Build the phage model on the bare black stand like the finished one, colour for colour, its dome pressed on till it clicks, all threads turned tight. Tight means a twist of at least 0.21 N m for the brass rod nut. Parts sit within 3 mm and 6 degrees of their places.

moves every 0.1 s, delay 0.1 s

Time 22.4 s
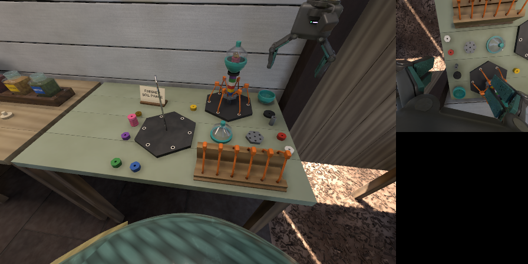C545 R569545360500600500413500549112e612467251

hold
R500499500
R500496500e500496500
R500492500e500491500
R499487500e500487500
R499484500e500483500
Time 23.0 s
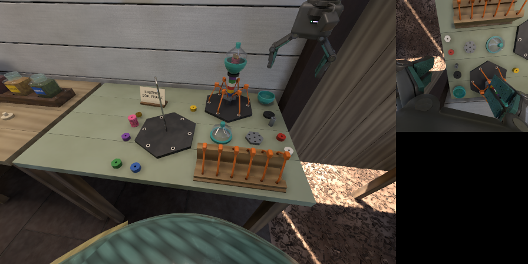C545 R569545360500600500413500548112e612466251

R500480500e500480500
R500477500e500479500
R499474500e499478499
R499474500e499478499
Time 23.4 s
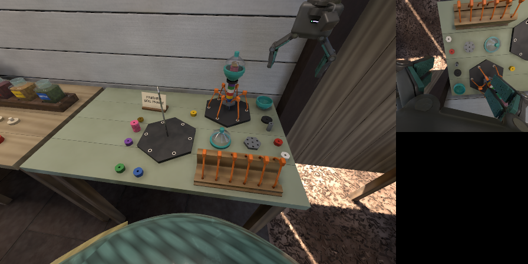C545 R569545360500600500413500548112e612466251

R500478500e500479500
R500480500e500479500
R500480500e500479500
R500479500e500479500
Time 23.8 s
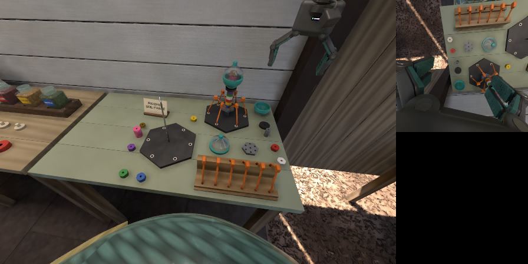C545 R569544360500600500413500548112e612465250

R499478500e500479500
R500479500e500479500
R500479500e500479500
R500480500e500479500
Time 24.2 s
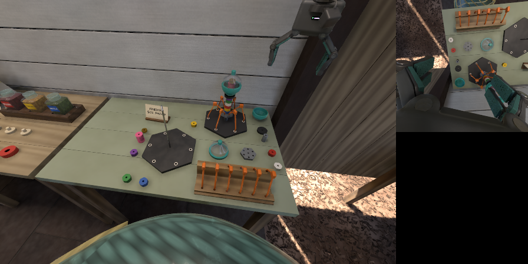C545 R569544360500600500413500548112e612465250

R499479500e500479500
R499479500e500479500
R500478500e500479500
R500479500e500479500
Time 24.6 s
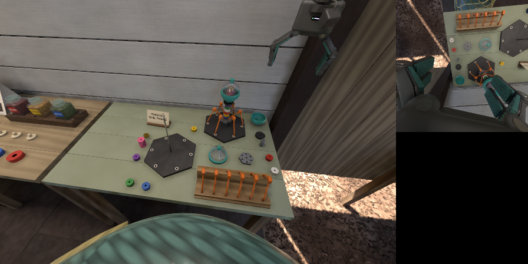C545 R569544360500600500413500548112e612467250

R500479500e500479500
R499480500e500479500
R499480500e500479500
R500479500e500479500
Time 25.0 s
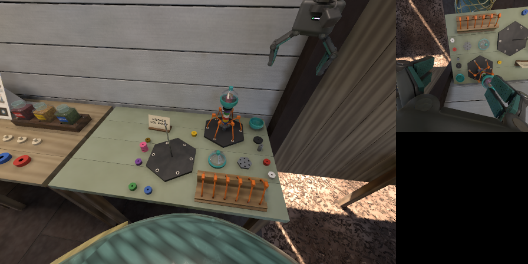C545 R569544360500600500413500548112e612465251

R500479500e500479500
R500479500e500479500
R499479500e500479500
R499479500e500479500
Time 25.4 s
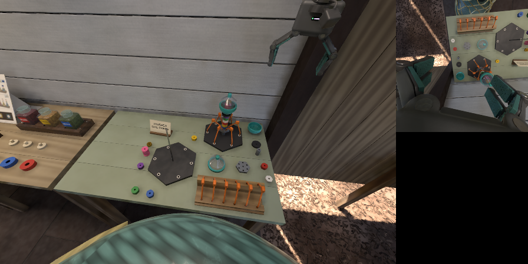C545 R569544360500600500413500548112e612467251

R500480500e500479500
R500479500e500479500
R500479500e500479500
R499480500e501480500
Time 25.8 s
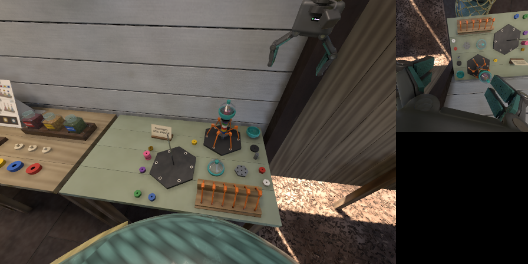C545 R569544360500600500413500548112e612467251

R499483500e501481501
R500486500e501482501
R500491500e501487501
R500495500
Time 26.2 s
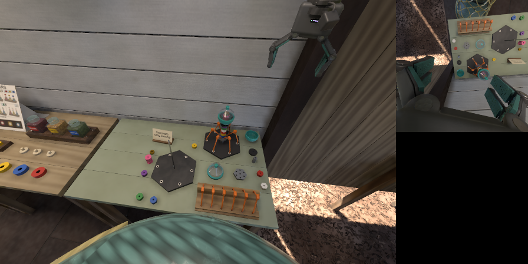C545 R569546360500600500413500548112e612467251

hold
hold
R499499500
hold
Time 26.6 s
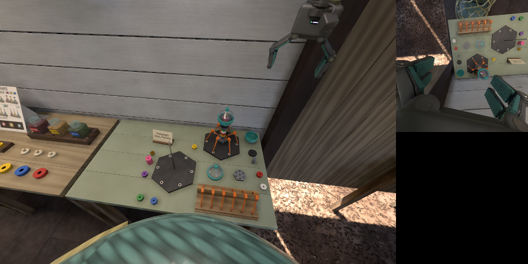C545 R569545360500600500413500548112e612467251

hold
B498500503
B493500512
B485500526
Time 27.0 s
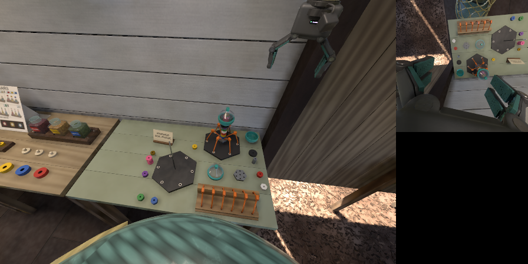C545 R569546360500600500413500548112e612467250

R497499499 B477499540
B470499552
R496499500 B464498560
R498499500 B460498568
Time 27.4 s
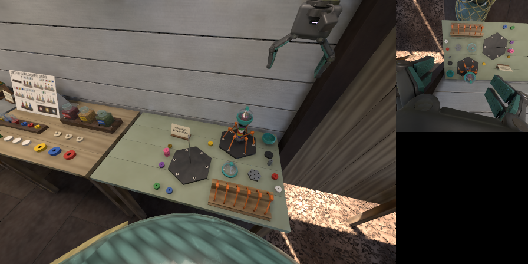C545 R569546360500600500413500548112e612467251

B457497573
R499499499 B456497575
B456497573
B458497570
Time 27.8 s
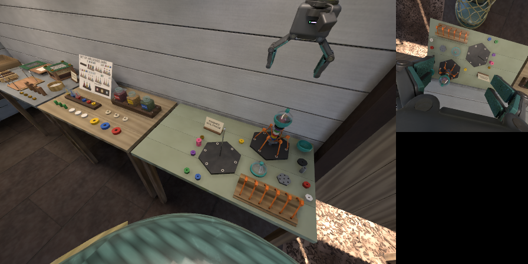C545 R568546361500600499413500548112e614467250

B461497564
B466498555
B473499544
R502500500 B480499532
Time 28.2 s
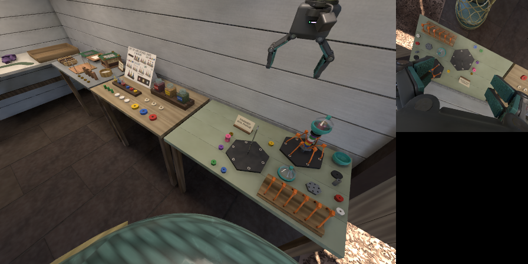C545 R568545361500600500413500548112e612467252

R503500500 B488499520
hold
R502500500
R502501501
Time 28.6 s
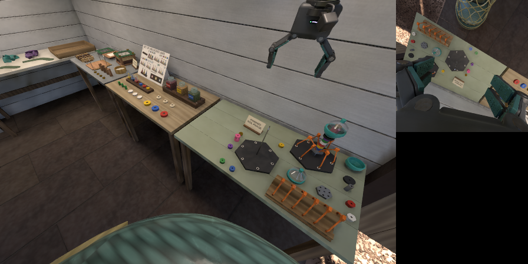C545 R569545360500600500413500549112e612467251

hold
hold
hold
R500500500
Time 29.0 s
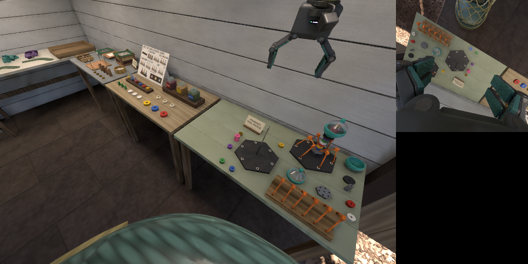C545 R569545360500600500413500548112e612467251

hold
hold
hold
R502511504497511502497 B500500500
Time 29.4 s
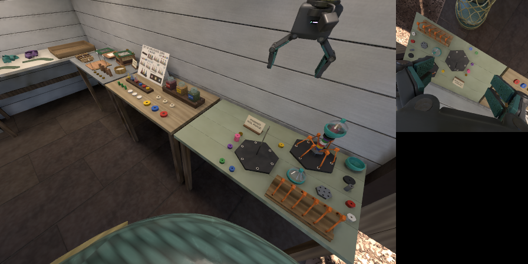C545 R569545360500600500413500548112e612467251

R505524508493523505492
R507535513491533509500e500510523
R509541516490540511496e506514524
R510544515491543513500e512516520
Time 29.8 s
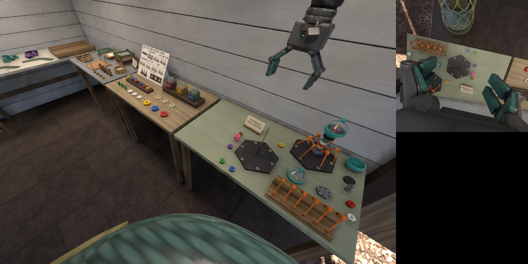C545 R572559365486599490443500582100e612471260

R510543515494544515495e517516512
R510542516497544516500e521516504
R509543516500543516495e523516499
R509543517503543516500e524514494
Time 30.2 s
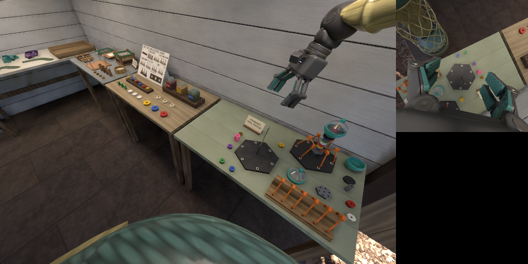C545 R576580373458590505514501599089e619477264

R510542517505544515496e524513492
R510542518508544515500e522512491
R510542517510543513495e520513495
R510540517511542511500
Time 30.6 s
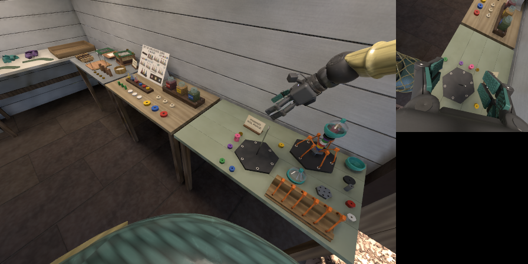C545 R580597380454580539566501575080e628483262

R509537516513539509500
R508530512511532506500
R506520508508523503500
R503510504505513501500
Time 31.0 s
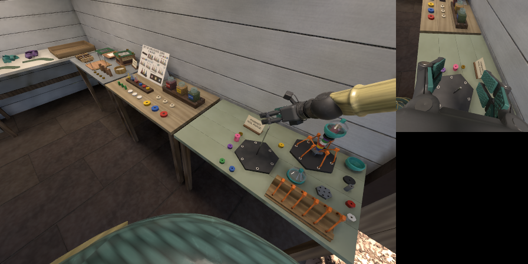C545 R584611386473568568593501536080e633490265

hold
hold
hold
R499500500
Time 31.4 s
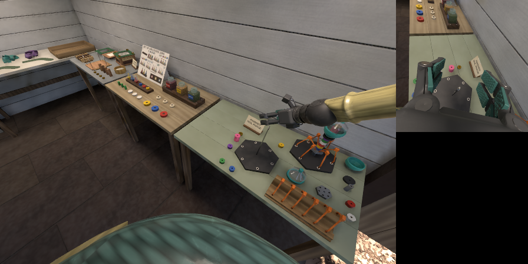C545 R585611386476567570595501532080e634491266

hold
R498500500
hold
hold
hold
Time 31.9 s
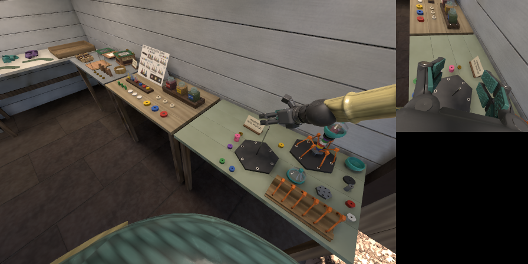C545 R584611386476567570595500532080e634491266

R512505495500500500496
R526511488500500500492
R539516481
R545518478501500500497
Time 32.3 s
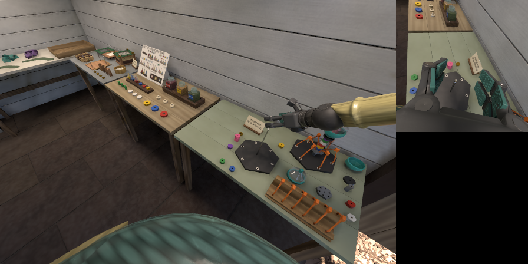C545 R594616382476567570595501532072e642496260

R546519477
R546521477500501499497
R546520478
R547520477499500500496
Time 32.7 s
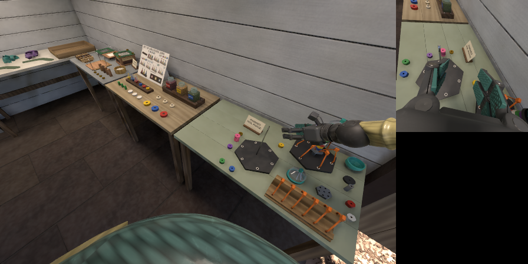C545 R614624372476567571595500532065e657507246

R547520477
R547521477500501500497
R546520477
R545519477500500499496
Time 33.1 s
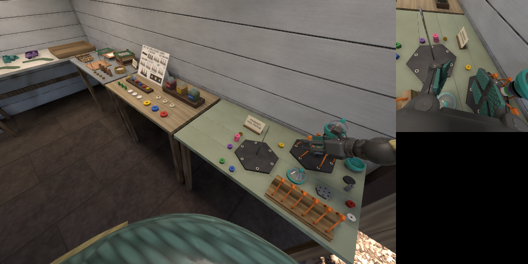C545 R637634361476566571595500532055e667518231

R545519477
R547520477499501500497e514525469
R546520477
R547520477500501500497
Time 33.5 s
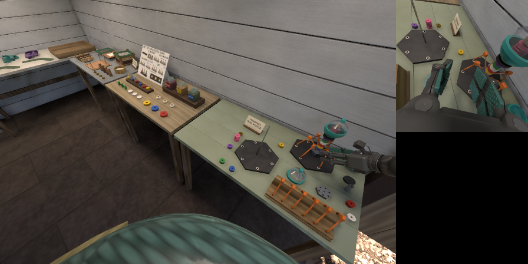C545 R655641352476567571595501532051e673529218

R546519478500500499500
R546520477500500499496
R545519478
R543518479
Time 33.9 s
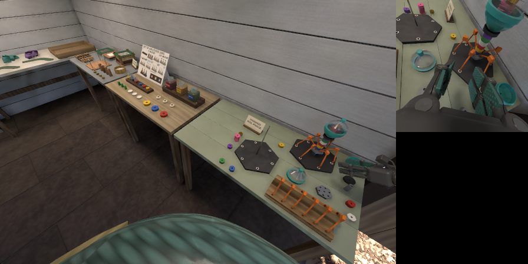C545 R675650342476566571595500532043e677540206

R534514483499501500500e504518485
R524510488e503514489
R511505494e501505494
hold
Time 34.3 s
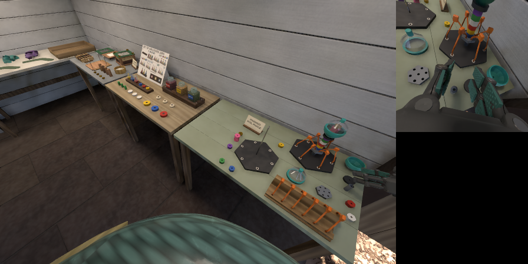C545 R686655337476567571595501531043e679547201

R499499501
hold
hold
hold
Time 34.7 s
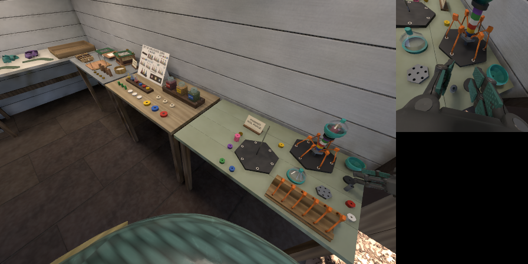C545 R686655337477567571595500531043e679546201

hold
R500498500
R500498500
hold
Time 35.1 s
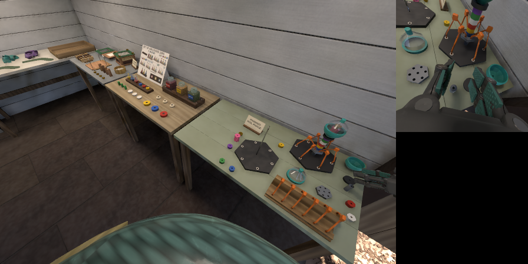C545 R686655337477567571595500531043e679546201

hold
R497511500500500500493
R495523500500500500489
R495529499
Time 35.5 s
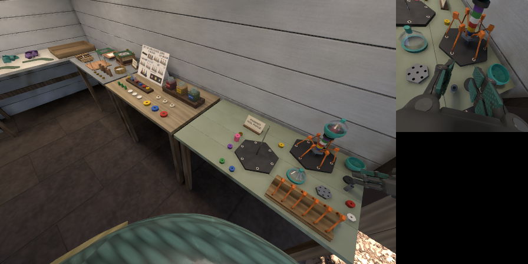C545 R686660337477567571595500531032e680549203

R496529499
R497524499
R498518500
R498509500
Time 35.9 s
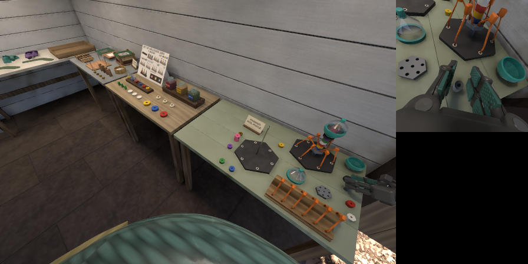C545 R684671337477567571595500531032e681557204

hold
hold
hold
R501500500500500499496
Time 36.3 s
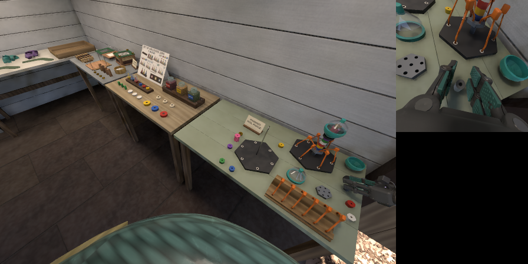C545 R684671337477567571595500531032e681557204

R501500500500500499478
hold
R500499501
hold
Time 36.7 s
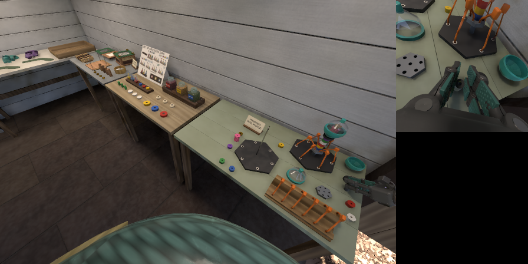C545 R685671337477567571595500531018e681557204

R499497500
R497485501
R492471504
R479464511
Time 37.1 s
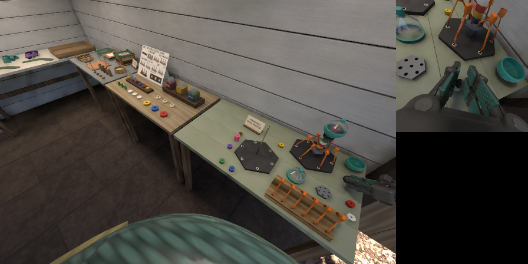C545 R683665338477567571595500531018e680552204

R466465518
R458467522
R456469523
R456471523500499501500
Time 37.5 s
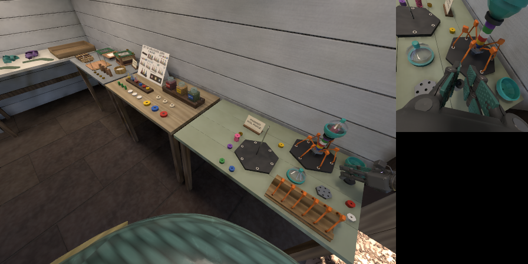C545 R665649347478567571595499531018e677537211

R456472522
R457472522
R456471523
R455471523
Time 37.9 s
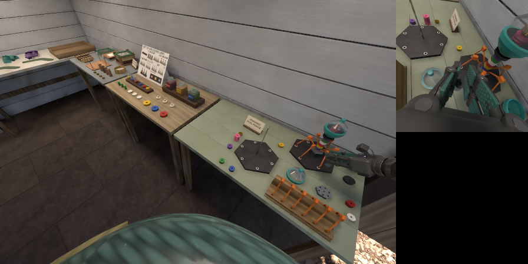C545 R649639355477567570595500531018e671524223

R455471523501500500500
R456471523
R456472522
R456472522
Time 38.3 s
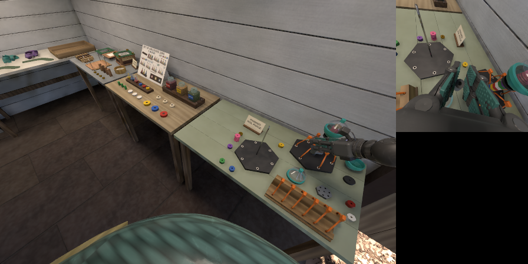C545 R630627365477567571595500531018e662511235

R455472523
R454473523
R454474523
R454476523e467473530
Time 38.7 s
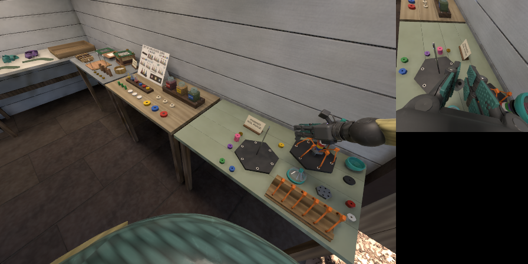C545 R608614376477567571595500531018e650498247

R454477524
R454479523
R456483522
R468495516
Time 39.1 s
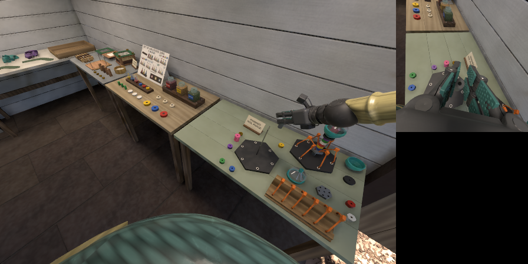C545 R589606385478567571595499531018e635488260

R481506509
R492507504
hold
R500500499
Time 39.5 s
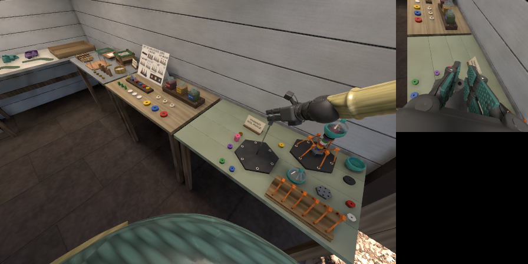C545 R586608387477567571595500531018e632489265

hold
hold
hold
hold
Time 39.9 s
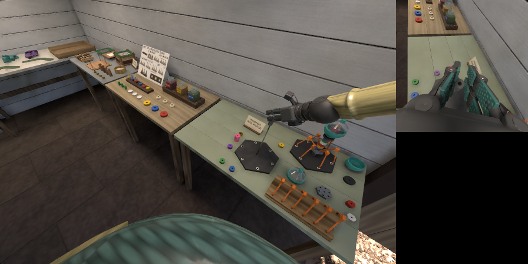C545 R586608387477567571595500531018e632489265

R500501500
R500501500
hold
hold
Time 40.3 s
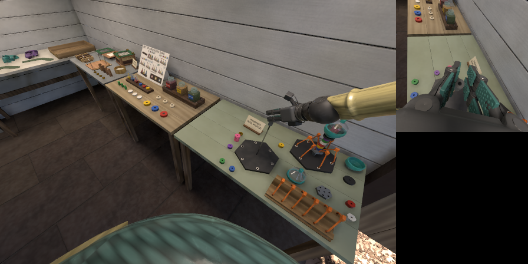C545 R586609387477567571595500531018e633489265

hold
R500501499
R500502499
R500505500
R500506500
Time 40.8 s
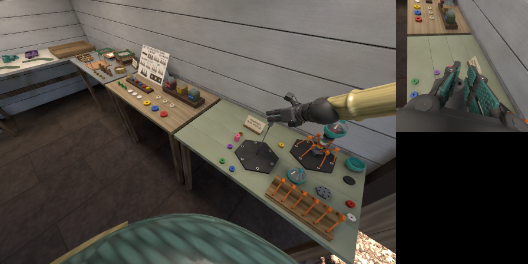C545 R586610387477567571595500531018e633490265

R500507500
R499506500
hold
R500501500
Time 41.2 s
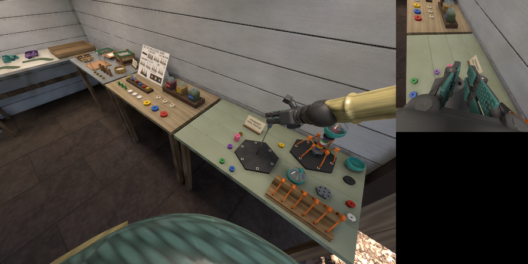C545 R586612387477567571595500531018e635492266

hold
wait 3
R499499500
hold
R499499500
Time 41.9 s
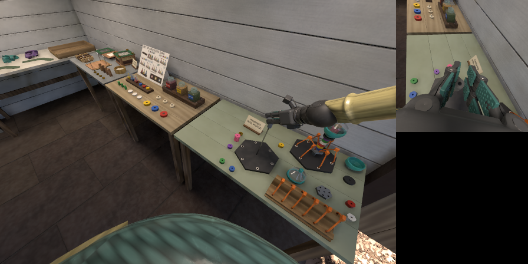C545 R586612387477567571595500531018e635492266

hold
hold
R499513500
R499526500
R500538500e517530515
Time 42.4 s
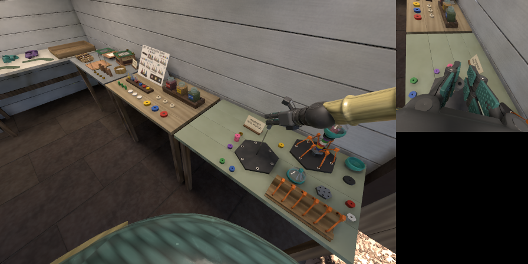C545 R586619387478567571595499531018e637496269

R500543500e518535517
R499545499500500501500e519539517
R499544499
R499545499
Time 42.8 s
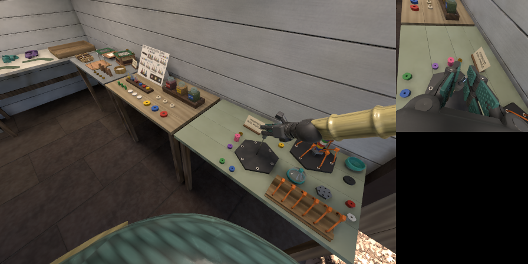C545 R586639387477567571595500531018e644512276

R499545500
R499545500
R499544499e511541513
R499539499
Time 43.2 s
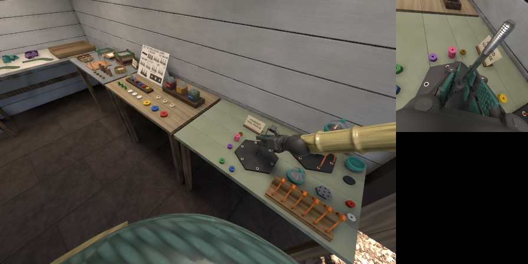C545 R586656387477567571595500531018e650530282

R499533500
R499523499
R499516499
R499508499
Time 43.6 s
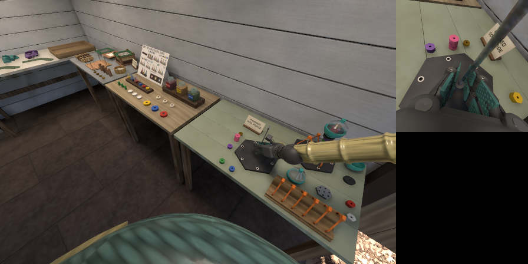C545 R586667387477567571595500531018e652541285

hold
hold
R499500499500500500515
hold
hold
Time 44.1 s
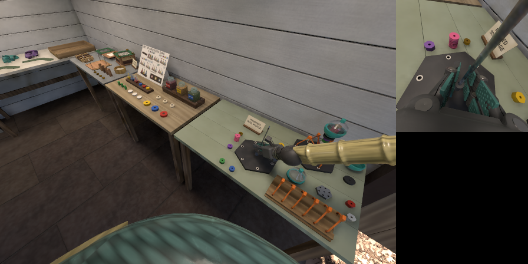C545 R586668386477567571595500531023e653541285

hold
R500498499
R504493490
R508487478500500500503
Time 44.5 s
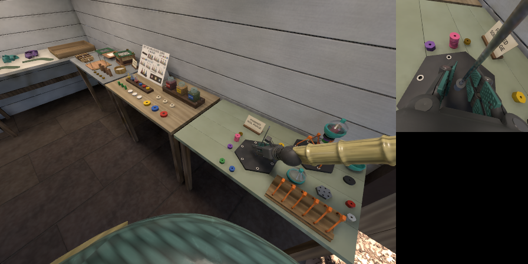C545 R586667386477567571595500531033e654540283

R517483468500498500500
R525482464500496500510e521486457
R535487467500494500500
R542493471499492500507
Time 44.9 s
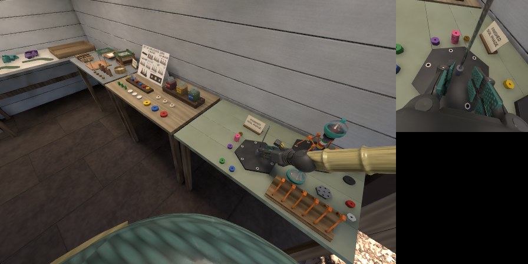C545 R594661372474567570594500535043e663535265

R546497475499490500500
R547498476500490500507
R547498475500490500500
R546498474500490500507
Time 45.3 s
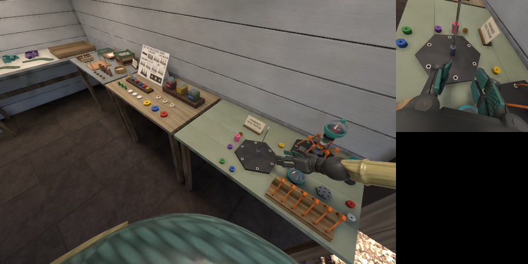C545 R614659361465567566588500548058e674541240

R544499474499490500500
R543500473499490499507e511520454
R543502471500489499500e510522453
R541503469500490500506e507520459
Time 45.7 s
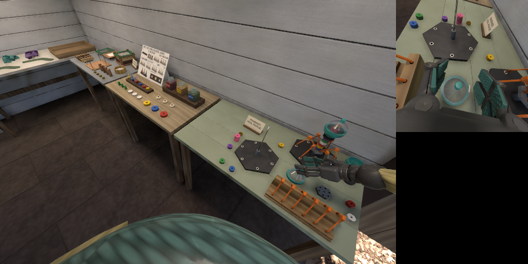C545 R633658349455567559580500561072e679549219

R539504468500490500500e505519462
R534506469499491500503
R525505474499493500500
R516504482500495500500
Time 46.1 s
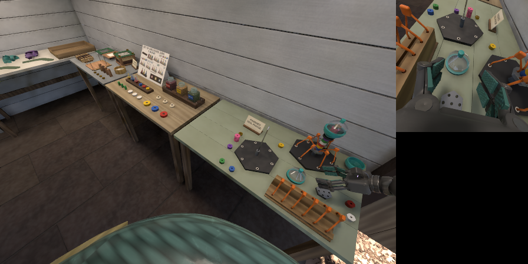C545 R649661336447567552570500571082e681556205

R507502491500497500500
hold
R499500500
hold
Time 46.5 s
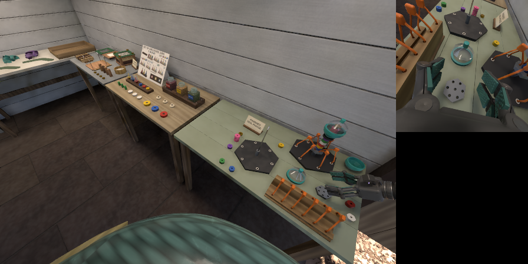C545 R653662332445567550567500574082e681557203

R499501500500500500494
R499511501
R499522501500500500492
R499528500
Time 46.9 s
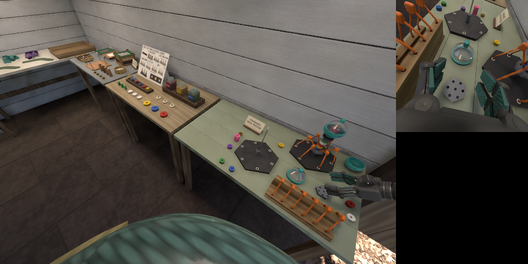C545 R653665333445567550567500574073e681560205

R500529499e502516508
R500524499e501513506
R499518500e501511505
R499509500e501506502
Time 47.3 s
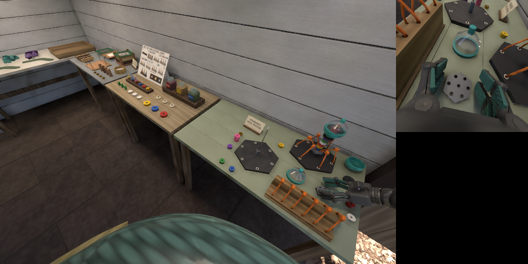C545 R652677332445566550567500574072e682565208

Re500500501
hold
R499500500
R499500501500500499479
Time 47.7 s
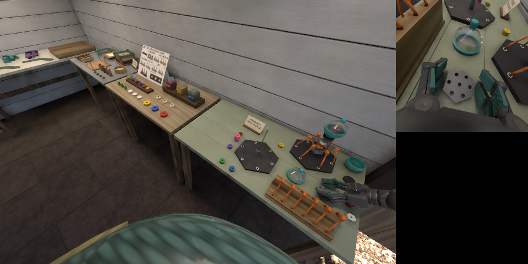C545 R653677332445567550567500574072e682565209

hold
hold
hold
R499499501
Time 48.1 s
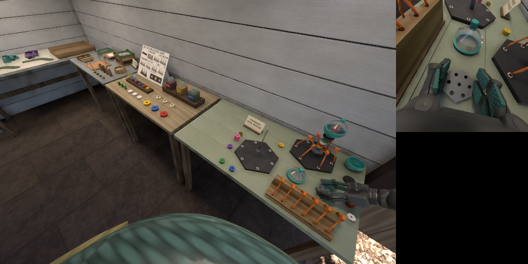C545 R653677332445567550567500574059e682565209

R499487502500501500500
R496473505500502500491e499488492
R490461513500503500500
R483456521500504500500
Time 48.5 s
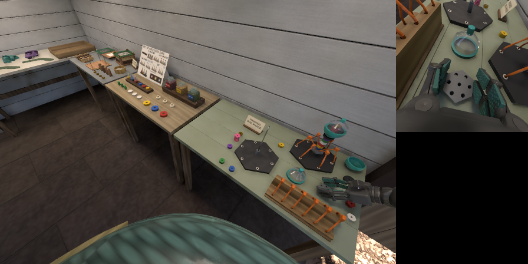C545 R651670334446567551569500573059e681560207

R479456528500505500500
R477459530500506500500
R476459530500506500500
R476459530501506500500e491467520
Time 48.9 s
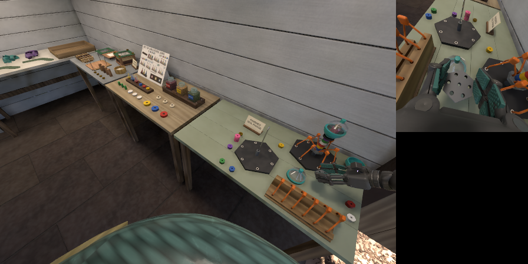C545 R643652345450567555575500567059e679545215

R475460530501507500500e489467522
R474462530500507500500e487464524
R472462530500507500500
R468464530500507500500
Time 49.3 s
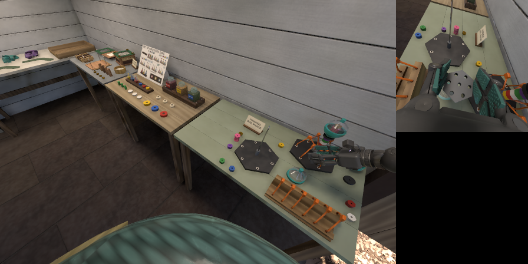C545 R632634358456567560581500559059e673529226

R465467529500507500500
R463470529500508500500
R460474528501508500500
R457477527501508500500
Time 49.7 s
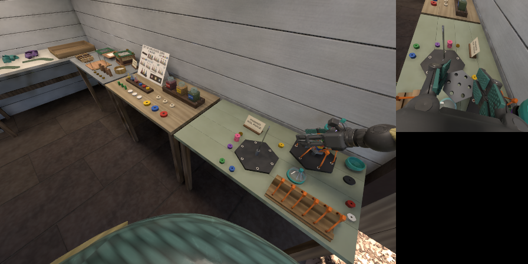C545 R617621371464567565587500549059e661511241

R455480526500508500500
R454483525500508500500
R452486523500508500500
R455491520500507500500
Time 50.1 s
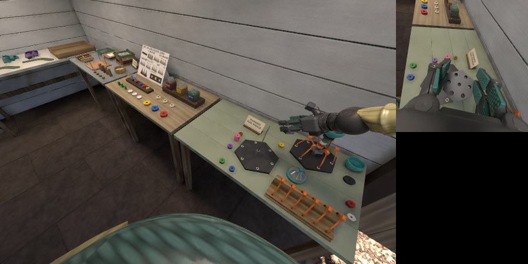C545 R598613381472567569593500538059e642495259

R467501514501505500500e466484531
R481510507501503500500e482497522
R493509503e495503511
Re500502503
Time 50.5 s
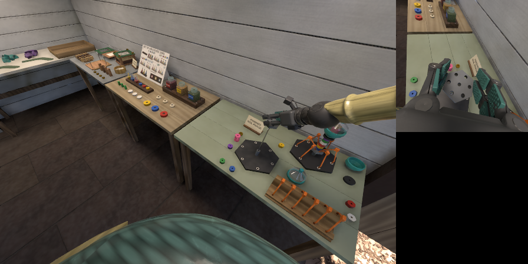C545 R586614386477567571595500531059e632491269

hold
R499499499
hold
hold
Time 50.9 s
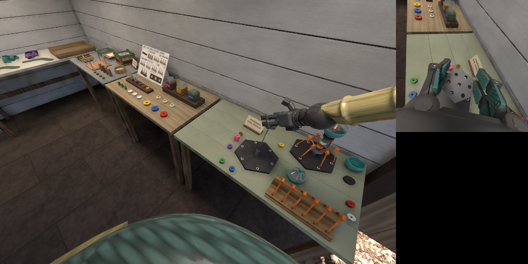C545 R586615387477567571595500531059e632491269

R500501500
R500502501
R500504501
R500506500
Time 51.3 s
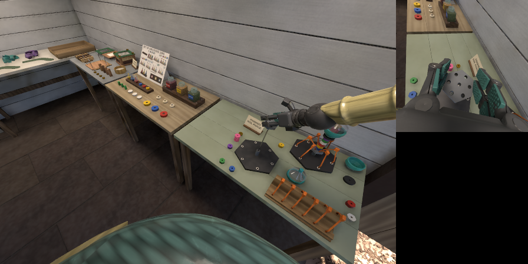C545 R586615387477567571595500531059e632492269

R500507500
R499506500
R499504500
hold
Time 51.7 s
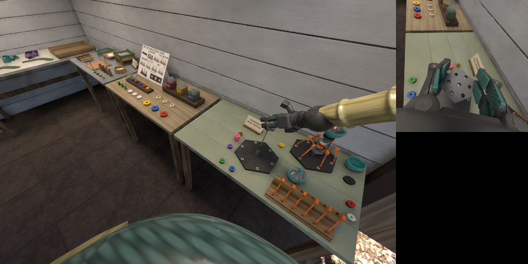C545 R586618387477567571595500531059e633494271

hold
hold
R499504500
R499508500
R499509500
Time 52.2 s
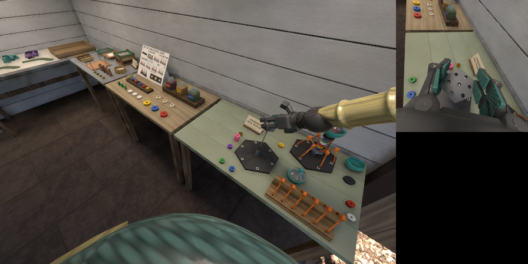C545 R586620387477567571595500531059e634495272

R499508500
R500505500
R501502500
R502502500
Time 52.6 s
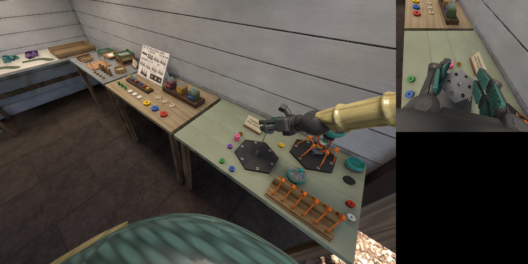C545 R586622387477567571595500531059e635497272

R502502500
R501502500
R500503500
hold
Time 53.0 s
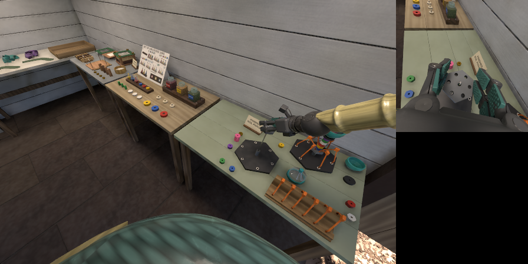C545 R587623387476567571595500531059e636498273

R499501500
hold
hold
R500514500
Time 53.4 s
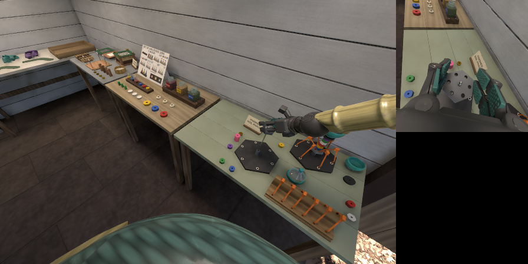C545 R586624387477567571595500531059e635498273

R500529500500501500500
R500542501
R500546500
R499548500
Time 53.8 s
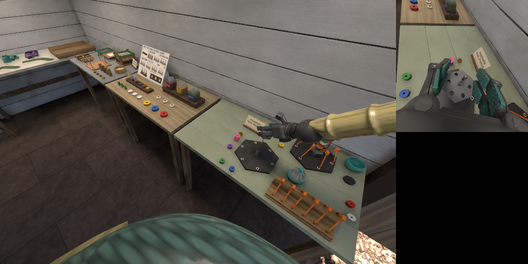C545 R586640387477567571595500531059e640510280

R500547499
R500545499500501500500
R500539500e505532515
R499528500e503523511
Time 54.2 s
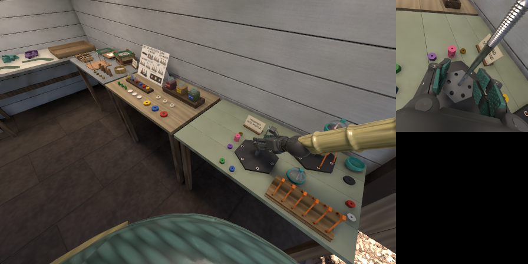C545 R586657387478567571595500530059e644527287

R499517499e501514507
R500508499e501507503
Re500503501
hold
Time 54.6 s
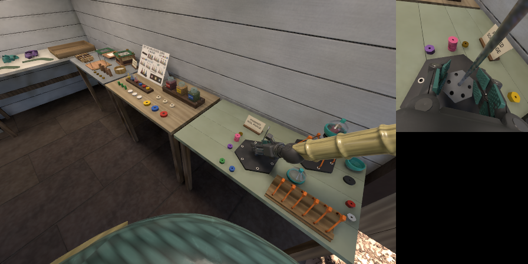C545 R586664387478567571595500530059e645531289

hold
R499500500500500500514
hold
hold
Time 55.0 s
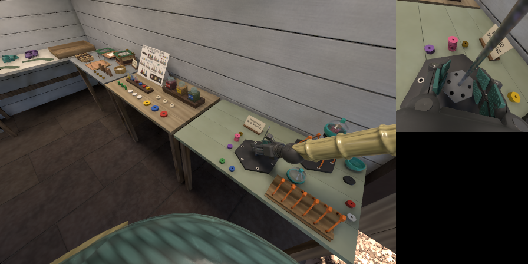C545 R586664387478567571595500530072e645531289

hold
R501499498
R503495489
R506491478
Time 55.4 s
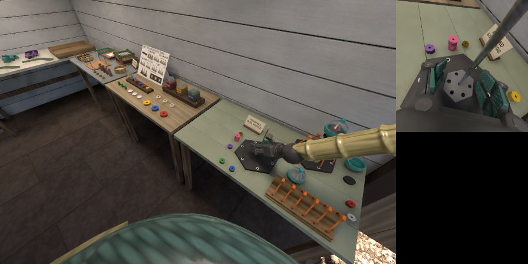C545 R587663384478567571595500530073e646530287

R508486467
R505485462500500500495
R488489467
R469496475500499500493e488488508
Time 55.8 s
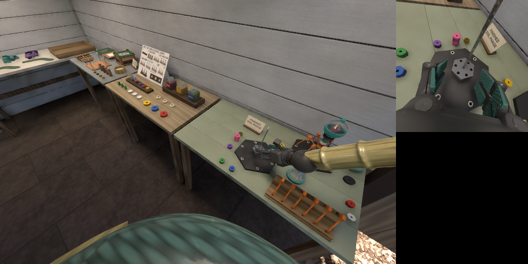C545 R587658371478567571596500530068e650524278

R456501486e478491524
R450503493499500500495
R450505495499500500500
R451505495500499500496
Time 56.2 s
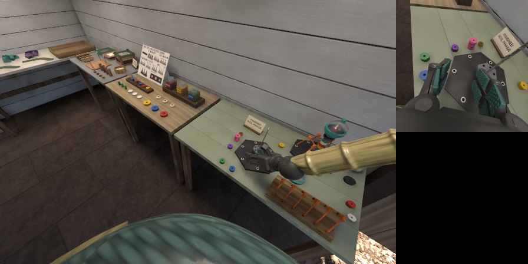C545 R568659365478567571595500530059e640522290

R453504496e470504532
R456504496e470503530
R464503496e476503523
R475502497e484503515
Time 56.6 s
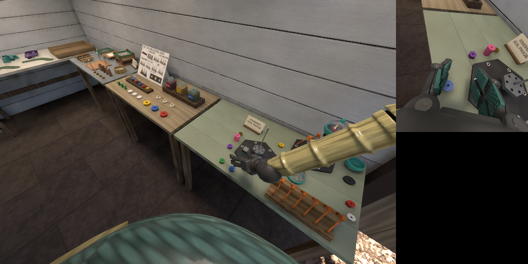C545 R550661363478567571595499531055e627524302

R489501499e492502507
R497500500e498501502
Re501500499
hold
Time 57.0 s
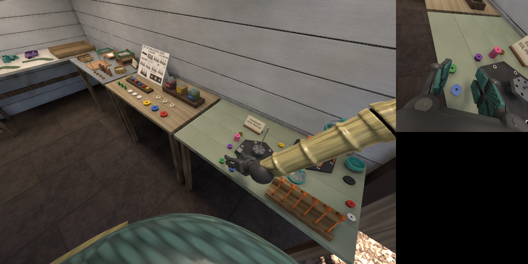C545 R546661363477567571595500531055e625524304

R500502500500500500493
R501511499500504500500
R502522499500507500489e496522514
R502528500500507501500e496528516
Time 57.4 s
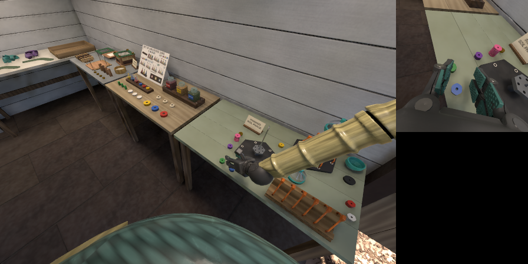C545 R547666363481567572597500526043e624529307

R501529500500506500500e497530515
R501525499500504500500e499526511
R500519499
R500510499
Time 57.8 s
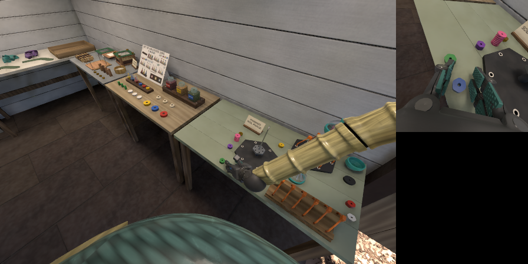C545 R547677363485567573598500520043e624540312

hold
hold
hold
R500500500500500500479
hold
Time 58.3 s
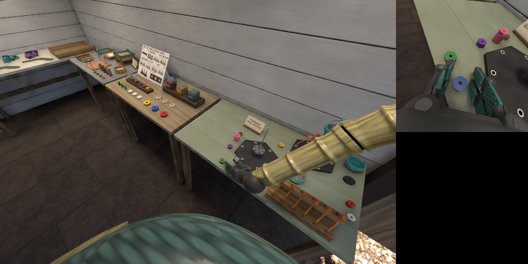C545 R548677363485567573598500520037e624541312

hold
hold
R500493500
R501481501
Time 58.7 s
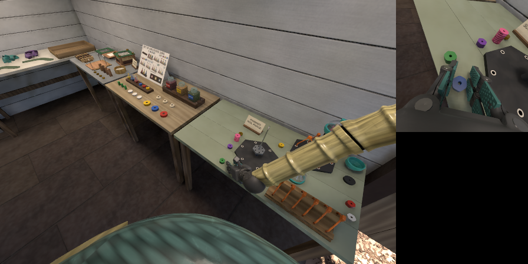C545 R548676363485567573598500520030e624540312

R505468503e500466487
R512459505500499500500e502456479
R518455507
R522455508500498500500
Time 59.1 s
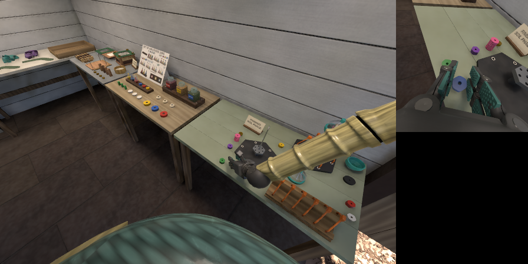C545 R551663365484567573598500521030e626523303

R524456509
R525456510500498499500e505457464
R524456510e502458465
R523457510500498500500e502463464
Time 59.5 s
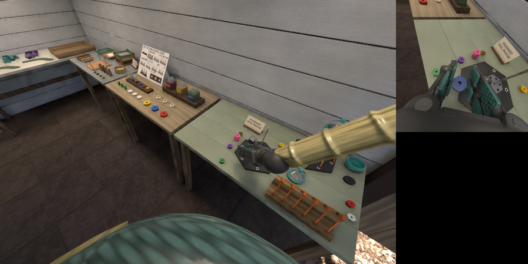C545 R563641369483567572597500523030e629505287

R524457511500498500500e502467464
R526458512e501470465
R526459514500498500500e501473467
R526461516500497500500e500478471
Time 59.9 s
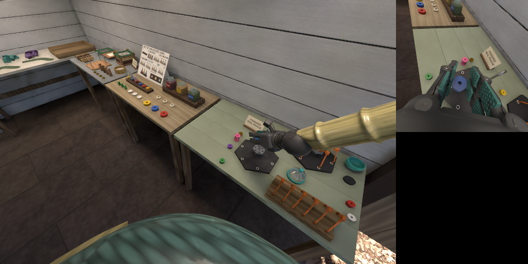C545 R573623374480567572596500526030e630492272

R528466521500497499500e502485477
R528473526500497499500
R523487525500498500500
R513504517
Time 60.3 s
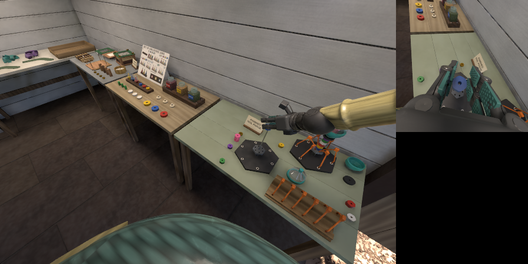C545 R584611383478567571595500530030e632489266

R505511509
R501507503
hold
hold
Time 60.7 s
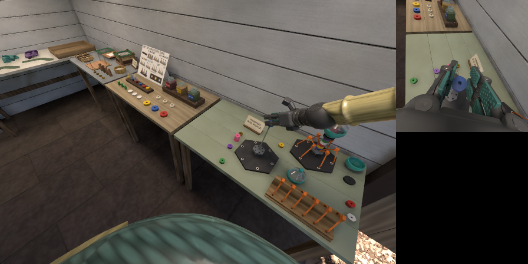C545 R586615386477567571595500530030e634492267

R499500500500499500500
hold
hold
R500501500
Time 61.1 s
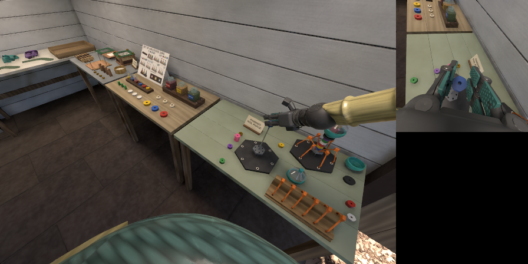C545 R586615386477567571595500531030e634492267

R499502500
R499505500
R500507500
R500507500
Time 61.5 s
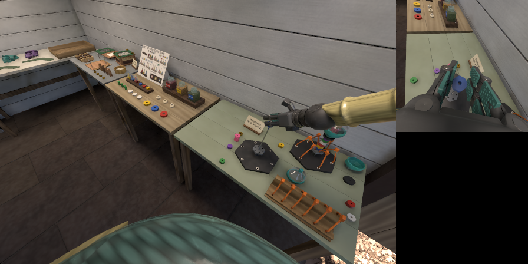C545 R586616386477567571595500531030e635494268

R500506500
hold
hold
hold
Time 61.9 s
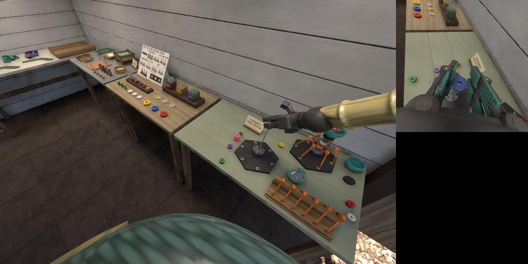C545 R586618386477567571595500531030e636495269

R500511500500502500500
R500524500500505500500
R499535500500507500500
R499540500500507500500e499522526
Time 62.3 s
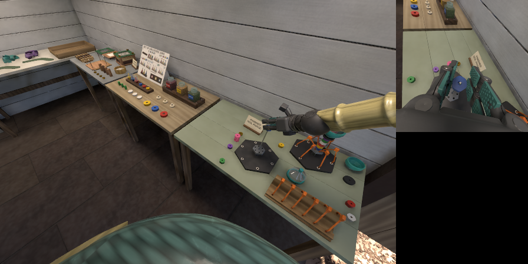C545 R586625386480567572596500527030e636500275

R499542500500508500500e500526527
R499543500500508500500e501529527
R499543500500508500500e500530526
R499542500500508501500e501532525
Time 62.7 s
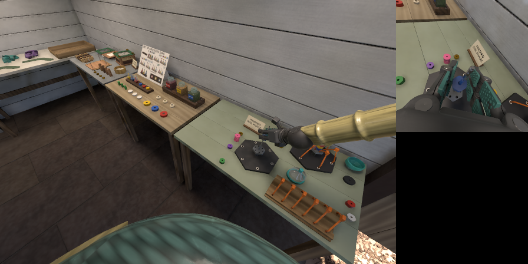C545 R587643386489567573599499515030e636512286

R499537500500507501500
R498530500500505500500
R498522500500503500500
R498515500
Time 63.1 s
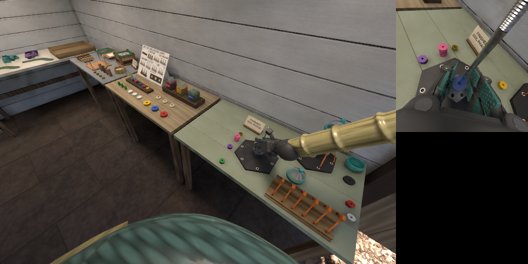C545 R587658387496567574600499506030e636523294

R498507500
R498502500
hold
R498500500
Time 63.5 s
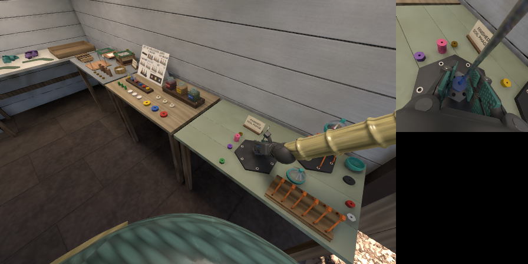C545 R587661387496567574600499505030e637525294

R498500500500500501514
hold
hold
hold
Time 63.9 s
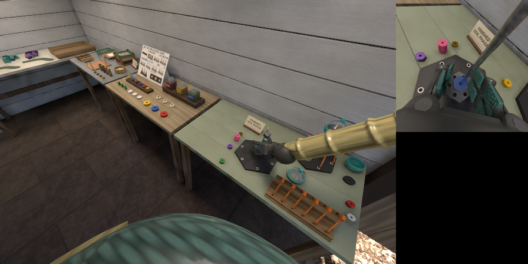C545 R586661386496567574600500505044e637525294

R501499498
R501493487
R503487475
R512485467e514483473
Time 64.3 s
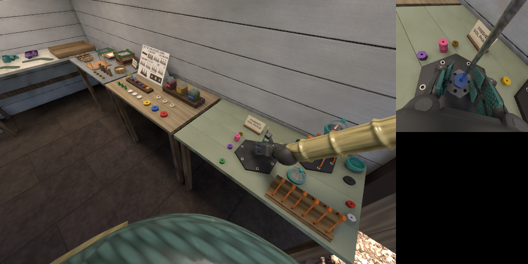C545 R587658381496567574600500505044e640523290

R524488468500499500503
R536497488
R544506511499498500500
R544510528499497499500
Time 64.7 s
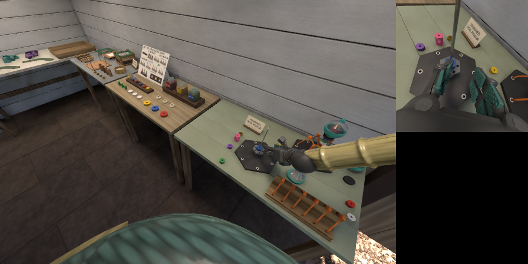C545 R603657377494567574600500508047e649522278

R540508536500498499503e509516499
R536505539500498500500e506517504
R534504540500498500500e504519507
R534504542500498500500e503520508
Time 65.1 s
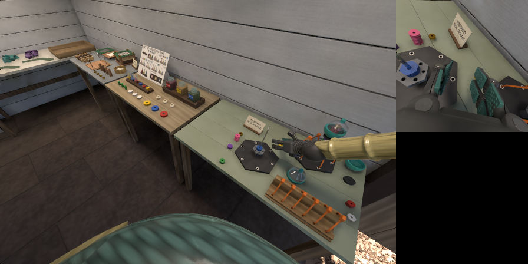C545 R618659392492567574599500511050e653530279

R530505540500498500503e502522510
R524503533500498500500e502520509
R516501523e501514506
R508500511e500508504
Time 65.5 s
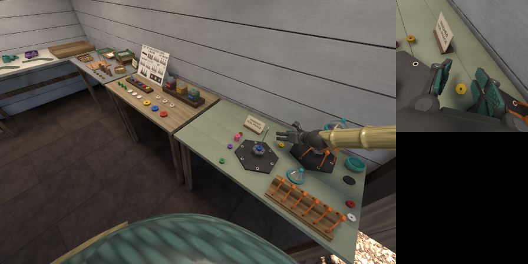C545 R628661407489568573599501514053e653537282

R501499504501500499500e500502501
hold
hold
R501512498500502500494
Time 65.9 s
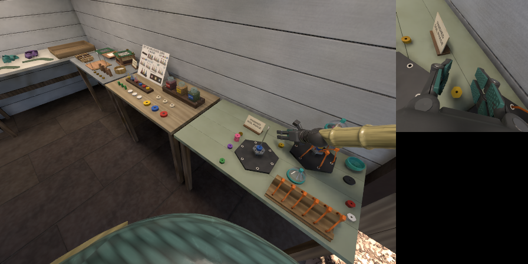C545 R629661408490567573599500514053e653538283

R503523496500505500490
R503529495500505500500e501518507
R503528497500504500500e501520507
R501525498e502520505
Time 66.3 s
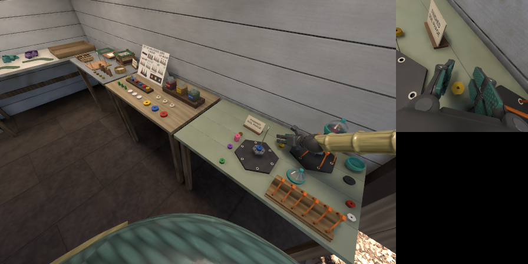C545 R630672406494567574600500508043e653545285

R500518499500501500500e502516503
R500509499e501507501
Re500503501
hold
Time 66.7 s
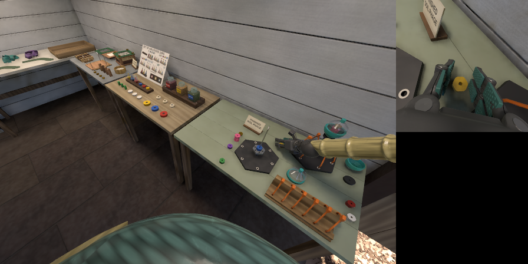C545 R630677406495567574600500507043e654550286

R500501500
R500501500500500500479
hold
hold
hold
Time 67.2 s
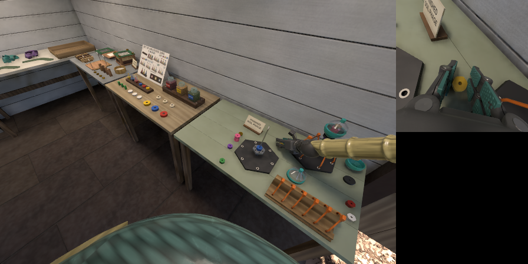C545 R630677406495567574600500507030e654550286

R500499501
R499488500
R497474499
R491460497500498500500
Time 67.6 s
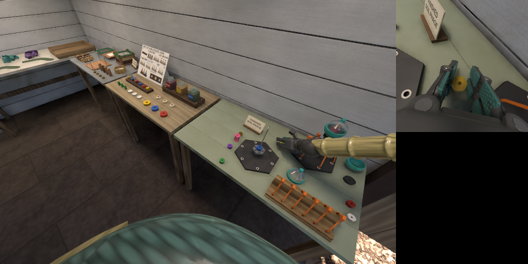C545 R630672405495567574600500507030e653545285

R484453494500497500500
R480452492500496500500e488454492
R477454491500496500500e486455492
R476454491499496500500e486457490
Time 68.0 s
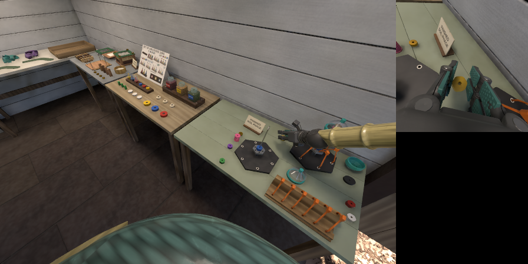C545 R622652402491566574599500512030e650527281

R476454491499496500500e486459488
R476455491500495500500e485460487
R475455490500495500500e484461486
R473456489500495500500
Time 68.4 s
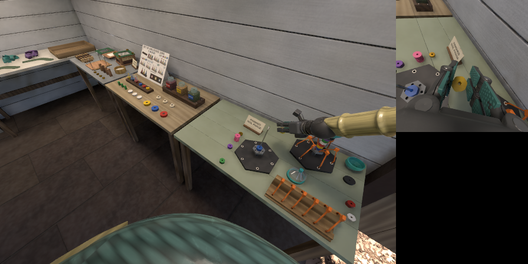C545 R612633398487567573598500518030e643509275

R471457488500495500500
R468461487500495500500
R466464487499495500500
R462472485499494500500
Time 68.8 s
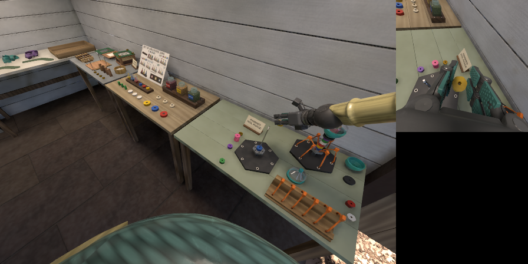C545 R597614391481567572597500526030e635494268

R461482484500494500500
R472498488500496501500
R485510494500498501500
R494511498
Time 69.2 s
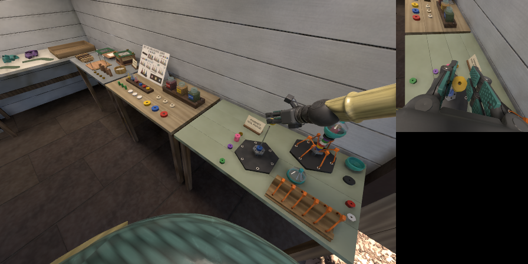C545 R587613387478567571595500530030e633491268

hold
hold
hold
R500501500
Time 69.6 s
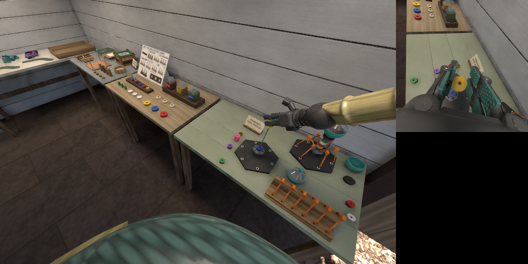C545 R586614386477567571595500531030e634492268

R500504501
R500506500
R499506500
R499506500
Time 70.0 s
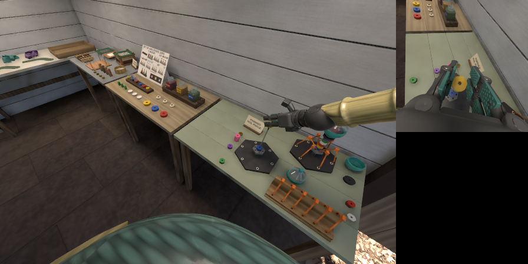C545 R586617386477567571595500531030e634493269

R500506500
R500504500
hold
hold
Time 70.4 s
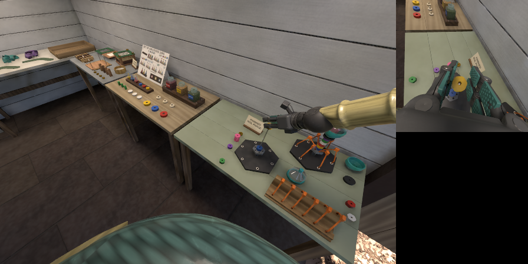C545 R586618386477567571595500531030e635495270

R499513500500497500500
R499528500500494500500
R500541499500492500500
R500547499500490500500e530549510
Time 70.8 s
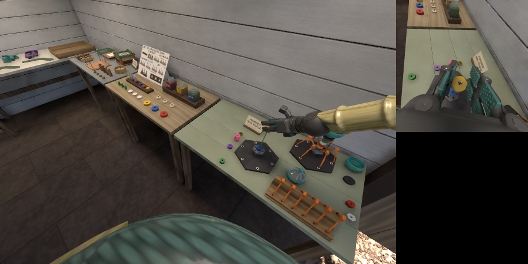C545 R586628386472567569593500538030e642505272

R500548499500490500500e530554509
R500546499500491500500e528554506
R500543499500491500500e524551504
R500537499501492500500e518543503
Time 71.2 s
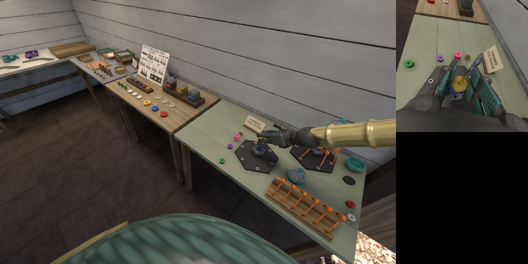C545 R586648386463567564586500551030e653527276

R500527499500495501500
R500517499
R500508499
R500503500500500499500
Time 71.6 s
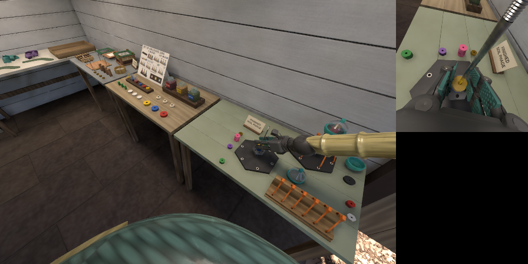C545 R586657386459567562584500555030e657537277

hold
hold
R501500500500500500514
hold
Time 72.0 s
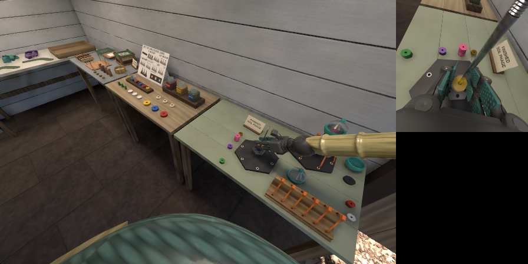C545 R586657386459567562584500555031e657537277

R500500500
hold
R503496494
R510490484
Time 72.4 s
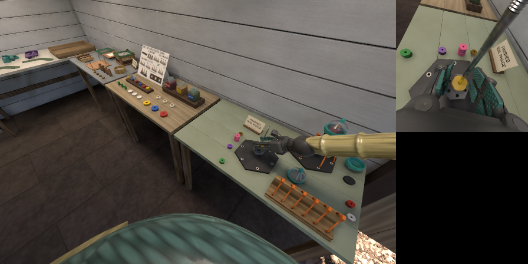C545 R587656384459567562584500555044e658537275

R519486473
R527485466500501500500
R534488464500502500500
R539496465500503500500
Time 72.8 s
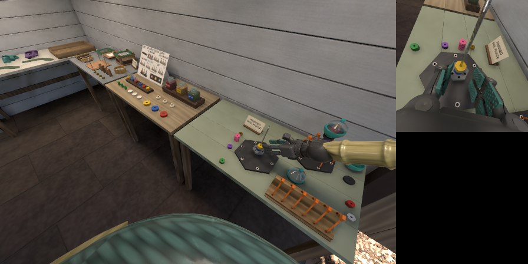C545 R598651372460567563585500553044e665532259

R543503468499503500503
R545505470499503500500
R545506470500504500500
R544506470500504499500
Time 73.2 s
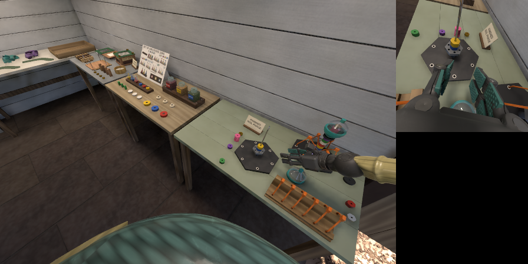C545 R617653358463567565587500549047e673536238

R544506470500504499500
R544506471499504500500
R544506471499504500503
R544506471500504500500e506513455
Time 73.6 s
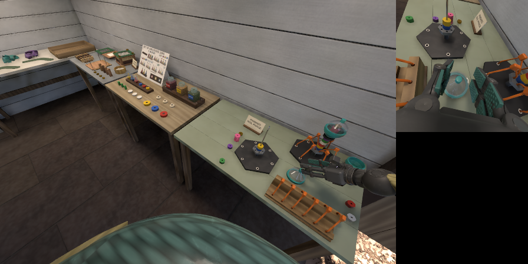C545 R636655346467567567590500544048e677540218

R544507470500504500500e505515454
R544506470499504499500e503515456
R544506470499505499500e501514458
R544506471500505500500e499513461
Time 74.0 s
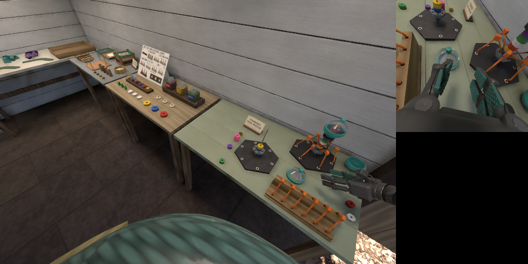C545 R655658333472567569593500538050e679547198

R544506471500504500500e498514463
R543505471500504499503e497514466
R536505475499503499500e497511473
R527505481499503500500e497509480
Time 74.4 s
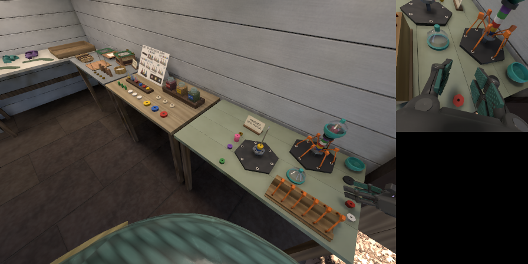C545 R673661321476567570594500533053e677553183

R516502490
R506501496
hold
hold
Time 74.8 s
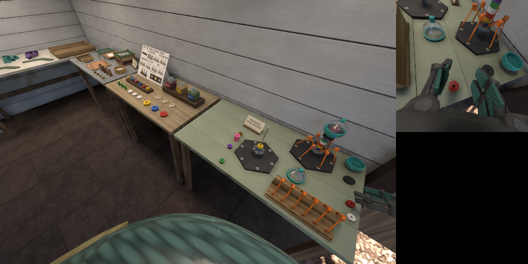C545 R678661318477567571595500531053e677555179

hold
hold
R497510501500507500494
R495521502500514500490
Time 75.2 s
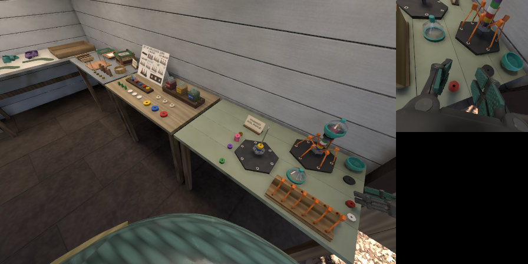C545 R678663318480567571596500527053e677554181

R494527502500516500500
R495528502500513499500
R497525500500508499500
R499519500
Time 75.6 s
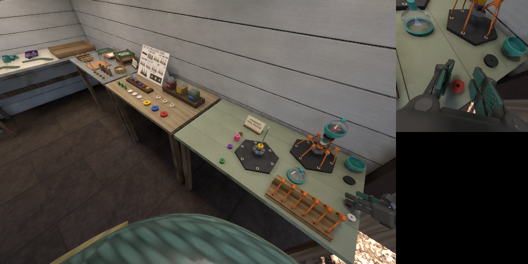C545 R676675318493567574600500509043e679555187

R500510499500501500500
hold
hold
R498501500500500500479
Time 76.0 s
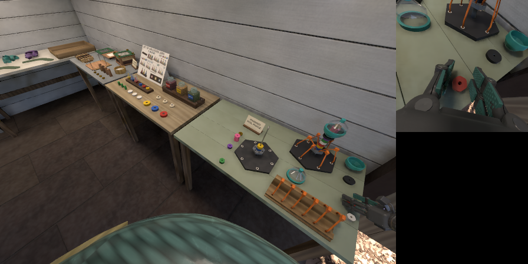C545 R677677318494567574600500508043e679557188

hold
hold
hold
R500499502
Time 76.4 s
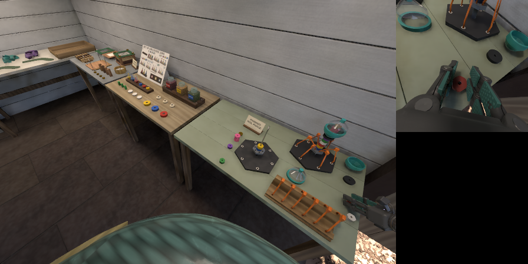C545 R676677318494567574600500508030e679557187

R499487503
R495474505
R484466512500499500500
R473464520500498500500
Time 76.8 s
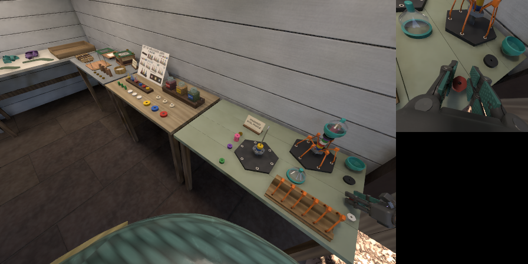C545 R673668321493567574600501508030e677549190

R466467526500497499500
R463470528500497500500
R463471528500497500500
R464470527500497500500
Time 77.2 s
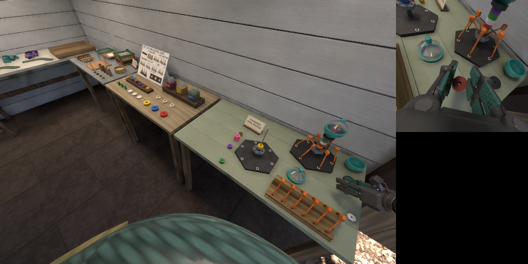C545 R659655332491567574599500512030e676533203

R465471527500497500500e488466537
R464473528500497501500
R463472529500497500500
R463471527500497500500
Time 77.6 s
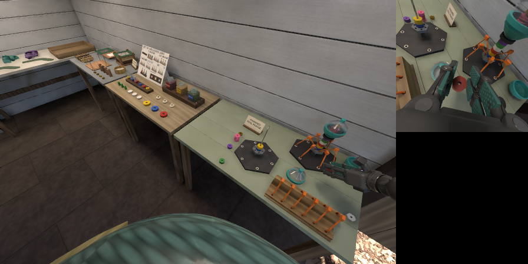C545 R643643344488567573599500516030e669519219

R464471526
R463471528501497500500
R463473528501497500500
R463474528500497501500
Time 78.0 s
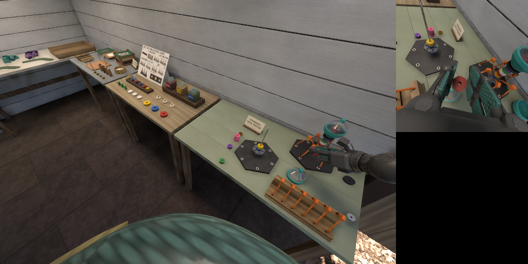C545 R628631355486567573598500520030e661507233

R462475528500497501500e474474532
R461475529500497500500e472475533
R461477529500497500500e474480531
R461479529500497500500
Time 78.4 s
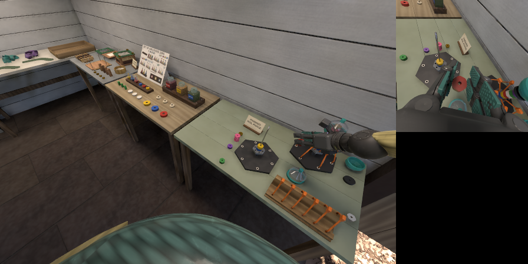C545 R611620367482567572597500524030e649496247

R460481530501496500500
R460483531501496500500
R461486530500497500500
R463490527500497500500
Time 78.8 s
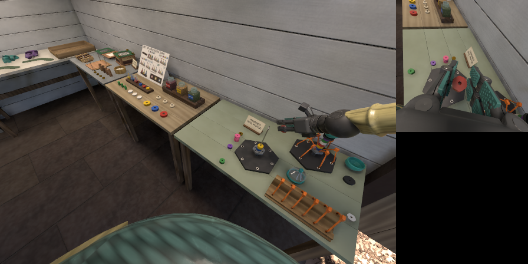C545 R592612382478567571596500529030e637490260

R472499520
R485508511501498501500
R495508504
R500504500
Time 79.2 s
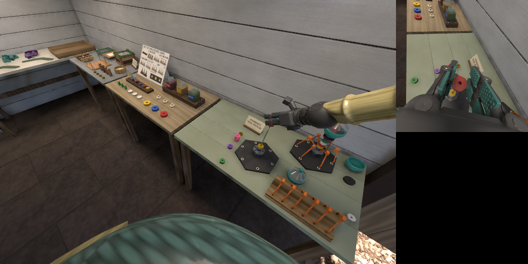C545 R586615386476567571595500531030e633492268

hold
hold
hold
hold
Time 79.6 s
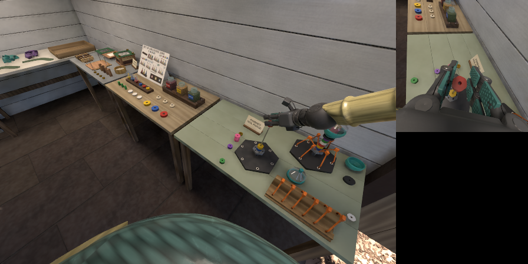C545 R586615386476567571595500531030e634492268

hold
R501500500
hold
hold
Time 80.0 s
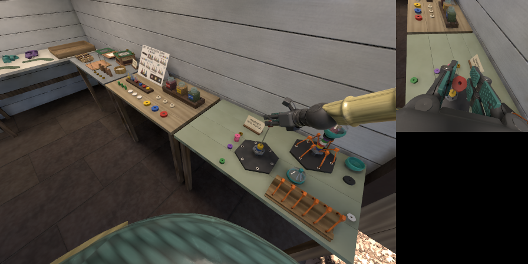C545 R587615386476567571595500531030e634493268

hold
R500502500
R499503499
R499505500
R500506500
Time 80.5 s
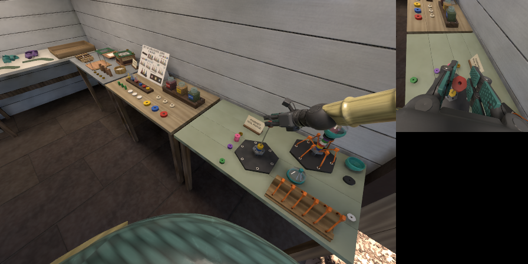C545 R586616386476567571595500531030e635493268

R500507500
R500506500
R499503500
R499501500
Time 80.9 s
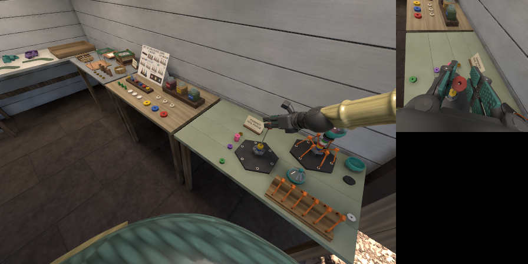C545 R587618386476567571595500531030e636495269

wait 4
R499499500
hold
hold
hold
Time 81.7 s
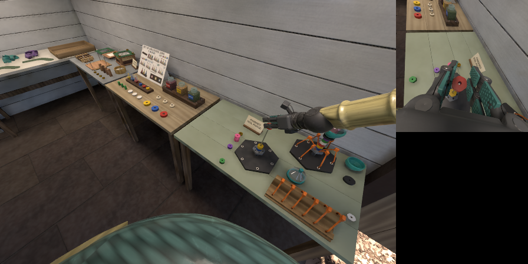C545 R586618386476567571595500531030e636495269

R499512500500503499500e492500510
R499525500500506500500e490506520
R499536501500509500500e493514526
R499542500499510500500e494520530
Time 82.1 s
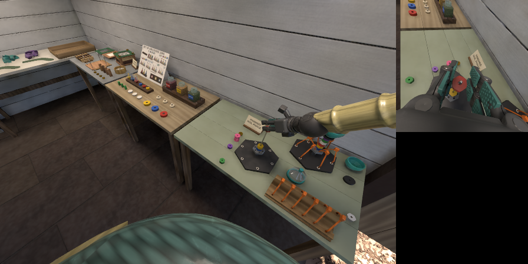C545 R587627386482567572597500524030e633498276

R499544500500510500500e495524531
R499543500500510500500e495526531
R499538500500509500500e495525527
R499532500500507500500e496522522
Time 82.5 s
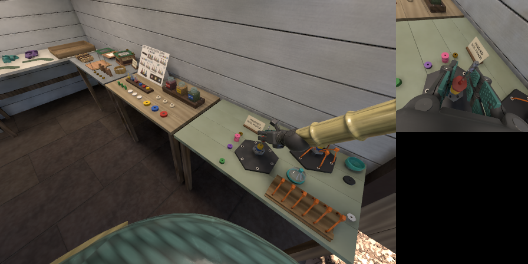C545 R587647386494567574600499508030e630508289

R499524500500504501500e500519515
R498517500500502501500e503515509
R498508500
R498503500
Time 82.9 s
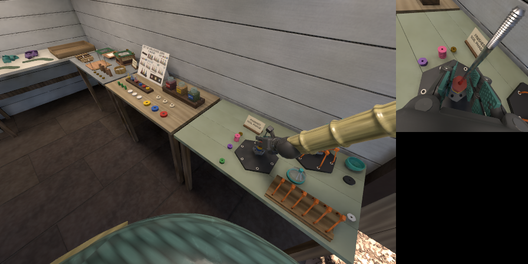C545 R587653387497567574600500505030e630514294

hold
hold
R498500500500500501514
hold
hold
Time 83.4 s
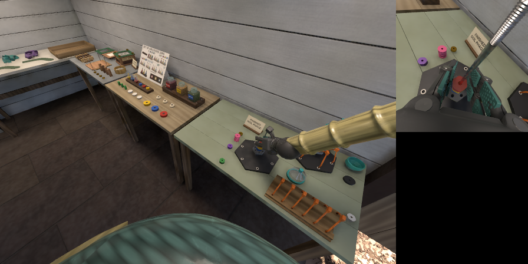C545 R586653386496567574600500505044e631514294

R500499500
R501496493
R501489480
R505485467
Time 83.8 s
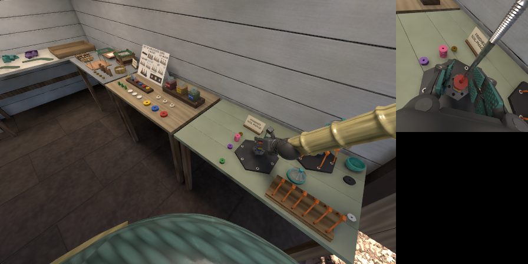C545 R587651382496567574600500505044e632512290

R513484456500499500500e518483466
R524489455e526488458
R536498459500499499500e535499454
R543505463499498499503e539508451
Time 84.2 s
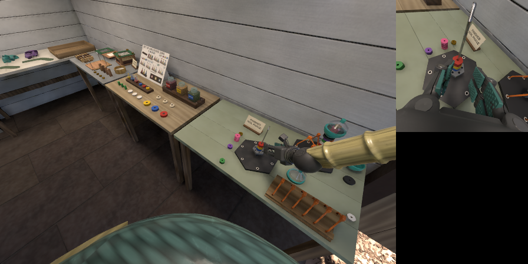C545 R599647363495567574600500507045e644508274

R545506466e538511448
R544507466500498500500e536513446
R544507465500498500500e533514443
R544507465500498500500e530515440
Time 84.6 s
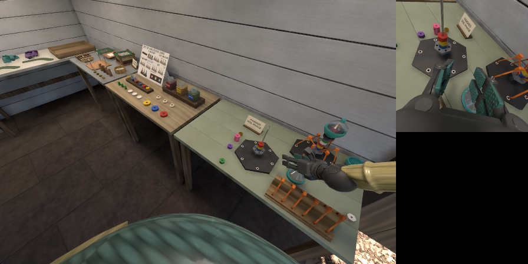C545 R616650350493567574600500509047e660514250

R544508465500497500500e527517438
R543508464499497500503e524519435
R543508464499497500500e521522433
R541508464500496500500e517525432
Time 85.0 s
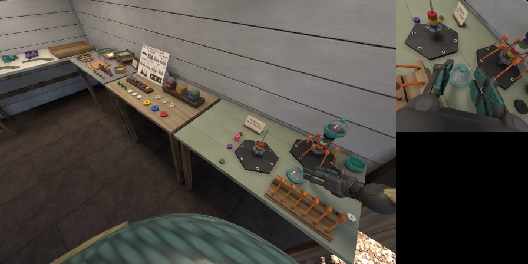C545 R637654332489567574599500515050e671523221

R542509464500495499500e513528430
R542509463499495499500
R541509463499495500500
R540509463499494500500
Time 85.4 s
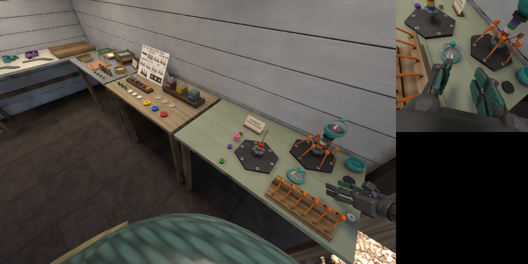C545 R652657318483567572598500522050e675537190

R539510463500494500503
R534509468500495500500
R525506476499496499500e494519469
R515502487499498499500e496506486
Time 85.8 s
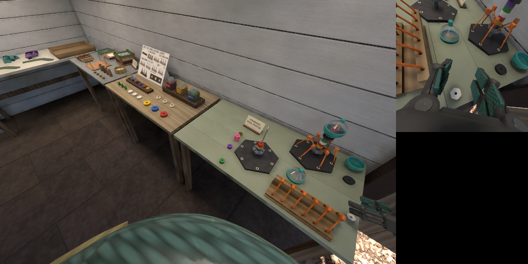C545 R667661304477567571595500531053e672552167

R506500496e499500497
Re500499501
R497498502
hold
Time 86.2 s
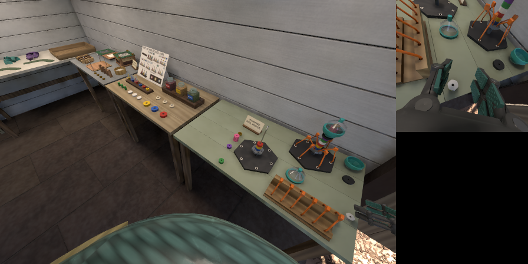C545 R667661304477567571595500531053e671551167

hold
hold
R500500501
hold
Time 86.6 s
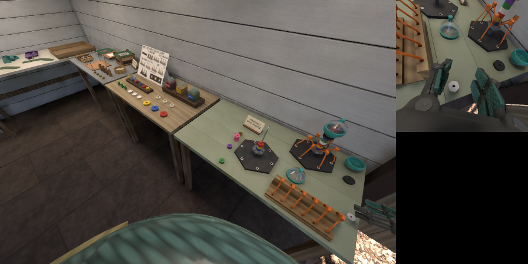C545 R668661304478567570595500531053e673551166

hold
hold
hold
R495505502500495500495
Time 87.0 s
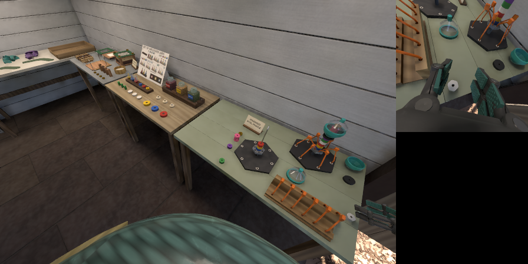C545 R668661304477567570595500531053e672552167

R494512502500490500500
R495516501500489500490
R497515500500490500500
R497517500500491500500e505509511
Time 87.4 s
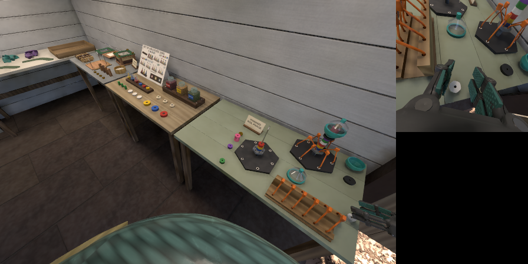C545 R667667304467567566590500544043e674562166

R497518501500492500500e506503516
R496517502500493500500e506500518
R496517501500495500500e505500517
R498515500e504501513
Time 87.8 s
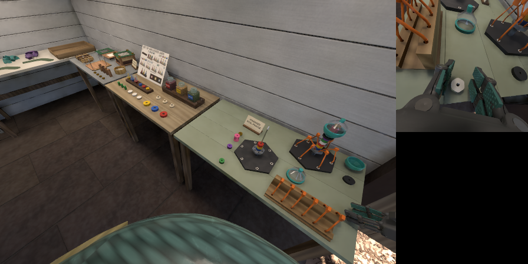C545 R665675305460567563585500553043e676562175

R498508500e502503506
hold
hold
hold
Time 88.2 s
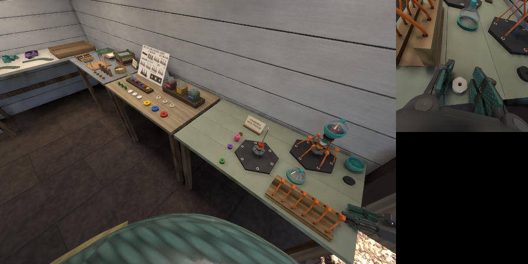C545 R666677305460567563584500554043e677563176

R500501500500500500478
hold
hold
hold
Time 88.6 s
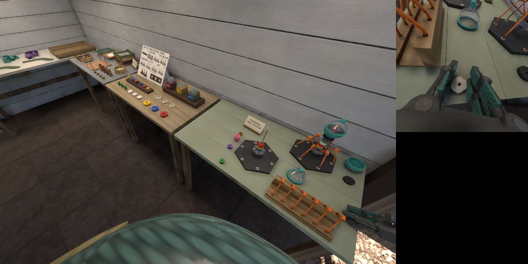C545 R666677304460567563584500554030e677563176

R500497501
R498484503
R494471508500501499500
R485465519500502499500
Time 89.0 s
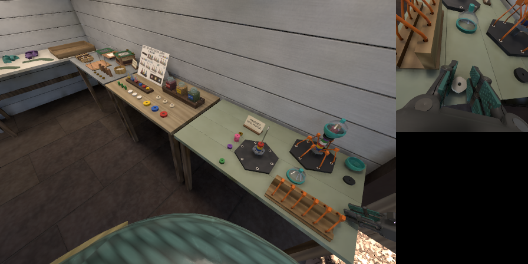C545 R664671306460567563585500553030e676560175

R477466530500502500500
R472469536499502500500
R470471538500503500500e501473533
R469472539501504500500e500476533
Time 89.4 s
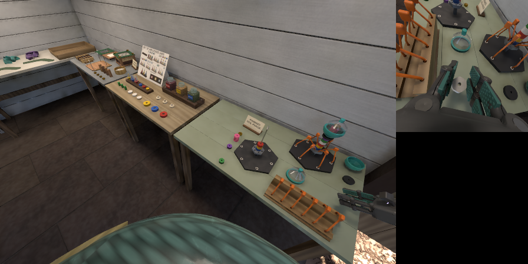C545 R653658320463567564587500550030e676545188

R470473537501503500500e498475535
R472472537500503500500e496472538
R474473537500503501500e494471539
R472473537501503501500e491469541
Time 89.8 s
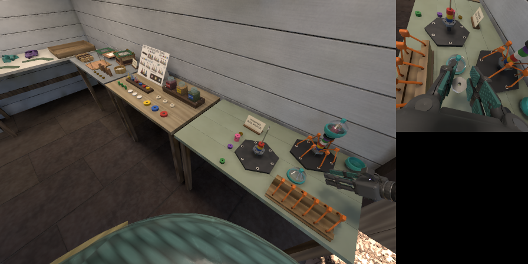C545 R640644338466567566589501545030e675533205

R470472537501504500500e488469541
R470471538501504499500e486471540
R470472538500503500500
R471473537500503501500
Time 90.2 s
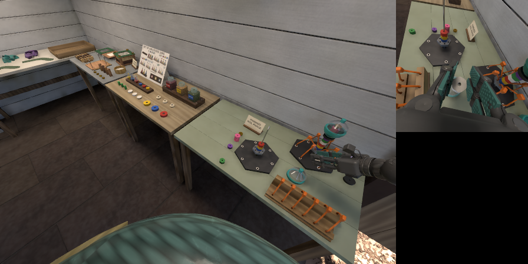C545 R629634352470567568591500541030e669519223

R470474536501503500500
R468474535501503500500
R466474535500503500500
R464476534500503500500
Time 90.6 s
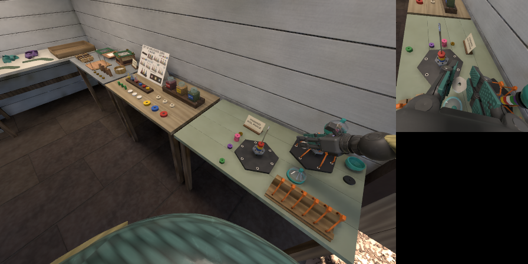C545 R614621369473567569593500536030e658506241

R462478532500503500500
R460479531
R458481528501502500500
R456484524501502500500
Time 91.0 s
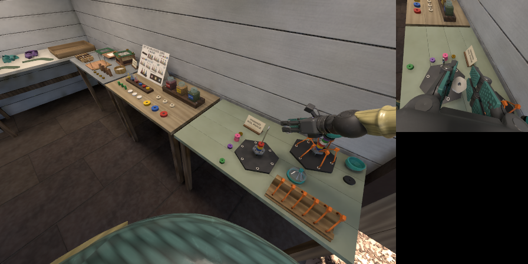C545 R597613382476567570595500532030e643495257

R459490519
R471502513500501500500e479494524
R485510506e491502517
R494508502
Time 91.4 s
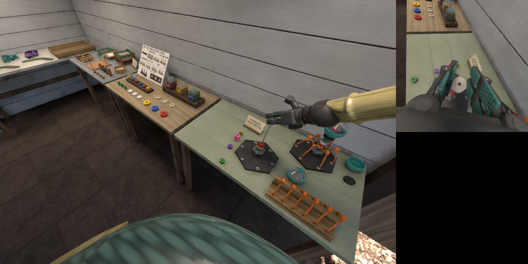C545 R586614386477567570595500531030e633491267

hold
hold
hold
hold
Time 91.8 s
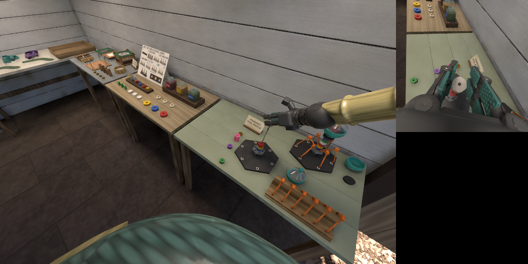C545 R586614387477567571595500531030e634492268

hold
R501501499
hold
hold
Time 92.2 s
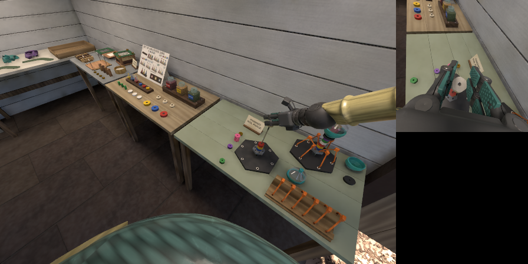C545 R586615386477567571595500531030e634492268

R500500500
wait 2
R500501501
R499503502
R499505501
R500506500
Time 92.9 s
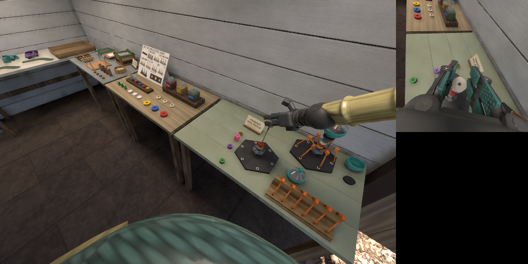C545 R586615387477567571595500531030e634493269

R500507500
R499506500
R499504500
hold
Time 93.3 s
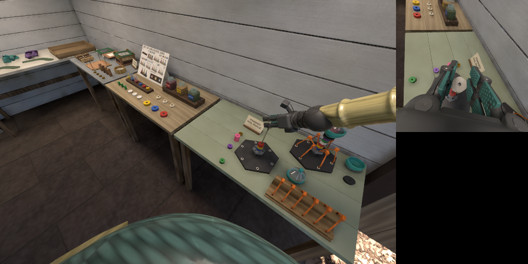C545 R586618387477567571595500531030e635495270

hold
hold
R500500500
R500505500500501500500
R500518500500505500500
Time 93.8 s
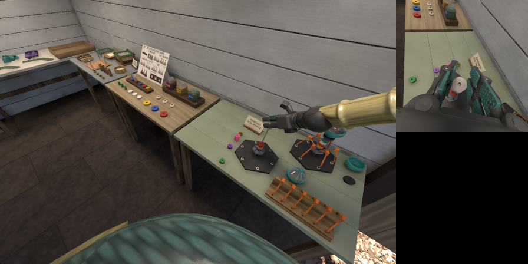C545 R586619387477567571595500530030e635495270

R500531500500509500500
R499543501500511500500e495521530
R500547501500512500500e494525534
R500545500500512500500e495527532
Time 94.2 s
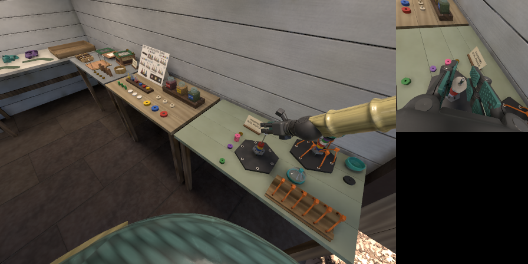C545 R587636387488567573599500516030e633504282

R500538500501510500500e497526526
R499528500501506500500e499521519
R499517500500503500500e501514510
R499507500e500505504
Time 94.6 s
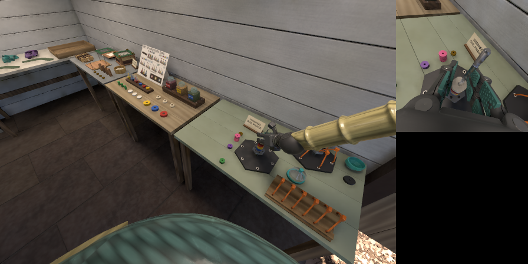C545 R587649387496567574600500506030e633513290

Re500501501
hold
hold
R499501500500500500514
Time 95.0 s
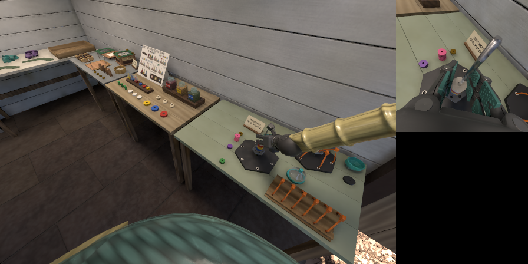C545 R587649387496567574600500505030e633513291

hold
hold
hold
R500497496
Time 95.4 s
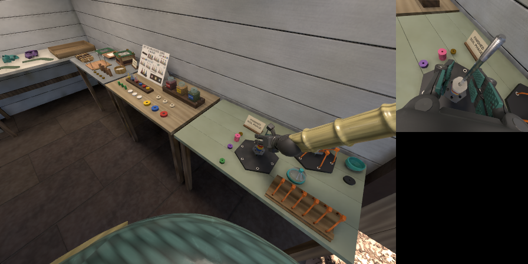C545 R587649387496567574600500505044e633513291

R501492485
R499488473500499500500
R491489462500498500500e509488480
R481497462500496500504e507495488
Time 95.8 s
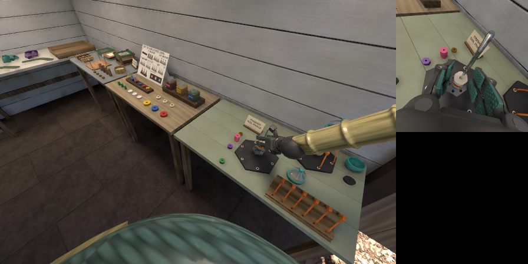C545 R585645376495567574600500507044e636509284

R467512477500494500500e500509508
R456522494500492500504e491520526
R449523503500492500500e483521534
R447518506500493501500e477518535
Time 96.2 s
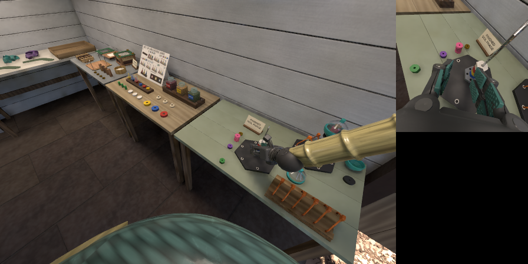C545 R571651370489567573599499516049e632515292

R447514506500493501500
R447514507500493500503
R449513509500494500500e469514532
R453511509500495500500e470511528
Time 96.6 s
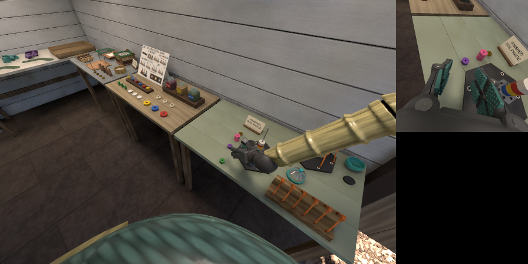C545 R548658374481567572597500525052e620522307

R463507506500495500500e476510520
R475505504e484506513
R489502502e493504506
R497500500500499501500e501501500
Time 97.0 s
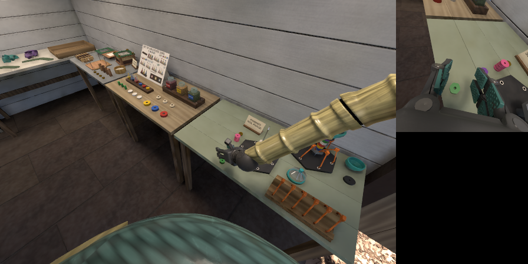C545 R534661376478567571595500530052e612525313

Re502500499
hold
R500504500500502500495
R502514500500509500500
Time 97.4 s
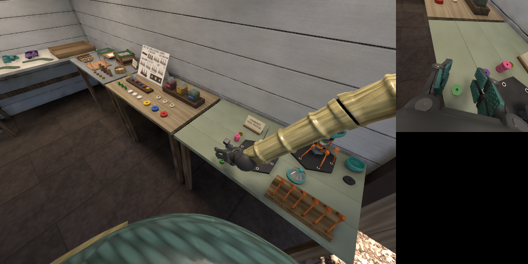C545 R534661376477567571595500531052e612525314

R503523500500514500491
R503528499500514500500
R502529499500511500500e488527516
R501524499500507499500e489522513
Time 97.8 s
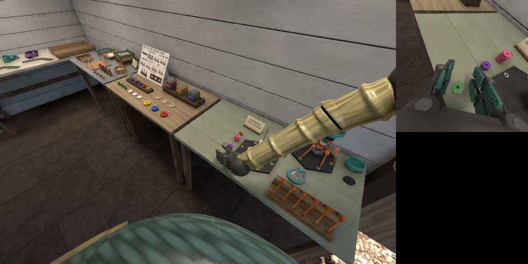C545 R536671376490567574599501513043e608536320

R500517499e495516508
R500508500e500509503
R500502500e499502501
R500500500
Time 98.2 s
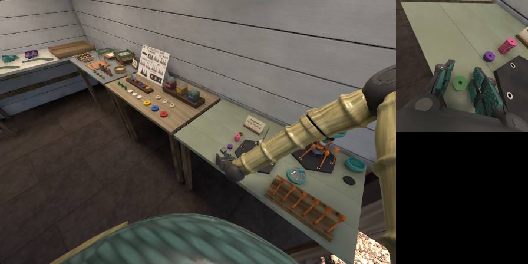C545 R536678376493567574600500509043e606540322

hold
R500500500500500500479
hold
hold
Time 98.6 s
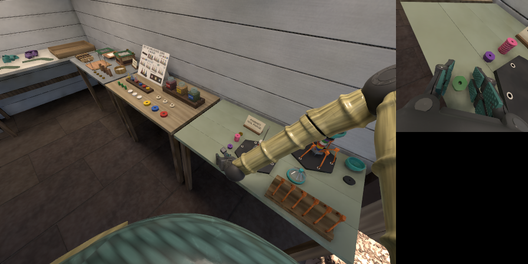C545 R536678376494567574600500509031e606540322

hold
R500496500
R501484501
R504470503e504471488
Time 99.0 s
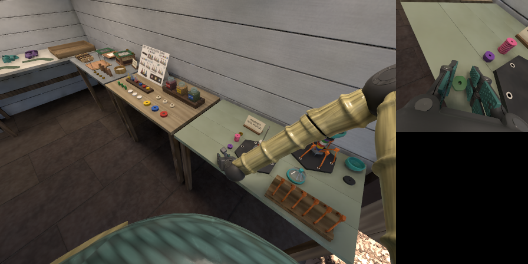C545 R536676376493567574600500509030e607538321

R512460505500499500500e507460481
R520456508500498500500e512455474
R526455510500498500500e515456470
R528457511500498500500e515459468
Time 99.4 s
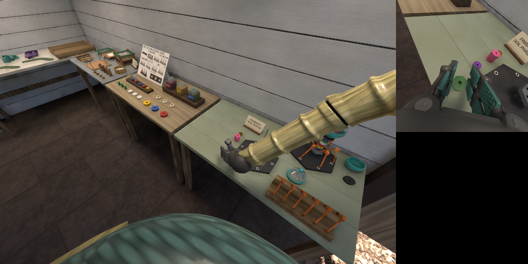C545 R542659379492567574599500511030e612519311

R528457512500498500500e513461467
R528456512500498500500e512462466
R528457511500498500500e510464466
R529457511500498500500
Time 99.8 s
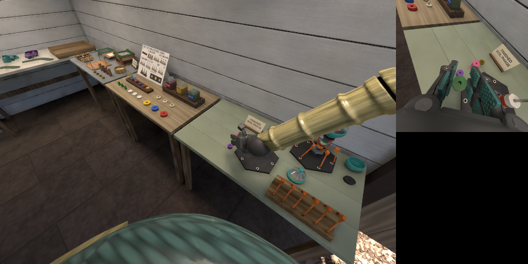C545 R554640383490567574599500514030e617503296

R531458510500497500500
R532460508500496499500
R535461507500496499500
R537465505500495500500
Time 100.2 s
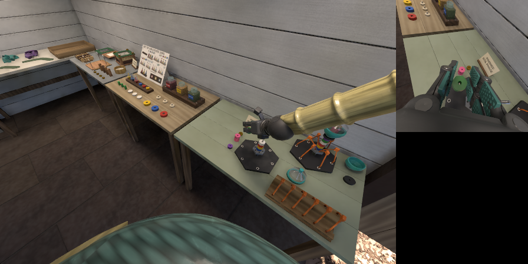C545 R570620388486567573598500520030e622491281

R540472500500493500500
R539482496500492500500
R529498495500494500500
R515509497500496500500
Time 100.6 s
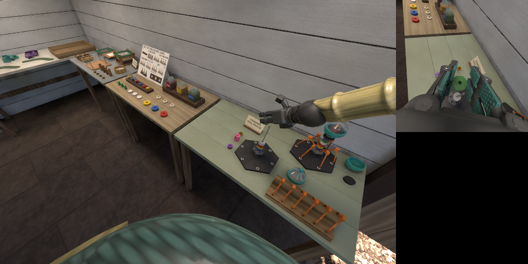C545 R584612387478567571596500529030e633491267

R504509500
hold
R499500499
hold
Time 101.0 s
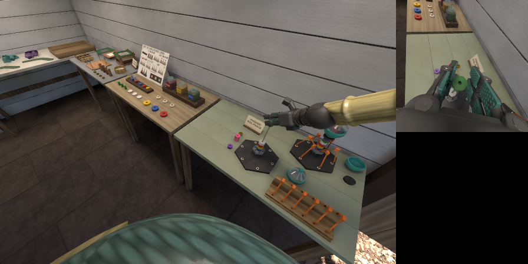C545 R586614387477567571595500531030e636494267

hold
R500502500
R499503499
R499505498
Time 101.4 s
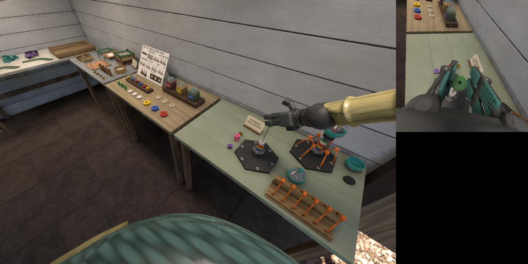C545 R586615386477567571595500531030e637494267

R500506499
R500507500
R500506500
R499503500
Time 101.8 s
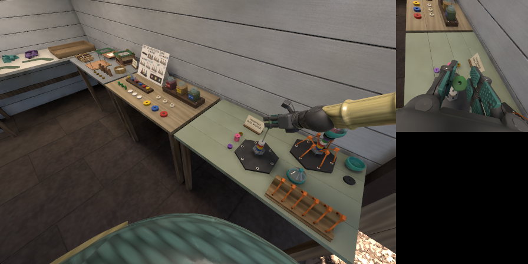C545 R586618386477567571595500531030e638497268

hold
hold
hold
R500513500500496500500
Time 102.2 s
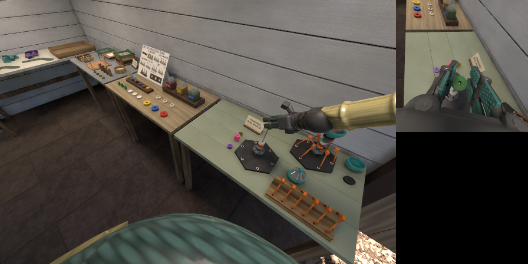C545 R586619386476567571595500532030e638497268

R500527500500492500500
R500538500500489500500
R501543499500487500500
R500540499500488500500
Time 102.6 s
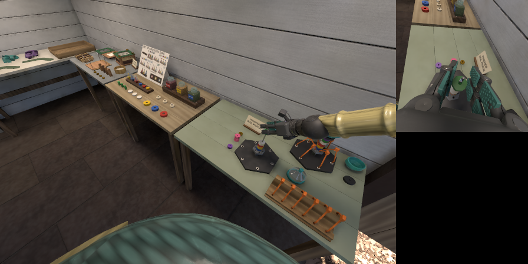C545 R586633386466567566589500546030e648513271

R500534499500490500500
R500525499500493500500
R500517500
R500508499
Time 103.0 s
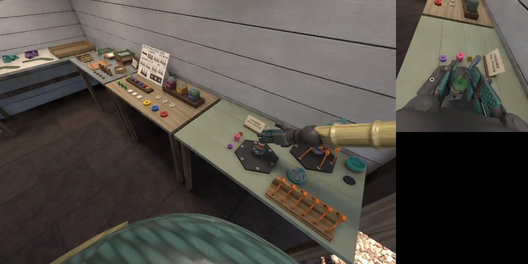C545 R586645386459567562584501555030e655527273

hold
hold
hold
R500501500500500500514
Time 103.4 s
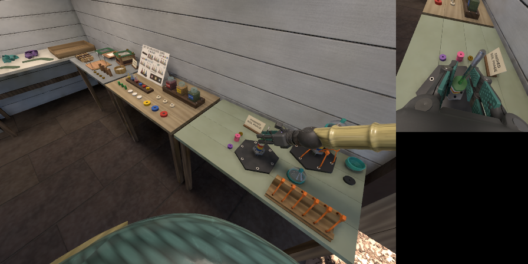C545 R586645386459567562584500555030e656528273

hold
R500500500
hold
R503496494
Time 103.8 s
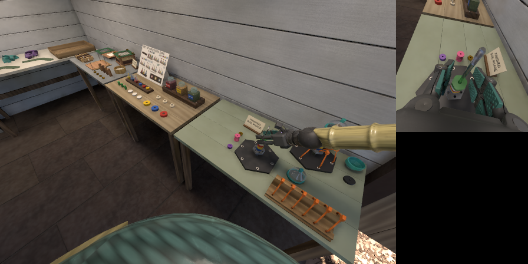C545 R586645386459567562584500555044e656528273

R510491485
R512486473
R507486463
R491494464500501500503
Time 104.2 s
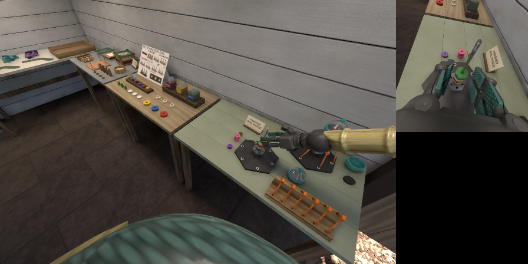C545 R590640375459567563584500554044e659523262

R470507476500501500503e494493506
R458517495499501499500e484500531
R454522512499502500500e480508545
R459521524
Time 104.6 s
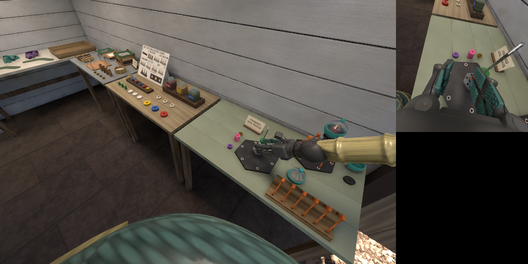C545 R573648372461567563585500552047e655524271

R464519531500502500500
R468519535500502500504
R469518539500502500500
R472517541501503500500
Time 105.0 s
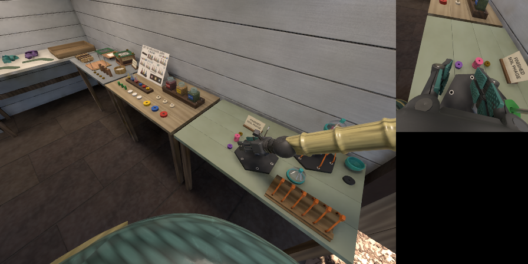C545 R561655386463567564587500550051e642530292

R474515540
R478514535500502500500e473513531
R484510527e477508523
R490505517501501500503e487505513
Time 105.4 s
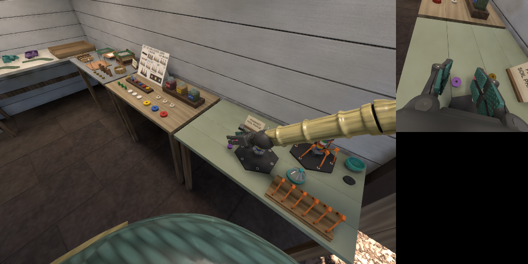C545 R551661401465567565588500548051e631536305

R497501507501501500503
R501500501500500500503
R501500500500500500500
hold
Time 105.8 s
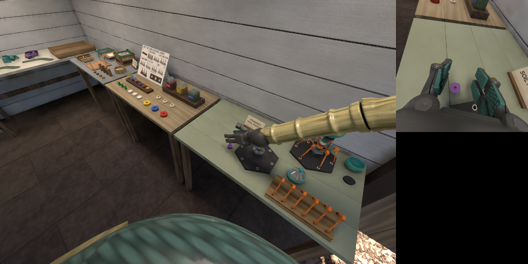C545 R550661403465567565588500547054e629536307

hold
hold
R500499499
hold
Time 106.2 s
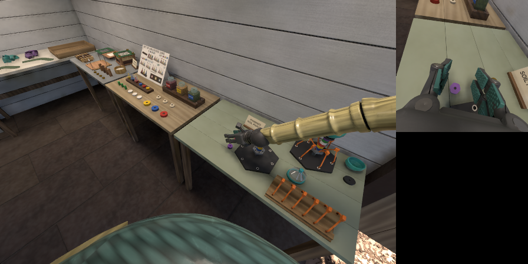C545 R550661403465567566588500547054e629536307

hold
R500508500500508500494
R499517501500516500489
R498525500500519500500
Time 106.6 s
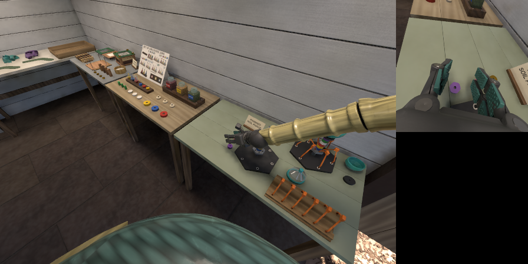C545 R550666403475567570594500533043e626538310

R498528500500518500500
R499526500500512500500
R500521500e494517509
R500511500500502500500
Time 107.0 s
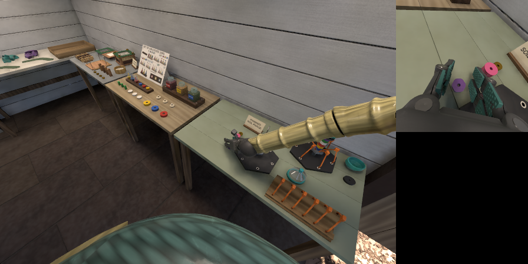C545 R550675403485567573598500520043e622546315

hold
hold
R500500499
hold
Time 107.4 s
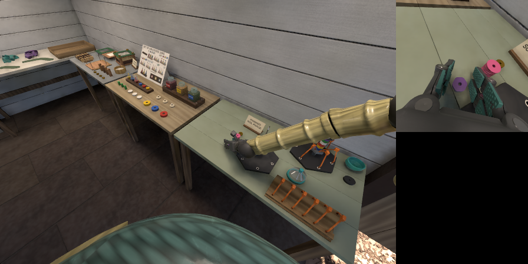C545 R550676403486567573598500519043e621546316

hold
R499500500500500500479
hold
hold
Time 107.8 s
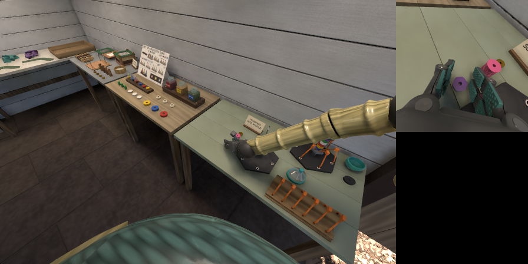C545 R550676403486567573598500519030e621547316

hold
hold
hold
R501492500
R502478500
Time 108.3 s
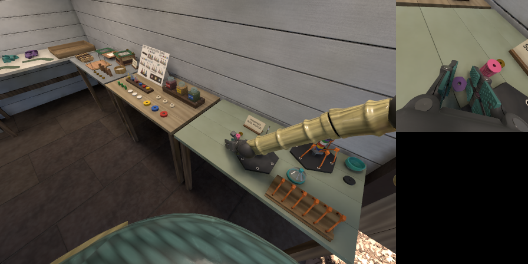C545 R551674403486567573598500519030e621546315

R505463498
R510453495e500454483
R515448494500499500500e502449477
R518448493
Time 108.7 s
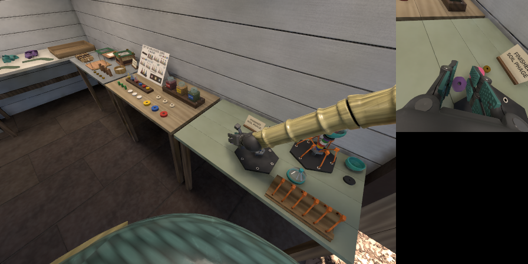C545 R556654401485567573598500519030e623528308

R520449492
R520449492500499499500
R521449492
R522450491500499500500e500455464
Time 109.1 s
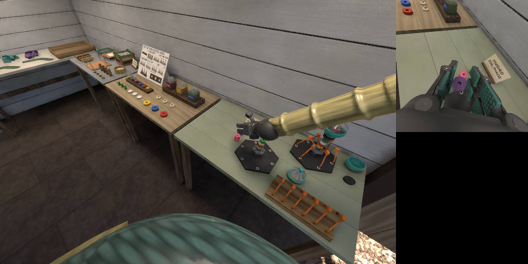C545 R563634397485567573598500520030e625508294

R525452489500498500500
R529455487499497500500
R534460485499496500500
R538468482500494500500
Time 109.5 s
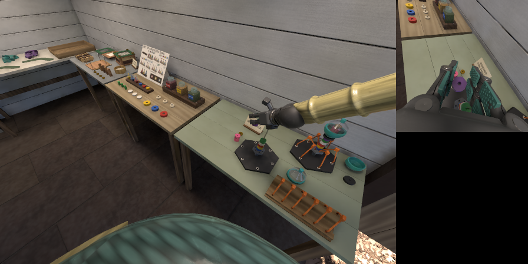C545 R578613391481567572597500525030e628492276

R534484483500494500500
R524502488500496500500
R513510495500498499500
R503507500
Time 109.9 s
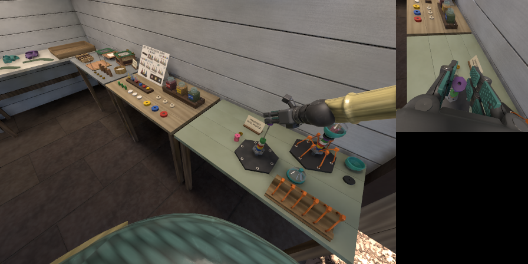C545 R586613386477567571595500531030e637494266

hold
hold
hold
R500503500
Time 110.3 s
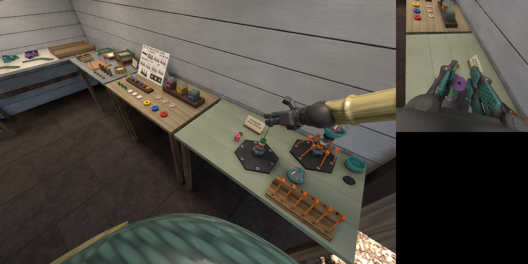C545 R586613386478567571595500531030e637494266

R499505499
R499506499
R499506500
R500506500
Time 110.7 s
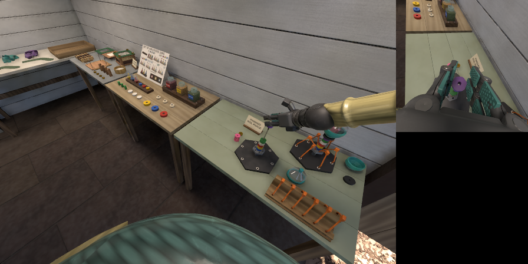C545 R586616386478567571595499531030e638496267

R500506500
hold
R500501500
hold
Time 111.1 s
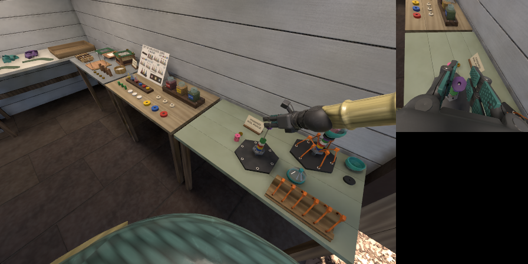C545 R586617386477567571595500531030e639497267

hold
R500511500500495500500
R499523500500491500500
R500533500500488501500
R500537499500487501500
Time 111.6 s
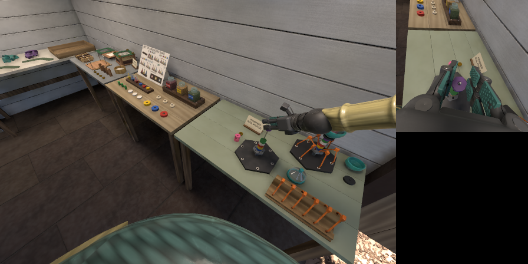C545 R586624386471567568592500539030e646507269

R500534499500488500500
R500527499500490499500
R500520499500494500500
R500514499
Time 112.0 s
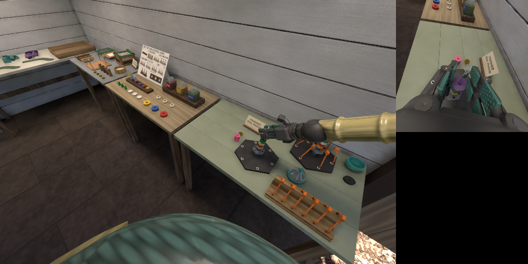C545 R586638386459567563584500554030e654522271

R500507499
hold
hold
R500501500500500499514
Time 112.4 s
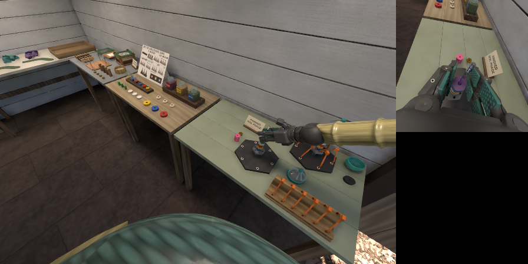C545 R586640386459567562584500554030e655523271

hold
R500501500500500500500
hold
R503495494
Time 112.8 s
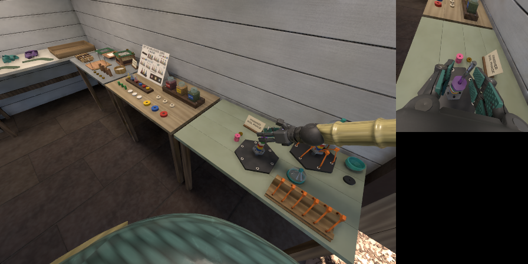C545 R586640386460567562584500554044e654523271

R509490485
R518486476
R528486469500501500500
R537491470500502500504
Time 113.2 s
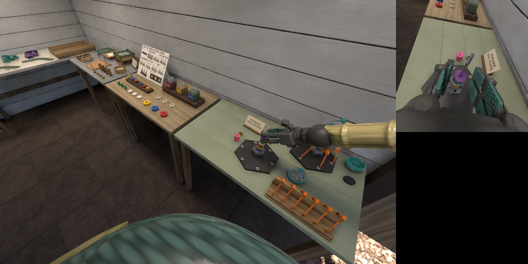C545 R592636378460567563584500554044e659519259

R543500476499503500500
R547508482499504500504
R549511485499505500500
R549512485500506500503
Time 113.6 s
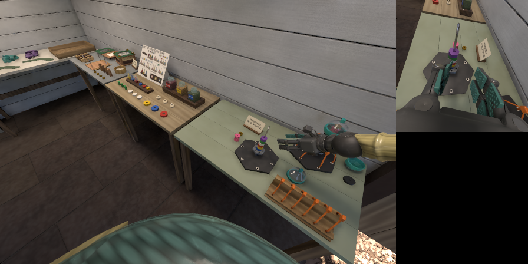C545 R614637368464567565587500549052e665521244

R548512485500505500500
R549512486500505499503
R548512487500505499500e511514475
R548513487500505500503e511516475
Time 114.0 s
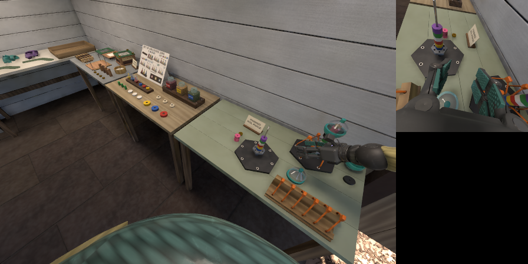C545 R632642363468567567590500543058e671527233

R548514486499505500500e510516478
R549514487499504499500e509516479
R548513488500504499503e508517481
R548514489500504500505
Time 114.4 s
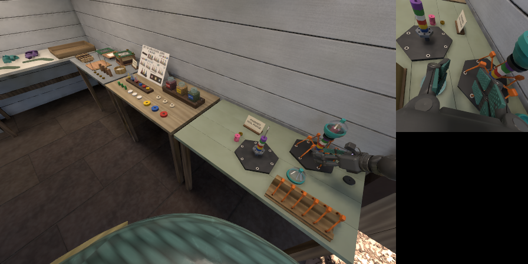C545 R653648357472567569593500537064e675535223

R547514489500503500500
R548515490500503500503
R548515491
R547516490500502499500
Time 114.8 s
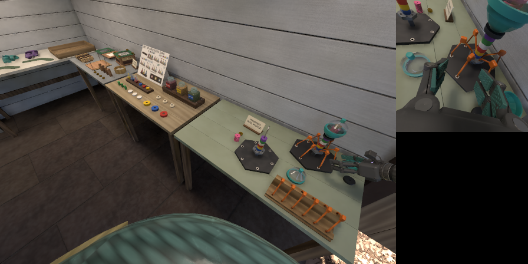C545 R675654353475567570594501533069e678544218

R545515491
R538512493500501499503
R529510495e503515498
R518507497500501500500
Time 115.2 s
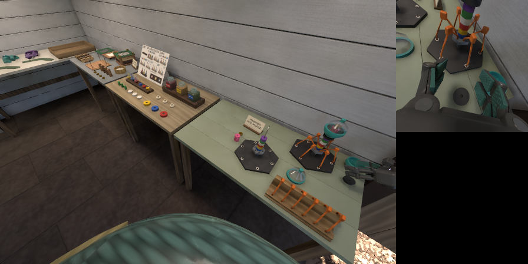C545 R694661349476567571595500532072e680551216

R508502498
R501499500
hold
hold
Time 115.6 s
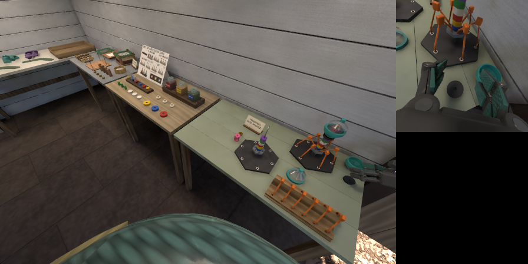C545 R696662349476567571595500531072e680552216

hold
hold
R498499500
hold
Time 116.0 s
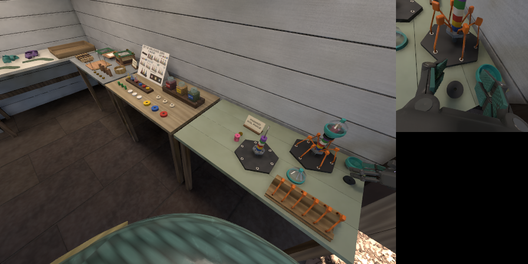C545 R696662349477567571595500531072e680552216

hold
hold
R499511500500500500494
R499522500500500500490
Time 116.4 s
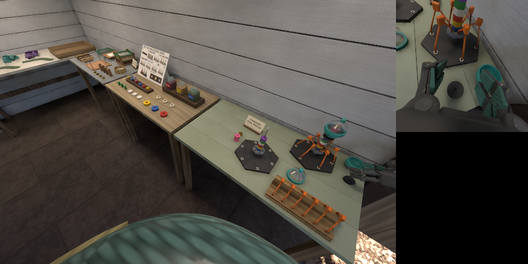C545 R696663349477567571595500531072e680553216

R500528500
R500529499
R499524499
R499518499
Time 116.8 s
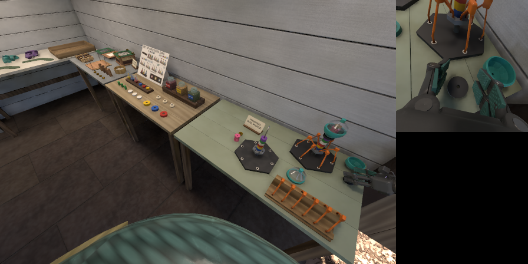C545 R696675349476567571595500531062e681562219

R499509500
hold
hold
R499501500500500499478
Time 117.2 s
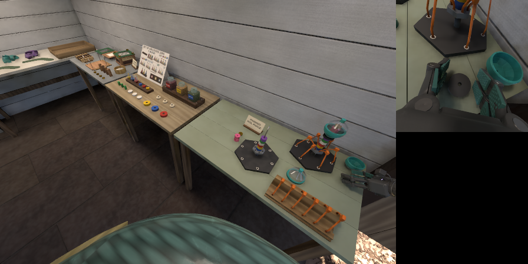C545 R696677349476567571595500531062e681563219

hold
hold
hold
hold
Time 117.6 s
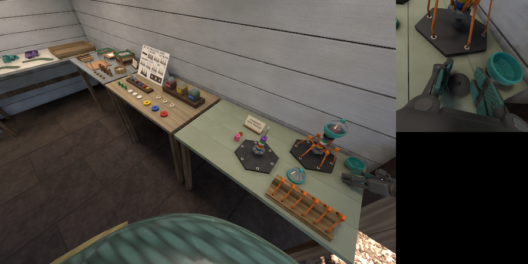C545 R696677348476567571595500531048e681563219

hold
R499495502
R497481503
R487468504
R473461506e496468497
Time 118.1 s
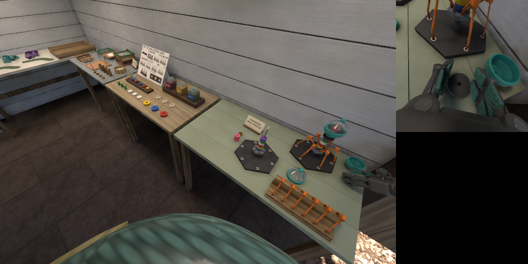C545 R695672349477567571595500531048e680557217

R462461510e495468500
R457465512
R456468512
R457468511
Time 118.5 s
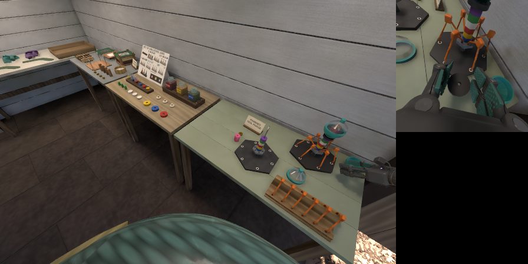C545 R679657353478567571595499531048e678543218

R456468511
R455468512
R455468512
R456468511
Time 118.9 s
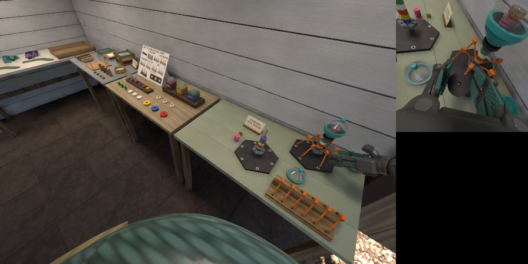C545 R660643357478567571595499531048e673528224

R456469511
R455469512
R454471514
R453473515
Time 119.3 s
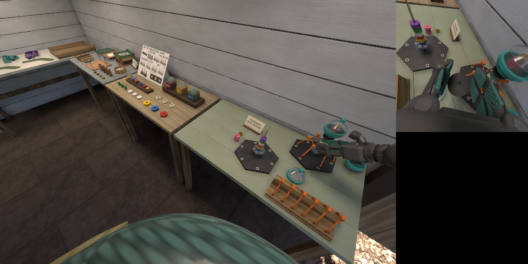C545 R639628363478567571595499531048e665513231

R453475517
R453477518500500501500
R452479519
R452482520
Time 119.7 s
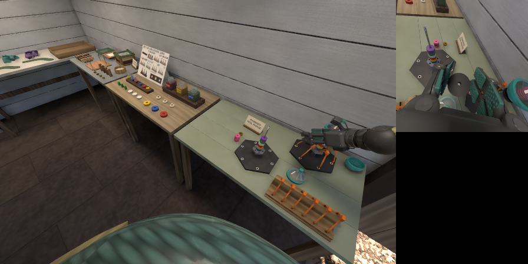C545 R621619369477567570595500531048e654501242

R452484522501499500500
R451486524
R453489524e471485534
R454492525
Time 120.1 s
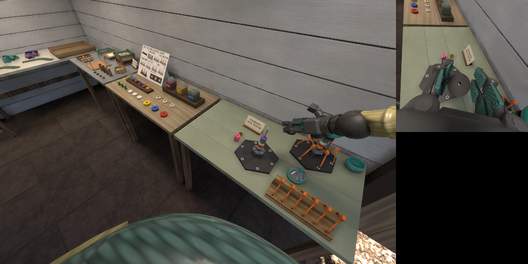C545 R598613380477567570595500531048e642494256

R461498521
R475508513
R489511506
hold
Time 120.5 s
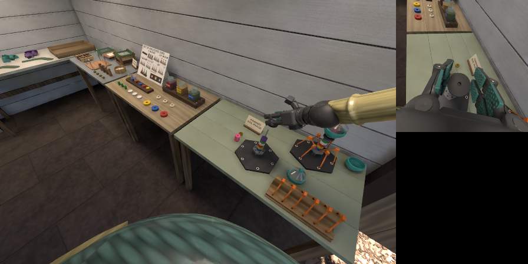C545 R586614386477567570595500531048e637494267

R500501500
hold
hold
hold
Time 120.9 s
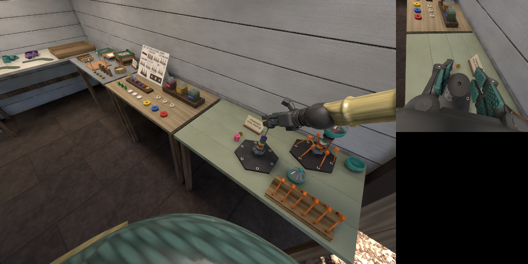C545 R586615387477567571595500531048e637494267

hold
R501500499
hold
hold
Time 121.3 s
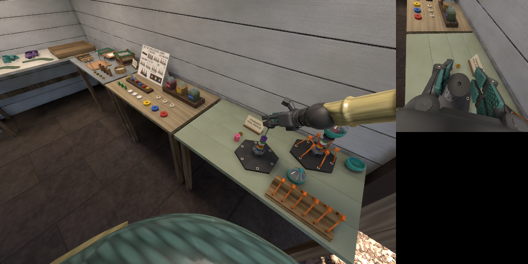C545 R586615386477567571595500531048e637495267

hold
R500501500
R500503500
R499504500
R499506500
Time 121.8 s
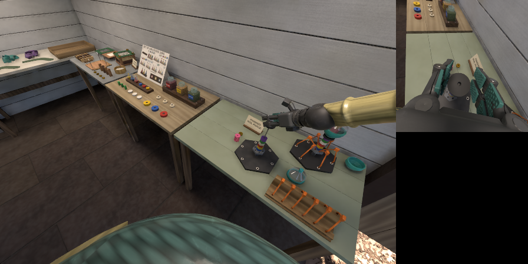C545 R586616386477567571595500531048e638496267

R500506500
R500506500
hold
hold
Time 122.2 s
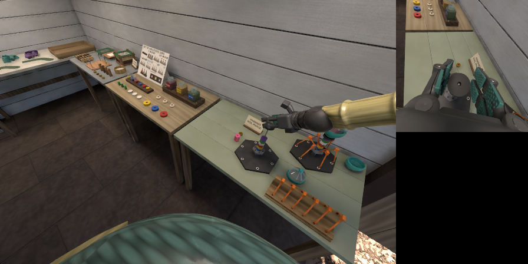C545 R586618386477567571595500531048e639498268

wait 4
R499500500
hold
hold
hold
R500514500
R500528500
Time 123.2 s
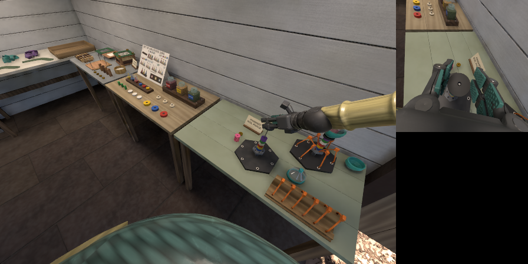C545 R586619386477567571595500531048e639499269

R500536500
R500536500
R499528499
R499518499
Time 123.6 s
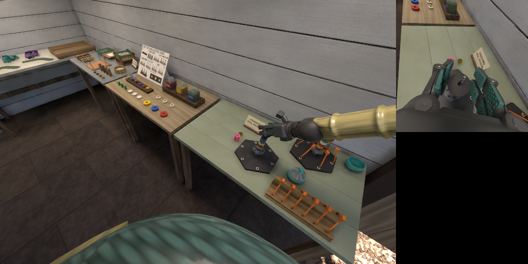C545 R586634386477567570595500531048e646512274

R499508500
hold
R500500500
hold
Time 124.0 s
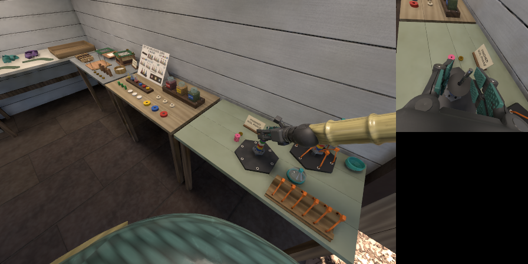C545 R586637386477567571595500531048e647514275

R500500500500500500515
hold
hold
hold
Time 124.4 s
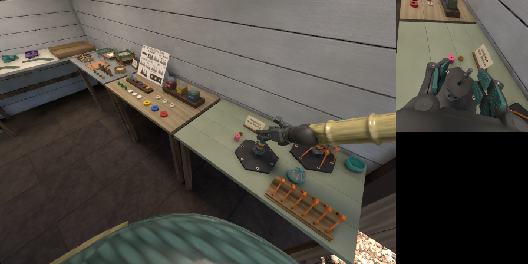C545 R586637386477567571595500531063e647515275

R500498498
R503494488e502492489
R508489475e506486477
R513486462498497500500
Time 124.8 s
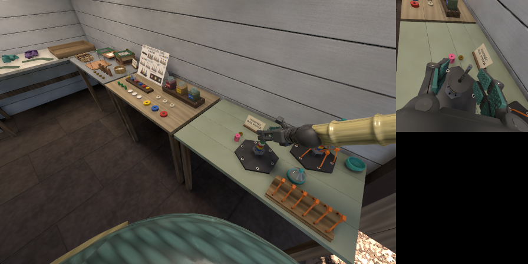C545 R588635381477567571595500531063e648511270

R517486455496492499495
R522493453492482496500
R525500453488473493491
R526506454485467490500
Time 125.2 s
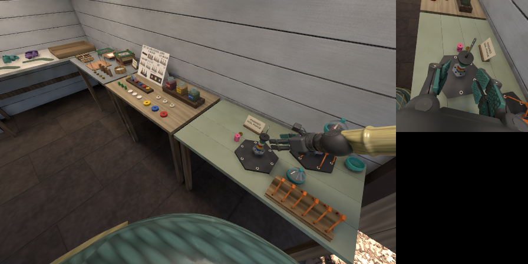C545 R597632362465575556585499553053e650502254

R529509453485464487496
R530509453486463485500e481479502
R531509453488462483495
R531509453490462482500
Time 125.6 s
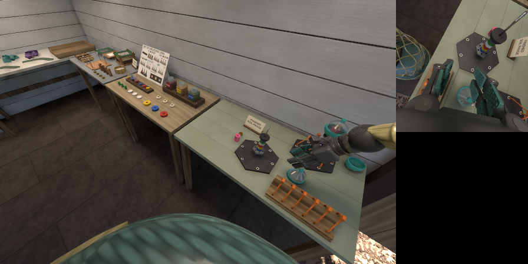C545 R609635341462590521545498590043e643493252

R531509455493462481496
R531509456496462480500e476479507
R531509455498462480495e474478505
R531508455501462480500e472476504
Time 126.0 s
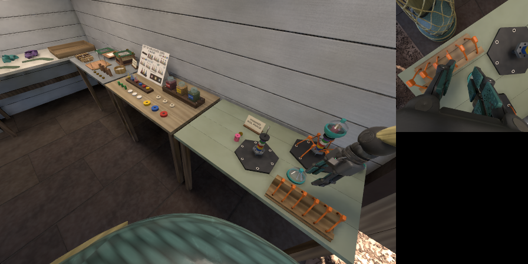C545 R625640319487599499483498599034e634484253

R531508455503462480496e468475504
R530507457506463482500e464475509
R528507460508465484500e456477520
R522505468507472487500e454483530
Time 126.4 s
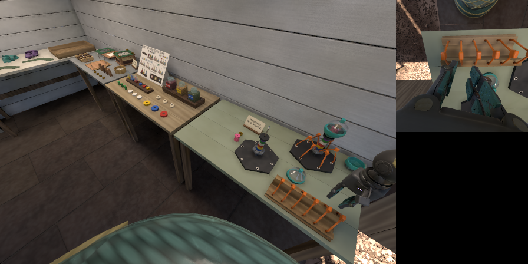C545 R636643303508599508440498580030e621475256

R514504478505480492500
R507502488503489496500
R503501496501496498497
hold
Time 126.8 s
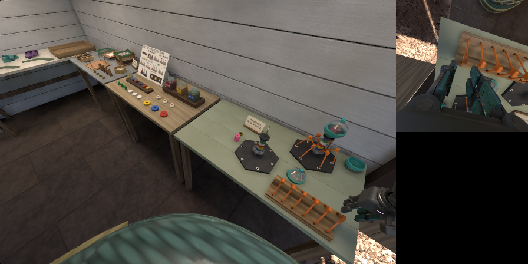C545 R641644297513598516426499567027e609472266

hold
R499499500
hold
hold
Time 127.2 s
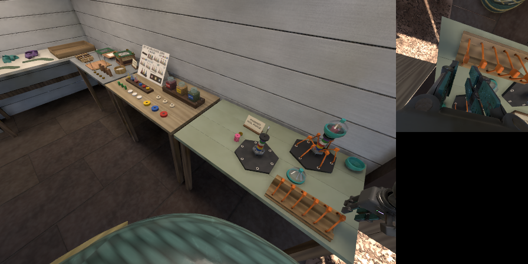C545 R640644297514598516426500567027e608472266

R500500500
hold
R500502500500500500497
R498509500
R496518500e485515537
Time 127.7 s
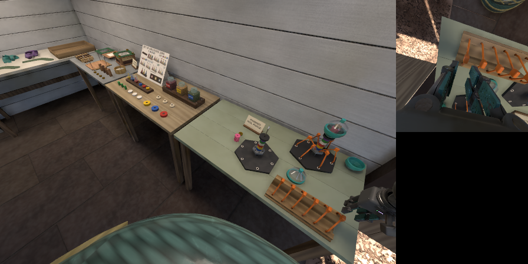C545 R640645297514598516426500567024e607474271

R496521500e485519541
R498520500e487520537
R499517499e490518530
R500515499e493516524
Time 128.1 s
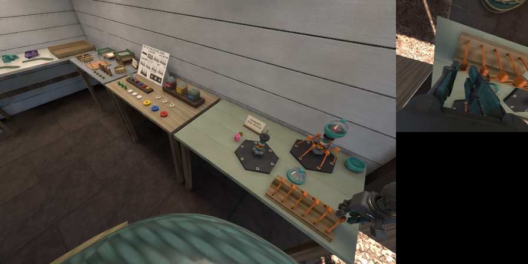C545 R640653297514598516426500567024e602482286

R500508500e496510514
R499503500e498503505
Re499500501
hold
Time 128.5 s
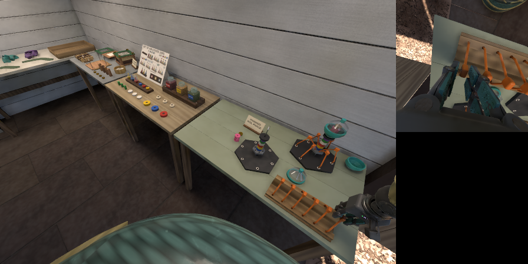C545 R640656297514598516426500567024e601484289

R500499500500500500476
hold
hold
hold
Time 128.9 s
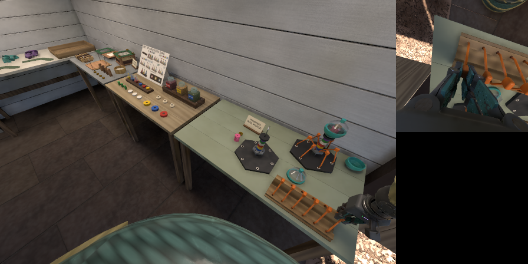C545 R640656297514598516426500567010e601484289

R499499500
R499493500
R499484501
R494476503500501500500
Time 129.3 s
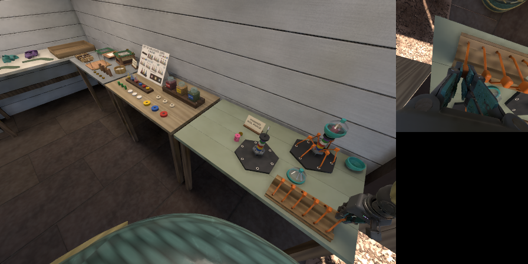C545 R639652297514598516426500567010e601481284

R486471506500503500500
R474469513500505500500
R464469518500506500500
R461470520500507500500
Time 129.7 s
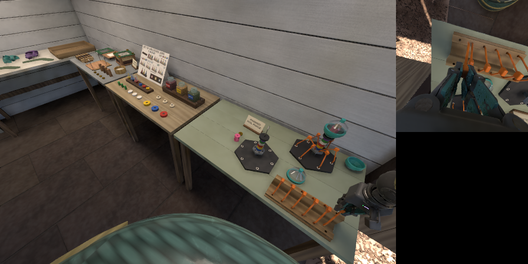C545 R629640302516598515430500572010e595469272

R460470520500507500500
R460471519501507500500e477480477
R460471520501507500500e480482476
R461471521501507500500e482484476
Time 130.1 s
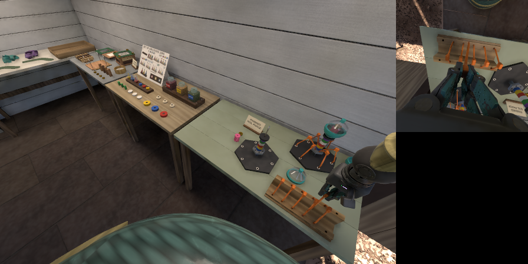C545 R612628310518597514438501579010e583460263

R460471521500507501500e483486478
R460473523500507501500e482489484
R461476526501507500500e481492491
R460482531501507500500
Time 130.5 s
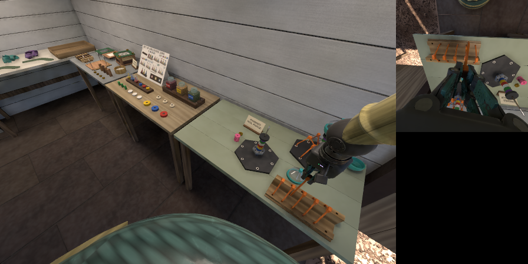C545 R595616320520597512447501585010e573455256

R462489535501507500500
R466498540500507500500
R470507543500507501500
R476516544501506501500e486519540
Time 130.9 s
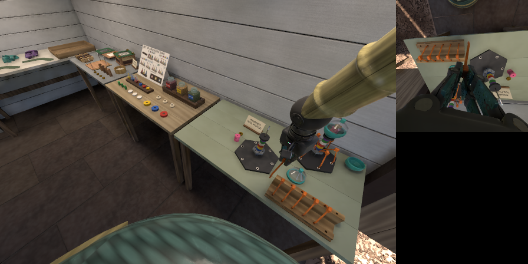C545 R579615338522597509458501591010e562458266

R483523544501505500500e487523543
R488528543501504500500
R490532542501503500500
R493534541501503500500e504531544
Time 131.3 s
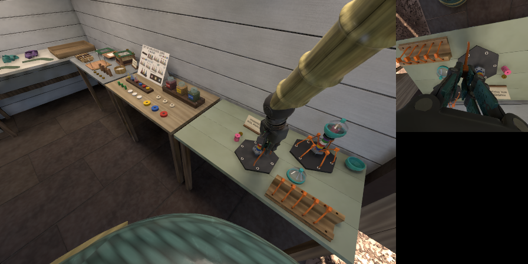C545 R574625355523597508463501593010e557469285

R494535541501503500500e518534542
R496535540501503500500e513536539
R497535539501503500500e503536537
R498533535e508535533
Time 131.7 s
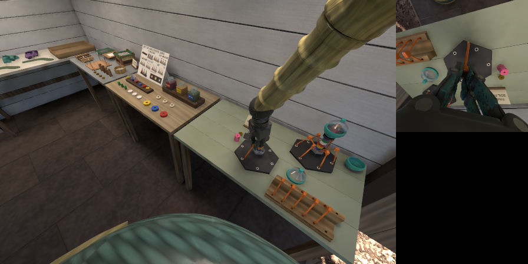C545 R571640372523597507468501595010e562484302

R502531528501501499500e511532528
R508527518e508525520
R511520509e504517513
R507510503501500500500e502508506
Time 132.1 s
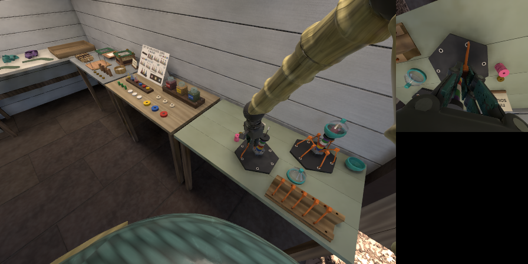C545 R573652381524597507469501595010e566496312

R502503500e500502502
Re499500500
hold
hold
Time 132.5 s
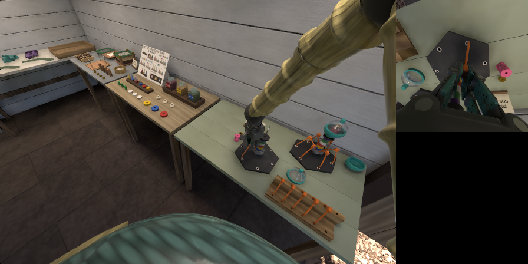C545 R574653381524597508469500595010e566496312

hold
R502500500
R503501499
R503502499
R501502500
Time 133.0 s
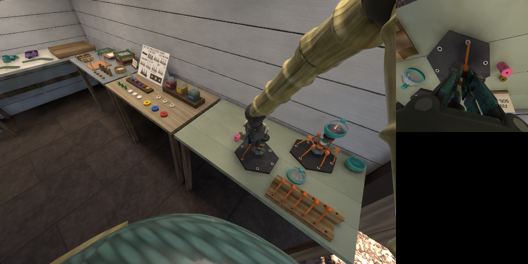C545 R575653381524597508469500595010e567497312

R500503500e501503502
R500504500e504504502
R500505500e506504502
R500505500e507504502
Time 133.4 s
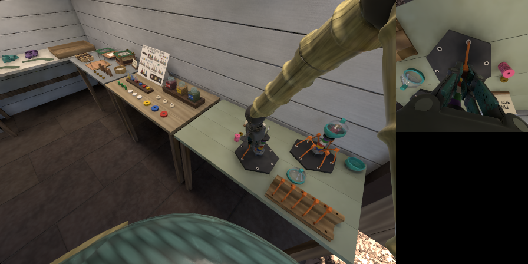C545 R576654381524597508469500595010e568498313

Re505503501
hold
hold
hold
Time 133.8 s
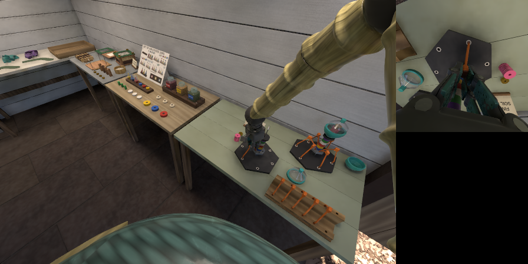C545 R575655381524597508469500595010e569499313

R500500500501500499516
Re500500500
R499500499500500500500
hold
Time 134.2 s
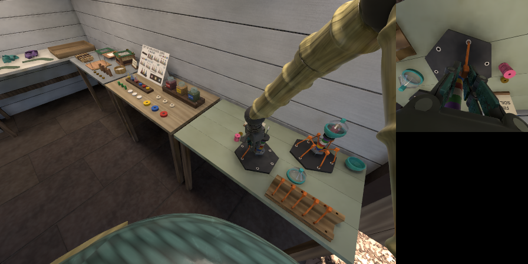C545 R576655381524597508469500595026e570499313

R500498500
R500485501
R499472498
R498471484500497500500
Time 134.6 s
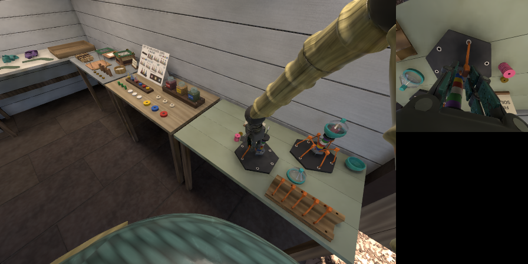C545 R575651381524597508469500595026e571494310

R499478470500493501500
R509490460499491501500
R521499455499490501500e514481479
R530502454499490501500e518484480
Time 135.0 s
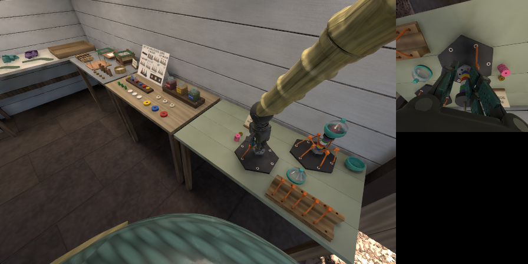C545 R578644367523597510459500591026e573484300

R533501455499491501500e518486481
R535500456499492501500e518487481
R535500458499493500500e517489482
R536499459499493500500
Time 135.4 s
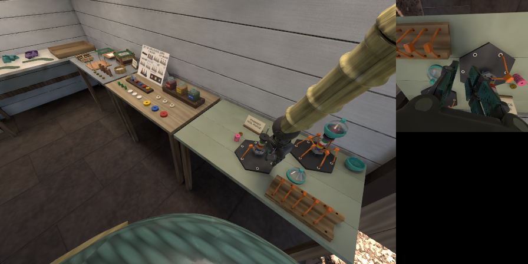C545 R592645348519597513447499585026e580478292

R537499459499493500500
R538499458499492500500
R537499458499492500500
R536499459499493500500
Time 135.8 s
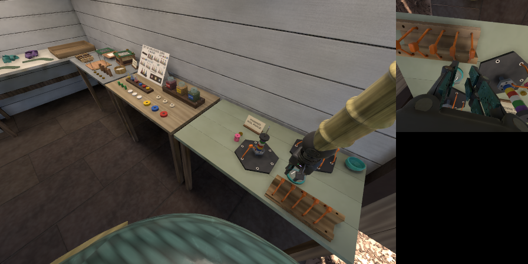C545 R608644330517597514438499578026e586474285

R537499459499493500500
R537499460499493500500
R535499461499493500500e516497488
R527499469499494500500e511498492
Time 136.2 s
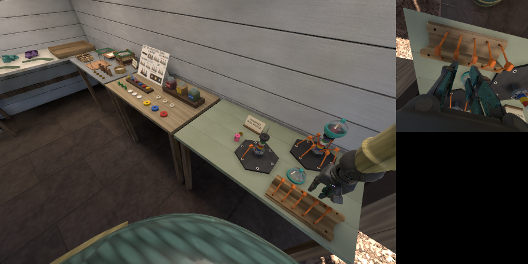C545 R624644312514598516429499571026e593473279

R519499479499496499500e507499495
R509500490e504500497
Re500500500
R500500499e498500501
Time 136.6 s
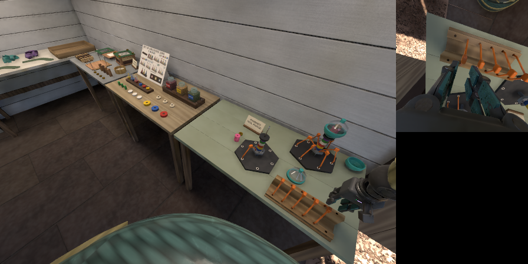C545 R631644304514598516426500567026e596472277

Re498500501
Re499500500
Re500500500
Re500500500
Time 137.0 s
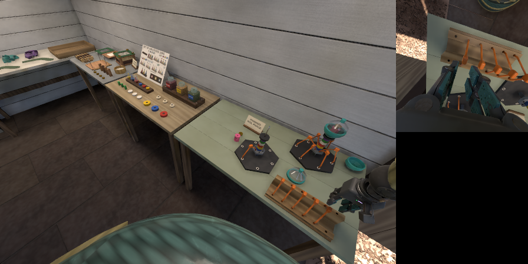C545 R631644304514598515426500567026e595472277

Re500500501
R500501500500500500497
R500509500
R500518500
R499521501
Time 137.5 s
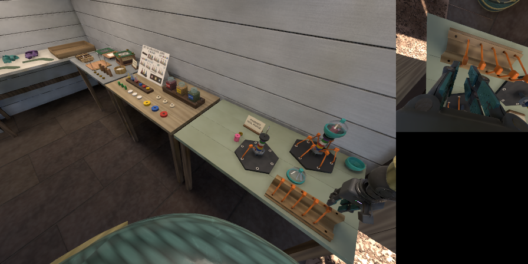C545 R631647304514598516426500567023e589477287

R499520501500500500500
R500518499e488521528
R500514499e491518521
R499508500e494511513
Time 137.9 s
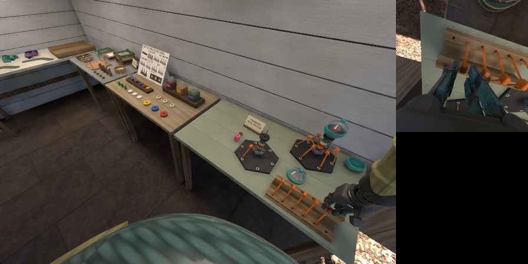C545 R631655304514598516426500567023e584486299

Re497504505
hold
hold
hold
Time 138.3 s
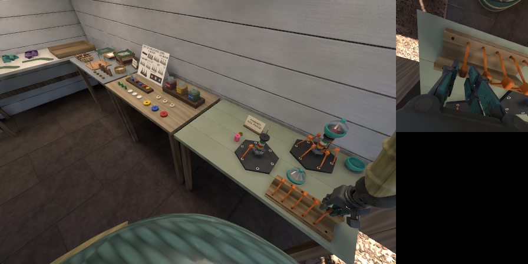C545 R631656304514598516426500567023e583487300

R500500500
R500500500500500500477
hold
hold
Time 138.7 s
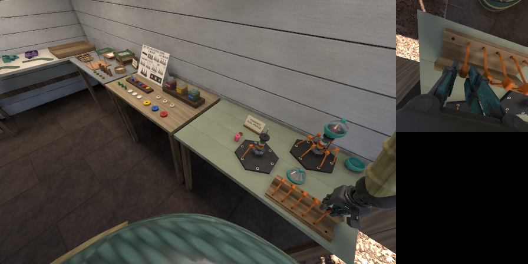C545 R632656304514598516426500567011e584487300

hold
R499496500e501495495
R499488500e505487484
R497480502500499500500e507477472
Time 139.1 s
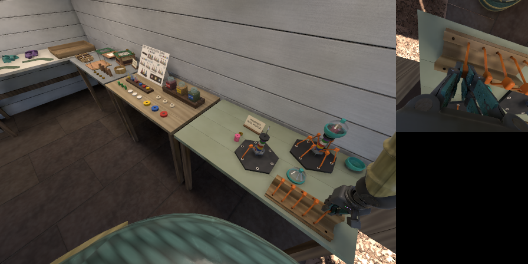C545 R631654304514598515426500567010e584484297

R491473505e511469460
R481469509500497500500
R470468514501495500500
R463470519501494500500
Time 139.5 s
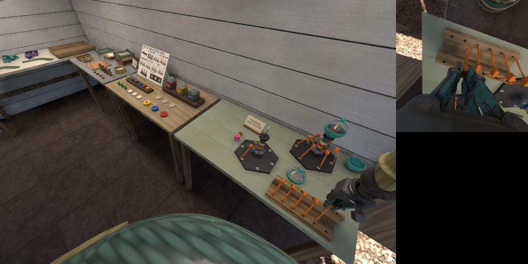C545 R624642308514598516423500564010e588471279

R460472524501494500500
R461476529501493500500e531490459
R462482533501491500500
R464489538501491501500
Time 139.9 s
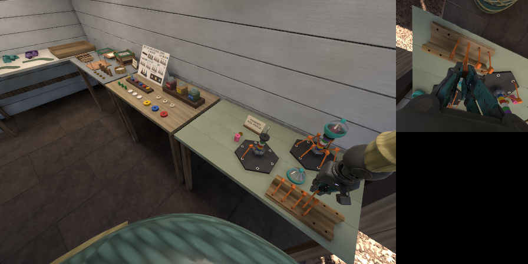C545 R607631320513597519417501555010e597465263

R466496542501490501500e510510510
R470504544501490500500e507514522
R475510545501490500500e504518530
R479515547501489501500
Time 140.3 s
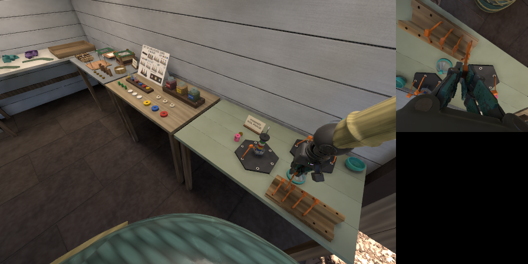C545 R595631335511597521410501544010e601471271

R482520547501489500500
R485523546501490500500
R486524546502491500500e504531536
R488525543502491500500e506531533
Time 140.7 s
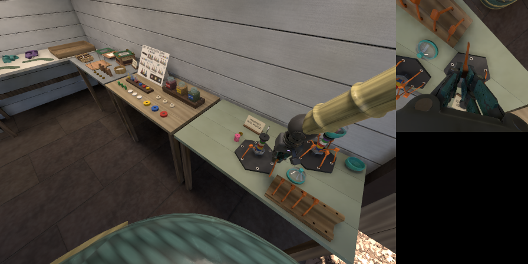C545 R588640355508597522405501530010e604483286

R492526537501493500500e503530531
R495524529501495500500
R499521520
R501514511
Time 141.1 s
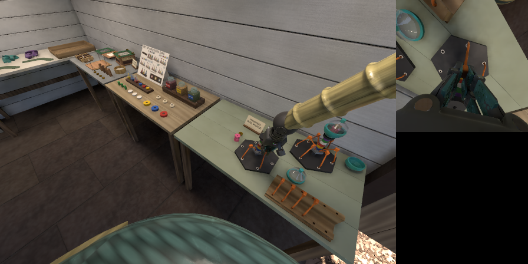C545 R584651371505597524402500521010e605494297

R501507504
hold
hold
hold
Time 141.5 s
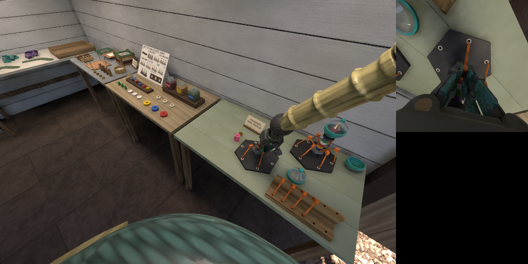C545 R585653372505597525402500521010e604496299

R499500499
R499501498500499500500
R499502498
R499502499
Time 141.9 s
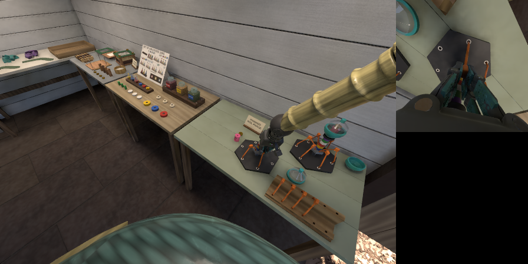C545 R585653372505597525402500520010e603496299

R499503500
R499505500
R500505500
R500505500
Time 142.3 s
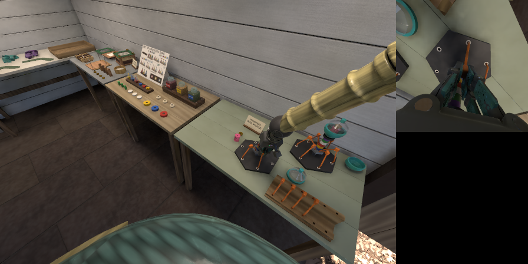C545 R584655372505597525402500520010e602496300

hold
hold
hold
R500500500500500500516
hold
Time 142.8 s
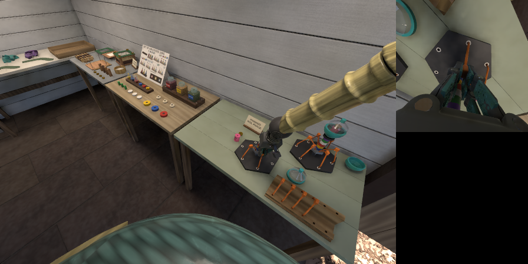C545 R584656372505597525402500520010e601497301

hold
hold
R500492500
R500478500e517492483
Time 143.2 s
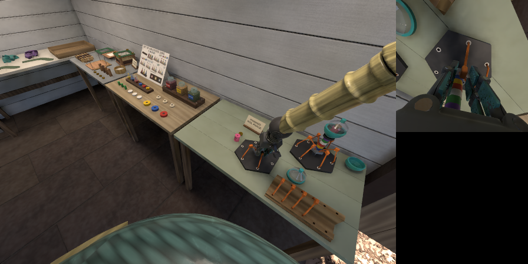C545 R585655372505597525402500520026e602496300

R503470492500504500500e516484476
R508470479499510501500e503475474
R513480466499514501500e488472478
R517493457499517500500e479474484
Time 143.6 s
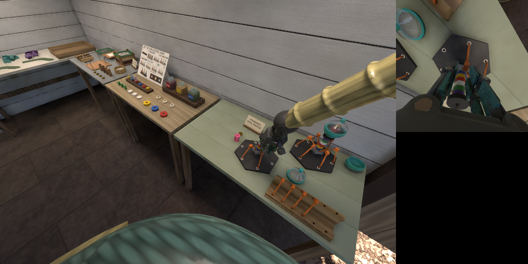C545 R588643364507597523405500532026e603486290

R522501453498517500500e475478490
R526503452498516500500e477481491
R529503452499514501500
R529502453499512501500
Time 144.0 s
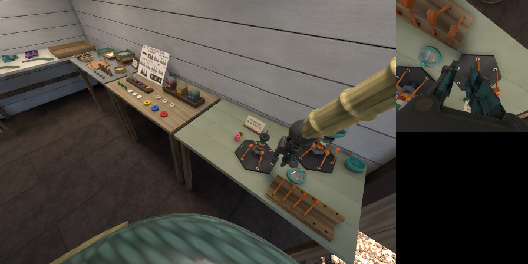C545 R599644343512597520416499554026e593478285

R532500454498510500500
R532500456498508500500
R533500458499506500500
R533500459499505500500
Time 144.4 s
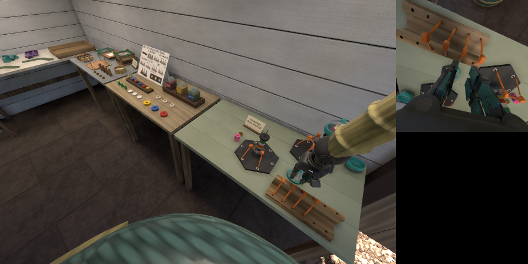C545 R611644326513598517423499563026e590473282

R529499464
R523499473499502500500
R514500483499502500500
R506500493
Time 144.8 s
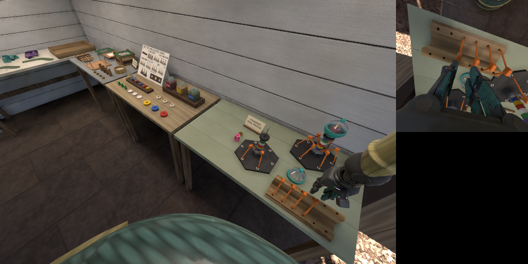C545 R622643313513598516426499567026e594472278

R500500500499500499500
hold
hold
R500510499500500500497e474510529
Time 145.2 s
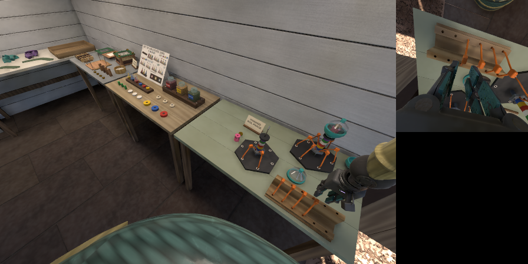C545 R623643312514598515426500567026e594472278

R499520499500500500497e455522551
R497522502e456527551
R498519502e470525539
R501517498e480522530
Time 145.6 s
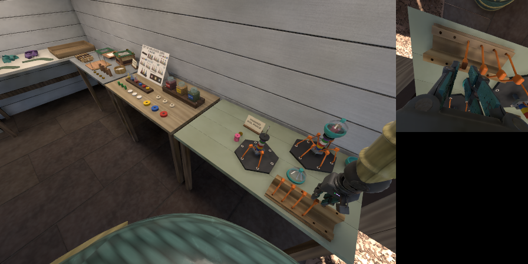C545 R623651311514598515426500567023e578482296

R501515497e486519523
R500509500e491512513
Re496504504
hold
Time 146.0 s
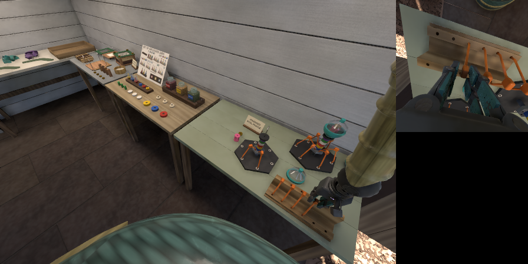C545 R623656312514598516426500567023e574487303

hold
R500500499
hold
R499500500500500500477
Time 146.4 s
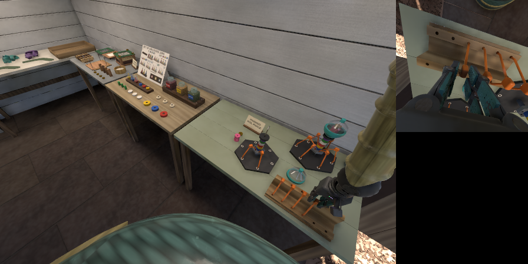C545 R623656312514598516426500567023e574487303

hold
hold
hold
R499495501
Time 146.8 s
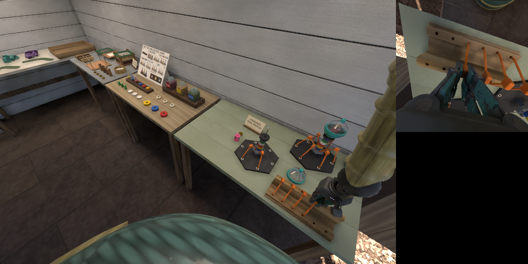C545 R623656312514598516426500567010e574487303

R500488501
R501481502500497500500e517478473
R503477506500491500500e523475465
R504476510500487500500e522476465
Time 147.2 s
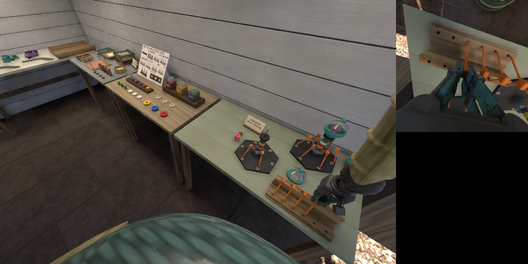C545 R623650312514598516423500564010e580479293

R504478514501484500500e520481469
R503482518501480500500e502489486
R501485521500477500500e484496502
R500485522500477500500e481498505
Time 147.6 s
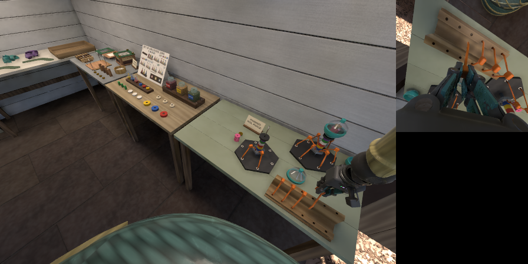C545 R624641320508598520407500537010e580474287

R498486526501474499500e486499504
R494488537502466500500e492503506
R488492547501462500500e496507510
R481499551501463500500
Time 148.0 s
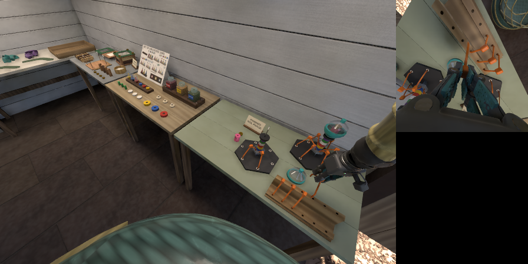C545 R623636333499597523400500498010e575475290

R476506550501467500500
R473511547502471501500e503518519
R472514545502475501500e504519519
R471517544501477501500e502522521
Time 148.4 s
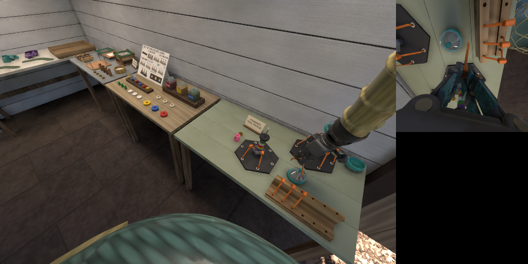C545 R613639354489597520413500452010e574483299

R471519542501479501500
R473520538501483501500
R478520529501488501500
R483519519501493500500
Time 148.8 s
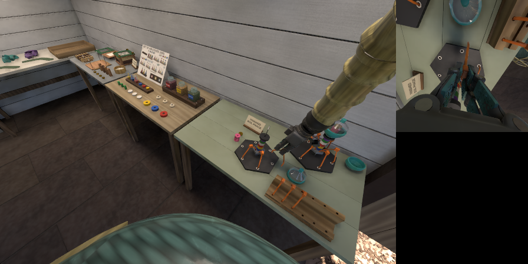C545 R601647371482597516430499428010e572493309

R490515510
R495508504501500500500
hold
hold
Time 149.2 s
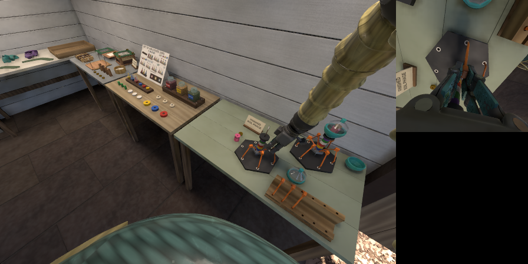C545 R597652375482597517433500426010e572496311

hold
R500501502e503501500
R500501503e502502501
R500501502e500502502
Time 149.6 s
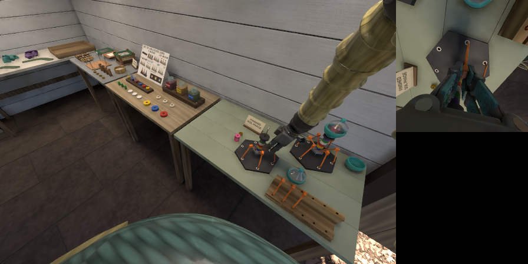C545 R597653376482597517433500426010e572497311

R499502501e501501501
R499503500
R500504500
R500505500
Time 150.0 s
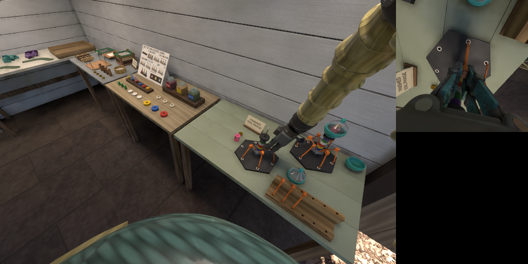C545 R597654376482597517433500426010e573498312

R500505499
hold
R500500500
hold
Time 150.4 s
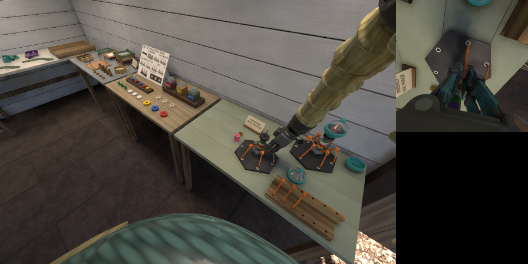C545 R597655376482597517433500426010e574499313

hold
R500500500500500500515
hold
hold
hold
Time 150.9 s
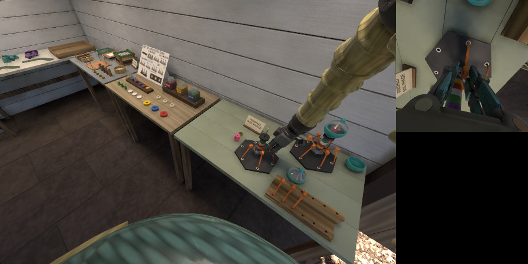C545 R597655376482597517433500426026e574499313

R499498500
R499486500
R500473497500502500500
R504468486499511500500e485475483
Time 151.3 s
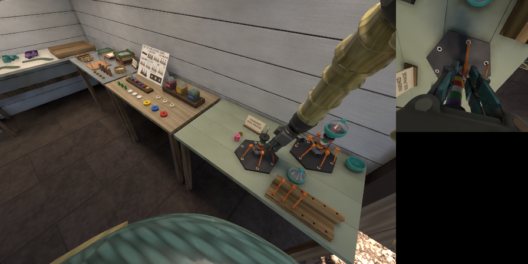C545 R597650376482597517432500426026e570495310

R508472472499522499500e489471478
R513485460499531499500e502472474
R515496453499537500500e506478477
R516501449499541500500e502482481
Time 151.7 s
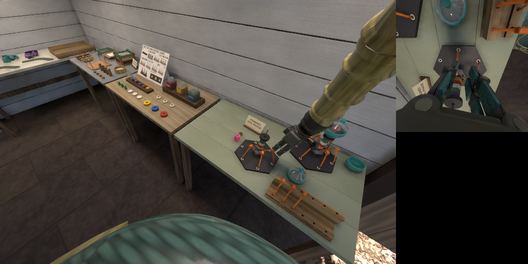C545 R602642360491597522407500462026e570483300

R516501449499541500503e498485485
R515501448498541500500e498487487
R516502448498541500500
R516502448498541500500
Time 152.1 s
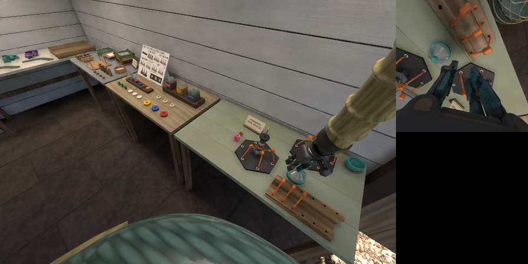C545 R609643337505597522403499523029e573477293

R515502451498539500500e499493492
R511501462499531500500e501495494
R508501473499521500500e499498498
R505501486499511500500e494501502
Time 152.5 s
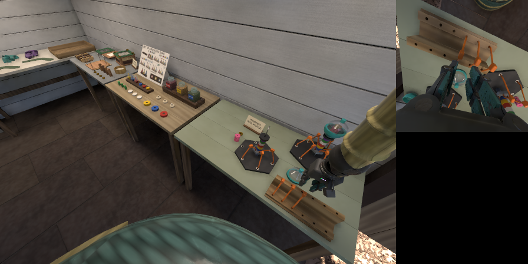C545 R614643320513598517424499565029e575474289

R501501496e494502503
Re494502504
Re497501503
hold
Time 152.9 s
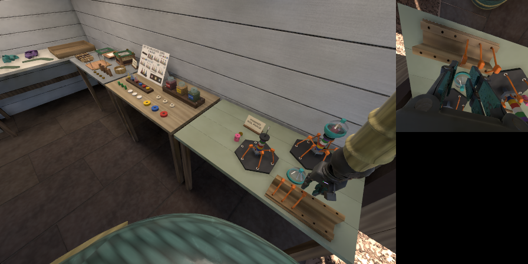C545 R615644319514598516426500567029e574474289

hold
R500509500500500500496e515505501
R500518500e506515515
R501522500e486521528
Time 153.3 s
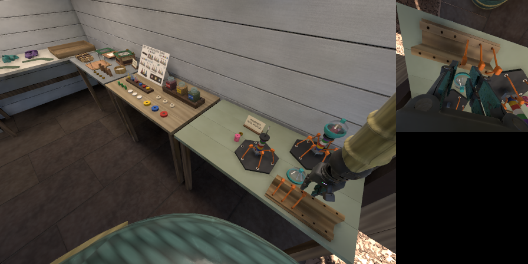C545 R615649319514598516426500567025e575477292

R500520501e475523532
R498517501e482521525
R500514500e492516517
R501509499e499509509
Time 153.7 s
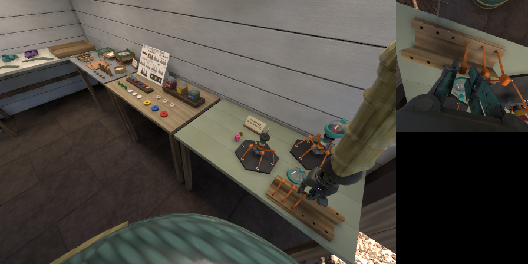C545 R615655319514598516426500567025e570485302

Re500503504
hold
hold
hold
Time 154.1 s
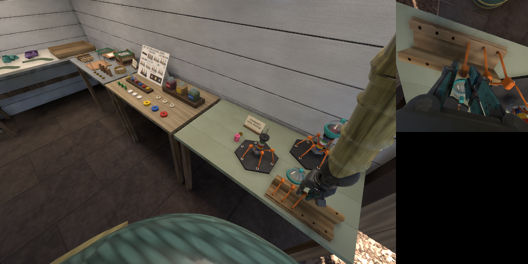C545 R615656319514598516426500567025e570487303

hold
hold
R500500500
hold
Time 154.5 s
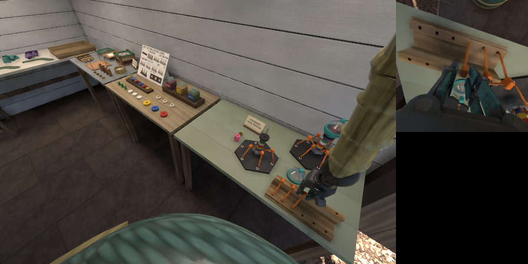C545 R615656319514598516426500567025e569487303

hold
R500500500500499500475
hold
hold
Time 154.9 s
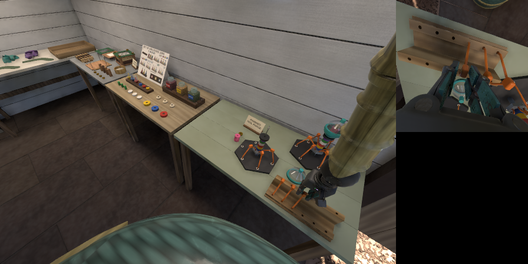C545 R615656319514598516425500566011e569487304

hold
hold
hold
R500496500
R500489500
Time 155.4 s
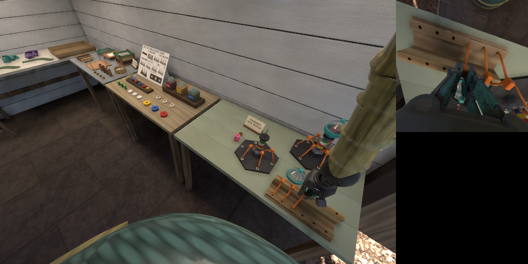C545 R615656319514598516425500566010e570486303

R501484501500499500500e519481476
R502484503500497500500e523482474
R502486505500495500500e531484472
R503487508500494500500e540485468
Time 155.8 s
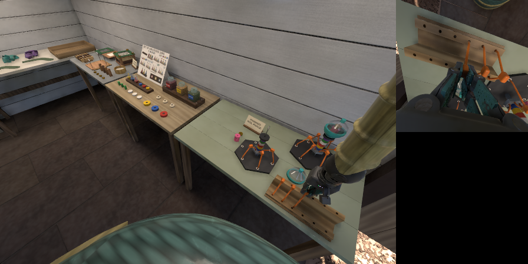C545 R615650320514598516423500564010e579478293

R504486508501495500500e546487465
R504486509501492500500e552490461
R504484515500486500500e558496457
R504482522500480500500e564502453
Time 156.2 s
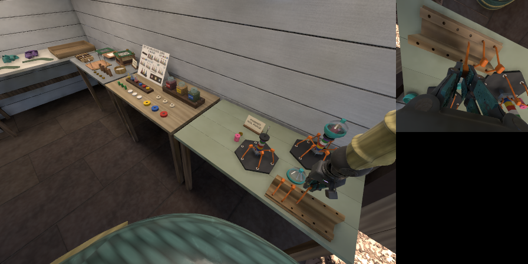C545 R617644324512598518417500555010e601474277

R506482524500479500500e559507457
R506483526501476500500e551512465
R503483531501470500500e547517471
R502484535500466500500e547524476
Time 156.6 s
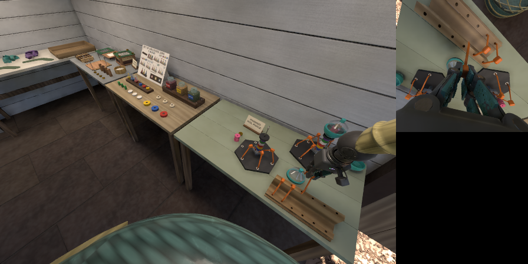C545 R619637335505598521403500523010e624479260

R501489538500462500500
R499492541501458500500
R497497542502455501500
R492502543502454501500
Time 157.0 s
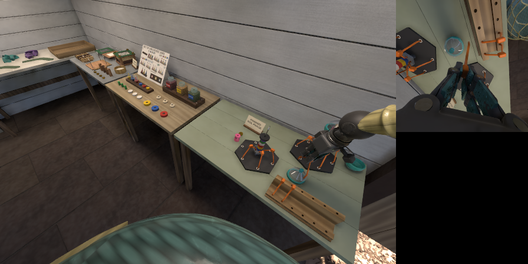C545 R618632352492598520406500465010e647499255

R488507543502453501500e531559520
R486513542501454500500e519556530
R484517541501453501500e509554539
R482521540501452501500e500550544
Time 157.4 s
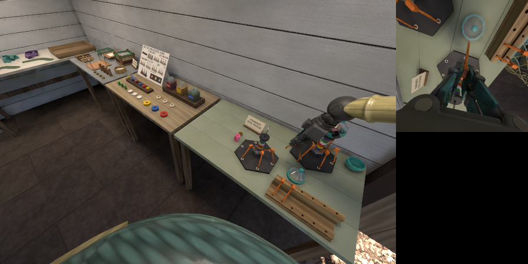C545 R614635370480597510451499413010e657523267

R479524540501452501500e492549549
R478527536501456501500
R478528529501463500500
R481524515501477500500
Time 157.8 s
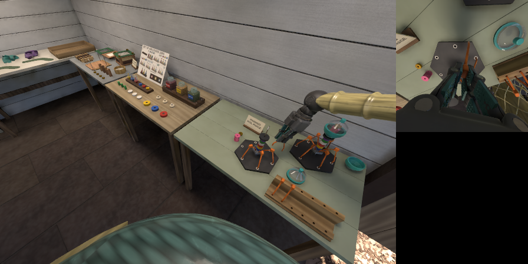C545 R605646386475597495517499401010e651542287

R486519504501490500500
R493510499
hold
hold
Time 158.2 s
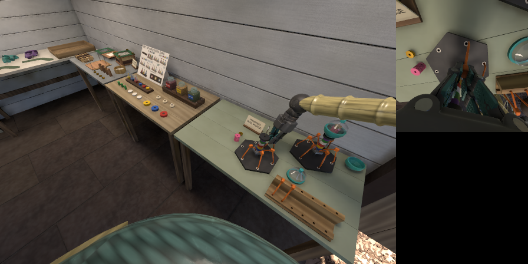C545 R600653389476597492531500405010e649545291

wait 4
R499500500
hold
hold
hold
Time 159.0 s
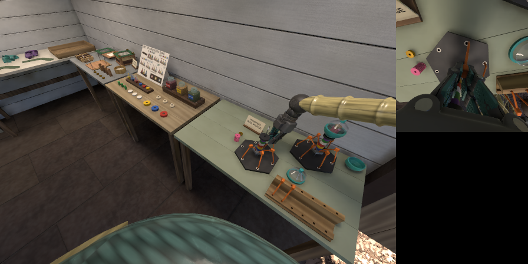C545 R600653389476597492531500405010e649545291

R496500501500499500500
R493500501
R494501501500499499500
R498502501
R500503500
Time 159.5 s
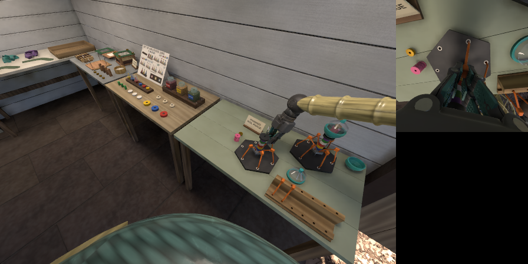C545 R598653389477597492532500405010e648545292

R500505500
R500506500e502507500
R499505500
hold
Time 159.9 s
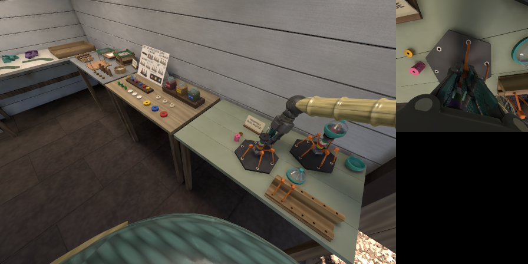C545 R598655389477597492532500405010e648547292

hold
hold
R500500500500500500516
hold
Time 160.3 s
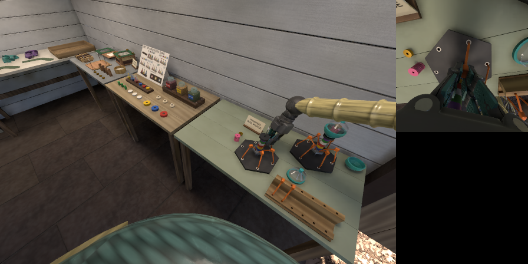C545 R598656389477597492532500405024e648547292

hold
hold
R500492500
R500479500
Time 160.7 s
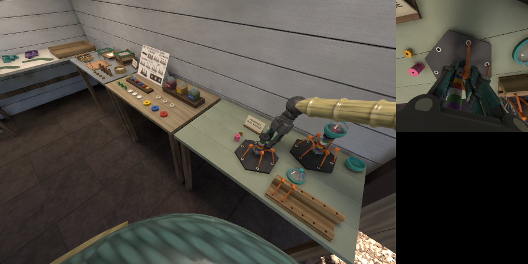C545 R598655389477597492532500405026e648546292

R503472497500507500500
R509475492500520500500
R513483484500533500500e513474471
R513494474500541499500e513471467
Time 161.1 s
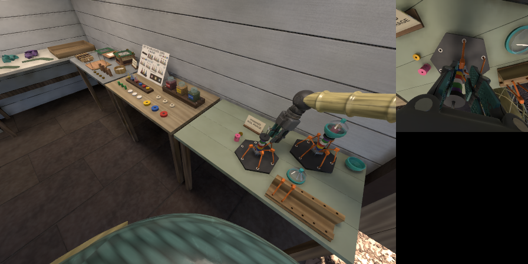C545 R602645385476597499505500400026e651537284

R510501467500545499500
R505501466500545500500
R503499465500543500500
R501499464499543499500e481449485
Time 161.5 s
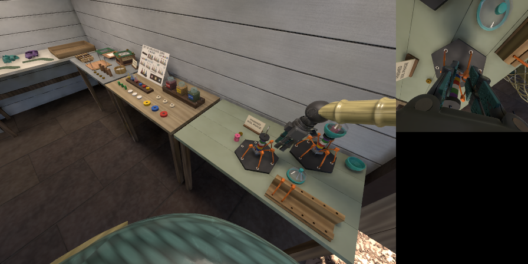C545 R605645371481597514442500418026e651519272

R501498463499543499500e469445493
R500498464499541500500e455442502
R499498464498540500500
R499498465498539500500
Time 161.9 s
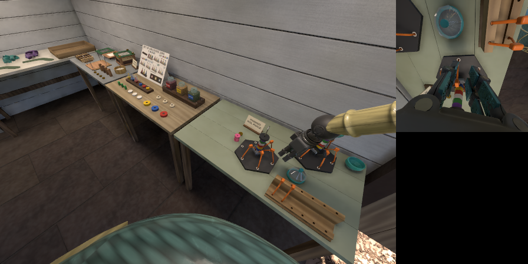C545 R606645355493597522405500468026e633494272

R499498466498538500500
R500499466498537500500
R500499465499538500500
R500499462499541500500
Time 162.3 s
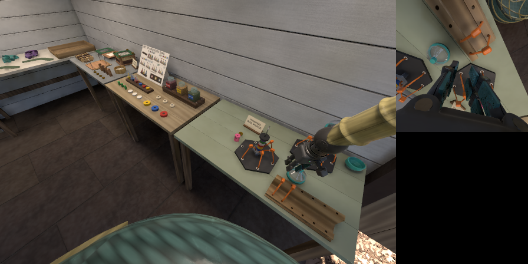C545 R606644339505598522403499525026e600477281

R499498465498538500500
R499498471498531500500
R500500482499519500500
R501501493499508500500
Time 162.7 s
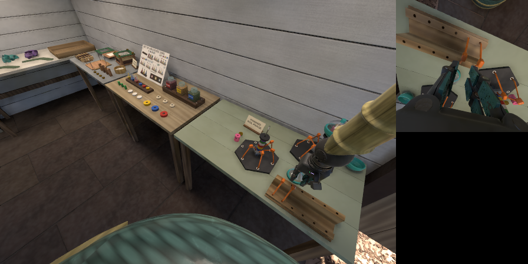C545 R607643327514598516425500567026e580473286

hold
hold
hold
hold
R499509500500500500497
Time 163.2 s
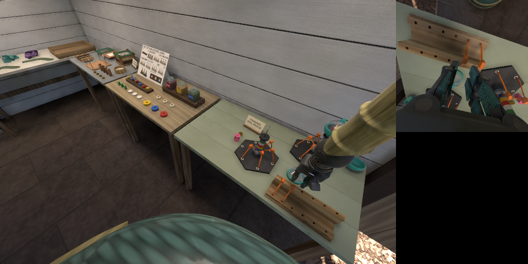C545 R607643327514598515426500567026e580473286

R499519499500500500497
R499523500
R500520500
R500517500
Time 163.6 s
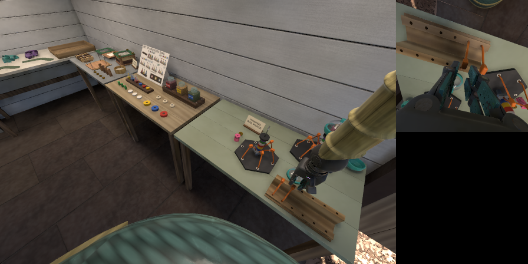C545 R607651326514598515426500567023e578480294

R499514499
R499508500
hold
R500500500
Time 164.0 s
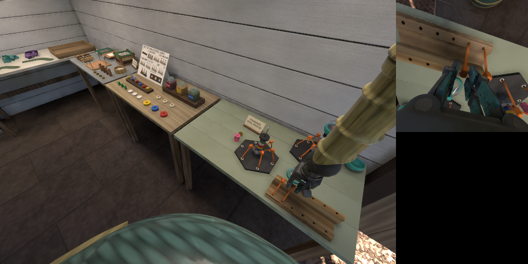C545 R607656326514598515426500567023e577483298

hold
R500500500500500500477
hold
hold
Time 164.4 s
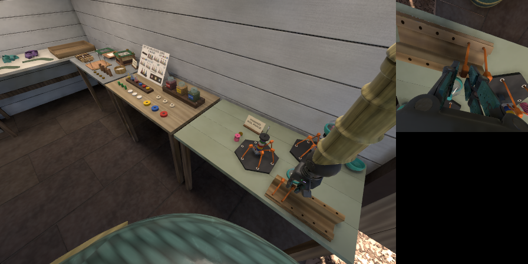C545 R607656326514598515426500567014e577483298

hold
hold
hold
Re494501503
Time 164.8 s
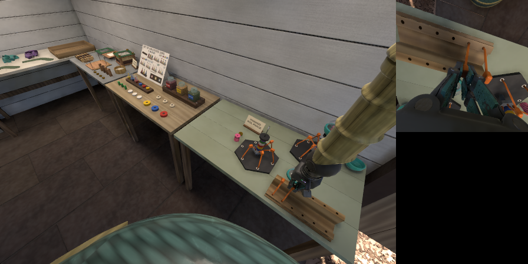C545 R607656326514598515426500567010e577483298

hold
Re491501504
hold
Re489502504
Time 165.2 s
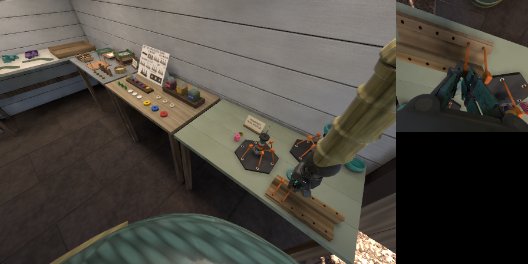C545 R607656326514598515426500567010e574484300

Re486502505
R499498500e488500503
R500491500e501492492
R499482500e518482477
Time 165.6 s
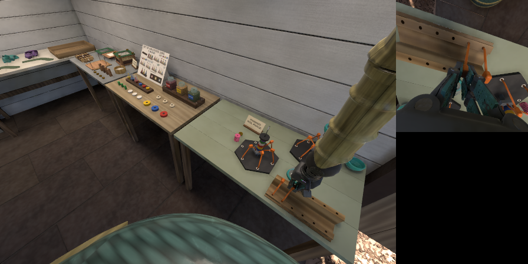C545 R607654326514598515426500567010e571483300

R494471501
R487464505
R477461511500502500500
R469462519500507500500
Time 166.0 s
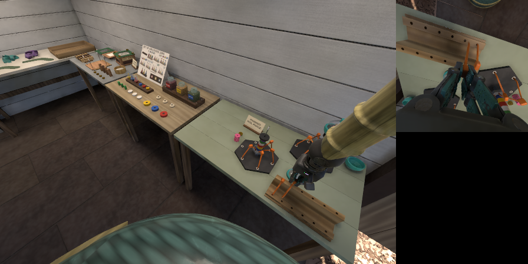C545 R599638330515598515427500569010e584471281

R465467528500514500500
R465474537500520500500
R468485543501526500500e482504515
R472493547501531500500e478511526
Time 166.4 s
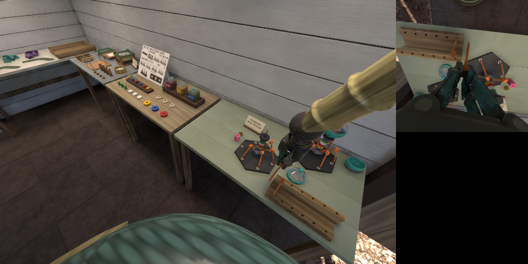C545 R587629344519598511449501586010e581469279

R475500549501534500500e471517534
R476504551501536499500e467522538
R478508551501536499500
R480511551500537499500
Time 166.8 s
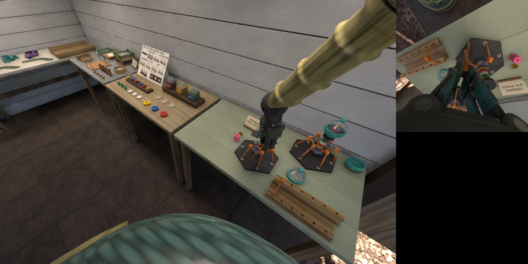C545 R576630365523597500500500600010e568478295

R483513551500537499500e488537539
R485515551501536499500e510542537
R491520549501535499500e508545537
R499525544501531499500e498545535
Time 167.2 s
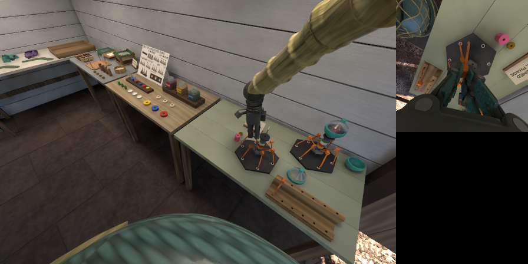C545 R569637387521597486553501585010e566496312

R510531527501519499500e502537526
R520533510501508500500
R521528497501501500500
R516520492
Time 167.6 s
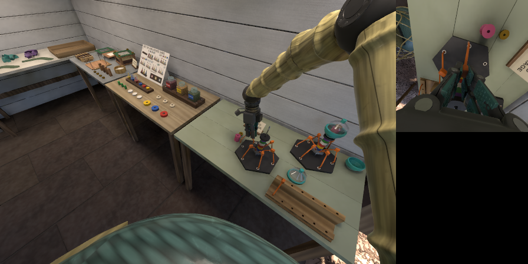C545 R575650394518597483567501574010e569509320

R506511494
hold
hold
hold
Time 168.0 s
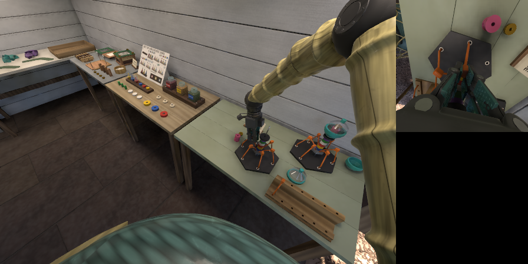C545 R577653393519597483567500574010e570510321

hold
hold
R501500502
R502501503
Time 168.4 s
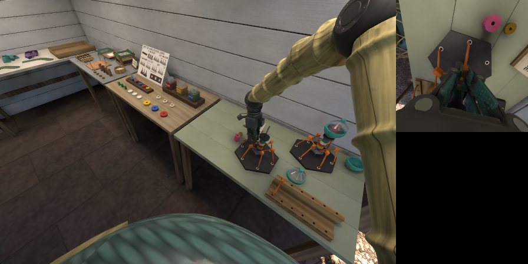C545 R578653393519597483567500575010e570510321

hold
R500502500
R500503499
R500505499
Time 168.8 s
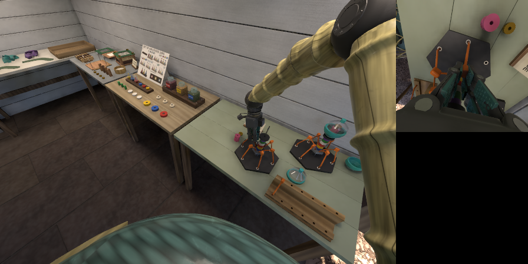C545 R578653394519597483567500575010e570511321

R500505500
R499505500
hold
hold
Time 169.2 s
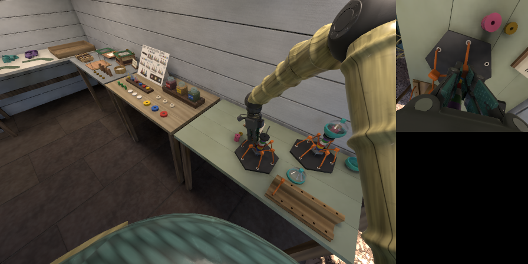C545 R578655394519597483567500575010e570512322

hold
R500500500500500500516
hold
hold
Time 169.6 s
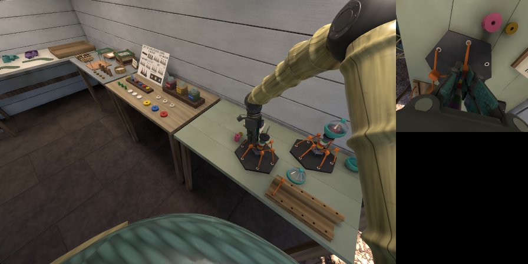C545 R578655394519597483567500575026e570512322

hold
R500492500
R500480500
R493472499500501500500e499482490
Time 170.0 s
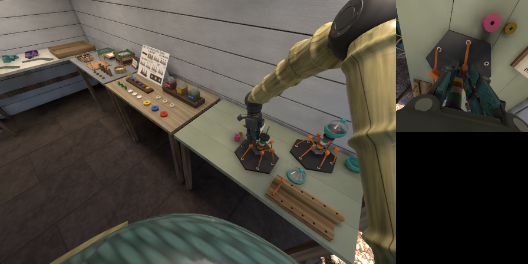C545 R578652394519597483567500575026e569510320

R481472497500503500500e493482490
R475482487500498500500
R476495473500487501500
R487502460500475501500e497474482
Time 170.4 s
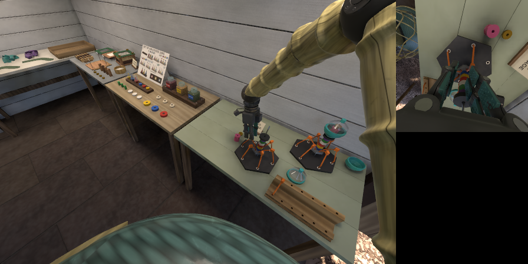C545 R569644387519597485562500579026e565501315

R502500453500465501500e509470476
R514498451500461501500e517469472
R519497452500460502500e522471471
R521497454500461502500e525474471
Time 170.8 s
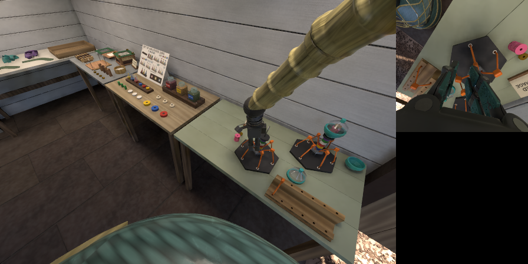C545 R573644367523597498510500599026e570488304

R523496456500462501500e526477471
R526497456499463500500e527480472
R528498457499464500500
R530499460499467501500
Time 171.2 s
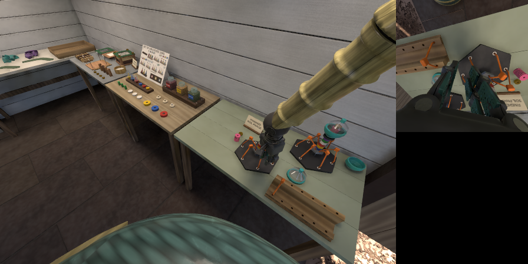C545 R584643348519598510455500589026e581478292

R532500464499471501500
R530501470499477500500e527494480
R525502479499486500500e520498486
R516502489499493499500e513500493
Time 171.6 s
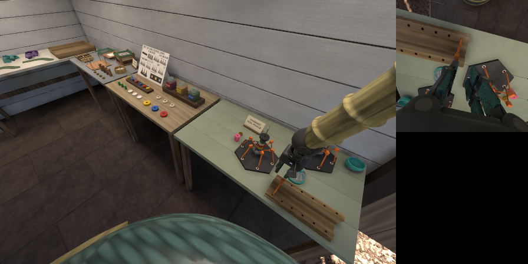C545 R596643335513598516427499568026e591475284

hold
R500500500
R499499500500500500500
R500499500
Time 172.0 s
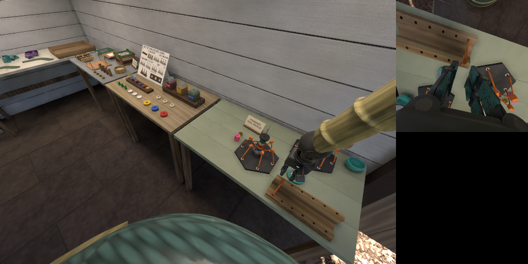C545 R598643334514598515425500566026e593475283

hold
R500506500500500500497
R499515500
R498520500
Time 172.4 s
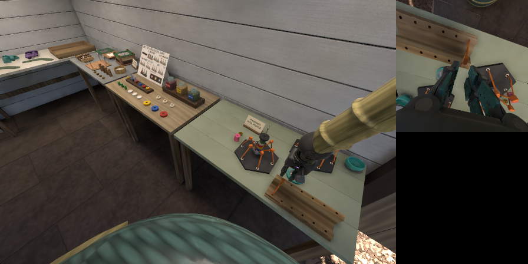C545 R598646334514598516425500566023e588477287

R498521500
R499519499
R499516499e456516528
R499511500e476512517
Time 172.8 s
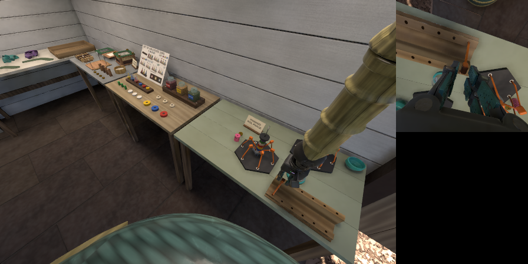C545 R598655334514598516425500567023e568484300

R501506500e488507508
Re496502502
Re500500500
Re500500500
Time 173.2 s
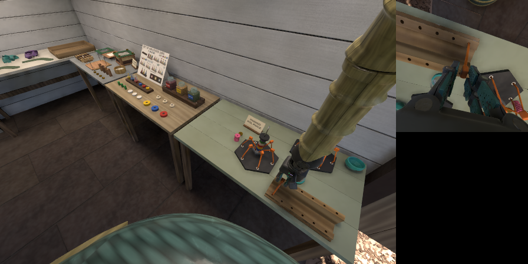C545 R598656334514598516425500567023e565485303

Re499500500
Re500500500
Re500500500
Re500500500
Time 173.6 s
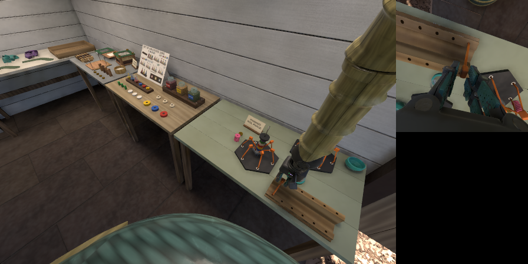C545 R598656334514598516425500566023e564485303

R500500500500500500477
hold
hold
hold
R500495500
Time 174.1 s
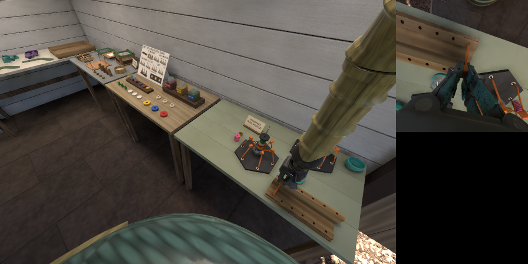C545 R598656334514598516425500566010e565485303

R500487500
R499479500500496500500
R497472501500487500500
R497470504500479500500e562480453
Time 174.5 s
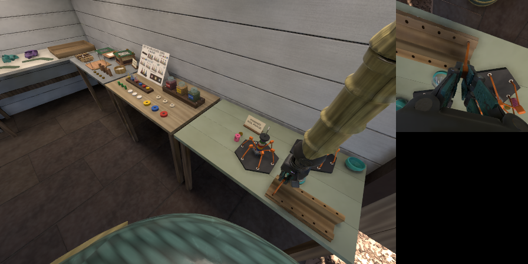C545 R598650334513598516422500563010e579477291

R499476512500472500500e568491457
R502483520500468500500e571504464
R504487525500466501500e569513469
R507489527501466501500e563520474
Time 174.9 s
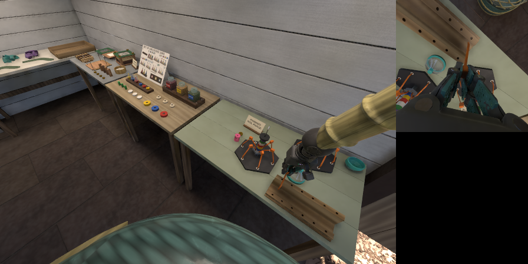C545 R597639341504598520402500518010e608477275

R508490528501467500500e559526479
R508491530501466500500e563536480
R509492534501464500500e567548481
R512494536502463500500e563556485
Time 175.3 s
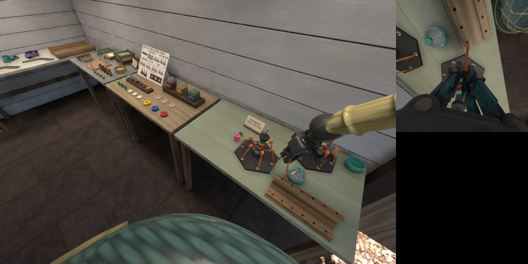C545 R601635355493598520406500467010e636493266

R513493537502461500500e553558492
R511493537501461501500
R510494538501461501500
R509496539501460500500
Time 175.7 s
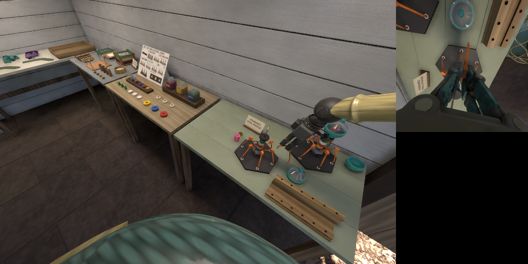C545 R606632371481597513439499420010e653516267

R507498538501457500500e507543526
R504500537501456500500e501542531
R501503535501454501500
R497505533501452501500
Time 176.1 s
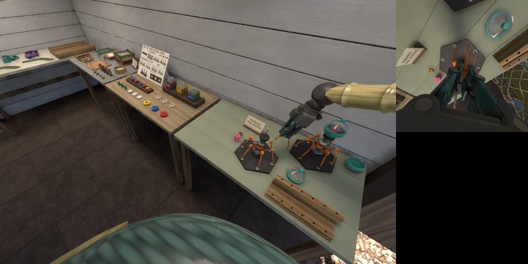C545 R608632385476597501492499400010e653534280

R490509530500450500500e478530543
R484513527500448499500e473529545
R477519522501448499500e470525543
R472523516501448500500e471522536
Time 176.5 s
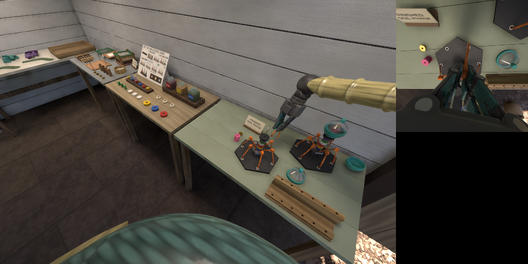C545 R604636398480597484563500422010e643547298

R468528507500453500500e474519529
R469530499500462499500e481515520
R479527493501477499500
R490520490501490500500
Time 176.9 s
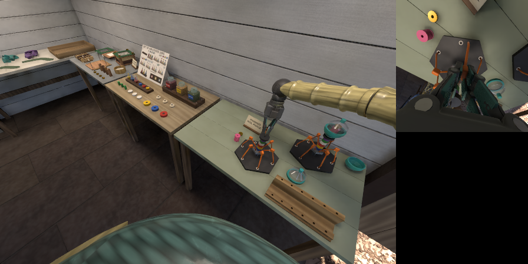C545 R591648400494597475597500475010e635554308

R497511492
hold
hold
hold
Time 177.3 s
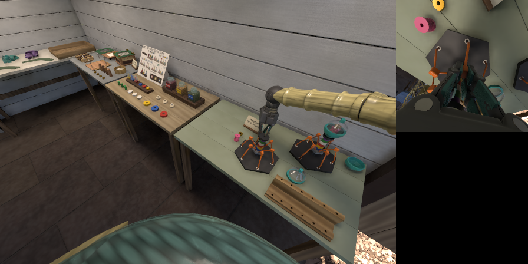C545 R590653397495597476598500479010e635555307

R498500501499499500500
R497501502499498500500
R497502502
R499502500
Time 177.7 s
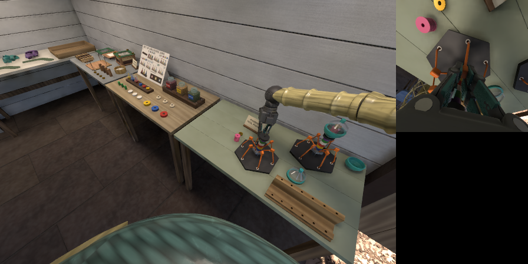C545 R589653398495597475598500481010e634555309

R500503499
R500504500
R500505500
R500505500
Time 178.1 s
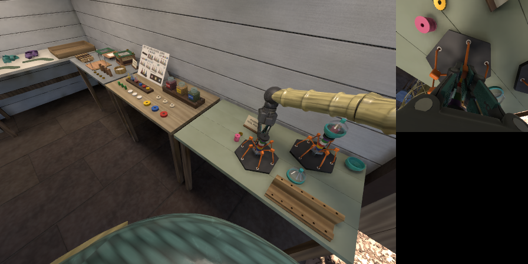C545 R589655398495597475598500481010e634556309

hold
R500500500
hold
hold
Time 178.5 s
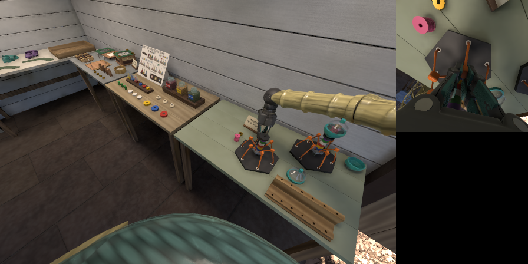C545 R589656398495597475598500481010e634557309

R499500500500500500515
hold
hold
hold
R500492500
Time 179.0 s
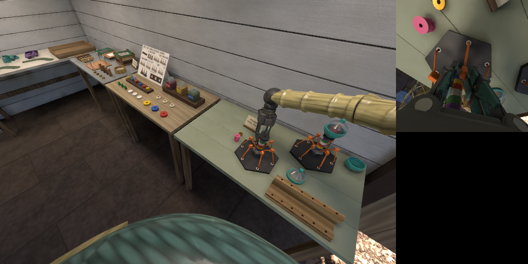C545 R589656398495597475598500481026e634557309

R500478500
R505468503502508500508e506483491
R513468507505522499500e511483487
R522476508507536497514e516482481
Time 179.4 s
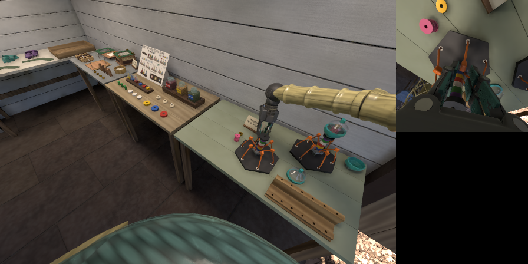C545 R591646399494597478596500472034e637550305

R527488504507545495500e518481477
R528495497507549494507e517478476
R527496489506549494500e515474475
R527495483504549493506e512471475
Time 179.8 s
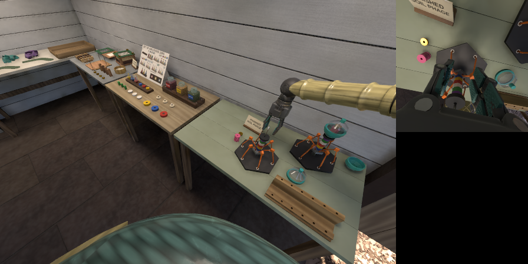C545 R602641399491599494558500418050e643540295

R526495477502550493500e508469477
R526496473501550493504e504468479
R526496470499549493500e500468481
R526496467498549494504e498469483
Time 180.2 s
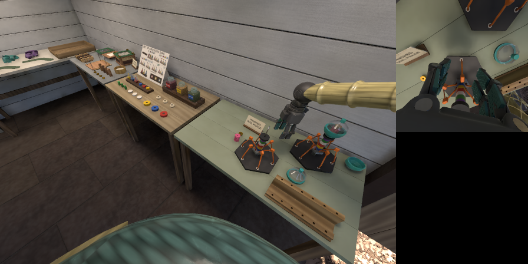C545 R614640389500600500486500401060e646527286

R526496463497550494500e497470483
R526496460496551495504e497473483
R526496459495552496500e498476483
R527496460493552497504e499480484
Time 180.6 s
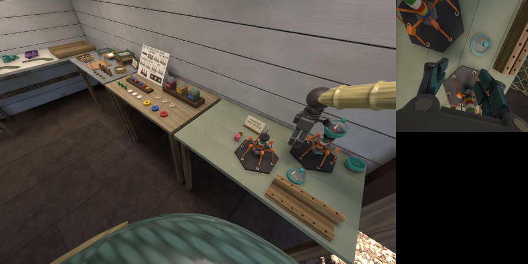C545 R626638373506600493422500438069e645514277

R528497462492551498500e502486485
R529498465492552499504e504490484
R530498468492552500500e507495483
R532500472492551502503e511500482
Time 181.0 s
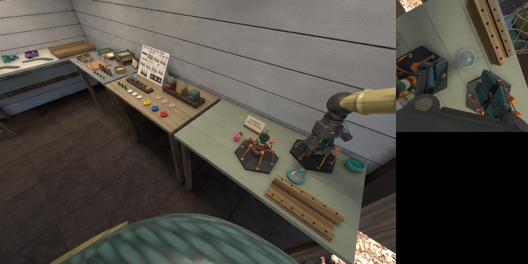C545 R640637355496598480402500520077e647510270

R535501476493552503500e514504481
R536502481493551504504e516507480
R538504485494551506500e519512479
R539505490496550507504e520514477
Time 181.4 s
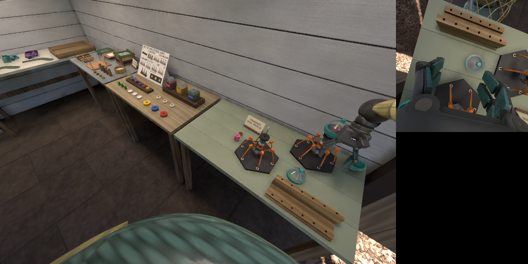C545 R653638347476595481437500578085e654513261

R542506495497550508500e520517476
R545507501499551509504e520519476
R547509507501551509500e520521476
R549511511502551509504e519522476
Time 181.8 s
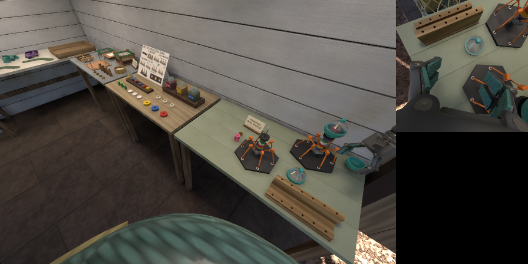C545 R672640346457590504509500600093e663521251

R550512515505550509500
R550513519507549508503
R548515523509546508500
R544516527512543506500
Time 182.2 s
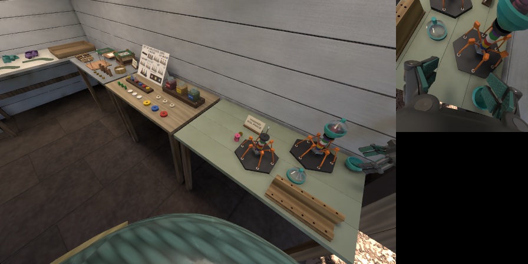C545 R697647355464581546580501560101e670531244

R540518531513537504500
R533517532513530503500
R523515527511521502500
R513510520508512500500
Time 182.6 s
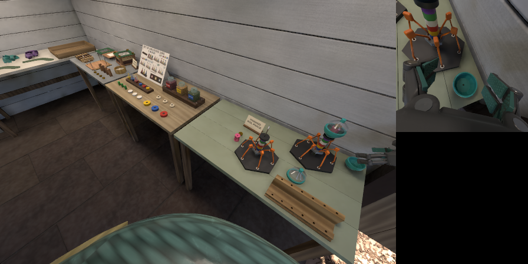C545 R711654366484571569598501522101e674544241

R504504510505506499500
R498500504
hold
hold
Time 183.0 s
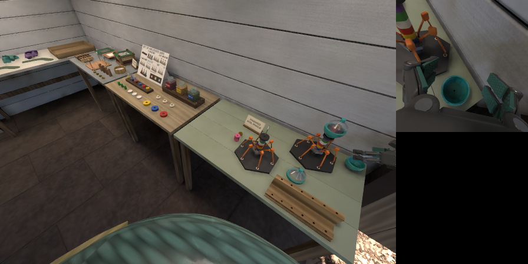C545 R713656370490567574599500513101e675547241

R499499501
hold
R498498501
R498498502
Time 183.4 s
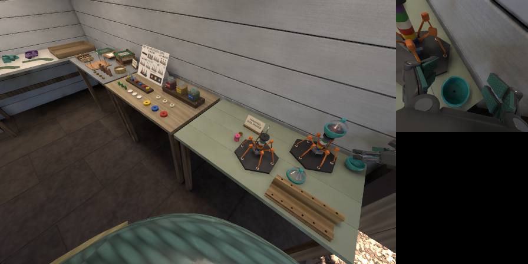C545 R713655370490567574599500514101e675547241

hold
hold
hold
R499511499500500500495e503511499
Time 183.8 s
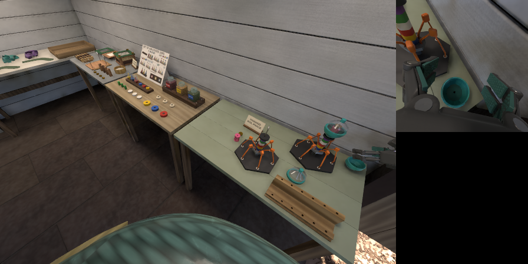C545 R713655371490567574599500514101e675547241

R500523499500500500492e504520501
R501530499e504524503
R501529500e503523504
R500524499e502519502
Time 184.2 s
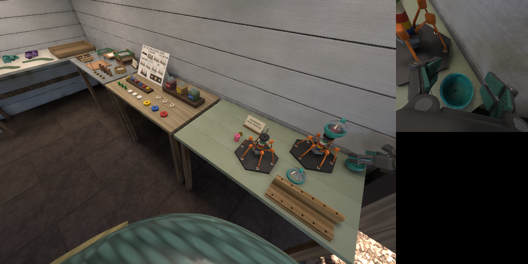C545 R713668371490567574599500514093e676557242

R498518500e501515501
R499508500e501509499
hold
hold
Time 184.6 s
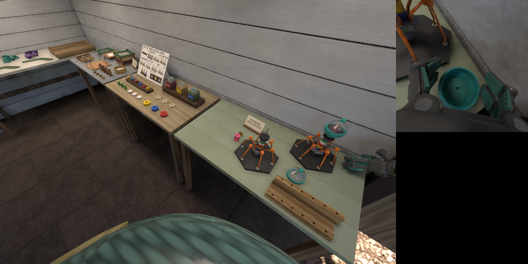C545 R713672370490567574599500514093e677561242

R499499500
hold
hold
R499499500500500500478
hold
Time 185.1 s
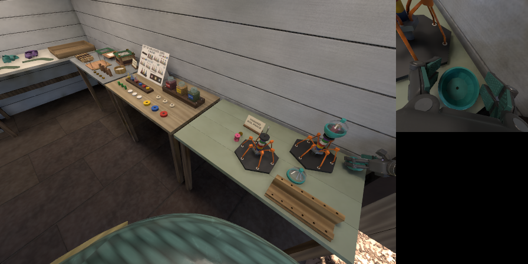C545 R713672370490567574599500514089e677561242

hold
hold
hold
hold
R499492500
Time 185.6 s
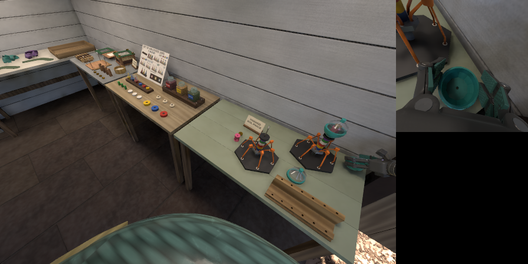C545 R713672370490567574599500514079e677561242

R497478499
R490464496500499500500
R480456492500498500500
R473454488499498500500
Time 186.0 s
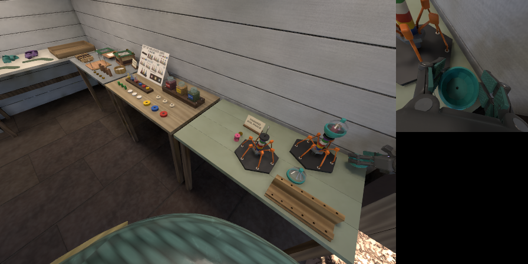C545 R709659368489566574599500515079e676549237

R468456485499497500500
R467458485
R466458485500497500500
R465458486
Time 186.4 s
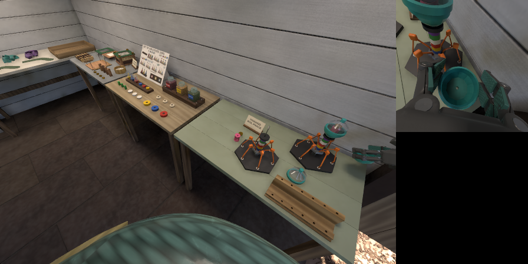C545 R694638361487567574598499518079e673531228

R463459487499497501500
R460461491499497501500e486464485
R457464495500497500500e485466488
R455467498500497500500e484467494
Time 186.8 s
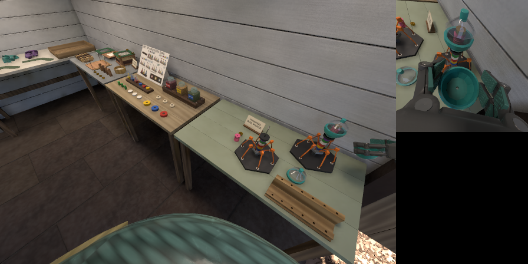C545 R677622357484566573598499521079e667515221

R452470502499497501500e483469500
R450474507499497500500
R449477510500497500500
R449481513
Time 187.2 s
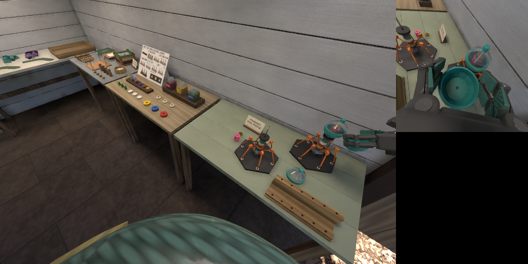C545 R659613359482567572597499524079e660503222

R448485516500498501500
R448489519500497500500
R448491521
R449492521500498501500
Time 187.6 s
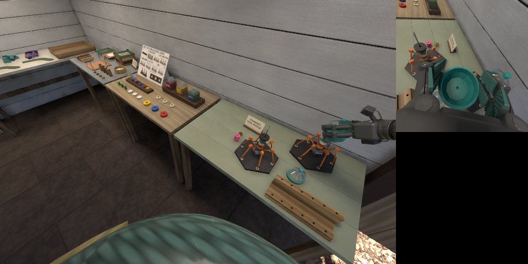C545 R636607367480567571596499527079e652495231

R449493520500498501500
R450493521500498500500
R448494521501498500500
R448496521
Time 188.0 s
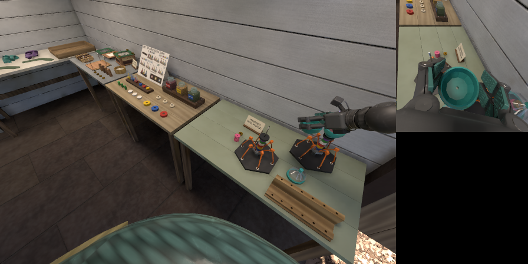C545 R614605376478567571596500530079e645490244

R449497521
R450498521500499501500
R450500521
R460506517500499500500
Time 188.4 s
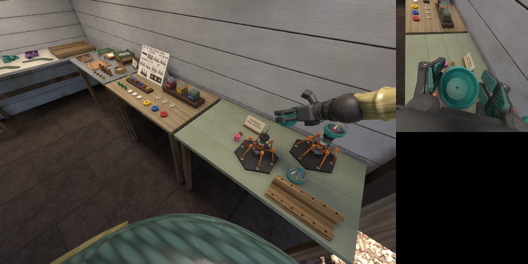C545 R593604385477567571595500530079e636488258

R475513510e494508522
R489513504e502511513
R497507501e504507505
Re502502500
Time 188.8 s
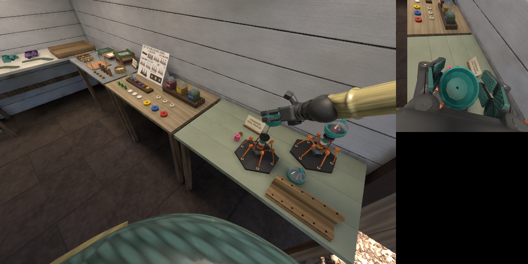C545 R586609388477567571595500531079e634491265

hold
hold
R500502500
R501504500
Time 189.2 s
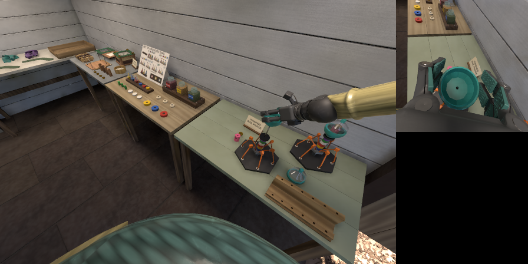C545 R586609388477567570595500531079e635491265

R500506500
R499506500
R499506500
R500505500
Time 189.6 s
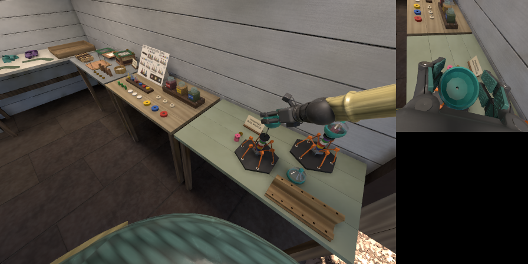C545 R586612388477567570595500531079e636493266

R500504500
hold
hold
hold
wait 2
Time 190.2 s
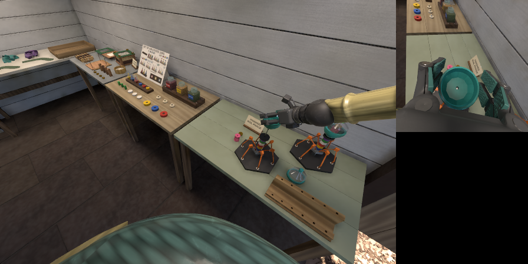C545 R586613388477567570595500531079e637494267

R500501499
hold
hold
hold
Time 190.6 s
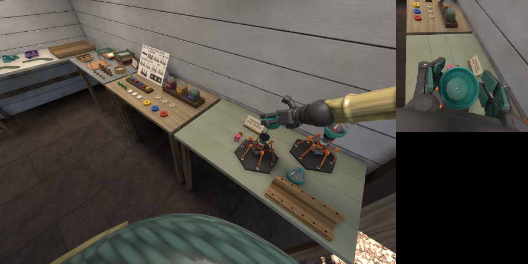C545 R586613388477567571595500531079e637494266

R499512500
R499525500
R500531500
R500530500e515527510
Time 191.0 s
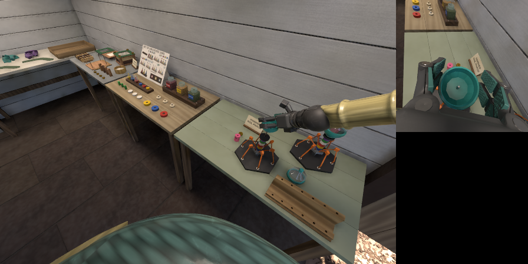C545 R586622388477567570595500531079e641502270

R500523499e511522508
R500516499e508515506
R499508500e504507503
Re501502501
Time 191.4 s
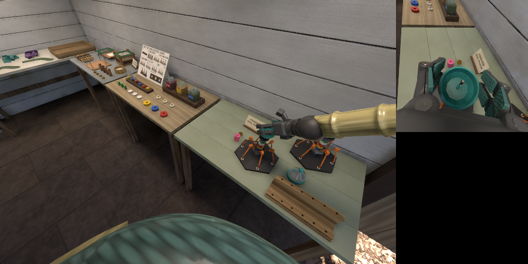C545 R586630388477567570595500531079e645509272

hold
hold
R500499500500500500514
hold
hold
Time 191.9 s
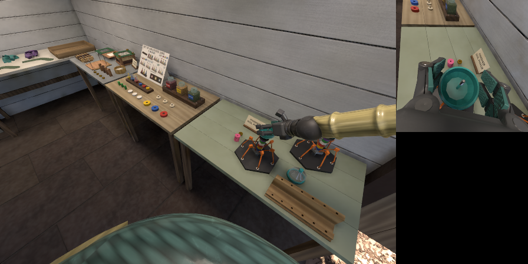C545 R586629388477567570595500531086e645509272

hold
R500499498
R503496488
R507491476
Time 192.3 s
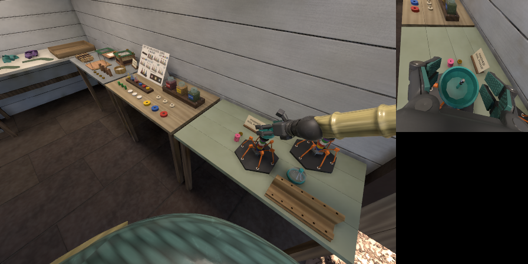C545 R587629385477567570595500531093e646508270

R510485464500501500500
R507482461500503500495e505480465
R487481477500509500500e486474490
R466483499500516500493e464471521
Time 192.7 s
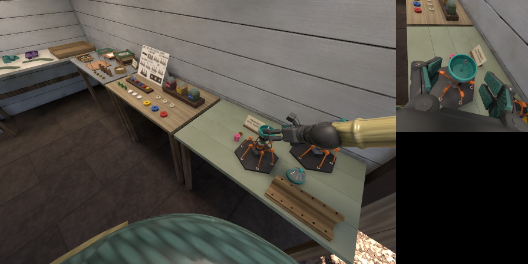C545 R587622373481567572597500525088e646501260

R454488517499519500500e449472543
R452494525499519500494e441478552
R457499529500519500500e439486555
R463506531500519500494e439496555
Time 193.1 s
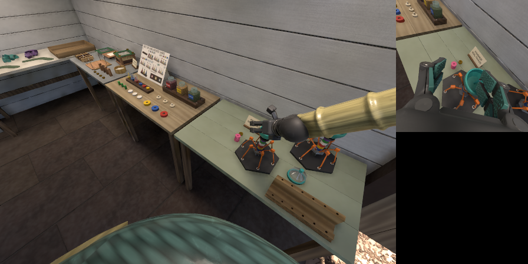C545 R568619383505567574600500493074e623491280

R470515535500517500500e446507553
R476523539500515500495e454518551
R486530539500512500500e466527546
R496535536501510500496e477533540
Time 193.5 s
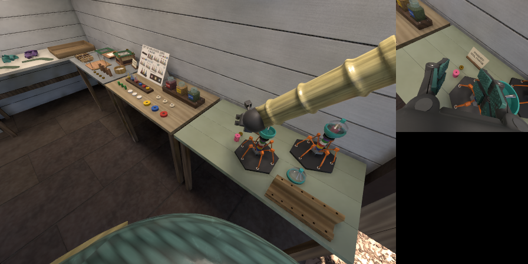C545 R559629399521567571596500472062e603497301

R504538532501507500500
R509539531500505500497
R511538530500503500500
R512537528501502500500
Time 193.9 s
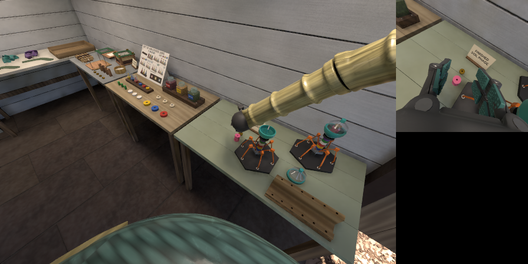C545 R562646413526567569593500464058e599513314

R510530521501502500500e498529517
R508521514e496519511
R504509507e499510505
R501503502500500500497e501505502
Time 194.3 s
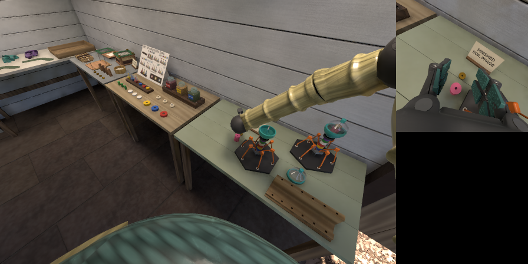C545 R565653418527567569593500463058e598523319

Re501501500
hold
hold
hold
R501511500500500500495
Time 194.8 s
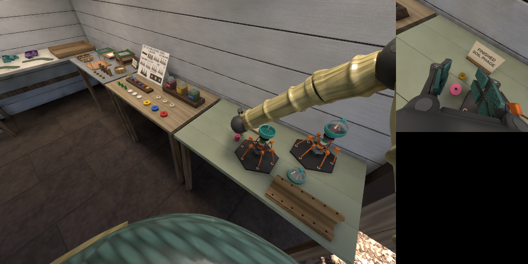C545 R565653418527567569593500463055e598523319

R501523500500500500491
R501530500
R500529501
R499524500
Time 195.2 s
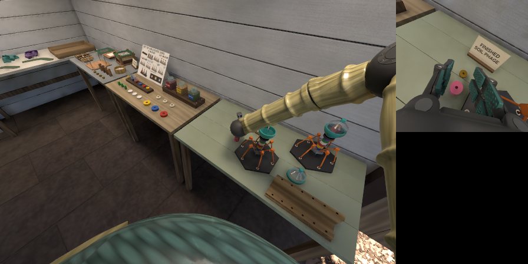C545 R565663418528567569593500463046e599532323

R499518499
R499510499e497507504
R500503500
hold
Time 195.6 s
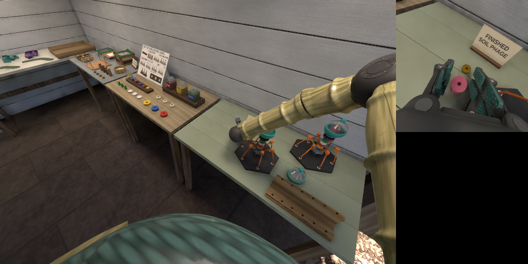C545 R565670418527567569593500463046e598537325

hold
hold
hold
R499499500500500499478
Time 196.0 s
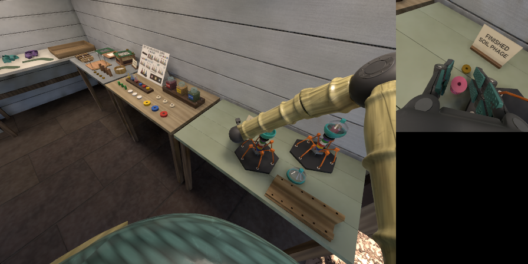C545 R565670418527567569593500463046e599537325

hold
R500500500500500500500
hold
hold
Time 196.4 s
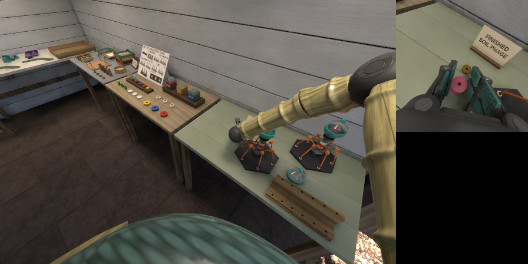C545 R565670418528567569593500463032e598537325

hold
R500492499
R500478498
R501462495500498500500
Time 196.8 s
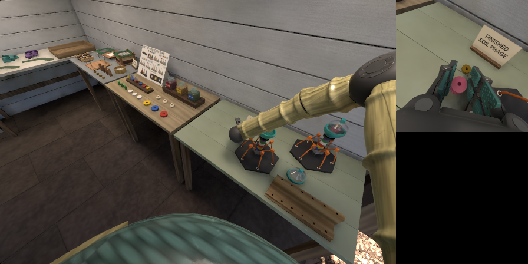C545 R565667418528567569593500463032e599533323

R502452489500495500500e507457479
R503448484500493500500e510452473
R504447482499492500500e513452468
R505448481499491500500e514454465
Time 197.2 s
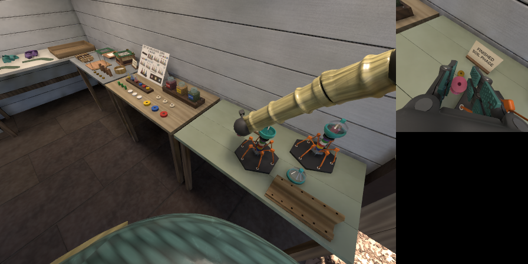C545 R566647413522567571595500470032e603514312

R506447480500491500500e514455462
R508448479500490500500e516457458
R510449478500488500500e517460454
R514452476500486500500
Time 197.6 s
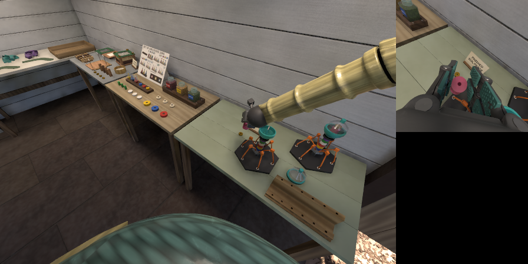C545 R569625404512567574599500484032e610495294

R520455474499483500500
R527462473499479500500
R533471472500476500500
R532486475500478500500
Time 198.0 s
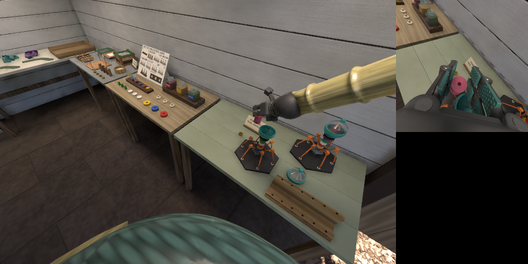C545 R578606393492567574599500512032e626486270

R524503484500485500500
R512510493499492500500
R503508498499497500500
R499501500500499500500
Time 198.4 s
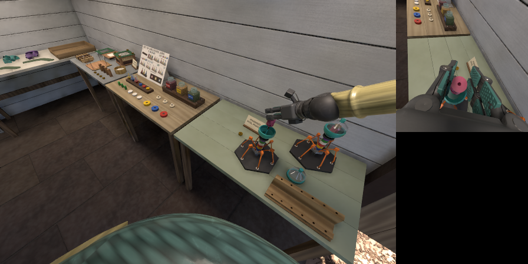C545 R586607386477567571595500531032e635490262

R499499499
hold
R500501501
R499502502
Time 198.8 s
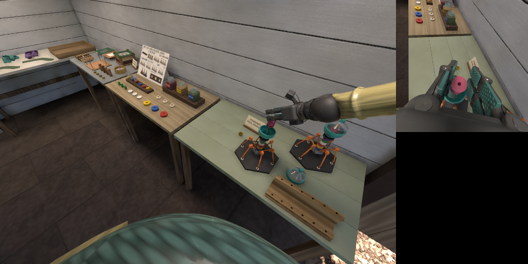C545 R586607386477567571595500531032e636491262

R499504501
R500505500
R500506499
R500507500
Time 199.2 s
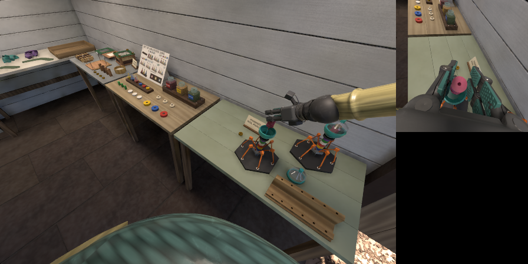C545 R586609387477567571595500531032e637492263

R500505500
hold
hold
R499510500
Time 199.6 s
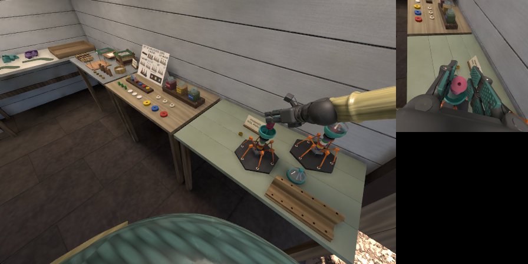C545 R586610387477567571595500531032e638494264

R499521500
R500526501
R501524501
R500519500
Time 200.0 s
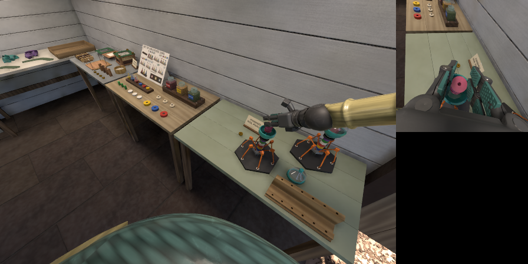C545 R586619387477567571595500531032e643502267

R500513500
R500506500
R500502500
hold
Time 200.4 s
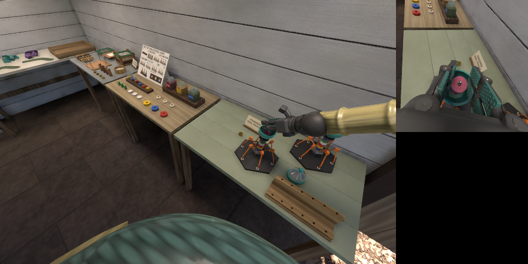C545 R586624387477567571595500531032e646506268

hold
R500500500500500500514
hold
hold
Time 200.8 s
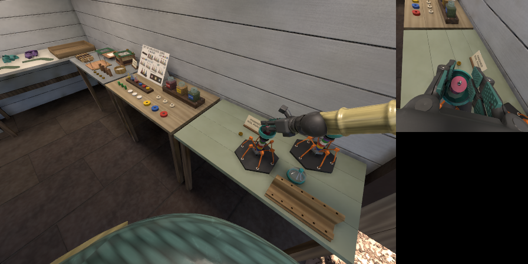C545 R586624387477567571595500531046e646507268

hold
R501496494
R505490482
R506482478497495498500
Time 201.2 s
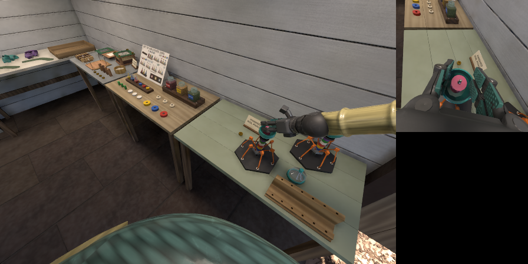C545 R588621382476567570595500532046e647505264

R502475485492485496500
R495476503489477494500e442447514
R488485523488472492500e443468534
R486495535487470491500e448489549
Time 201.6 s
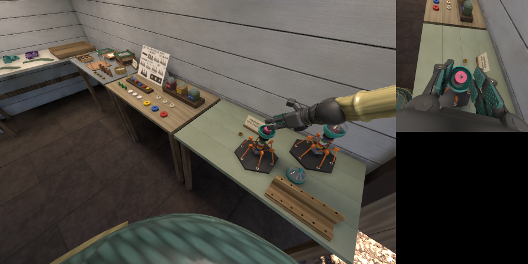C545 R586613385462579548578499563046e629487269

R487504541487464488500e453508560
R486510542489457486500e458525566
R485519540492453485500e465537565
R486526536495452485500e469544560
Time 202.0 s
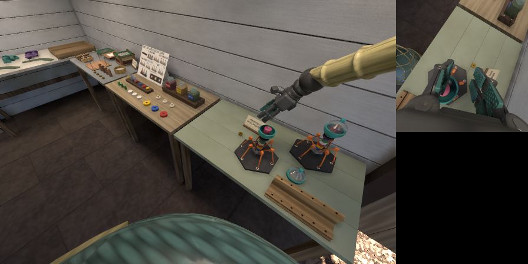C545 R580617401460591514532500595046e610496295

R490532531498451486500
R492537527501451487500
R493542525504451489500
R493546523505451490500
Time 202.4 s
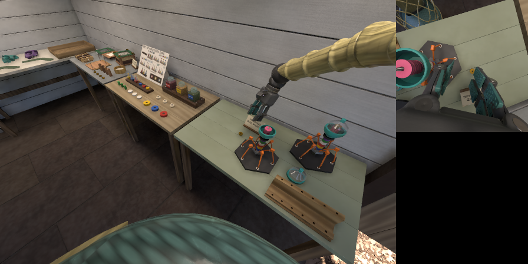C545 R576632414478597490459500591046e598517316

R494548522507452491500e484542527
R494549521509451493500e489540522
R495548520510452495500e493537517
R496546519510454496500e496534513
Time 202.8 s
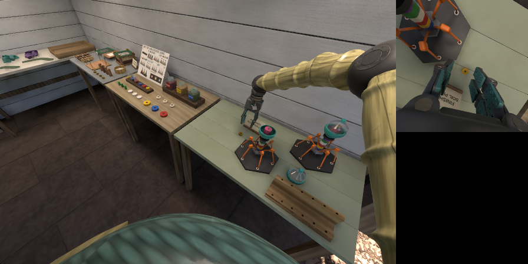C545 R574653423496600491408500540046e593535326

R496537516508462497500e500528508
R496527511507472499500
R499514506505485500500
hold
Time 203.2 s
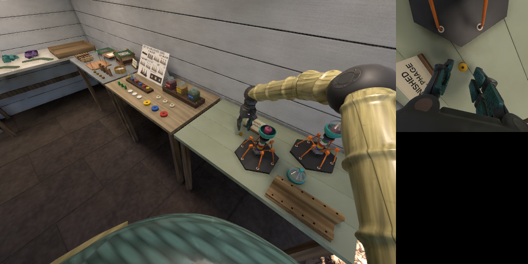C545 R573665429500600499400500498046e593545329

hold
hold
R499510500500501500497
R498520500
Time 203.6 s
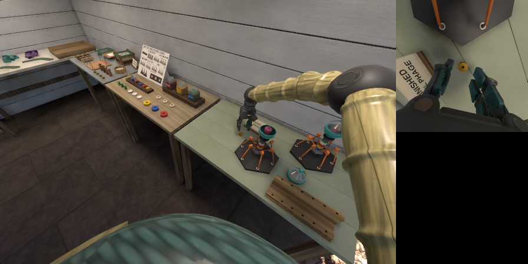C545 R573668429500600500400500499043e593546330

R498525499
R499523500
R500520499
R500516499
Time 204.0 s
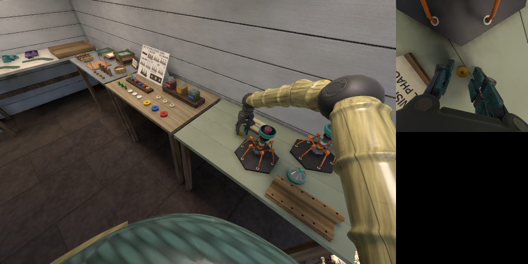C545 R573677429500600500400500499043e592553331

R500508500
R499503500
hold
hold
R500500500500500500474
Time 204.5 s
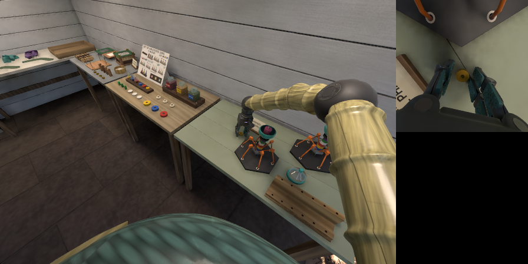C545 R573679429500600500400500499043e591554332

hold
hold
hold
hold
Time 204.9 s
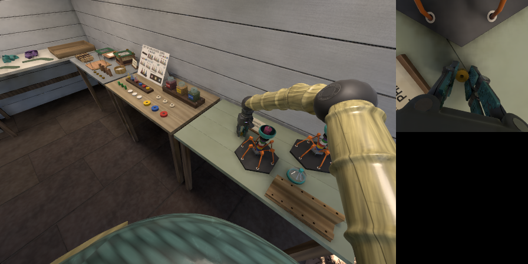C545 R573679429500600500400500499025e591554332

hold
R500497499500499500500
R500485499500496500500
R500472499500491500500e509482493
R501461496500477500500
R503458493500462500500
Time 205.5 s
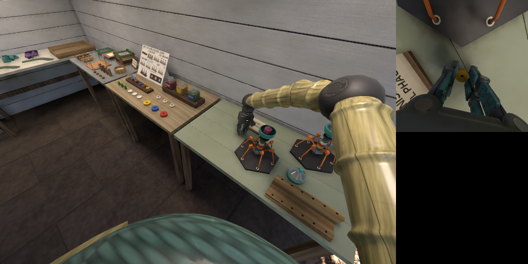C545 R573669428500600500402500481025e595547329

R504460491500453500500
R504463490499450500500e525484485
R504466489499450500500e527488484
R505468488499450500500
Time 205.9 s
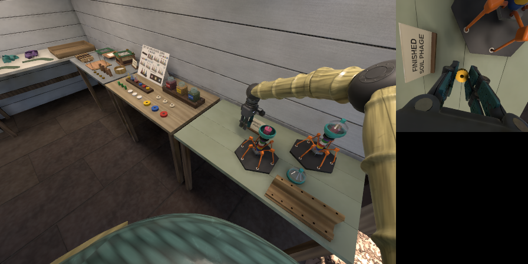C545 R574653423500600500439500420025e605539322

R505466487500450500500
R505466485500450500500e525487482
R506468482499450500500e527491481
R507468481499450500500e526490480
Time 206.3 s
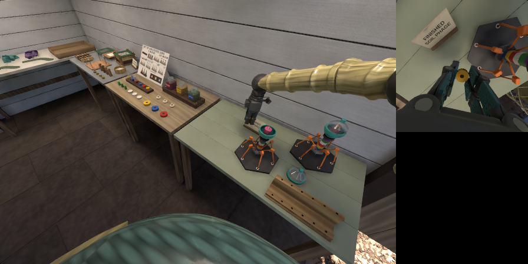C545 R576638417500600500511500401025e616532314

R507468480499450500500e526490478
R507468477499449500500e527491477
R508469475499449500500e527491475
R509470473500450500500e528493474
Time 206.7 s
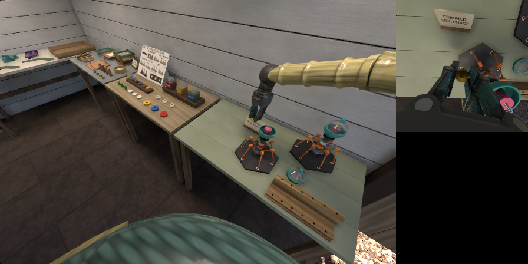C545 R580625407500600500577500436025e628528304

R510471470499450500500e529494471
R511471468499450500500e528494470
R511472466499451500500e528495469
R511475466499454500500e526496469
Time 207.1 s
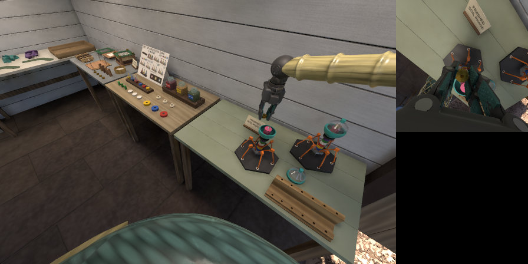C545 R583613395500600501600500497025e640525291

R508489474499467500500e519502479
R505503484499480500500
R502507493499490500500
hold
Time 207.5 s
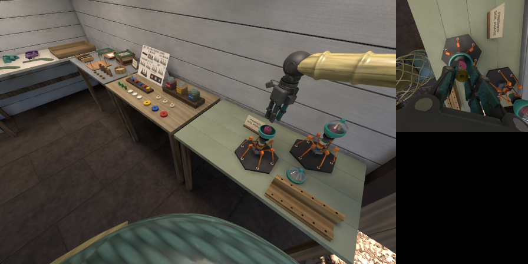C545 R587610385500600500592500540025e646526284

hold
hold
R498510500
R497520500
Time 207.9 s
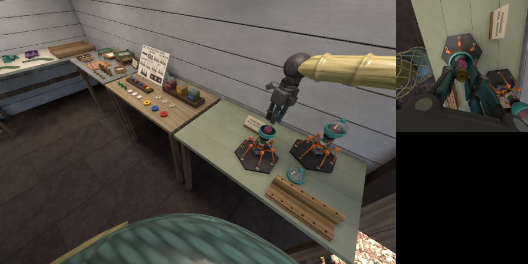C545 R587610385500600500592500540025e646527285

R497520499
R498513500
R499509499
R500508500
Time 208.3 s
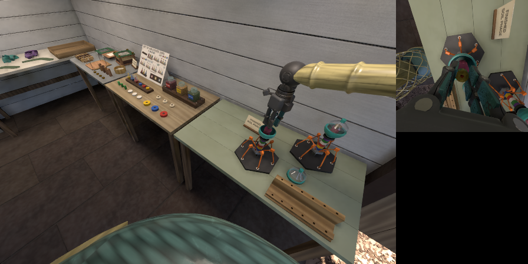C545 R586618385500600500592500540025e646529286

R500505500
hold
hold
hold
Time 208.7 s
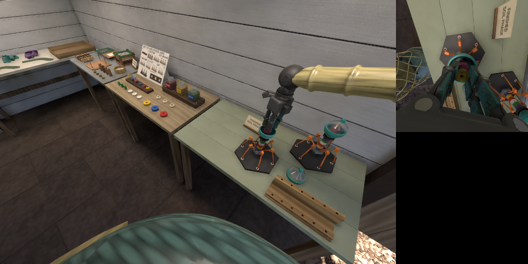C545 R586620385500600500592500540025e646529286

R499501500e502504500
R499504500
R499506500
R499505500
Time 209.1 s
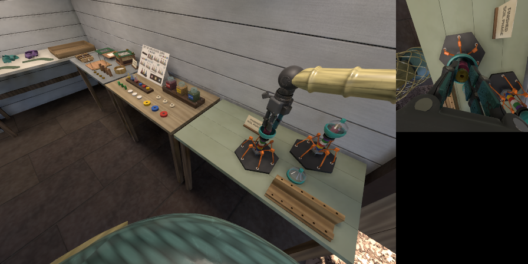C545 R586622385501600500592499540025e646531287

R498502500
hold
hold
R498501500500522501500
R498501500500544501500e494489501
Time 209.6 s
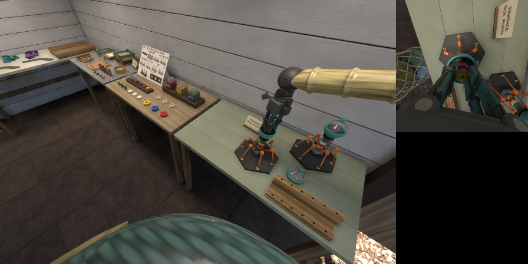C545 R586622385500600500593500536025e646529287

R499501500500552500500
R499500500500553500500e492485500
R499500500500554501500
R499500500500554501500e490483500
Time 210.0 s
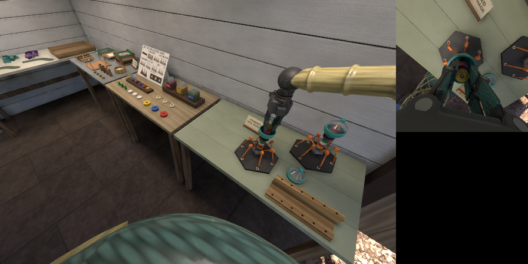C545 R586622385500600500592500461025e642523287

R499500500500554500500
R499500500500553500500e487482501
R499500500500554500500
R499500500500555500500e484480502
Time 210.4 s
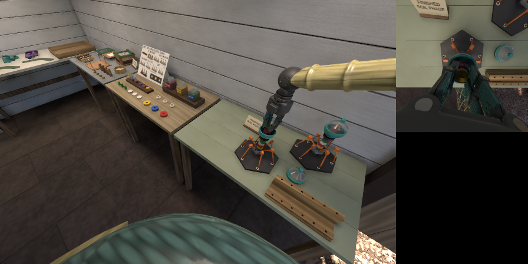C545 R587622385500600500535500406025e636514288

R499500500500556500500
R498500500500556500500
R498500500500556500500e478478503
R498500500500555500500
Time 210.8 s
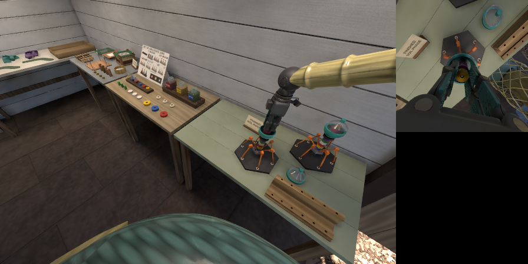C545 R586622385500600500453500412025e627505290

R498500500500555500500
R498500500500556500500e471478504
R498500500500556500500
R498500500500556500500
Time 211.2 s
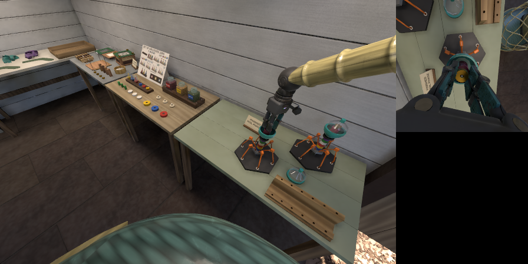C545 R587622385500600500403500476025e615495291

R498500500500555500500e464480506
R497500500500556500500
R497500500500555500500e462484507
R497500500500555500500
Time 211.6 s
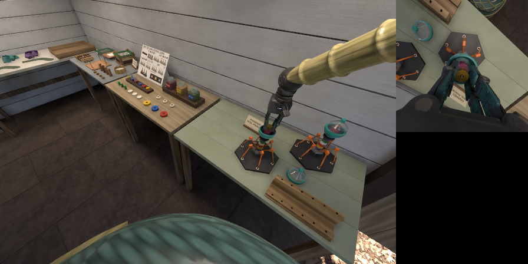C545 R587622385500600500417500556025e599488294

R497500500500556500500
R497500500500556500500
R497500499500556500500e459493508
R496500499500556500500
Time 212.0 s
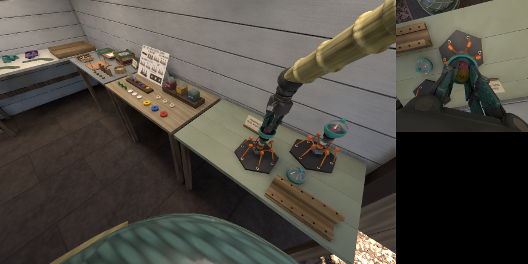C545 R587622385500600500487500599025e580483297

R496501499500555500500
R496501499500556500500
R496501499500553500500e472501506
R496501499500548500500e491501503
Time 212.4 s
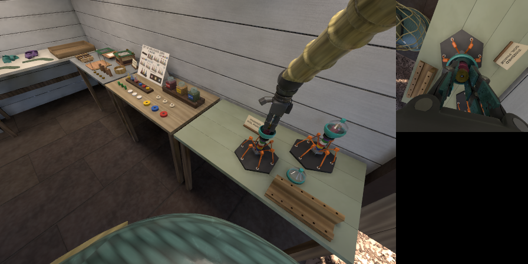C545 R587622385500600500565499576025e564483300

R497501499500545501500e500500501
R497501499500545501500e501500500
R496501499500544500500e499501500
R496501499500532500500e497501501
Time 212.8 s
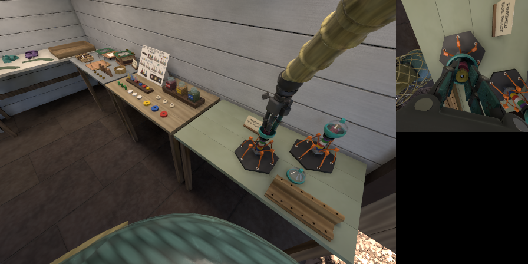C545 R587622385501600500599499517024e563483300

R496501499500515501500
hold
hold
R496501499500499501515
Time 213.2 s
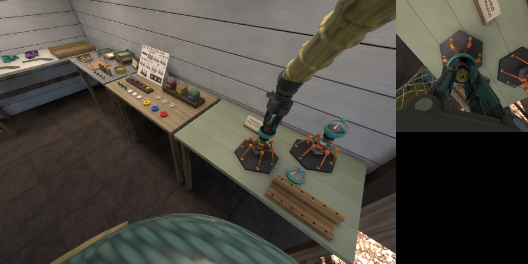C545 R587622385500600500600500495024e562483301

hold
hold
hold
R501500500500494500500
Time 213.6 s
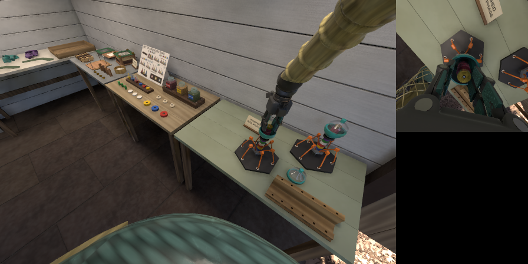C545 R586622385500600500600500496040e563483301

R501499500500474500500
R501499500500454500500e536500493
R502499500500445500500
R503500500500444500500e545504492
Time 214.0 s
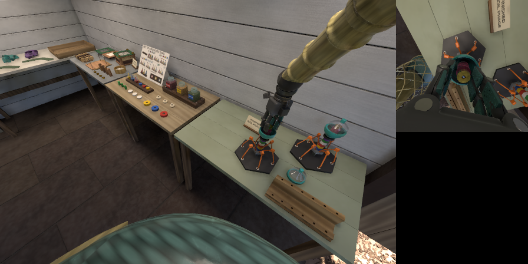C545 R587622385500600500586500551040e575483298

R502499501500445500500
R501499501500445500500e544509492
R500500500500444500500
R500500500500445500500e543513492
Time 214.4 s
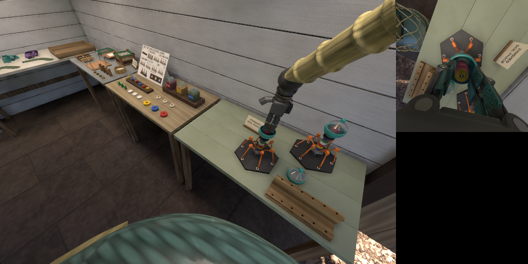C545 R587622385500600500519500598040e594486295

R500500500500445500500
R500500500500445500500
R500500500500445500500e538519493
R500500500500444500500
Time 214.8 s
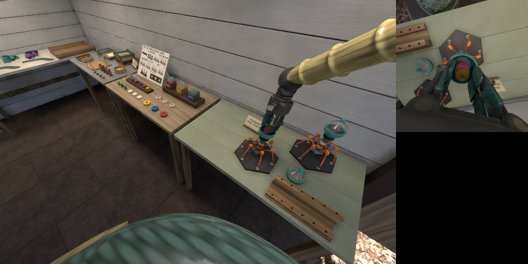C545 R587622385500600500440500580040e611493292

R500500500500444500500e536523494
R499500500500444500500
R499500500500445500500e530523495
R499500500500445500500
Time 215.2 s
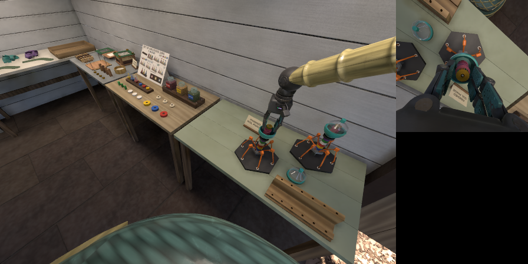C545 R587622385500600500402500518040e625503289

R500501499500445500500e525524497
R500500500500444500500
R500500500500444500500e521523497
R499500500500444499500e519523498
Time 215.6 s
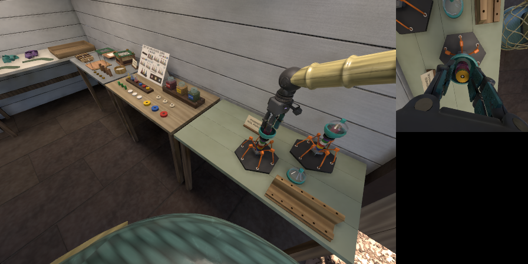C545 R587622385500600500421500439040e635512288

R499501500500445499500
R499500500500446500500e515520498
R499500500500447500500
R500500500500447500500e513519498
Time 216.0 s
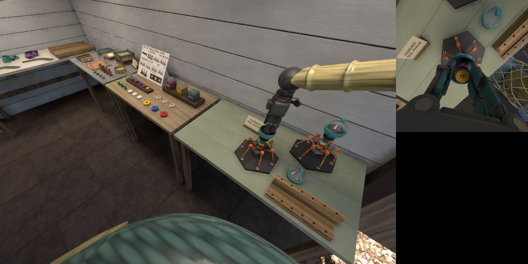C545 R587622385500600500491500400040e641521287

R499500500500447500500
R499501499500447500500e510518499
R499500500500447500500e510518499
R500500500500447500500
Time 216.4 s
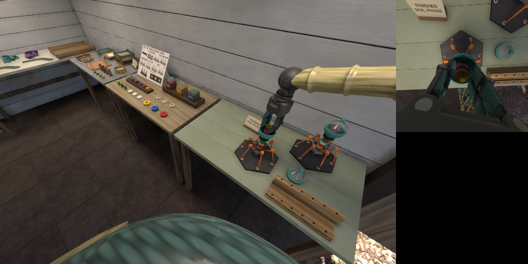C545 R587622385500600500565500424040e646529287

R500500500500447500500e507515500
R499501499500447499500e507516500
R499500500500446500500
R500500500500447500500e506514500
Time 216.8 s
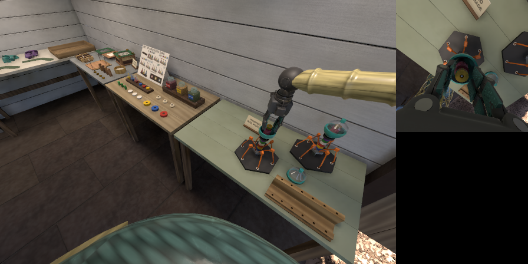C545 R586622385500600500600500494040e649535287

R499500500500459500500
R499500500500480500500
hold
hold
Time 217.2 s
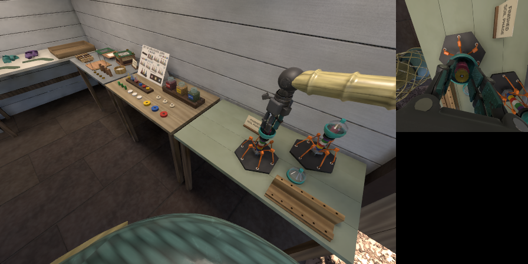C545 R586622385500600500591500540040e650538287

R500500500500500500478
R500500500
hold
hold
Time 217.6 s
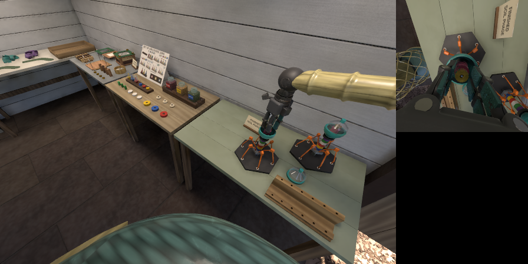C545 R586622385500600500591500540024e650538287

R500499500500504500500
R500499500500522500500e498496500
R500499500500542500500
R500499500500551500500e495488500
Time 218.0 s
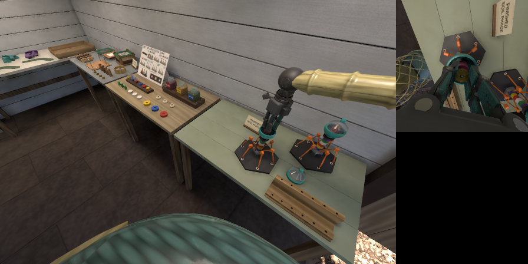C545 R586622385500600500600500509024e649535287

R500499500500553500500
R500499500500554500500e494486500
R501499500500554500500
R501499500500553500500e492485501
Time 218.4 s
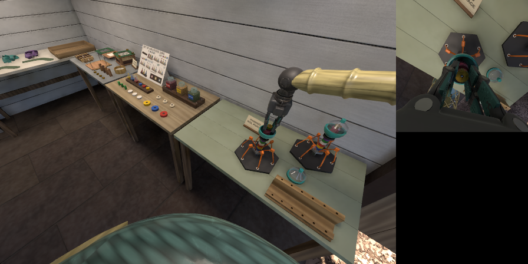C545 R586622385500600500582500443024e646529287

R501499500500553500500
R501499500500553500500e490483501
R501499500500553500500
R501499500500554500500e489482501
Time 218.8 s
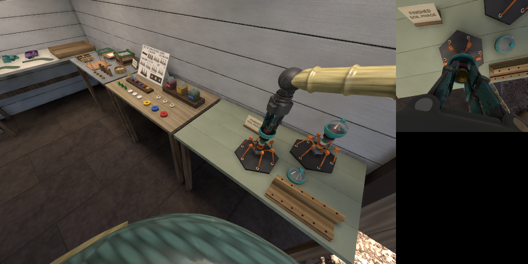C545 R587622385500600500516500401024e642522287

R501499500500554500500
R501499500500553500500e486481501
R501499500500555500500
R501499500500556500500e482479502
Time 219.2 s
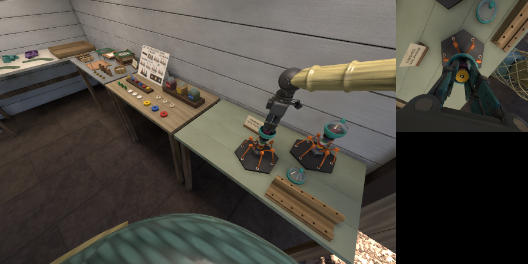C545 R587622385499600500440500420024e636513288

R501499500499556500500
R501499500499555500500e479478504
R501499500500556500500
R501498500500556500500e474477504
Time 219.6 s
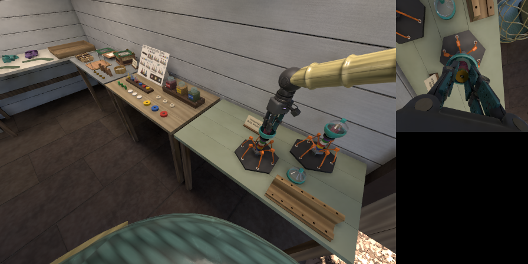C545 R587622385499600500400499492024e627504289

R501498500499556500500
R501498500499556500500e469478505
R501498500500556499500
R501498500500556499500e464479506
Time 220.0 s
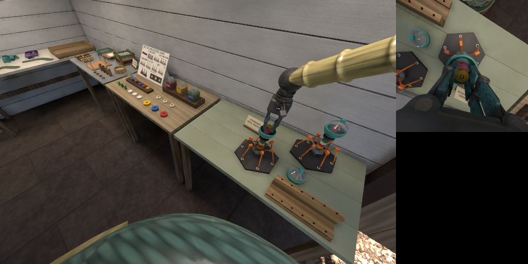C545 R587622385499600500435499576024e614495291

R501498500499556499500
R501498500499556499500
R501499500499556499500e458483508
R500499500499556499500
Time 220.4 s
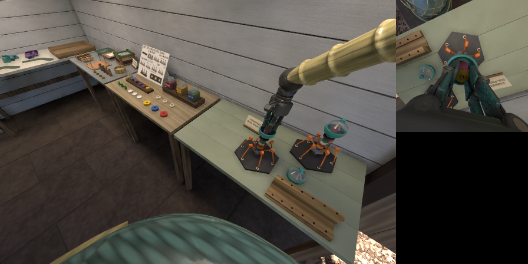C545 R587622385499600500503500600024e598487294

R501499500499557499500e456488509
R501499500499556499500
R501499500499556499500
R501499500499556499500e455496509
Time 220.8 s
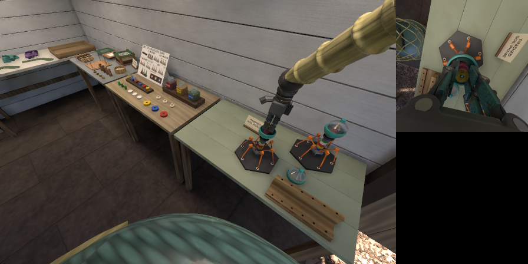C545 R587622385499600500583500555024e579483298

R500499500499555499500
R501499500499545499500
R501499500500523499500
R501499500500507499500
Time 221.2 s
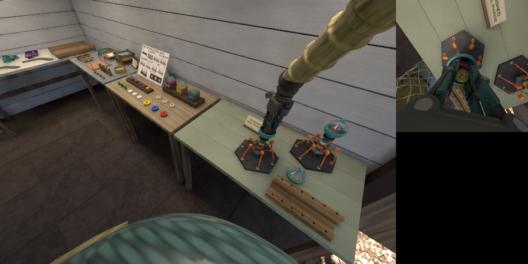C545 R588622385499600500600501498024e566483300

hold
hold
R501499500500499499516
hold
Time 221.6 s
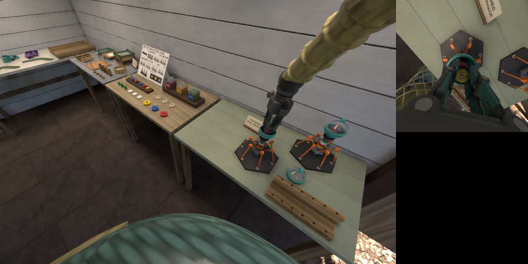C545 R587622385499600500600501496024e565483301

hold
hold
R498500500500490500500
R499500500500468500500e527499495
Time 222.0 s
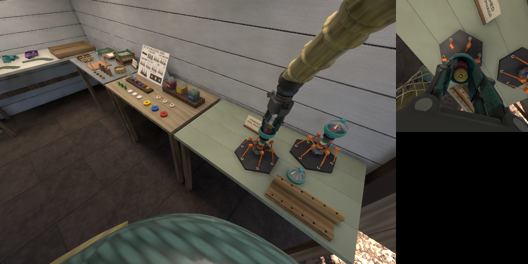C545 R588622385500600500600500498040e566483300

R500500499500450500500
R501501499500444500500e544503491
R499500500500445500500
R498500501500445500500e543508492
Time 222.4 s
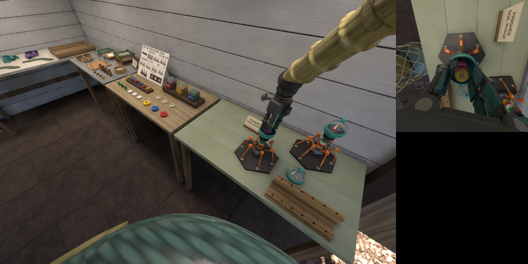C545 R587622385500600500576500565040e583484297

R499500500500445500500
R501500500500445500500e543512492
R501500500500444500500
R500500500500444500500e541517493
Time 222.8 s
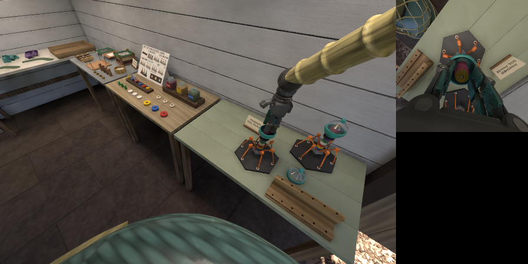C545 R587622385500600500503500600040e601489294

R499500500499445500500
R499499500500445500500e537520493
R500500500500444500500
R500500500500445500500e533523494
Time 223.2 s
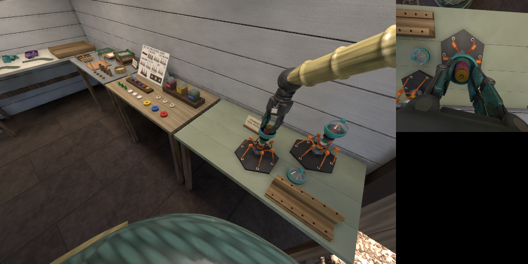C545 R587622385500600500427500568040e617497291

R500500500500445500500
R500500500500445500500e528523496
R499500500499445500500
R499500500500444500500e524524497
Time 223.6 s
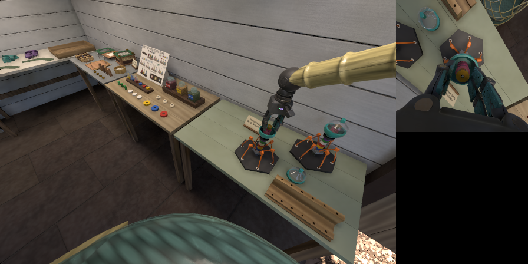C545 R587622385500600500400500491040e629507289

R500500500500444500500
R500500499500444500500e520523497
R499500499500445500500
R499501500500446500500e516521498
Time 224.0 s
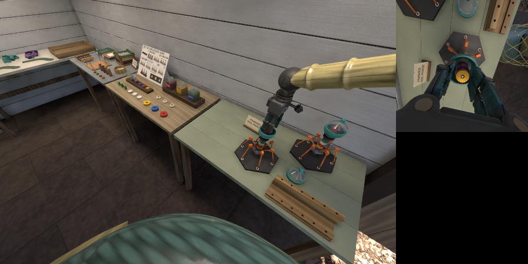C545 R587622385500600500440500420040e638516288

R499500500500446500500
R500500500500447500500e513519498
R500500500500447500500
R500500500500448500500e510518499
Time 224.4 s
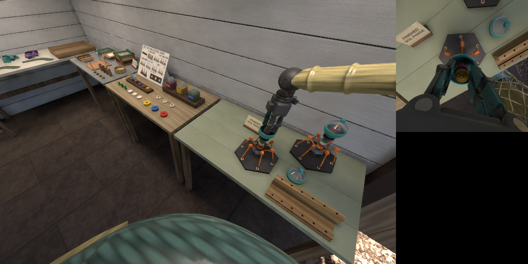C545 R587622385500600500517500401040e643525287

R499500500500447499500e510518499
R499500500500447499500
R499500500500446500500e508515499
R500500499500447500500
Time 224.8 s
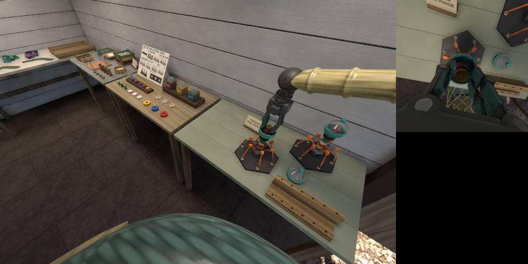C545 R587622385500600500588500452040e647532287

R500500500500447500500e507515499
R500500500500447500500
R499501500500448500500e506515500
R499499500500465500500
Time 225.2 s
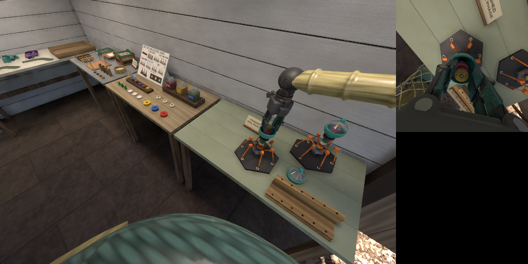C545 R587622385500600500598500519040e650537286

R499500499500486500500
hold
hold
R500500500500501500477
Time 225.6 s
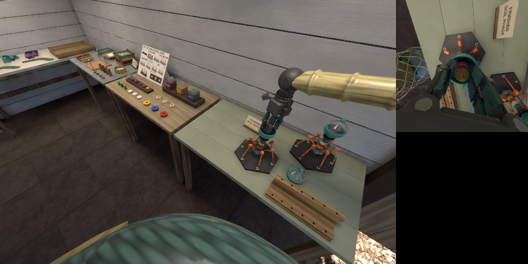C545 R586622385500600500591500541040e650538286

hold
hold
hold
R500499500500501500500
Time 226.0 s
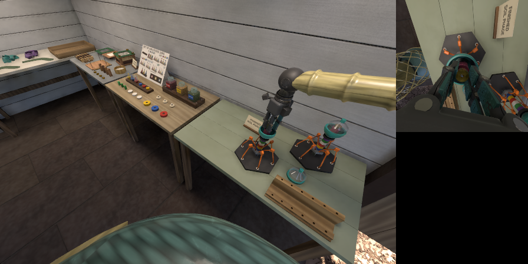C545 R586622385500600500592500540025e650538286

R500499500500518500500
R500499500500539500500e496491501
R500499501500551500500
R500499501500553500500e494487501
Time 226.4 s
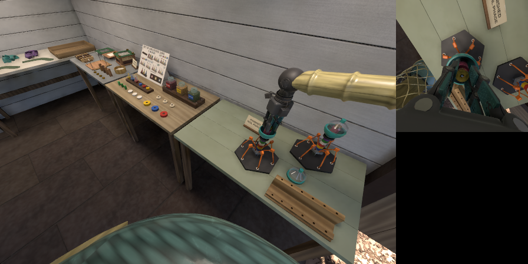C545 R586623385500600500600500493025e649535287

R500499501500554500500
R501499500500554500500e493486500
R501499500500553500500
R501499500500554500500e492485501
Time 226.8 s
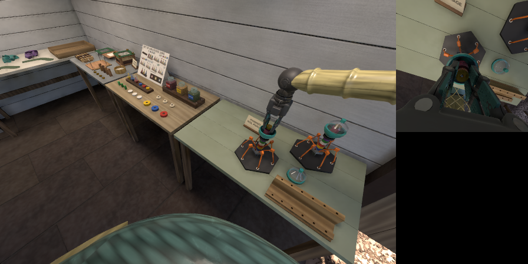C545 R586622385500600500557500418025e646529287

R501499500500554500500
R501499500500553500500e490483501
R501499500500554500500
R501499500500554499500e488481501
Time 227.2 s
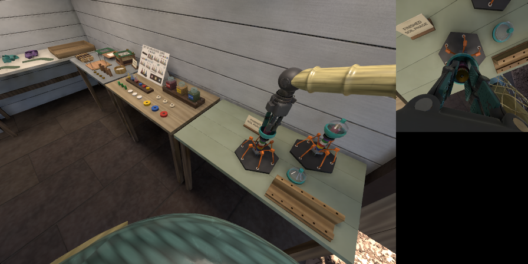C545 R586622385499600500480500402024e642522287

R501499500500554499500
R501499499500554500500
R501499499500554500500e483479502
R501499499499555500500
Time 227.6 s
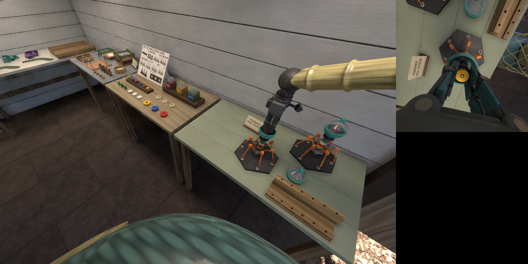C545 R587623385499600501421500438024e636513288

R501499499499556500500e479478504
R501499499499556500500
R500499499499556500500e475478504
R500499499499557499500
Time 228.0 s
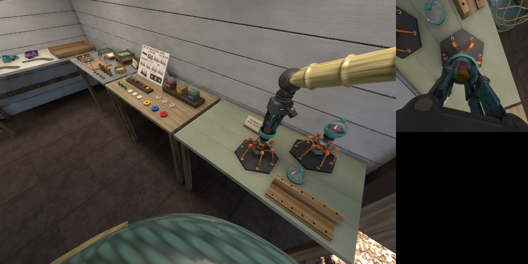C545 R587623385499600501401499517024e626504289

R500499499499556499500e470477506
R500500499499556500500
R500500499499556500500
R499500499499556500500e462480507
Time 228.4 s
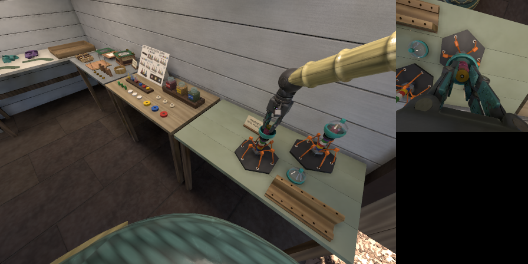C545 R587623385499600501447499585024e613494292

R499500500499556499500
R499500500499556499500e459483508
R499500500499556499500
R499500500499555500500e459488508
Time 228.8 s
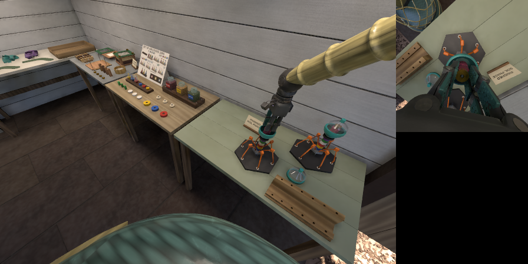C545 R587623385500600500528500596024e596487295

R499500500499556500500
R499500500499556500500e458492509
R499500500499556500500
R499500500499556499500e457497510
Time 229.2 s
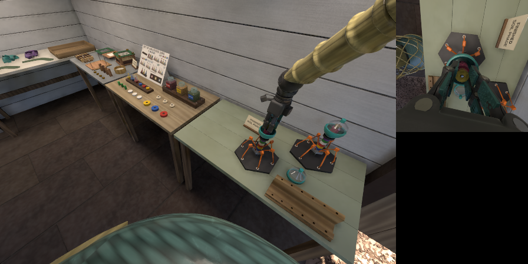C545 R587623385499600500594500533024e578483298

R499500501499550499500
R499500501500530499500
R500500501500510499500
hold
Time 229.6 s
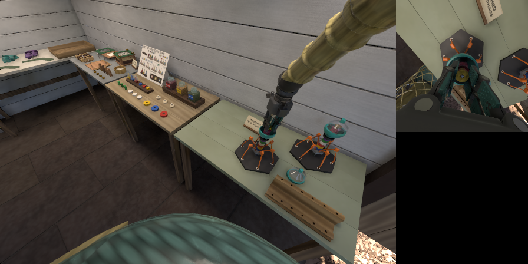C545 R587623385500600500600500495024e567483301

hold
R500500501500499500515
hold
hold
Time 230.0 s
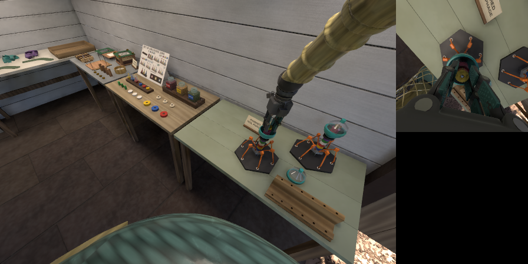C545 R587623385500600500600500495040e567483301

hold
R500500499500494500500
R500500499500472500500
R500500499500451500500e537501491
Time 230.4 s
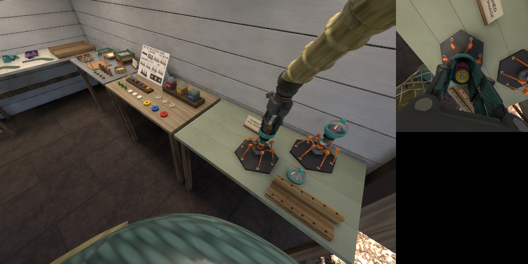C545 R587623385500600500599500513040e571483300

R500499499500442500500
R501499500500441500500e547505490
R500499500500441500500
R500500500500441501500e546511491
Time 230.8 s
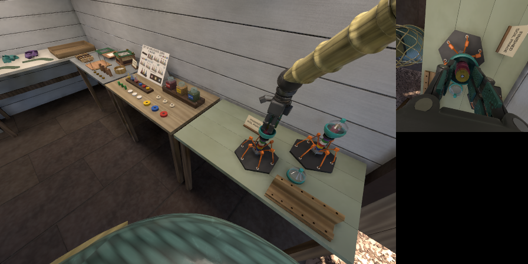C545 R587623385501600500552500585040e590485296

R500500500500441501500e546514491
R500500500500442500500e544517491
R500500500500441500500
R499500500500441500500e539520493
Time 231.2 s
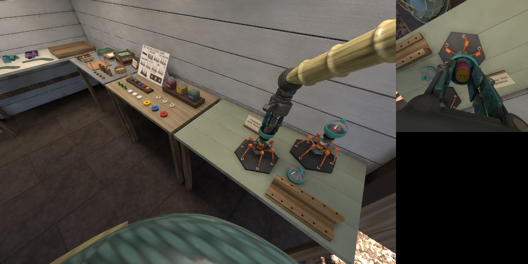C545 R587622385500600500456500590040e608492292

R499499500500441500500
R500500500500441500500e536523494
R500500500500442500500
R500500500500443500500e530525495
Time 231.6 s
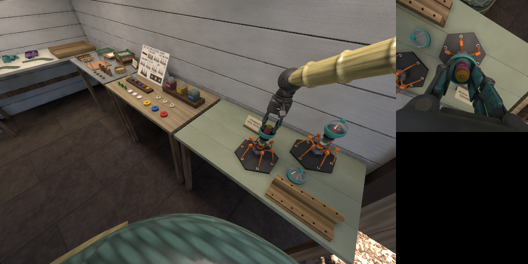C545 R587623385500600500406500533040e623502290

R499500500500444500500
R499500500500444500500e524524496
R500500500500444500500
R500501500500446500500e519523498
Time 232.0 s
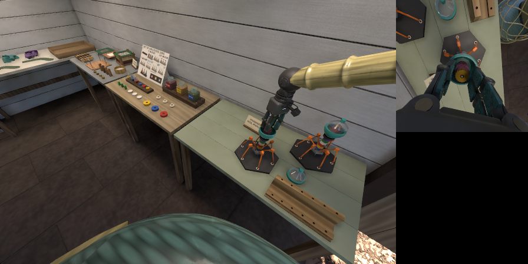C545 R587622385500600500412500452040e634512288

R499500500500446500500
R499501500500446500500e516521498
R499500500500445500500
R500500499500446499500e513520499
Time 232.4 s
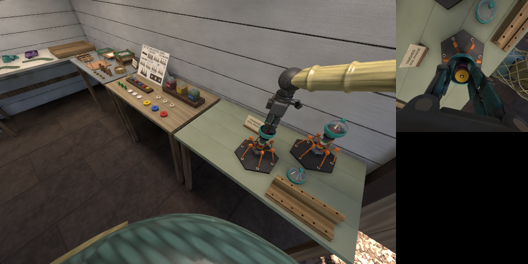C545 R587622385500600500485500401040e641520287

R500500499500446499500
R499500500500447500500e511518499
R499500500500448500500
R500501500500448500500e509517499
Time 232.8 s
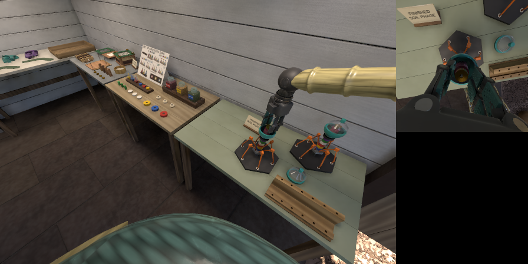C545 R587623384500600500560500420040e645528287

R500500500500448500500
R500500500500449500500e507515500
R499499500500449500500e507515500
R499500500500458500500
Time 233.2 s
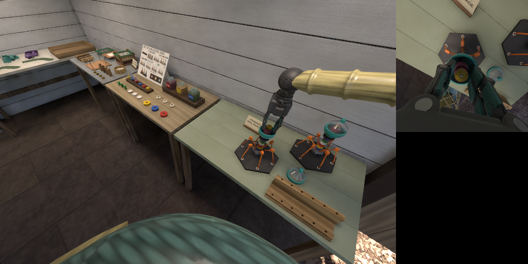C545 R586623385500600500599500484040e649535287

R499500500500478500500
hold
hold
R500500500500500500500
hold
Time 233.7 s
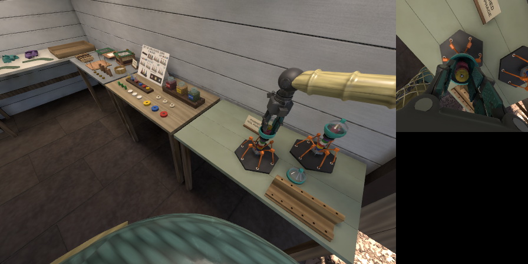C545 R586623385500600500600500495040e649536287

hold
R499500500500500500478
hold
hold
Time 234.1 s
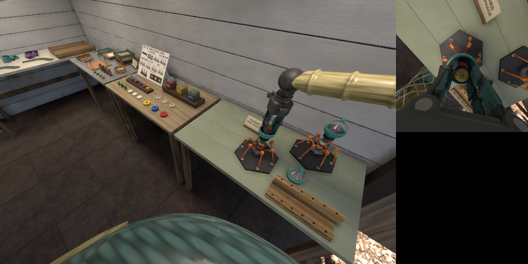C545 R586623385500600500600500495025e649536287

hold
R500500500500510499500e499499500
R500500500500531500500
R500500500500547500500e495488500
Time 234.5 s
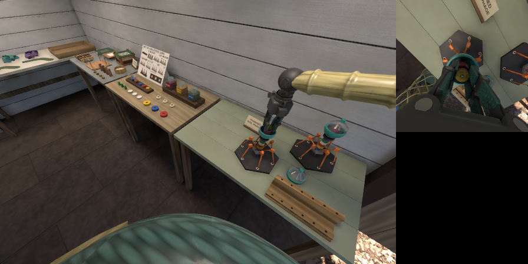C545 R586622385500600500597500475025e648534287

R500500500500553500500
R501500500500553500500e493486501
R501500500500553500500
R501500500500553500500e492485501
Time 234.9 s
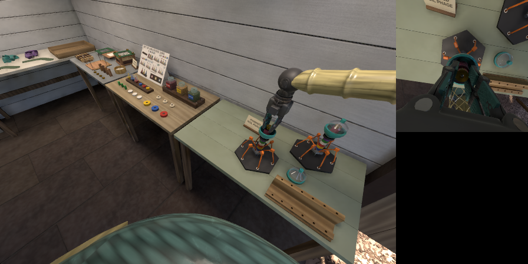C545 R586623385500600500550500413025e645528287

R501500500500553500500
R501500500500553500500e490483501
R501500499500553500500
R501500499499553500500e487481501
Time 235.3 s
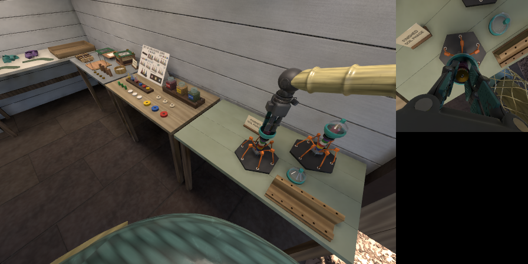C545 R586623385499600500473500404025e641521287

R501500499499554500500e486481502
R501500499499555500500
R501499499499555500500e482479503
R501499499499556500500
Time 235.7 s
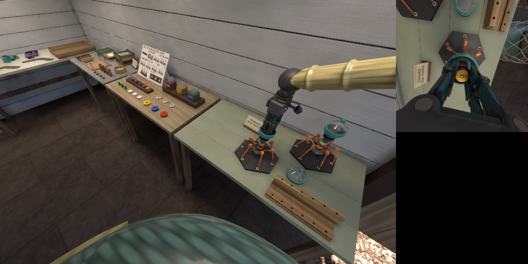C545 R587623385499600500411500454025e634512288

R500499499499556500500e478478503
R500499499500556500500
R500499499499555500500e475477504
R500499499499556500500e473478505
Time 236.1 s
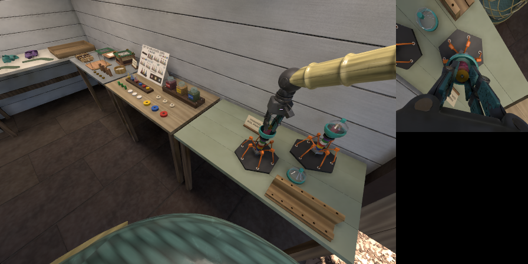C545 R587623385499600500410499544024e624503290

R500499499499556500500
R500499499499556499500e466478506
R499499499499556499500
R499500499499556500500e462480507
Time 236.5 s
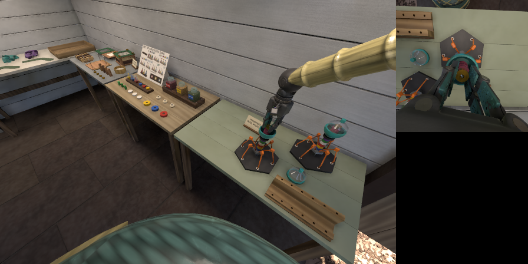C545 R587623385499600501474499597024e611493292

R499500499499555500500e461482507
R499500499499555499500e460484508
R499500499499556499500
R499500499499555500500
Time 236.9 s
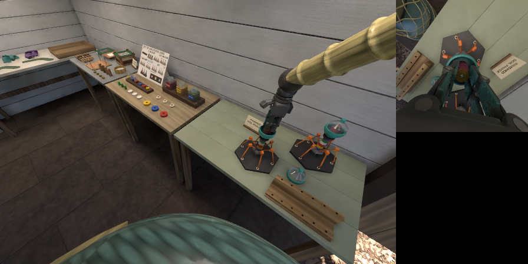C545 R587623385500600501545500589024e594486295

R499500499499555500500e458491509
R500499499499554499500
R500499499500536499500
R499499499500515499500
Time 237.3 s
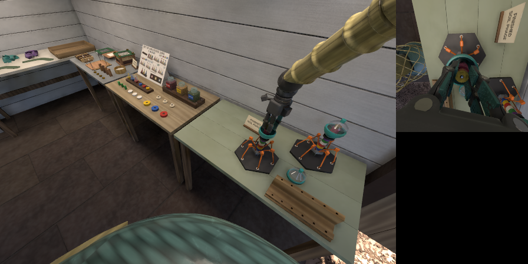C545 R587623385500600500591500541024e579483298

R500499499e499500500
R500499499500502500504e502500499
hold
R500499499500502500516
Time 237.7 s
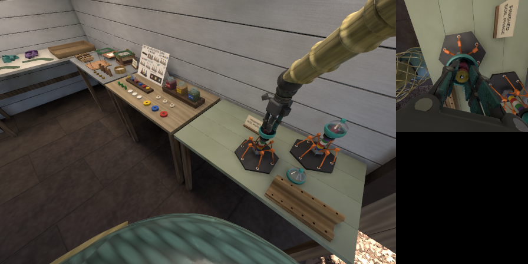C545 R587623385500600500592500538024e578483298

hold
hold
hold
R499499500
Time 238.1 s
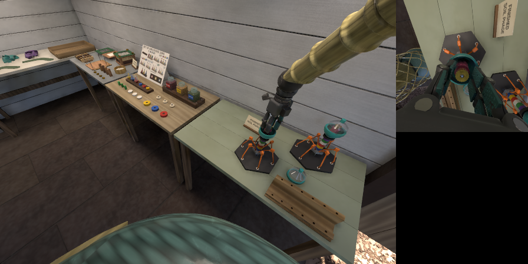C545 R587623385500600500593500537040e578483298

R499489500
R501477498
R512478489
R525489478500500500497e517489481
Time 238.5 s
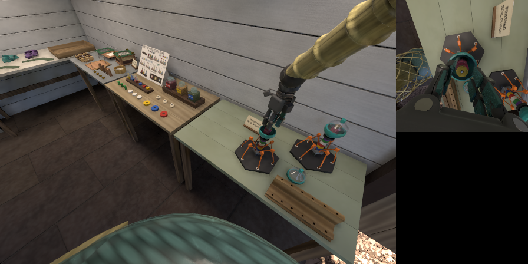C545 R589616383500600500593500537040e579479294

R534503472e524493483
R536513471e525497487
R534520471e524502492
R532524472e524506495
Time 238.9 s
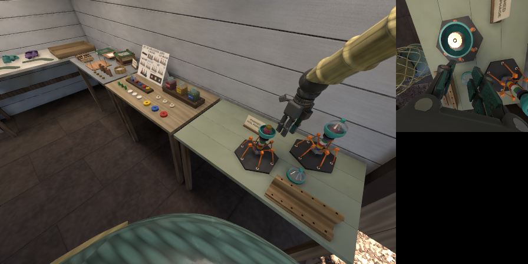C545 R604620371500600500593500537037e589478288

R532528475e524509499
R532532477e523512502
R529535479e523515505
R527536480
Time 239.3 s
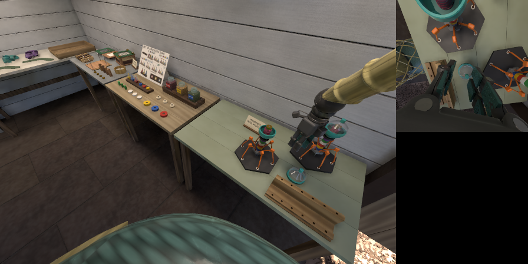C545 R617634360500600500593500536037e600483288

R525536483
R522535484
R517530488
R512521492
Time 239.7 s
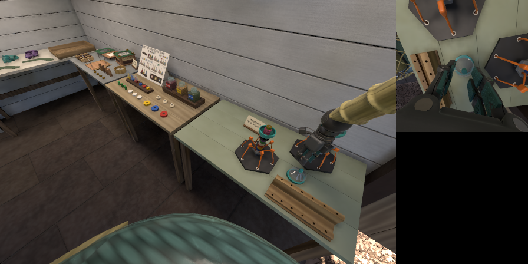C545 R627649354500600500593500537037e608491292

R506511496
Re504503499
hold
hold
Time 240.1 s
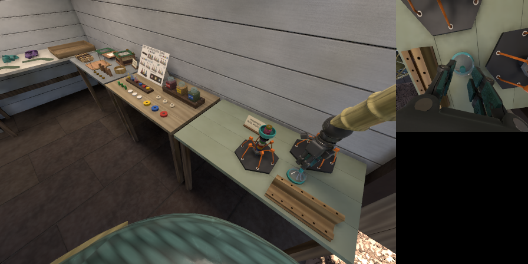C545 R629651353500600500593500537037e610493292

R501509498500499500495
R503519497500499500493
R504524497
R503524498
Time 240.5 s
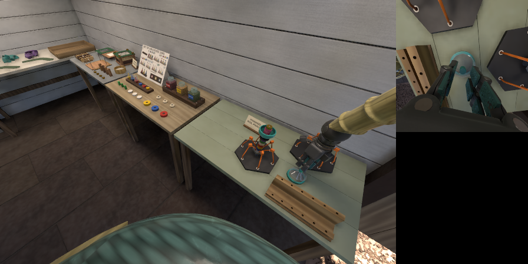C545 R630658352500600500593500537030e612497295

R501521498
R500515499
R500508500
hold
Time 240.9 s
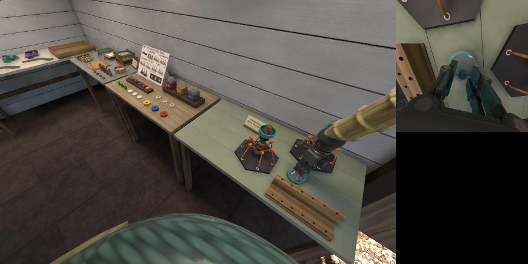C545 R631665351500600500593500537030e613502298

hold
hold
R499500500500500500477
hold
hold
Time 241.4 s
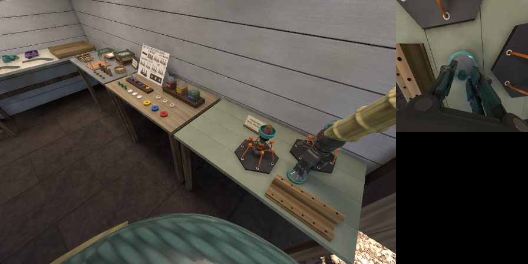C545 R631665351500600500593500537021e613502298

hold
hold
hold
R499491501
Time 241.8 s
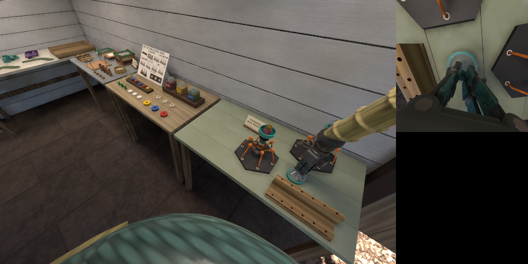C545 R631665351500600500593500537013e613502298

R498478501e498485489
R494464504e493476484
R489454508e486471483
R484450513e480470484
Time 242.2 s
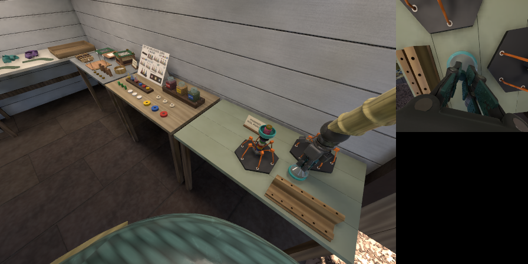C545 R628652353500600501593500537013e609493293

R480451516e479473485
R479452517e479475486
R479452516e479476486
R478452517e480478486
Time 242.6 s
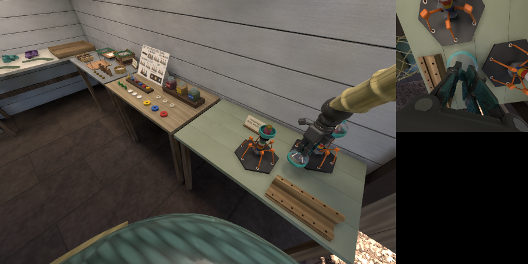C545 R619631360500600500593500537013e600481286

R478453518e480481487
R476454520e479483489
R473457520e479486493
R470461523e478489497
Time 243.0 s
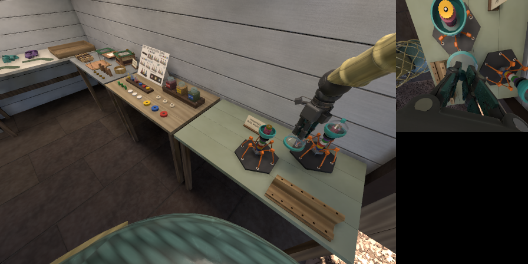C545 R609611368500600500593500538013e590473281

R467466526500501500500e477493502
R464475528e477498508
R461485530e477503514
R466497526
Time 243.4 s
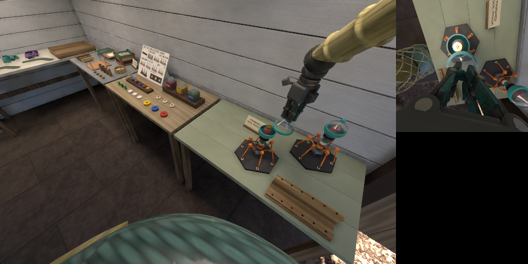C545 R593599380500600500593500537013e580472284

R477508517
R489511509
R497506503
hold
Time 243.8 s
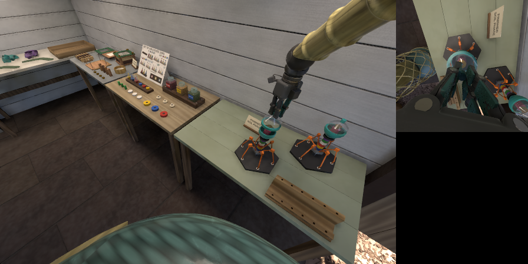C545 R587603385500600500593500537013e576475289

hold
hold
R499511500
R500522500
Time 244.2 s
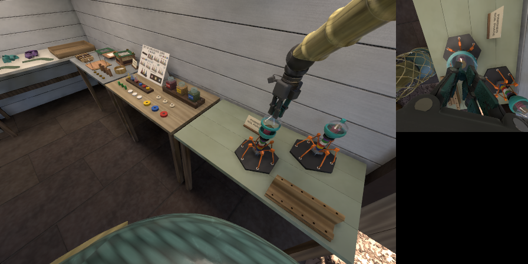C545 R587604385500600500593500537013e576475290

R500523500
R500516500
R499511500e504506505
R499510499
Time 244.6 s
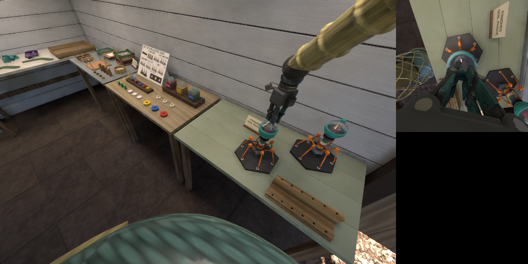C545 R587612385500600500593500537013e577478293

R500511499
R500512500
R499515500
R499519500
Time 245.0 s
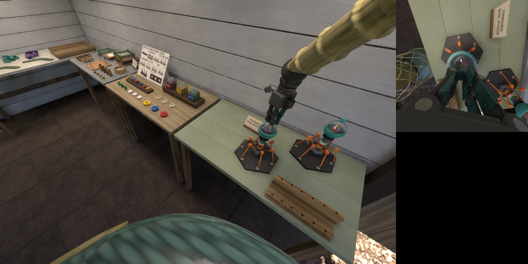C545 R587613386500600501593499537013e577479295

R499520500
hold
hold
R499514500
R499508500
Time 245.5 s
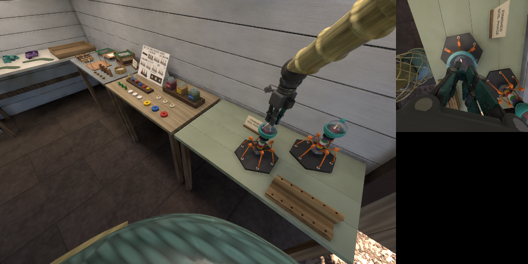C545 R587613385501600501593499537013e577479295

R499502500
R499498500
R499497500
R499496500
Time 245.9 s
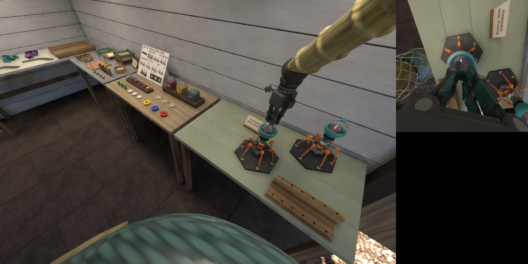C545 R587613385500600500593499537013e576478293

hold
hold
R499498500
R499499500
R499500500
R499500500499500500521
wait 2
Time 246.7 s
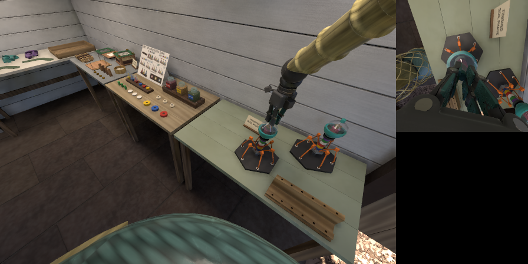C545 R587613385501600500593499537025e576479294

hold
R500498499
R500487499e505494493
R501475497e504489486
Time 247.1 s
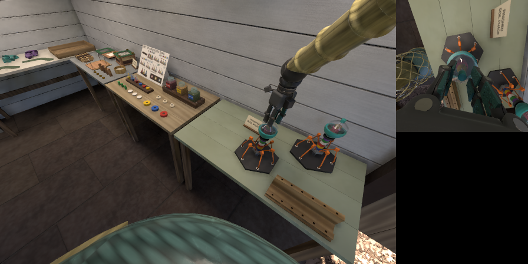C545 R587612385500600500593500537034e576478293

R504468485
R506469472
R509474461
R511482456
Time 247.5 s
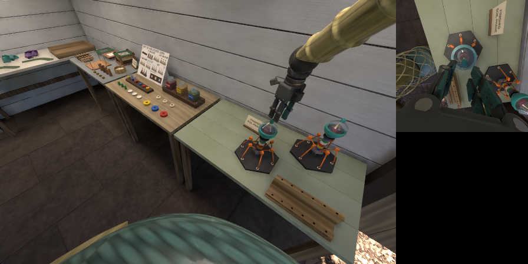C545 R590598374501600500593499537034e577468280

R512485455e509478461
R511487457e509481463
R508489466e505486470
R505492476e502491479
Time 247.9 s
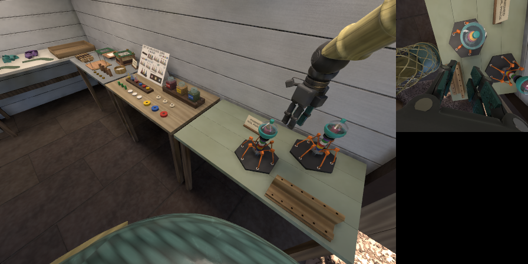C545 R594593358500600500593500537034e579460264

R502496489e500496490
Re500499498
hold
hold
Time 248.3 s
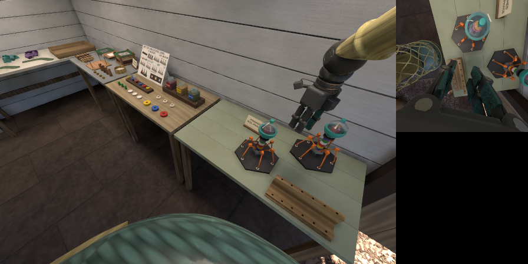C545 R595592353500600500593500537034e580459262

R492509502497492499500
R484519504493484497500
R477529509490478494500
R472534511488474491500
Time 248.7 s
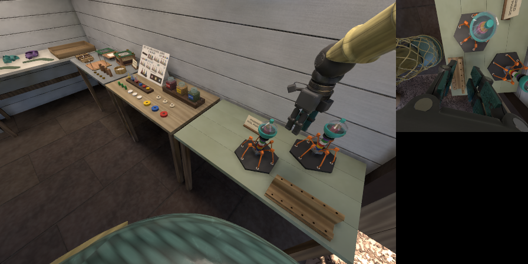C545 R589599355506599491584500555034e576463271

R470535510488472490500e465520544
R471535509490472489500e462521541
R473535511492472488500e466522536
R476533511493473488500e482524532
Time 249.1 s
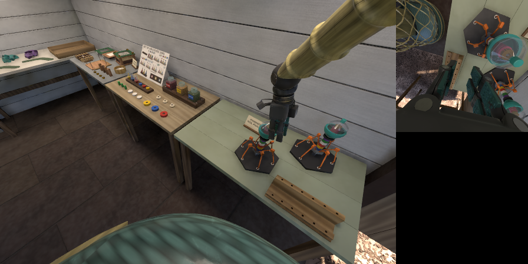C545 R577615360528594483553500585034e560472289

R485520508496484493500e509516518
Re529509506
Re538505500
Re540507500
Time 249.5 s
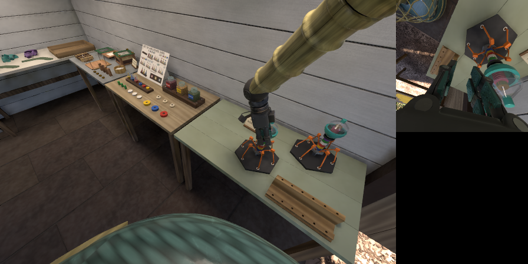C545 R573620362537592484541500591034e569477294

Re541510500
Re540512500
R501500501e540514500
Re540516501
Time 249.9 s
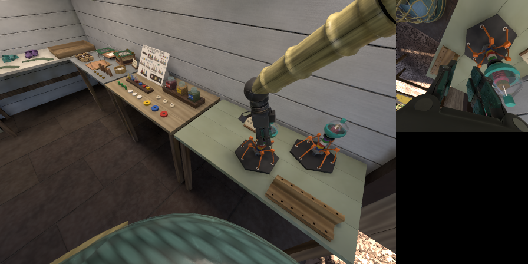C545 R573620362536592484541500591034e586482294

Re540518501
Re539520501
Re537522501
R498503501500498498500e528522505
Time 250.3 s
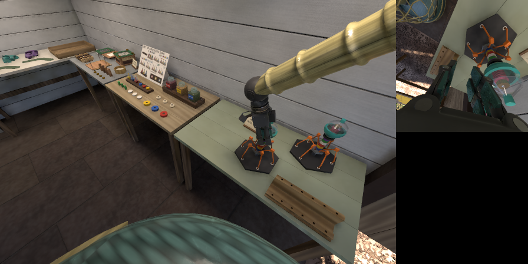C545 R573620362536592484540500591034e603490294

R491516507498487493500e497519519
R483529514496476488500e466516533
R478534520497472485500e451515537
R480534522499471485500e448514534
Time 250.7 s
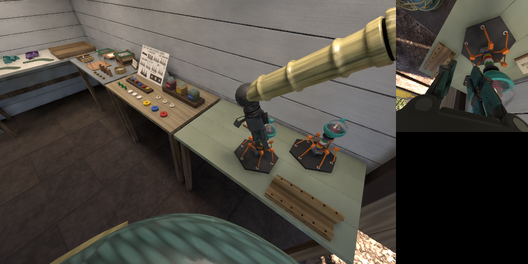C545 R569628366550586491518500598034e594498306

R487533523500471486500e451515529
R493530523501474487500e457515524
R496524521502479490500e467513517
R497516516502485493500e478508511
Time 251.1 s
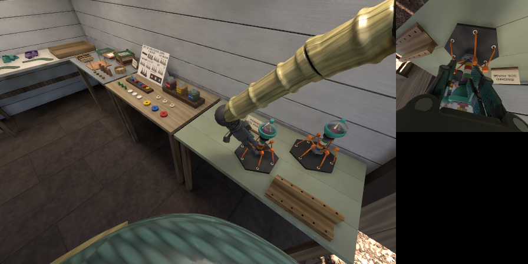C545 R564642376566574514479501598034e576505316

R499508508502492496500
R500502502501497499500
hold
hold
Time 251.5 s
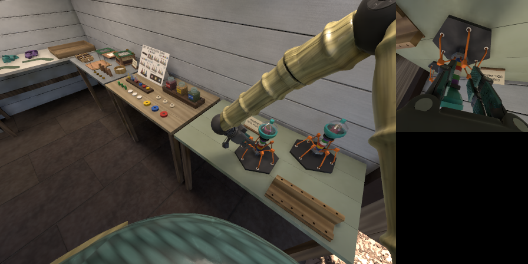C545 R564645379567571522469500595034e573506318

R506505501
R511510502
R514513503
R513512503
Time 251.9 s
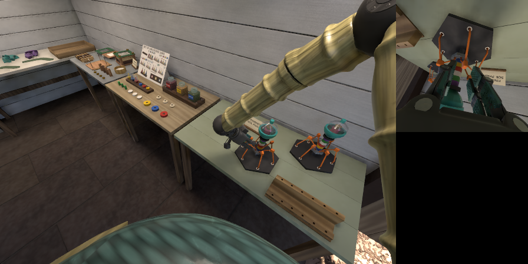C545 R567648380567571522469500595034e575508319

R512511502
R512511502
R512511502e509509503
R511510502500500500488
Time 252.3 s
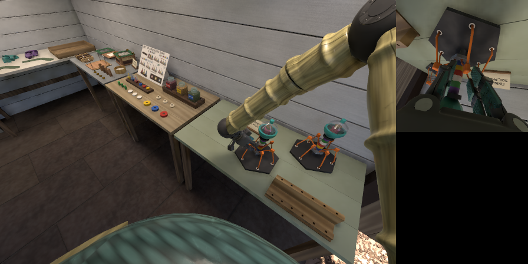C545 R573653381567571522469500595034e578512320

R507506500
R502501498500500500476
R500499497
R500500497
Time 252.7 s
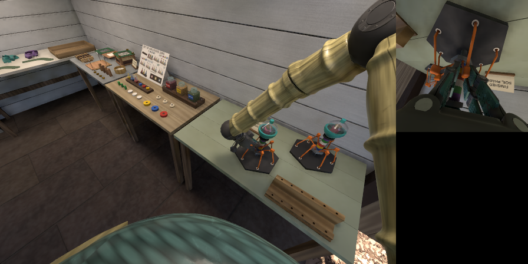C545 R575655381567571522469500595011e579513321

hold
hold
hold
R500499500500500500515
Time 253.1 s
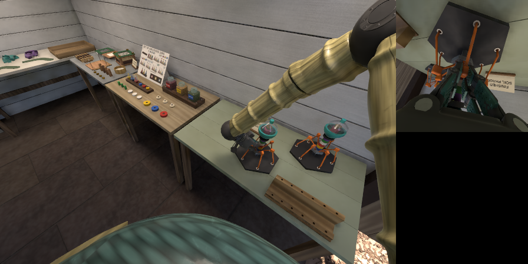C545 R575655380567571522469500595011e579513320

R500500500
hold
hold
R498498499
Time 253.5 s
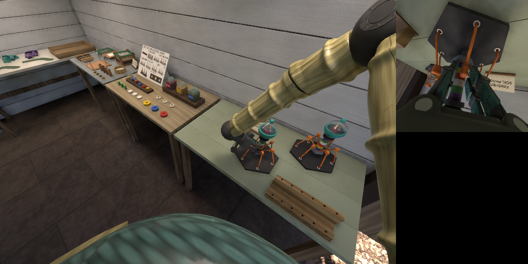C545 R575655380567571522469500595026e579513320

R492491497
R484483495500500500504
R475474492e490482491
R470469490500500500519e489479489
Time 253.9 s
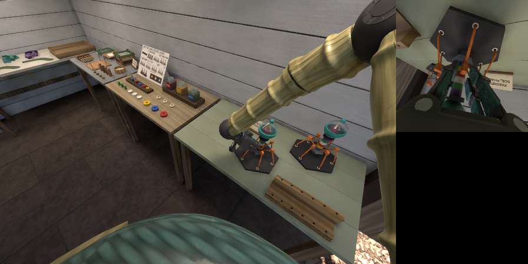C545 R570650379567571522469500595030e575507318

R467467490e486478488
R467468489500500500521e485479489
R467469490e485480489
R469472491500500500511e486483490
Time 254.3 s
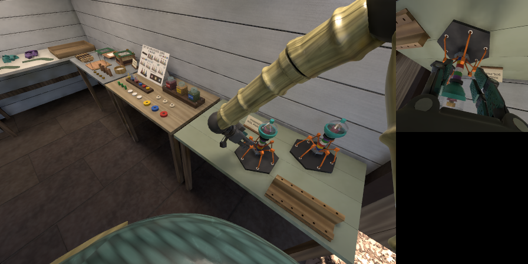C545 R556636374567571522469500595063e570498313

R476478492e489488492
R484485495e493492494
R492492498
hold
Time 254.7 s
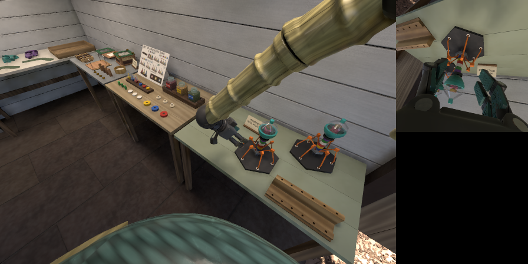C545 R547627371567571522469500595070e566493310

hold
hold
hold
hold
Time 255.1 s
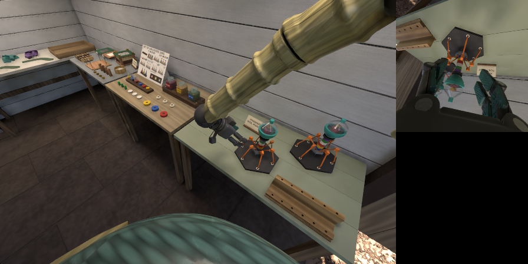C545 R547627371567571522469500595070e566493310

hold
hold
hold
hold
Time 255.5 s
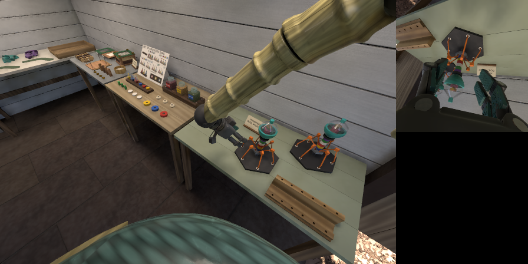C545 R547627371567571522469500595070e566493310

done
